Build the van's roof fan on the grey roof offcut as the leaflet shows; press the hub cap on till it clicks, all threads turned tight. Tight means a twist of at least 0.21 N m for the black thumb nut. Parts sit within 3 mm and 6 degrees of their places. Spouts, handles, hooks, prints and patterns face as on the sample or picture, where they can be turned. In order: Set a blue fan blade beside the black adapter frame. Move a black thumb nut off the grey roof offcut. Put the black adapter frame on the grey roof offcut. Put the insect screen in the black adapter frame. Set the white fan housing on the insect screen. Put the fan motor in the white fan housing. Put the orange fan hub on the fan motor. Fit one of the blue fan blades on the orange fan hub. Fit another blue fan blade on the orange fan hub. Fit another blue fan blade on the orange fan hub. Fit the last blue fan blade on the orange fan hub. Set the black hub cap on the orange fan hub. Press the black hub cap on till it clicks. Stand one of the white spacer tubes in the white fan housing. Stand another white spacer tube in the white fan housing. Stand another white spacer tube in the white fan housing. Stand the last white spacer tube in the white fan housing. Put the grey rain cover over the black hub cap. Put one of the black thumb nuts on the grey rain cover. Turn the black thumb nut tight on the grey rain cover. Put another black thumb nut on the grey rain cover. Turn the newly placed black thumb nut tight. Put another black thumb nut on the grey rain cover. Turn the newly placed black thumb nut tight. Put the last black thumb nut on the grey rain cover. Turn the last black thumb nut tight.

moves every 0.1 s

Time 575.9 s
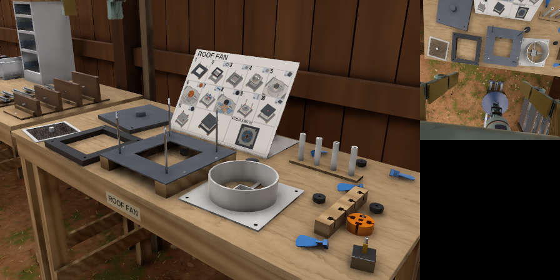C521 R432520491500600500574500433176e384388394

hold
B504500505
B514500518
B527500536
B540499552
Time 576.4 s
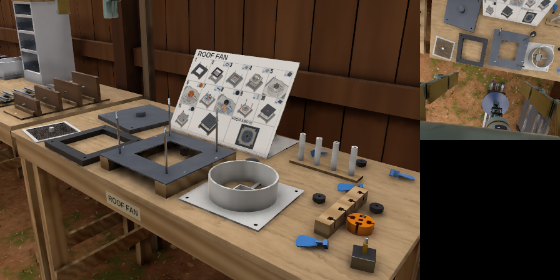C521 R425520502500600501579500438176e384387400

B548498562
B551496567
B550493566
B544491559
B534492546
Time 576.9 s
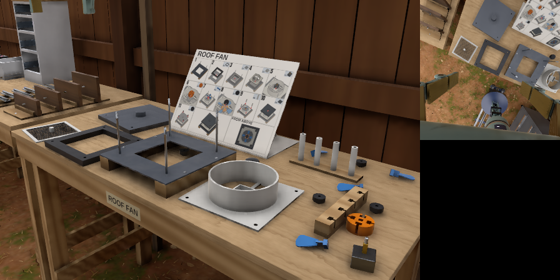C521 R399521534501600499591499458176e381388426

B521494530
hold
hold
hold
hold
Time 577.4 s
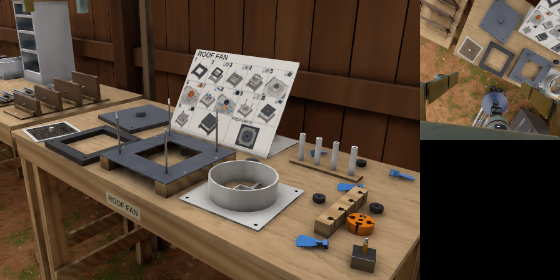C521 R395520537500600500592500461176e381388430

hold
hold
R506503498500499500460
R515506495500497500460
R529512491500493500460
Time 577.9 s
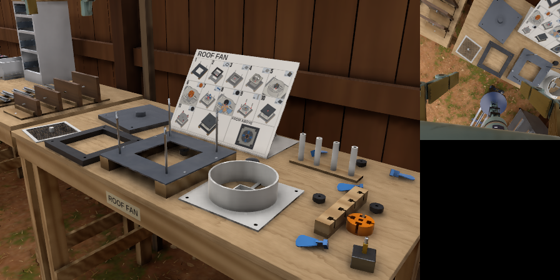C521 R399522536500600500593500464169e382388430

R541517487500490500460
R551521483500488500460
R556523481500488500460
R558524481500487499460
R559525481500487499460
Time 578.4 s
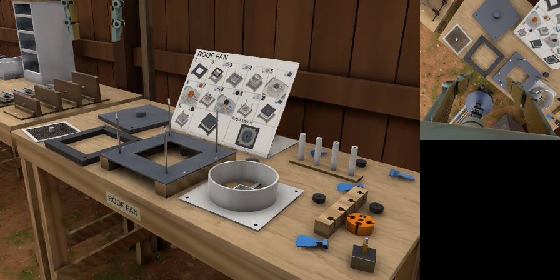C521 R427534526499600500599501486097e394389429

R559524481500487498460
R559523480500487498460
R558523481500487498460
R558524481500487498466
R558525481500486498500
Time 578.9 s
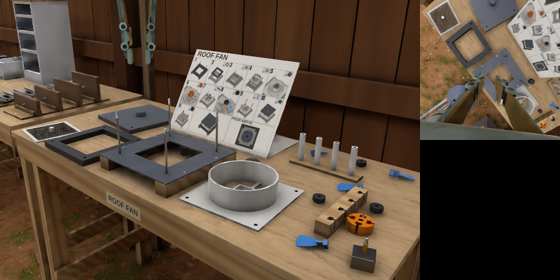C521 R454545517498600500600502508032e411393430

R558524481500486498500
R559524481500487498500
R559524481500487498500
R558525481500487497500
R559524481500487497500
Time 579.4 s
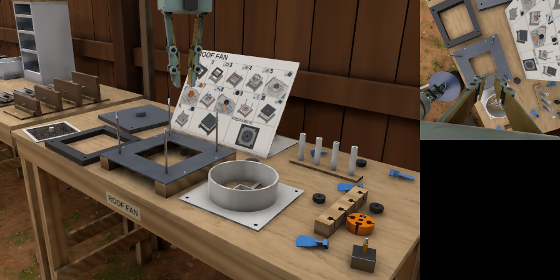C521 R488560505498600500594502534027e430401431

R558524481500487498500
R559524482500486498500
R559525482500486498500
R558524482500487497500
R558524481500487497500
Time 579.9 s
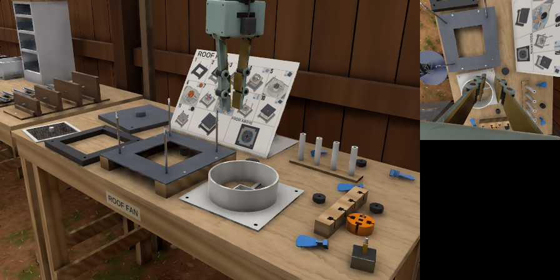C521 R518572494498600500582502557027e451413431

R559524481500487497500
R560524481500487498500
R559525482501487498500
R558525482501486497500
R559525481500486497500
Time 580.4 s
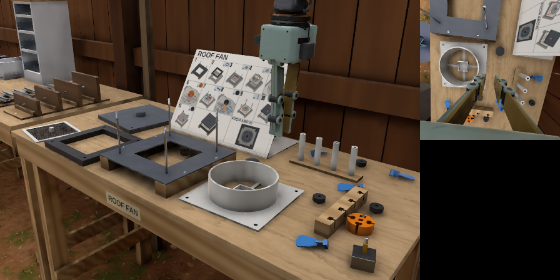C521 R545584485498600500568501573027e472428428

R559524482500487497500
R559525482500487498500
R559524481501487498500
R559525482501487497500
R557524483501487497500
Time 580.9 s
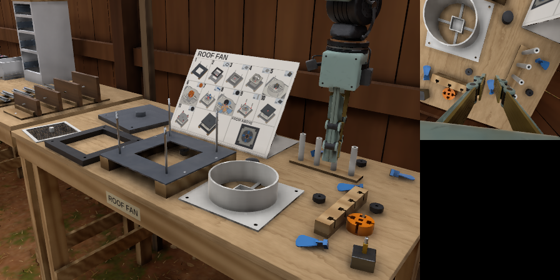C521 R579598473498600500546501589027e492449423

R552522485500488497500
R544518487500490497500
R533514490501492497500
R521512495501495497500
R511512498
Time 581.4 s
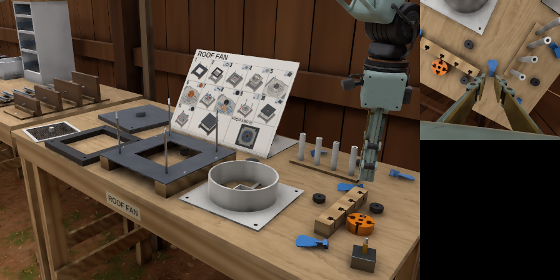C521 R597606467498600500532500595027e504467419

R503509501
R501505501
hold
hold
hold
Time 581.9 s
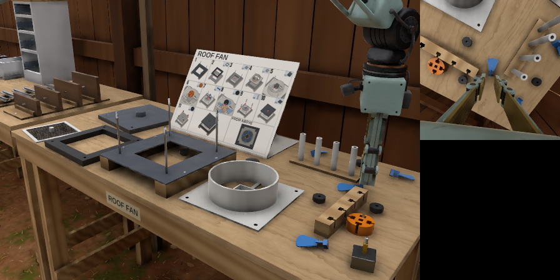C521 R597608467500600500532500595027e504468419

hold
hold
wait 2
R499505501
R499509502
R499513502
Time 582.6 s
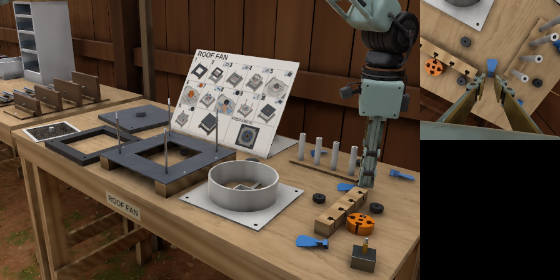C521 R597611468500600500532500595027e504469420

R500511501
R500508500500501500500
R500505500
R500502500500500500500
R500501500
hold
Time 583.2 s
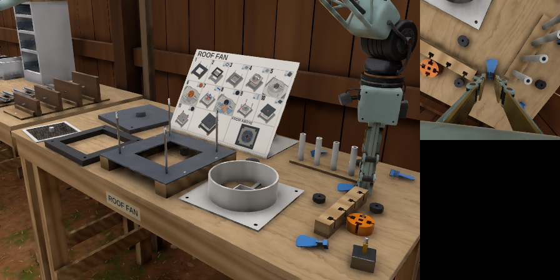C521 R597614468500600500533500594027e505472420

R500500500500500500473
hold
hold
hold
hold
hold
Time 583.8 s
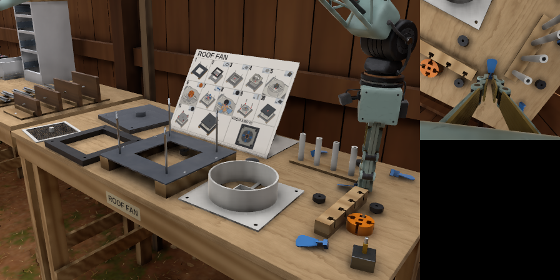C521 R597614468500600500533500594011e505472420

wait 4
R500500499
hold
hold
hold
R500493500
R497485500500501500500
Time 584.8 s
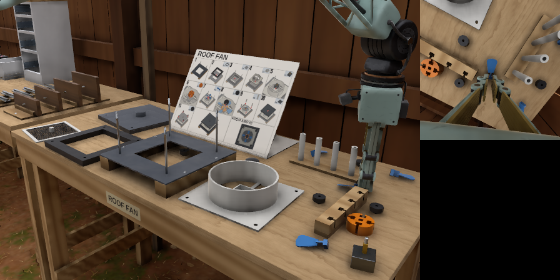C521 R597613468500600500533500594011e505471420

R486478501500504500500
R472477503500508500500
R454479505500514501500
R442483505500517501500
R436487505500519502500
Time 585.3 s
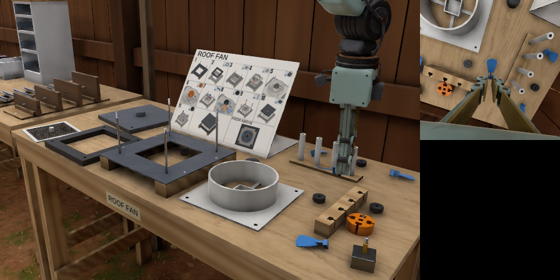C521 R579603470502600502550498587011e494450421

R435487506500519502500
R436487506500519503500
R436487506499519504500
R437488508500520504500
R436490510500520503500
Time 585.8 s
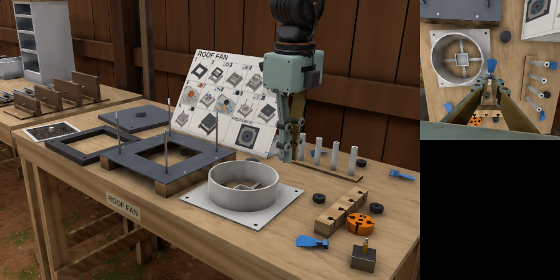C521 R549597473502600502574497567011e475428423

R436492513500521503500
R438495517500521503500
R439498521500520503500
R439499524501519503500
R440502527501518503500
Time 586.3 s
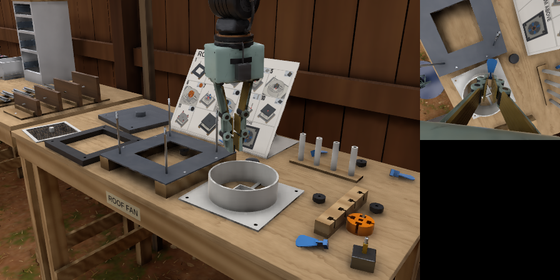C521 R513594483502600503595497531011e457417430

R443504530501518503500
R444507533501519503500
R445508534501519503500
R449507534502518502500
R453507532502516502500
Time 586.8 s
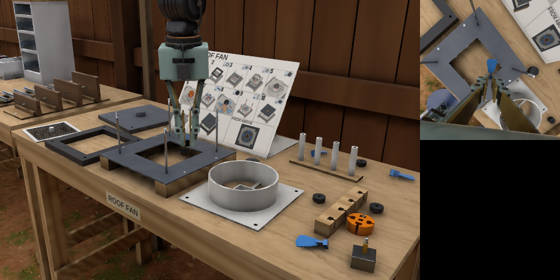C521 R484597500502600504600498497011e441415443

R461506525502513502500
R471506520501510502500
R482507513501507502500
R490508508501504502500
R496507503
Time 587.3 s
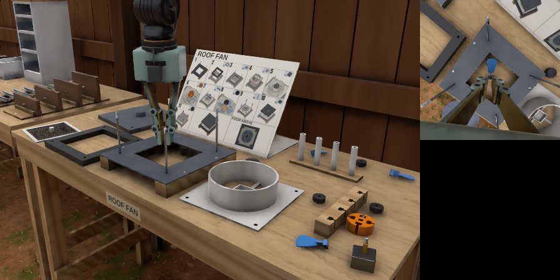C521 R470600509502600505598499480011e434417450

R499505501
hold
hold
hold
hold
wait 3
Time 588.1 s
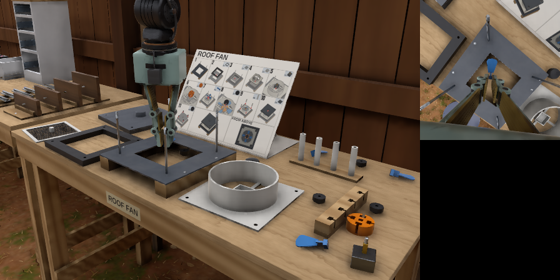C521 R470601509501600505598500480011e434418450

R500505500499501501500
R500511500
R500518501499501501500
R500521500
R500521500
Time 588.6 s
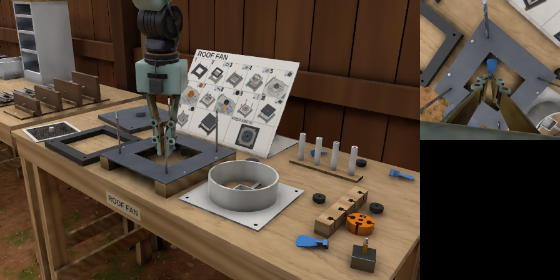C521 R470609509499600504598501479011e437423454

R500517499
R500511500
R500507500
hold
R500500501
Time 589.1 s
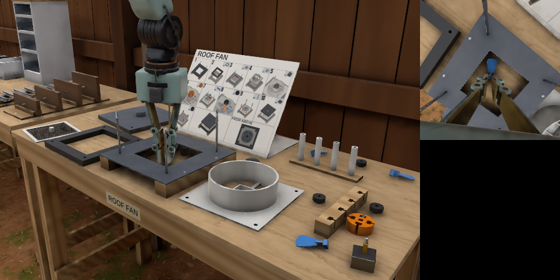C521 R470613509500600504598501479011e439426456

R502500508
R503500515
R504500519
R504500519
R503501518
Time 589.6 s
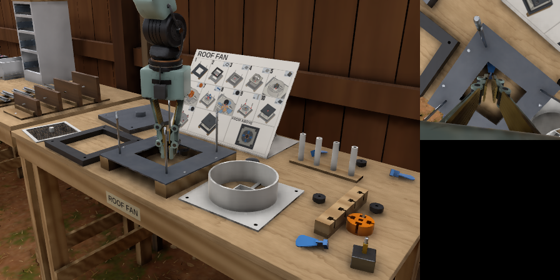C521 R472613517499600503598501479011e438429459

R503501517501501499500
R503499512501509499500
R502499506500518500500
R501500503501523500500
R500501503501524500500
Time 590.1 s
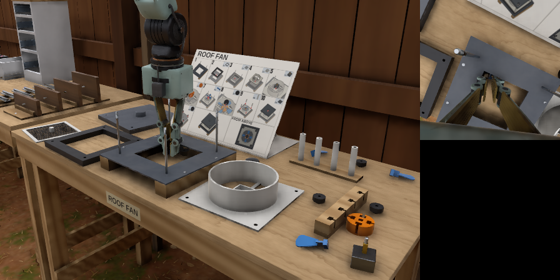C521 R473613521501600504589501454011e438431462

R500500504500524500500
R500500505500524500500
R500500504500523499500
R501500502500522499500
R500500500500521500500
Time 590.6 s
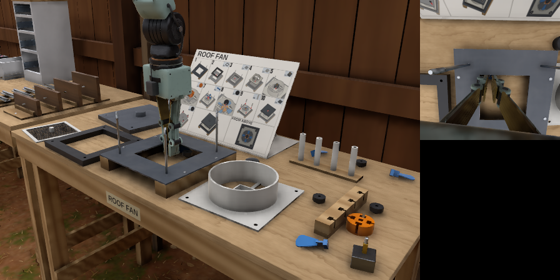C521 R473613522502600503563501422011e437431462

R501501498500521500500
R501500496500521500500
R501500496500520500500
R501500496500520500500
R501500496500520500500
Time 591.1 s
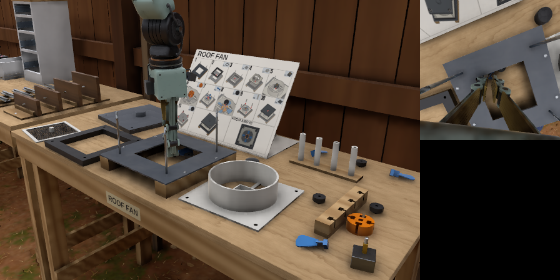C521 R474613520503600502529501404011e437431462

R501500496499521500500
R501500496499521500500
R502500497499521500500
R503500497500522499500
R503500497500523499500
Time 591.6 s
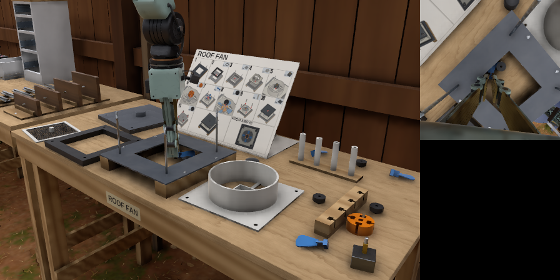C521 R475613518504600500490501401011e437431462

R503500497500523500500
R503500497500523500500
R503500497500523500500
R502500497500523500500
R502500497500522500500
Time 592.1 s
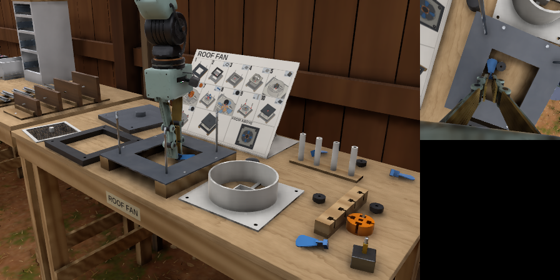C521 R476613517504600499449501414011e438431461

R501500498500514500500
hold
R500500503
R499499506
R499494506
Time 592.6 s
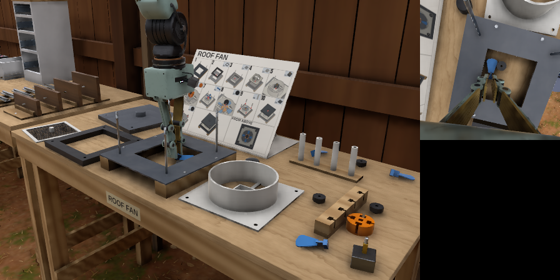C521 R476613517503600498442500418011e438431461

R500487505
R501479503
R501475501
R501479500
R501486500
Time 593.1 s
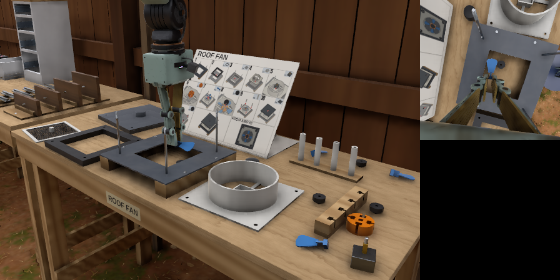C521 R476603518504600499443501418011e435425458

R500492501
R500495500
hold
hold
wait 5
R499493500500501500500
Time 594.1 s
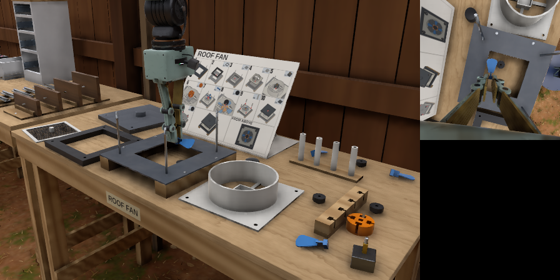C521 R476601518504600498443501418011e435424457

R495486502
R480483508500500500500
R463486515
R451489523
R448492530
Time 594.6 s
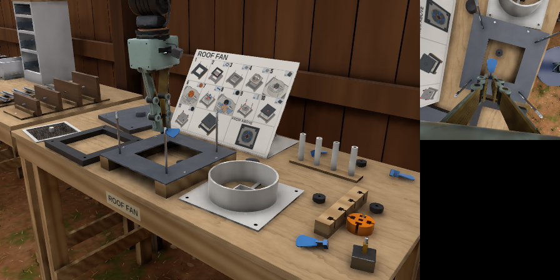C521 R463594524504600499442502419011e425419458

R457501541
R468510550
R482520556
R491524558
R496525556
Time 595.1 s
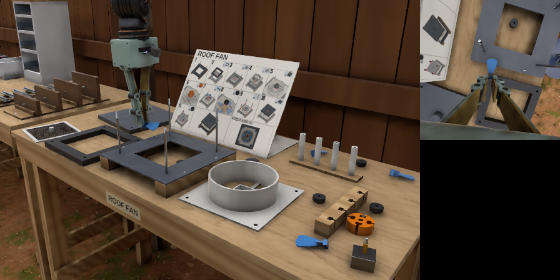C521 R448600549504600496442499419011e416433474

R497525550
R498524535
R500524519
R501520507
R502515501502500500500
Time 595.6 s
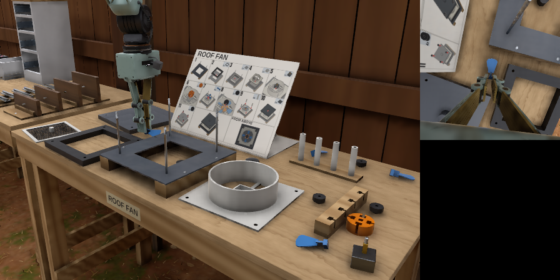C521 R447612565504600497442500418011e416448484

R502509499
R501505499
R500502500
hold
hold
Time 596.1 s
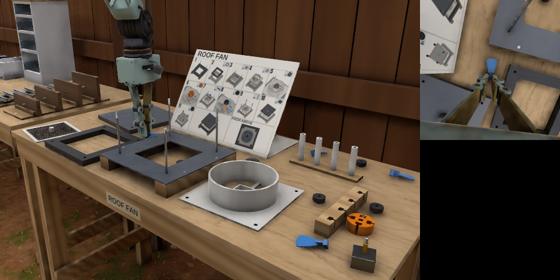C521 R447614565504600498442500418011e416449485

R500501500500500500510
R501501500500500500506
hold
R500501500
hold
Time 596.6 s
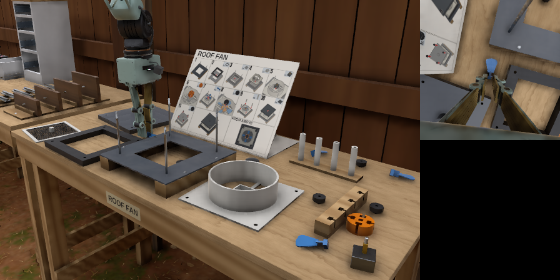C521 R447615565504600498442500418017e416450485

hold
hold
hold
hold
R500493499
R501487497500498500500
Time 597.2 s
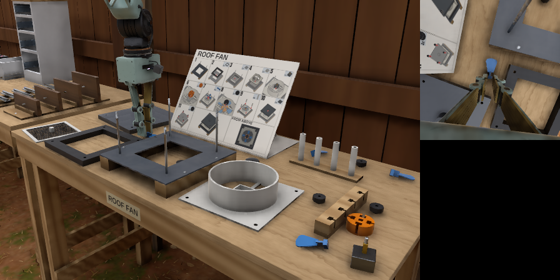C521 R447613565504600498442501418017e416449485

R502485490500488500500
R503490482499478501500
R503490474499470501500
R504490470499465501500
R504488468499463501500
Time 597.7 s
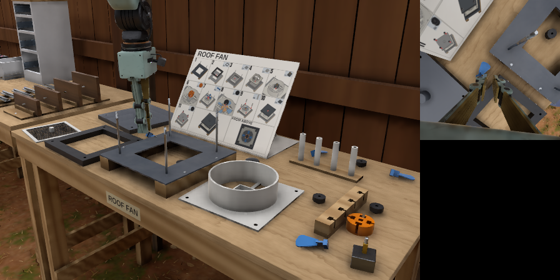C521 R449608555504600500480500402017e417439478

R505489468498463501500
R505489467497463501500
R505489468497463501500
R505489468497463501500
R506490470498464501500
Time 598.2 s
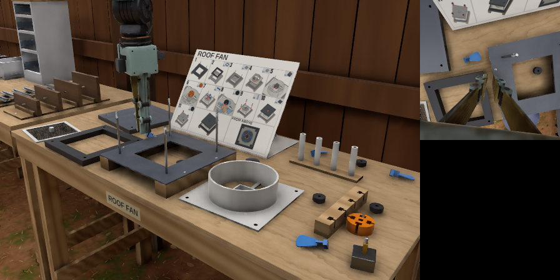C521 R451601536503600500552499415017e419427467

R507492471498464501500
R509494473498463501523
R512496475498463501500
R515498476498464501500
R518499476498464501500
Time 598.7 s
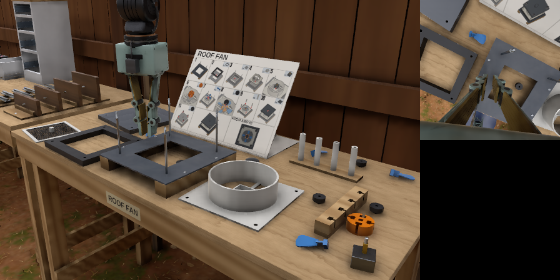C521 R457599522501600500594499466017e423420459

R522501477498463500500
R524504478499464500500
R525505481499465500500
R527506483499465500500
R527507484499465500500
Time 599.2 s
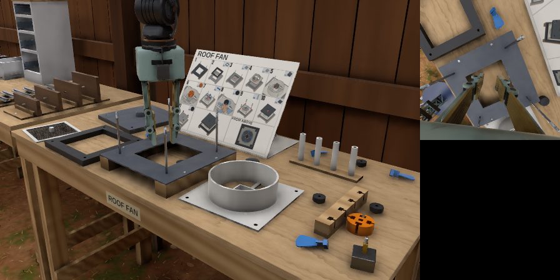C521 R470601512500600500595500531040e433420454

R526508485499466500500
R525507486500468500500
R521505488500473500500
R516504491500478499500
R509506495500486499500
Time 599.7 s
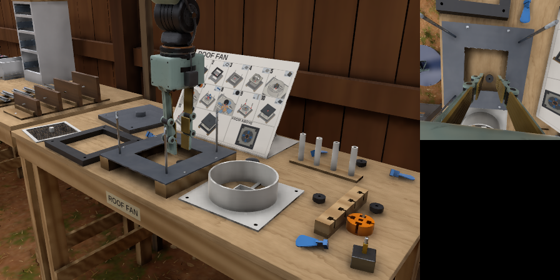C521 R481604505499600500569500573040e442422450

R505509497
R503508499
R501505500
R500502500
hold
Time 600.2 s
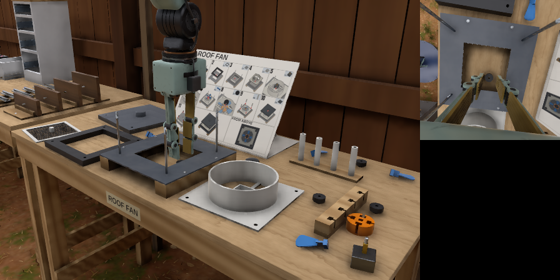C521 R482607505500600500567500574040e443424451

hold
R499505499
R499509498
R499514498500501500500
R500514498
R500512499
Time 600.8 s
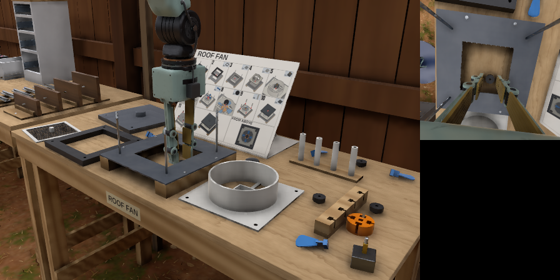C521 R481612504500600500568500573040e445427453

R500507499
hold
hold
R500500500500500500460
hold
hold
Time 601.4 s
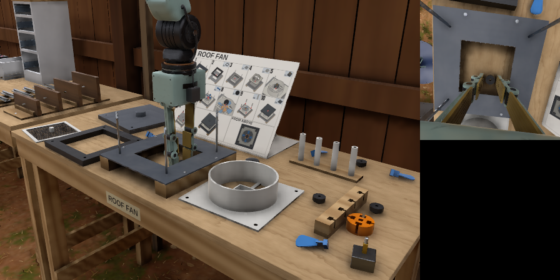C521 R481614504500600500568500573038e445429454

hold
hold
hold
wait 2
R500494500
R501486499500499500500
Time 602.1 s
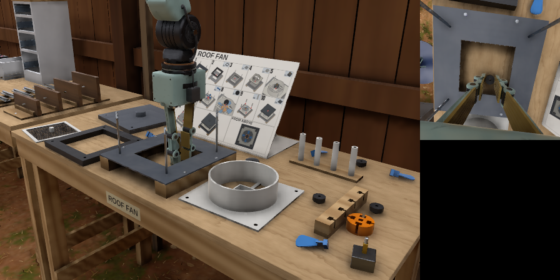C521 R481613504500600500568500573027e445428454

R506476494500496500500
R513471488500492500500
R524469478500486500500
R535470471499481500500
R545474472499478501500
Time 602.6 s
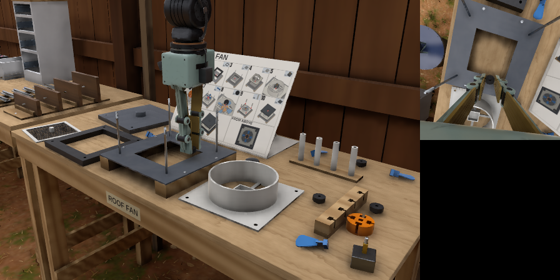C521 R491599495500600501552499585027e446418442

R551479478499477501500
R555490489499475500500
R558499500499475499500
R560507508499476498500
R560510512500477498500
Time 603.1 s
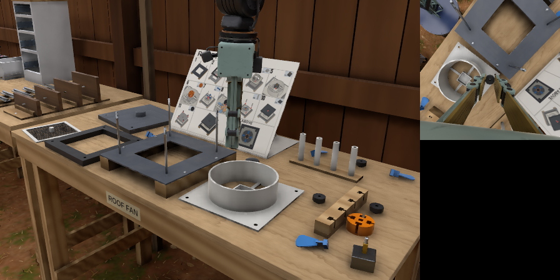C521 R519594490497600499510501599027e461424435

R557512513501477498500
R553514512501478497500
R539524509502485497500
R523533506501493497500
R510534503
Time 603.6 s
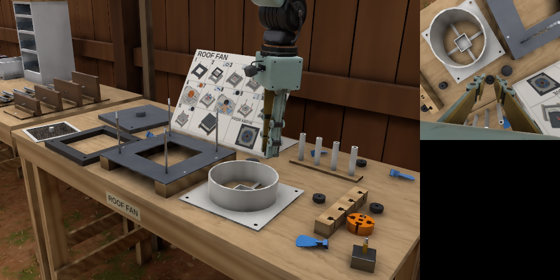C521 R542604495497600499479500598027e476442438

R502528502
R499519501501500498500
R498514501
R499509501
R500505501
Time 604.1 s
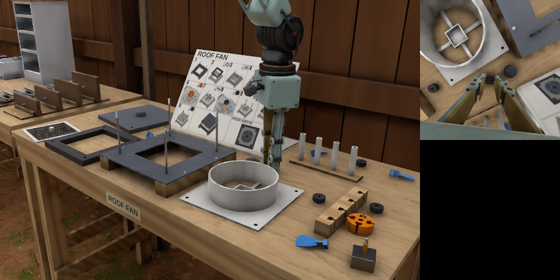C521 R543614495500600500479500598027e478447441

R500502500
hold
hold
R500501500500500500510
hold
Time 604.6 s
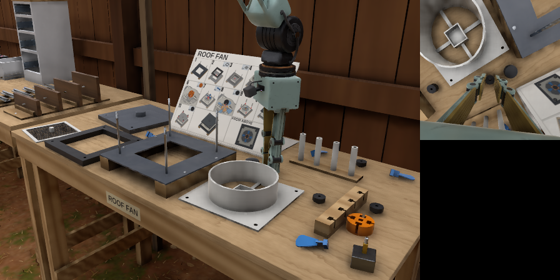C521 R543614495500600500479500598027e478447441

hold
hold
hold
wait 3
R500493500
R500484500
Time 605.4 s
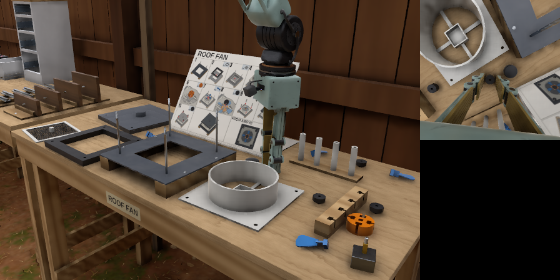C521 R543612495500600500479500598037e478447441

R500468500
R500456500
R500445500
R499439501
R494439503
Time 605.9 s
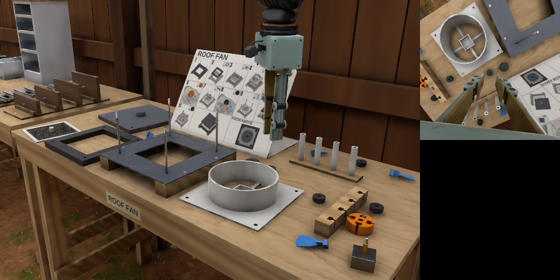C521 R543590495501600501479500598037e471433435

R486442506499501501500
R471455514499505501500
R457471521499510501500
R446488526499512501500
R444498527499512501500
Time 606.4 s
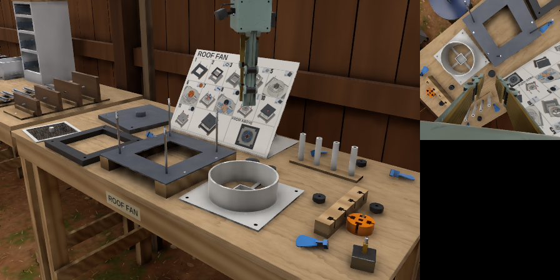C521 R523569505501600500493500600037e455419435

R442504527499511501500
R442504526500511501512
R441504524500511501500
R441505522500511502500
R440507521500511502500
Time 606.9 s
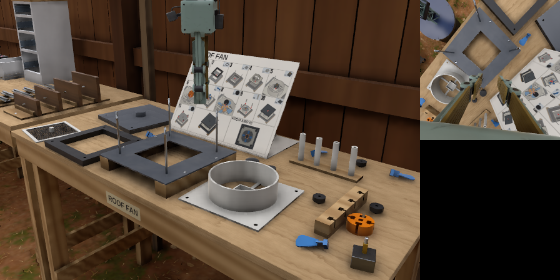C521 R492572519501600499513500599049e439414443

R440507518501511502500
R439508516501511501500
R439509514500511501500
R439509512500511502500
R438510510500511502500
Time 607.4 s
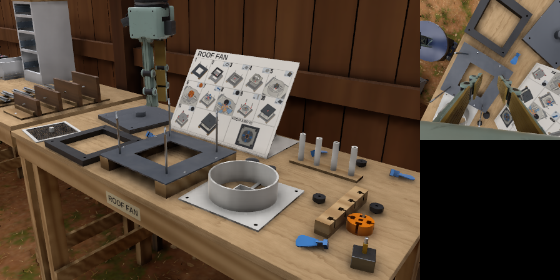C521 R461576527501600500534500594049e422411450

R438510508501511502500
R437512507501511502500
R439513504500511502500
R439514502500511502500
R439515500500511502500
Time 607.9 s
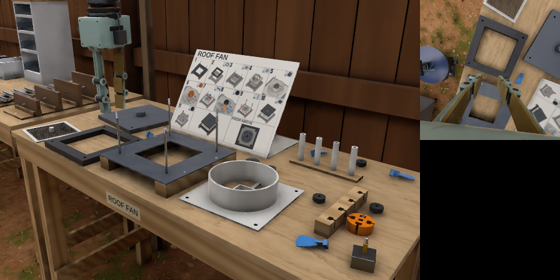C521 R428583530501600500552499585049e405409455

R439515497500511502500
R438516497500511502500
R440518496500511502500
R450523496500509501500
R462530498500507502500
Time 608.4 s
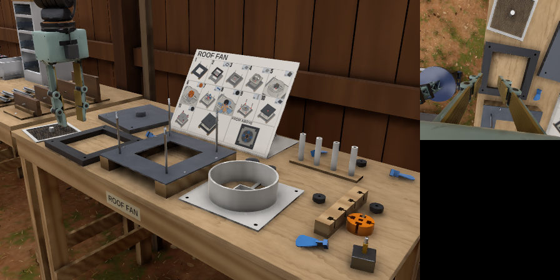C521 R398593528502600500567499574049e388411461

R479533499
R493531500500501502500
R501525500
R501517500
R501509500
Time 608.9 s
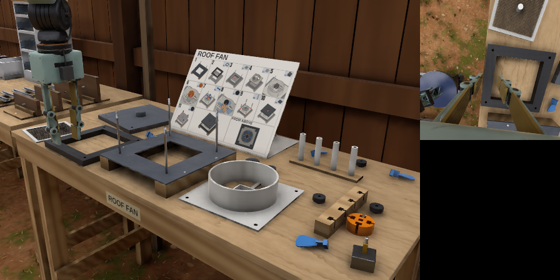C521 R395605528500600499569500572049e386419469

R500505500
hold
hold
hold
R500505497
R500511495
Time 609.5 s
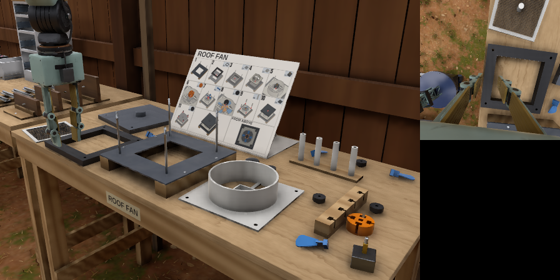C521 R395607528500600500569500573049e387420470

R500517496
R499519499
R499515500
R500508500
R501503500
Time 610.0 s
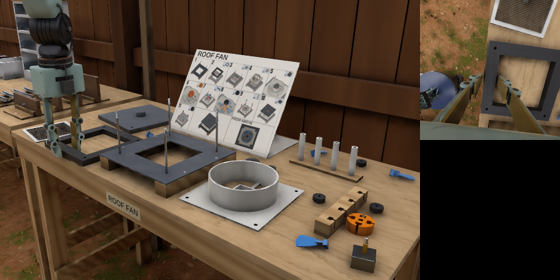C521 R395615527500600500569500573049e387425474

R500501500
hold
R500499500501500500460
R500500500500500500460
R500500500500500500460
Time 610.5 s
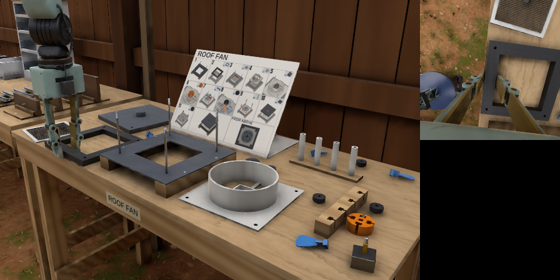C521 R395615527500600500569500573036e387425474

R500500500500500500464
hold
hold
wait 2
R500494500
R500485500
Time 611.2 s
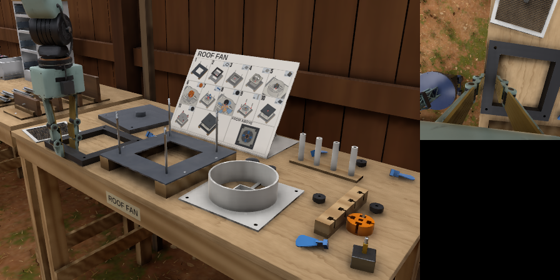C521 R395615527500600500569500573032e387424474

R500469500
R500456501
R501445500
R504441498
R512441493
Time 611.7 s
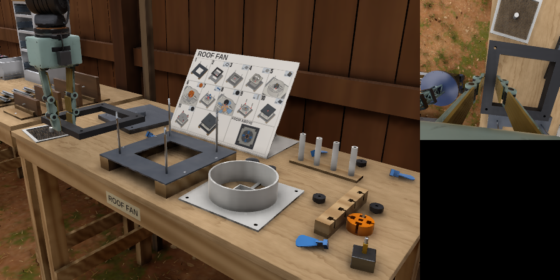C521 R395592526500600500569500573032e386410460

R522445487
R533454481
R542463476
R548472473499499499500
R550477471
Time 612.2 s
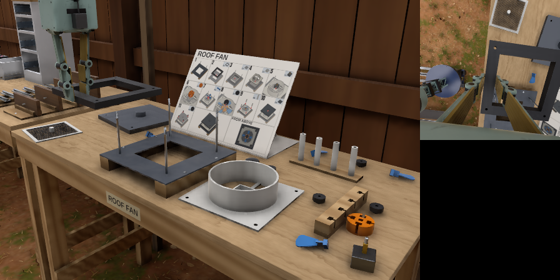C521 R413569516499600501568500573032e394395440

R551483470
R553488469
R554496469
R554502469499499498500
R552506470
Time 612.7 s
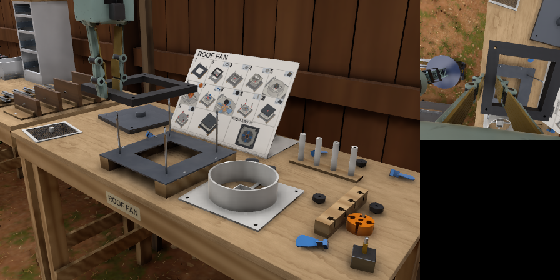C521 R437564501498600500568501574032e408391428

R548508472
R537510478
R525513485
R513515493
R505515498500500498500
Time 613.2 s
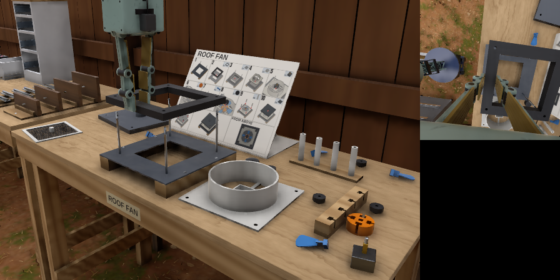C521 R457570489498600500567501574032e418393427

R500512500
R499507500
hold
hold
hold
R500499500501500499500
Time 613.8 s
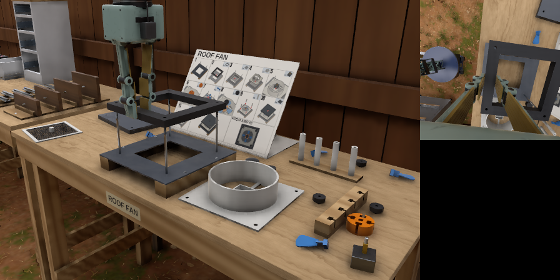C521 R457573489499600499567501574032e419395429

hold
hold
hold
hold
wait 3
R501501499
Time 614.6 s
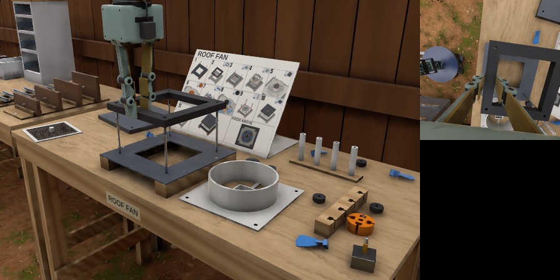C521 R457573489500600500567500574032e419395429

R501502498501500499500
R500504498
R500505499
R500505500
R500505500
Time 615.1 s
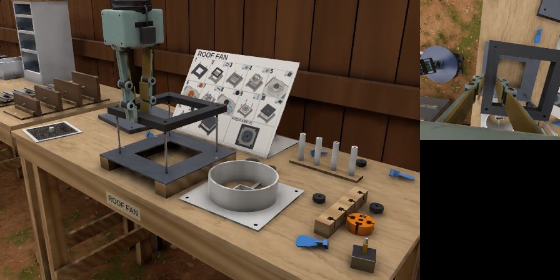C521 R457576488500600500567500574032e420396429

hold
hold
hold
R500506500
R500514500
R500522501
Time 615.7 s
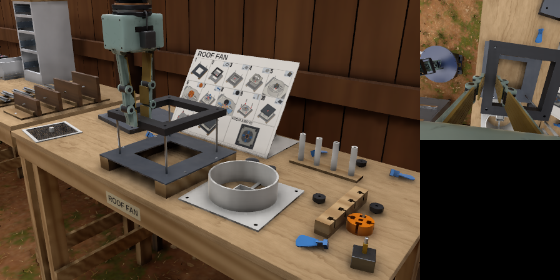C521 R457579488500600500567500574032e421398432

R500525500
R500527500
R500529500
R500528500
R500528500
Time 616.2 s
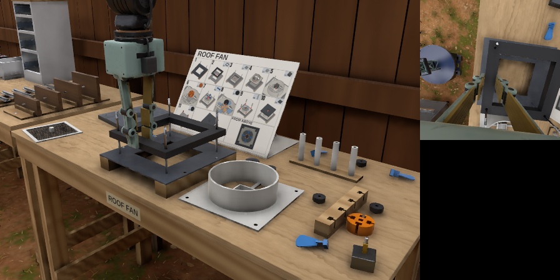C521 R457594489500600500567500574032e427406441

R500526500
R500524501
R500516500
R500509500
hold
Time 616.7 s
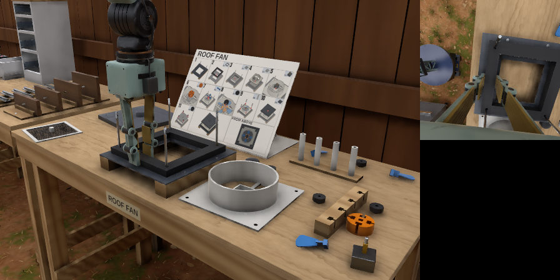C521 R457605489500600500567500574032e431413447

R500501500
hold
hold
R500501500501500500510
hold
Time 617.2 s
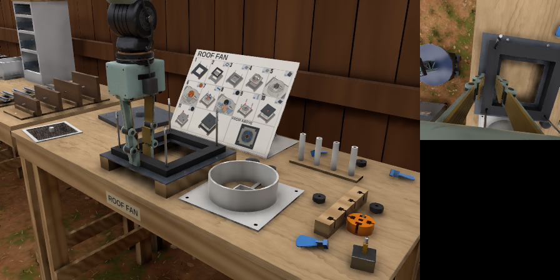C521 R457605489500600500567500574032e431413447

hold
hold
hold
hold
R500493500
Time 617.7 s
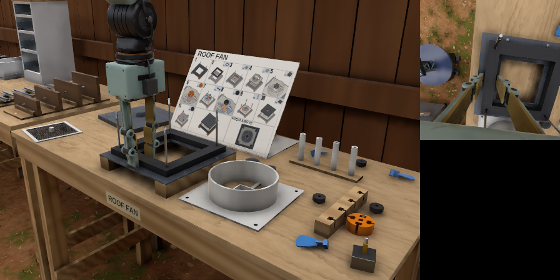C521 R457605489500600501567499574042e431413447

R498486502
R490480509
R479480520499501500500
R467484531499502500500
R459489540
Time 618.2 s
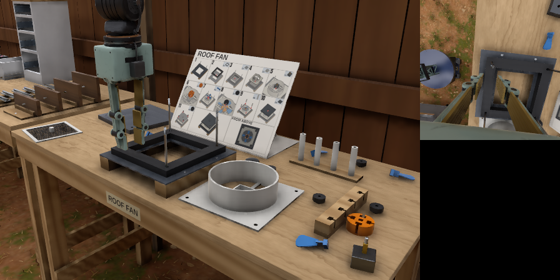C521 R447596498501600500569499573042e422408446

R456493543500502501500
R456493543
R456494542501502501500
R454495543501502501500
R454497544501502501500
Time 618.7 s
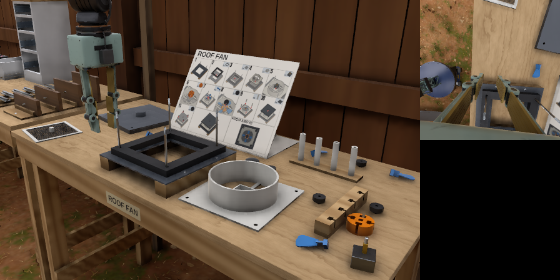C521 R424593521501600499571500570042e404411457

R455499544501502502491
R455501543501502502500
R456503543502502502500
R455506543502502501500
R456508542502502501500
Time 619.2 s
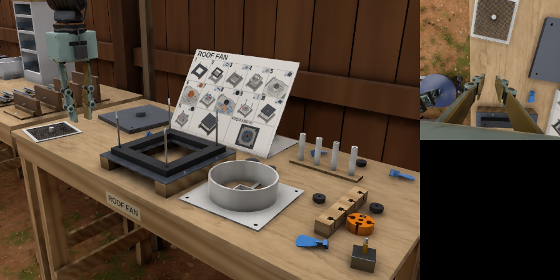C521 R400594544501600499574500567033e389418468

R455510543502502501500
R456512543502502502500
R456513543502502502500
R457514542502502501500
R459513540502502501500
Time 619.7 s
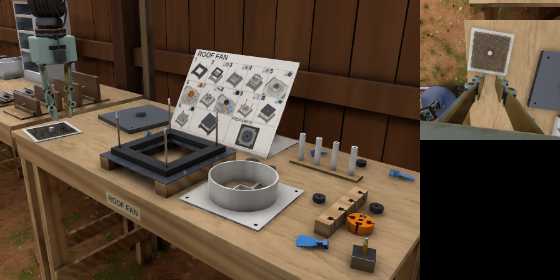C521 R377600566501600498576501564033e376432481

R462513537502502501500
R469511531
R477509524502501501500
R487509514
R495511507
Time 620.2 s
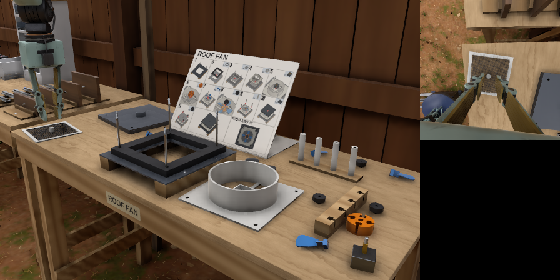C521 R365605579501600498578501563033e367444489

R499509502
R500505501
R500502500
hold
hold
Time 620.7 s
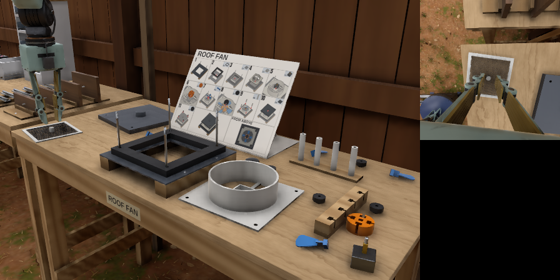C521 R365607579500600500578500563033e367446490

R500505498
R499510496
R499516496
R499517497
R499514499
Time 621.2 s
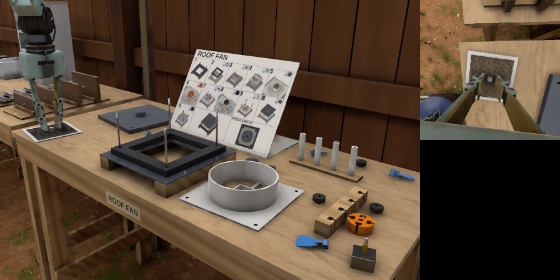C521 R364614578500600500578500563033e367448492

R499508500
hold
hold
R500500500500500500467
hold
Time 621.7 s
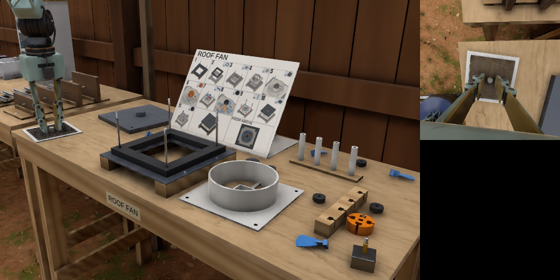C521 R364615578500600500578500563033e366449492

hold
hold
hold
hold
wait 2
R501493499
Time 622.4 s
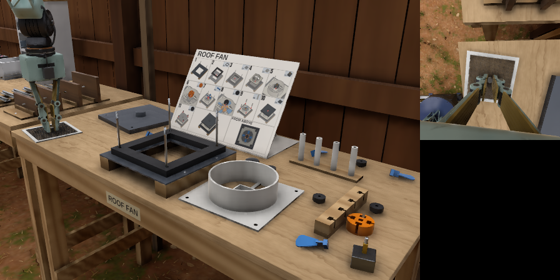C521 R364615578500600500578500563014e366449492

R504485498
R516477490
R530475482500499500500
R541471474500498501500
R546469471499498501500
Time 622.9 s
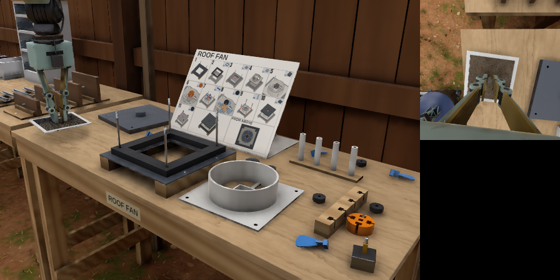C521 R377602569499600502577499564016e373437485

R548468470498498500500
R549468470497498499500
R548468470497498499500
R548469470498498499500
R549471469498498499500
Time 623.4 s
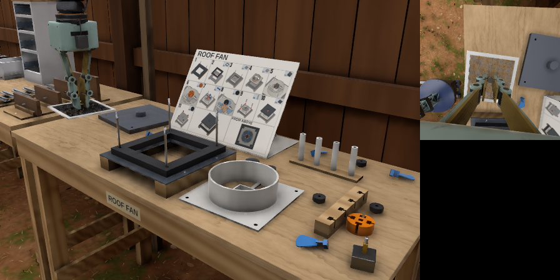C521 R402586553499600502574500567014e388420470

R550472469498498499500
R551474469498498499500
R551476468498498499500
R552478468498498499500
R553480468498498499500
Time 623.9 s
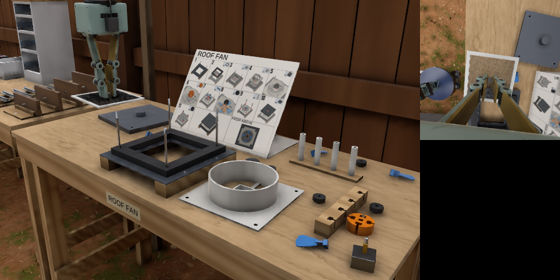C521 R429573536499600501571500570014e402408455

R553482467498498499500
R553484466
R554485467499498499500
R555486467
R555490466498498498500
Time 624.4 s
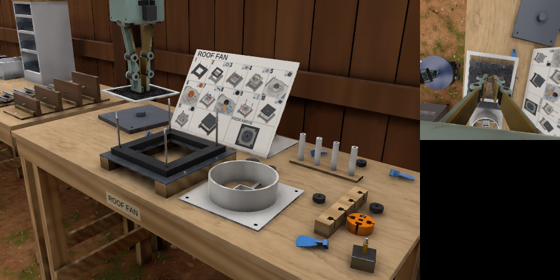C521 R456565518498600501569501572014e416402441

R553498467498498498500
R544518473
R532540481499499499500
R517557491
R506559497
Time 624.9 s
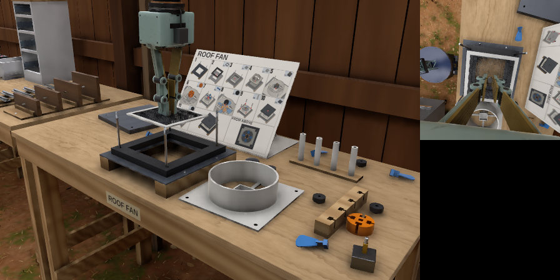C521 R473578507498600500567502574014e430407440

R500551500
R499539500
R499528500
R500520501
R500513500
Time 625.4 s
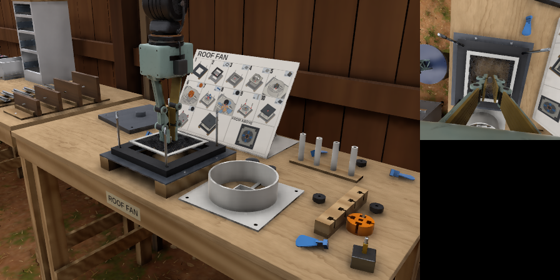C521 R473598507499600499567501574014e435417449

R500507500
hold
hold
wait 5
R499501500500500499500
R499503500501500498500
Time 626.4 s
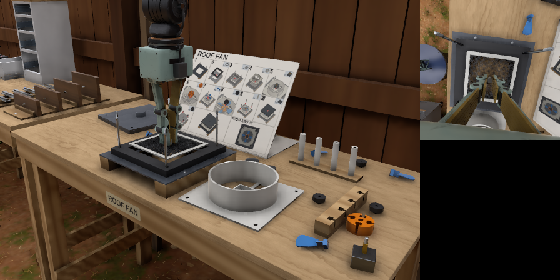C521 R473599507500600500567501574014e436418450

R499504500
R499505500501500499500
R499506500
R500508500
R500512500
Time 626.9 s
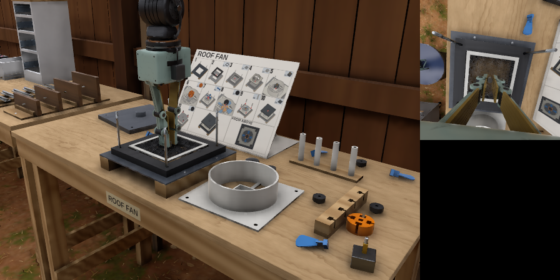C521 R473600507501600501567498574014e435418451

R500515500
R500518500
R500519500
hold
hold
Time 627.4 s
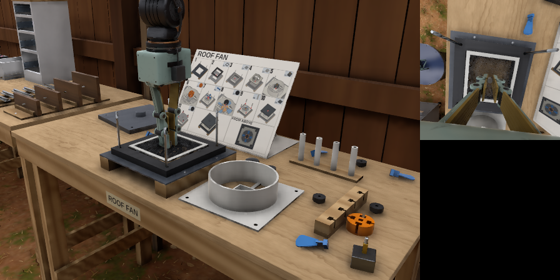C521 R473601507501600501567498574014e436419451

R500512500
R500506500
R500501500
R500496500
R500494500
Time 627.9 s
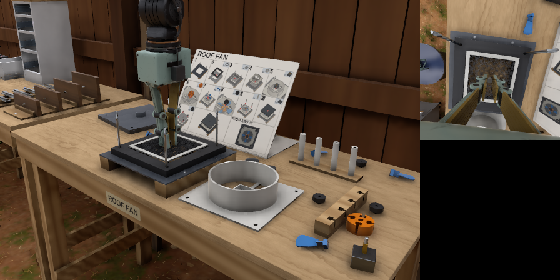C521 R473601507501600501567498574014e435419451

R500494500
R500497500
hold
hold
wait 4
R500501500
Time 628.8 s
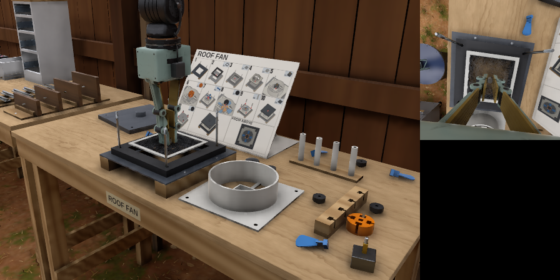C521 R473599507501600501567498574014e435418450

R500503499
R500505499
R500505499
R500506499
R500507500
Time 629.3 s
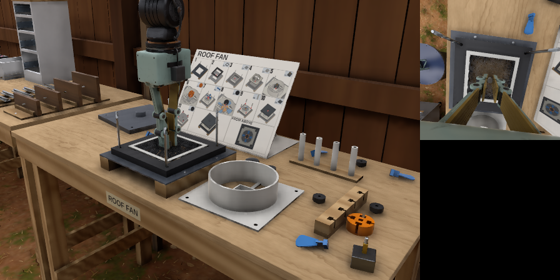C521 R472601507501600501567499574014e435419451

R500509500
R500511500
R501512500
R501512499
R500511499497500496500
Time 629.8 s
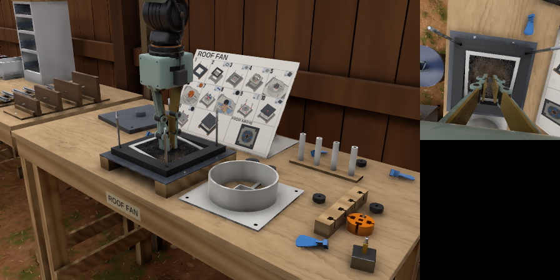C521 R473603507499600503567499574014e438420451

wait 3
R500511500
hold
hold
R500506500
R500500500
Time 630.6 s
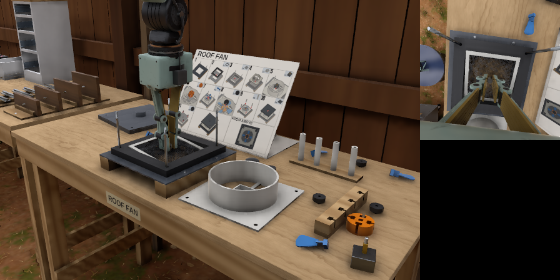C521 R473603507499600502567499574014e437420451

R500495500
R500491500
R500491500
R500494500
R500498500
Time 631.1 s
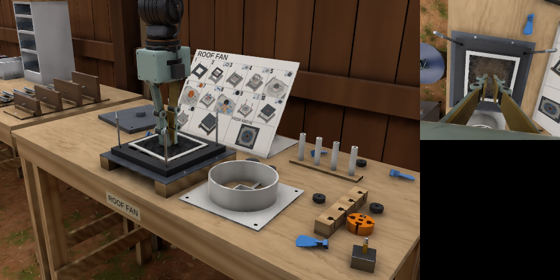C521 R473600507502600501567498574014e435418450

hold
hold
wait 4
R500499501499500499500
R499498501498500498500
R499499501498500498500
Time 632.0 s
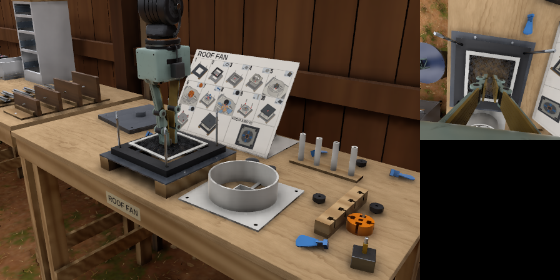C521 R473599507502600500567499574014e434418451

R499500501498500498500
R499501502498500498500
hold
hold
hold
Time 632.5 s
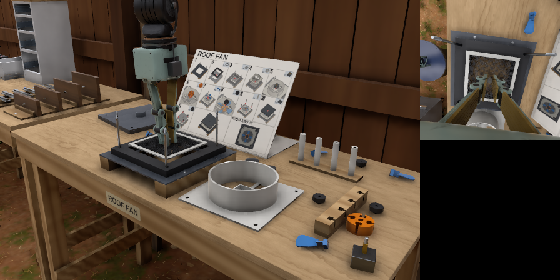C521 R472599508505600497567499574014e432419452

hold
hold
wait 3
R500502499
R501503499
R501504499
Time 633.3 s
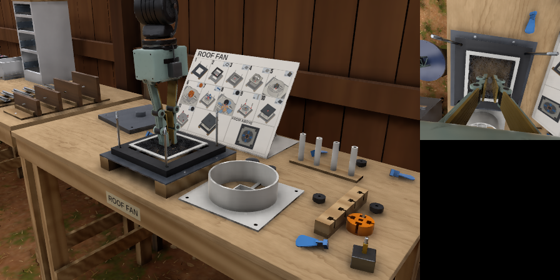C521 R472600507505600497567499574014e433419453

R500505500
R500507500
R500508500
R500510499
R500511499
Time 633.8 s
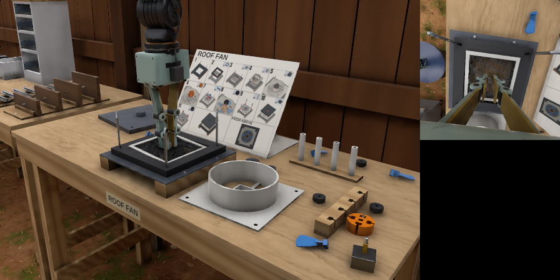C521 R472602507502600499567499574014e435420453

R500512499
R500512499
hold
hold
R500506499
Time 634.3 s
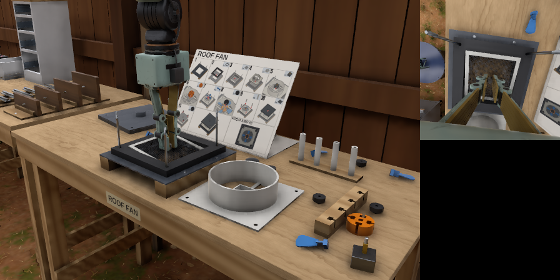C521 R472603507503600499567499574014e435421453

R500501499
R500495499
R499491500
R499491501
R500494500
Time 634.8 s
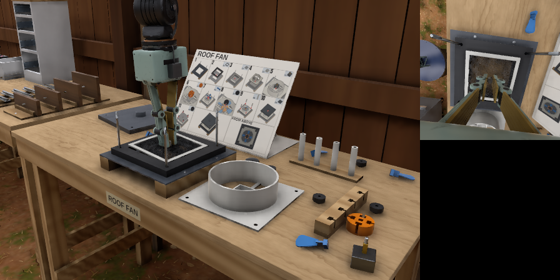C521 R472600507505600497567499574014e433419452

R501498500
hold
hold
hold
hold
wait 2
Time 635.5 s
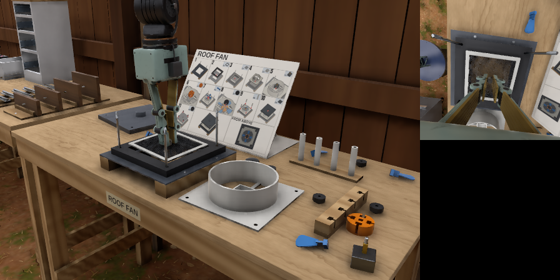C521 R472600507505600497567499574014e433418452

R500500500499500499500
R500501500498500498500
R499502500497500497500
R499503499497500497500
R499504499
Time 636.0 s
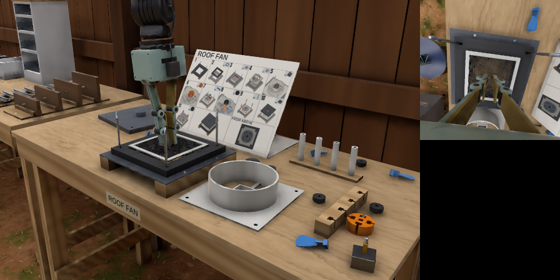C521 R472600507508599493567499574014e431419454

R500506500
R500509500
R500510500
R500509500
R500506500
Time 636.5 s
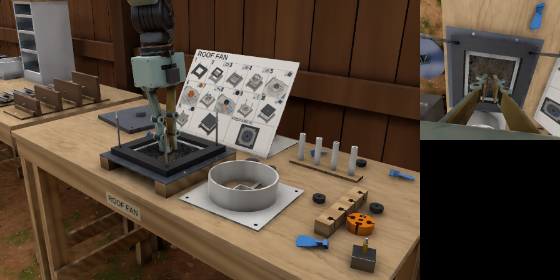C521 R472605507508599493567500574014e432422456

hold
hold
R500501500
hold
R500500500500500500510
hold
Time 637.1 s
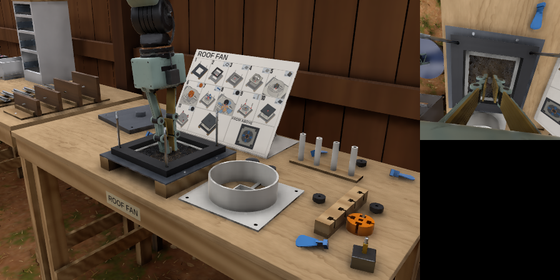C521 R472605507508599493567499574014e432423457

hold
hold
hold
hold
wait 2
R500495499
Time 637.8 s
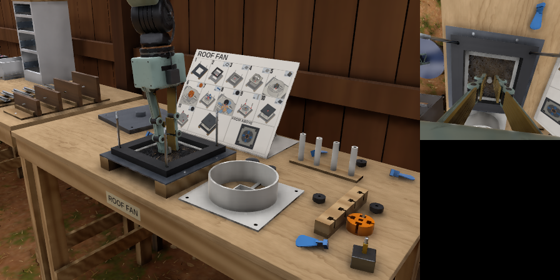C521 R472605507508599493567500574024e432422457

R502487497
R514481487
R527479476501499501500
R537478467501498503500
R541475463502498503536
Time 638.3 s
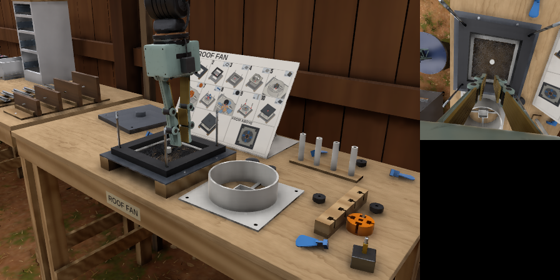C521 R484594496507600495566499575024e436415446

R543480461501498503500
R545485459501499502500
R546494459501499502500
R546500459501498502500
R544507461
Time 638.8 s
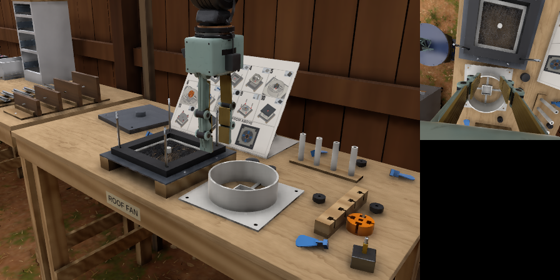C521 R507590475501600499563500577060e451411428

R539510464500499501500
R532509470500499501500
R525508477500499500500
R515509487
R507510494
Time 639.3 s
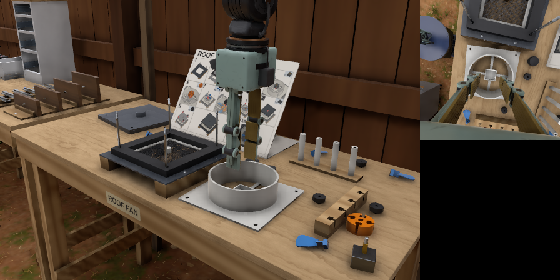C521 R520594462499600501562500578060e464415420

R502509499
R500506500
hold
hold
hold
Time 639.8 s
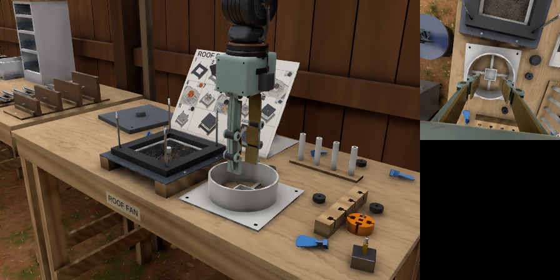C521 R521597462500600500562500578060e465417421

R500505501
R500511501
R501518501
R501520500
R501522500
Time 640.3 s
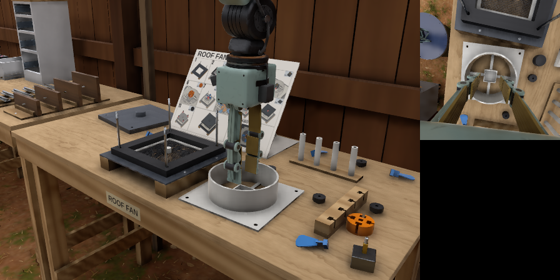C521 R521604462500600499562500578060e468421423

R500523500
R500521500
R500518500
R500513500
R500507500
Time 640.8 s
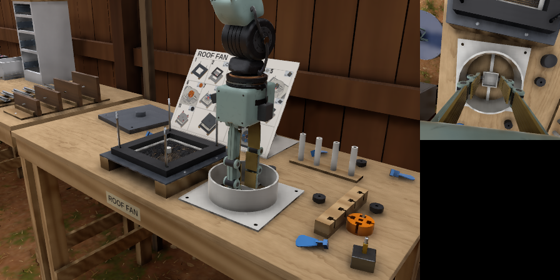C521 R521614462500600499562500578060e472427426

hold
hold
R500500500
R500501500500499500460
R500501500500499500460
R500500500500500500460
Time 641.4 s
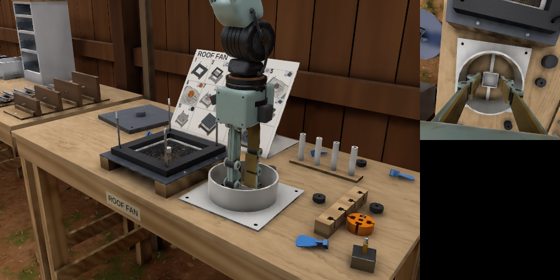C521 R521614462500600500562500579053e472428427

R500499500500500500460
R500499500500500500490
R500499500500500500490
R500499500500500500490
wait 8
R500492500
R500484500
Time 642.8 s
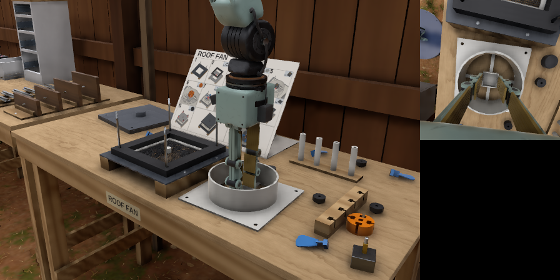C521 R521613462500600500562500579046e472427426

R500470500
R500458500
R499446500
R497440503
R491441508
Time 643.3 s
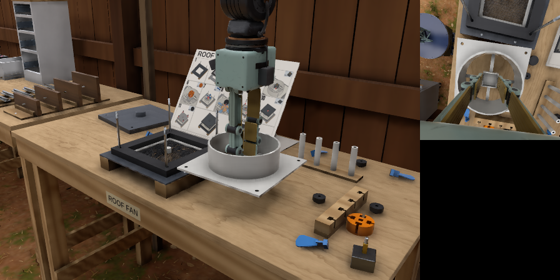C521 R520591463501600500562499579046e461413419

R484444515500501501500
R475452523
R467459530499502501500
R461467534
R459472536500501501500
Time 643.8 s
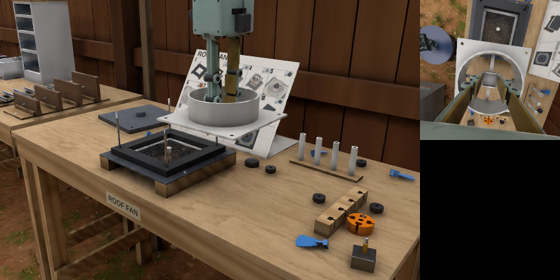C521 R507567475501600499564500577046e443400418

R457479539501501501500
R455486540501502501500
R455494541
R455500540501501501500
R456505539501502501500
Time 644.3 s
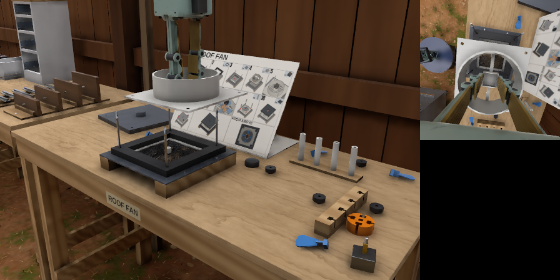C521 R484560496502600499566500575046e429398427

R459508536
R473515523
R488522510
R498523502
R500518500
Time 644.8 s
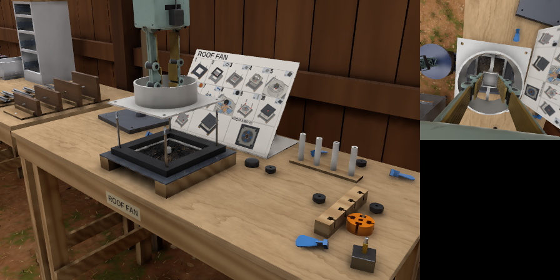C521 R472568506502600499567500575046e425402436

R501511499
R501506499
R500502500
hold
hold
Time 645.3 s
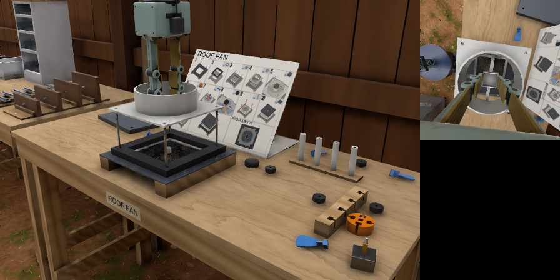C521 R472572506501600500567500574046e427403437

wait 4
R500501500
R501502500500500501500
R501504500
R500505499
R499505499
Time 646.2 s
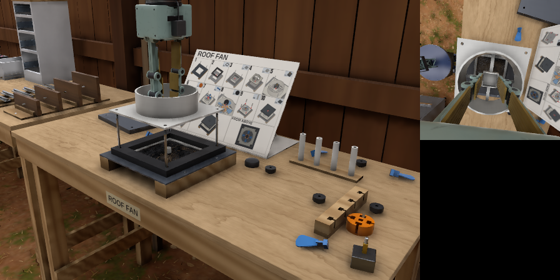C521 R473574506500600500567500575046e428405438

R500504500
hold
hold
hold
R500507500
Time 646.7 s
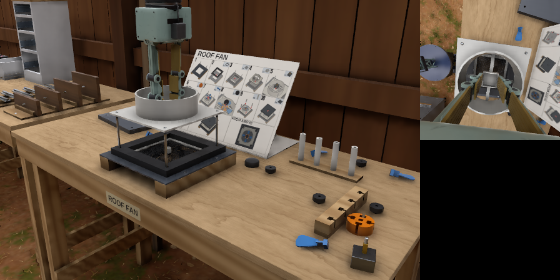C521 R473575506500600500567500575046e428405439

R500515500
R500524500
R500527500
R500529500
R499530499
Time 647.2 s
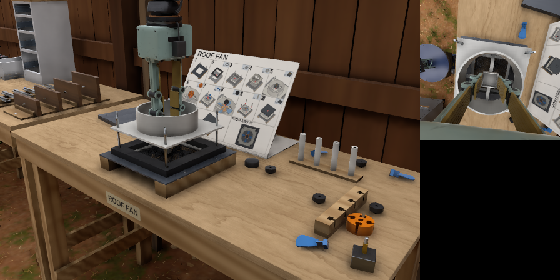C521 R473588506500600499567501575046e432412445

R499528499
R500526500
R500518500
R500510500
R500503500
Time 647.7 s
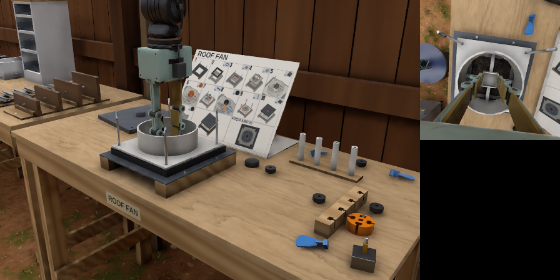C521 R473599506500600500567500574046e435418450

R500500500
hold
hold
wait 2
R500500500500500500510
hold
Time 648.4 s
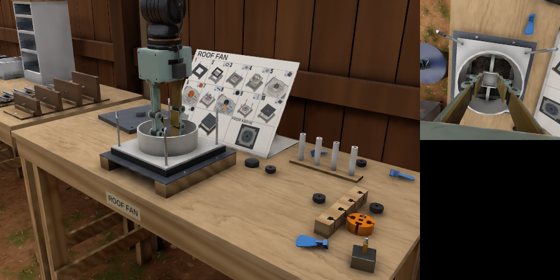C521 R473600506500600500567500574046e435418450

hold
hold
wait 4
R500493500
R500483500
R502467497
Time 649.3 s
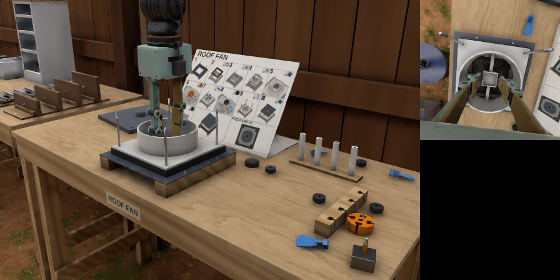C521 R473596506500600500567500574056e434416448

R507458492
R522465477500499500500
R535481462500497501500
R544494452499496501500
R545496450499496500500
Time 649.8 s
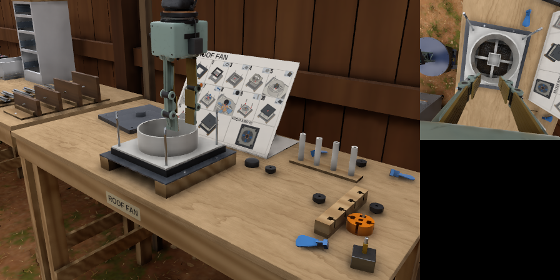C521 R486582492500600501564499577056e438407433

R544496451499496500500
R545497451499496500500
R545498451499496499500
R544500451498496499500
R544502451498496499500
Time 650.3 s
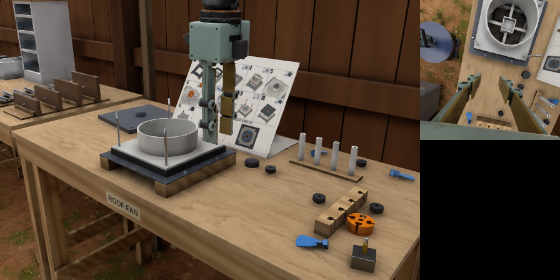C521 R508581466499600501558499581056e451405417

R544504451498496499497
R544505451499496499500
R545507451499496498500
R545510451498496498500
R543511452498497499500
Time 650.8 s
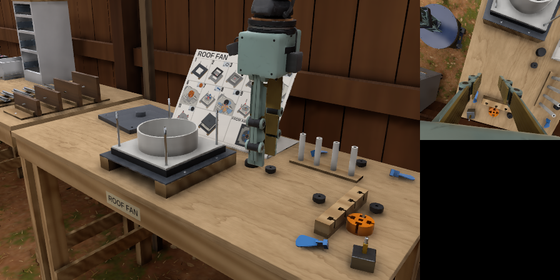C521 R531583440499600501552499586053e466408403

R544513453498497499500
R544515452499496498500
R544516453499496498500
R543516452499496498500
R542516455499496498500
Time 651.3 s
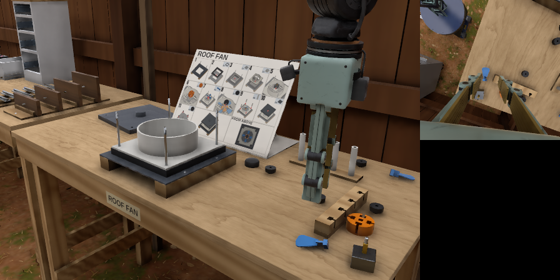C521 R554591415499600501546499589053e482417389

R539515457499497498500
R533512464498497498500
R526511472
R516510484499499498500
R508512491
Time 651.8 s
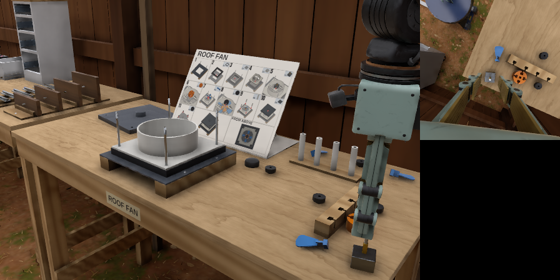C521 R569597398499600501542500591053e492425379

R503510497
R500505500
R500502501
hold
hold
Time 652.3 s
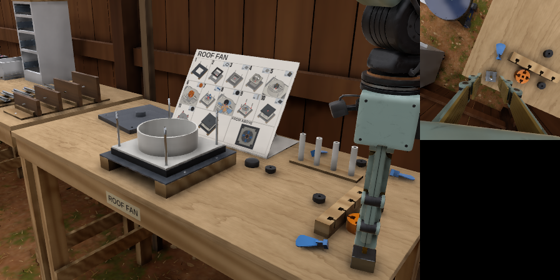C521 R570600397500600500541500591053e493427379

hold
R501504501500499500500
R502510502
R502517502499499500500
R501521501
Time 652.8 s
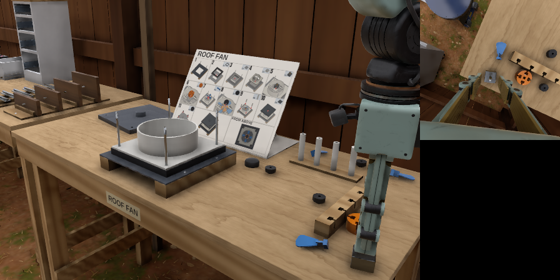C521 R570605398500600500540501592053e495429380

R501521501
R501518500
R500513500
R500507500
R500502500
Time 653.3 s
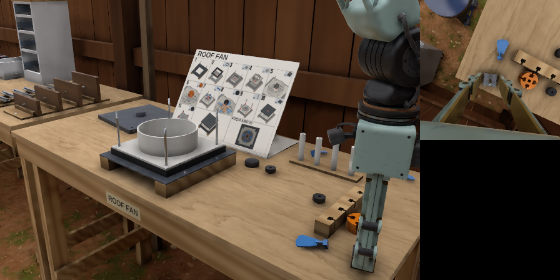C521 R570612398500600499540501592053e499435381

hold
hold
R500500500500500500460
R500500500500500500460
R500500500500500500460
R500500500500500500460
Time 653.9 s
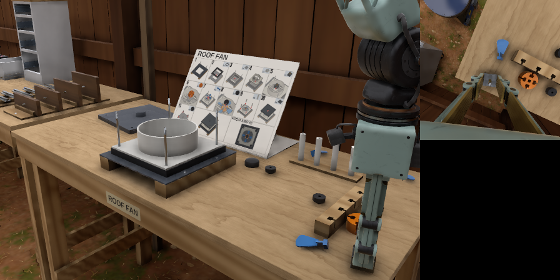C521 R570612398500600499540500592039e499435381

hold
hold
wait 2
R500493500
R499485501
R491476509
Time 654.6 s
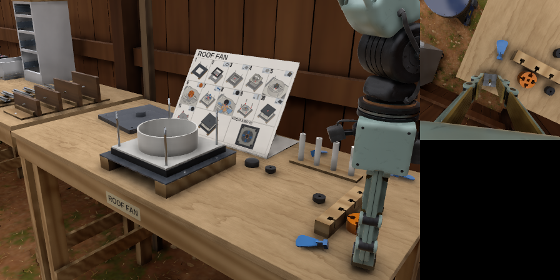C521 R570609398500600500540500592039e498433381

R482473519500501500500
R471474531500503501500
R464477540500504501500
R460481544500504501500
R459481544500504502500
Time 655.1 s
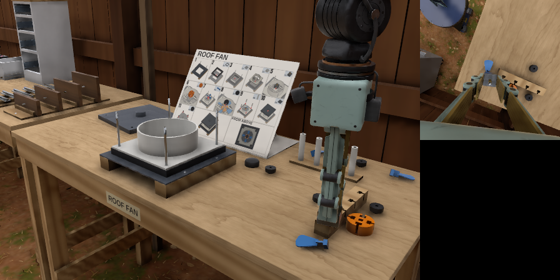C521 R558598412501600500544500590039e484420391

R459480543500504502500
R460480544501503502500
R459481544501503502500
R459483544501504502500
R458485544501504502500
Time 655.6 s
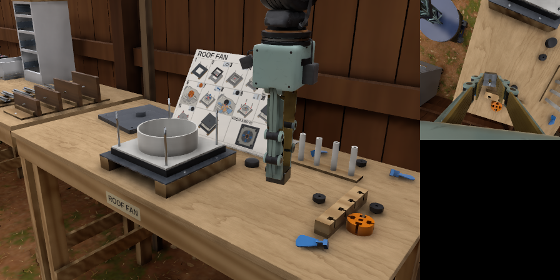C521 R534587438501600499551500586039e468410403

R459486545501504502500
R458488546501504502500
R458490546501504502500
R458491546501504502500
R458493546501504502500
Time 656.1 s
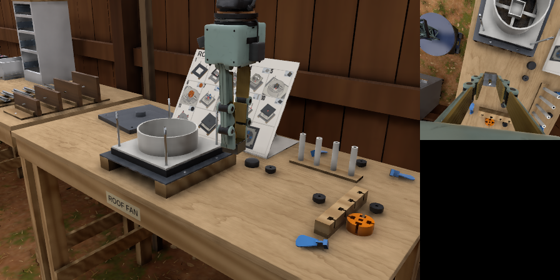C521 R513581462501600499557500582039e453405416

R457495547501504502500
R457496547501503501500
R458497547501503501500
R458498546502504501500
R458498546502504502500
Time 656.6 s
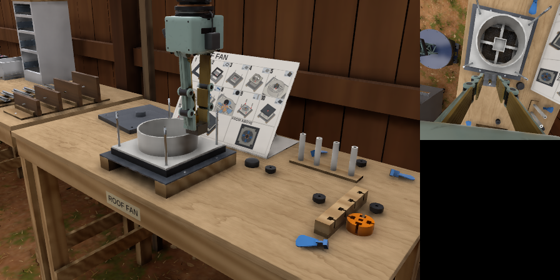C521 R491579486501600499563500578039e439405429

R457499546501504502500
R460504543501503501500
R466511538501503501500
R479520523
R492527509
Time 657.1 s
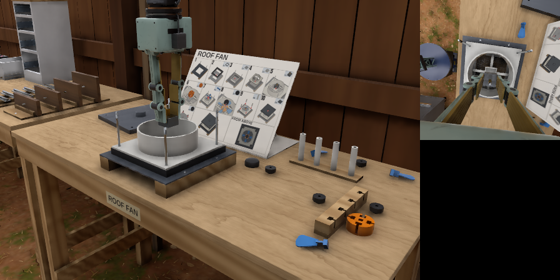C521 R473583506501600498567501574039e430409443

R500526501
R502520499
R501511499
R500506499
R500502500
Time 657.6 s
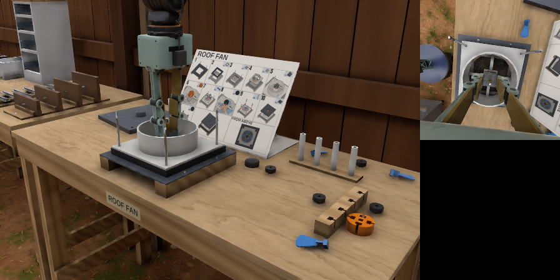C521 R473592506499600500567501574039e433414446

hold
hold
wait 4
R500501500
R500503500
R500504500
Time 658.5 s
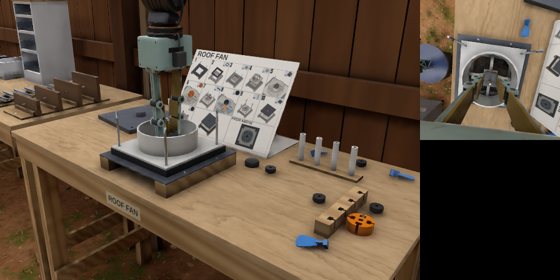C521 R473592506500600500567501574039e434414447

R500505500
R500506500
R500507500
R500506500
R500504500
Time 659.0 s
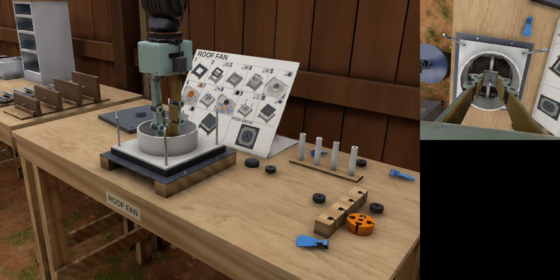C521 R473596506499600500567501574039e435416448

R500502500
hold
hold
R500501500500500500510
hold
hold
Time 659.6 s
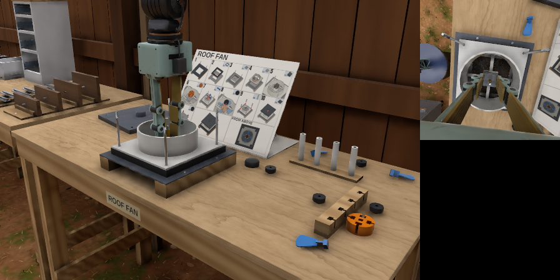C521 R473596506500600500567501574042e435416449

hold
hold
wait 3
R500492500
R500482499
R503466497
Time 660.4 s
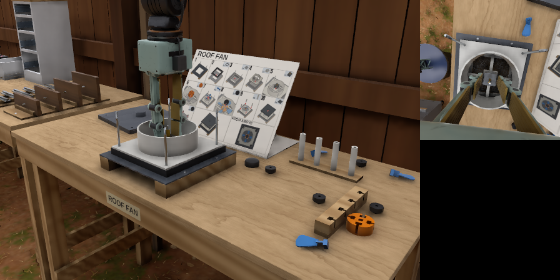C521 R473593506500600500567500574049e434414447

R509458493
R526467481500501501500
R543485468499502501500
R554498461499502501500
R554500460500502500500
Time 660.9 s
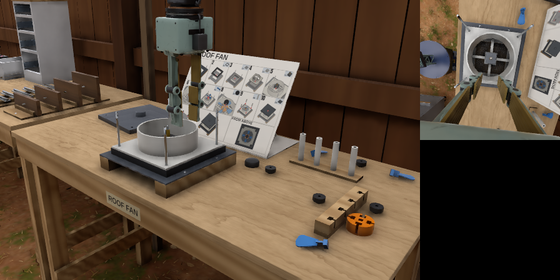C521 R488580495499600500568501573049e439408434

R555500460500502499500
R555502460499502499500
R554503461499502499500
R554506460499502499519
R554508460499502498500
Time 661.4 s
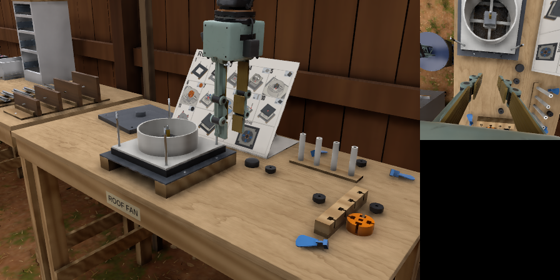C521 R516581473498600501571501571049e456410421

R554511461499502498500
R553513461499502498500
R553515461499502498500
R553517462499502498500
R552519462499502498500
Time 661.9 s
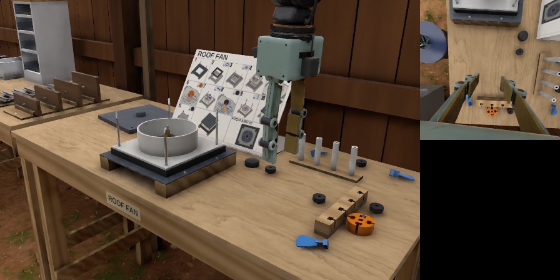C521 R543588453498600501573501568068e474419411

R552522462499502498500
R551522462499502498500
R550521463499502498500
R548520465499502497500
R540518471
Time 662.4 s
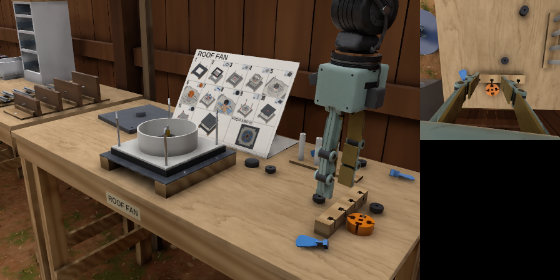C521 R569598433498600500576502565068e491433400

R531515477500501497500
R519513486
R510512492
R504510499
R501506500499500499500
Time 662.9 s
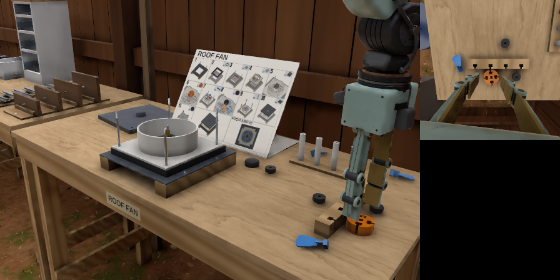C521 R579605426499600501576500565068e498440396

hold
hold
hold
R501506501
R501513502
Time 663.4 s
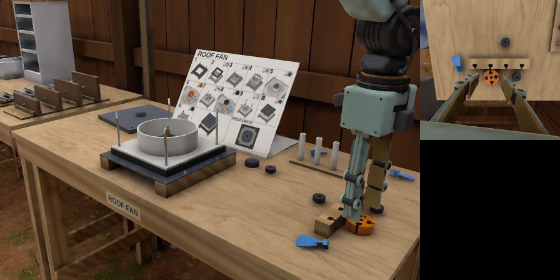C521 R579606426500600500576500565068e498440397

R501519502
R501520501
R501515500
R500510500
hold
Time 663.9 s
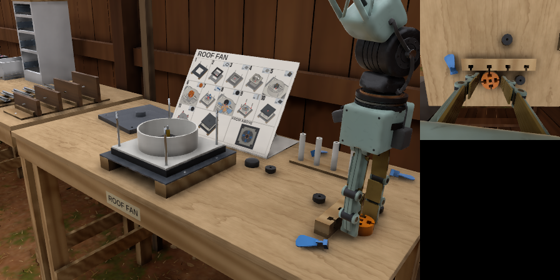C521 R579614427499600500576501565068e502446398

hold
hold
R500500500500500499460
R500500500500500500460
R500500500500500500460
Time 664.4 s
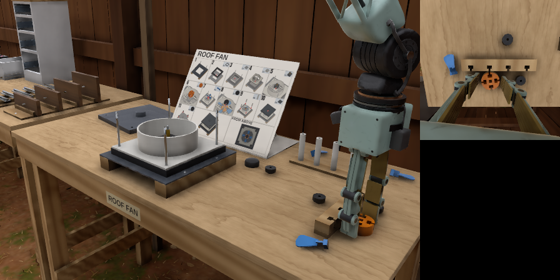C521 R579615427500600500576500565068e501446399

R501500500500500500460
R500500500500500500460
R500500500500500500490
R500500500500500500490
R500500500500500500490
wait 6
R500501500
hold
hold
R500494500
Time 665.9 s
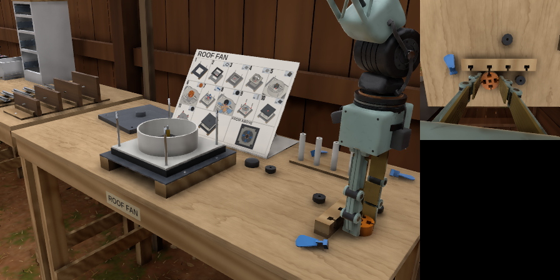C521 R579615427500600500576500565052e501446398

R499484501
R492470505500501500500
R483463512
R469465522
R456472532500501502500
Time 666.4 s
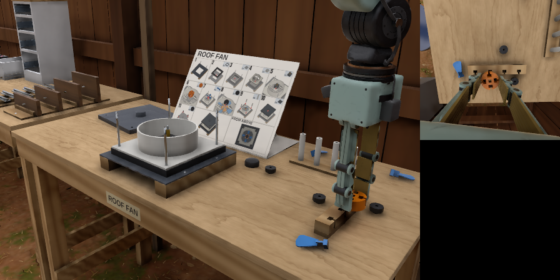C521 R572600432502600500577499564052e492434400

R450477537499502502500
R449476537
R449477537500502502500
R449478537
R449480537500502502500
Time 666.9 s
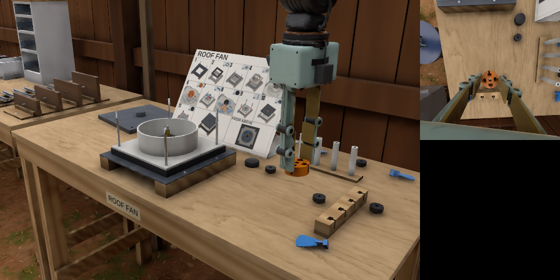C521 R546588451502600500579499561052e474419410

R448482537500502502500
R447484538
R447486539501501502500
R447488539500502502500
R447490539500502502500
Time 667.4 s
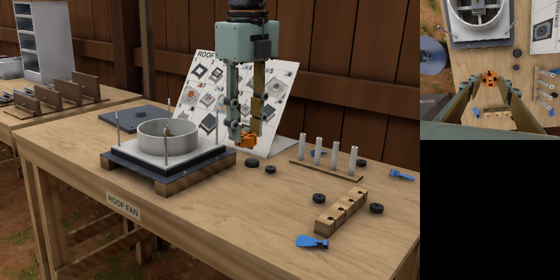C521 R519580471502600499581499559052e455409421

R446493539501502502500
R445495539501502502500
R445497539
R446497540501501502500
R448499539501502502500
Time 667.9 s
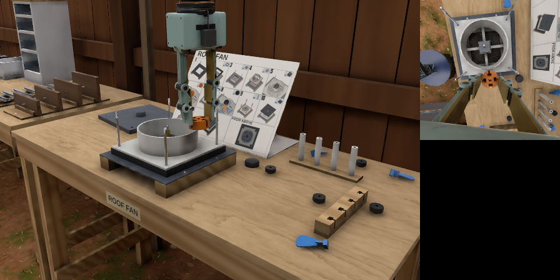C521 R491577492502600499583499556052e438406432

R450499537
R459502530501501502500
R469505522
R483512512
R493516505
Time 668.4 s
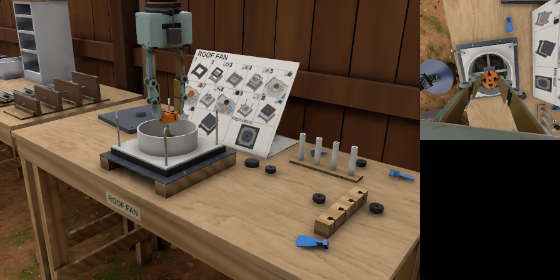C521 R473579506501600499584500554052e429407440

R500514501
R501507500
R500503500
hold
hold
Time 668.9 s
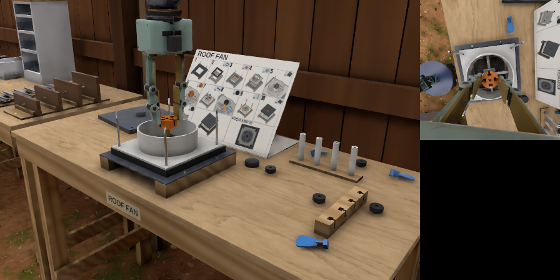C521 R473582506500600500584500554052e430408442

hold
hold
hold
hold
R500498500
R500495500
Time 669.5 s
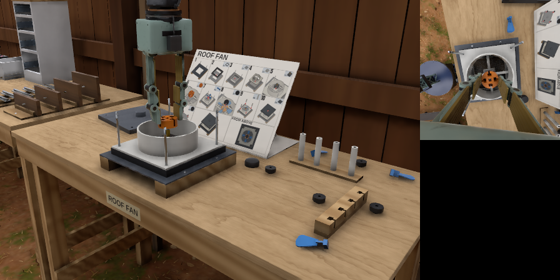C521 R473582506500600500584500554052e430408442

R500494500501501502500
R500497500502501503500
R501499500502500503500
hold
R500499500501500501500
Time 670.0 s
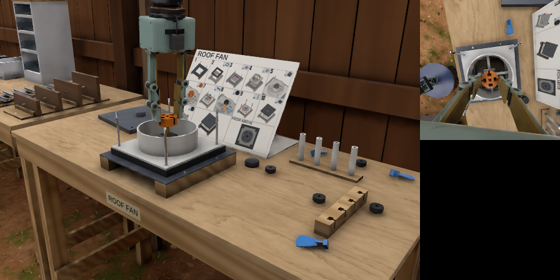C521 R473581506497600502584502554052e431408440

hold
hold
hold
R500500500
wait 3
R500501500
R500504500
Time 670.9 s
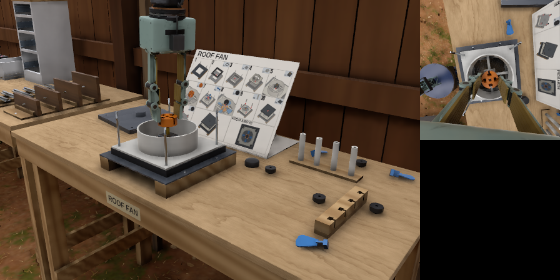C521 R473581506496600503584502554052e432408440

R500506500
R500507500
R500509500
R500514500
R500518500
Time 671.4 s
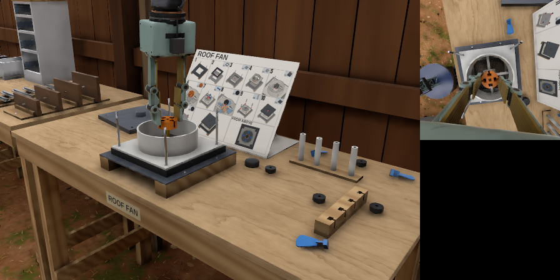C521 R473583506496600503584501554052e433409441

R500519500
R500519500
R500518500
R500516500
R500514500
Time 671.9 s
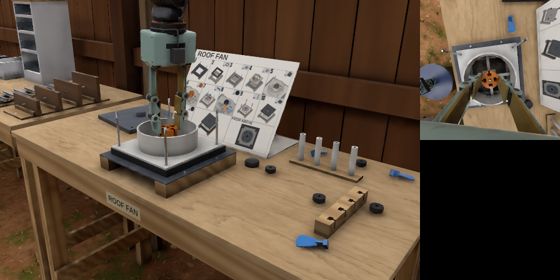C521 R473589507496600503584502554052e435412444

hold
hold
R500507499
R500504499
R500502499
R500500499
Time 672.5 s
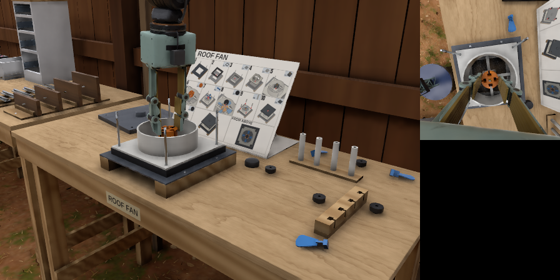C521 R473590506496600503584502554052e435413444

hold
R500500500500500500511
hold
hold
hold
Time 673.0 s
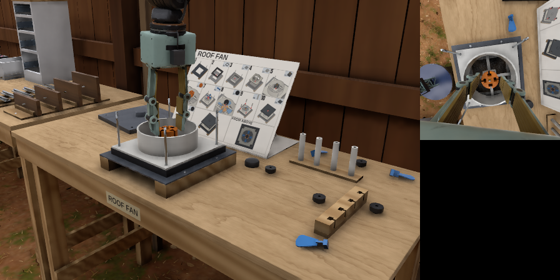C521 R473590506496600503584502554063e435412444

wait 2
R500493500
R499486502
R493479510
R484478521499500499500
R473481534
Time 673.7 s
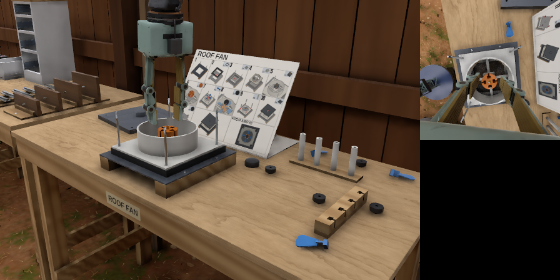C521 R470582510497600503584501554063e430409443

R467486543499499499500
R466492548499499499500
R469495551499499499482
R477503554
R488513556500499500500
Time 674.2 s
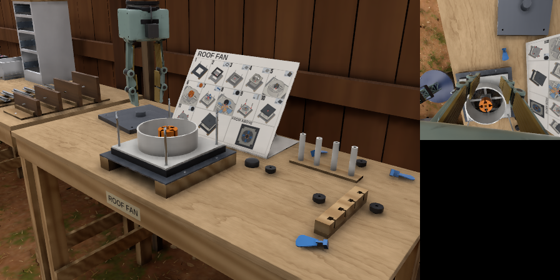C521 R455578536499600500584501555063e419415456

R499524555501499500500
R507531552
R509537539502500499500
R507541527
R504538513
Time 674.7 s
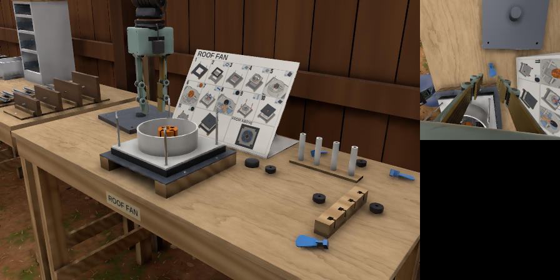C521 R456594559499600497583502555045e421437475

R503531504
R502522499
R501516499
R501509500
R500504500
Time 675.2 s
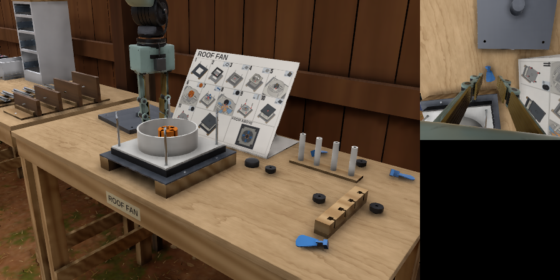C521 R457605560500600499583500555045e423443478

R500502500
hold
hold
hold
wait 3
R500505501500498500500
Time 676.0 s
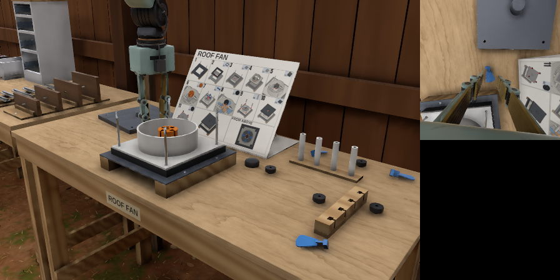C521 R457605560500600500583500556045e423443478

R500510502500496500500
R501515502500496500500
R501515501500497500500
R500516501
R500515501
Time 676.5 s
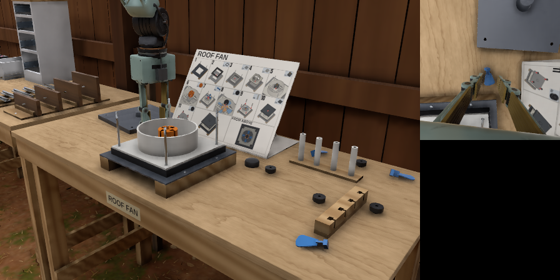C521 R457613561500600499580501560045e424448481

R500511500
R500507500
R500504500
R500502500
hold
R500501500500500500490
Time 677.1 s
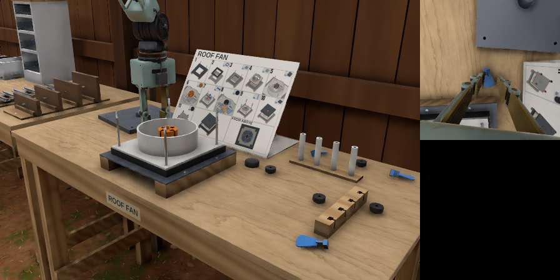C521 R457616561500600500580500560045e424450482

R500501500500500500490
R500501500500500500490
R500501500500500500460
R500501500500500500490
R500501500500500500490
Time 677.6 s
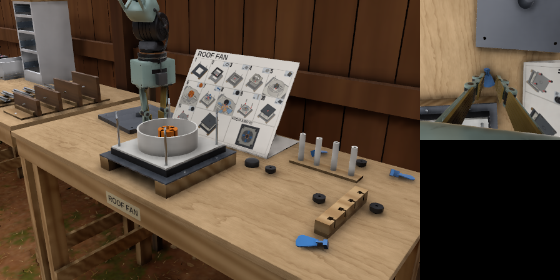C521 R457616561500600500580500560034e424450482

R500501500500500500490
hold
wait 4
R500493500
R500484498500501500500
R497474492498507499500
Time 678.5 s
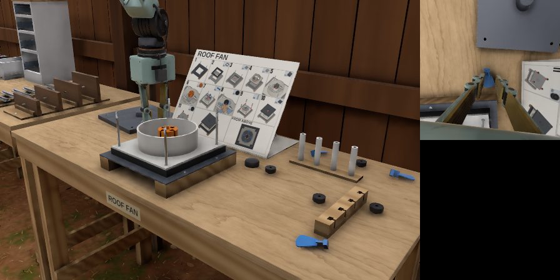C521 R457611560500600500581500559033e424448481

R494469484496513497500
R490468475493521495500
R488468468492526493500
R487469465491529492500
R487468463491530490500
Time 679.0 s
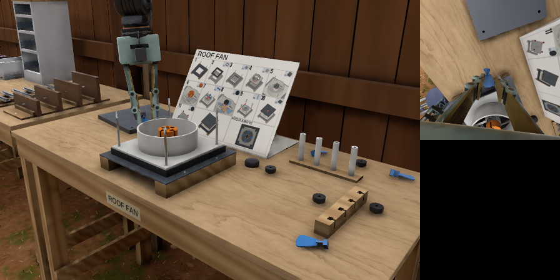C521 R451595546509599490598494520033e416433473

R489469463491531489500
R493472462492532488500
R498474460492532487500
R506477456493533485500
R513480453494534483500
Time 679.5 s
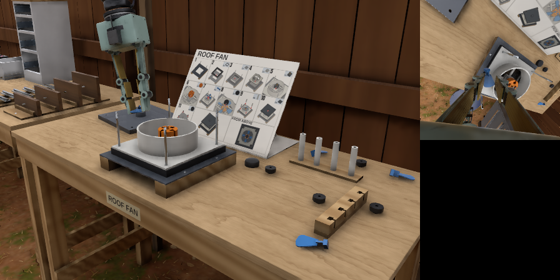C521 R450581524520594472589471465033e408422467

R521484450495534482500
R526488450495532481500
R528492453496530480500
R525495460497526481500
R517506473497517486500
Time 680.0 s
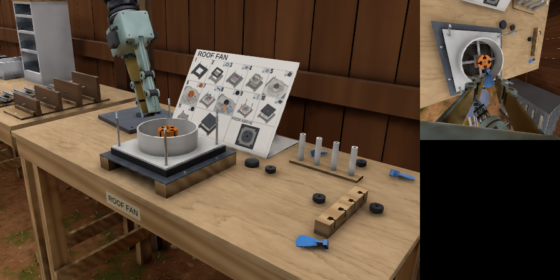C521 R462577501528585456547448429033e410418462

R509516486497509492500
R504521495
R501519498
R500513500501500500500
R499507500
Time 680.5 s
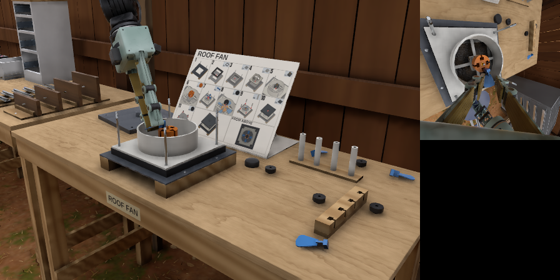C521 R464585499530583452541444428033e413425468

hold
R500501500
hold
hold
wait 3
R500501500
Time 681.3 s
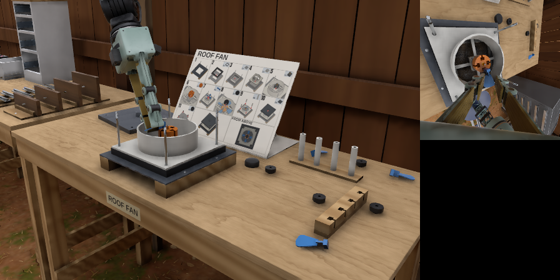C521 R464586499530583453541444428033e413425468

R500502500
R500504501499501500500
R500505501
R500506501
R500506499
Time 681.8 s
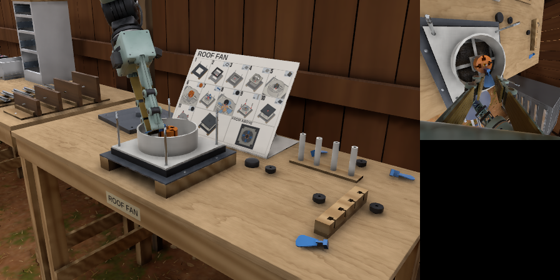C521 R464588499529582452540443428033e414427469

R500507500
R500508500
R500507500500500501500
R500506500
hold
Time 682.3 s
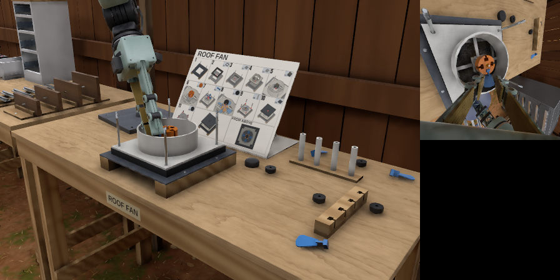C521 R464591499529583452541444428033e414429471

hold
hold
R500500500501500500510
hold
R500500499500500500500
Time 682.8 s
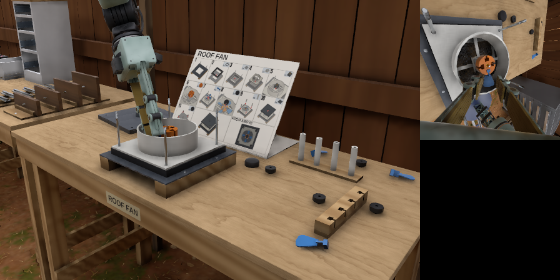C521 R464592499529583452541444427044e414429471

hold
R500500500
hold
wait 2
R499492501
R499483502
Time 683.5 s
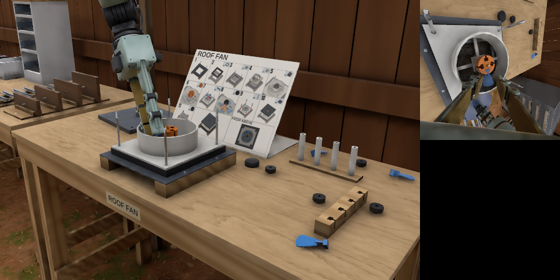C521 R464590499529583452541444428043e414428470

R502467500
R510460495500498501500
R526469484499490507500
R541489474499481514500
R552502467499476517500
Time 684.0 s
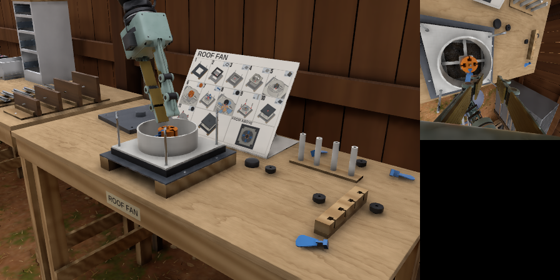C521 R476577492526586457560451437043e418417458

R554503465500475517503
R554505463501475515500
R553507462502475514500
R549508460502475513500
R546508461502475511500
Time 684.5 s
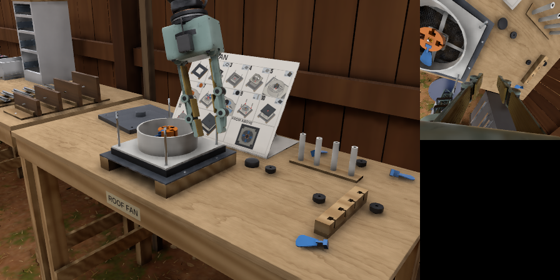C521 R500580473518593468591472468046e439411439

R543509461502475510500
R541509460503476509500
R539511459503477509500
R536511460503477508500
R533511462503478507500
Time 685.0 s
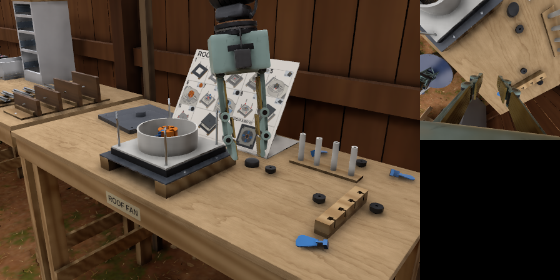C521 R523586450510598481599492514046e456410422

R527510466503481505500
R522508471503484504500
R518508475502486503500
R518508475502486503500
R518509474502486503500
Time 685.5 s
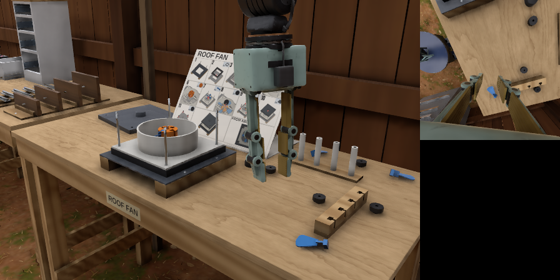C521 R534591435506599489591499541046e467412409

R518509473503486503500
R517509473503486503500
R517509472503486503500
R520511468503483503500
R522513465504481503500
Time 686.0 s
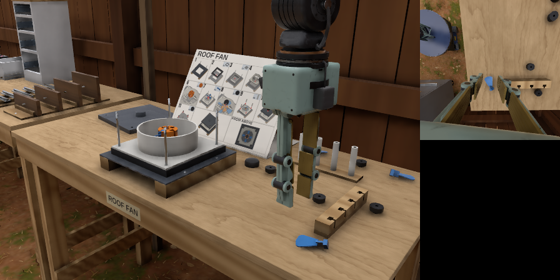C521 R542595421502600495578501562046e477415397

R519516471504485502500
R513517481503490501500
R506517491501495500500
R501515497
R499511500
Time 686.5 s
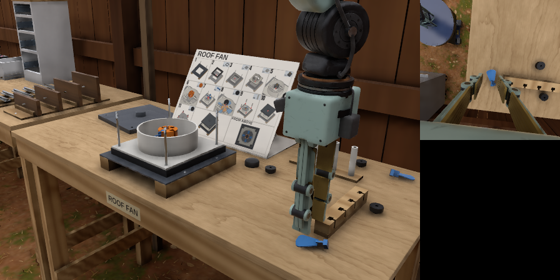C521 R548604412500600500567500574046e486422390

R500506500
hold
hold
hold
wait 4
R501506501
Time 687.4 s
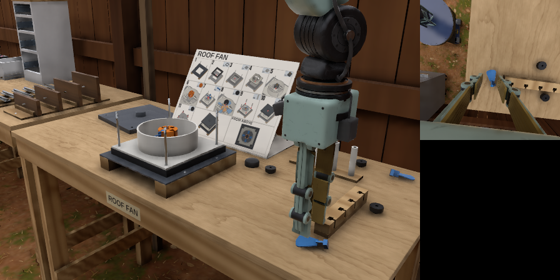C521 R548605412500600500567500574046e486422391

R501512501
R501516501
R501515500
R501515500
R500514500
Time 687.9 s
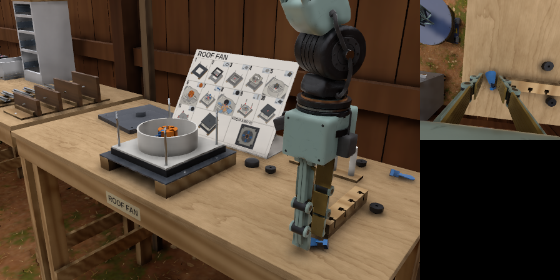C521 R549613412500600500567500574046e490427392

R499511500
R500508500
hold
hold
R500501500500500500460
R500501500500500500460
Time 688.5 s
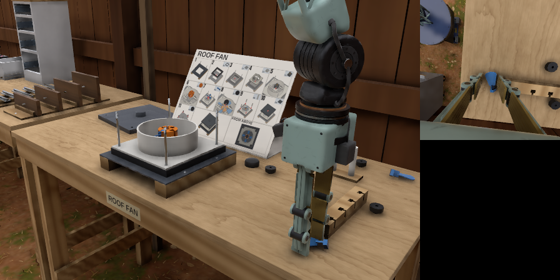C521 R549616412500600500567500574046e492429393

R500501500500500500460
hold
R500501501500500500465
hold
hold
R500501500
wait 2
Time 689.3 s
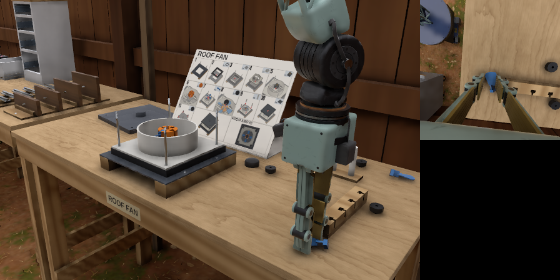C521 R549616412500600500567500574033e492430393

R500494500
R499486502
R492477509499501501500
R484473519498502503500
R474472531496503505500
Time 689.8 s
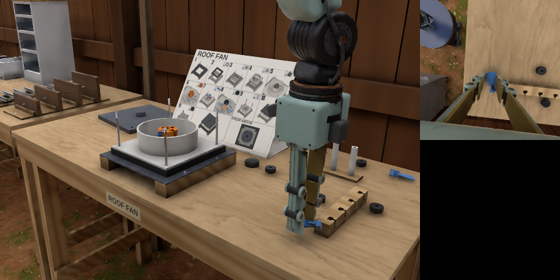C521 R544606418498600499569502573033e486424394

R467474540496504507500
R464477545495504508500
R463477545495504508500
R463477545496504508500
R462477545496505509500
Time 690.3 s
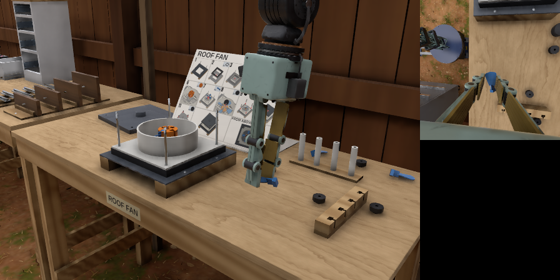C521 R526593441487599490573516567033e474418410

R462478546496505509500
R462480546496505508500
R461482546496504508500
R461483547496504508500
R461486548495505508500
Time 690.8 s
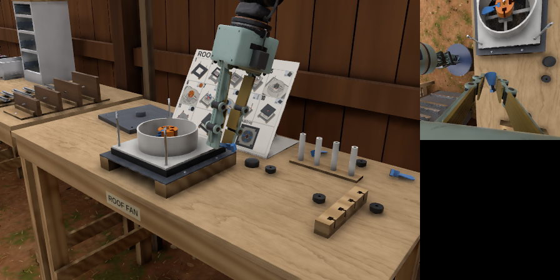C521 R506583465475595483575530559033e464418425

R461487548495505508500
R460490548496504508500
R460492548496504508500
R459494549496505508500
R460495549495505508500
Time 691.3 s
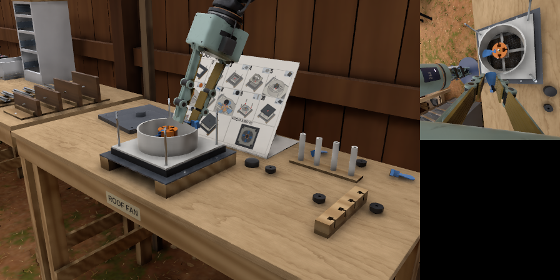C521 R486578490463590476575544549033e456425442

R460496548495505508500
R460496548495505507500
R461496546495504507500
R464499543496504507500
R476510529497503505500
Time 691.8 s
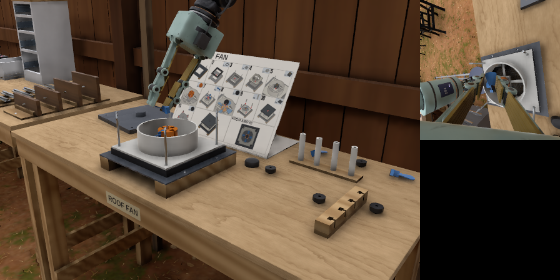C521 R467576514453583470573556540033e450437459

R488520514
R497523504501502502500
R500519501
R500512500
R500507500
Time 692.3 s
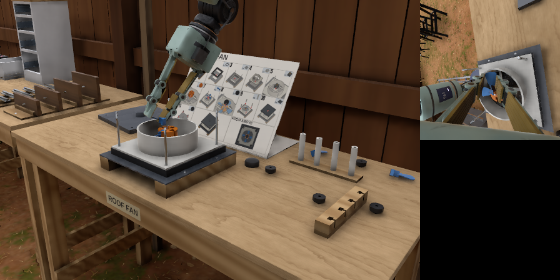C521 R465585516450582471572557538033e452445463

hold
hold
hold
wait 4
R500502500
R500504499
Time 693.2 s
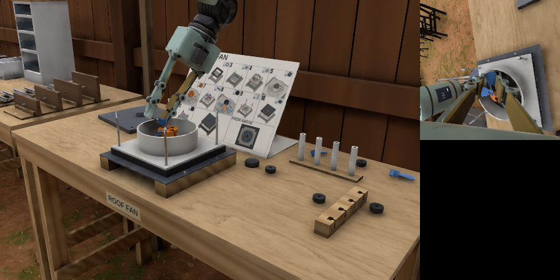C521 R465586516451582471573557538033e452445464

R500506499
R500506500
R500508500
R500509500
R500508500
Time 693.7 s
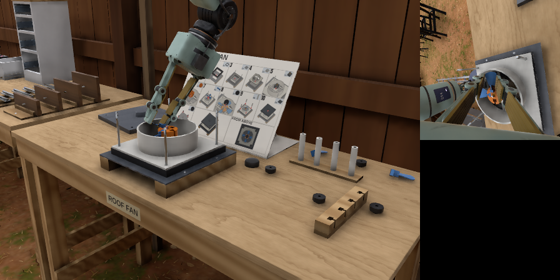C521 R465590515451582471573557538033e452447465

R500506500
R500504500
hold
hold
hold
R500500500500500500510
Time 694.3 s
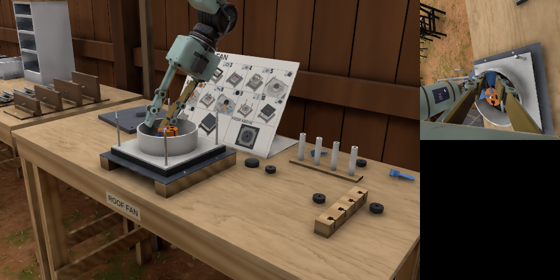C521 R465592515451582471573557538033e453448465

hold
hold
hold
hold
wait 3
R502492501
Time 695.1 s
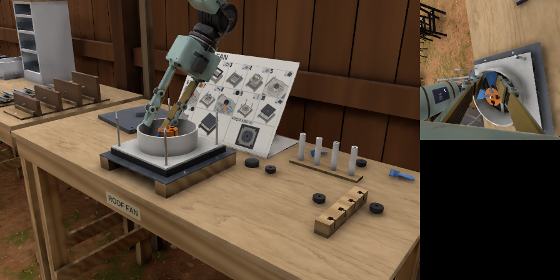C521 R465592515451582471573557538043e453448465

R504482501
R506467499
R511458494500499500500
R527466482502496497500
R544483470505493494500
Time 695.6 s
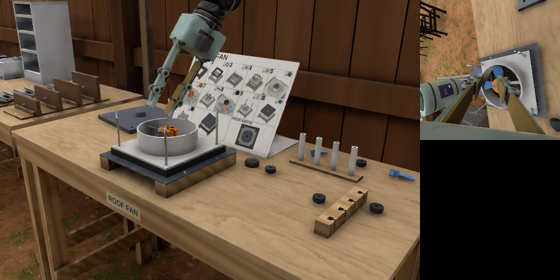C521 R471576512454584471573555541043e452439459

R553494462505492493500
R555496462505492492500
R556498463504491491500
R557498464504491490500
R558500468503491490500
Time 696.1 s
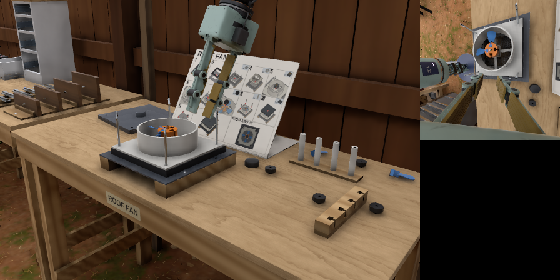C521 R499574493469591475572540556043e459430444

R561501472503491490485
R564503478503491490500
R565505483503491490500
R565508490502490489500
R566510496502489488500
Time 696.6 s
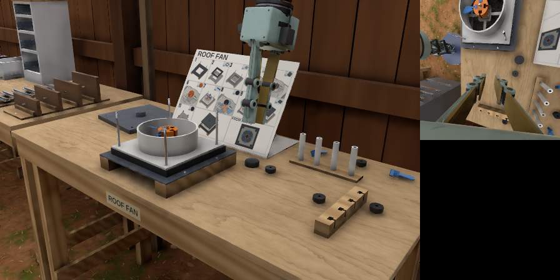C521 R532576481486596477567527569028e469431436

R567511502502489487500
R567512505502490487500
R566513509502490488500
R566514510502490488500
R567514510502490488500
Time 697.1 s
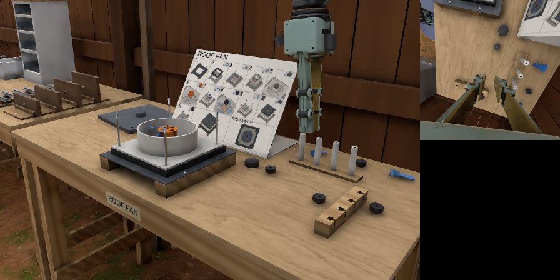C521 R566582483506598479558514581028e479444436

R566514511502491488500
R566514511502491488500
R567514511501491487500
R567514510501490487500
R565515511501490487500
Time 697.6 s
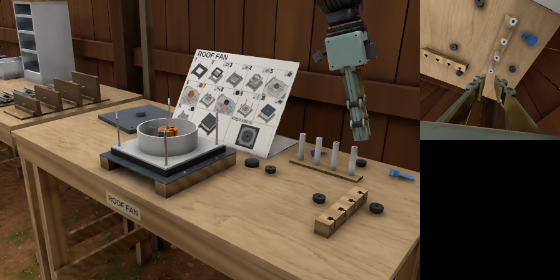C521 R597587487522596482547506588028e491465438

R559520510500492488500
R550526509500493489500
R531534506
R513534502
R502528501501499496500
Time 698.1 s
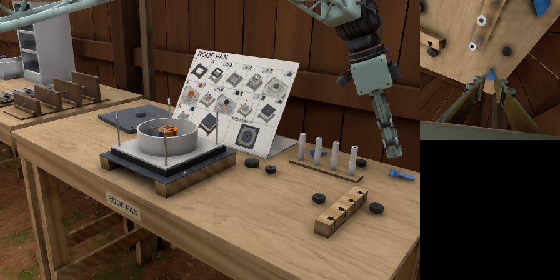C521 R621602490535592484538502593028e499486440

R500520501
R500511501
R500507501
hold
R500501500
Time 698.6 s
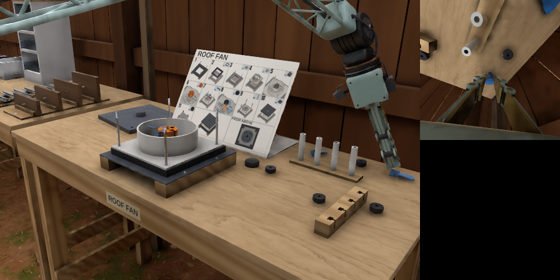C521 R621608491538591485537500593028e499487441

hold
hold
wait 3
R501504500
R502509500
R504512499
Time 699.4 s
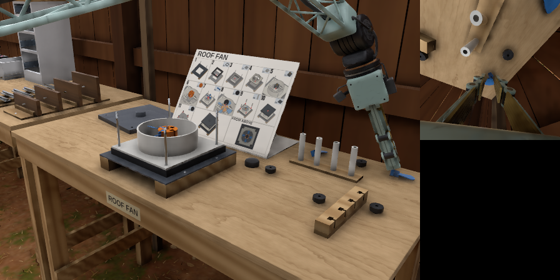C521 R621609491538591485537500593028e499489441

R504511499
R503507499
R502504500
hold
R500501500
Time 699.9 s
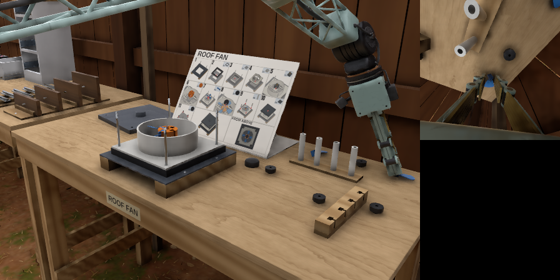C521 R623613490538591485537500593028e501492441

R500501500500500500472
R500500500
hold
hold
hold
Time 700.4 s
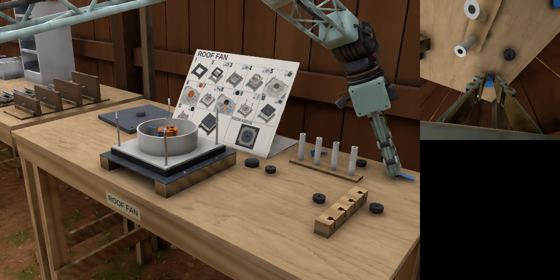C521 R623613490538591485537500593028e501492441

hold
hold
hold
hold
hold
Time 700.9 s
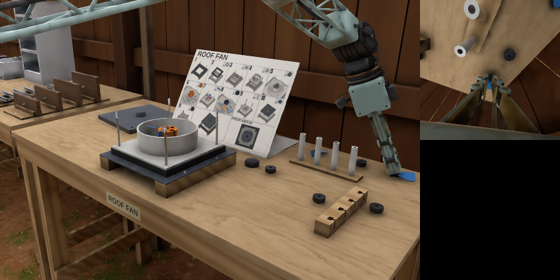C521 R623613490538591485537500593011e501492441

hold
hold
R500493500
R500483500
R499466500
R497454500
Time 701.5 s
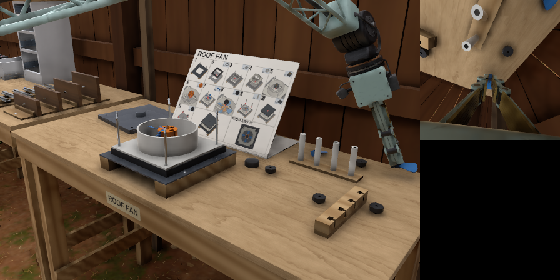C521 R623604490539591485537500593011e499487440

R483449498500501501500
R467455497500502501500
R450468496499504500500
R440479495498505501500
R436487494498505502500
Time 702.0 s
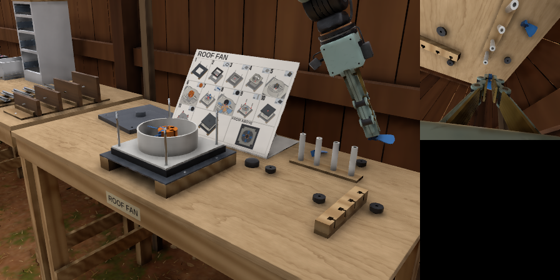C521 R600586489540590484541498591011e486456438

R435487493498506503500
R436487494498506503500
R436487494498506503500
R436488495498506503500
R436488496498506503500
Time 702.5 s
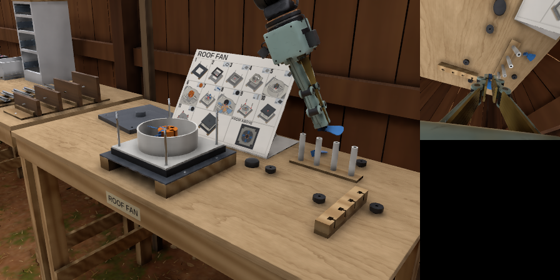C521 R567579486539590481548498588011e467433439

R436490498498506502500
R436491500498506502500
R436493502498506502500
R435495505498506502500
R435498509498506502500
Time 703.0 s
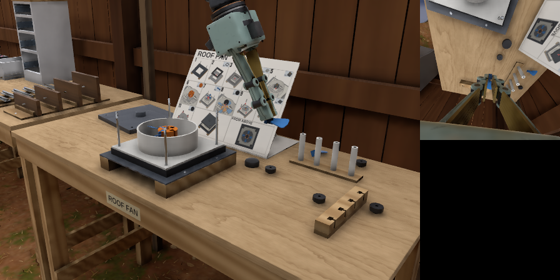C521 R533575488538590477556498583011e448418441

R435499512498506502500
R436501514498505502500
R436503516499505502500
R437505518499505501500
R438506520499505501500
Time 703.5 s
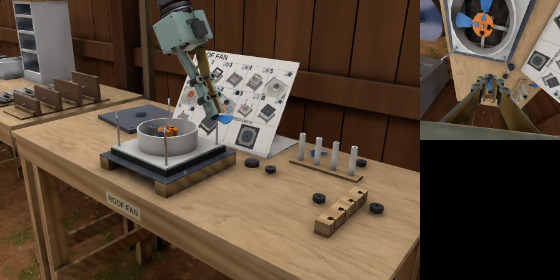C521 R500575496536589473562499578011e430414448

R439506520499505501500
R442506518499505502500
R454507515500504502500
R468510511500503502500
R483514506
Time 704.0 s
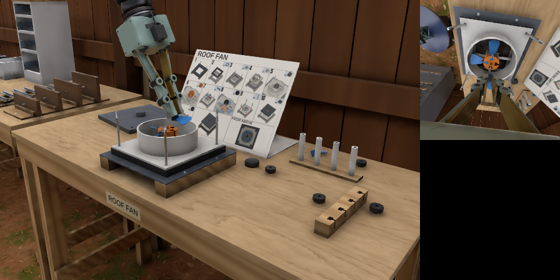C521 R476579503535589470567499574011e416415457

R493517503
R499514501500501501500
R500508501
R500503501
hold
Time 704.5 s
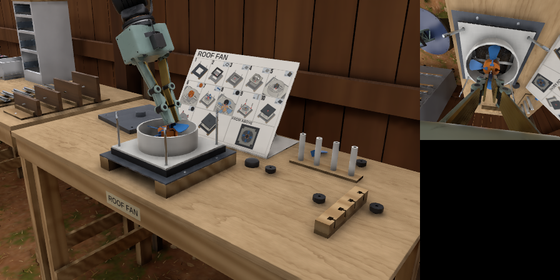C521 R475584504533589469568500574011e417418460

R500500500
hold
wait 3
R500500500502499498500
R499500500503497496500
R499500500504496495500
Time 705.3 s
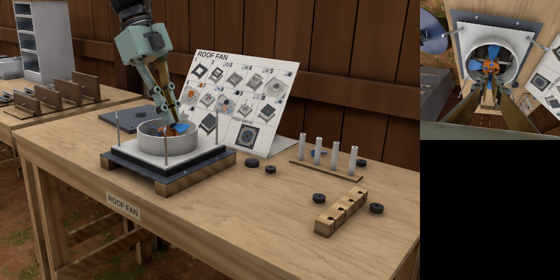C521 R475584504536589472566497575011e416417459

R499500500504497495500
R499501499502498497500
R499500500501499499500
hold
R500500500500500500500
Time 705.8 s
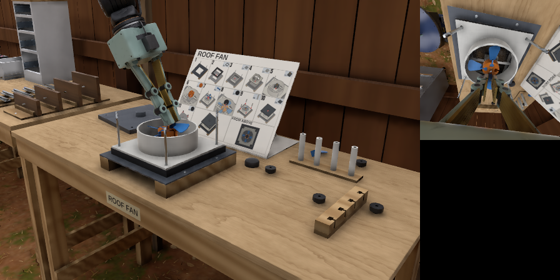C521 R475584504541588476563491577011e413415458

hold
hold
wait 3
R500501500
R500503500
R500505500
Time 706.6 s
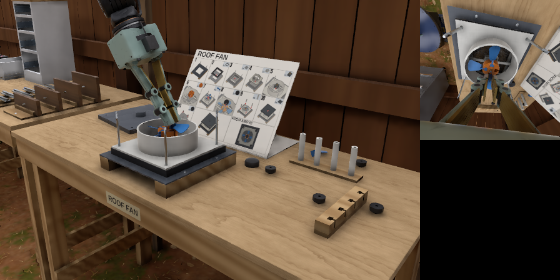C521 R475584504541588476563491577011e413415458

R500506500
R501505500500500503500
R501504500500500506500
R502502500500500507500
R502502500500500506500
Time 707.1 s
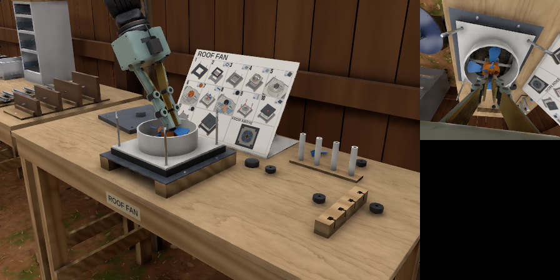C521 R475587504536590476564495577011e416416458

hold
hold
hold
hold
R500500500500500500510
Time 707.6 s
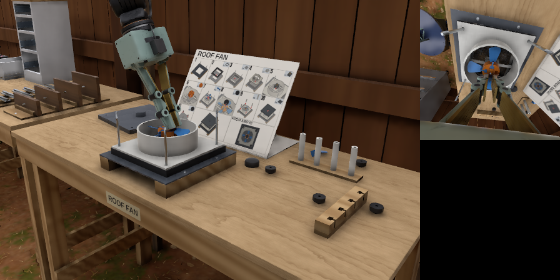C521 R475587504534591476564497577011e418417458

R500500500500500500506
hold
hold
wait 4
R500496500500500501500
R500493499502500503500
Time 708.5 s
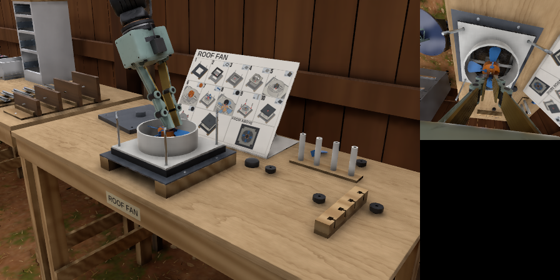C521 R475586504533591476564497577017e418416458

R501494498507501509500
R502498497511502516500
R503499498514502519500
R502500498514502519500
R502499498511502515500
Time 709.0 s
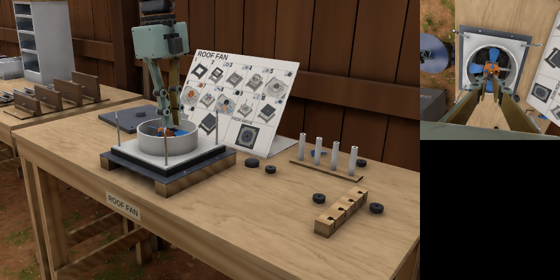C521 R476585503508600494567499575017e428410445

R502499499508502511483
R501500501505501507500
R500500500
hold
hold
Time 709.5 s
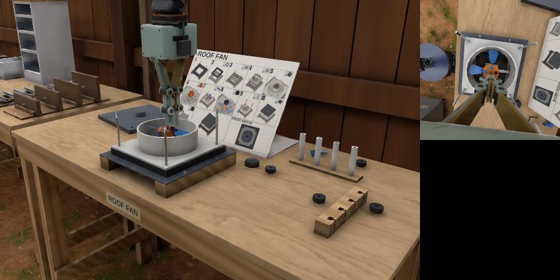C521 R476585503500600500568500574000e433409441

R501502500
R500505500
R500508500
R500508500
R500507500
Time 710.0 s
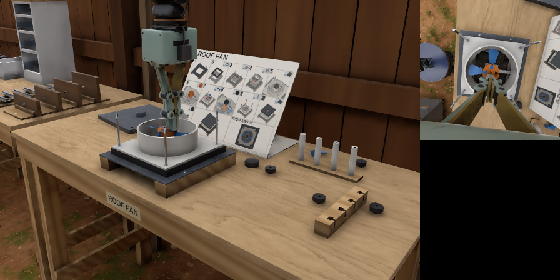C521 R476588503500600500568500574000e434411442

R500505500
R500498500
R500491500
R500488500
R500491500
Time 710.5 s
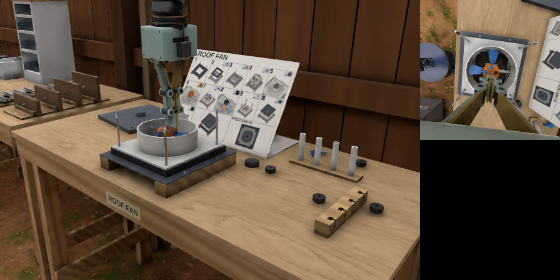C521 R476585503500600501568500574000e433410441

R500496500
hold
hold
R500500500
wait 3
R506499498500502500527
R514497496500506500500
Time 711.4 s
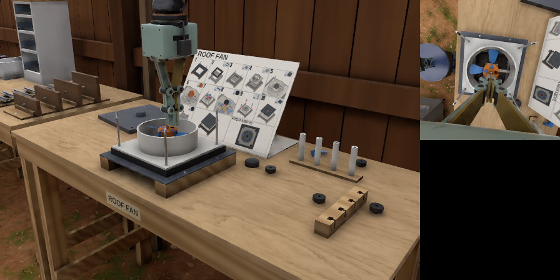C521 R477584502500600500568500573000e433409440

R527494491500512500500
R537492488500517500500
R549490485500522500500
R558489484500525500500
R563490486500527500500
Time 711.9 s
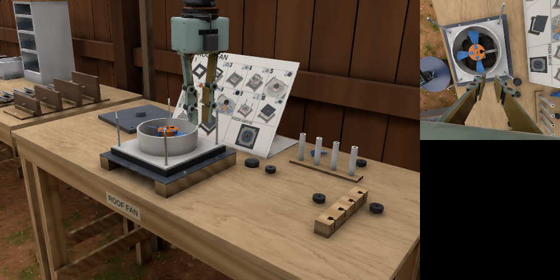C521 R498580496499600500588501547027e444411434

R564492491500528500500
R565495498500528499500
R565499505500529499500
R564502513500530499500
R562505520500531498500
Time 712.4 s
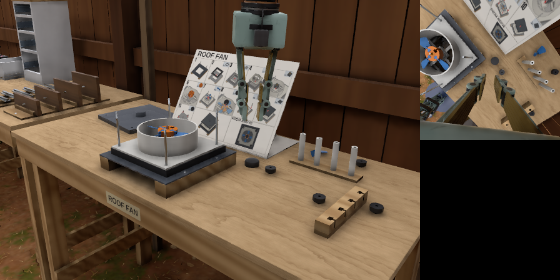C521 R532577495497600501600503496027e463423432

R559508527500531498500
R557510532500529498500
R554513535501527498500
R551514537501526498500
R545514534501525498500
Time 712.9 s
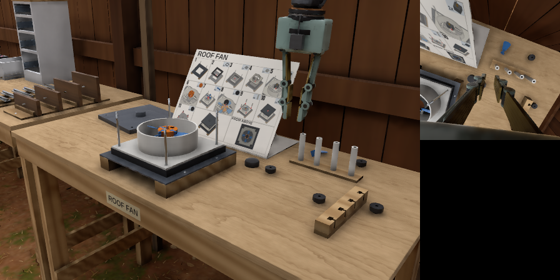C521 R561582510496600500584504446027e481451441

R541514531501525498500
R535521526502520497500
R527535521502512497500
R517546514
R508544508502501498500
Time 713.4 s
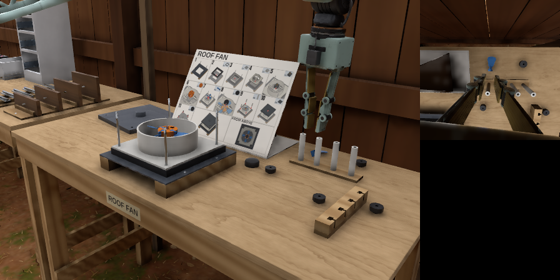C521 R578596521496600501565503424027e491483448

R502533503
R499523502
R499515501
R500509501
R500504500500500499500
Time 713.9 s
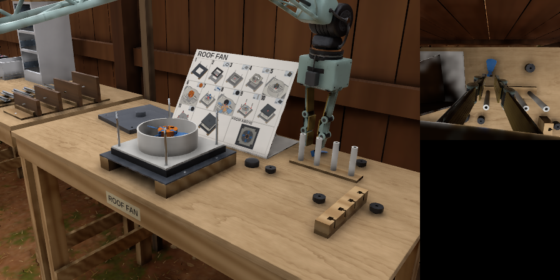C521 R578608522498600502565503424027e493487449

hold
hold
hold
hold
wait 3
R499505501
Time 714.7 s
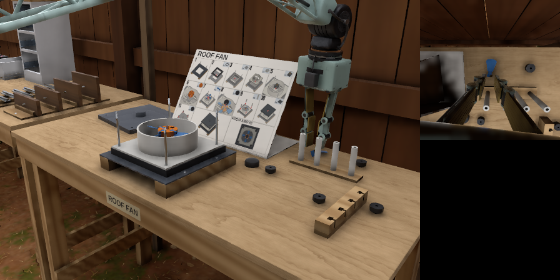C521 R578608522499600502565502424027e492487449

R499509502
R499513502
R499512501
R499508501
R500504501
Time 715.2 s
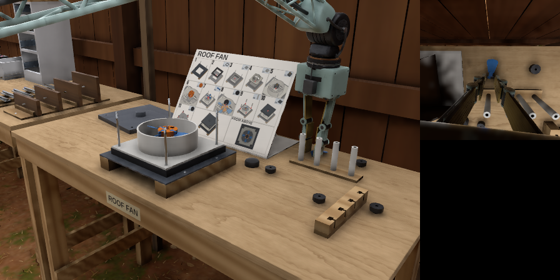C521 R578613522498600502565502424027e493490450

hold
hold
R500500500500500500473
hold
hold
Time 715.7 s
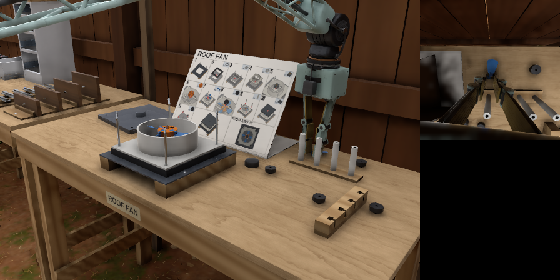C521 R578614523498600502565502424017e493490450

hold
hold
hold
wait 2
R500493500
R500484500
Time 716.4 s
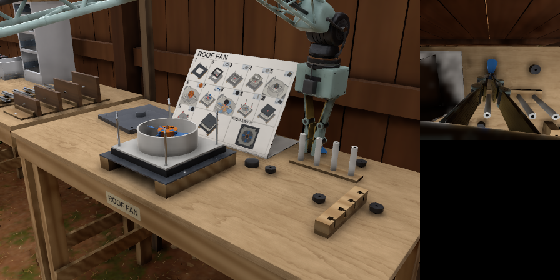C521 R578612523499600502565502424011e492490450

R500468499
R499456499
R493445497
R486444496
R475455492
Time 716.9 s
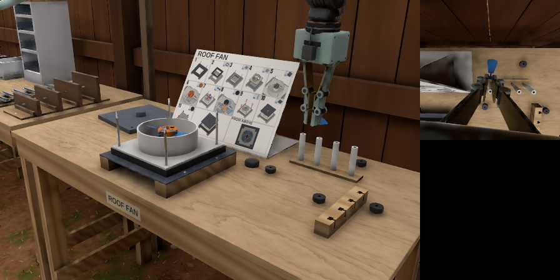C521 R574587521500600503565503424011e488472447

R466470489499498501500
R458480486
R451481484499497501500
R445482482499497501500
R442483480499497501500
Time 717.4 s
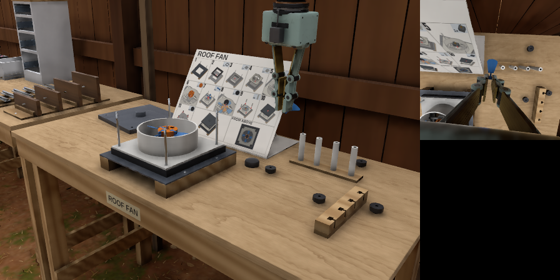C521 R549577513501600504568502427011e473441441

R441483480
R441483481498498502500
R441484482498497502500
R439487486498497502500
R437491490498497502500
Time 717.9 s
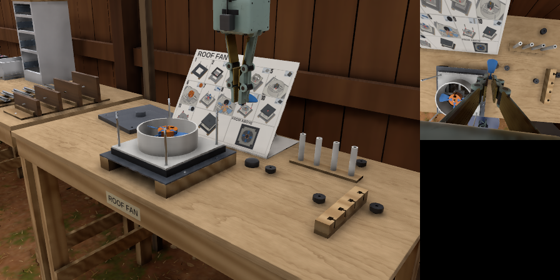C521 R518569505502600504571501430011e452416434

R436496495498497502500
R436499500498497501500
R437502504499497501500
R437506507
R441512508499498502500
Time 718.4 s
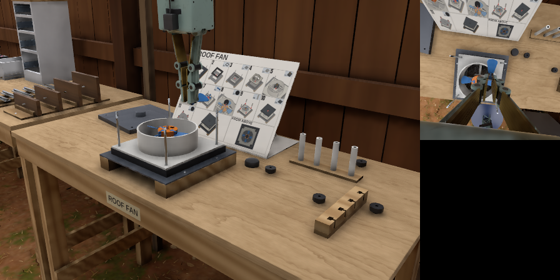C521 R485570506503600503574500433011e433404434

R450517508499497502500
R471525505500498502500
R490529502
R500527501
R501520500
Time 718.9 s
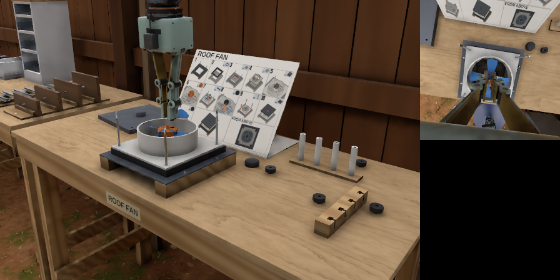C521 R474582508501600502576501435011e430408441

R501512500
R500506500
hold
hold
hold
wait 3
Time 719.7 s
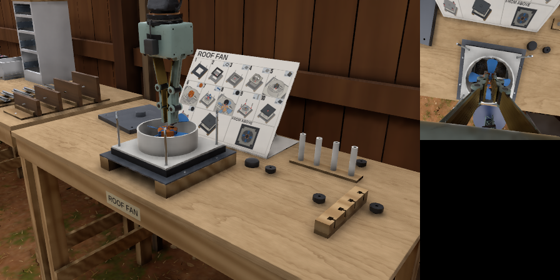C521 R474584508501600503576501435011e431409442

hold
R500501500
R500502500500501499500
R500504501
R500505501500501499500
R500506500
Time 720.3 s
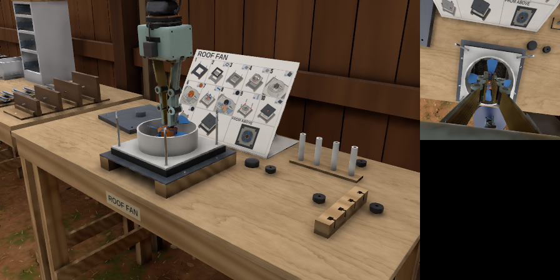C521 R474586508503600503575500434011e431410443

R500505500
R500504500
R501504500
hold
hold
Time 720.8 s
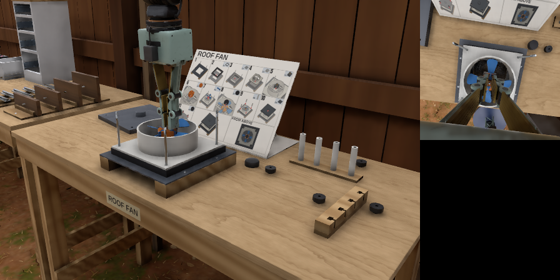C521 R474588508503600503575500434011e432411444

hold
R500500500500500500510
R500500500500500500506
hold
hold
R500499500
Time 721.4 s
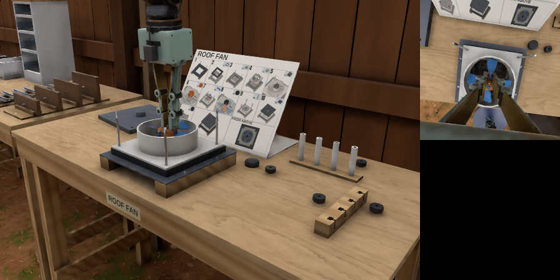C521 R474588508503600503575500434017e432411444

R500495501
R501490502499501500500
R504491505498501502500
R506496508497501503500
R505501506
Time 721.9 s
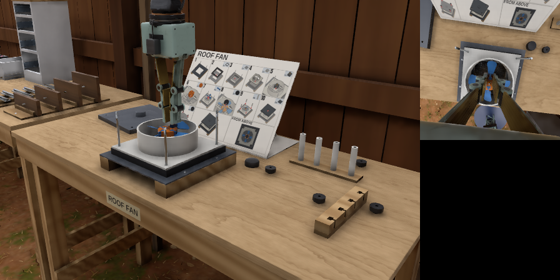C521 R476585510501600501574500433017e432411444

hold
hold
R500501500501500500483
hold
hold
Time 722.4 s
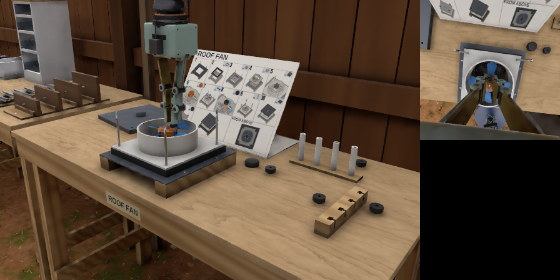C521 R476585510500600500574500433008e433412445

hold
hold
R500502500
R500505500
R500508500
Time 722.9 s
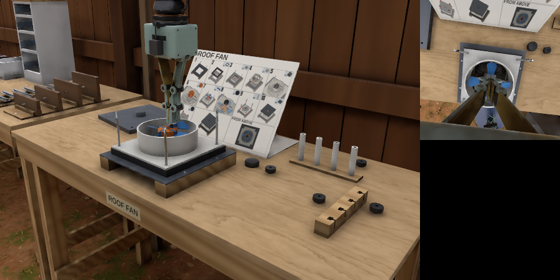C521 R476586510500600500574500433000e433413445

R500509500
R500507500
R500504500
R500496500
R500490500
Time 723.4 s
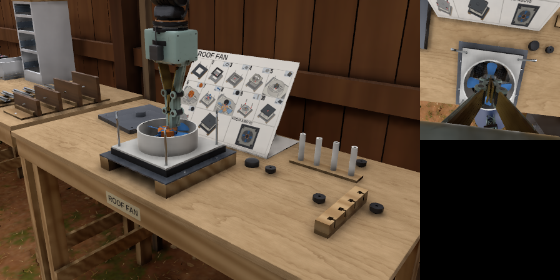C521 R476588510500600500574500433000e434414446

R500489500
R500492500
hold
R500498500
hold
hold
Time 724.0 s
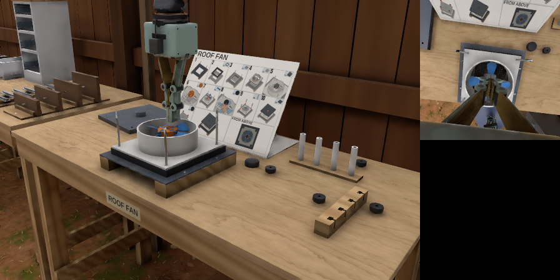C521 R476585510500600500574500433000e433412445

hold
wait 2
R502494498
R506488495500500500540
R518485484500500500540
R531488473500500500540
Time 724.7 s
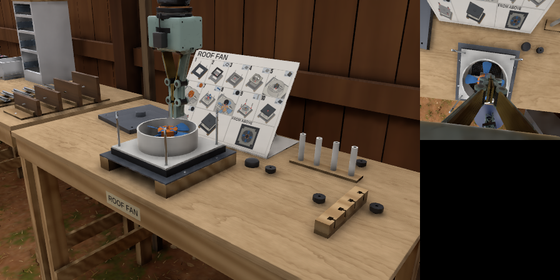C521 R481580506500600500574500433003e433410441

R542491463500500500540
R547492461499500500540
R551495465499500500533
R555499474
R556509494
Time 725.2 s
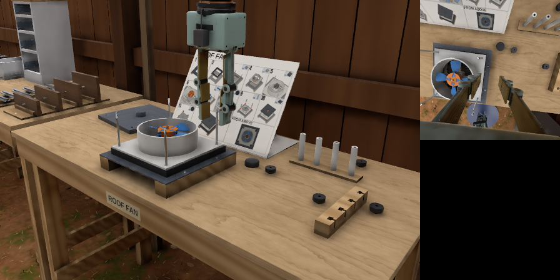C521 R507577489499600501574502433056e447409429

R554518515
R548526533
R541528539
R532534538
R524539530
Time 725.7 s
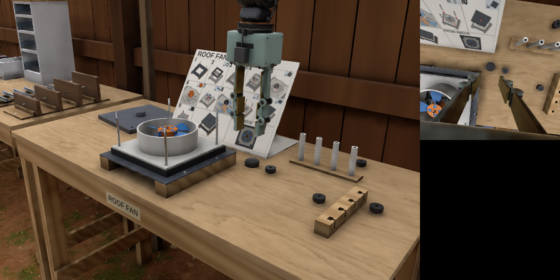C521 R529592504498600499574501433056e464431440

R514539518
R505533508
R500525502
R499518501
R499511500
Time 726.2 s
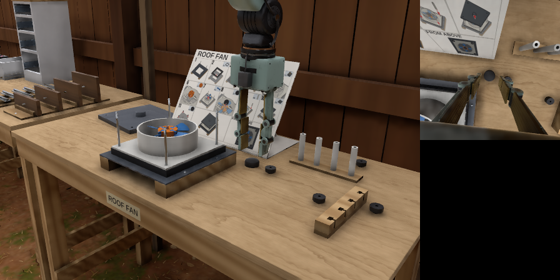C521 R532606507499600499574500433056e469442446

R499505500
hold
R500500501
hold
hold
R500506501500499500500
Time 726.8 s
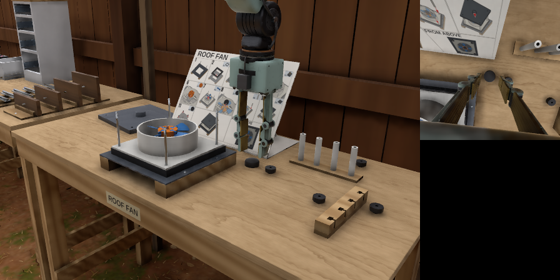C521 R532606507500600500574500433056e469442447

R500511503
R500517503
R500518502
R500515500
R500509500
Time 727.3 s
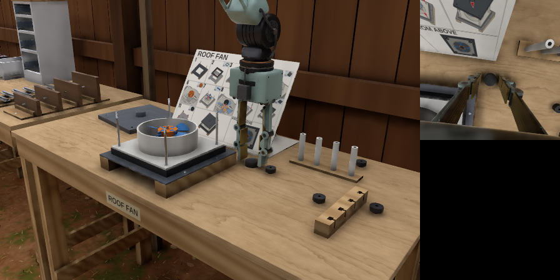C521 R532614509500600500574500433056e471448449

hold
R500501500
hold
R500500500500500500460
R500500500500500500460
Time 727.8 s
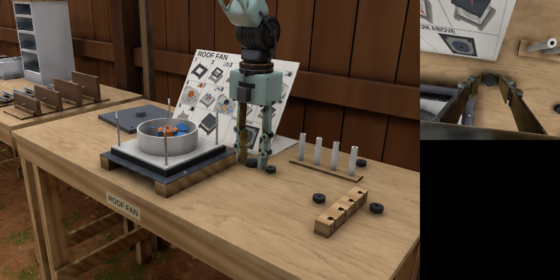C521 R532615508500600500574500433054e471448449

R500500500500500500460
R500500500500500500460
R500500500500500500490
R500500500500500500490
R500500500500500500490
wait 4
R500492500
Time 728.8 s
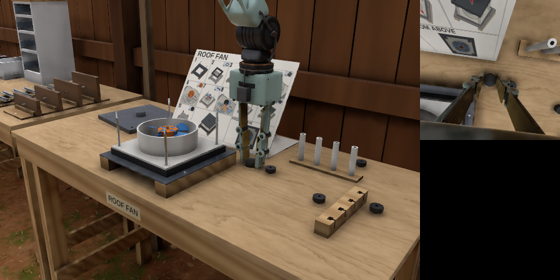C521 R532615508500600500574500433039e471448449

R499483499
R494468494
R488460486
R477458473
R468462463
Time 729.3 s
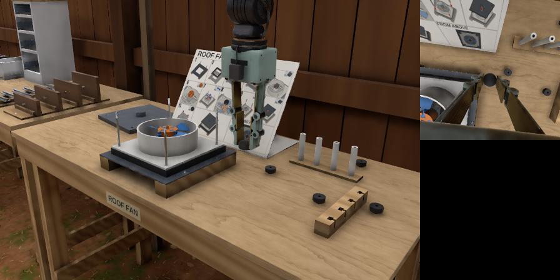C521 R525597501502600501574500433039e464433442

R462465458
R459466460
R453468470
R447471484
R444478505
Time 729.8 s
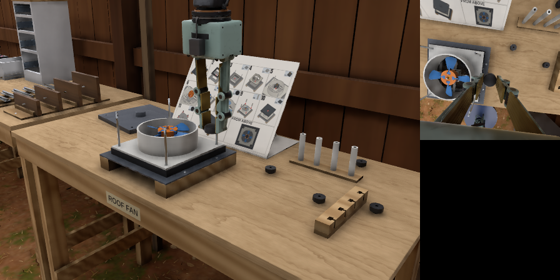C521 R500580486502600502574500433039e447408428

R444486524
R446493537
R451496541
R460500536
R470505527501501502500
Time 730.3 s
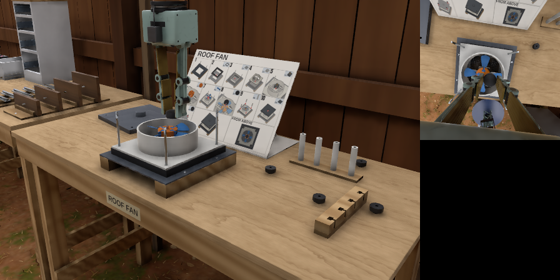C521 R476577504502600499574498433039e431406438

R483512515
R493516507
R499514502
R500508501
hold
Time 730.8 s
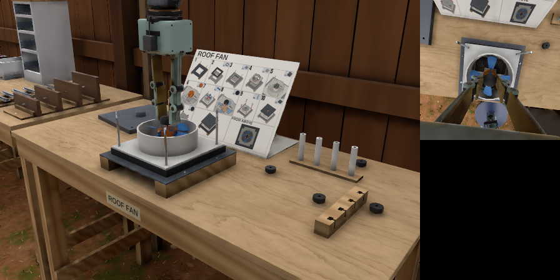C521 R473583506500600500574500433039e431409442

hold
hold
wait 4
R500502500
R500503500
R500505500
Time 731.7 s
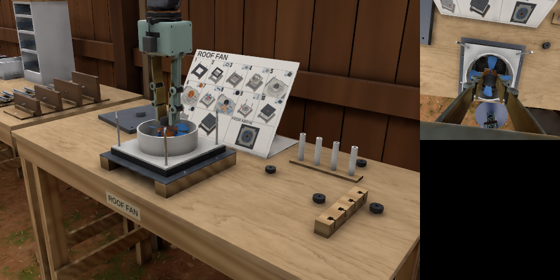C521 R473583506500600500574500433039e431409442

R500505500
R500506500
R500506500
R500505500
R500504500
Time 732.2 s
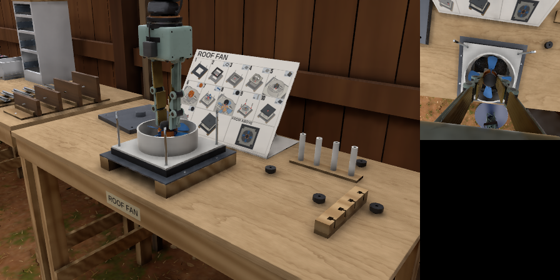C521 R473586507500600500574500433039e432411444

hold
hold
R500501500500500500511
hold
hold
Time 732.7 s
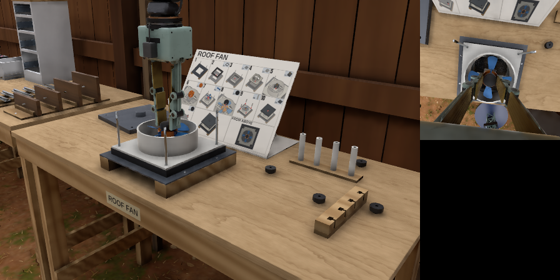C521 R473586507500600500574500433043e432411444

hold
R500500500
hold
R500498500
R500493500
R500490500
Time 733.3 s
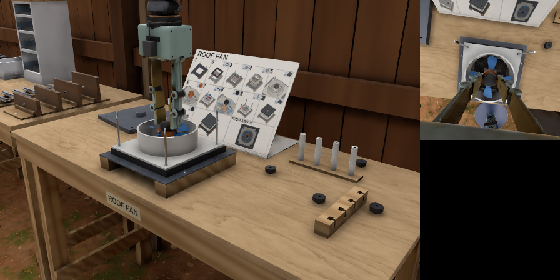C521 R473585507500600500574500433051e431410443

R499489500
R499493500
hold
R500500500
R500500500500500500460
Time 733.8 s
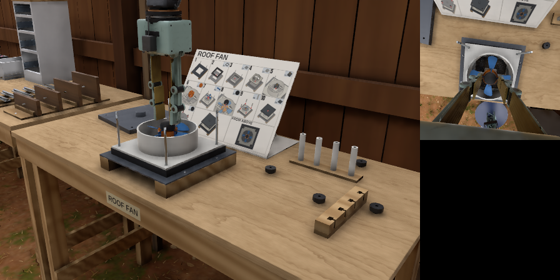C521 R473583507500600500574500433051e430409442

R500500500500500500460
R500500500500500500460
R500500500500500500460
R500500500500500500468
R500500500
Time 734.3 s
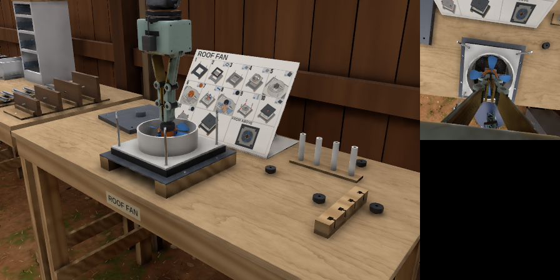C521 R473582507500600500574500433000e430409442

hold
hold
hold
R500504500
R500507500
R500510500
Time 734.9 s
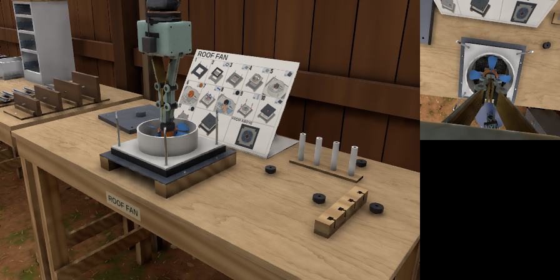C521 R473584507500600500574500433000e431409443

R500510500
R500513500
R500514500
R500510500
R500504500
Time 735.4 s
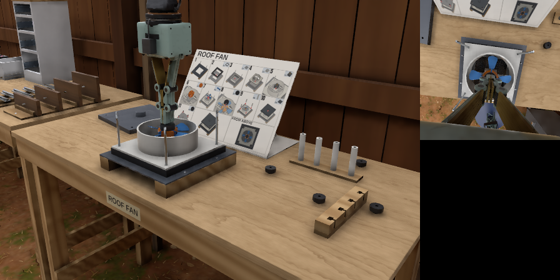C521 R473584507500600500574500433000e431410443

R500496499
R500489500
R500487500
R500491500
hold
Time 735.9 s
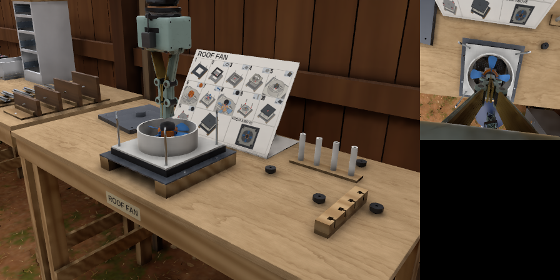C521 R473581506500600500574500433000e429407441

hold
hold
hold
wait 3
R501492500
R505485501500500500532
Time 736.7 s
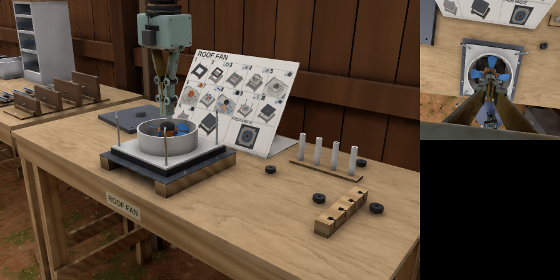C521 R473578506500600500574500433000e429407440

R519479502
R536481503
R551486504
R560491504
R564497505
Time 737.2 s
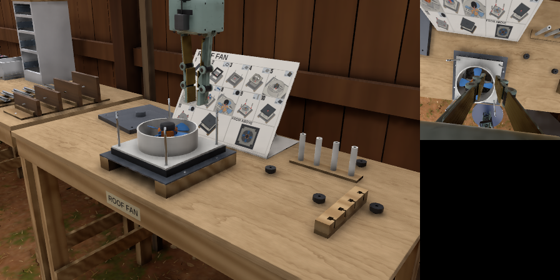C521 R496570508499600500574501433032e438409437

R565499505
R565502505
R565506505
R564511505
R563515505
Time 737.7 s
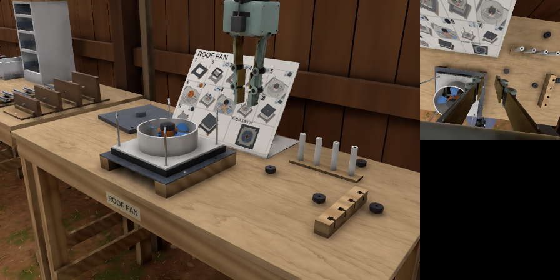C521 R529572510498600499574501433032e457424439

R563519504
R562522505
R559524505
R554522504
R545519503501499497500
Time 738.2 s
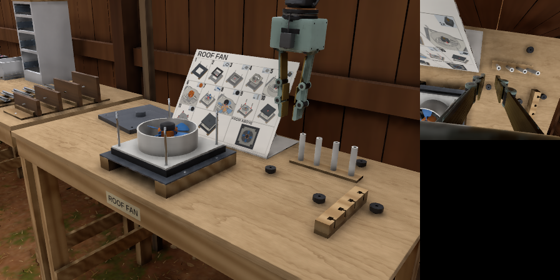C521 R559582512498600499574501433032e477448442

R535516503
R522514503
R511513502
R503509501
R500505500
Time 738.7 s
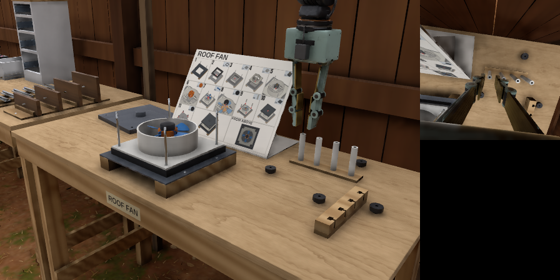C521 R567588512499600500574500433032e484459443

R499502500
hold
hold
hold
R500505501
R500511502
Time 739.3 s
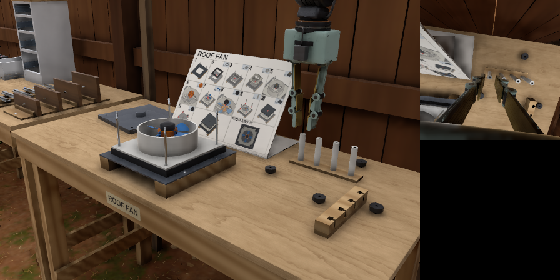C521 R567589512500600500574500433032e483458443

R500517502
R500520501
R500520500
R500518500
R500512500
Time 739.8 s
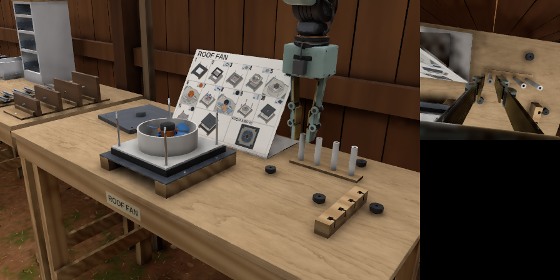C521 R567599513500600500574500433032e485463445

R500507500
hold
hold
hold
R500500500500500500468
hold
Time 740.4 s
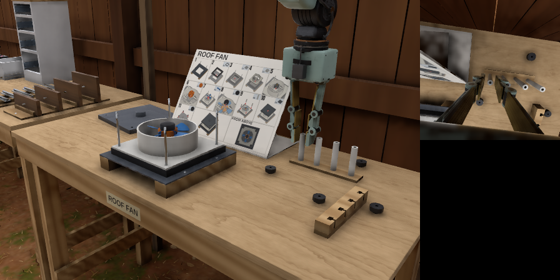C521 R567601513500600500574500433032e485464445

hold
hold
hold
hold
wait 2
R500493500
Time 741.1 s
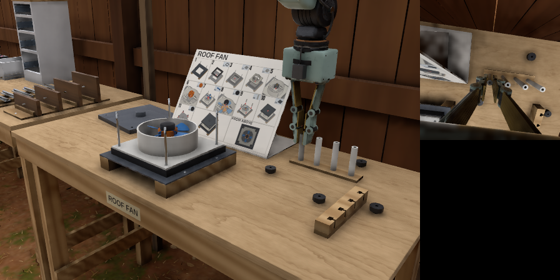C521 R567601513500600500574500433015e485464445

R499485500
R496476500
R491473499
R477470498
R462470496500500501500
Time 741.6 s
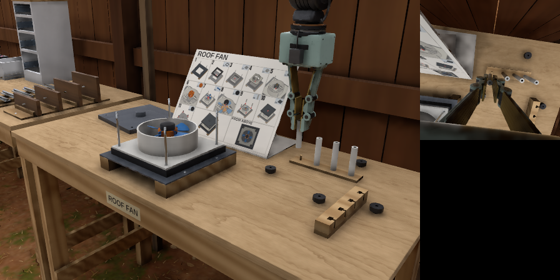C521 R563589512501600501574500433015e481454443

R451469496
R448468495
R447467495
R447467495
R447467495
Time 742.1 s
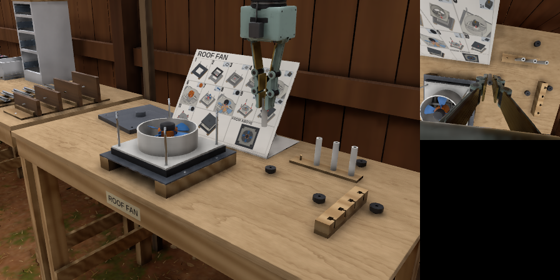C521 R539574511502600502574499433015e461427439

R447467495
R449468495
R452471496
R461479497499500503500
R471489498
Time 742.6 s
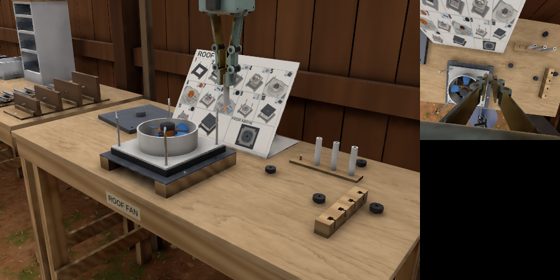C521 R510557508502600501574500433015e443409433

R485503499
R495512500
R501512501
R501507501
R500503500
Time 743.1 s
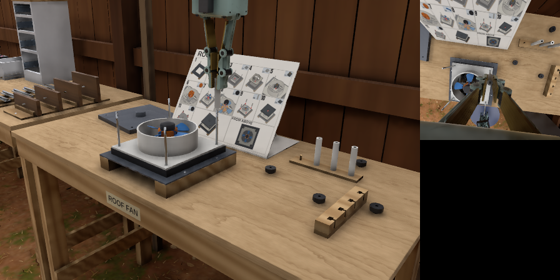C521 R507560508499600500574501433015e443410434

hold
hold
hold
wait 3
R500501500
R500503501
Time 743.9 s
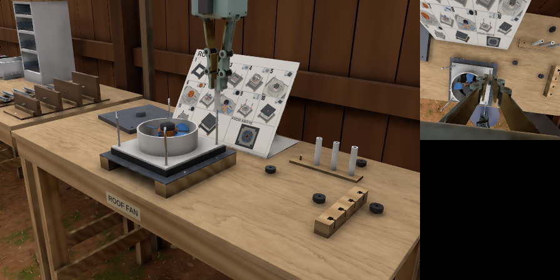C521 R507561508499600501574501433015e443410434

R500505501
R500507500
R499506500
R500505500
hold
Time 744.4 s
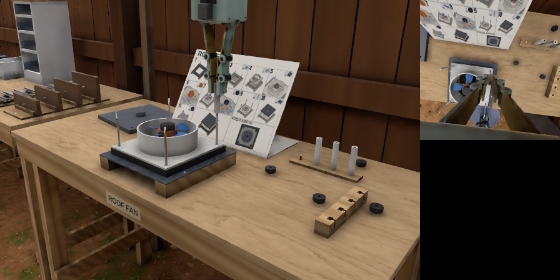C521 R506564508499600501574501433015e444411435

R500501500
R500500500
hold
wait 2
R500507500
R500515500
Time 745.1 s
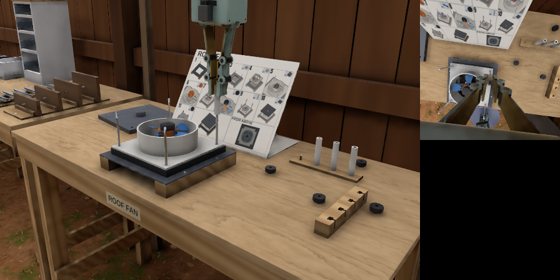C521 R507566508499600501574501433015e444412435

R500523500
R499527500
R500529500
R500529500
R500528500
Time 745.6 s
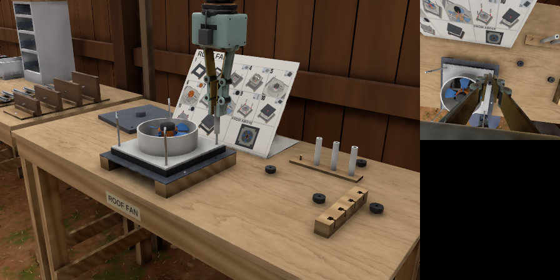C521 R507580508499600500574501433015e448418440

R500526500
R500517500
R500510500
hold
hold
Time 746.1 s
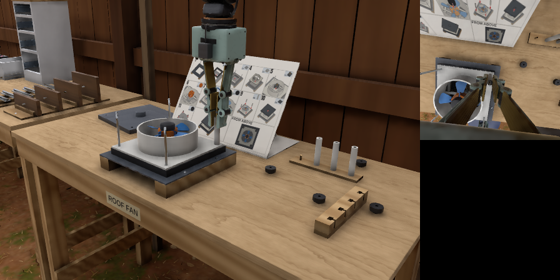C521 R507587509500600501574501433015e450422443

hold
R500500500500500500510
hold
hold
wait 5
R500494500
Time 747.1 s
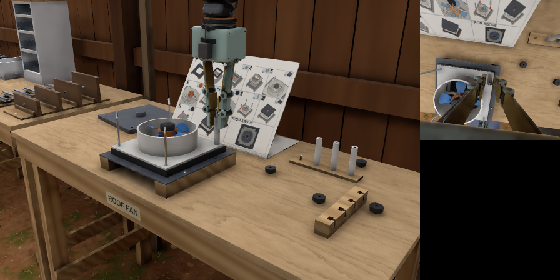C521 R507587509500600501574501433025e450422443

R500485499
R501469499
R507460499
R525464495
R545476490
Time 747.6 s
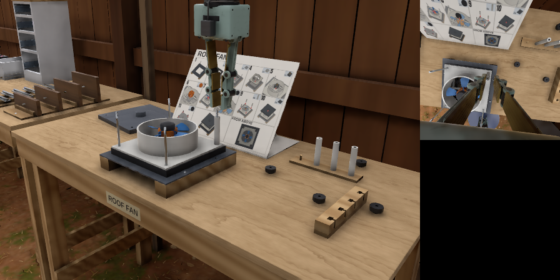C521 R511572507500600501574500433025e448415437

R558488487
R561492486
R562496486
R563500485500500499507
R562504486
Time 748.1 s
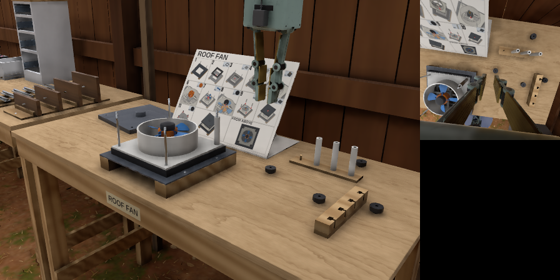C521 R541567500498600501575502433026e465425432

R562508486
R561513486
R561517486
R559520487500501498500
R558522487
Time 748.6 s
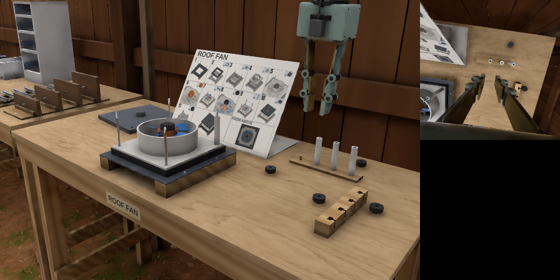C521 R572573492497600500574502433032e484445430

R556523487500500497500
R551522489
R537522492
R523523495
R510520498
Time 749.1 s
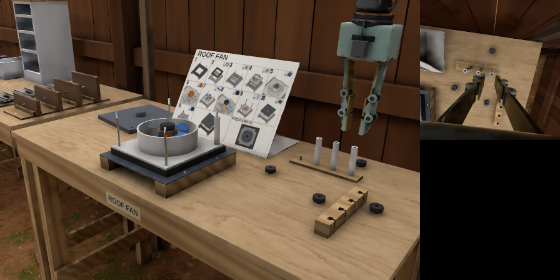C521 R594584487498600500574501433032e499467428

R504515500
R500510501
R500506500
hold
hold
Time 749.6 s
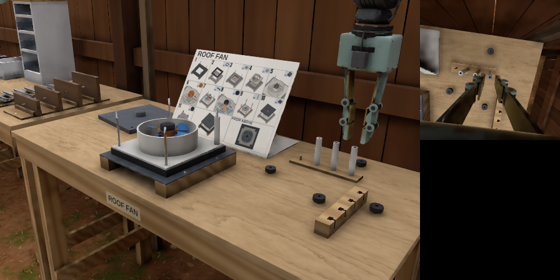C521 R595589487500600500574500433032e499468429

hold
R500505501
R500511501
R500517501
R500520501
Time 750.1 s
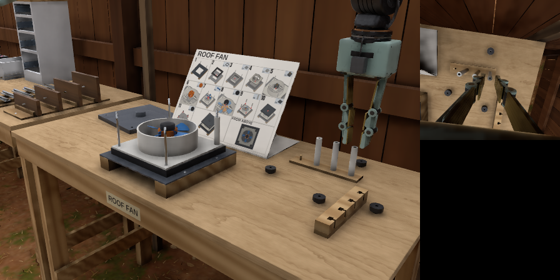C521 R595593487500600500574500433032e500470429

R500520501
R500518500
R500512500
R500507500
hold
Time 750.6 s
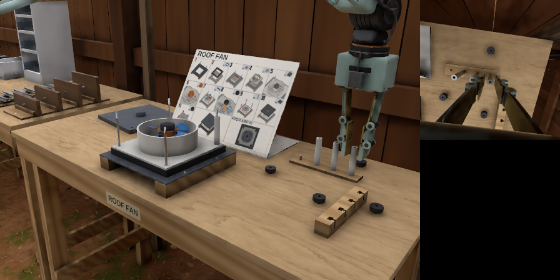C521 R595601487500600500574500433032e501474430

hold
hold
R500500500500500500468
hold
hold
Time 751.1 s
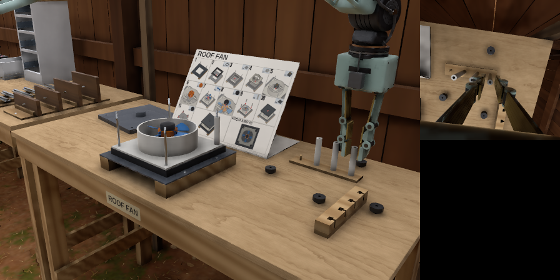C521 R595601487500600500574500433025e501474430

hold
hold
hold
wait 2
R500493500
R500485500
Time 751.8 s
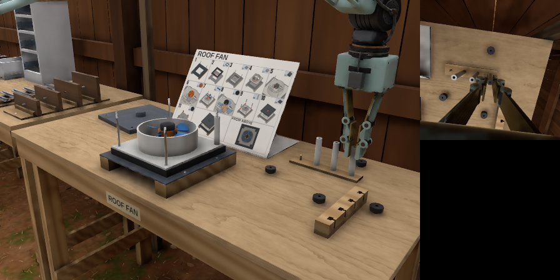C521 R595600487500600500574500433015e501473430

R495476499
R488474498
R471476496
R456480494
R444482492
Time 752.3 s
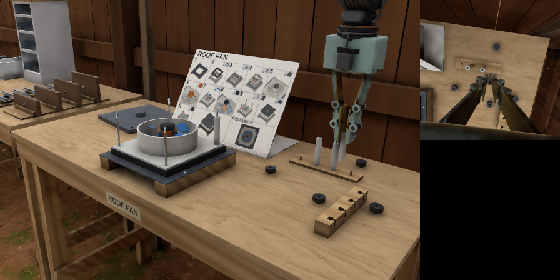C521 R584589486501600501574500433015e492455428

R440480492
R439480492
R439480492
R439480492
R439481492
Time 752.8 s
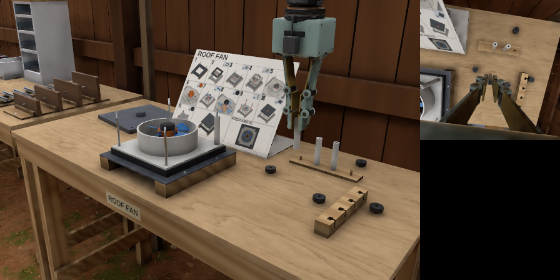C521 R552579482503600501574499433015e472426424

R440481492
R439481492
R439481492
R440481493499500503500
R440481493
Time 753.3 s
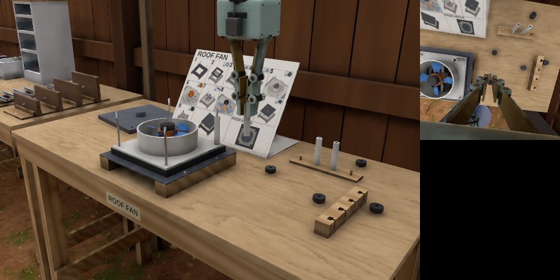C521 R520569478503600501574499433014e451406420

R439481492
R439481492
R440481492
R443481493
R446483494
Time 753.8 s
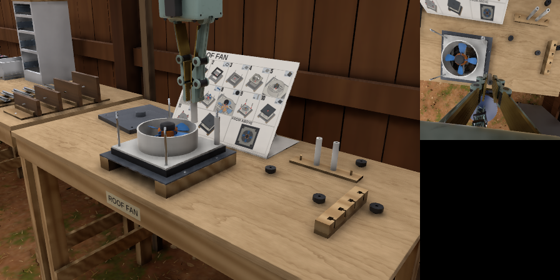C521 R489559474502600501574499433014e429391413

R457489495
R469497497
R484507499
R494513500
R500513501500500502500
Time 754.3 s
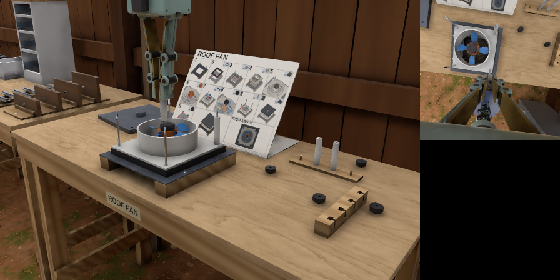C521 R474558473501600500574500433014e422387411

R501507501
R501502500
hold
hold
hold
hold
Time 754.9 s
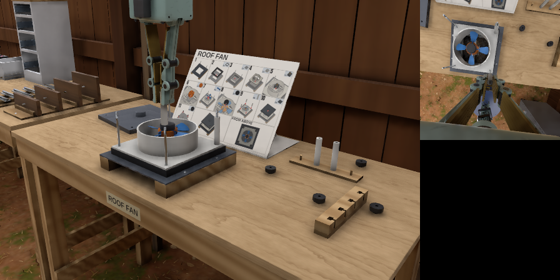C521 R474561473499600501574501433014e423388412

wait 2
R500501500
R500502500
R500504501
R500505501
R500505500
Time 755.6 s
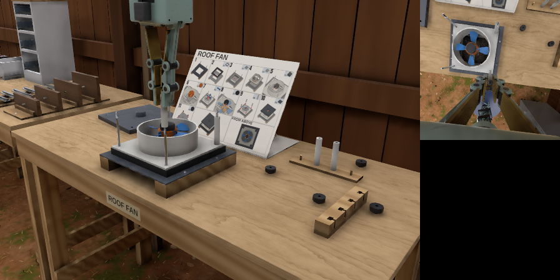C521 R474563473499600501574501433014e424389413

R500505500
R500504500500500499500
R500504500
hold
hold
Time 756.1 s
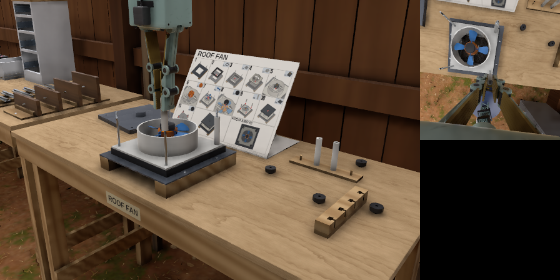C521 R474564473500600500574500433014e425390414

hold
R500507500
R500515500
R501523500
R500527500
R500529500
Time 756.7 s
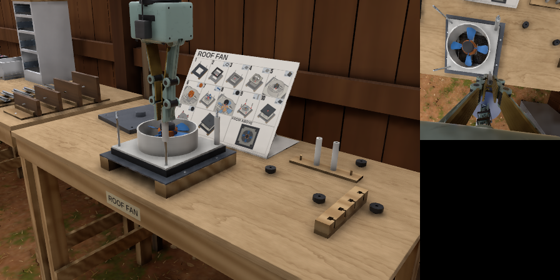C521 R475573473500600500574500433014e429394419

R500529500
R500527500
R500525500
R500518500
R500510500
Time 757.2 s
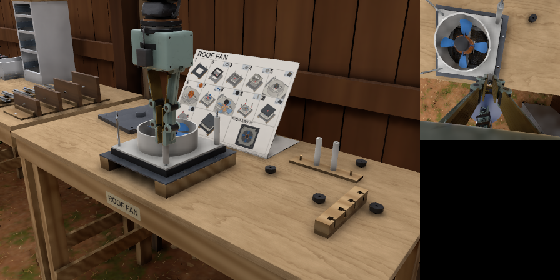C521 R475586473500600500574500433014e435401426

R500503500
hold
hold
R500500500500500501511
hold
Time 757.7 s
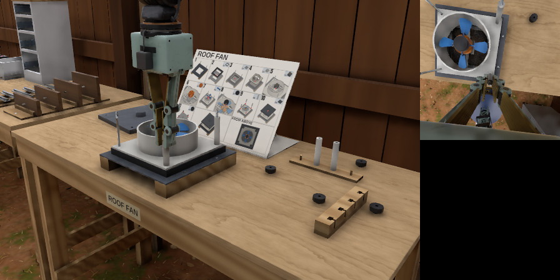C521 R475587473500600501574500433014e436401427

R500500500500500500500
hold
hold
hold
hold
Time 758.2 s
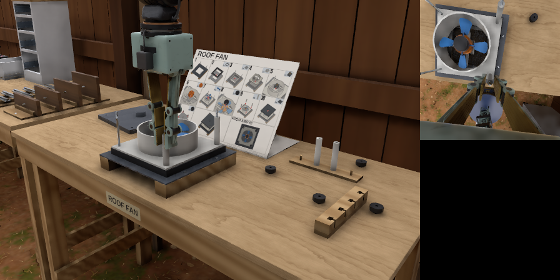C521 R475587473500600501574500433025e436401427

hold
hold
hold
hold
R500499500
R500493500
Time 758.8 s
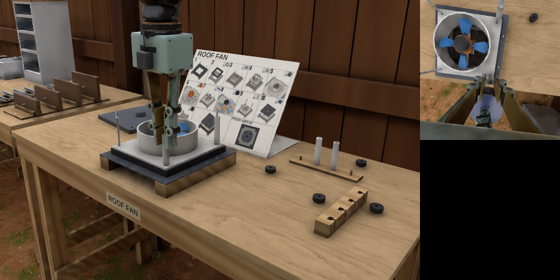C521 R475587473500600501574500433025e435401427

R500485500
R502470500
R507460502
R526464508
R545478515
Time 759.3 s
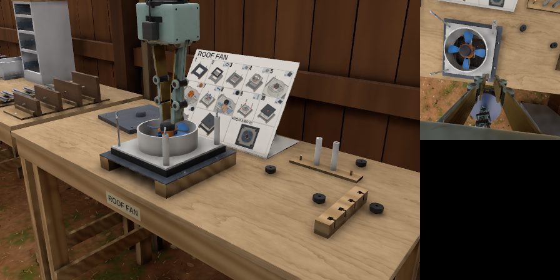C521 R481571475500600501574500433025e431394419

R558490519
R560493519
R561495520
R562498520
R562500519500500498500
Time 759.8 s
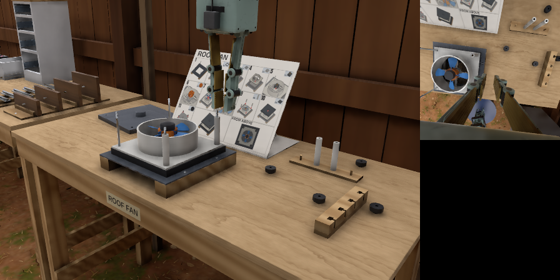C521 R513567484498600500574501433025e447405423

R562504519500500498507
R561508520
R561511520
R560514519
R560517519
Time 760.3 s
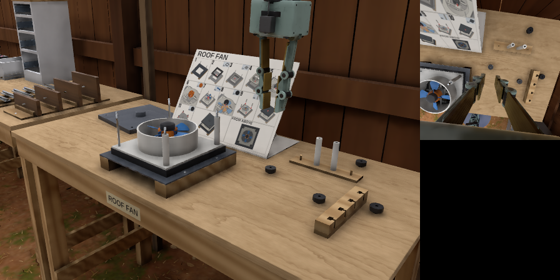C521 R541571493497600499574501433032e466424430

R559520519
R558521519
R556521518
R551520517
R538521513
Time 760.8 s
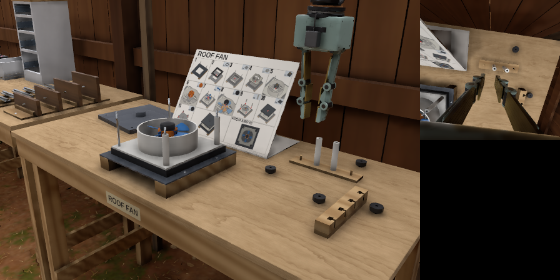C521 R572581502497600498574501433032e484452437

R524522508
R511520504
R504516501
R500511500
R500506500
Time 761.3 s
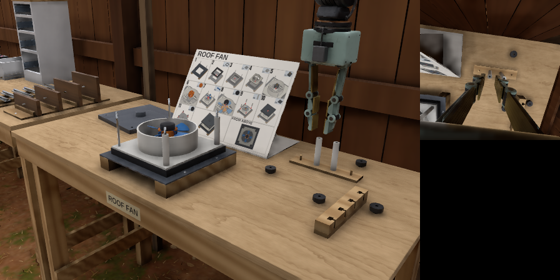C521 R576589504499600499574500433032e489461438

R500502501
hold
hold
hold
R500505501
R500510502
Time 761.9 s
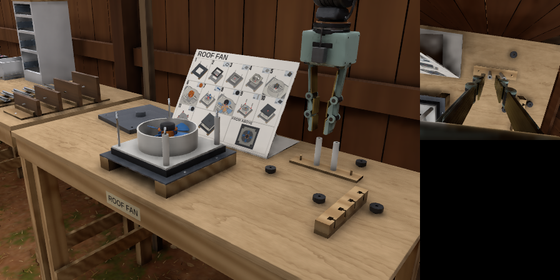C521 R576589504500600500574500433032e489461439

R500517502
R500520501
R500521500
R500519500
R500512500
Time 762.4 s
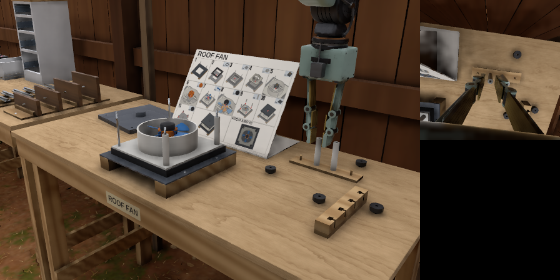C521 R576599504499600500574500433032e490466440

R500506500
R500502500
hold
hold
R500500500500500500468
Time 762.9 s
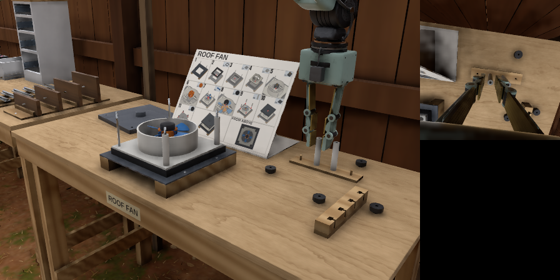C521 R576601504500600500574500433032e491467440

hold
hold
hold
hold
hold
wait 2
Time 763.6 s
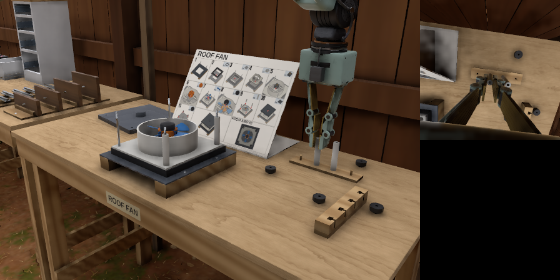C521 R576601504500600500574500433015e491467440

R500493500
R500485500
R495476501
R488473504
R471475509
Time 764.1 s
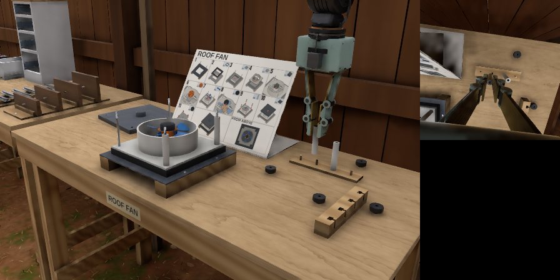C521 R573591506500600500574500433016e488460440

R456479514
R445480518
R442479519
R441479519
R442479519
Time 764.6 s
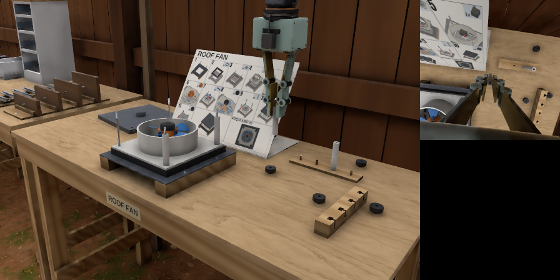C521 R544580515502600500574499433015e470440443

R441479519
R441479519500500503500
R441479519
R442479519
R441479520
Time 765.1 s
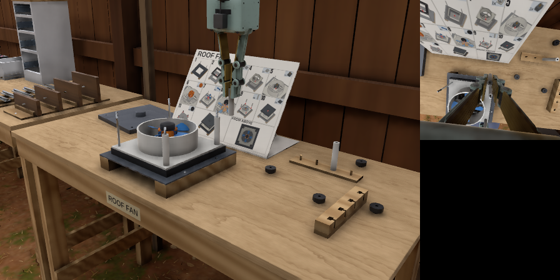C521 R514569525501600501574500433015e451425446

R441480520
R441479519
R442479519
R442480519
R445481519
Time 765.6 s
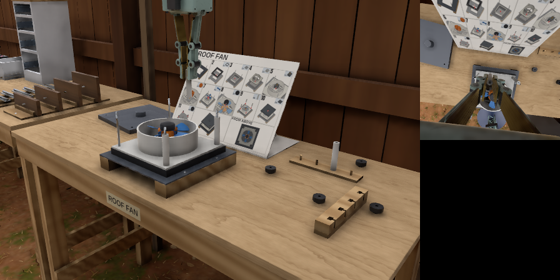C521 R483559536501600501574500433015e432415448

R455487515
R467494511
R482506507
R493513503
R499513501501500502500
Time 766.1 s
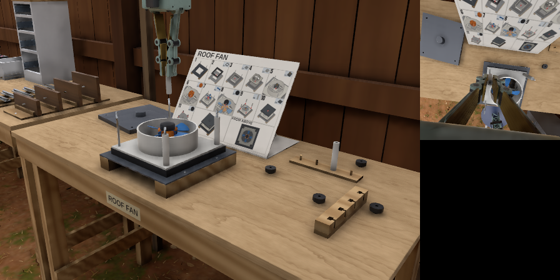C521 R471559540499600500574501433015e424413451

R501508500
hold
R500501500
hold
hold
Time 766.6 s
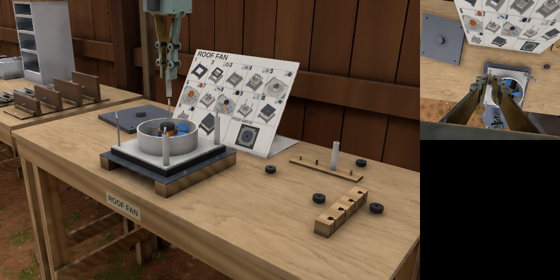C521 R471561540498600501574502433015e425413451

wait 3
R500502500
R500504501
R500505501
R500506500
R500506500
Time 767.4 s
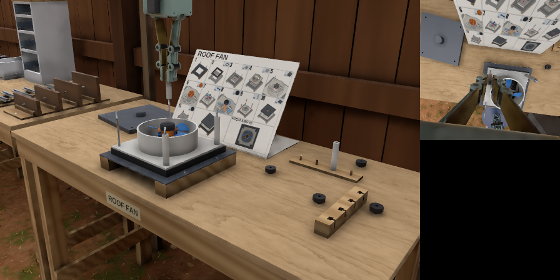C521 R471563540498600501574502433015e425414452

R500505500
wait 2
R500500500
hold
R500501500
R500507500
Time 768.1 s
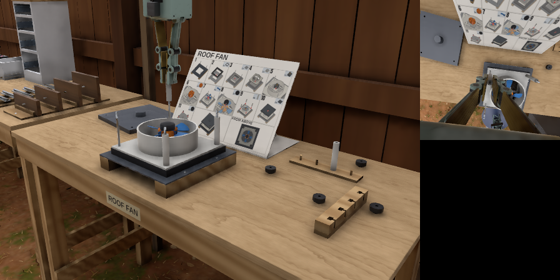C521 R471564540498600501574502433015e425415452

R500514500
R500522501
R500527500
R500530500
R500529500
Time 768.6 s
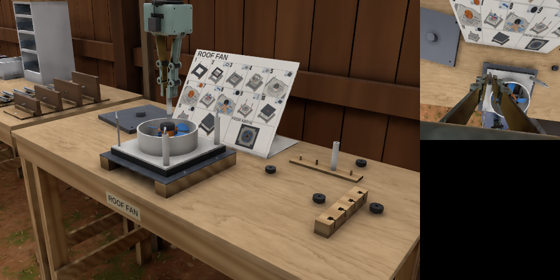C521 R471576540498600500574502433015e428420457

R499527499
R500525500
R500518500
R500510500
R500504500
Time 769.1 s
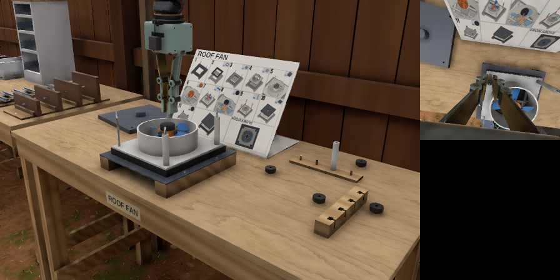C521 R471587540498600501574502433015e430425461

hold
hold
R500500500500500500510
hold
hold
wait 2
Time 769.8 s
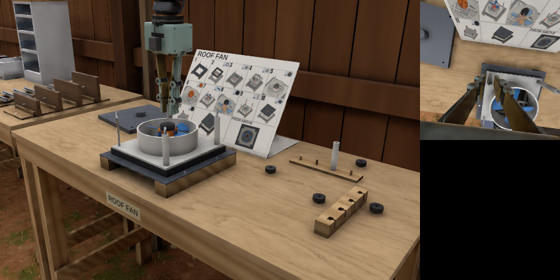C521 R471587540498600501574502433025e430425461

hold
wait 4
R500493500
R500484500
R502469499
R508461498
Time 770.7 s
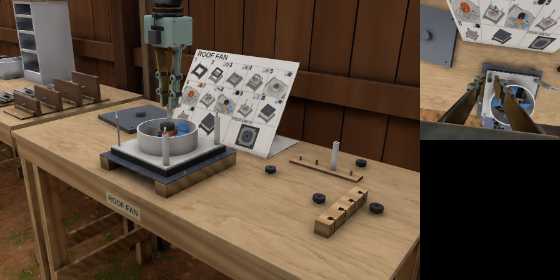C521 R471580540499600501574502433025e429422458

R527467496
R548482492
R561497489
R563500488499500500507
R562502487
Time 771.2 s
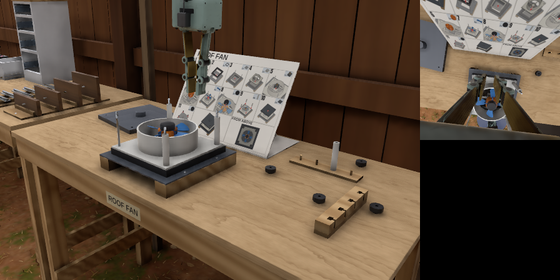C521 R495571535498600501574502433026e440423453

R562504486
R562505483
R561506482
R560507480
R559508479
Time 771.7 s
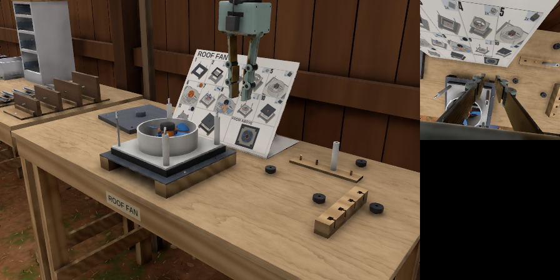C521 R526573526497600500574502433032e458434448

R559510477
R558511476
R557512474
R555512473500500497500
R555513471
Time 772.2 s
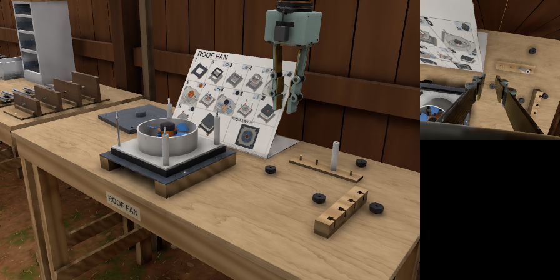C521 R556578513498600500574502433032e476446442

R553514471
R551514471
R547513473
R539510478
R529509483
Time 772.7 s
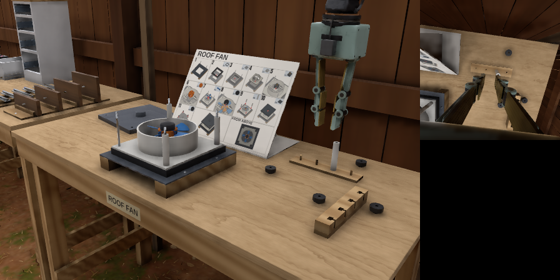C521 R581584498498600500574502433032e491460435

R517510490
R508510496
R502509499
R500505500
R500502500
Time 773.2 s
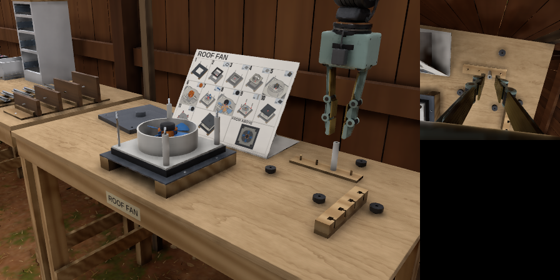C521 R586589495499600500574501433032e494464433

hold
hold
hold
R500505501
R500510501
R500517502
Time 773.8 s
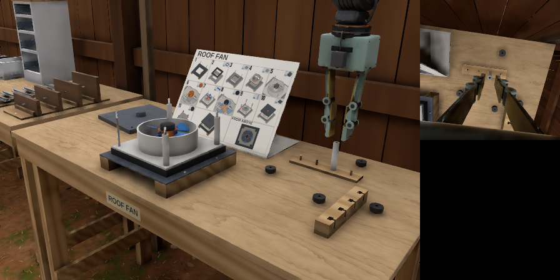C521 R586591495500600500574500433032e494465434

R500519501
R500520501
R500518500
R499513500
R500507500
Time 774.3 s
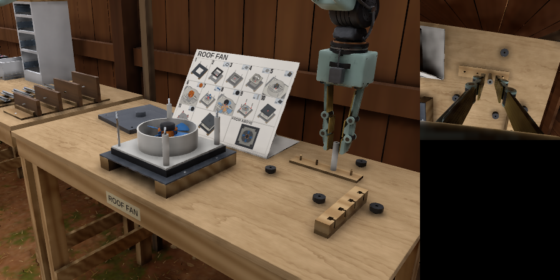C521 R586600496500600500574500433032e496470435

hold
hold
R500500500500500500468
hold
hold
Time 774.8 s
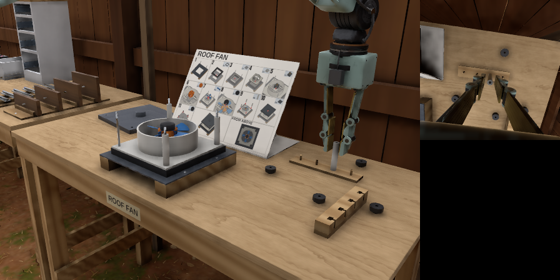C521 R586601496500600500574500433025e496470435

hold
hold
hold
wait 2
R500492500
R499484500
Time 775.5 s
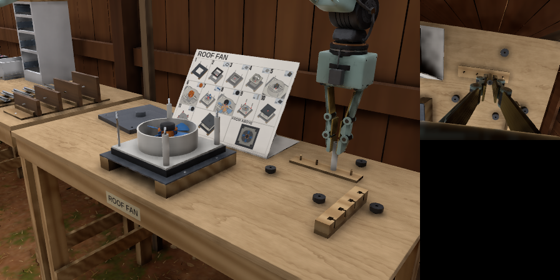C521 R586600496500600500574500433015e496469435

R495476499
R488475499
R471476497
R455477495
R444479493
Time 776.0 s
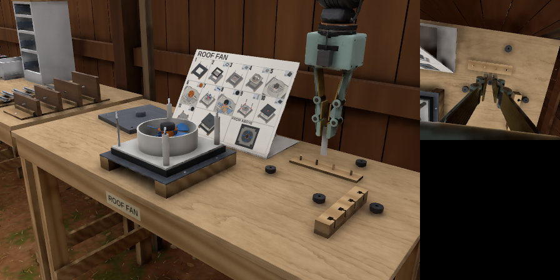C521 R575588495501600501574500433015e487452433

R441478493
R440478493
R440478493
R440479493
R440479493
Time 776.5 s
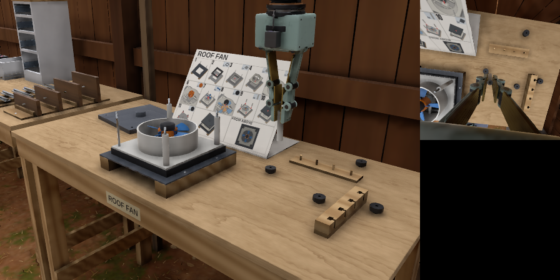C521 R543577492502600501574499433015e467424429

R440479494
R440479495
R440481497
R439482499
R438483501
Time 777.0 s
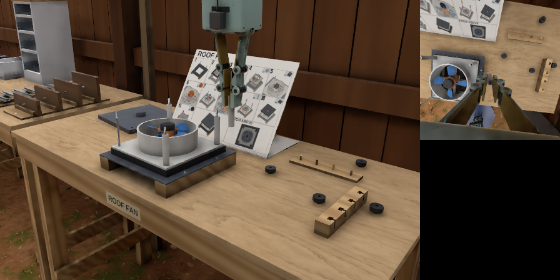C521 R511567490502600501574499433015e446406425

R438484504
R439486507
R439488509
R439490512
R438491514
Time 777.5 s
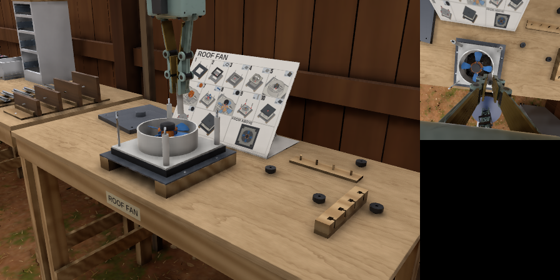C521 R479559494502600500574499433015e425395424

R438492517
R439493517500500503500
R441493517
R445494516
R456498513
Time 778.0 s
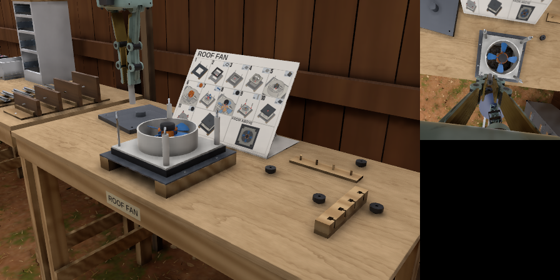C521 R448556502501600500574499433015e408390425

R469503510
R484510506
R494514503
R500512501
R501507501
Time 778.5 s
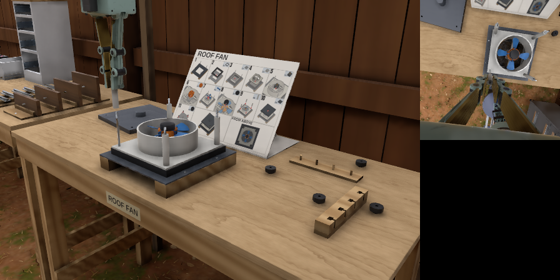C521 R439560505500600500574500433015e406391429

hold
hold
hold
R500500500
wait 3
R500501500
R500502500
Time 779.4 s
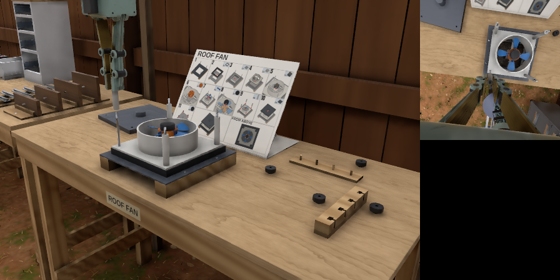C521 R439561505499600500574501433015e406391430

R500504499
R500504499
R500505500
R500505500
R500505500
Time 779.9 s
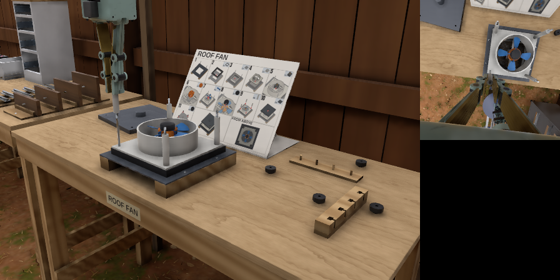C521 R439563505499600500574501433015e407392431

R500503500
R500502500
hold
hold
hold
R500507500
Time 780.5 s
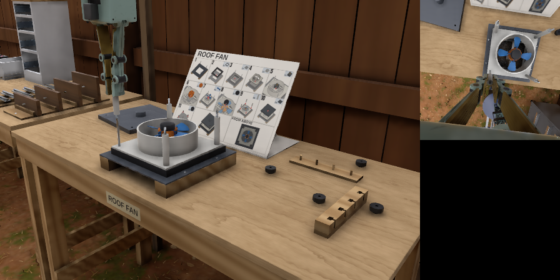C521 R439564505499600500574501433015e407393432

R500515500
R500523500
R500526500
R500528500
R500529500
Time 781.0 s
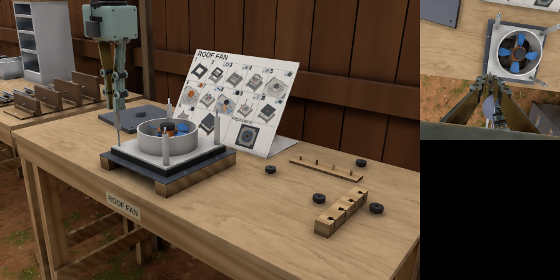C521 R439576505499600500574501433015e410398439

R500528500
R500525499
R500518500
R500510500
hold
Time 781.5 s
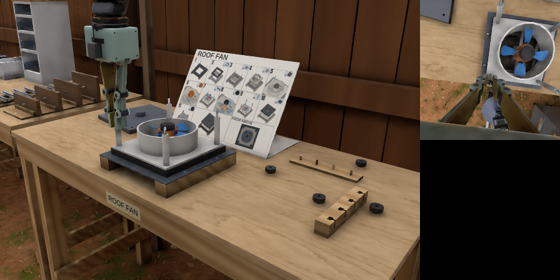C521 R439587505499600500574501433015e413404445

hold
R500500500
hold
R500500500500500500510
hold
hold
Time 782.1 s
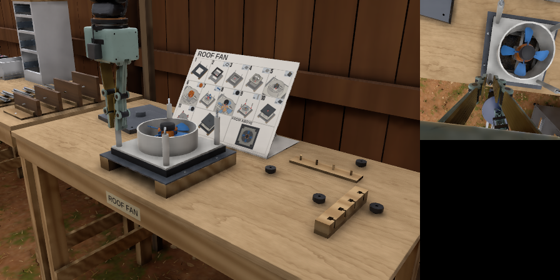C521 R439587505499600500574501433025e413404445

hold
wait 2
R500493500
R500483500
R500467500
R500457504500500500532
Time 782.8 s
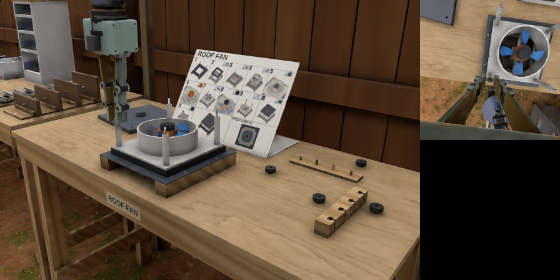C521 R439580505499600501574501433025e411400441

R499461521
R498477540499499500500
R498499555499498500500
R498514560499497500500
R497521563
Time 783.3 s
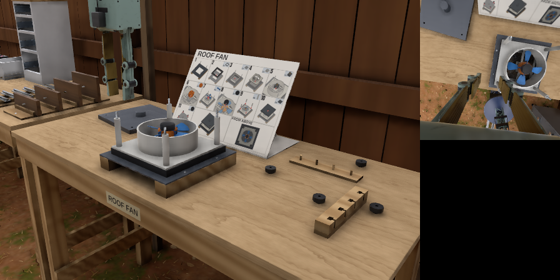C521 R439571525500600499576500435057e408404447

R497523564501498500500
R497521563502498500500
R497521563503497500500
R497523564
R497522563503498499500
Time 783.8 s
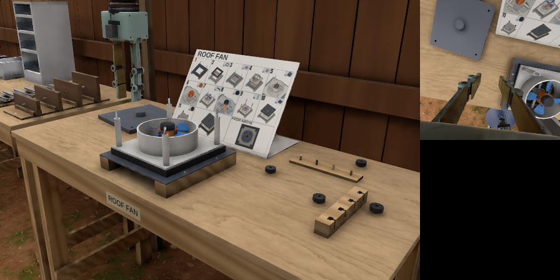C521 R438581558499600498578499438057e409426470

R497522563503498499500
R496522563503497500500
R498523564
R498523563503498500500
R497522559503498499500
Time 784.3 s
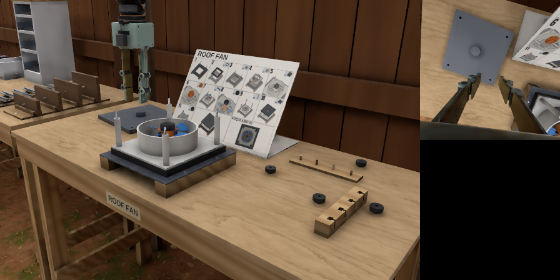C521 R438591590499600497581499441057e410455490

R497520554503498499500
R498517546504498499500
R499515538
R499514526503499500500
R499515515
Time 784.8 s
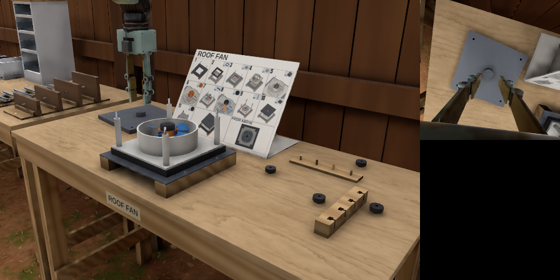C521 R437599611500600498582499443057e409484502

R499512507
R499506502
R499504501
hold
hold
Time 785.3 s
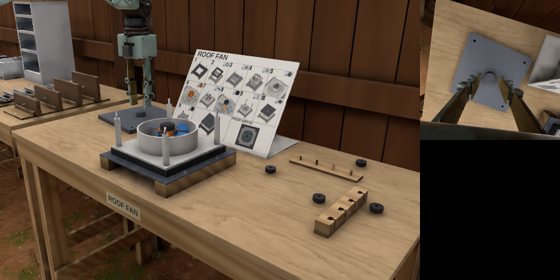C521 R437602613500600500582500443057e409487503

hold
R499506500
R499512500
R499518500
R499518501
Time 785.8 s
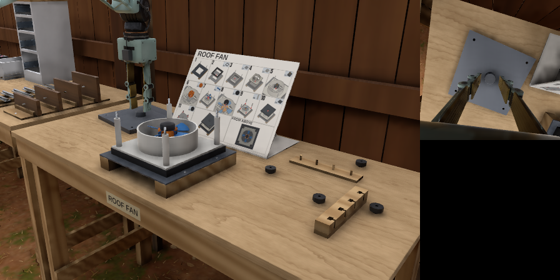C521 R436607613500600500582500443057e409489503

R499514501
R500508500
hold
R500501500
hold
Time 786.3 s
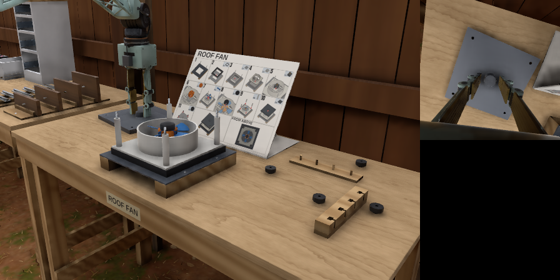C521 R436611613500600500582500443057e409491504

R500500500500500500460
R500500500500500500460
R500500500500500500460
R500500500500500500460
R500500500500500500461
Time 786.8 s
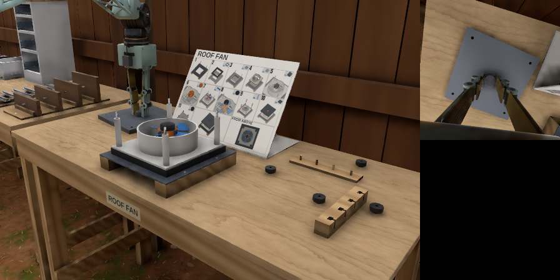C521 R436611613500600500582500443037e409491504

hold
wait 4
R500492500
R500483500
R500465500
R500451500
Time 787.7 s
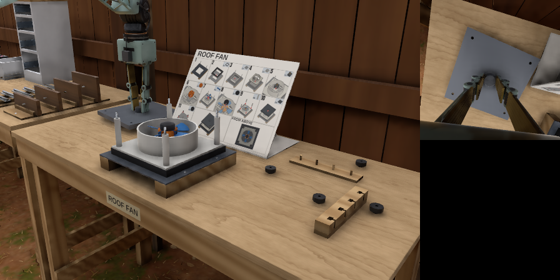C521 R436605613500600500582500443037e409487503

R500439500
R500435499
R500435493
R502438485
R503452474
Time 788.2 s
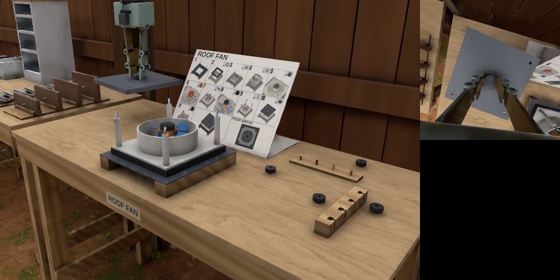C521 R436572610500600500582500443037e407469497

R504467464499499500500
R505477459499498500500
R506482452499498500500
R507487446
R507489440498498501500
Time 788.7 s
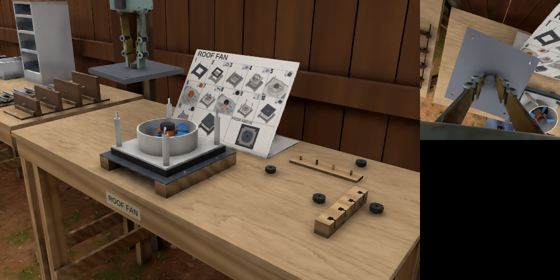C521 R439561588501600502584501446037e407436479

R507487437
R509488436497498501500
R512491436497498500500
R517495437497498500500
R522498438497498501500
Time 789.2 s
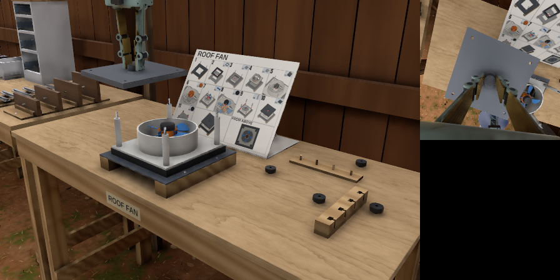C521 R444557554501600503586501449037e409412456

R527502441497498501500
R531506443497498500500
R534510446497498500500
R537512447497498500500
R539513451
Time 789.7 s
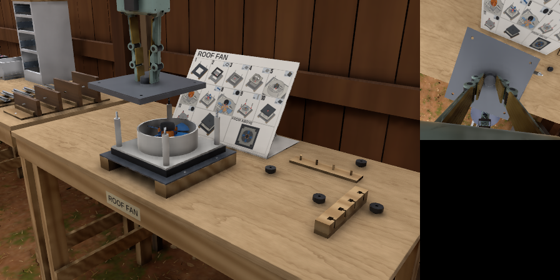C521 R459560524499600502588501453037e417402441

R537513454498498499500
R530513463
R521513474
R512515487498500499500
R505516495
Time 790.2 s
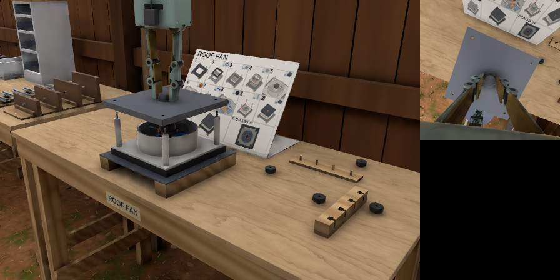C521 R472568507499600501589501454037e426402435

R502513500
R501507500
R500502500
R500500500
hold
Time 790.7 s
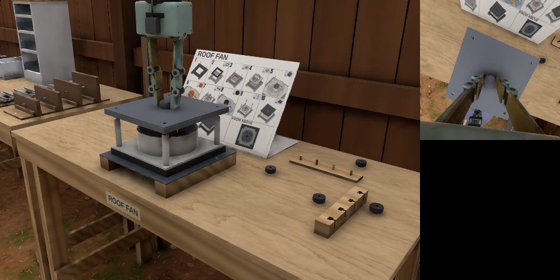C521 R473572506500600500589500454037e427404437

hold
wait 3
R500500500
R500502500
R499504500
R499505500
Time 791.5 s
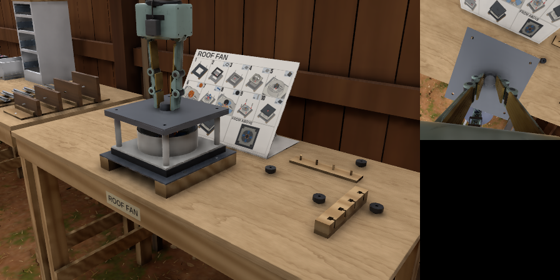C521 R473573506500600500589500454037e428404438

R500505500
R500505500
R500507500
R500507500
R501506500
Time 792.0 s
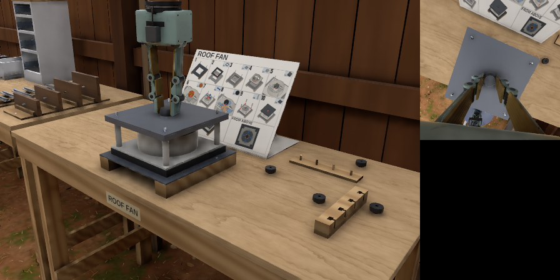C521 R473577506500600500589500454037e429406439

R500504500
hold
hold
hold
R500500500500500500510
hold
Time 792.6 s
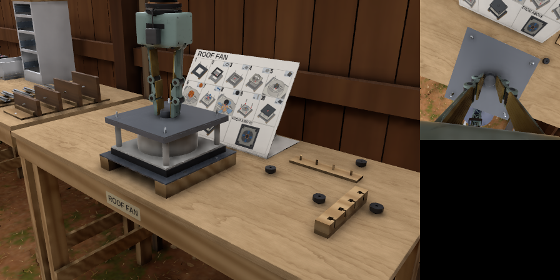C521 R473578506500600500589500454037e429407440

hold
hold
hold
hold
R500494500
R501486500
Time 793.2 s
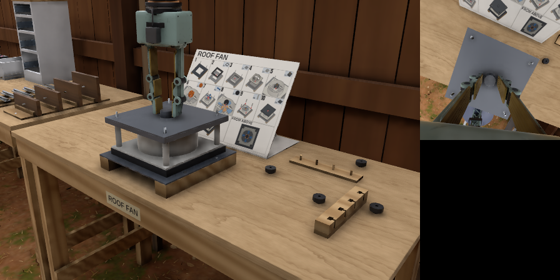C521 R473577507500600500589500454047e429406440

R504476497500497500500
R511472494500493500500
R526482485500484500500
R541498477500474500500
R551508472500468501500
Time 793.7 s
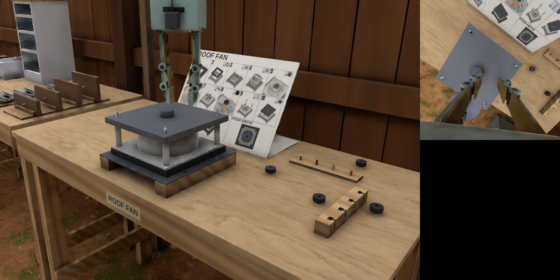C521 R485569499500600500598500481047e431402432

R553508472500467500500
R553510474500466499500
R552514478499465499494
R551519485499465499500
R550524493500466498500
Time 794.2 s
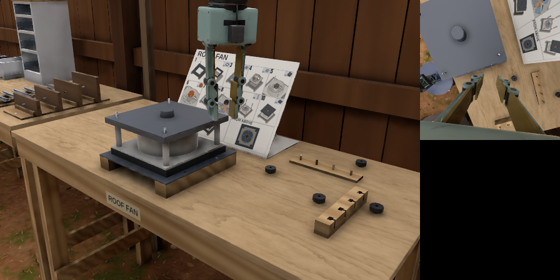C521 R512576488498600500590502543041e450410428

R549530501500466498500
R547535507500465498500
R544538512500466497500
R541537515501469497500
R535532515501473497500
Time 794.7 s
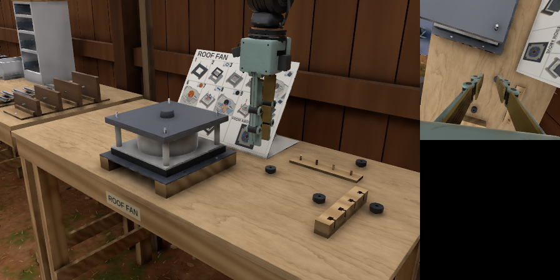C521 R536593492498600499550502586041e468430434

R529528512501478498500
R518525508502486498500
R510523505502493497500
R503519503501497497500
R499514502
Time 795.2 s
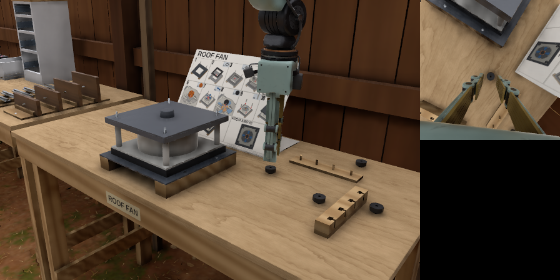C521 R543605495499600499533501594041e476442438

R499509501
R499504500
hold
R500501501
hold
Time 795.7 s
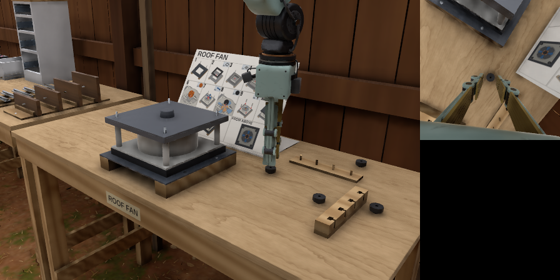C521 R543607495500600500533500594041e476443439

hold
R500504501
R500510501
R500516501
R500517501
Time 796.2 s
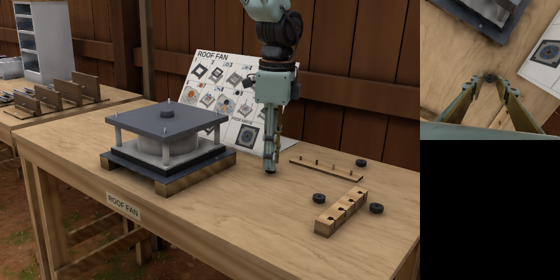C521 R543612495500600500533500594041e477445440

R500513501
R500507500
hold
hold
hold
R500501500500499500460
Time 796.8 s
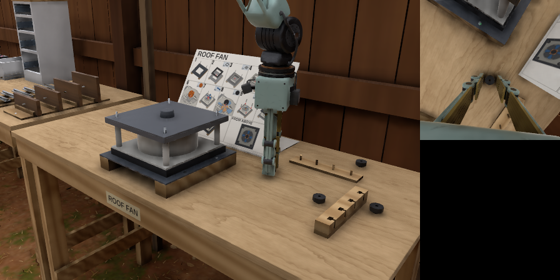C521 R543614495500600500533500594041e478447441

hold
hold
hold
hold
hold
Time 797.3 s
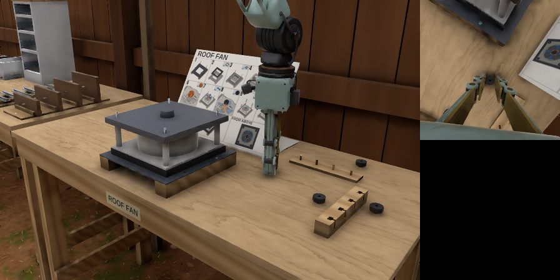C521 R543615495500600500532500595028e478448441

hold
hold
R500492500
R500484500
R496471499500496500500
R491463498500490500500
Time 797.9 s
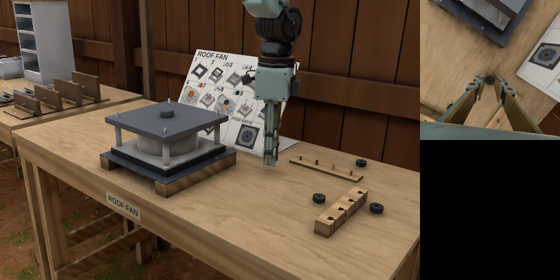C521 R542606495501600500528499596028e476443439

R483453497500482501500
R477447496499475501500
R473445498499471501500
R469447502499469501500
R462454510498469502500
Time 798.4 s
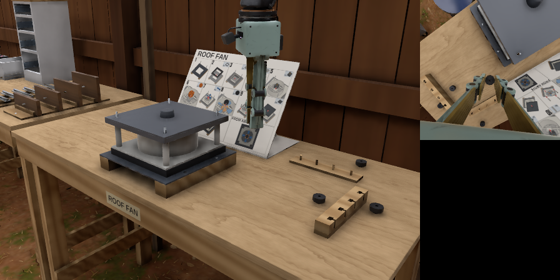C521 R530582495502600502486499599028e461422432

R456462519498469502500
R455473525498472502500
R459481526499475501500
R468491522499481502500
R476499515500486502500
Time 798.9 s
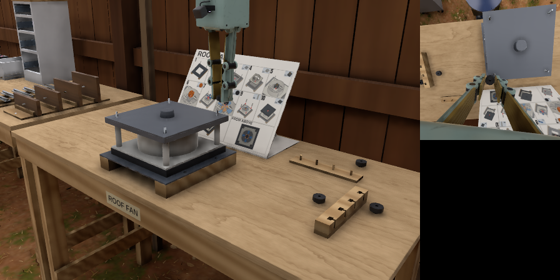C521 R508568507501600499441501580028e446413436

R488509508
R495514503501498501500
R500512501
R500507500
R500502500500500500500
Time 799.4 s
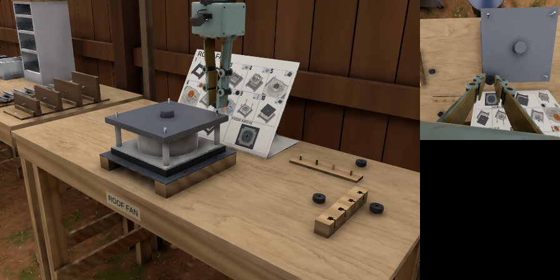C521 R506572508500600500437500578028e446415438

hold
hold
hold
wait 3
R500501500
R500503500
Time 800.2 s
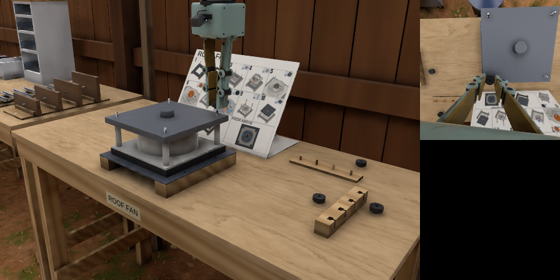C521 R506573508500600500437500578028e446415438

R500505500500500501500
R500506500
R500506500
R500507499
R500507499
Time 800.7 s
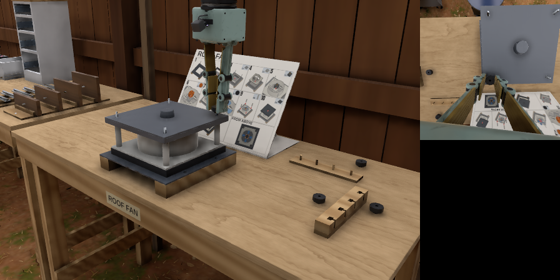C521 R506576508499600500437500578028e447416439

R500506500
R500503500
R500502500
hold
hold
R500502500500517500500
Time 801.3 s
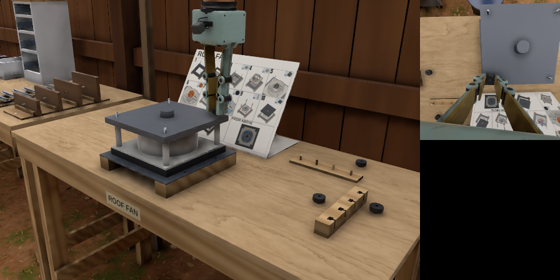C521 R506577508499600500437500578028e447417440

R500502500500535500500
R500502500500542500500
R500502500500543500500
R500502500500543500500
R500502500500543500500
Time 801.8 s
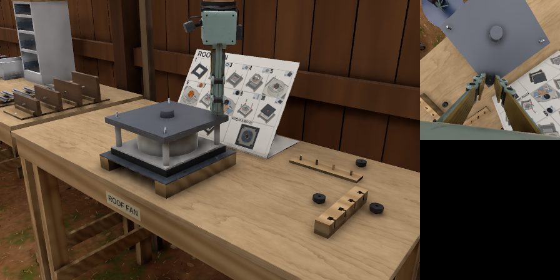C521 R506577508500600500503500600028e447417439

R500502500500543500500
R500502500499543500500
R500502500499543501500
R500502500500542500500
R500502499500543500500
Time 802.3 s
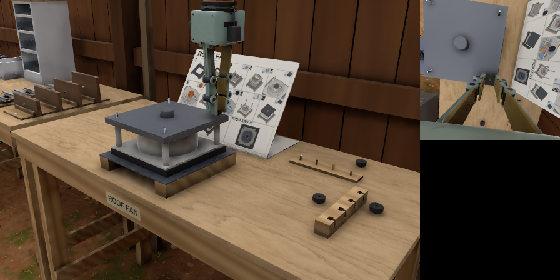C521 R506577508500600500572500569028e447417439

R500502499499543500500
R500502499500543501500
R500502499500542500500
R500502499499543501500
R500502499499543501500
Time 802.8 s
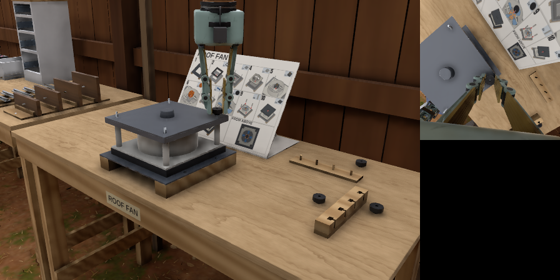C521 R506577508500600501600500507028e447417439

R500501499499543500500
R499501499499543500500
R499501499499543501500
R499501499500543500500
R500501499500543500500
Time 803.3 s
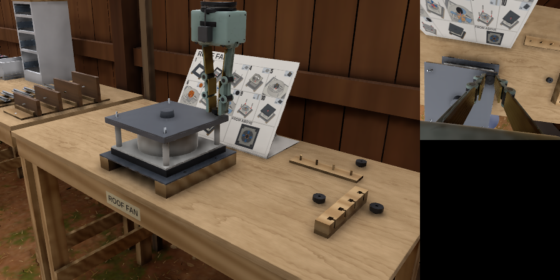C521 R506577508500600500570500429028e447417440

R499501499500542501500
R499501499499542501500
R499501500499543501500
R499501500500543501500
R499501500500543500500
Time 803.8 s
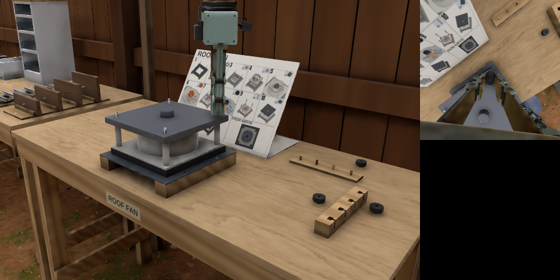C521 R506577508499600500500500400028e447417439

R499501500500543500500
R499501500500543501500
R499501500500543501500
R499501500500542501500
R499501500499542500500
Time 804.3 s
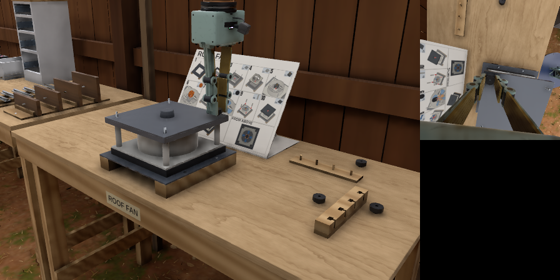C521 R506577508500600501430500429028e447417439

R499501500499543501500
R499501500500543500500
R500501500500542501500
R499501500500542501500
R500501500500543500500
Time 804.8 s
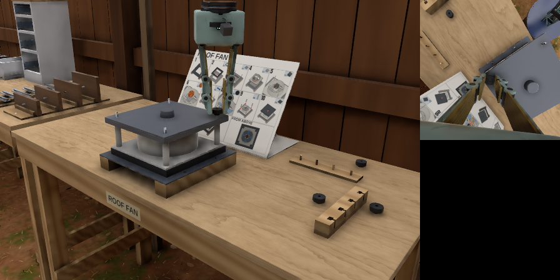C521 R506577508500600500400500498028e447417439

R499501500500543500500
R500501500500537501500
R500501500500521500500
R500501500499507500500
hold
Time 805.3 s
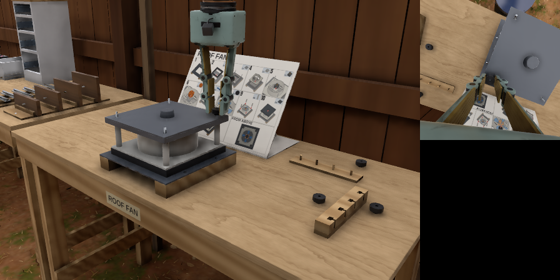C521 R506577508500600500412500547028e447417440

hold
R500501500500499500510
R500501500500500500508
hold
hold
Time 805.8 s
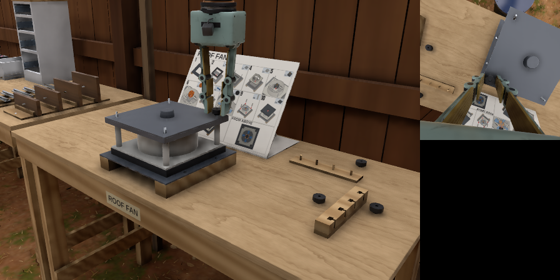C521 R506578508500600500412500548036e447417440

R500499500500494500500
R500499500500479500500
R500500500501465500500
R500500500501458500500
R500500500500457500500
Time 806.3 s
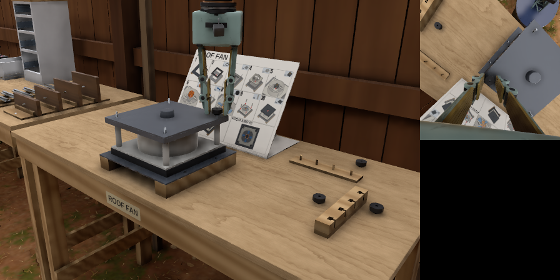C521 R506577508500600500400500506036e447417439

R500500501500458500500
R500501501500458500500
R500500499500458500500
R500500500500458500500
R500500500500458500500
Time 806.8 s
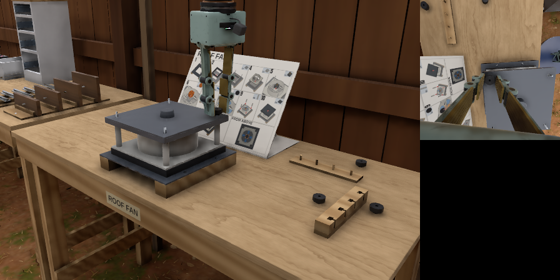C521 R506577508500600500424500435036e447417440

R500500500500458500500
R500500500500458500500
R500500500500458500500
R500500500500458501500
R500500500500459501500
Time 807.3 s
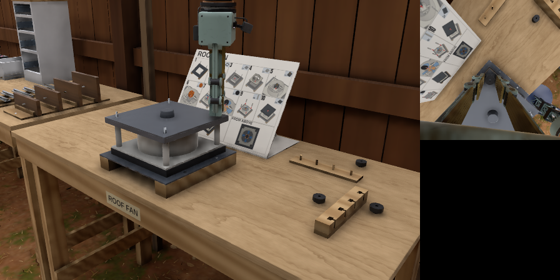C521 R506577508499600500492500400036e447417440

R501500500501459500500
R500500500501458500500
R500499500500458500500
R500500500500458500500
R500500500500458500500
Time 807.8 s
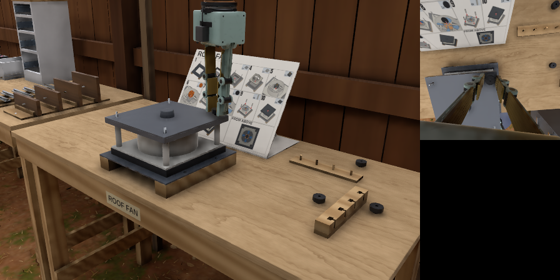C521 R506577508499600500564501423036e448417440

R500500499500458500500
R500500500501458500500
R500500500501458500500
R500500500500458500500
R500500501500458500500
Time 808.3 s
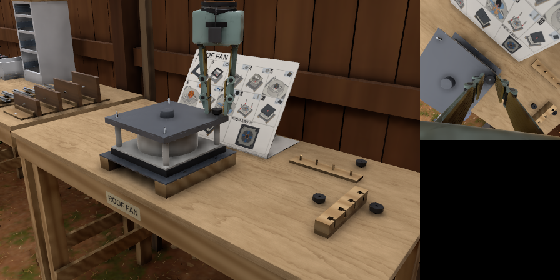C521 R506577508499600500599501489036e448417440

R500501500500458500500
R500500499501458500500
R500500500501458500500
R500500500500458500500
R500500500500458500500
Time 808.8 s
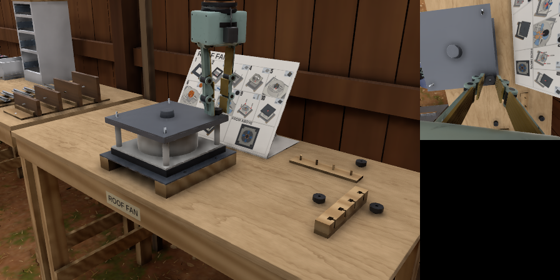C521 R506577508499600500578501562036e448417440

R500500500500458500500
R500499500501459500500
R500500501501458500500
R500500500500458500500
R500500500500466500464
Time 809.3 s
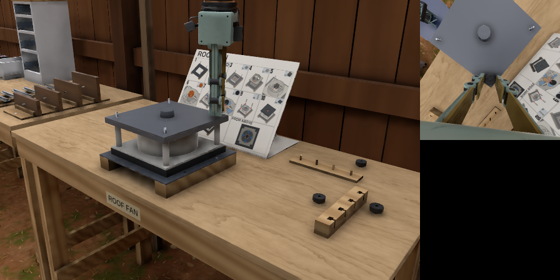C521 R506577508499600500512500599036e448417440

R500500500500482500500
hold
hold
hold
hold
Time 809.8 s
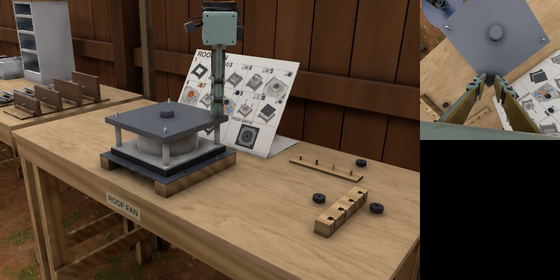C521 R506577508499600500496500600027e448417440

R500500500500508500500
R500500500500524500500
R500500500500537500500
R500500500500542500500
R500500500500542500500
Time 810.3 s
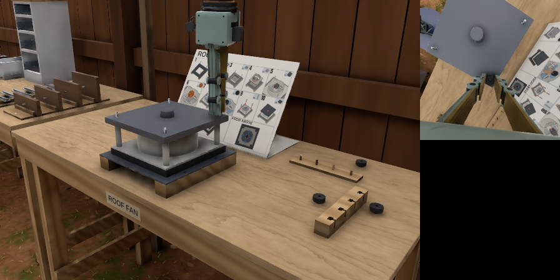C521 R506577508499600500541500591027e448417440

R500500500500542500500
R500500500499542500500
R500500500499542500500
R499500500499542500500
R500501500500542500500
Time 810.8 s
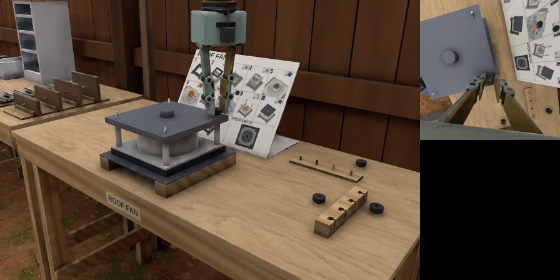C521 R506577508499600500593501536027e447417440

R500501500500542500500
R500501500500542500500
R500501500500542500500
R500501500500542500500
R500501500500542500500
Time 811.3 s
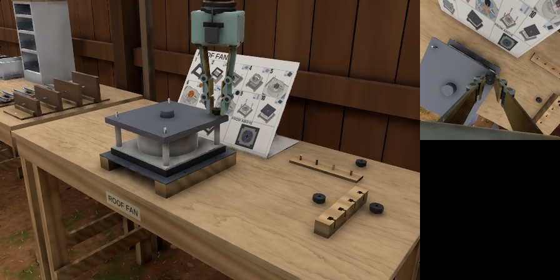C521 R506577508500600500595500468027e447417440

R500501500499542500500
R500501500499542501500
R500501500500542501500
R500501500500542500500
R500501500499542500500
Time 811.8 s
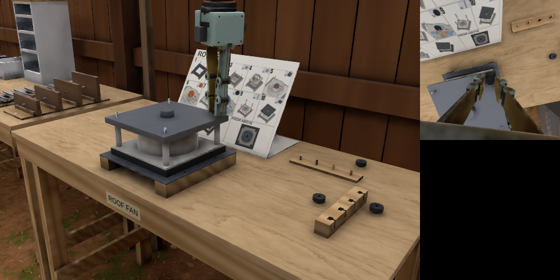C521 R506577508499600500538501408027e448417440

R500501500499542500500
R500501500500542500500
R500501500499542500500
R500501500499542500500
R500501500499541500500
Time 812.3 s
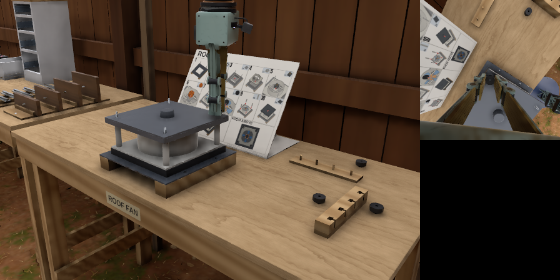C521 R506577508500600500463500407027e447417440

R500501500500542501500
R500501500500542501500
R500501500500542501500
R500501500499542500500
R500501500499542501500
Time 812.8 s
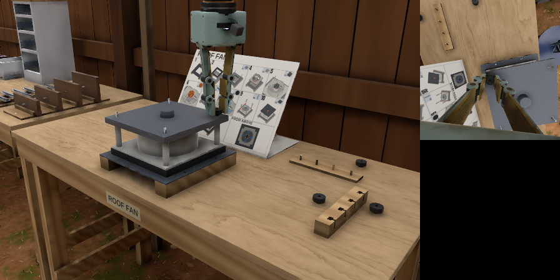C521 R506577508500600500409500459027e447417440

R500501500500542501500
R500501499500542500500
R500501500500542500500
R500501500500542500500
R500501500500531500500
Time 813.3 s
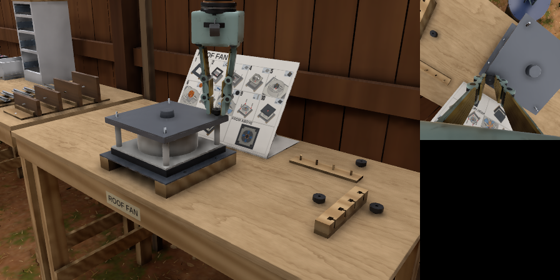C521 R506578508500600500406500535027e447417440

R500501500500514500500
hold
hold
R500501500500500500510
R500501500500500500509
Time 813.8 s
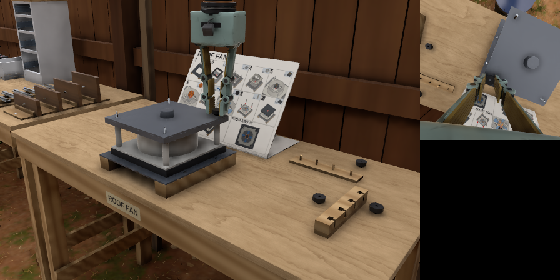C521 R506578508500600500412500547027e447417440

hold
hold
R500499500500496500500
R500499500500481500500
R500500500500467500500
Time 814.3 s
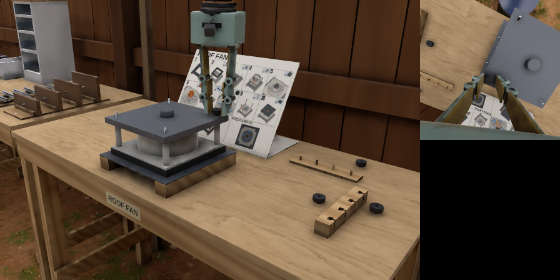C521 R506578508500600500407500537037e447417440

R500500500500460500500
R500500500500459500500
R500500500500459500500
R500500500500459501500
R500500500500459501500
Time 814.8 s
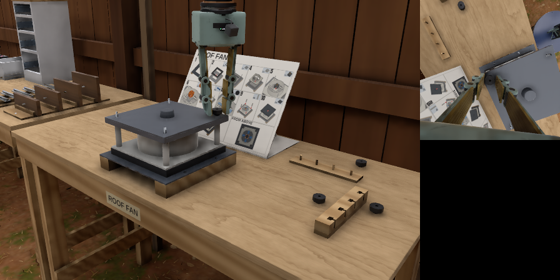C521 R506578508499600500407499464036e448417440

R500500500501459500500
R500500500501459500500
R500500500500459500500
R500500500500459500500
R499500500500459500500
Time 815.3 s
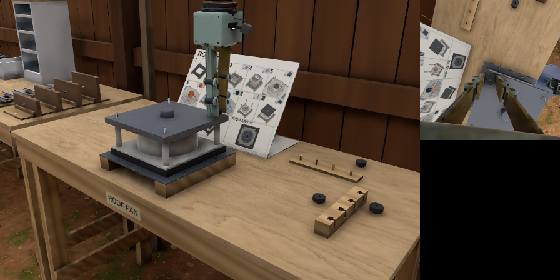C521 R506578508499600500457500410036e448417440

R500500499500459500500
R500500500500459500500
R500500500501459500500
R500500500501459500500
R500500500500460500500
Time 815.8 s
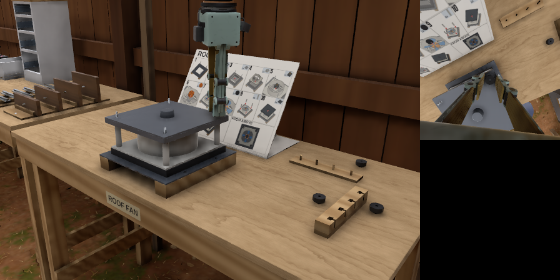C521 R506578508499600500531501405036e447417440

R500500500500459500500
R500500500500459500500
R500500500500459500500
R500500501500459500500
R500500500500459500500
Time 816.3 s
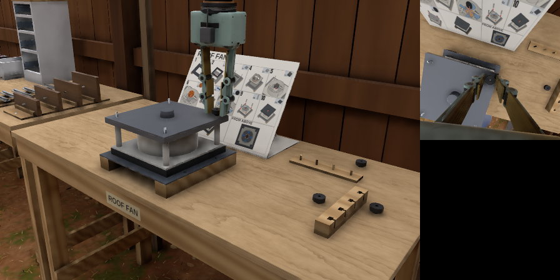C521 R506578508499600500588501452036e447417440

R500500500501460500500
R500500500501460500500
R500500500500459500500
R500500500500459500500
R500500500500459500500
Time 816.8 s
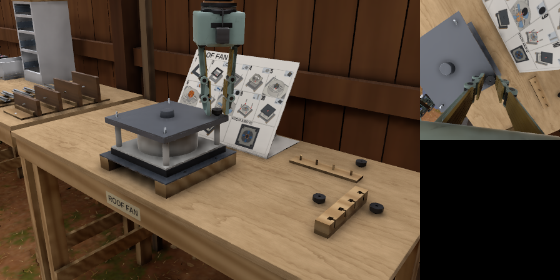C521 R506578508499600500597501525036e448417440

R500500499500459500500
R500500500501459500500
R500500500501459500500
R501500500500459500500
R500500500500459500500
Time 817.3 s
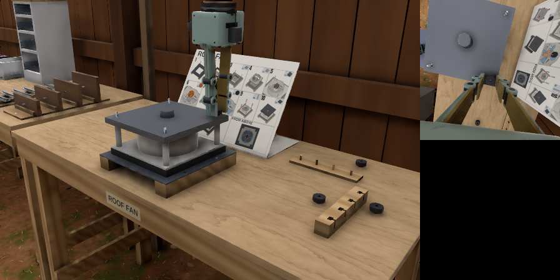C521 R506578508499600500553500585036e448417440

R500501500500459500500
R500499500501459500500
R500500501501460500500
R500500500500460500464
R500500499500471500500
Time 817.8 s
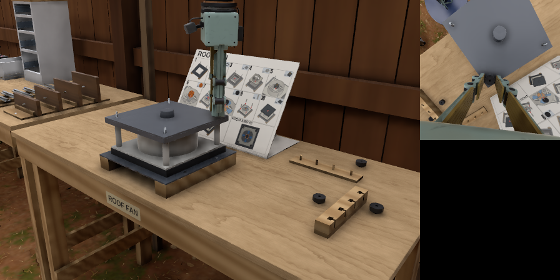C521 R506578508499600500481500598036e448417440

R500500500500487500500
hold
hold
hold
R500500500500501500500
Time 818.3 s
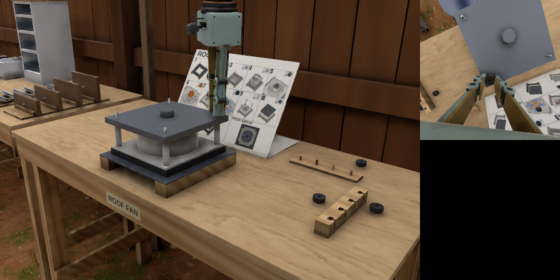C521 R506578508499600500470500595027e448417440

R500500500500512500500
R500500500500528500500
R500500500500539500500
R500500500500541500500
R500500500499541500500
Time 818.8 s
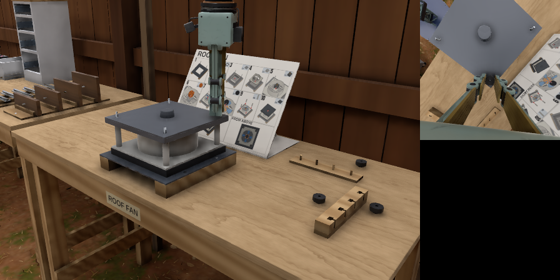C521 R506578508499600500526500596027e448417440

R500500500499541500500
R500500500499541500500
R500500500499541500500
R500500500499541500500
R500500499499541500500
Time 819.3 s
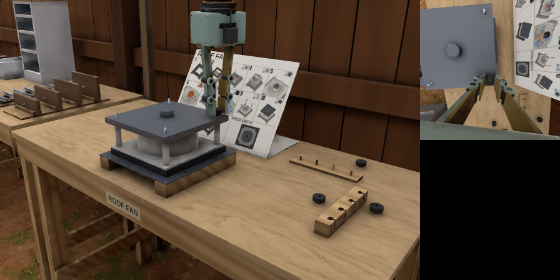C521 R506578508500600500585500552027e447417440

R500500499499541500500
R500500499499541501500
R500500499499541501500
R500500499499541500500
R500500499499541501500
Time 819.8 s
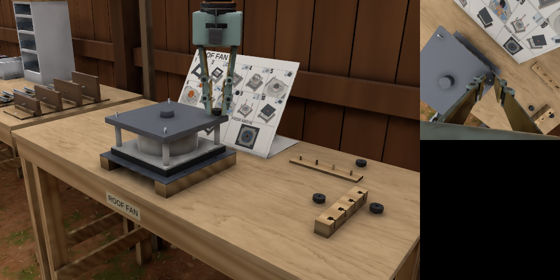C521 R506578508500600500598500479027e447417440

R499500499499541501500
R499500499499541500500
R499500499500541500500
R500500499500541500500
R500500499499541501500
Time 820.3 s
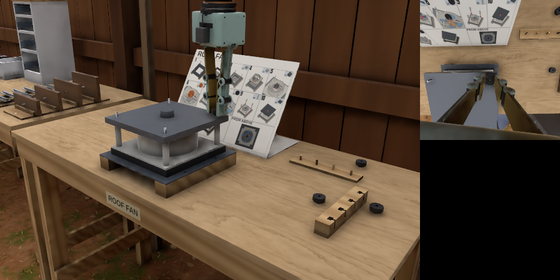C521 R506578508500600500557500418027e447417440

R499500499499541501500
R499500500500541500500
R499500500499541500500
R499500500499541501500
R499500500500541501500
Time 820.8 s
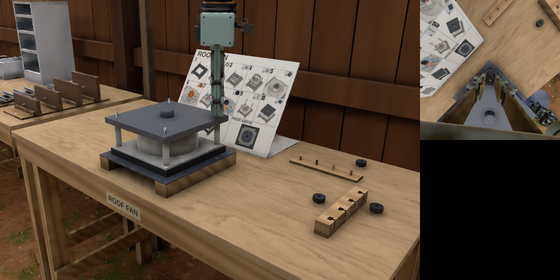C521 R506578508500600500485500401027e447417440

R499500500499541501500
R499500500499541501500
R499500500500541501500
R499500500499541501500
R499500500499541501500
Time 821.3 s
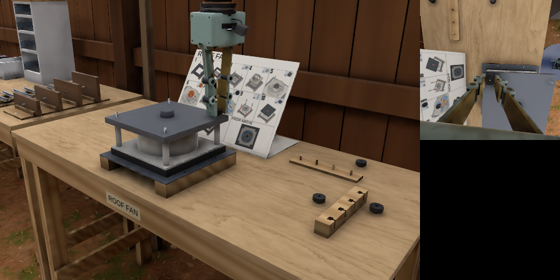C521 R506578508500600500421500438027e447417440

R499500500500541501500
R499500500500541501500
R500500500500541501500
R500500500500541501500
R500500500500541501500
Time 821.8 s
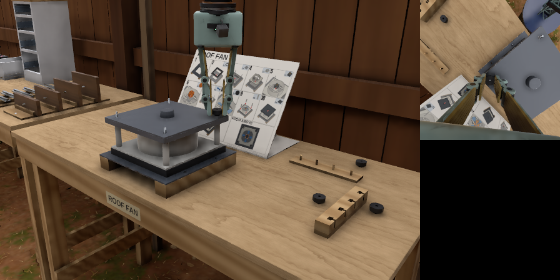C521 R506578508500600500400500509027e447417440

R500500500500541501500
R500500500500535501500
R500500500500519501500
R500500500500506501500
hold
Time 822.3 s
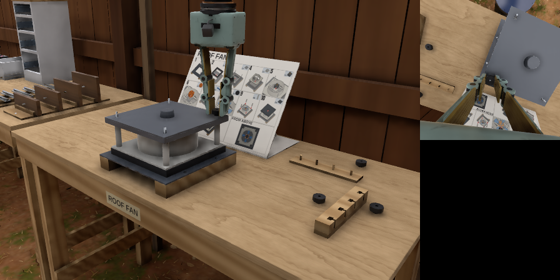C521 R506578508500600500412500547027e447417440

hold
R500500500500500501510
R500500500500500501509
hold
hold
R500500500500493500500
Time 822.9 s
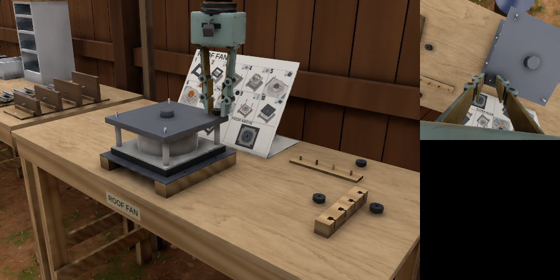C521 R506578508499600500412499547036e448417440

R500500500500478500500
R500500500501465500500
R500500500501459500500
R500500500500459500500
R500500500500459500500
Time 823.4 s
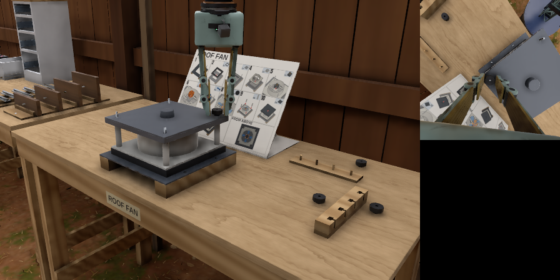C521 R506578508499600500400499491036e448417440

R500500500500459500500
R500500500500459500500
R500500501500459500500
R500501500500459500500
R500500499501459500500
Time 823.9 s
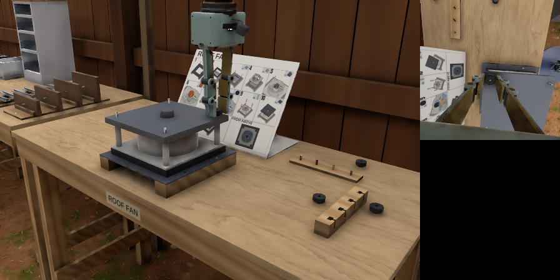C521 R506578508500600500434499425036e448417440

R500500500501459500500
R500499500500459500500
R500500500500459500500
R500500500500459500500
R500500500500460500500
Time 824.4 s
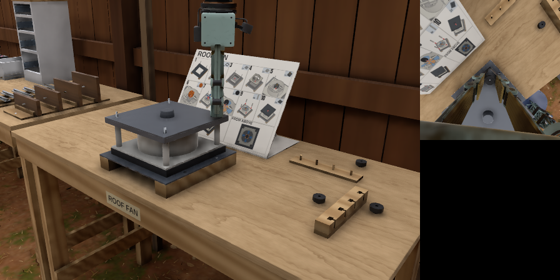C521 R506578508499600500504500400036e448417440

R500500501500460500500
R500500500500459500500
R500500500500459500500
R500500500500459500500
R500500500500459500500
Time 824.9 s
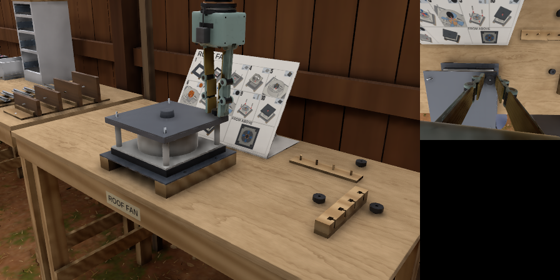C521 R506578508500600500571500430036e448417440

R500500500500459500500
R500500500501459500500
R500500500501459500500
R500500499500460500500
R500500500500459500500
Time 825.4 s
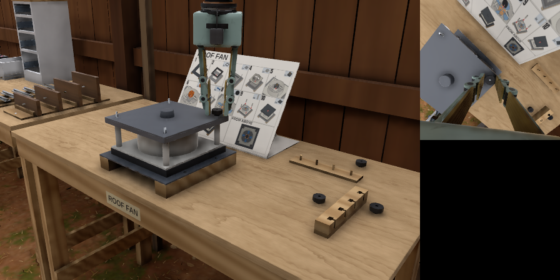C521 R506578508499600500600501497036e448417440

R500500500500459500500
R500500500500459500500
R500500500500459500500
R500500500500459500500
R500500500500460500500
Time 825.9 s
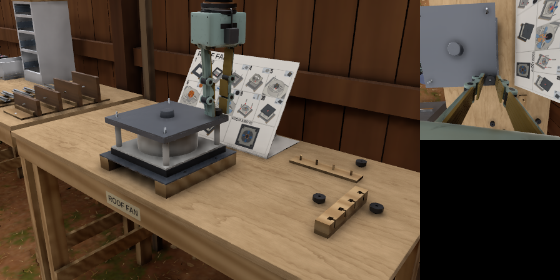C521 R506578508499600500574501567036e448417440

R500500500501459500500
R500500500501459500500
R500500500500459500500
R500500500500459500500
R500501500500459500500
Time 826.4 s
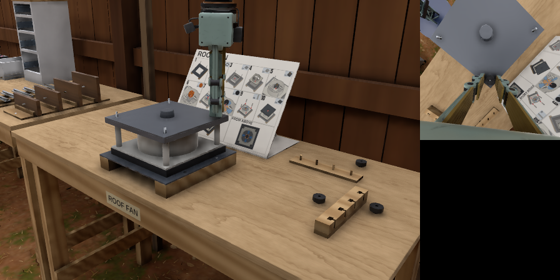C521 R506578508499600500508500600036e448417440

R500500500500461500464
R500500501500475500500
R500500500500490500500
hold
R500500500500503500500
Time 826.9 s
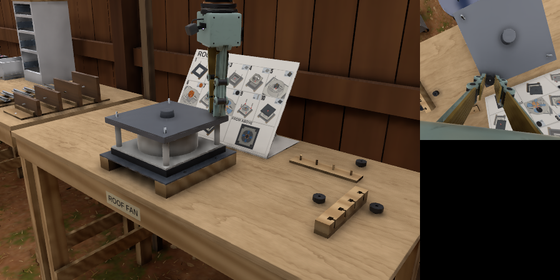C521 R506578508499600500470500595027e448417440

R500500500500517500500
R500500500500532500500
R500500500500540500500
R500500500500542500500
R500500500500543500500
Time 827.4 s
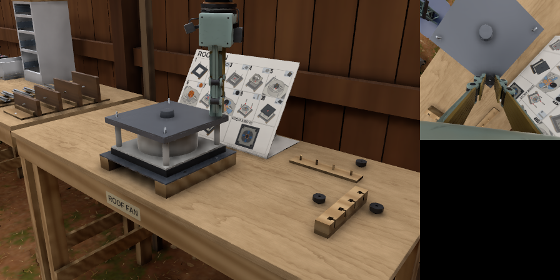C521 R506578508499600500524500597026e448417440

R500500500500543500500
R500500500500542500500
R500500500500542500500
R500500500499542500500
R500500500499543500500
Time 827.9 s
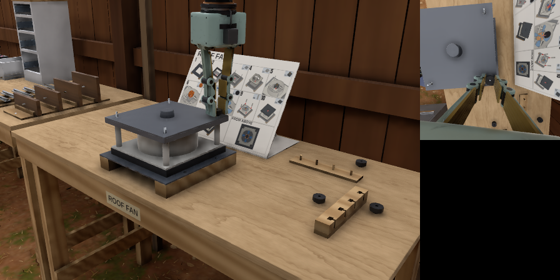C521 R506578508500600500586500552026e448417440

R500500499499543500500
R500500499500542500500
R500500499500542500500
R500500500499542501500
R500500500499543501500
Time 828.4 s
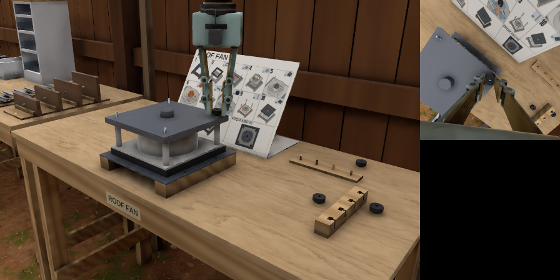C521 R506578508500600500597500476026e448417440

R499500499499543500500
R499500499500542500500
R499500499500542500500
R500500499499542500500
R499500499500543500500
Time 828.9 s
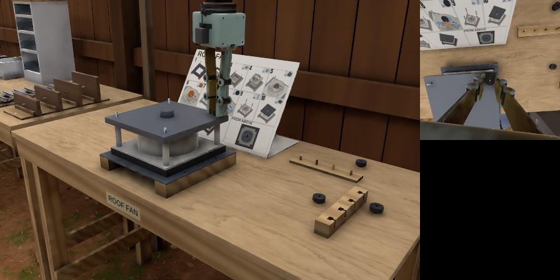C521 R506578508500600500559500419026e448417440

R499500500500543500500
R499500500499542501500
R499500500499542501500
R499500500499542501500
R499500500499543501500
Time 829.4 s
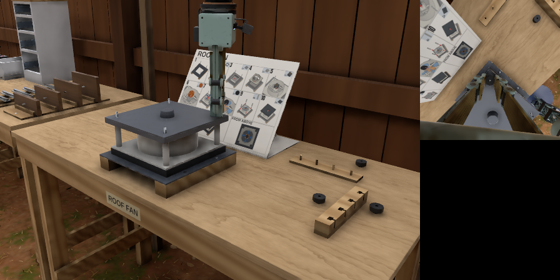C521 R506578508500600500477500403026e448417440

R499500500499543501500
R499500500499542501500
R499500500499542501500
R499500500499543501500
R499500500500543501500
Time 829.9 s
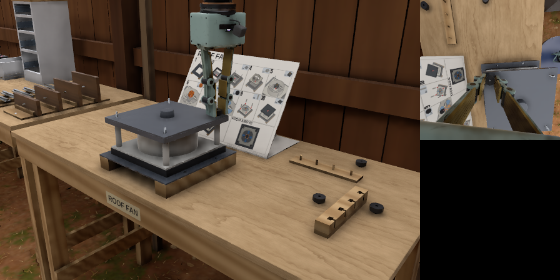C521 R506578508500600500415500447026e447417440

R499500500500542501500
R500500500500542501500
R500500500500542501500
R500500500500543501500
R500500500500541501500
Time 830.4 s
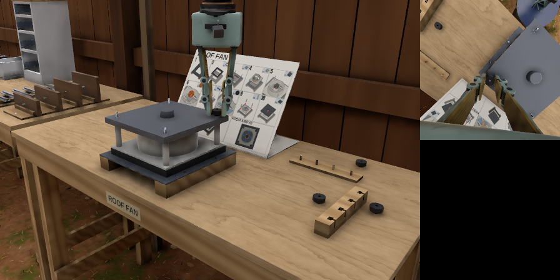C521 R506578508500600500403500523026e447417440

R500500500500528501500
R500500500500512501500
hold
hold
R500500500500500501510
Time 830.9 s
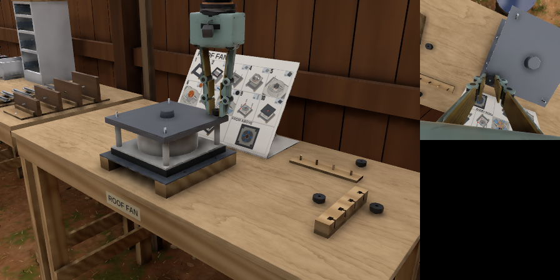C521 R506578508500600500411500546026e447417440

R500500500500500501509
hold
hold
R500500500500499501500
R500500500500486500500
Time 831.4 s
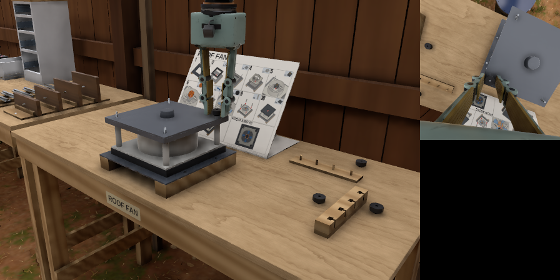C521 R506578508499600500410499544036e448418440

R500500500500470500500
R499499500501461500500
R500500500501459500500
R500500500500459500500
R500500500500459500500
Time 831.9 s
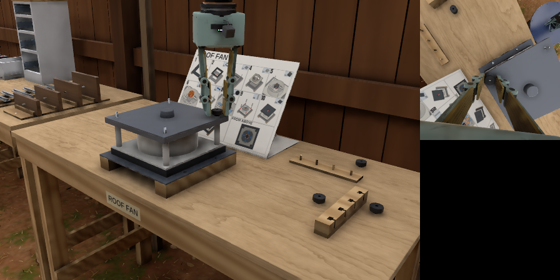C521 R506578508500600500402500482036e448417440

R500500500500459500500
R500500500500459500500
R500500501500459500500
R500501500500459500500
R500500499500459500500
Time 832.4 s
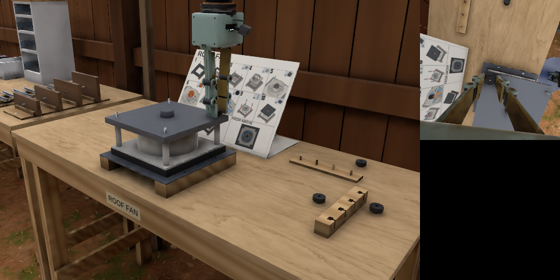C521 R506578508500600500447500415036e448417440

R500500500500459500500
R500500500500459500500
R500500500500459500500
R500500500500460500500
R500500500501459500500
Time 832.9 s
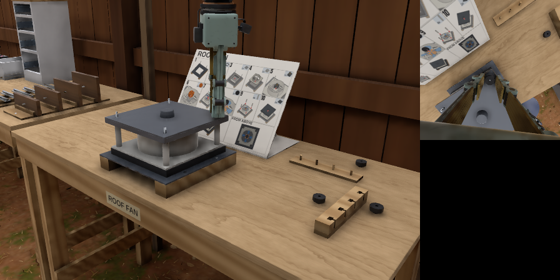C521 R506578508500600500519500402036e448417440

R500500500501459501500
R500500500500459500500
R500500500500459500500
R500500500500459500500
R501500500500460500500
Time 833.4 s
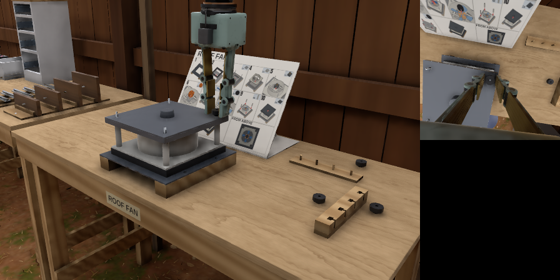C521 R506578508499600500581501442036e448417440

R500500500500460500500
R499500500500459500500
R500499500501459500500
R500500500501459500500
R500500500500460500464
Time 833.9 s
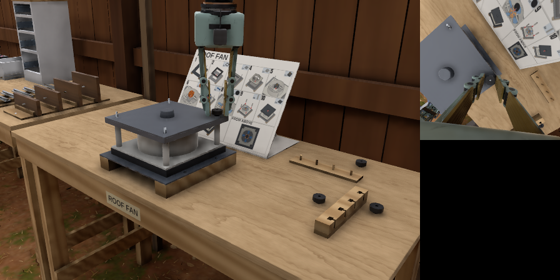C521 R506578508499600500600501506036e448417440

R500500500500473500500
R500500500500489500500
hold
hold
hold
hold
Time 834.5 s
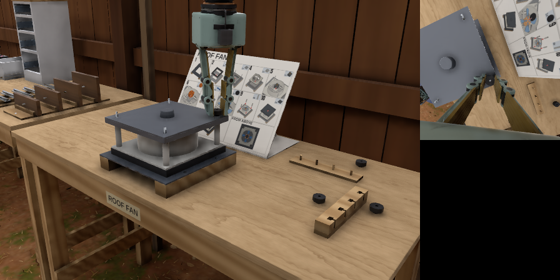C521 R506578508499600500595501530026e448418440

R500500499500514500500
R500500499500531500500
R500500499499541500500
R500500499499543500500
R499500499499543500500
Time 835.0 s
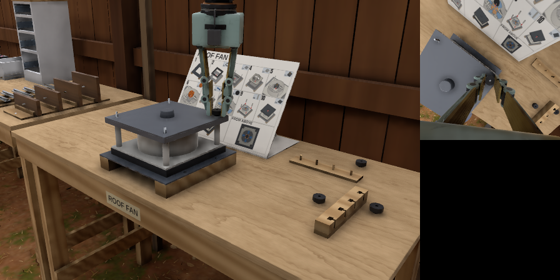C521 R506578508500600501596501472026e448417440

R499500499499542500500
R499500499499542501500
R500500499499543501500
R500500499499543501500
R499500500499543501500
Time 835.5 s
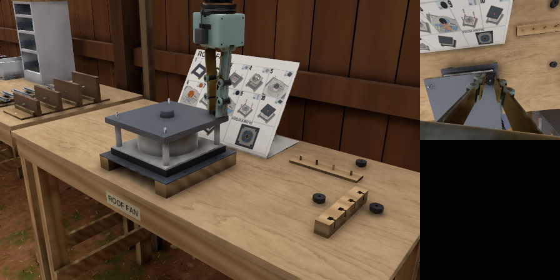C521 R506579508500600501549501413026e448417440

R499500500499542501500
R499500500499542501500
R499500500499542501500
R499500500499542501500
R499500500499542501500
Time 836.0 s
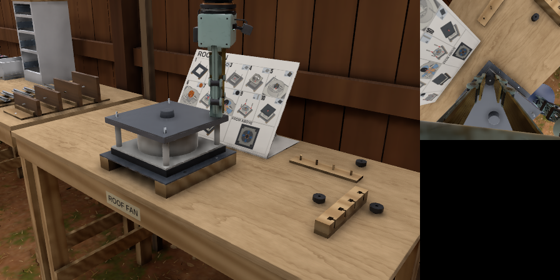C521 R506579508500600500474500403026e447417440

R499500500499542501500
R499500500500542501500
R499500500500542501500
R499500500500542501500
R499500500500542501500
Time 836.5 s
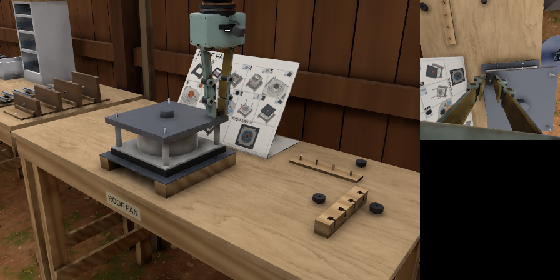C521 R506579508500600500418500442026e447417440

R500500500500542501500
R500500500500542501500
R500500500500536501500
R499500500500521501500
hold
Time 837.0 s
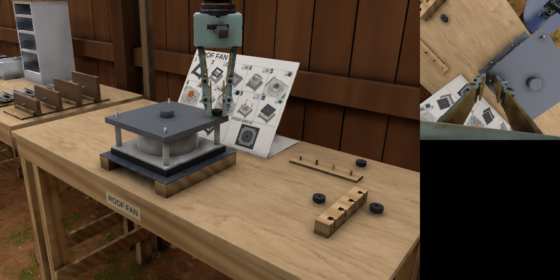C521 R506579508500600500400500501026e447417440

hold
R500500500500514501500
R500500500500524501500
R500500500500519501500
hold
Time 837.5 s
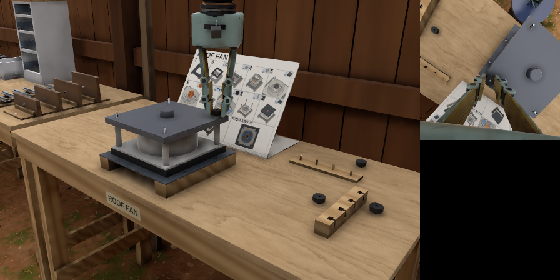C521 R506579508500600500403500523026e448417440

hold
hold
R500500500500502501511
hold
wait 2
R500499500500501500500
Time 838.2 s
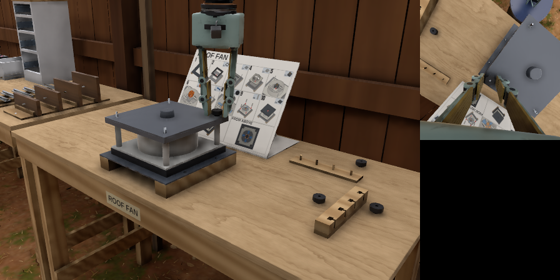C521 R506579508499600500403499524038e448418440

hold
hold
hold
R500493500
R501485500
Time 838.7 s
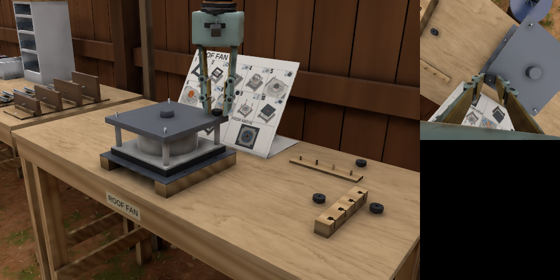C521 R506577508499600500403499525038e447417440

R506476498500497500500
R515474494500493499500
R533484488500485498500
R549498483499478498500
R560510481498474498500
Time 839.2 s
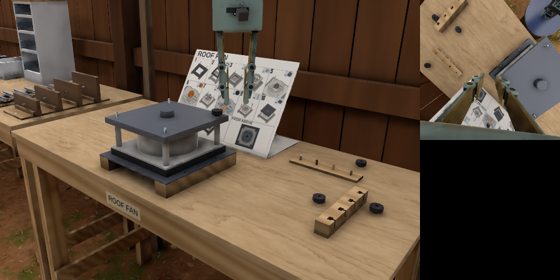C521 R522569503502600499400502500038e451415434

R561512481498473497504
R561512485499474496500
R561515490499475496500
R560519496498472495500
R559522502497470494500
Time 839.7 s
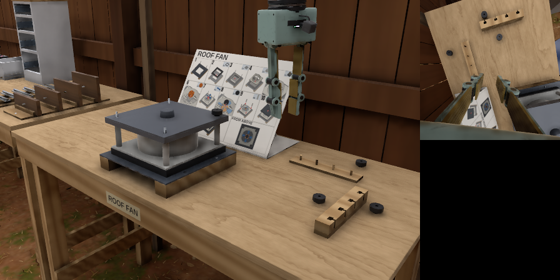C521 R553576497506600498412504452042e468429433

R559524507497470494500
R559526510497471494500
R558527511497472494500
R558528512497473495500
R558528513497473495500
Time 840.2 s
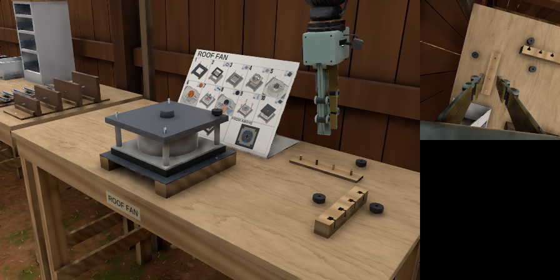C521 R583589502511599496448503415042e485455438

R557528512497473494500
R551524511498476494500
R544522510498480495500
R531522507498486496500
R519523505499491496500
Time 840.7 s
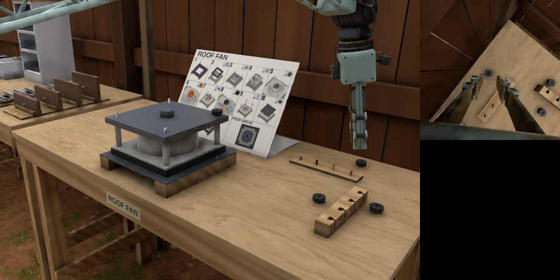C521 R604601506516599496481499402042e498486442

R509519502
R504515501
R501510501
R500505501
hold
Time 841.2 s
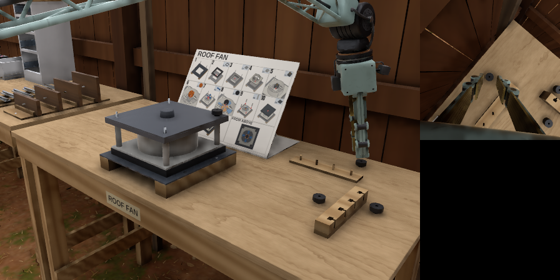C521 R606606506519598497483500401042e498490443

hold
hold
R501505501500501500500
R502511502500503500500
R503517502
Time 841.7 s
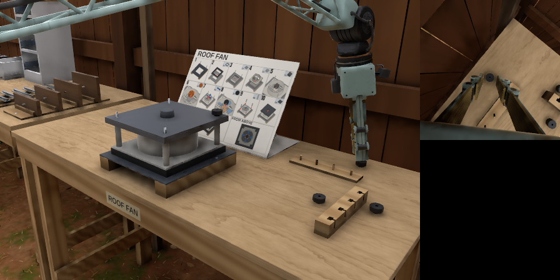C521 R606609506518598496480500402042e499492443

R503518501500502500500
R502514500
R502509500
hold
hold
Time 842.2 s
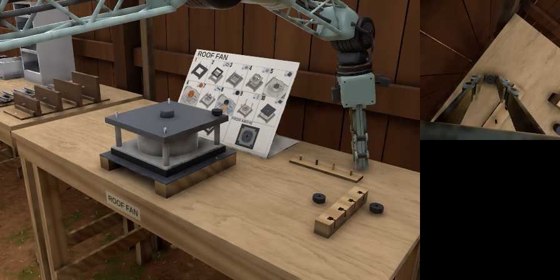C521 R607615507518598496479500402042e500498444

hold
R500500500500500500460
R500501500500500500460
R500500500500500500460
R500500500500500500467
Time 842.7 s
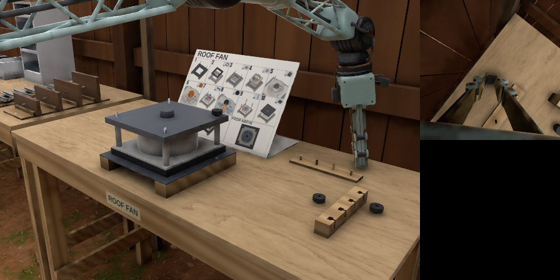C521 R607614507518598496479500402029e500498444

hold
hold
hold
hold
R499492500
R496485499500498500500
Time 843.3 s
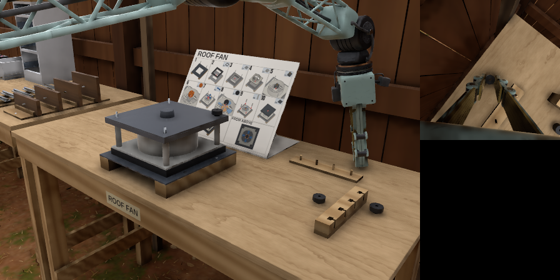C521 R607613507519598496480500402029e500497444

R485482496499491501500
R473487492498483503500
R461486489497476504500
R453483487496471506500
R447480486495467507500
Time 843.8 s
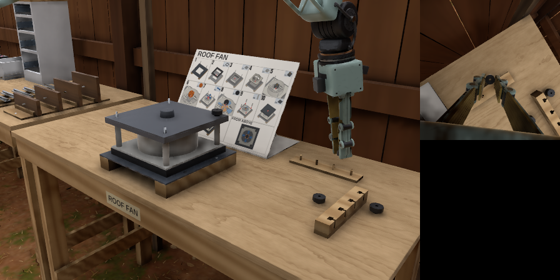C521 R589605502517599499519496402029e492470441

R444480485495464508500
R442480484495463508500
R441480483496463508500
R441480483497463508500
R441479484497463508500
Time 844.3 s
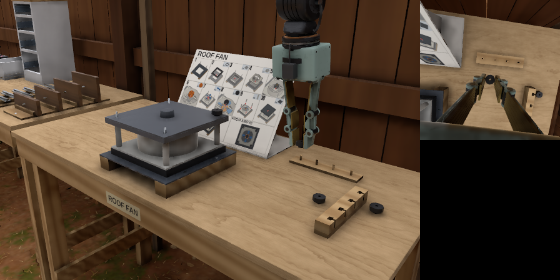C521 R558594494508600502577495436029e478442435

R442480485498463507500
R442480485498463507500
R442480484499463507500
R442480484500462507500
R442480484501462506500
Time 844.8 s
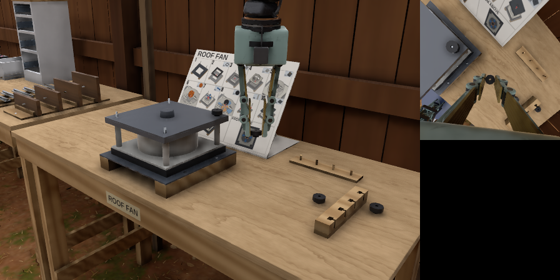C521 R528584486500600505600500500029e463420428

R442480485501463506500
R442480485502463506500
R442480485502462506500
R442480485503462506500
R442480485504463505500
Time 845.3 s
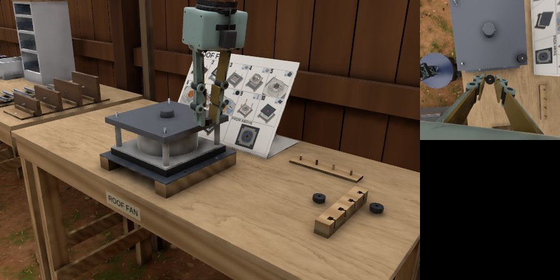C521 R496574478491599507578503563029e447404420

R446481486505465505500
R452483487504469505500
R463489491503476505500
R475496495502482504500
R487505498501490503500
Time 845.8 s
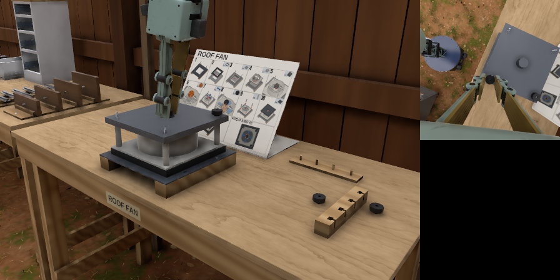C521 R476568472484598508542499591029e435394413

R495514500
R500514501
R501509501
hold
R500501500
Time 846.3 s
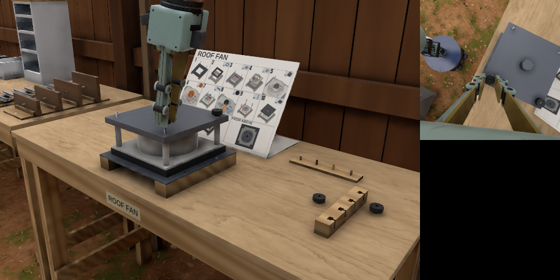C521 R476573473483598508542500591029e438396416

hold
hold
hold
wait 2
R500502500
R500503500
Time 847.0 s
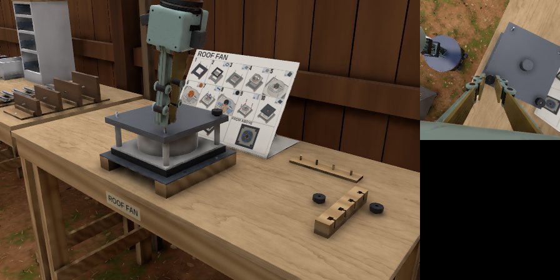C521 R476573473483598508542500591029e438396416

R500505500
R500505500
R500506500
R500507500
R500507500
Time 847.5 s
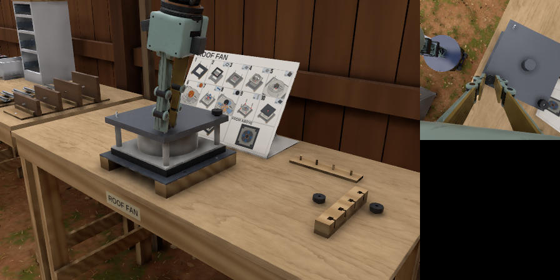C521 R476576472483598508542500591029e440398417

R500505500
hold
R500502500
hold
hold
R500502500501500500511
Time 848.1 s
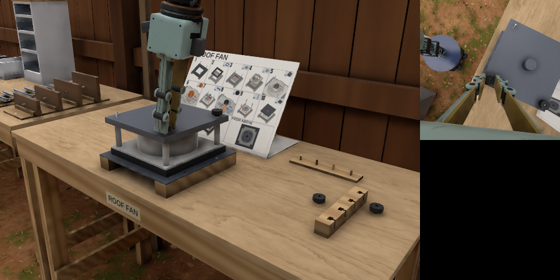C521 R476577472483598508542500591029e440398418

hold
hold
hold
hold
hold
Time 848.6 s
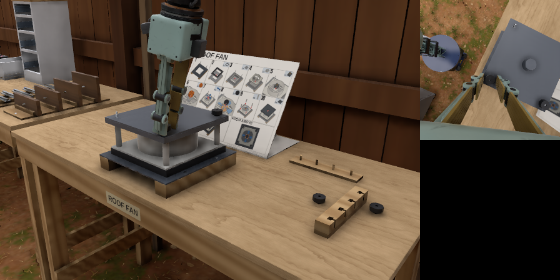C521 R476577472483598509542499591040e440399417

R500500500500499499500
R500500500500496498500
R499500501500490497500
R499499501500484495500
R499499501500479492500
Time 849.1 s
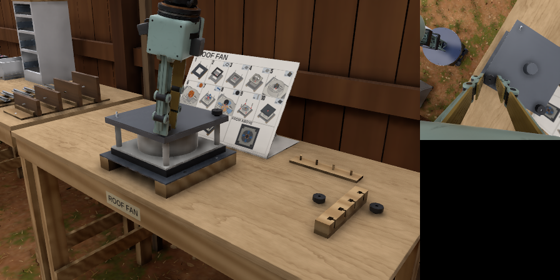C521 R475577473486599507529498596040e438398418

R498499500499475491500
R498500501498474491500
R499500501498476492500
R499499500498481494500
R499499500498487496500
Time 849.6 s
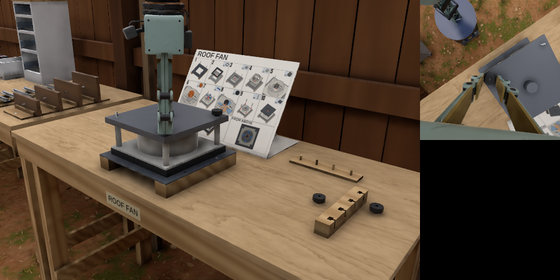C521 R475577473498600501486499599040e432396421

R499500500499493498460
hold
hold
hold
hold
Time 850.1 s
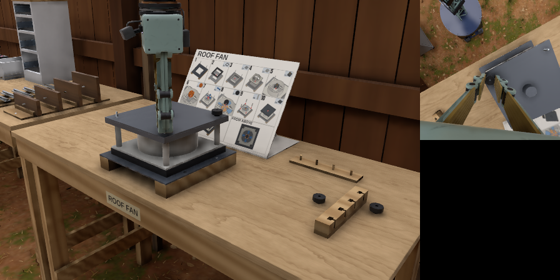C521 R474577473500600500480500598029e431396421

hold
R500500500500509500500
R500500500500526500500
R500500500500538500500
R500500500500541500500
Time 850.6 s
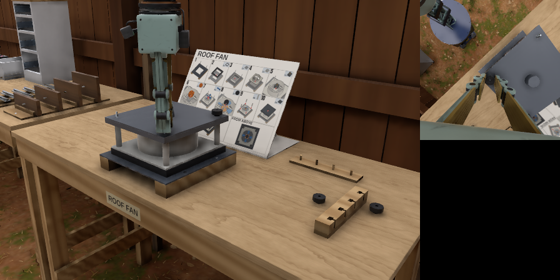C521 R474577473500600500512500599028e431396421

R500500500500541500500
R500500500500542500500
R500500500500542501500
R500500500500542501500
R500500500500542500500
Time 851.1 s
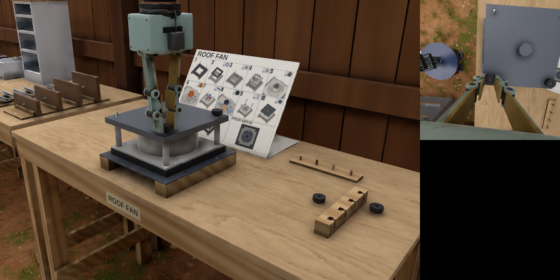C521 R474577473500600501578500563028e431396421

R500500500499541500500
R500500500499541500500
R500500499500542501500
R500500499501542501500
R500500499500542500500
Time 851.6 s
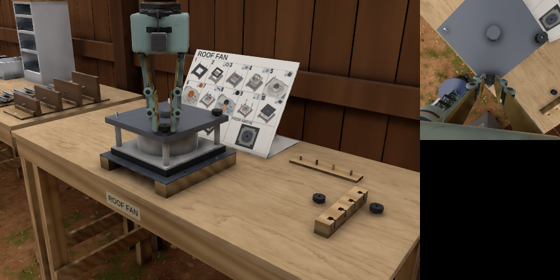C521 R475577473500600501600500492028e431396421

R500500500499542500500
R500500500499542501500
R500500499501541500500
R500500499501541500500
R500500500500542500500
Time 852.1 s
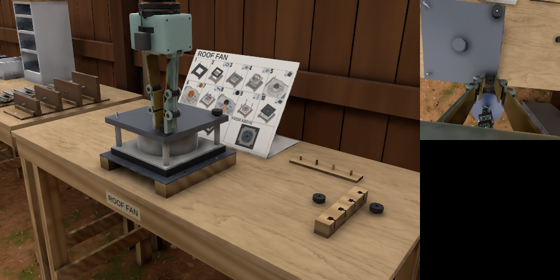C521 R475577473501600501566500425028e430395421

R500500500499542501500
R499500500500542501500
R500500500500542500500
R499500500500541500500
R500500500501541500500
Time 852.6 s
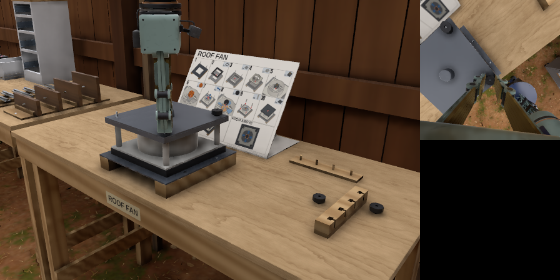C521 R475577473500600500503500400028e431396421

R500500500500542500500
R500500500500542500500
R499500500501542500500
R499499500500542500500
R500499500500541500500
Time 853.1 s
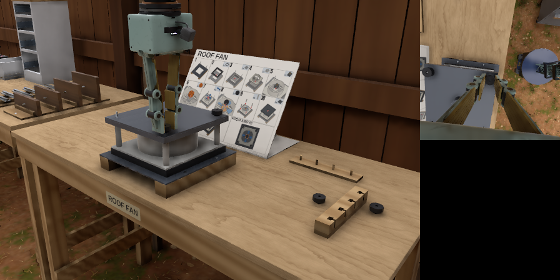C521 R475577473500600500427500432028e431396422

R500499500500541500500
R500499500501542500500
R500499500501542500500
R500499500500542500500
R500499500500542500500
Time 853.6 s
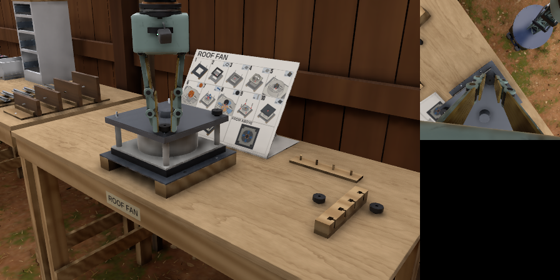C521 R475577473500600500400500502028e431396421

R500499500500541500500
R500499500501534500500
R500499500500518500500
hold
hold
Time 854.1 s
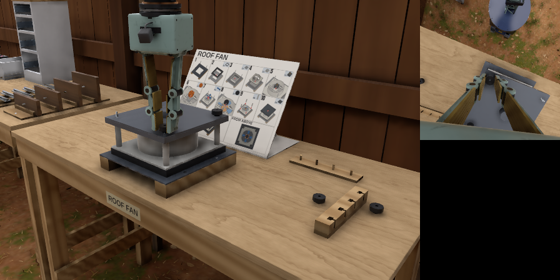C521 R475577473500600500411500546028e431396421

R500499500500500500510
R500499500500500500508
hold
hold
R500500500500498500500
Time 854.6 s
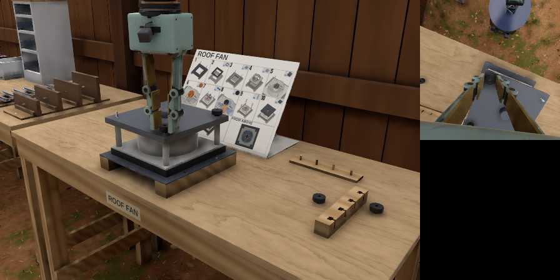C521 R475577473500600500411500546036e430396421

R500500500500484500500
R500500500500468500500
R500500500500459500500
R500500500500458500500
R500500500500458500500
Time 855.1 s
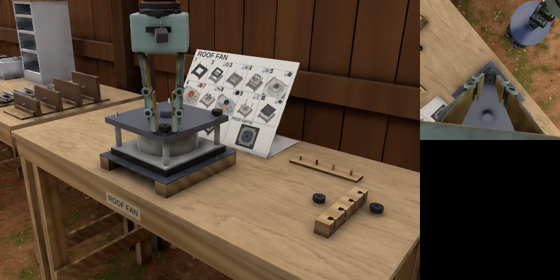C521 R474577473500600500400500494036e430396421

R500500500500458500500
R500500500500458500500
R500500500500458500500
R500500500500458500500
R500500500500458500500
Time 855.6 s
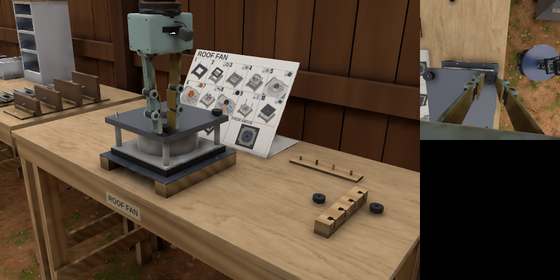C521 R474577473500600500427500431036e431395421

R500500500500458500500
R500500500500458500500
R500500500500458500500
R500500500500458500500
R500500500500458500500
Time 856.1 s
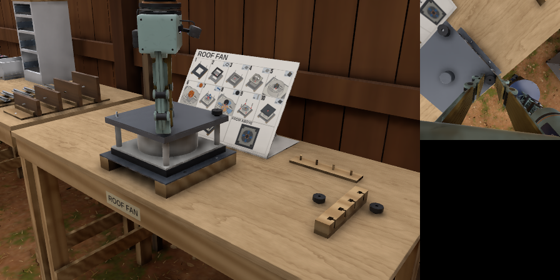C521 R474577473500600500504500400036e431396421

R500500500500458500500
R500500500500459500500
R500500500500458500500
R500500500500458499500
R500500500500458499500
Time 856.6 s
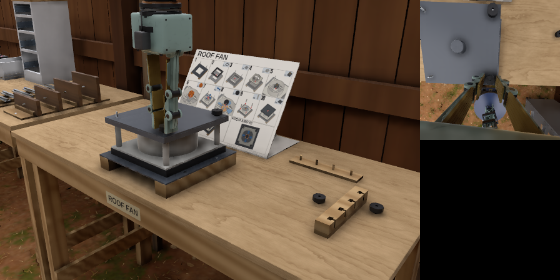C521 R475577473500600500573500431036e431396421

R500500500500458500500
R500500500500458500500
R500500500500458500500
R500500500500458500500
R501500500500458500500
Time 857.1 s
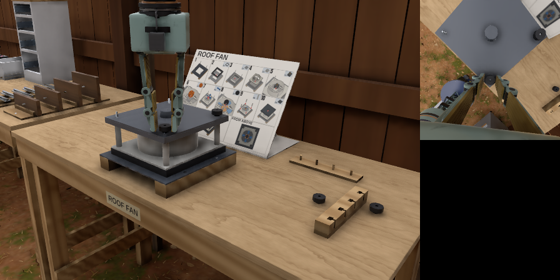C521 R474577473500600500600500502036e431396421

R500500500500458500500
R500500500500458500500
R500500500500459500500
R500500500500459500500
R500500500500458500500
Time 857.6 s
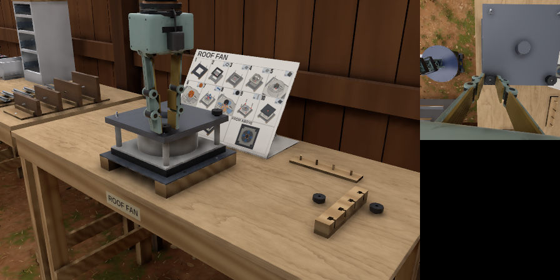C521 R475577473500600500571500571036e431396421

R500500500500458499500
R500501500500458500500
R499500500500458500500
R501500500500462500464
R500500500500477500500
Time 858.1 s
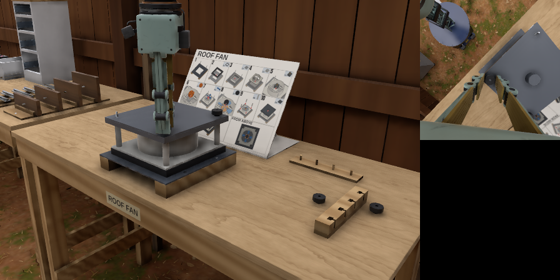C521 R475577473500600500502500600035e431396421

R500500500
hold
R500500500500505500500
R500500500500519500500
R500500500500534500500
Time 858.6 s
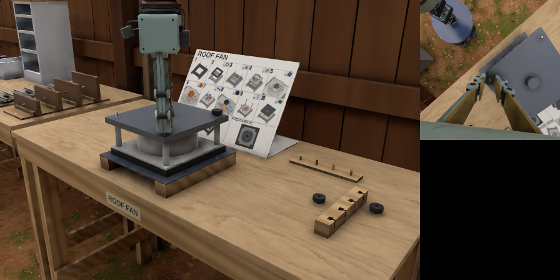C521 R475577473500600500501500600027e431396421

R500500500500541500500
R500500500500542500500
R500500500500542500500
R500500500500542500500
R500500500500542500500
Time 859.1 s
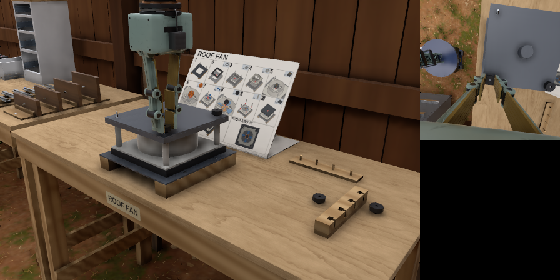C521 R475577473500600500574500567027e431396421

R500500500500542500500
R500500500500542500500
R500500500500542500500
R500500500500542500500
R500500500500542500500
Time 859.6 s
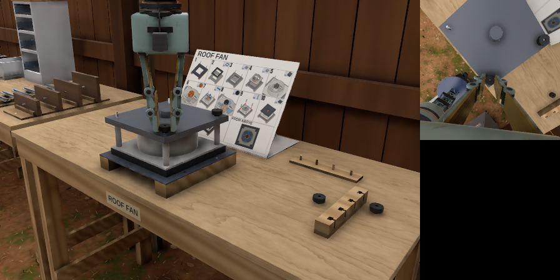C521 R475577473500600500600500496027e431396421

R500500500500542500500
R500500500500542500500
R500501500500542500500
R500501500500542500500
R500501500500542500500
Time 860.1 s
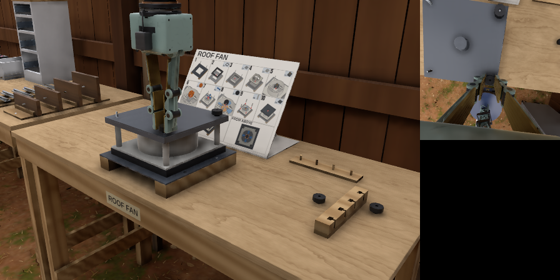C521 R475577473500600500569500428027e431396421

R500501500500542500500
R500501500500542500500
R500501500500542500500
R500501500500542500500
R500501500500542500500
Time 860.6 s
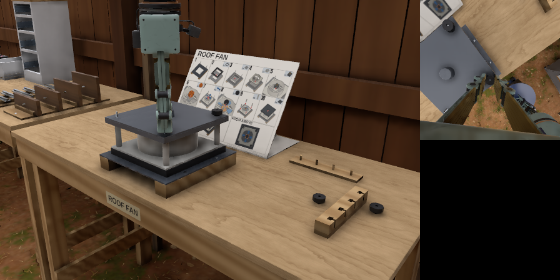C521 R475577473500600500499500400027e431396422

R500501500500542501500
R500501500501542500500
R500501500500542500500
R500501500500542500500
R500501500500542500500
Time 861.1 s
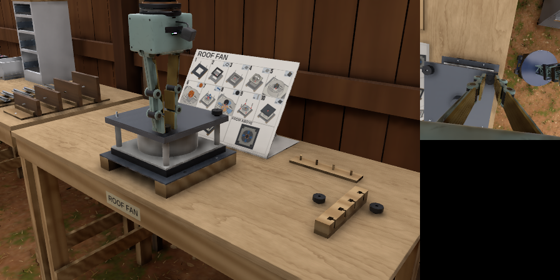C521 R475577473500600500435500424027e431396421

R500501500500542500500
R500501500500542500500
R500501500500542500500
R500501500500542500500
R500501500500542500500
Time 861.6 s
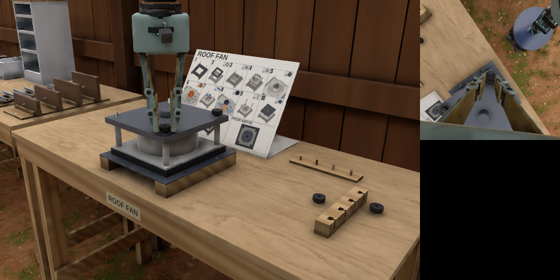C521 R475577473500600500400500499027e431396422

R500501500500542500500
R500501500500536500500
R500501500500520500500
hold
hold
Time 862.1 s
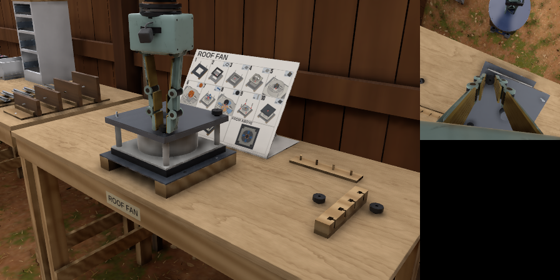C521 R475577473500600500411500546027e431396422

R500501500500500500510
R500501500500500500509
hold
hold
R500500500500498500500
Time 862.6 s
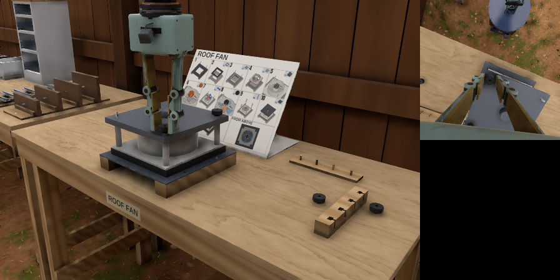C521 R475577473500600500411500546036e431396422

R500499500500486500500
R500500500500470500500
R500500500500461500500
R500500500500459500500
R500500500500459500500
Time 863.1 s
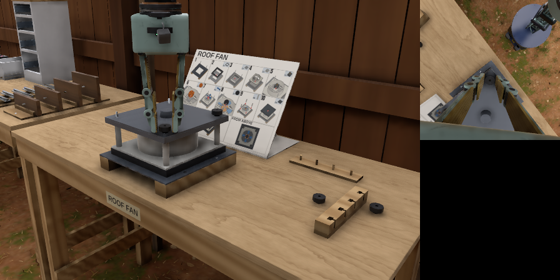C521 R475577473500600500401500489036e431396422

R500500500501459500500
R500500500500459500500
R500500500500459500500
R500500501500459500500
R500500500500459500500
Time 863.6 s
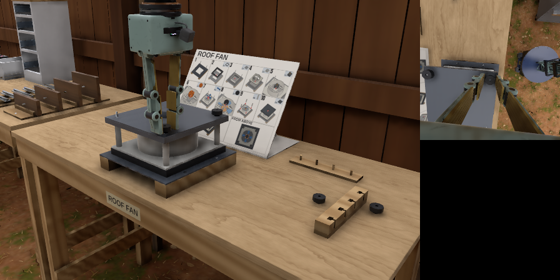C521 R475577473500600500435500424036e431396422

R500500500500459500500
R500500500500459500500
R500500500500460500500
R500500500500460500500
R500500500500459500500
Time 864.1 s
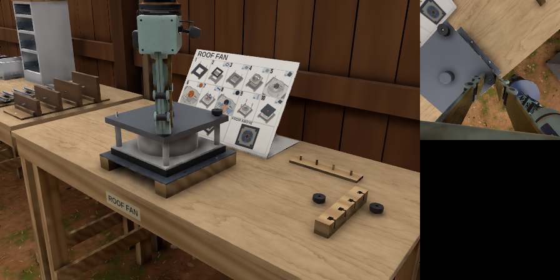C521 R474577473500600500504500400036e431396422

R500500500500459500500
R500500500500459500500
R500500500500459500500
R500500500500459500500
R500500500500459500500
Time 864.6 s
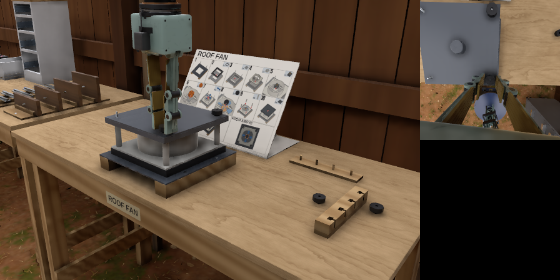C521 R474577473500600500572500431036e431396422

R500500500500459500500
R500500500500459500500
R500500500500459500500
R500500500500459500500
R500500500500459500500
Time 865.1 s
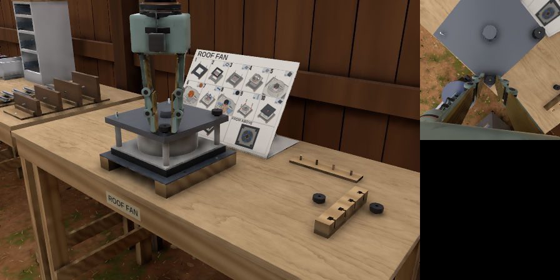C521 R474577473500600500600500499036e431396422

R500500500500460500500
R500500500500460500500
R500500500500459500500
R500500500500459500500
R500500500500459500500
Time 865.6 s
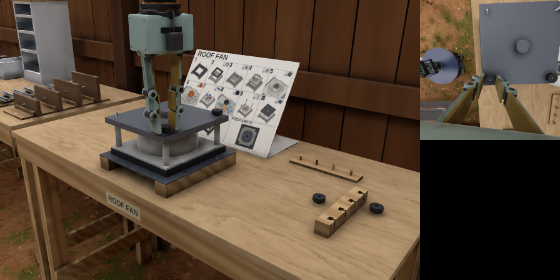C521 R474577473500600500579500562036e431396422

R500500500500459500500
R500500500500459500500
R500500500500459500500
R500500500500459500500
R500500499501459500500
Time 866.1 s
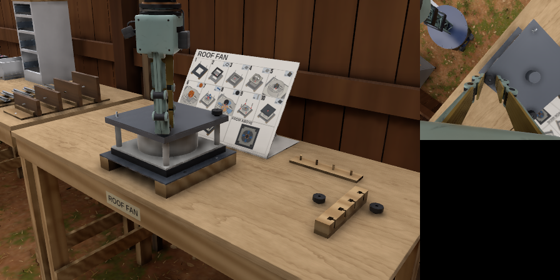C521 R474577473500600500507500600036e431396422

R500500500501459500500
R500500500500467500464
R500500500500483500500
hold
R501500500500500500500
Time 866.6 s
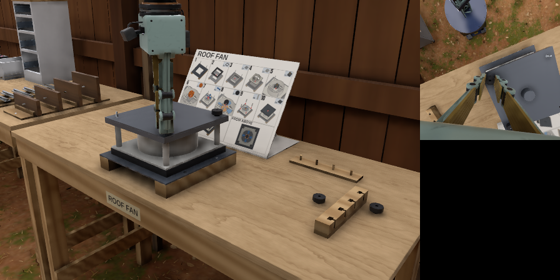C521 R474577473500600500470500595027e431396421

hold
R500500500
R500500500500508500500
R500500500500524500500
R500500500500536500500
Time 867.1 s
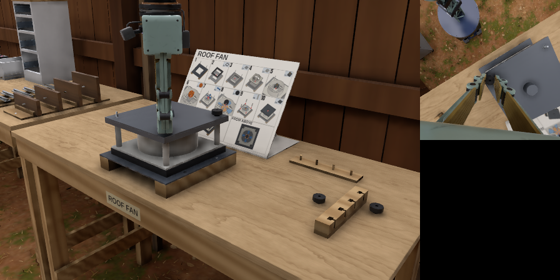C521 R474577473500600500492500600027e431396421

R500500500500541500500
R500500500500541500500
R500500500500541500500
R500500500500541500500
R500500500500541500500
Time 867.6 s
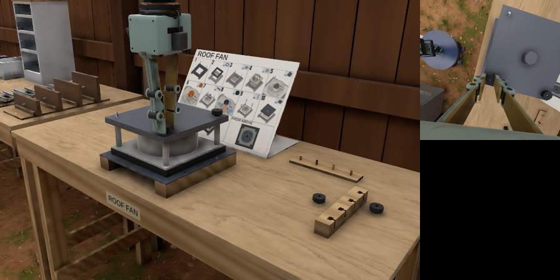C521 R474577473500600500562500578027e431396422

R500500500500541500500
R500500500500541500500
R500500500500541500500
R500500500500541500500
R500500499500541500500
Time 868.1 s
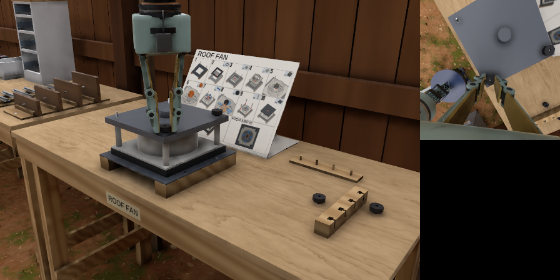C521 R475577473500600500599500514027e431396422

R500500499500541500500
R500500499500541500500
R500500500500541500500
R500500500500541501500
R500500500500541501500
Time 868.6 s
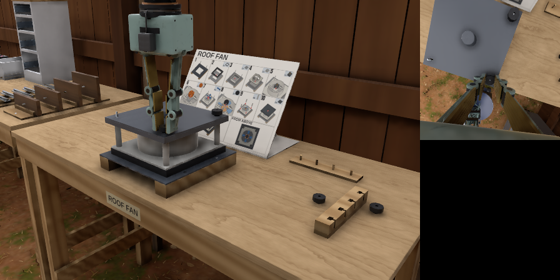C521 R475578473500600500582500443027e431396422

R500500499500541500500
R500500499500541500500
R499500500500541500500
R499500500500541500500
R500500500500541500500
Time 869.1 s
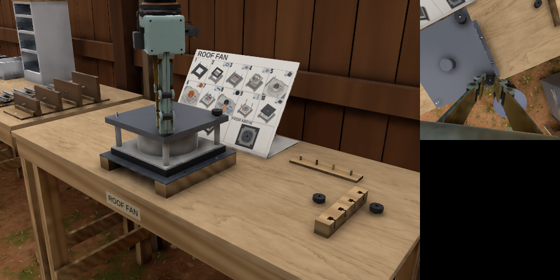C521 R475578473500600500520500402027e431396422

R500500500500541500500
R500500500500541500500
R499500500500541500500
R499500500501541500500
R499500500501541500500
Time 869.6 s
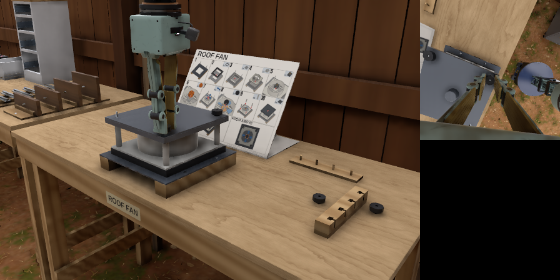C521 R475578473500600500447500415027e431396422

R500500500501541500500
R500500500501541500500
R500500500501541500500
R499500500501541500500
R499500500500541500500
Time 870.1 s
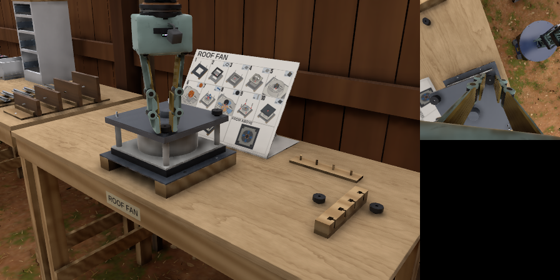C521 R475578473500600500403500474027e431396422

R500500500500541500500
R500500500500541500500
R500500500500541500500
R500500500500538500500
R500500500500524500500
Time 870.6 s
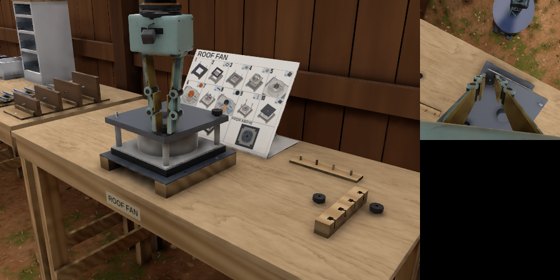C521 R475578473500600500410500544027e431396422

R500500500500509500500
hold
hold
R500500500500500500510
R500500500500500500509
hold
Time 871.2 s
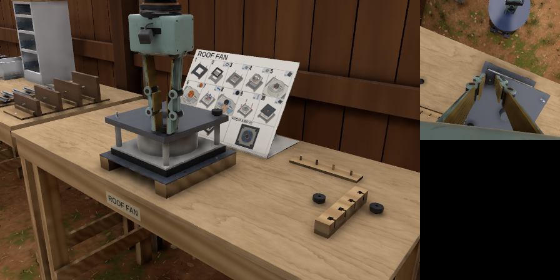C521 R475578473500600500411500547036e431396422

hold
R500500500500497500500
R500500500500483500500
R500500500500468500500
R500500501500460500500
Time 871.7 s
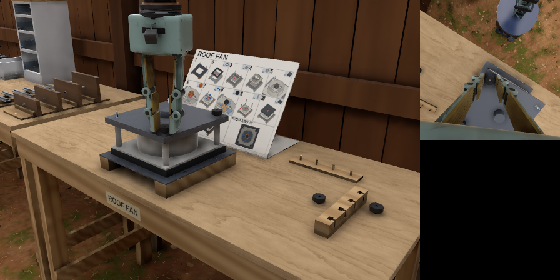C521 R475578473500600500405500531036e431396422

R500500500500459500500
R500500500500459500500
R500500500500459500500
R500500500500459500500
R500500500500459500500
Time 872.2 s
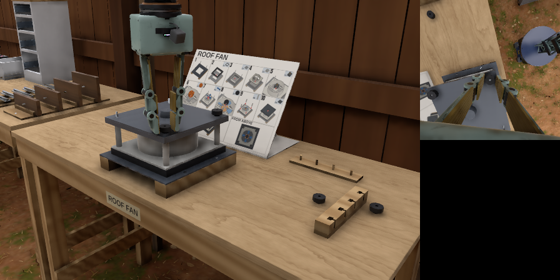C521 R475578473500600500413500451036e431396422

R500500500501459500500
R500500500500459500500
R500500500500459500500
R500500500500459500500
R500500500500460500500
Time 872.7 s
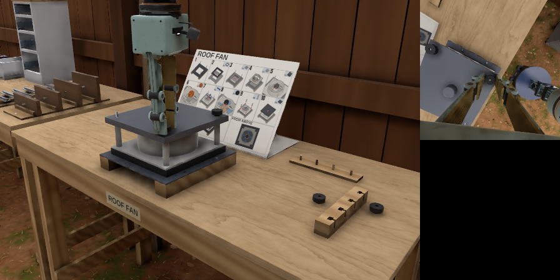C521 R474578473500600500470500404036e431396422

R500500500500460500500
R500500500500459500500
R500500500500459500500
R500500500500459500500
R500500500500459500500
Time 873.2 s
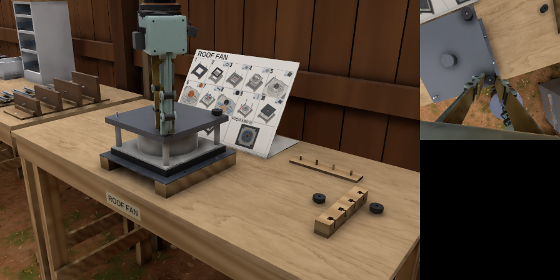C521 R474578473500600500544500410036e431396422

R500500500500459500500
R500500500500459500500
R500500500500459500500
R500500500500459500500
R500500500500460500500
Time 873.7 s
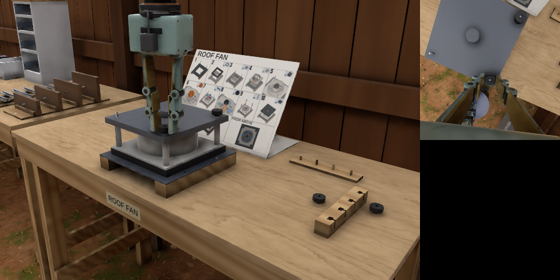C521 R474578473500600500594500465036e431396422

R500500500500459500500
R500500500500459500500
R500500500500459500500
R500500500500459500500
R500500500500459500500
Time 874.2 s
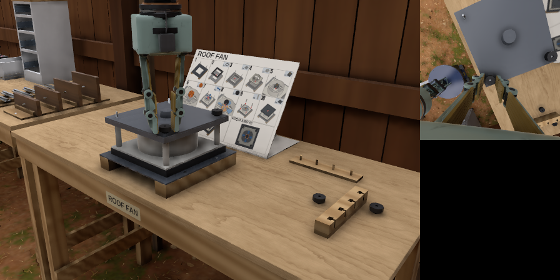C521 R474578473500600500592500538036e431396422

R500500500500460500500
R500500500500460500500
R500500500500459500500
R500500500500459500500
R500500500501459500500
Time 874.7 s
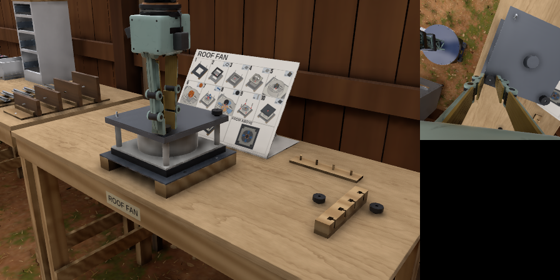C521 R474578473500600500541500591036e431396422

R500500500501459500500
R500500500500459500500
R500500500500459500464
R500500500500470500500
R501500499500486500500
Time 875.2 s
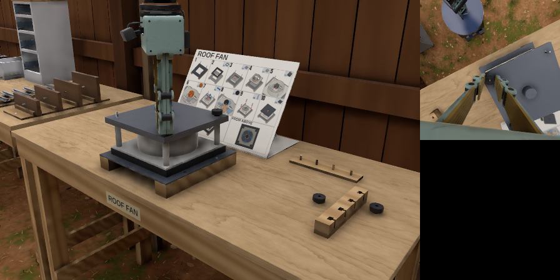C521 R474578473500600500473500596028e431396422

hold
R500500500
R500500500500511500500
R500500500500527500500
R500500500500538500500
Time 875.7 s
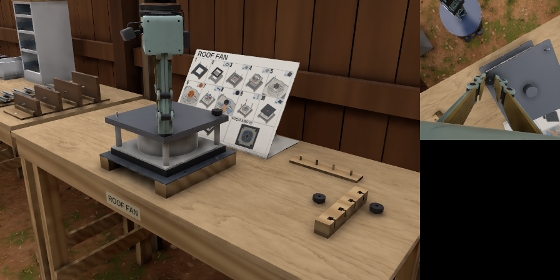C521 R474578473500600500487500599027e431396422

R500500500500541500500
R500500500500541500500
R500500500500541500500
R500500500500541500500
R500500500500541500500
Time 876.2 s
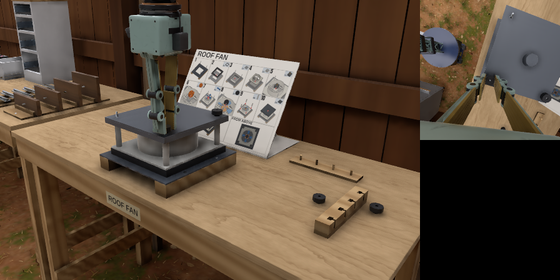C521 R474578473500600500559500581027e431396422

R500500500500541500500
R500500500500541500500
R500500500500541500500
R500500500500541500500
R500500500500541500500
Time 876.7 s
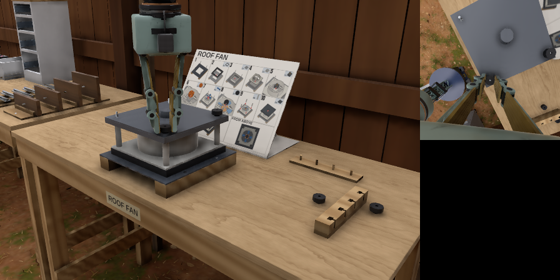C521 R475578473500600500598500519027e431396422

R500500500500541500500
R500500499500541500500
R500500499500541500500
R500500500500541500500
R500500500500541501500
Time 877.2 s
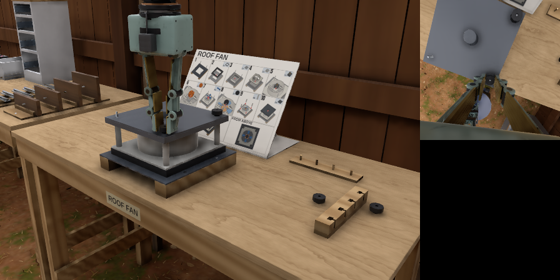C521 R475578473500600500584500446027e431396422

R500500500500541501500
R500500500500541500500
R499500500500541500500
R499500500500541500500
R500500500500541500500
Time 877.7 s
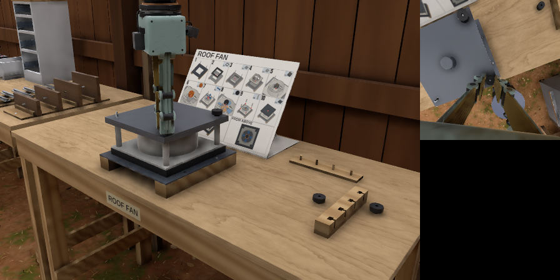C521 R475578473500600500524500403027e431396422

R500500500500541500500
R500500500500541500500
R499500500501541500500
R499500500501541500500
R499501500501541500500
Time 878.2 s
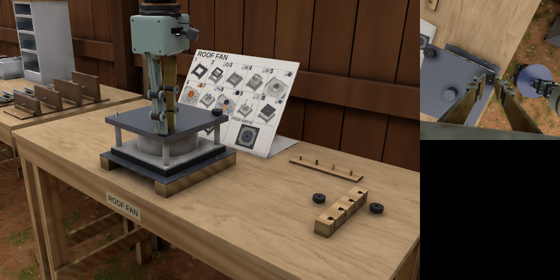C521 R475578473500600500451500413027e431396422

R500501500501541500500
R500501500501541500500
R500501500500541500500
R499501500500541500500
R499501500501541500500
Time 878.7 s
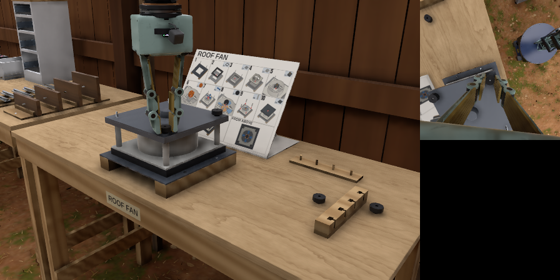C521 R475578473500600500405500470027e431396422

R500501500500541500500
R500501500500541500500
R500501501500541500500
R500501501500536500500
R500501500500521500500
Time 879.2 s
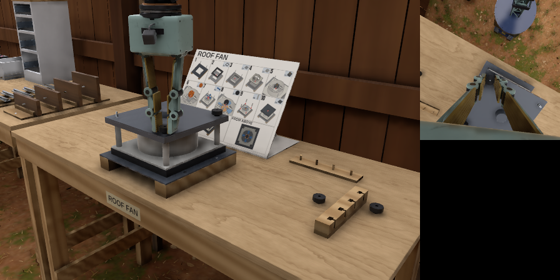C521 R475578473500600500409500541027e431396422

hold
hold
R500501500500500500510
R500501500500500500509
hold
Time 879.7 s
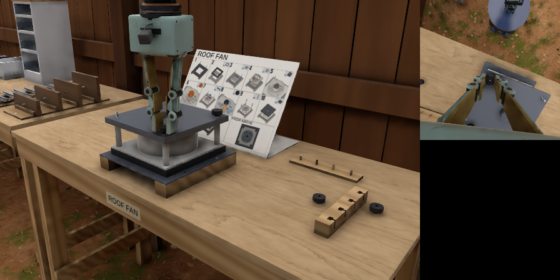C521 R474578473500600500412500547027e431396422

hold
R500500500500499500500
R500499500500488500500
R500499501500472500500
R500500501500461500500
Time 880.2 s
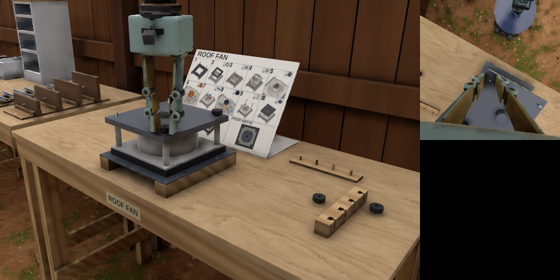C521 R474578473500600500404500530036e431396422

R500500500500458500500
R500500499500459500500
R500500500500459500500
R500500500500459500500
R500500500500459500500
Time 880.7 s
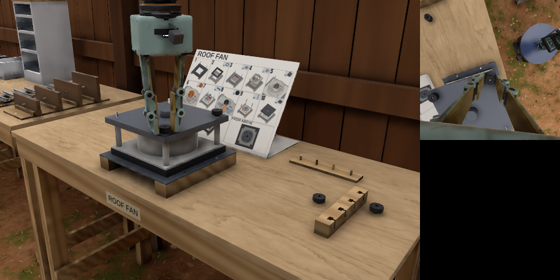C521 R474578473500600500411500455036e431396422

R500500500500459500500
R500500500500459500500
R500500500500460500500
R500500500500459500500
R500500500500459500500
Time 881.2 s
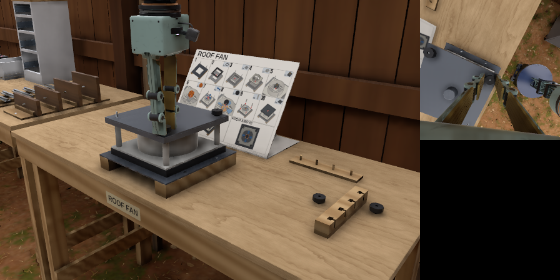C521 R474578473500600500465500406036e431396422

R500500500500459500500
R500500500500459500500
R500500500500459500500
R500500500500459500500
R500500500500460500500
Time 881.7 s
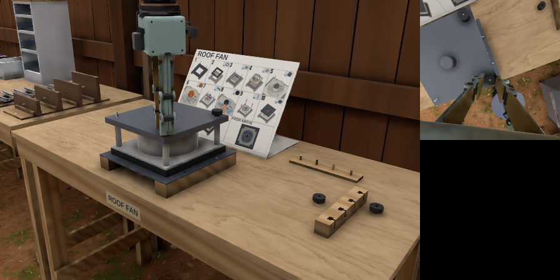C521 R474578473500600500539500408036e431396422

R500500500500459500500
R500500500500459500500
R500500500500459500500
R500500500500459500500
R500500500500460500500
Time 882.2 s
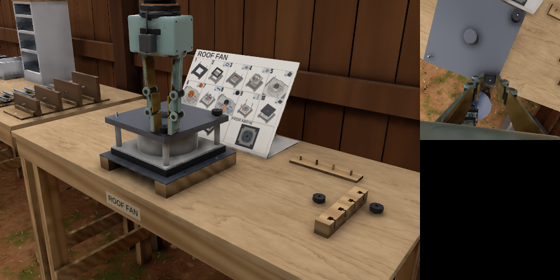C521 R474578473500600500592500460036e431396422

R500500500500459500500
R501500500500459500500
R500500500500459500500
R500500500500459500500
R500500500500459500500
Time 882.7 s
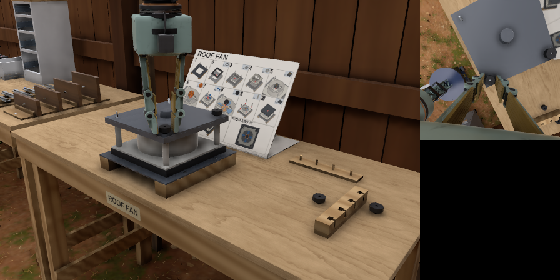C521 R474578473500600500594500534036e431396422

R500500500500459500500
R500500500500459500500
R500500500500460500500
R500500500500469500464
R500500500500484500500
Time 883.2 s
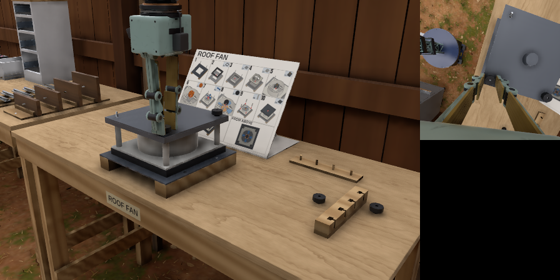C521 R475578473500600500550500587036e431396422

hold
hold
hold
hold
R500500500500509500500
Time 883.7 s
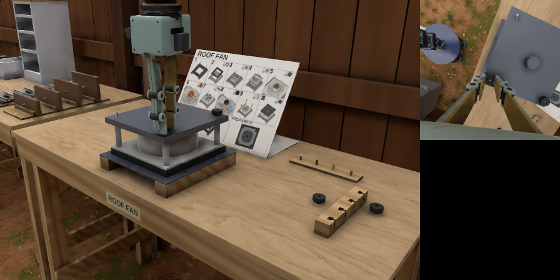C521 R475578473500600500546500589027e431396422

R500500500500525500500
R500500500500537500500
R500500500500541500500
R500500500500541500500
R500500500500541500500
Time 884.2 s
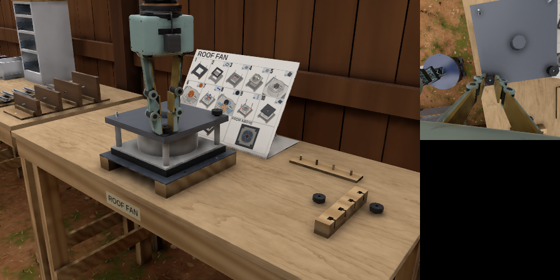C521 R475578473500600500589500545027e431396422

R500501500500541500500
R500501500500541500500
R500501500500542500500
R500501500500541500500
R500501500500541500500
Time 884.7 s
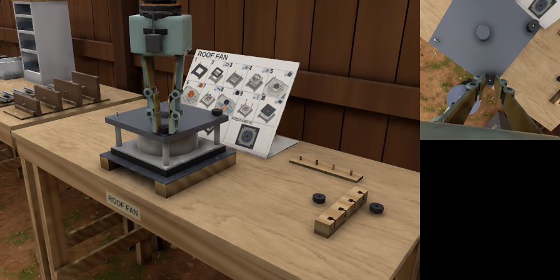C521 R475578473500600500596500471027e431396422

R500501500500541500500
R500501500500541500500
R500501500500541500500
R500501500500541500500
R500501500500541500500
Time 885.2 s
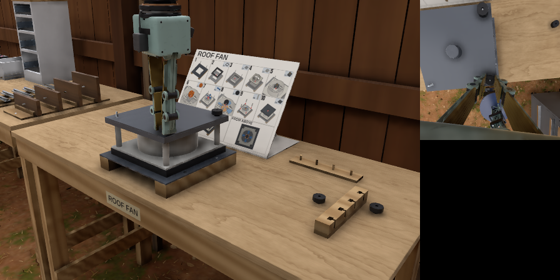C521 R475578473500600500550500414027e431396422

R500501500500541500500
R500501500500542500500
R500501500500542500500
R500501500500541500500
R500501500500541501500
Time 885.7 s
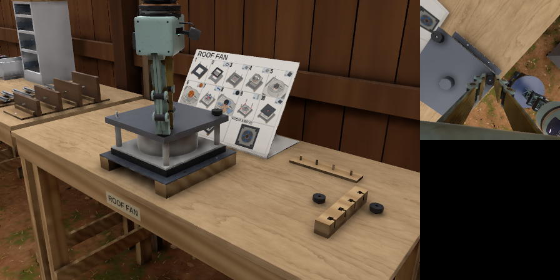C521 R475578473500600500477500403027e431396422

R500501500500541501500
R500501500500541500500
R500501500500541500500
R500501500500541500500
R500501500500541500500
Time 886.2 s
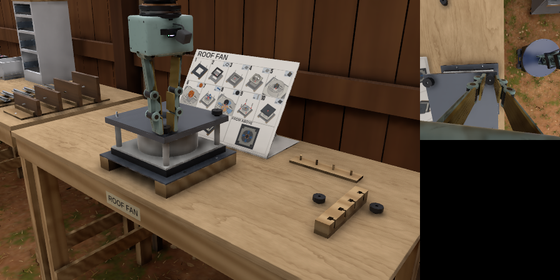C521 R475578473500600500417500445027e431396422

R500501500500533500500
R500501500500517500500
hold
R500501500500502500500
hold
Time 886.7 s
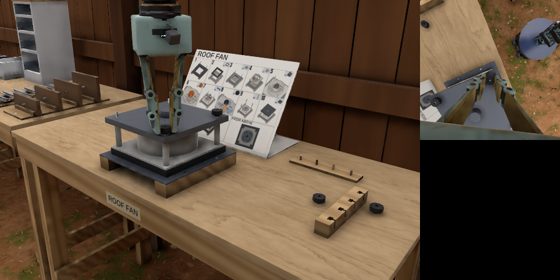C521 R475578473500600500404500471027e431396422

hold
R500501500500514500500
R500501500500524500500
R500501500500519500500
hold
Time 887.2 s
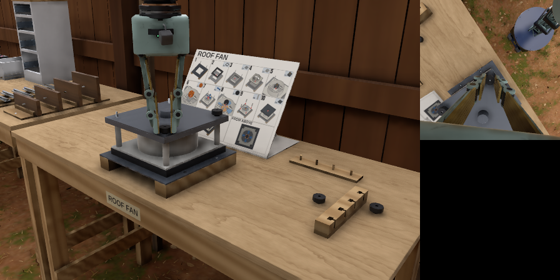C521 R475578473500600500400500491027e431396422

R500501500500503500500
hold
R500501500500502500510
hold
hold
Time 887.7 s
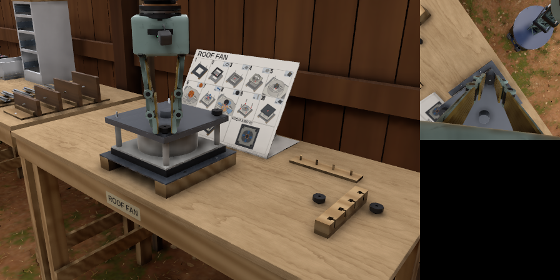C521 R475578473500600500400500493036e431396422

hold
hold
hold
R500493500
R502486500
R513483497500497500500
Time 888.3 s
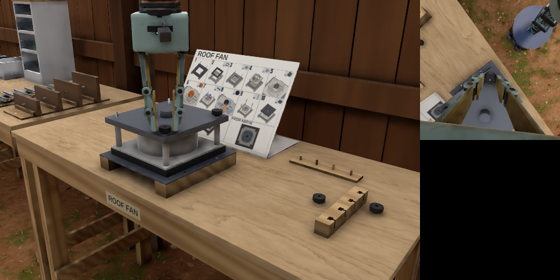C521 R475576473500600500400500494037e430395421

R527486494500494500500
R543494490500490501500
R554501487500487501500
R561506486500486500500
R561507485500486499500
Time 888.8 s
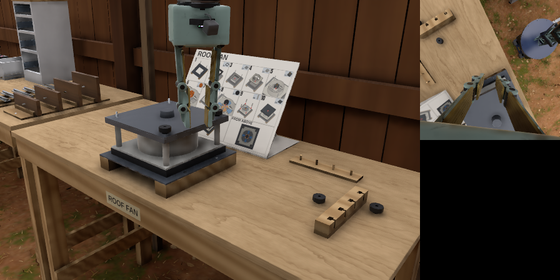C521 R497573467498600500403498476037e442398416

R561507486500487498500
R561509486500487498500
R560510486500486498500
R560513486500486498504
R559515487500486497500
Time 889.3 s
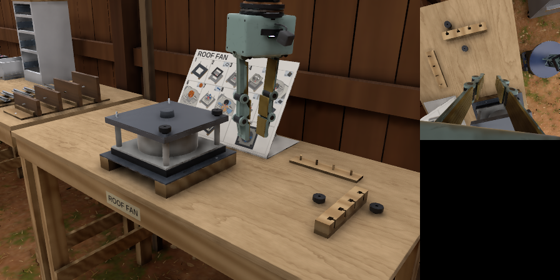C521 R529577459497600500412498452037e462409412

R559517487500486497500
R558519487500486497500
R558522487500486498500
R556524487500486498500
R556526487500486497500
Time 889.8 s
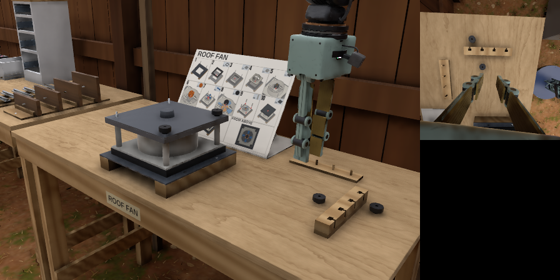C521 R559587452497600500427498431041e482426410

R556527487501486497500
R555527488501487497500
R552525488501488497500
R546522490500488497500
R537518492500490497500
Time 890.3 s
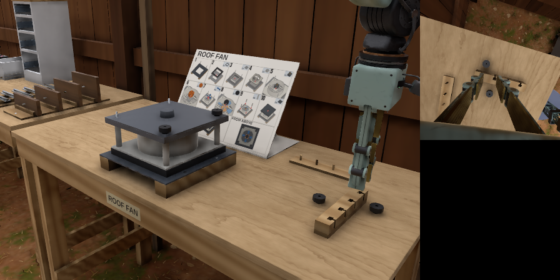C521 R586600445497600500445498416041e499448406

R528515495500493497500
R516513497500496497500
R508512499
R502509500
R501505501
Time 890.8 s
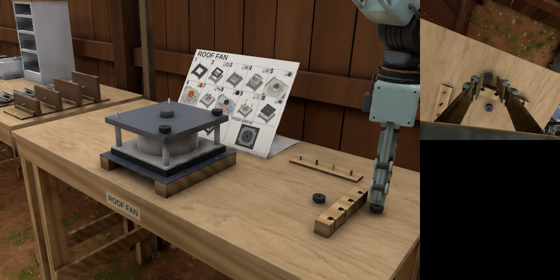C521 R594607443499600500452499413041e505456406

hold
hold
hold
hold
R500505501
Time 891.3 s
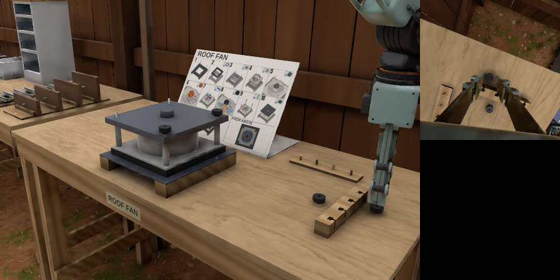C521 R594607443500600500451500413041e504456406

R501510502
R501516503
R501517502
R500513501
R500507500
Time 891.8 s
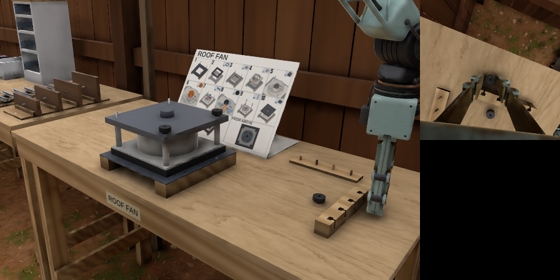C521 R595614444499600500451499413041e506461407

R500502500
hold
hold
R500499500500500500460
hold
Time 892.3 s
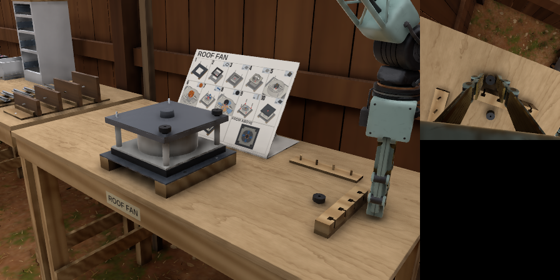C521 R595614444500600500451500413041e506461407

R500500500
hold
hold
hold
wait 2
R500493500
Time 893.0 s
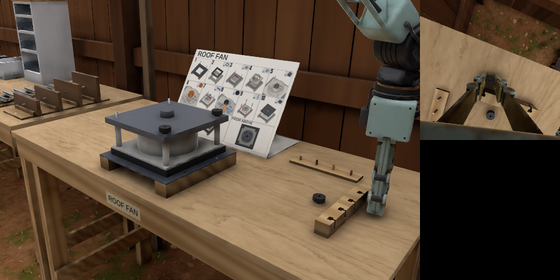C521 R595614444500600500451500413027e506461407

R499484500
R496470502500498500500
R490462505500493500500
R476459513500482500500
R463460520500473501500
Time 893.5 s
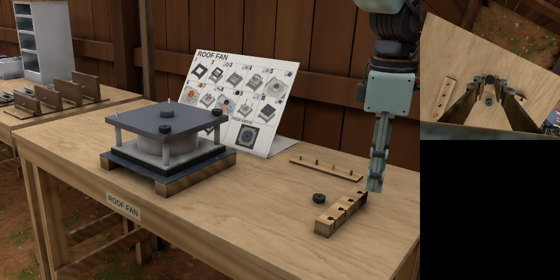C521 R590599447501600501463501407027e500448407

R455462525499468501500
R453462526499466502500
R452464528499467502500
R452468530499469502500
R452473532499470502500
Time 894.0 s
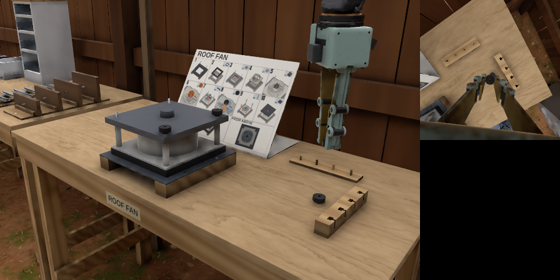C521 R566580461502600501520500402027e480427413

R453479533499470502500
R455484533499468502500
R457489533500465502500
R455492536500464502500
R452495540500464502500
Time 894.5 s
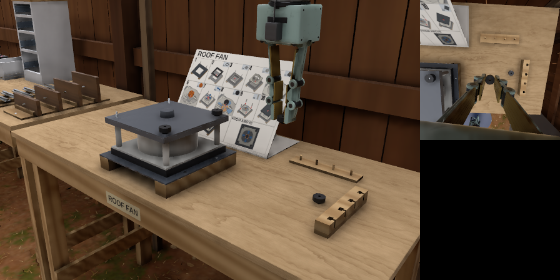C521 R542572478501600500572499431027e465417421

R450496543500465501500
R450496543500466501500
R450496542500466502500
R450496542500466502500
R450496542501466501500
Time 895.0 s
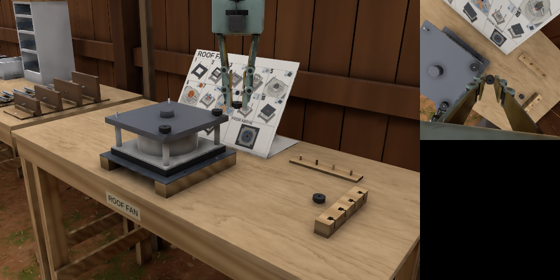C521 R516570501501600499599499488027e450414434

R450496542501466501500
R450495542501466501500
R450497543500466502500
R450496542500466502500
R451497541501466501500
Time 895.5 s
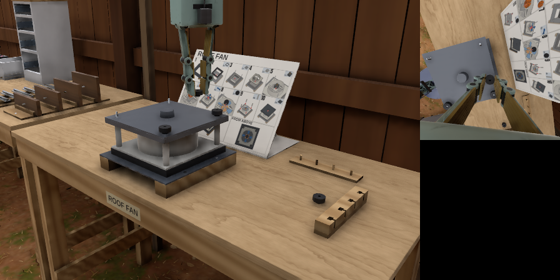C521 R490567524501600499587500549027e435414445

R455496538501469501500
R461497534501473501500
R471500525501480501500
R481505516501487502500
R490511508502493502500
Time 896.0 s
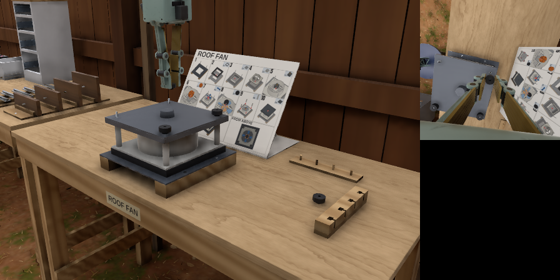C521 R472567539501600499558500581027e425416454

R497516503
R500513500
R501507500
hold
hold
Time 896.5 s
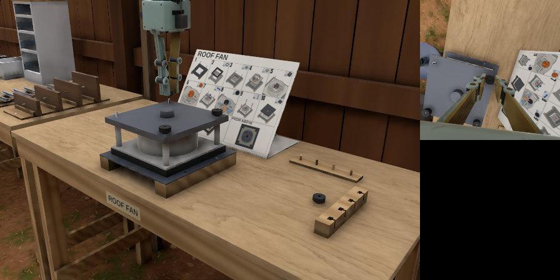C521 R471572540500600501557500582027e426418455

hold
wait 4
R500501500
R499503500500500499500
R499505500
R499505500
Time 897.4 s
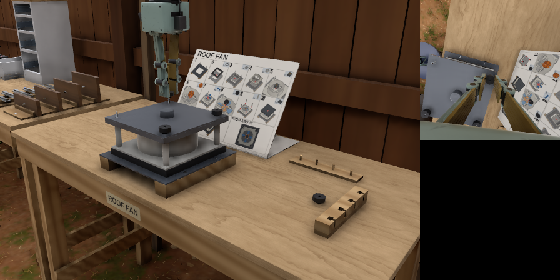C521 R471573540501600500557499582027e426418456

R500506500
R500507500
R500508500
R500507500
R500504500
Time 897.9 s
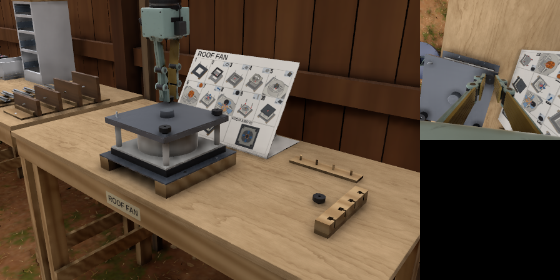C521 R471577540500600501557499582027e427420457

hold
hold
R500501500500517500500
R500501500500534500500
R500501500500542500500
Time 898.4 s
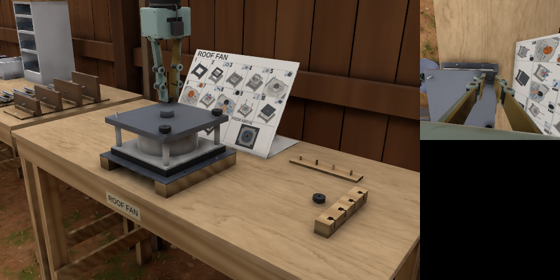C521 R471577540501600500580499561027e427420457

R500501501500542500500
R500501501500541500500
R500501500500541500500
R500501500500542500500
R500501500500541500500
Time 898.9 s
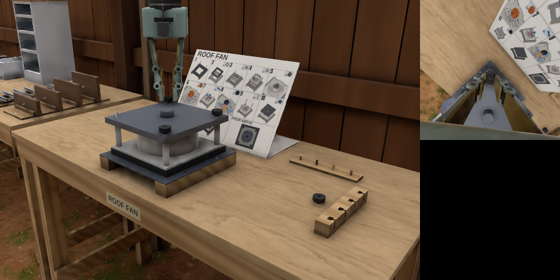C521 R471577540501600500600499496027e427420457

R500501500500541500500
R501501500501541500500
R501501500501542500500
R501501500500542500500
R500501501500541500500
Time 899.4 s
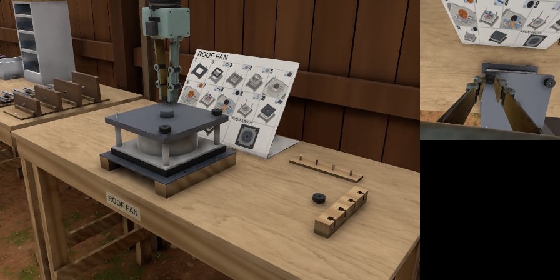C521 R471577540500600500564499423027e427420457

R501501500501541500500
R501501500501541500500
R501501500501542500500
R501501500501542500500
R501501500501542500500
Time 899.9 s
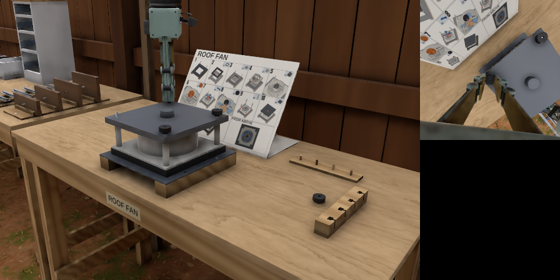C521 R471577540500600500493500400027e427420457

R501501500501541499500
R501501500501541499500
R501501500501541500500
R501501500501542500500
R501501500501542499500
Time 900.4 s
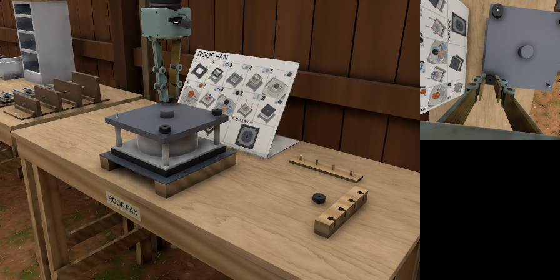C521 R471577540500600500426500433027e427420457

R501501500500541499500
R501501500500541499500
R501500500501541499500
R501500500501542499500
R501500500500542499500
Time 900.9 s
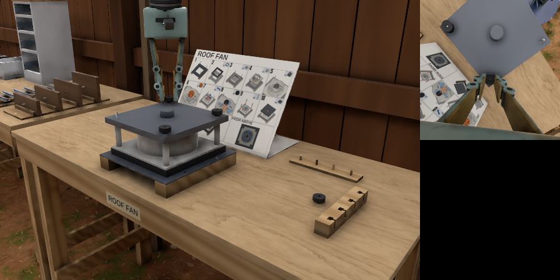C521 R471577540500600500400500495027e427420457

R500500500500534499500
R500500500500517499500
hold
hold
R501500500500500500510
R501500500500500500509
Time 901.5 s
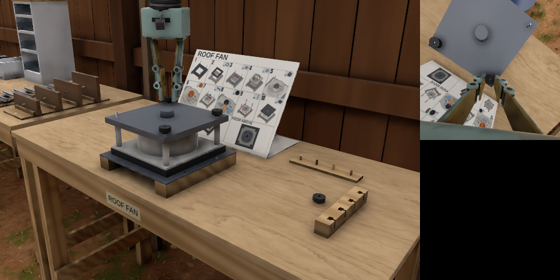C521 R471577540500600500403500526027e427420457

hold
R499500500500500499500
R499500500500498499500
R500500500500485500500
R500500500500470500500
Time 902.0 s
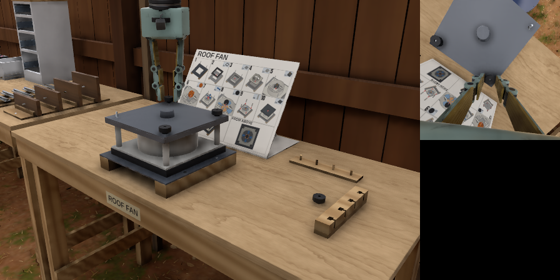C521 R471577540501600500402501518036e427420457

R500501499500461500500
R500500500499458500500
R501500500499459500500
R500500500500459500500
R500500499500459500500
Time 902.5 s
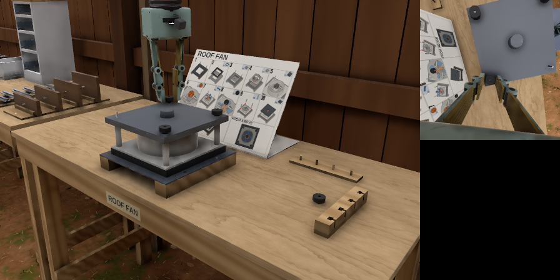C521 R471577540501600500412500453036e427420457

R500500500500459500500
R500500501500459500500
R500500500500459500500
R500500500500459500500
R500500500499459500500
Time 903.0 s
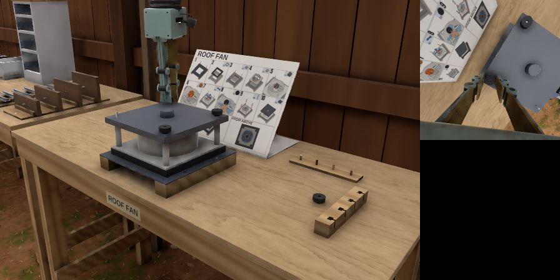C521 R471577540501600500475501403036e427420457

R500500500499460500500
R500500500500459500500
R500500500500459500500
R500500500500459500500
R500500500500459500500
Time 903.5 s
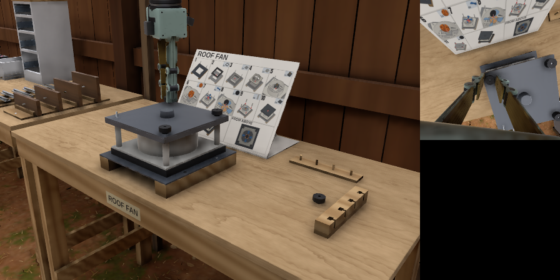C521 R471577540500600500548500413036e427420457

R500500500500459500500
R500500500500460500500
R500500500499460500500
R500500500499459500500
R500500500500459500500
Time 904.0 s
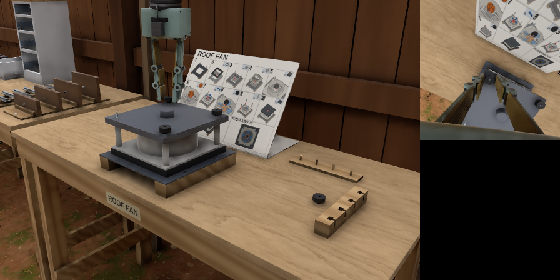C521 R471577540500600500595500469036e427420457

R500500500500459500500
R500500500500459500500
R500500500500459500500
R500500500500459500500
R500500500500459500500
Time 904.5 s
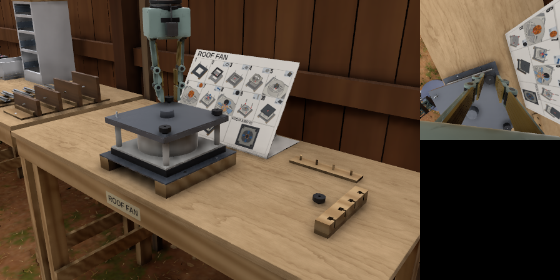C521 R471577540500600500593500536036e427420457

R500500500500459500500
R500500500500459500500
R500500500500460500500
R500500500500460499500
R500500500500459499500
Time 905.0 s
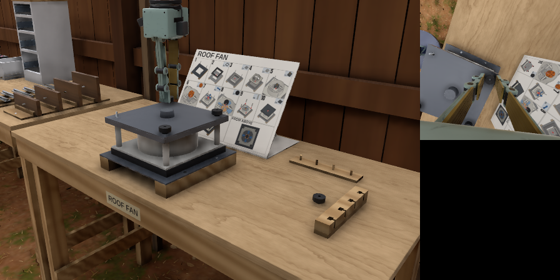C521 R471577540501600500537500593036e427420457

R500500500500459500500
R500500500499459500500
R500500500499459500500
R500500500500459500500
R501500500500468500464
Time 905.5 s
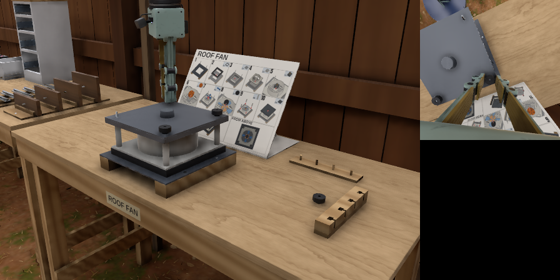C521 R471577540501600500463500593036e427420457

R500500500500484500500
R499500500
hold
hold
hold
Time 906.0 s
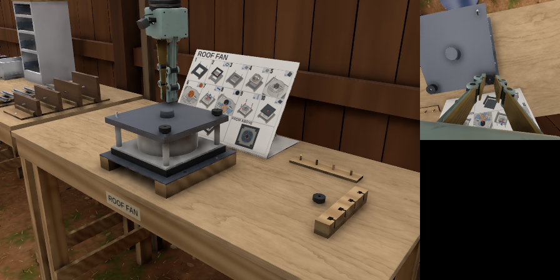C521 R471577540501600500450500586027e427420457

R500500500500509500500
R500500500500525500500
R500500500500537500500
R500500500500541500500
R500500500500541500500
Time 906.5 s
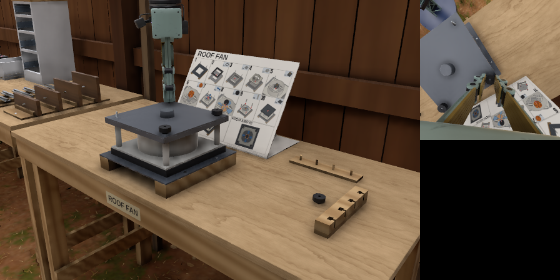C521 R471577540501600500494500600027e427420457

R500500500501541500500
R500500500501541500500
R500500500501541500500
R500500500501541500500
R500500500501541500500
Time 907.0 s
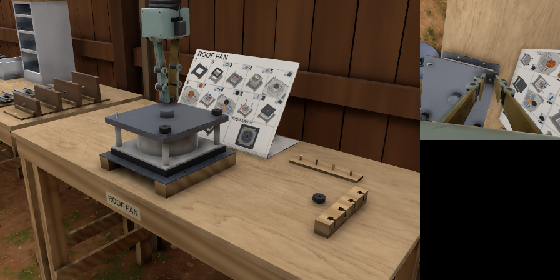C521 R471577540501600500564500577027e427420457

R500500500501541500500
R500500501501541500500
R500500501501541500500
R500500501501541499500
R500500501501541499500
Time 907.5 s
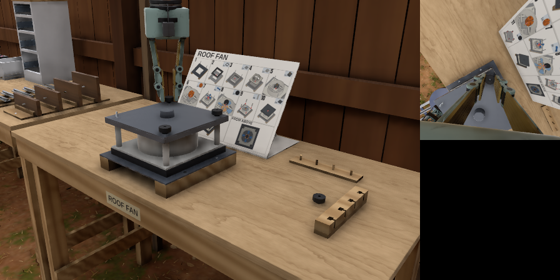C521 R471577540500600499599500512027e427420458

R500500501501541499500
R501500501501541499500
R501500501501541499500
R501500501501541499500
R501500501501541499500
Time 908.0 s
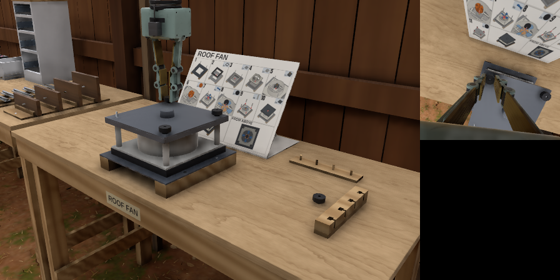C521 R471577540500600500585500447027e427420457

R501501501501541499500
R501501501500541499500
R501501501500541499500
R501501500501540499500
R501501500501540499500
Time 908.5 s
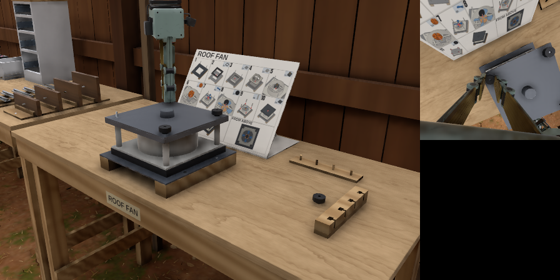C521 R471577540500600500518500402027e427420457

R501501500500541499500
R501501500500541500500
R501501500501541500500
R501501500500541499500
R501501500500541499500
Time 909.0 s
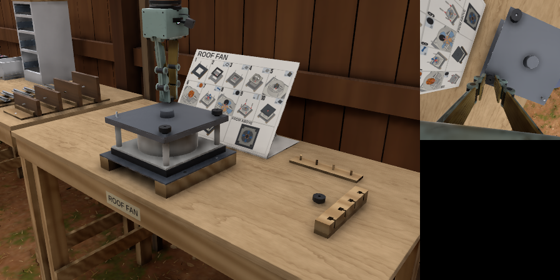C521 R471577540500600500452500412027e427420458

R501501500501541500500
R501501499501541500500
R501501499501541499500
R501501499500541499500
R501501499500541499500
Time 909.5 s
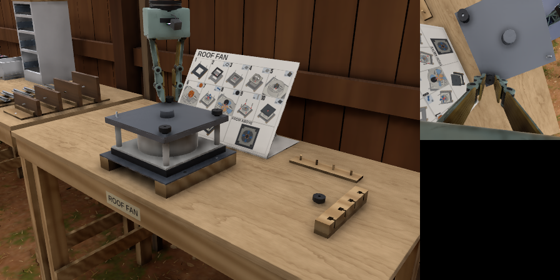C521 R471577540500600500403500476027e427420458

R501501499500541499500
R501501499500537499500
R500501499500523499500
hold
hold
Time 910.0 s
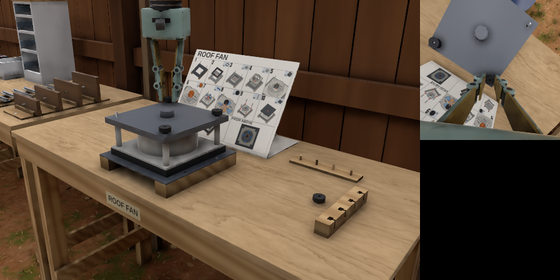C521 R471577540500600500404500526027e427420458

R500501499500499499510
R500501499500499499509
hold
R500500500
hold
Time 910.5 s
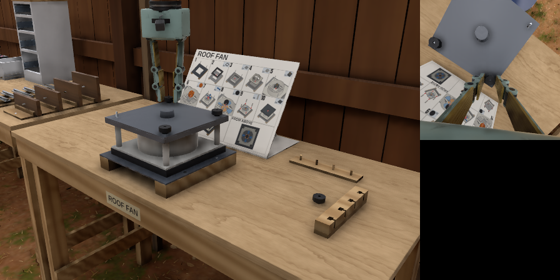C521 R471577540501600500403501526036e427420457

R500500500500490500500
R500500500500473500500
R500500500500462500500
R500500500500459500500
R500500500499459500500
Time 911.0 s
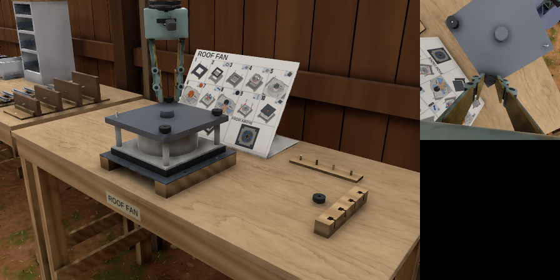C521 R471577540501600500402501478036e427420457

R501500500499459500500
R500500500500459500500
R500500500500459500500
R500500500500459500500
R500500501500459500500
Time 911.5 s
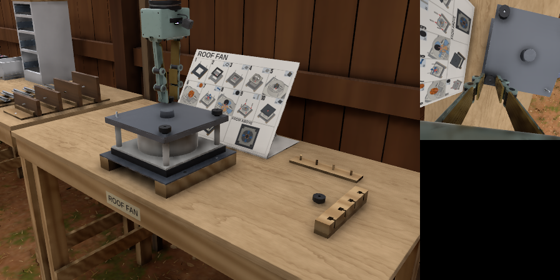C521 R471577540501600500438501422036e427420457

R500500500499459500500
R500500500499460500500
R500500500500460500500
R500500499500459500500
R500499499500459500500
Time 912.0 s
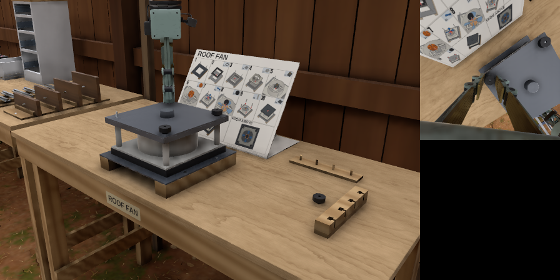C521 R471577540501600500516500401036e427420457

R500500501500459500500
R500500500500459500500
R500500500499459500500
R500500500499459500500
R500500500500459500500
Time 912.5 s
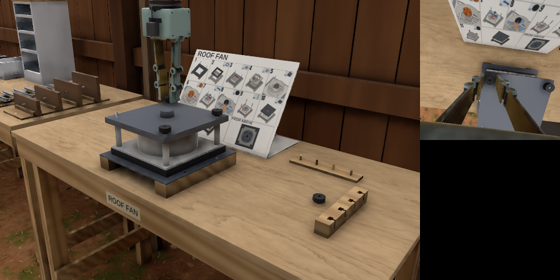C521 R471577540501600500579499439036e427420457

R500500500500459500500
R500500500500459500500
R500501500500459500500
R500500500500459500500
R500500500500460500500
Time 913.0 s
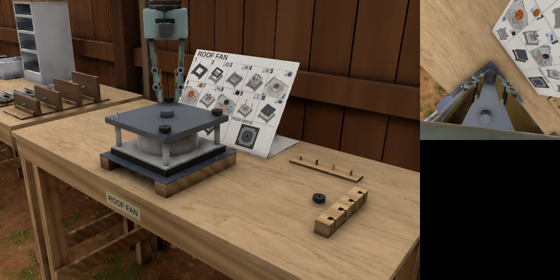C521 R471577540500600500599500510036e427420457

R500500500499460500500
R500500500499459500500
R500500500500459500500
R500500500500459500500
R500500500500459500500
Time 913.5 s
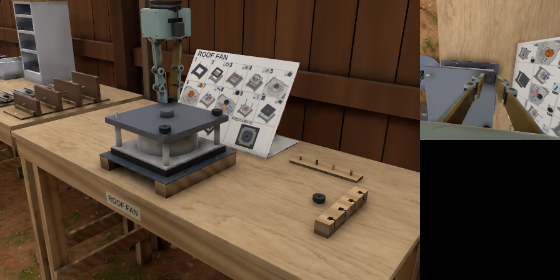C521 R471577540500600500566500575036e427420457

R500500500500459500500
R500500500500459500500
R500500500500459500500
R500500500500459500500
R500500500500459500500
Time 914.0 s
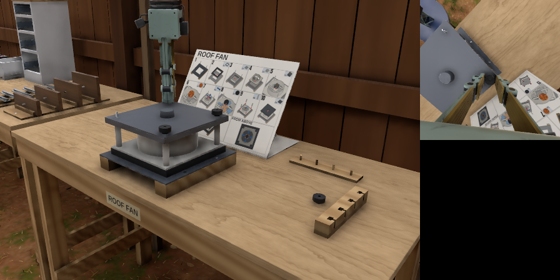C521 R471577540500600500496500600036e427420457

R500500500500459500500
R500500500500465500464
R500500500500479500500
hold
hold
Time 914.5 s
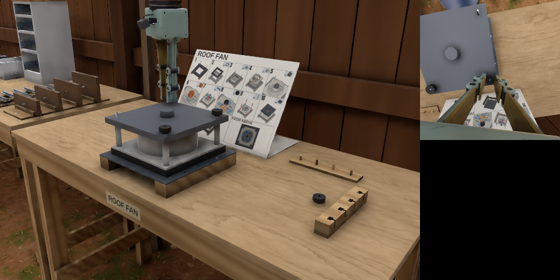C521 R471577540500600500449500586027e427420457

hold
hold
R500500500500506500500
R500500500500520500500
R500500500500534500500
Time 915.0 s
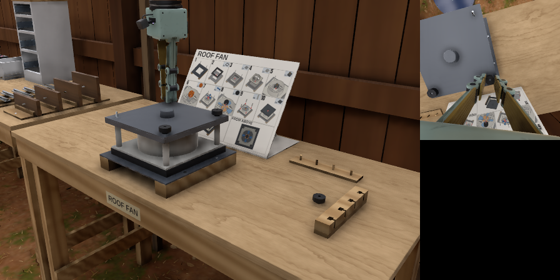C521 R471577540500600500461500592027e427420457

R500500500500540500500
R500501500500541500500
R500501500500541500500
R500501500500541500500
R500501500500541500500
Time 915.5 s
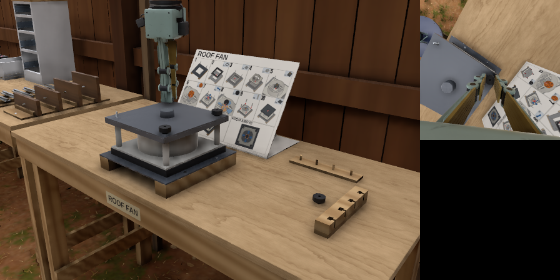C521 R471577540500600500534500594027e427420457

R500501500500541500500
R500501500500541500500
R500501500501541500500
R500501500501541499500
R500501500500541499500
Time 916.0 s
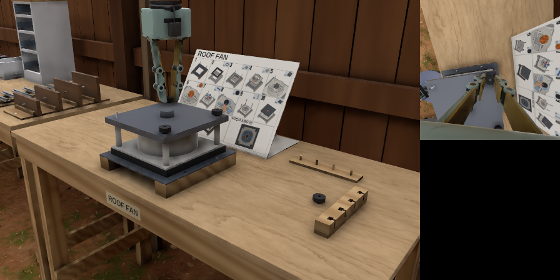C521 R471577540500600500589500545027e427420457

R500501500500541500500
R500501500501541500500
R500501500501541499500
R500501500501541500500
R500501500500540500500
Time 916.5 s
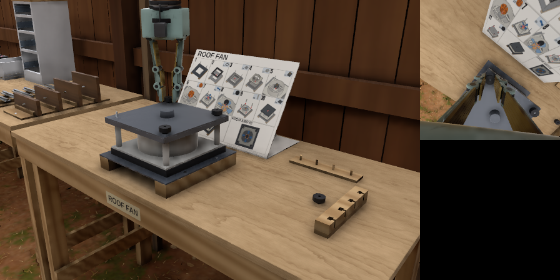C521 R471577540501600500598499479027e427420457

R501501500500540500500
R501501500500541500500
R501501500500541500500
R500501500500541500500
R500501500500541500500
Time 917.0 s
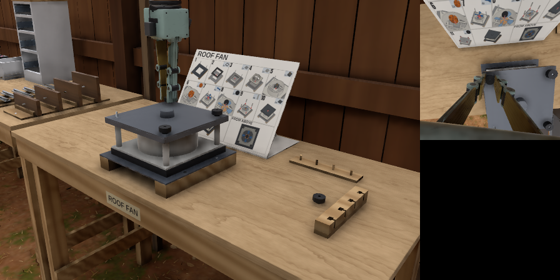C521 R471577540500600500551500414027e427420458

R501501500501541500500
R501501500501541500500
R501501500501541500500
R501501500501541499500
R501501500501541499500
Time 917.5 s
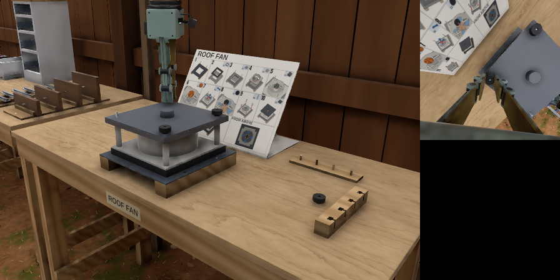C521 R471577540500600500478500402027e427421458

R501501500501541500500
R501501500501541500500
R501501500501541500500
R501501500501541499500
R501501500501541499500
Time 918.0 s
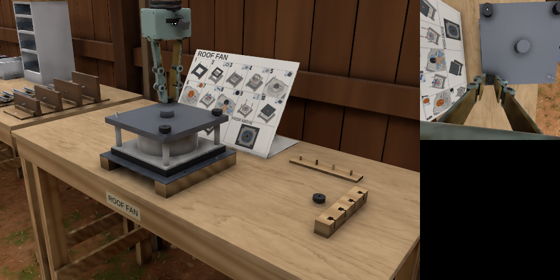C521 R471577540500600500421500438027e427421458

R501501500501541499500
R501501500501541499500
R501501500500541499500
R501501500500539499500
R500501500501527499500
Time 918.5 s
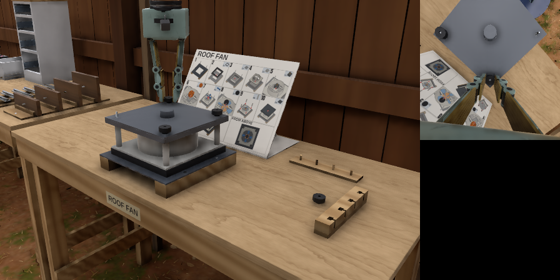C521 R471577540500600500401500515027e427421458

hold
R500501500500502499500
hold
hold
R501501500500500500510
R501501500500500500509
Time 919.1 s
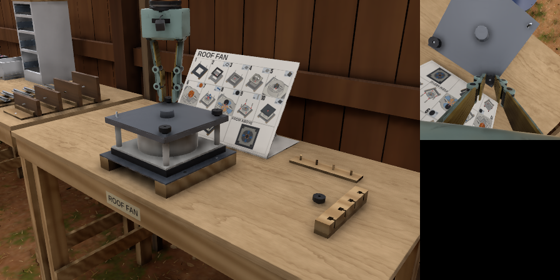C521 R471577540500600500403500526028e427420457

hold
hold
R499499500500499499500
R500500500500486500500
R500500500499470500500
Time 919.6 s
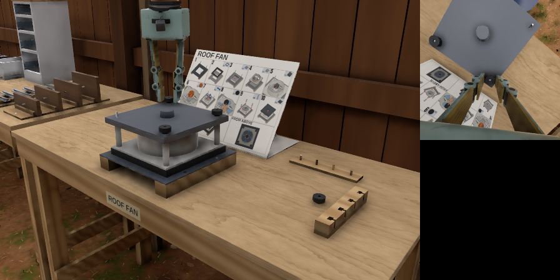C521 R471578540501600500402501518036e427420457

R501500500499461500500
R499500500500459500500
R500500499500459500500
R500500500500459500500
R500500501500459500500
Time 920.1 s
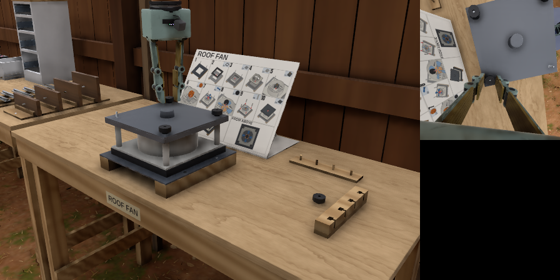C521 R471578540501600500415501447036e427420458

R500500500500459500500
R500500500500459500500
R500500500499459500500
R500500500499459500500
R500500500500459500500
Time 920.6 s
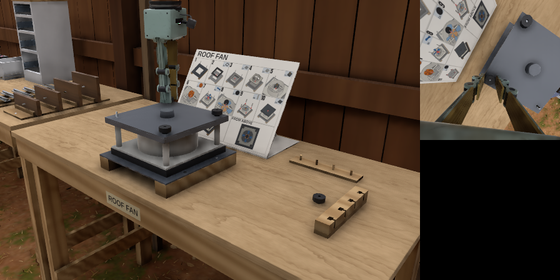C521 R471578540501600500475500403036e427421458

R500500499500460500500
R500500500500460500500
R500501501500459500500
R500500500500459500500
R500499499500459500500
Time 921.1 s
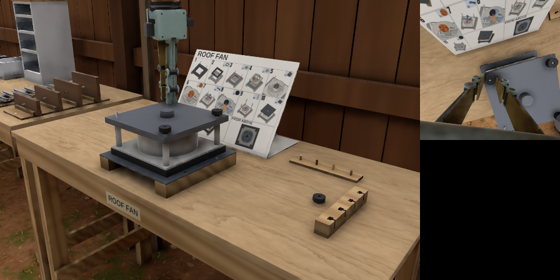C521 R471578540500600500547500412036e427420457

R500500500499459500500
R500500500499459500500
R500500500500459500500
R500500500500459500500
R500500500500459500500
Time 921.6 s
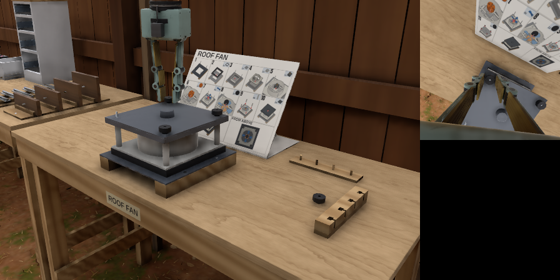C521 R471577540500600500595500469036e427420458

R500501501500459500500
R500500499500460500500
R500500500500460500500
R500500500500459500500
R500499500500459500500
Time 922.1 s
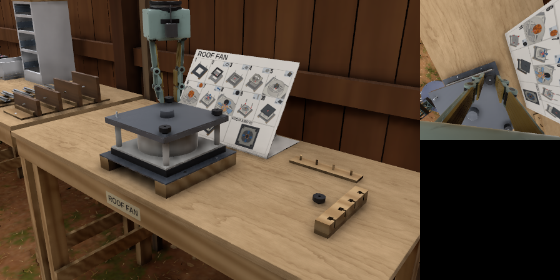C521 R471578540500600500594500535036e427421458

R500500500500459499500
R500500500500459499500
R500500500499459500500
R501500500499459500500
R500500500500459500500
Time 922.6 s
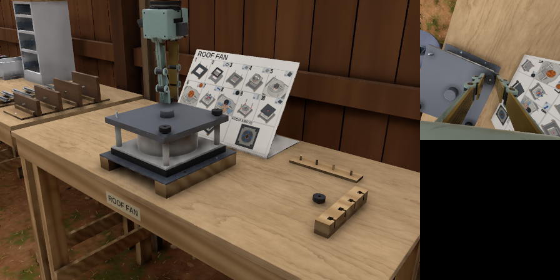C521 R471578540501600500537500593036e427421458

R500500500500459500500
R500500500500459500500
R500501500500459500500
R500500500500460500500
R500499500500467500464
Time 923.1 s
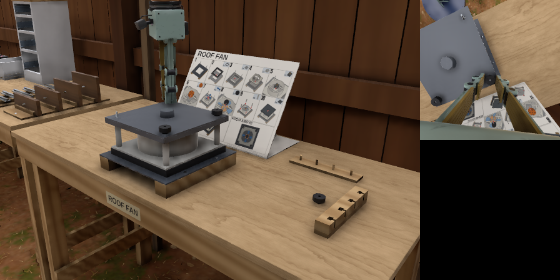C521 R471578540501600500463500593036e427420457

R500500500500483500500
R500500500500495500500
hold
hold
hold
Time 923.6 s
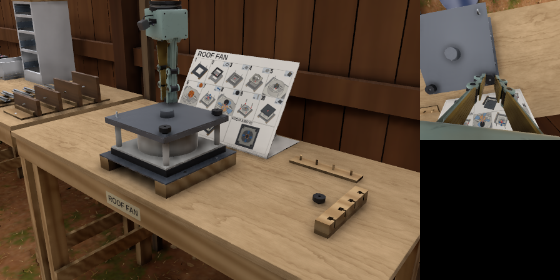C521 R471578540501600500449500586027e427420457

R500500500500508500500
R500500500500524500500
R500500500500536500500
R500500500500541500500
R500500500500541500500
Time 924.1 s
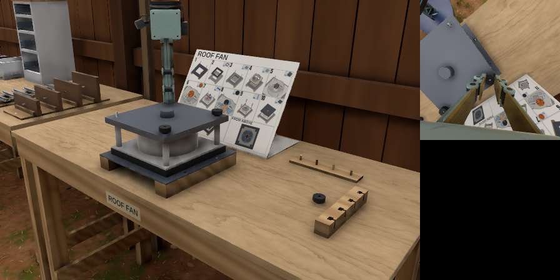C521 R471578540501600500500500600027e427420458

R500500500500541500500
R500500500500541500500
R500500500501541500500
R500500500501541500500
R500500500501541500500
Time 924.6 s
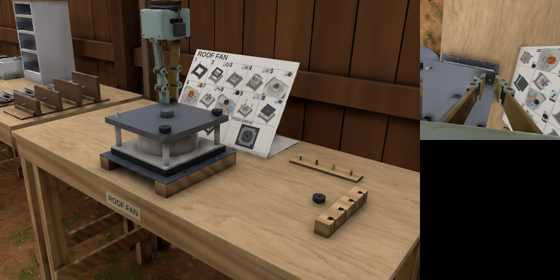C521 R471578540501600500568500573027e427421458

R500500500501541500500
R500500500501541500500
R500500500501541500500
R500500500501541499500
R500500500501541499500
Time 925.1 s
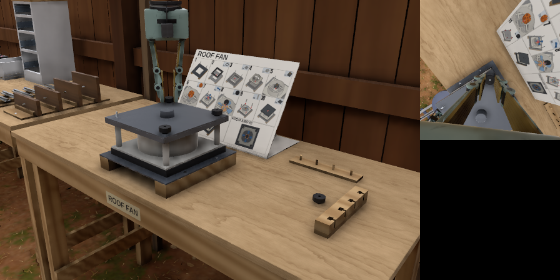C521 R471578540500600500600500506027e427421458

R500500500501541499500
R501500500500541499500
R501500500500540500500
R500500500500540500500
R500500500500541499500
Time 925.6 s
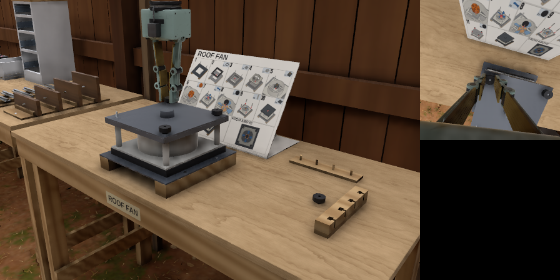C521 R471578540500600500577500437027e427421458

R500500500501541499500
R501500500501541500500
R501500500500541500500
R501500500500541500500
R501500500501541500500
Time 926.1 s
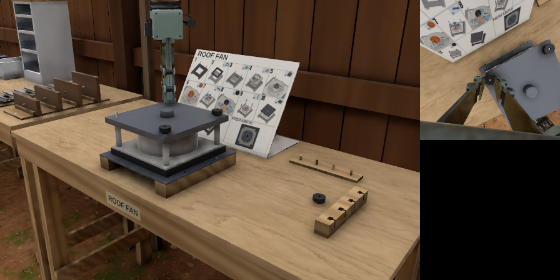C521 R471578540500600500513500401027e427421458

R501500500501541500500
R501500500500541500500
R501500500501541500500
R501500500501541499500
R501500500500541499500
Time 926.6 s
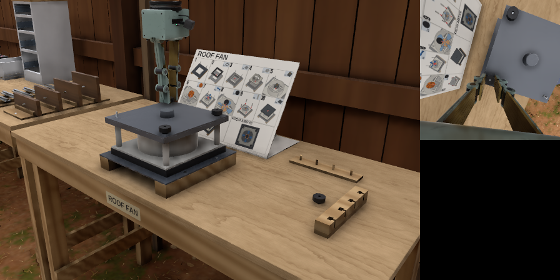C521 R471578540500600500441500419027e427421458

R501500500501541499500
R501500500501541499500
R501500500501541499500
R501500500501541499500
R501500500500541499500
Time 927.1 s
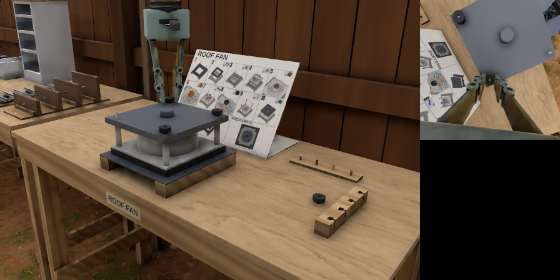C521 R471578540500600500402500482027e427421458

R501500500500541499500
R500500500501538499500
R500500500500524499500
R500500500500509499500
hold
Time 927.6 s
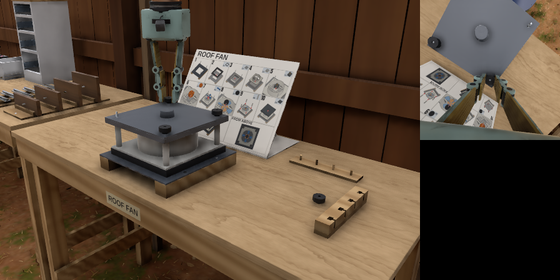C521 R471578540500600500403500526027e427421458

hold
R501500500500500499510
R501500500500500499509
hold
hold
R499500500500497500500
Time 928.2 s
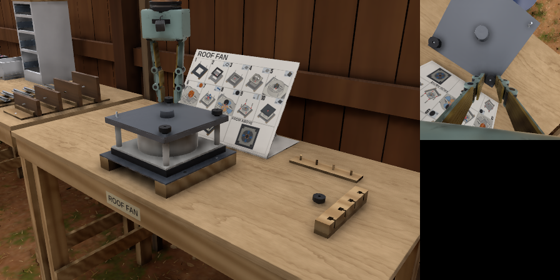C521 R471578540501600500403501526036e427421458

R499500500500483500500
R500500500500468500500
R500500500500460500500
R501500500500459500500
R500500500500459500500
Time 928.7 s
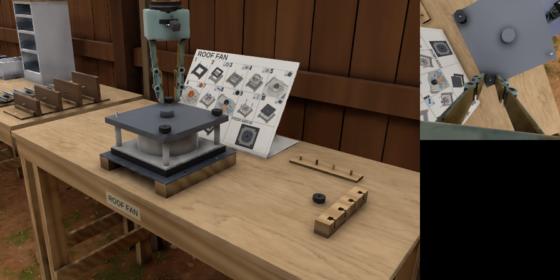C521 R471578540501600500406501465036e427421458

R500500500499459500500
R500500500499459500500
R500501500500459500500
R500500499500459500500
R500500500500459500500
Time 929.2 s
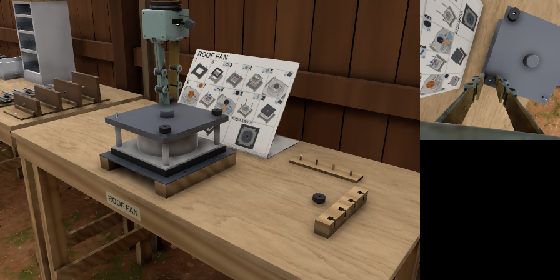C521 R471578540501600500456500410036e427421458

R500500500500459500500
R500500500500459500500
R500500500500459500500
R500500500499459500500
R500500500499459500500
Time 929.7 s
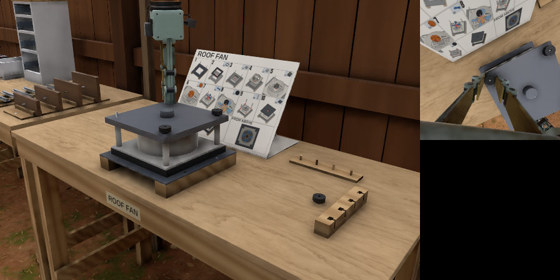C521 R471578540500600500529500404036e427421458

R500500500500459500500
R500500500500459500500
R500500500500460500500
R500500500500460500500
R500500500500459500500
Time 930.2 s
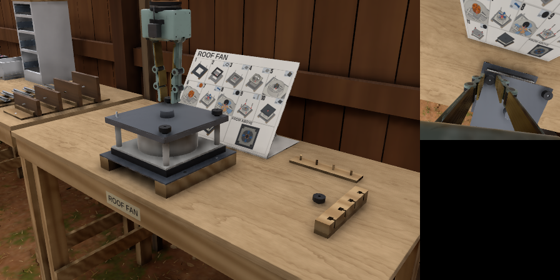C521 R471578540500600500587500450036e427421458

R500500500500459500500
R500500500500459500500
R500500500500459500500
R500500500500459499500
R500500500499459499500
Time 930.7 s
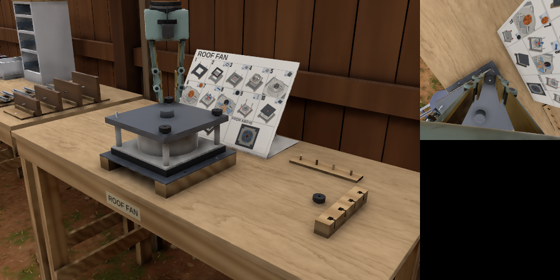C521 R471578540501600500597499524036e427420458

R500500500499459500500
R500500500500459500500
R500500500500460500500
R500499500500460500500
R500500500500459500500
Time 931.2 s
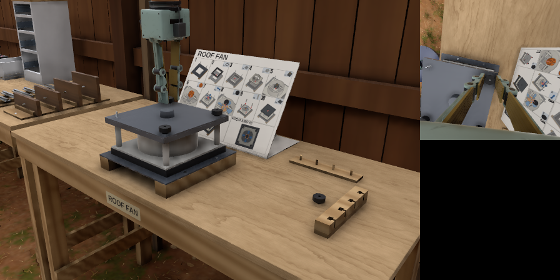C521 R471578540501600500555500584036e427420458

R500501500500459500500
R500500500500459500500
R500500500499459500500
R500500500499459500500
R500500500500459500500
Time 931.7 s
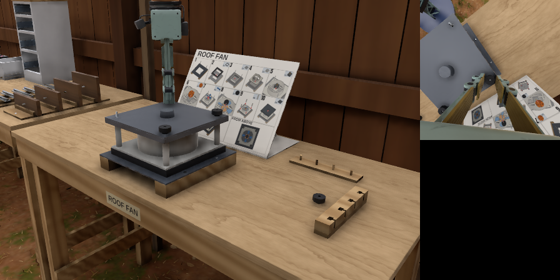C521 R471578540501600500482500598036e427421458

R500501500500459500464
R500499499500470500500
R500500500500486500500
hold
hold
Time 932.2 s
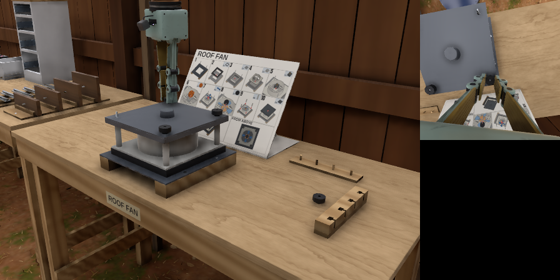C521 R471578540501600500449500586027e427421458

R500500500500511500500
R500500500500527500500
R500500500500538500500
R501500500500541500500
R501500500500541500500
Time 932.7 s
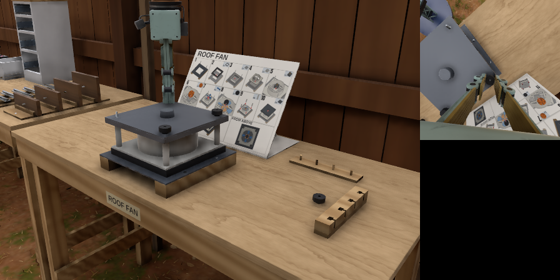C521 R471578540500600500503500600027e427421458

R501500500500541500500
R500500500500541500500
R500500500500541500500
R500500500500541500500
R501500500500541500500
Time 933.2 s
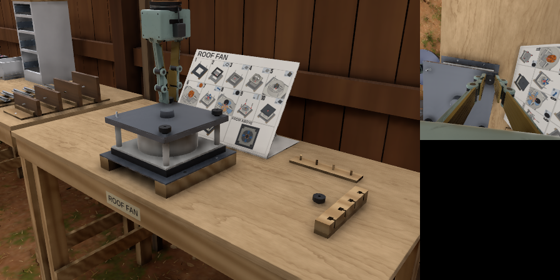C521 R471578540500600500565500576027e427421458

R501500500501541499500
R501500500501541499500
R500500500500541500500
R500500500500541499500
R500500500500541499500
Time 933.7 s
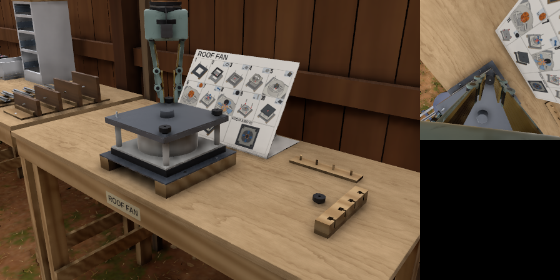C521 R471578540500600500600500503027e427421458

R501500500500541500500
R501500500501540499500
R500500500500540499500
R500500500500541499500
R500500500500541500500
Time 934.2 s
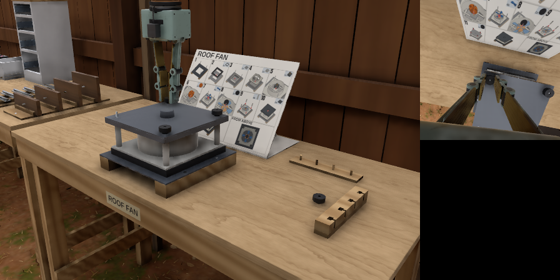C521 R471578540500600500575500434027e427421458

R501500500500541500500
R501500500500541500500
R500500500500541500500
R500500500500541500500
R500500500500541499500
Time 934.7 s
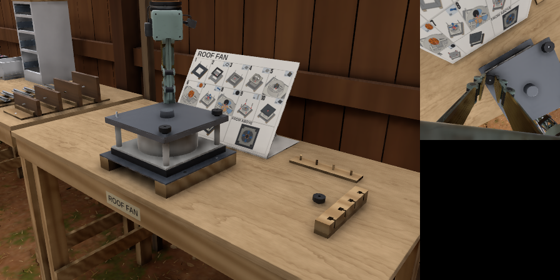C521 R471578540500600500509500400027e427421458

R501500500500541499500
R500500500501541500500
R501500500501541500500
R500500500501541500500
R500500500501541499500
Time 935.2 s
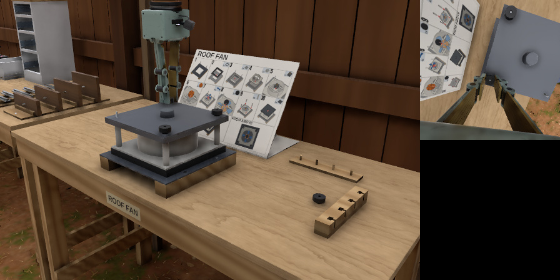C521 R471578540500600500439500421027e427421458

R500500500501541499500
R500500500501534499500
R501500500501518500500
R501500500500506500500
hold
hold
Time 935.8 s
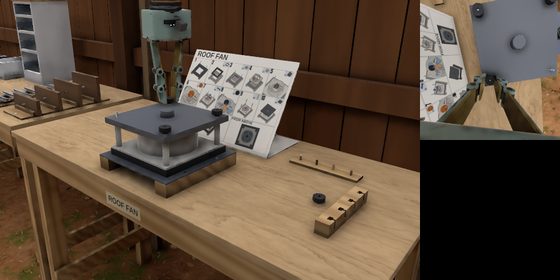C521 R471578540500600500414500449027e427421458

R500500500500501499510
hold
hold
hold
hold
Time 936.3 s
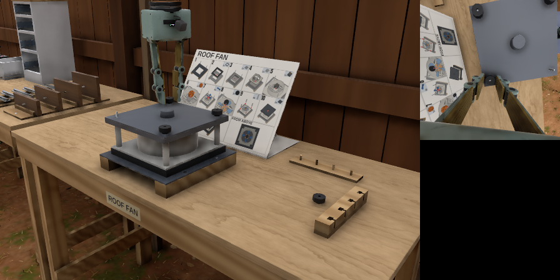C521 R471578540501600500414501450037e427421458

hold
hold
R500494500
R501485499
R504475496500497500500
R510471491500492500500
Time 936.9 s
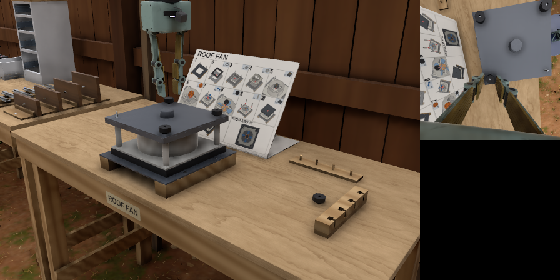C521 R472571539501600500415501447037e426418455

R523480480500482501500
R535493470499472501500
R542502464499467501500
R542501463500466500500
R542500462500466500500
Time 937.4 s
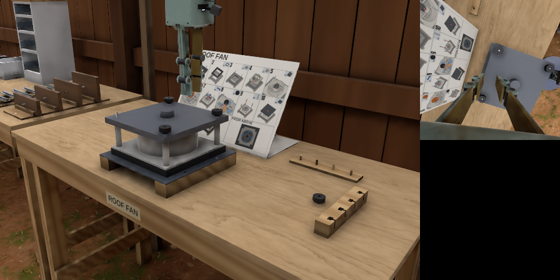C521 R491567522500600501454501411037e435413445

R543501462499466499500
R543504463499466499500
R542505462499466499504
R543506462499466499500
R542508463499466499500
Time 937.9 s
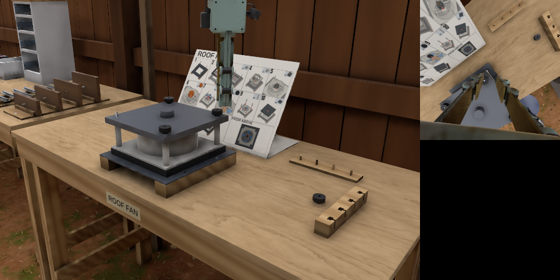C521 R513570502500600501515501401041e447413434

R541510464499466499500
R541512464499466499500
R540512464499466498500
R540514465499466498500
R539516466499466499500
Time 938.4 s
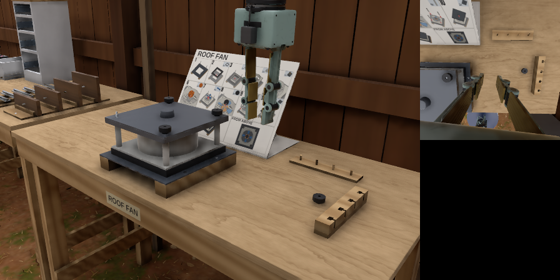C521 R532575485499600501565501424041e461417425

R540519465499466499500
R540519465499466498500
R540519465500466498500
R540520465500466498500
R540519465500466499500
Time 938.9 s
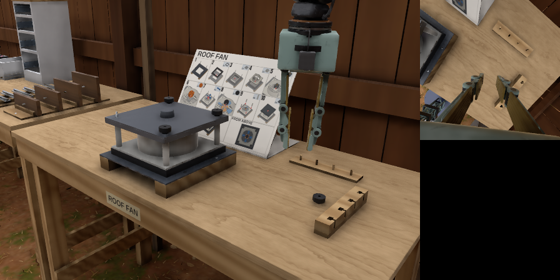C521 R555586464499600501599501484041e476425417

R536521468499468499500
R528527476499476498500
R518532485500486498500
R508532494500494498500
R502529498
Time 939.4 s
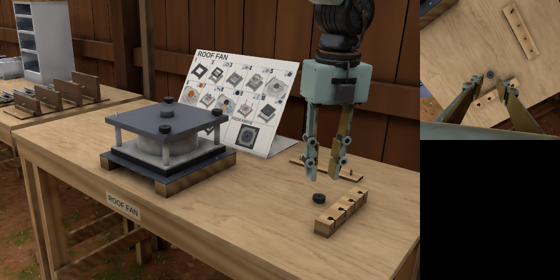C521 R565600454498600501599501515041e488436413

R499522500
R499514500
R500507500
R499504501
R500502500
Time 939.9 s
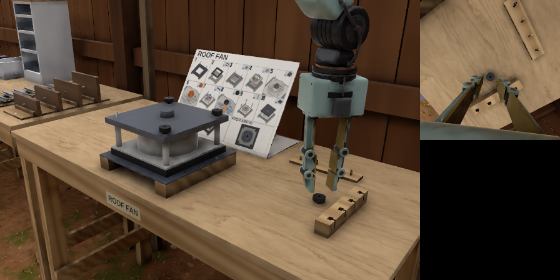C521 R565607455500600500599500515041e490440414

R500501500
hold
hold
R500505501
R500510501500499500500
R500516501
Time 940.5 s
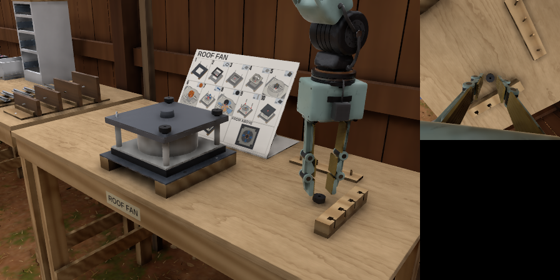C521 R565610455500600500599500515041e491441415

R500517501
R500513500
R500507500
hold
hold
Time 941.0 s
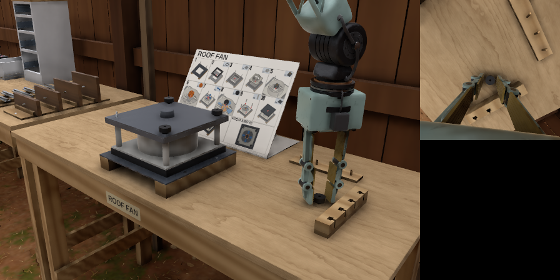C521 R565615455500600500599500515041e493445416

R500500500500500500460
hold
hold
hold
hold
hold
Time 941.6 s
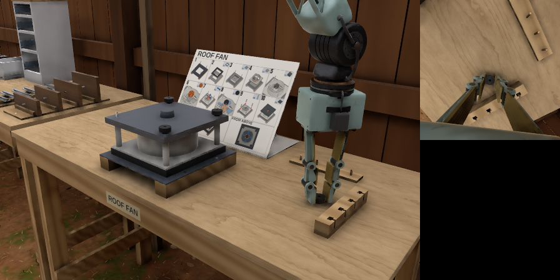C521 R565615455500600500599500515028e493445416

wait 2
R500493500
R500483500
R498466501
R493455503500498500500
R478457508499489500500
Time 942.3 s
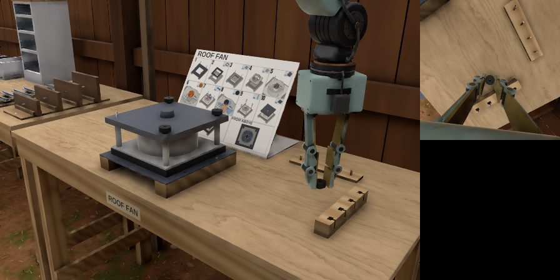C521 R564602455501600501599499516028e488437414

R463467514499478500500
R450475519499471501500
R444475521499469502500
R442475522499468502500
R442476523499468502500
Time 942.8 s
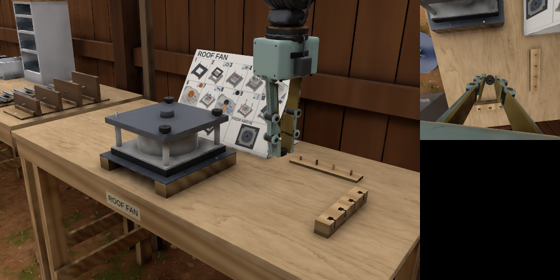C521 R539587465502600500579498561028e469419418

R442476522499468502500
R441478522499468503500
R440479523499467503500
R440482523499467503500
R440484523499467502500
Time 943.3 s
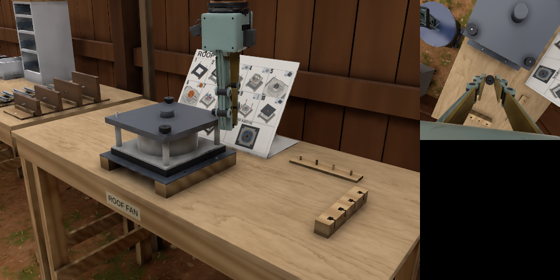C521 R509576477502600500532500595028e448405422

R439486523500468502500
R438487524500468503500
R438490524500468503500
R438492524500468503500
R438494524500468503500
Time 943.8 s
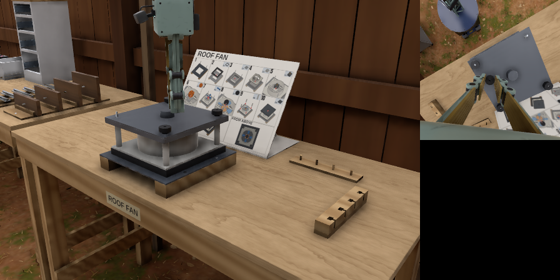C521 R477569490502600499474501597028e428397427

R438495524500468502500
R438497524500469502500
R441497523500470502500
R447497520500473503500
R459500515500479503500
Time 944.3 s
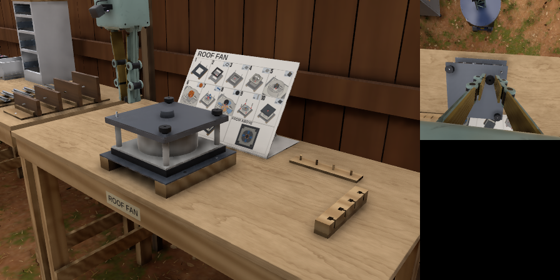C521 R447567502502600499428502569028e410394432

R472504511500485503500
R485511506500492503500
R494516503
R499514501501500501500
R500508500
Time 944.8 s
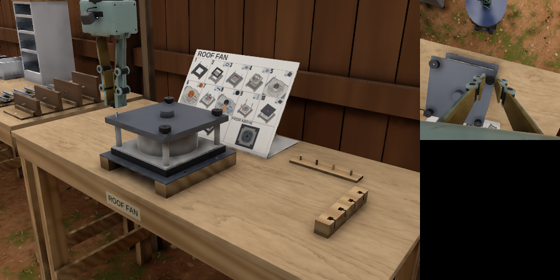C521 R439571505500600499419501559028e408396437

hold
hold
hold
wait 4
R501501500
R501503499
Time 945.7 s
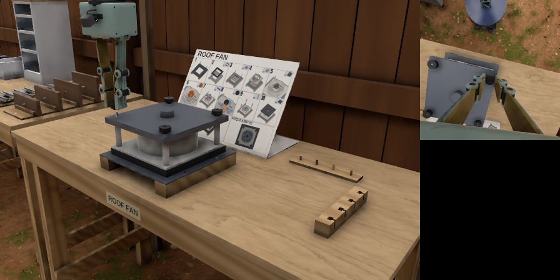C521 R439573505500600500419500559028e409397437

R500505499
R500506499
R500506500
R500506500
R500506500
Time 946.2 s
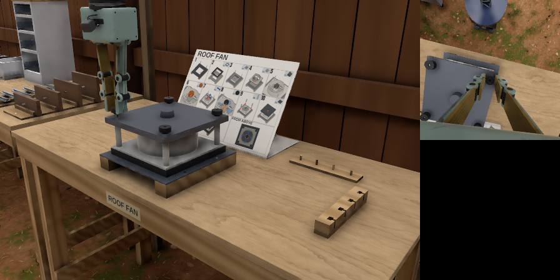C521 R439576505500600500419500559028e409398439

R500506500
hold
hold
R500502500500517500500
R500502500500535500500
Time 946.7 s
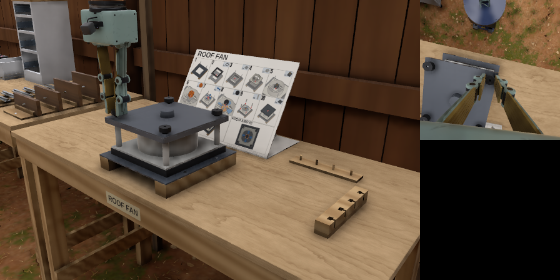C521 R439577505500600500424500566028e410399439

R500502500500542500500
R500502500500542500500
R500502500500543500500
R500501500500543500500
R500501500500543500500
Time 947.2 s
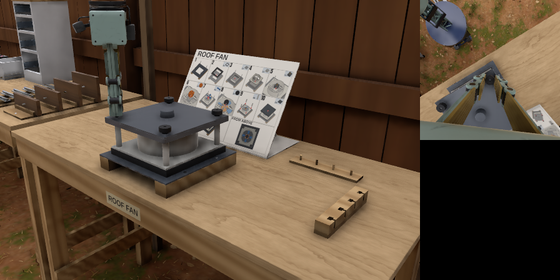C521 R439577505500600500492500600028e410398439

R500501500499542500500
R500501500499542500500
R500501500500542500500
R500501500500542500500
R500501500500542500500
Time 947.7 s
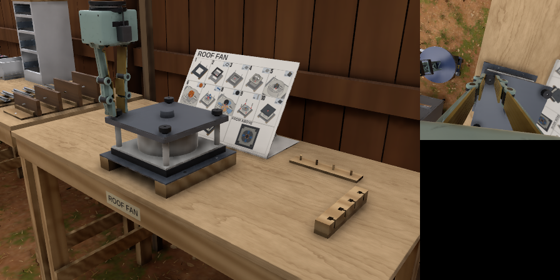C521 R439577505500600500564500577028e410399439

R500501500500542500500
R500501500500542500500
R500501500500542500500
R500501500500542500500
R500501500500542500500
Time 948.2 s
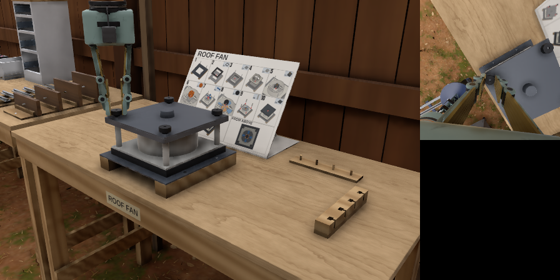C521 R439577505500600500599500511028e410399439

R500501500500542500500
R500501500500542500500
R500501500500542500500
R500501500500542500500
R500501500500542500500
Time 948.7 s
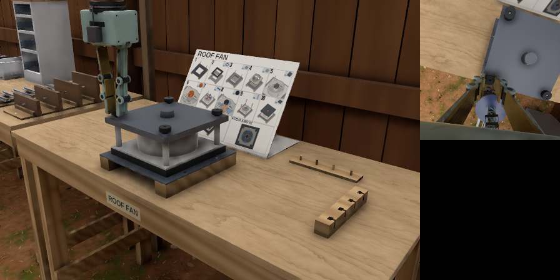C521 R439577505500600500578500438028e410399439

R500501500500542500500
R500501500500542500500
R500501500499542500500
R500501500499542500500
R500501500500542500500
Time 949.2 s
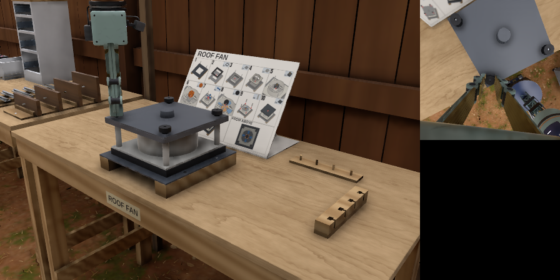C521 R439577505500600500513500401028e410399439

R500501500500542500500
R500501500499542500500
R500501500499542500500
R500501500500542500500
R500501500500541500500
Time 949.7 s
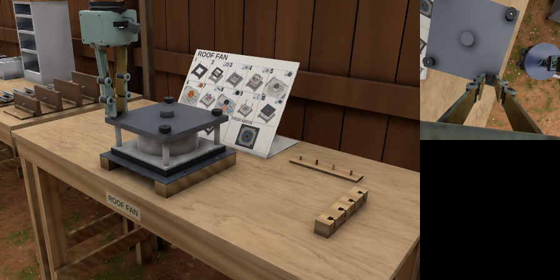C521 R439577505500600500440500420028e410399439

R500501500500541500500
R500501500500542500500
R500501500500542500500
R500501500500542500500
R500501500500542500500
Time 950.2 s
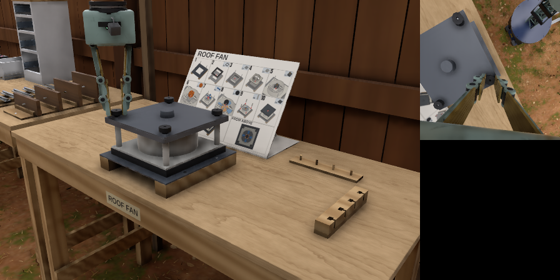C521 R439577505500600500401500485028e410399439

R500501500500537500500
R500501500500522500500
hold
hold
R500501500500499500510
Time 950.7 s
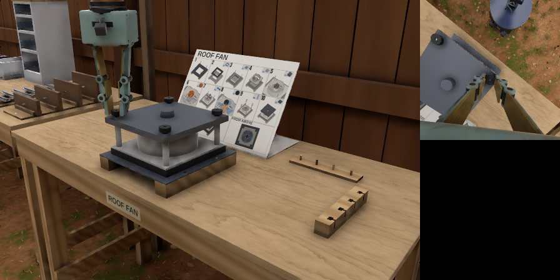C521 R439577505500600500402500520028e410399439

R500501500500499500507
hold
hold
hold
R500500500500488500500
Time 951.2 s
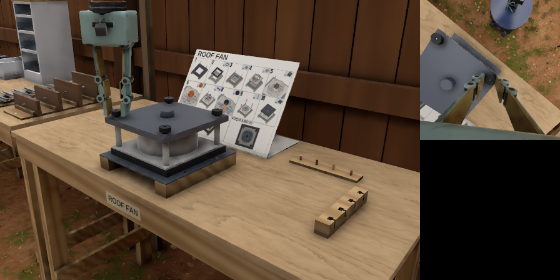C521 R439577505500600500402500519035e410399440

R500500500500471500500
R500500500500460500500
R500500500500458500500
R500500500500458500500
R500500500500458500500
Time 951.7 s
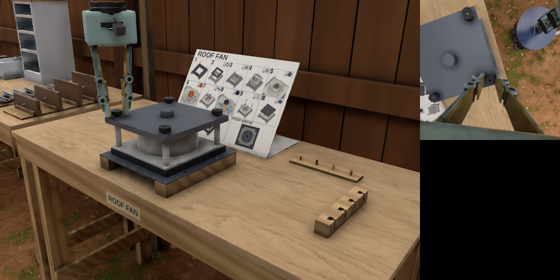C521 R439577505500600500411500455035e410399440

R500500500500458500500
R500500500500458500500
R500500500500458500500
R500500500500458501500
R500500500500458501500
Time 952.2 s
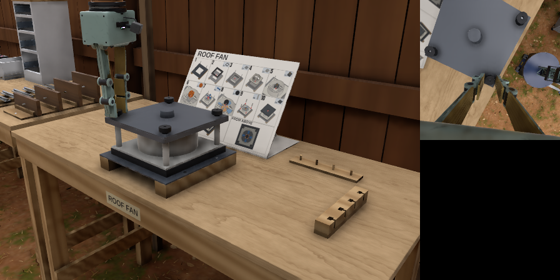C521 R439577505500600500468500405035e410399439

R500500500500458500500
R500500500500458500500
R500499500500458500500
R500500500500458500500
R500500500500458500500
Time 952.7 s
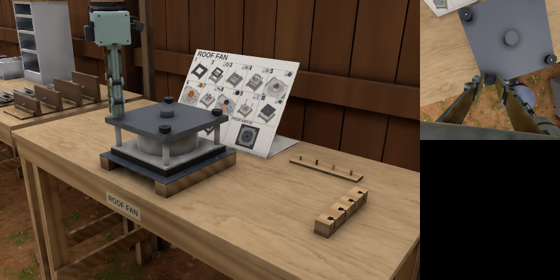C521 R439577505500600500543500410035e410399439

R500500500500458500500
R500500500500458500500
R500500500500458500500
R500500500500458500500
R500500500500458500500
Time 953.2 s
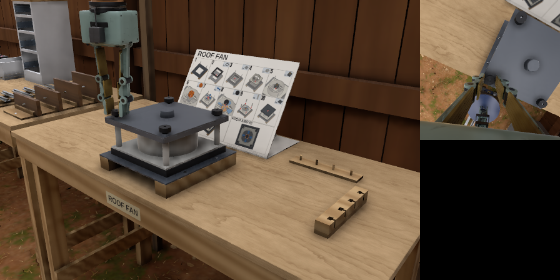C521 R439577505500600500594500466035e410399439

R500500500500458500500
R500500500500458500500
R500500500500458500500
R500500500500459500500
R500500500500459500500
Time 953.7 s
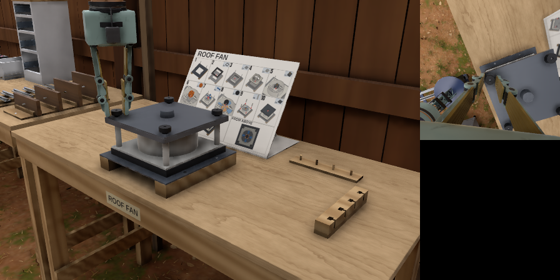C521 R439577505500600500591500541035e410399439

R500500500500458500500
R500500500500458500500
R500500500500458500500
R500500500500458500500
R500500500500458500500
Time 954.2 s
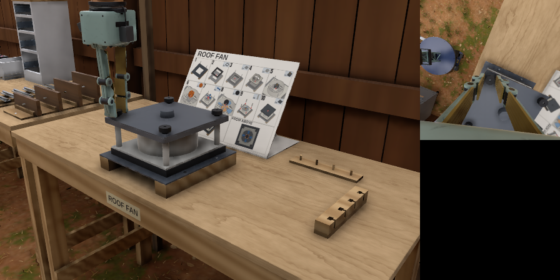C521 R439577505500600500536500593035e410399439

R500500500500458500500
R500500500500458500500
R500500500500460500465
R500500500500474500500
R500500500500490500500
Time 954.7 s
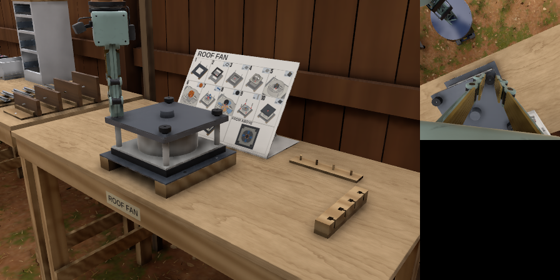C521 R439577505500600500469500595029e410399439

hold
R500500500500502500500
R500500500500516500500
R500500500500532500500
R500500500500540500500
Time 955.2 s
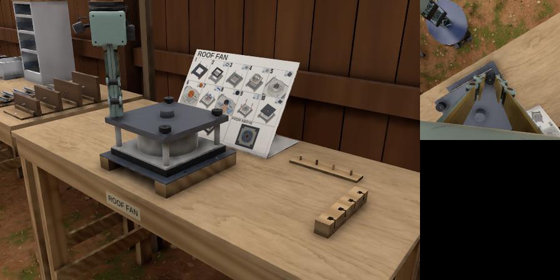C521 R439577505500600500490500599028e410399439

R500500500500542500500
R500500500500542500500
R500500500500542500500
R500500500500542500500
R500500500500542500500
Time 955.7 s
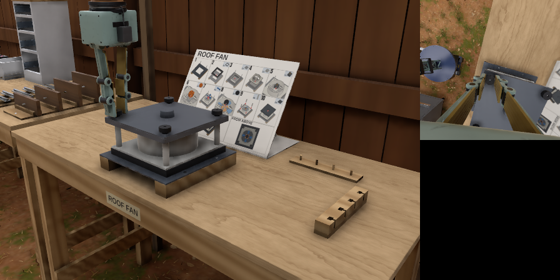C521 R439577505500600500562500578028e410399439

R500500500500542500500
R500500500500542500500
R500500500500542500500
R500500500500542500500
R500500500500542500500
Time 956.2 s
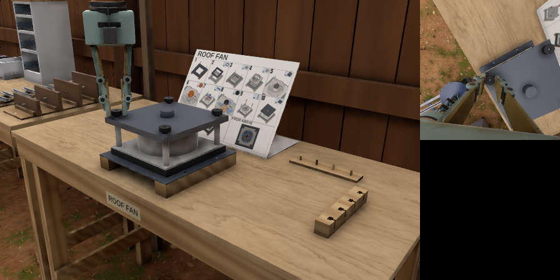C521 R439577505500600500599500513028e410399439

R500500500500542500500
R500500500500542499500
R500500500500542499500
R500500500500542500500
R500500500500542500500
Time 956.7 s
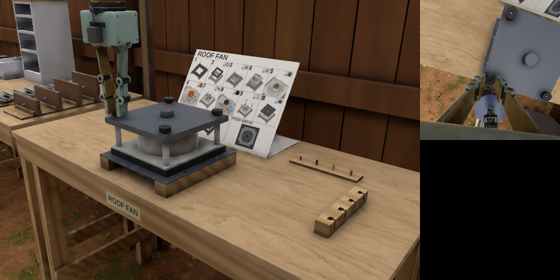C521 R439577505500600500580500440028e410399439

R500500500500542500500
R500500500500542500500
R500500500499542500500
R500500500499542500500
R500500500500542500500
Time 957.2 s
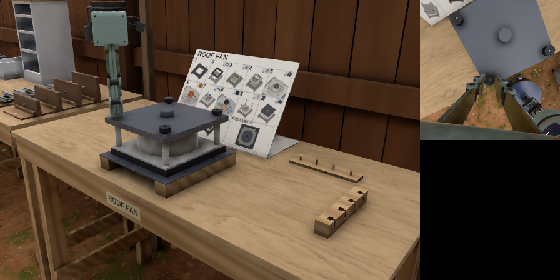C521 R439577505500600500515500401028e410399439

R500500500500542499500
R500500500499542499500
R499500500500542500500
R500500500500542501500
R500500500500542501500
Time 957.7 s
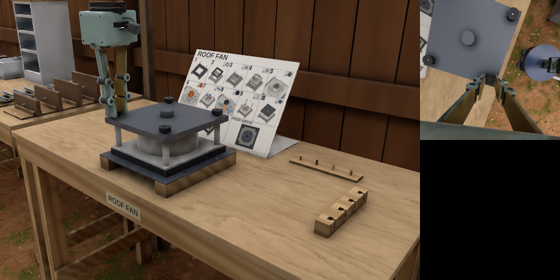C521 R439577505500600500441500419028e410399440

R500501500500542500500
R500501500500542500500
R500501500500542500500
R500501500500542500500
R500501500500542500500
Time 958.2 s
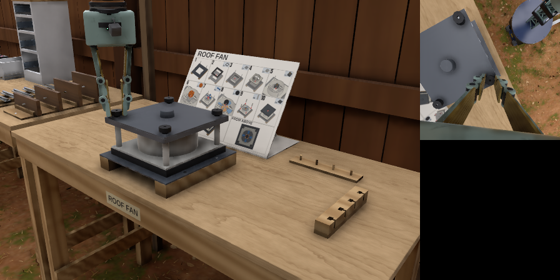C521 R439577505500600500401500483028e410399439

R500501500500538500500
R500501500500523500500
hold
R500501500500501500500
hold
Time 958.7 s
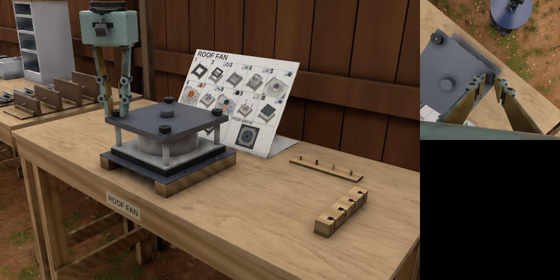C521 R439577505500600500402500519028e410399439

hold
R500501500500499500510
R500501500500499500507
hold
hold
R500500500500496500500
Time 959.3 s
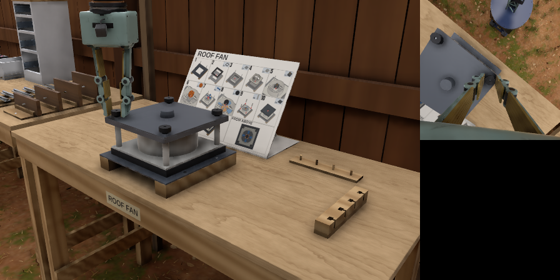C521 R439578505500600500402500518035e410399440

R500499500500481500500
R500500500500466500500
R500500500500459500500
R500500500500458500500
R500500500500458500500
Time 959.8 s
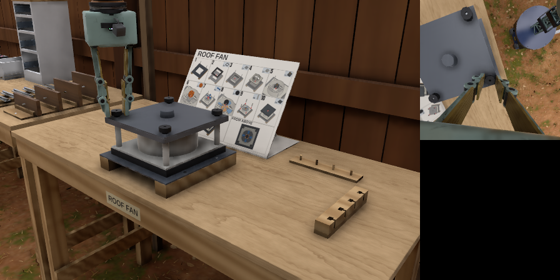C521 R439577505500600500410500456035e410399440

R500500500500458500500
R500500500500458500500
R500500500500458500500
R500500500500458500500
R500500500500458500500
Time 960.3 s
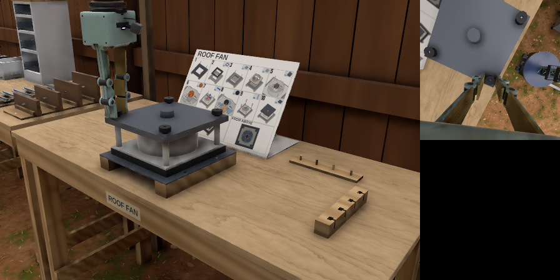C521 R439578505500600500467500406035e410399440

R500500500500458500500
R500500500500458500500
R500500500500458500500
R500500500500458500500
R500500500500458500500
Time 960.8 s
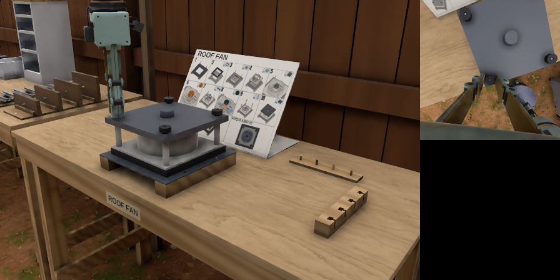C521 R439578505500600500542500409035e410399440

R500500500499458500500
R500500500499458500500
R500500500500458500500
R500500500500458501500
R500500500500458501500
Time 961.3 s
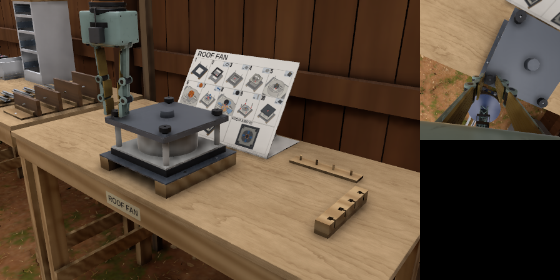C521 R439577505500600499594500465035e410399440

R500500500500458500500
R500500500500458500500
R500500500500458500500
R500501500500458500500
R500500500500458500500
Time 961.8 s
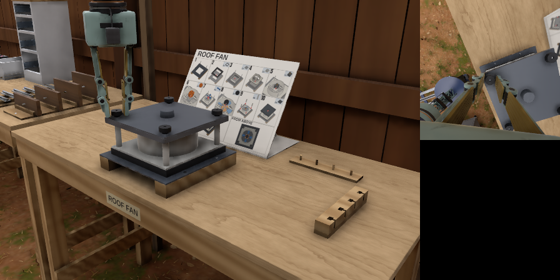C521 R439578505500600499594500533036e410399440

R500499500500459500500
R500500500500459500500
R500500500500458500500
R500500500500458500500
R500500500500458501500
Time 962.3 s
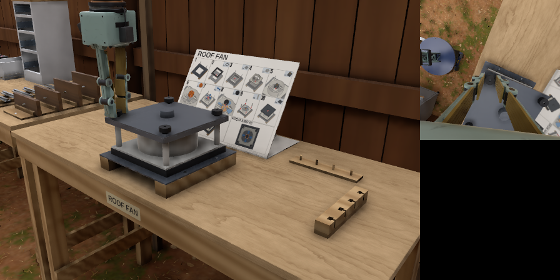C521 R439578505500600500537500593035e410399440

R500500500500458501500
R500500500500458500500
R500500500500458500500
R500500500500464500464
R501500500500480500500
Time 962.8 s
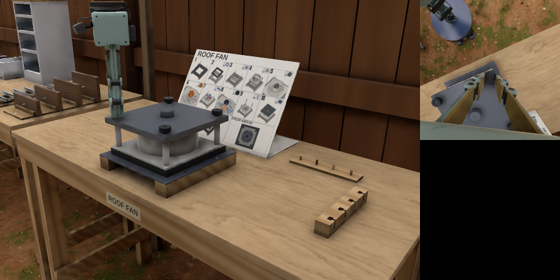C521 R439578505500600499468501595028e410399440

hold
hold
R500500500500507500500
R500500500500523500500
R500500500500537500500
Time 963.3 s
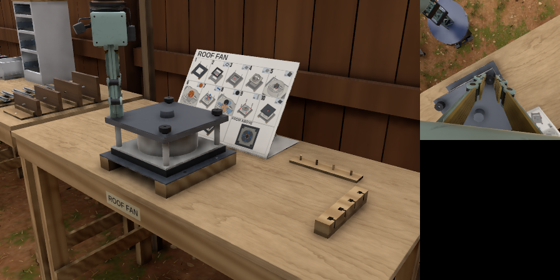C521 R439578505500600499488501599027e410399440

R500500500500542500500
R500500500500542500500
R500500500500542500500
R500500500500542500500
R500500500500542499500
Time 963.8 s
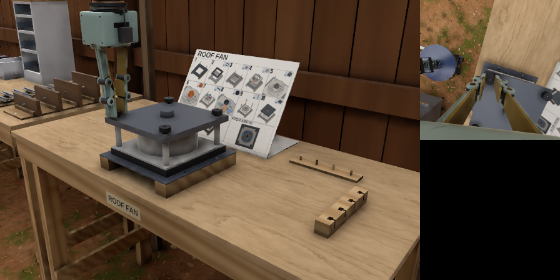C521 R439578505500600500561501579027e410399440

R500500500500542499500
R500500500500542500500
R500500500500542500500
R500500500500542499500
R500500500500542500500
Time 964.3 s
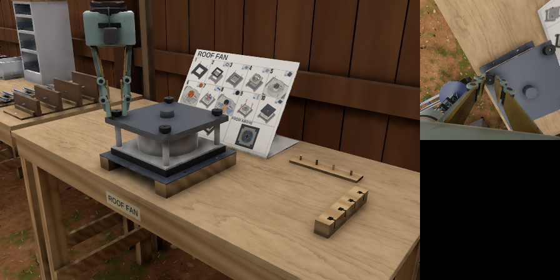C521 R439578505500600500599500514027e410399440

R500500500500542499500
R500500500500542499500
R500500500500542500500
R500500500500542499500
R500500500500542500500
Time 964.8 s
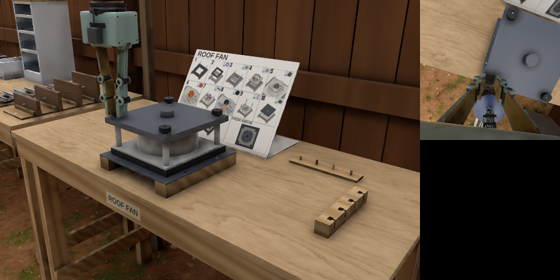C521 R439578505500600500581500441027e410399440

R500500500500542500500
R500500500499542500500
R500500500499542500500
R500500500499542500500
R500500500499542500500
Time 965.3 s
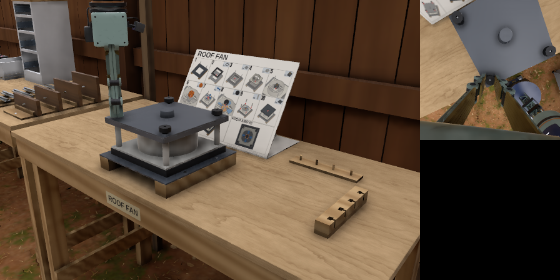C521 R439578505500600500516500401027e410399440

R500500500499542500500
R500500500499542500500
R500500500499542500500
R500500500499542500500
R500500500499542500500
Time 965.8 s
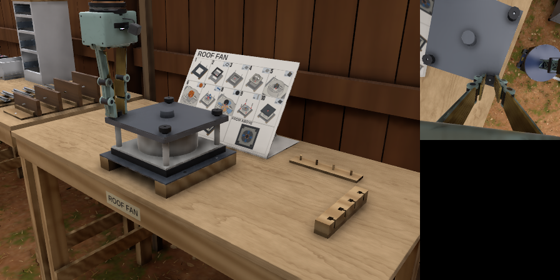C521 R439578505500600500442500418027e410399440

R500500500499542500500
R500500500499542500500
R500500500499542500500
R500500500500542500500
R500500500500542500500
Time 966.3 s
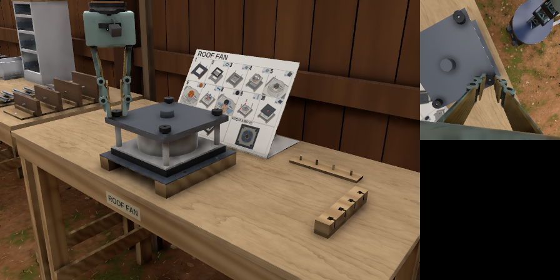C521 R439578505500600500402500482027e410399440

R500500500500542500500
R500500500500533500500
R500500500500516500500
R500500500500504500500
hold
hold
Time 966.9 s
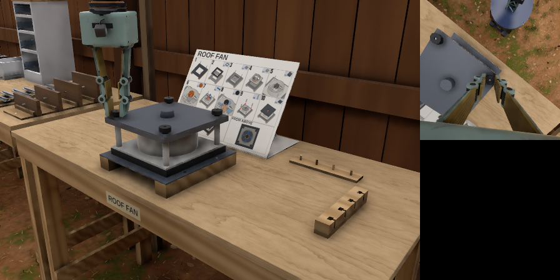C521 R439578505500600500402500519027e410399440

R500500500500500500510
R500500500500500500509
hold
hold
hold
hold
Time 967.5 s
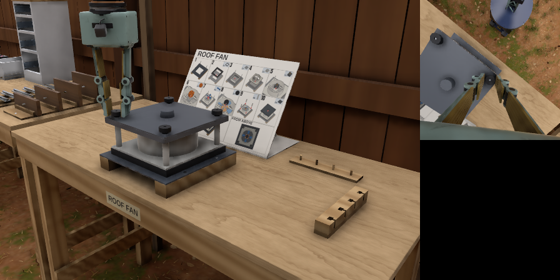C521 R439578505500600500402500519036e410399440

R500500500500491500500
R500500500500475500500
R500500500500463500500
R500500500500459500500
R500500500500459500500
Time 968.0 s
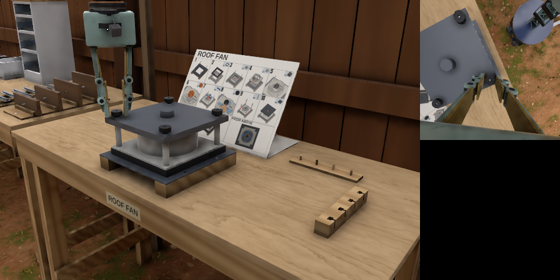C521 R439578505500600500404500474036e410399440

R500500500500459500500
R500500500500459500500
R500500500500459500500
R500500500500459501500
R500500500499459501500
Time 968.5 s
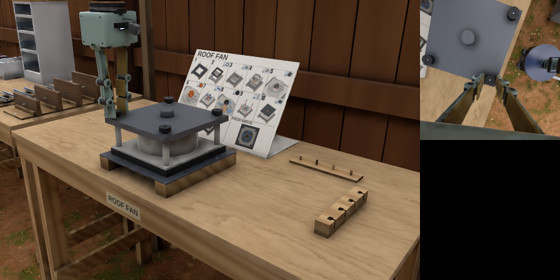C521 R439578505500600500455500411036e410399440

R500500500500459500500
R500500500500459500500
R500500499500459500500
R500501500500459500500
R500500500500459500500
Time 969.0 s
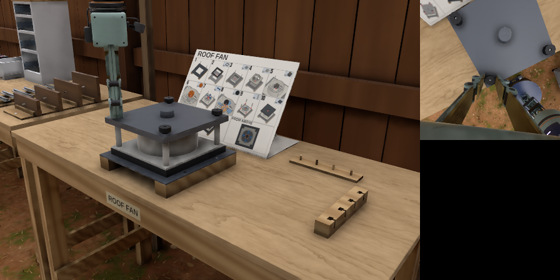C521 R439578505500600500529500404036e410399440

R500500500500460500500
R500500500500460500500
R500500500500459500500
R500500500500459500500
R500500500500459500500
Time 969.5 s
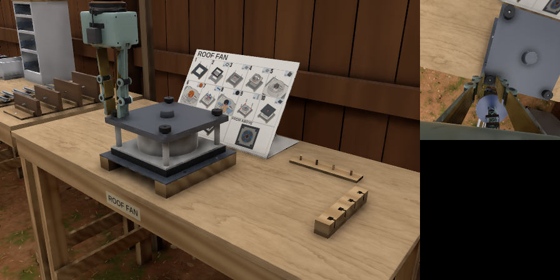C521 R439578505500600500586500449036e410399440

R500500500500459500500
R500500500500459500500
R500500500500459500500
R500500500500459500500
R500500500500460500500
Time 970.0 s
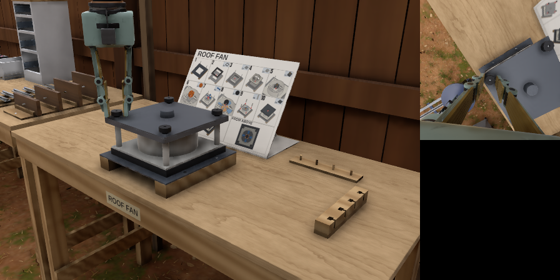C521 R439578505500600500597500523036e410399440

R500500500500460500500
R500500500500459500500
R500500500500459500500
R500500500499459500500
R500500500499459500500
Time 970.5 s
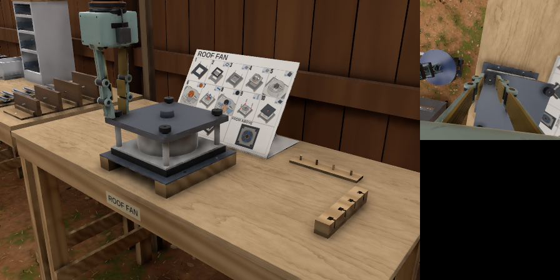C521 R439578505500600499555500583036e410399440

R500500500500459500500
R500500500500459501500
R500500500500459501500
R500500500500460500500
R500500499500460500500
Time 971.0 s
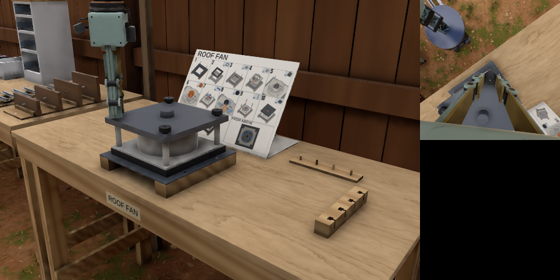C521 R439578505500600499491501600036e410399440

R500500500500459500500
R500500500500463500464
R500500500500477500500
hold
hold
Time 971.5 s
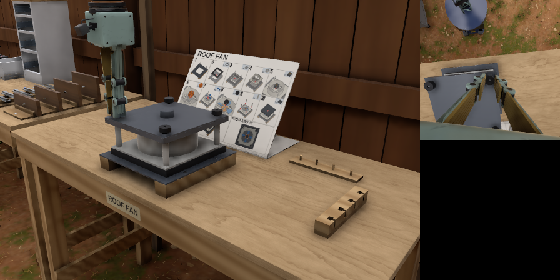C521 R439578505500600499444501583027e410399440

hold
hold
R500500500500504500500
R500500500500519500500
R500500500500533500500
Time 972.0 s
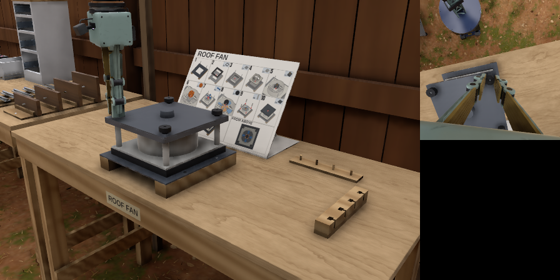C521 R439578505500600499460501592027e410399440

R500500500500540500500
R500500500500541500500
R500500500500541500500
R500500500500541500500
R500500500500541500500
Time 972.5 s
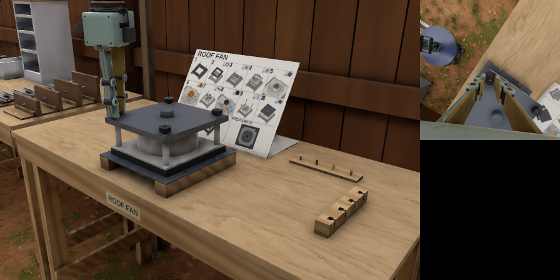C521 R439578505500600500533501594027e410399440

R500500500500541500500
R500500500500541499500
R500500500500541499500
R500500500500541500500
R500500500500541500500
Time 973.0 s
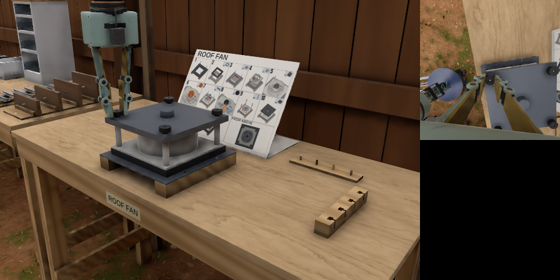C521 R439578505500600500589500546027e410399440

R500500500500540500500
R500500500500541500500
R500500500500541500500
R500500500500541500500
R500500500500541499500
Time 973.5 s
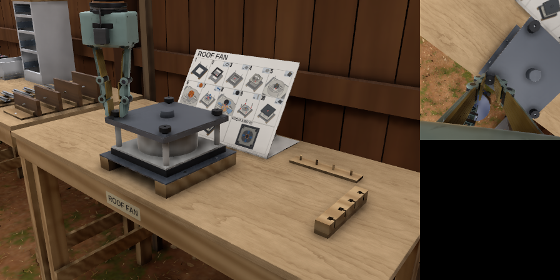C521 R439578505500600500596500473027e410399440

R500500500500541499500
R500500500500541500500
R500501500500541500500
R500501500499541499500
R500501500499541500500
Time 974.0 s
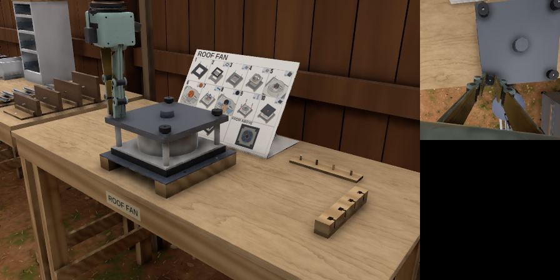C521 R439578505500600500557500418027e410399440

R499501500500541500500
R500501500500541500500
R499501500499541500500
R500501500499541500500
R499501500500541500500
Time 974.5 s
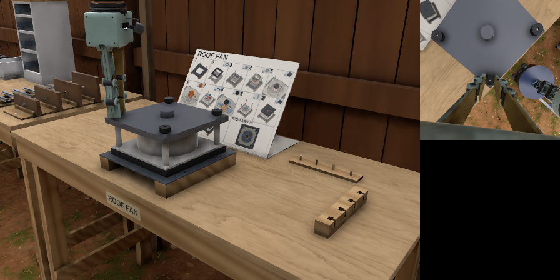C521 R439578505500600500486500401027e410399440

R500501500499541500500
R500501500499541500500
R500501500500541500500
R499501500500541500500
R499501500499540500500
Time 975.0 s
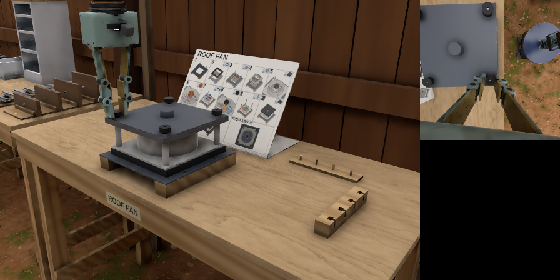C521 R439578504500600500417500444027e410399440

R500501500500541500500
R500501500500541500500
R500501500500541500500
R500501500500540500500
R500501500500529500500
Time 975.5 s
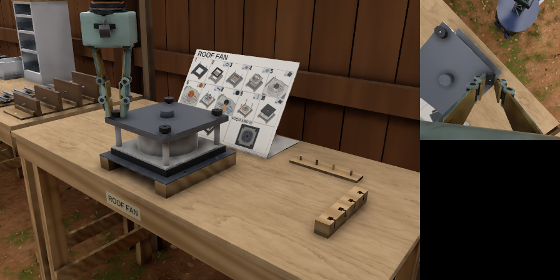C521 R439578504500600500401500513027e410399440

R500501500500513500500
hold
hold
R500501500500500500510
R500501500500500500509
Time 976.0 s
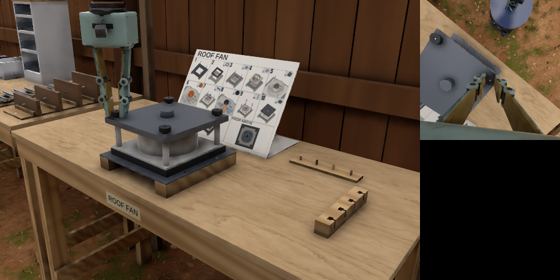C521 R439578504500600500402500520031e410399440

hold
hold
R500499500500494500500
R500499500500479500500
R500500500500466500500
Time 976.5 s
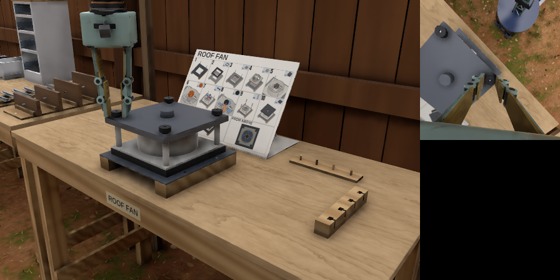C521 R439578504500600500400500500036e410399440

R500500500500460500500
R500500500500459500500
R500500500500459500500
R500500500500459500500
R500500500500459500500
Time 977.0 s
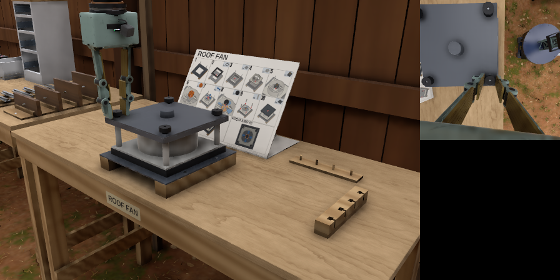C521 R439578504500600500427500431036e410399440

R500500500500459500500
R500500500500459500500
R500500500500459500500
R500500500500459500500
R500500500500459500500
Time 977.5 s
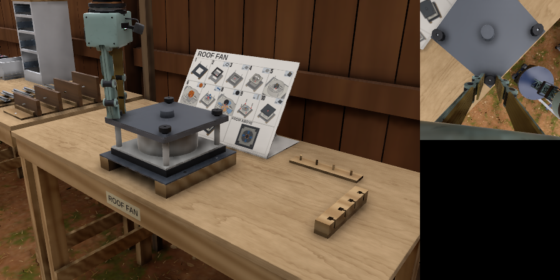C521 R439578504500600500487500401036e410399440

R500500500500459500500
R500500500500459500500
R500500500499460500500
R500500500499460500500
R500500501500459501500
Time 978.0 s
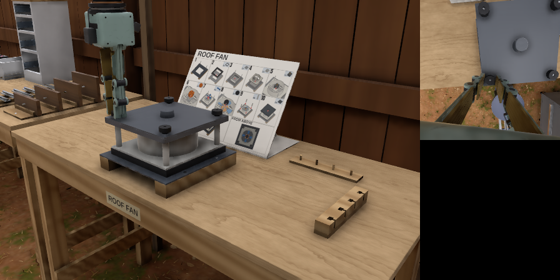C521 R439578505500600499564499423036e410399440

R500500500500459501500
R500500500500459500500
R500500500500459500500
R500500500500459500500
R500501500500459500500
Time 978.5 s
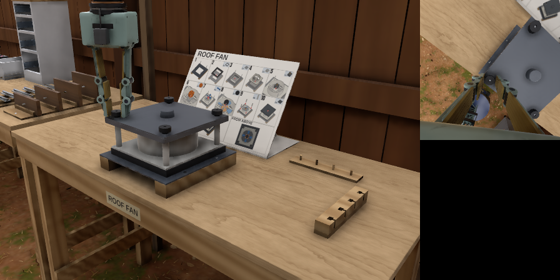C521 R439578505500600499599500488036e410399440

R500500500500459500500
R500500500500460500500
R500500500500460500500
R500500500500459500500
R500500500500459500500
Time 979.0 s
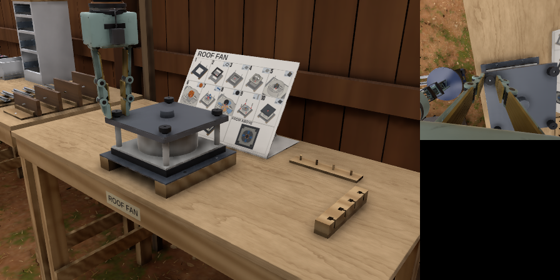C521 R439578505500600500581500559036e410399440

R500500500500459501500
R500500500500459501500
R501500500500459500500
R500500500500462500464
R499500500500476500500
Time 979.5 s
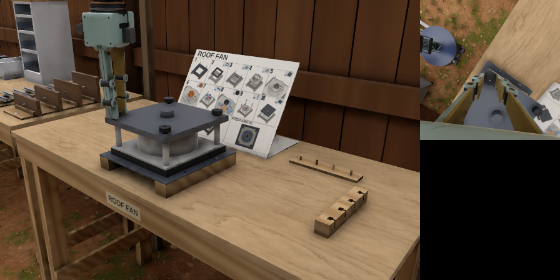C521 R439578505500600499522501598034e410399440

R500500500500491500500
hold
R500500500
hold
R500500500500503500500
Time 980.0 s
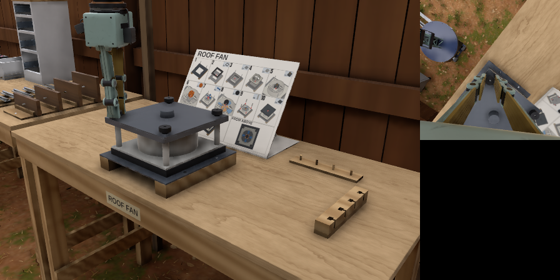C521 R439578505500600499519501598027e410399440

R500500500500518500500
R500500500500533500500
R500500500500540500500
R500500500500542500500
R500500500500542500500
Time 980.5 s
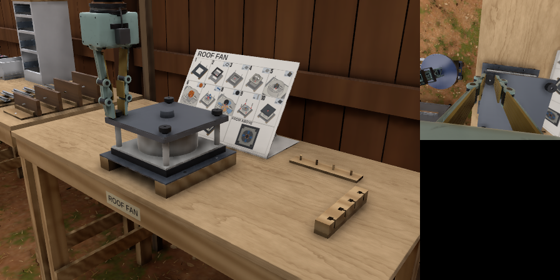C521 R439578505500600500568501574027e410399440

R500500500500542499500
R500500500500542499500
R500500500500542500500
R500500500500542500500
R500500500500542499500
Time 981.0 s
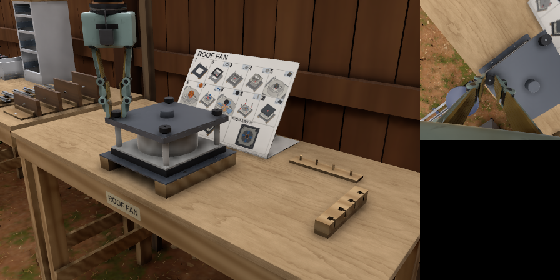C521 R439578505500600500600500498027e410399440

R500500500500542500500
R500500500500542500500
R500500500500541499500
R500500500499542499500
R500500500499542500500
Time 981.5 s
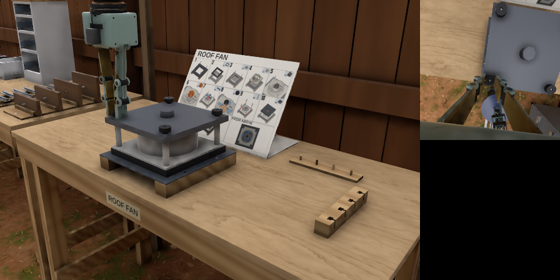C521 R439578505500600500570500428027e410399440

R500500500500542500500
R500500500500542499500
R499500500499542499500
R499500500499542500500
R500500500500541500500
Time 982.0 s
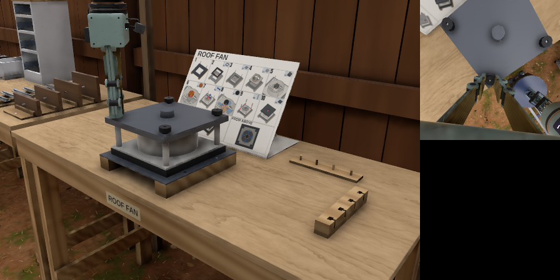C521 R439578505500600500500500400027e410399440

R500500500500541500500
R500500500500542500500
R499500500500542500500
R499500500500542500500
R500500500500530500500
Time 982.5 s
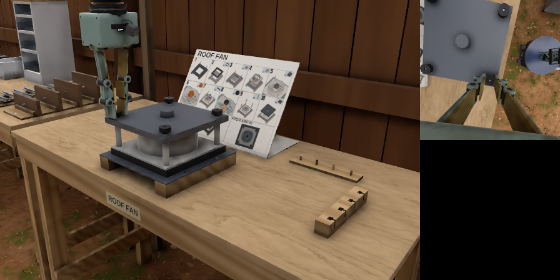C521 R439578505500600500432500426027e410399440

R500500500500514500500
hold
hold
R500500500500518500500
R500500500500534500500
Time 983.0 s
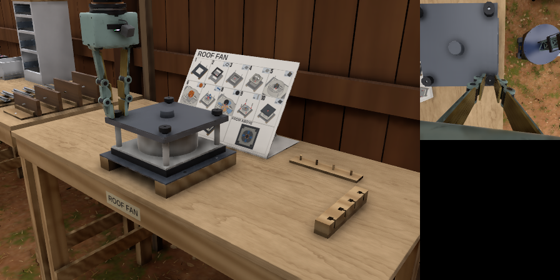C521 R439578504500600500418500442027e410399440

R500500500500530500500
R500500500500514500500
hold
hold
R500500500500502500510
hold
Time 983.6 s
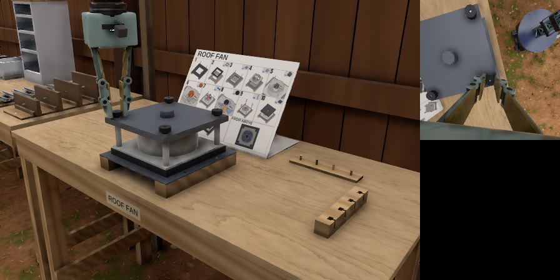C521 R439578505500600500409500458027e410399440

hold
hold
hold
hold
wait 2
R500493500
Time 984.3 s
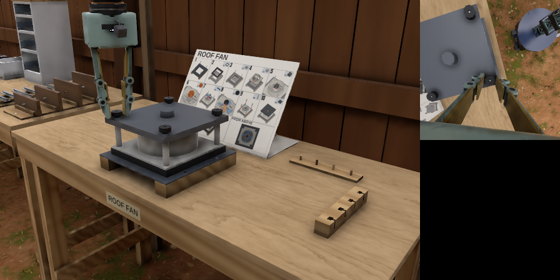C521 R439578504500600500409500459037e410399440

R499485499500500500533
R497474495
R496467491
R494460484
R492457480
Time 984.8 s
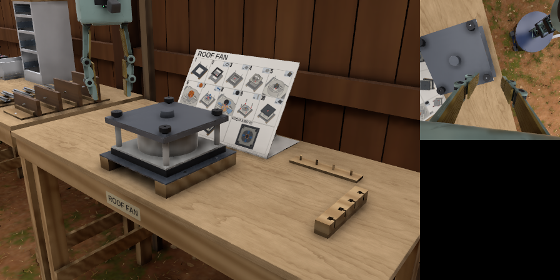C521 R437562500500600500409501459070e405391429

R492461481
R493469486
R495480490
R497486493
R499492496
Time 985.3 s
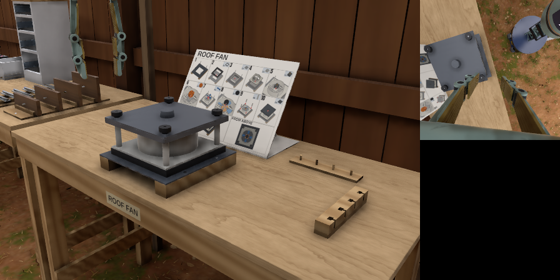C521 R434549493500600501409501459070e399383416

R500496499
R500499500
hold
hold
R504503505500500500472
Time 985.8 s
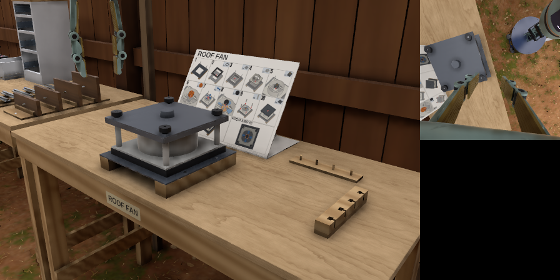C521 R434548493500600500409500459070e399383415

R509506512500499500500
R517512523500497500500
R525517533500496500500
R532521541500495500500
R535523546501494500500
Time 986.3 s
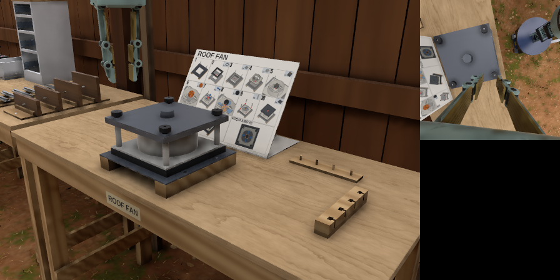C521 R446556509499600498412498453042e407391428

R535524547501494499500
R536524547502495499500
R536524547502495499500
R535523545503494498500
R530521541503494498500
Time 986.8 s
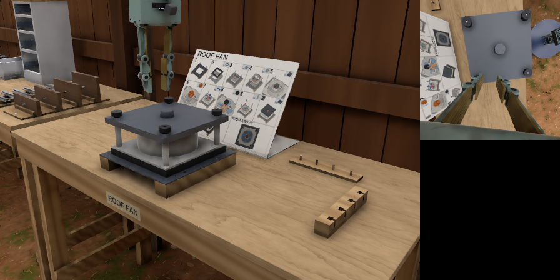C521 R465569532498600498417497444042e422410449

R524518532503496498500
R517518520503498498500
R508519511
R503515504
R500509501502500499460
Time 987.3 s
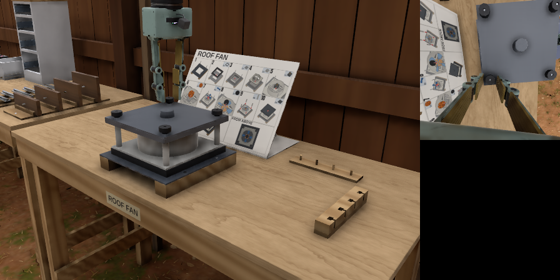C521 R471577540499600499419499442042e427421458

R500504499501500499460
R500501500501500499460
R500500500500500500464
R500499500500500500500
hold
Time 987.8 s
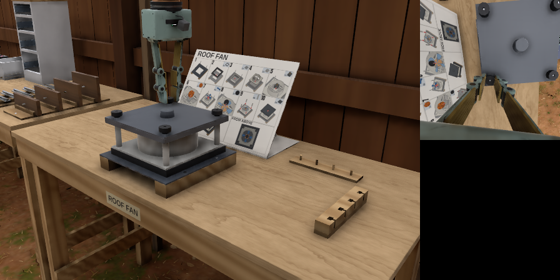C521 R471578540500600500418500442027e427421458

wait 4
R500499501
hold
R500498501
hold
hold
R500498501500516500500
R500498501500533500500
R500498501501529500500
R500498500501514500500
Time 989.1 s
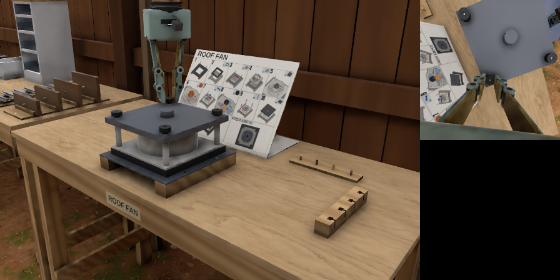C521 R471578540500600499406499466027e427421458

hold
hold
R500498500500502500511
hold
hold
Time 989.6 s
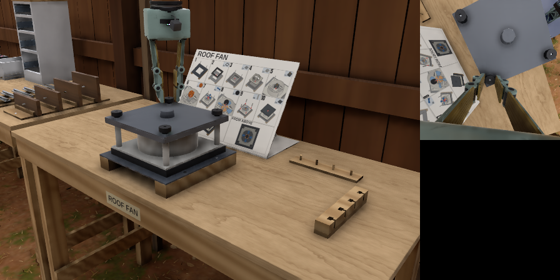C521 R471578540500600500404500472033e427421457

R500500500
hold
hold
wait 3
R500501500
hold
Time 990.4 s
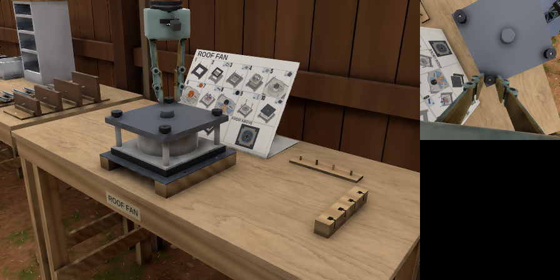C521 R471578540500600500404500473038e427421458

hold
hold
R500493500
R500485499500500500532
R498474495
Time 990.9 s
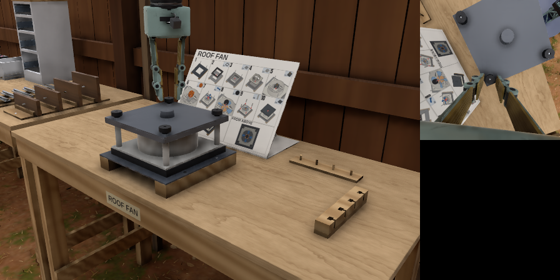C521 R471575540500600500404500473038e427419456

R495467491
R492459485
R490457481
R491462482
R493469485
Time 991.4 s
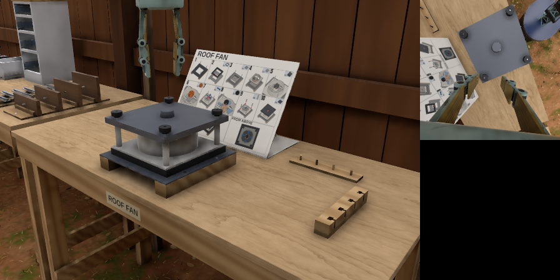C521 R467555532500600502404501473070e420406444

R495479490
R496486493
R498492497
R499496498
hold
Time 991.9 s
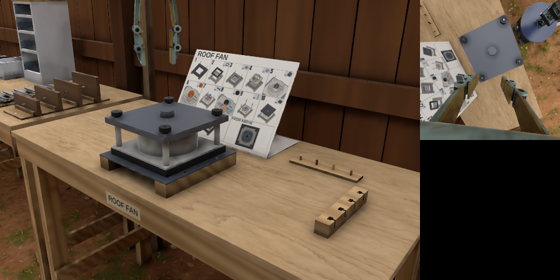C521 R465548529500600501404500473070e418402440

hold
hold
hold
hold
hold
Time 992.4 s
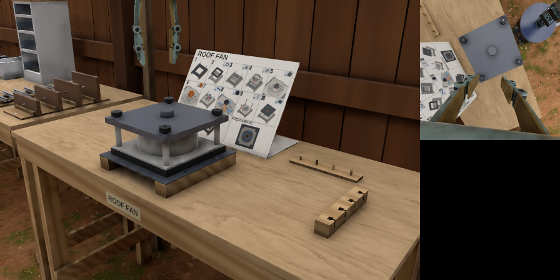C521 R465548529500600500404500473070e418402440

hold
hold
hold
hold
hold
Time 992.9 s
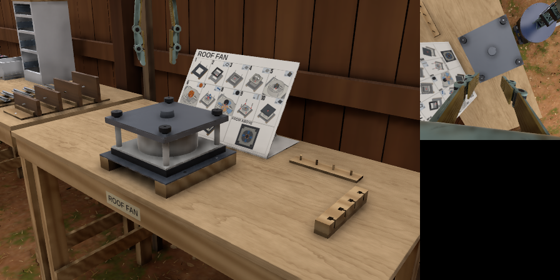C521 R465548529500600500404500473070e418402440

done
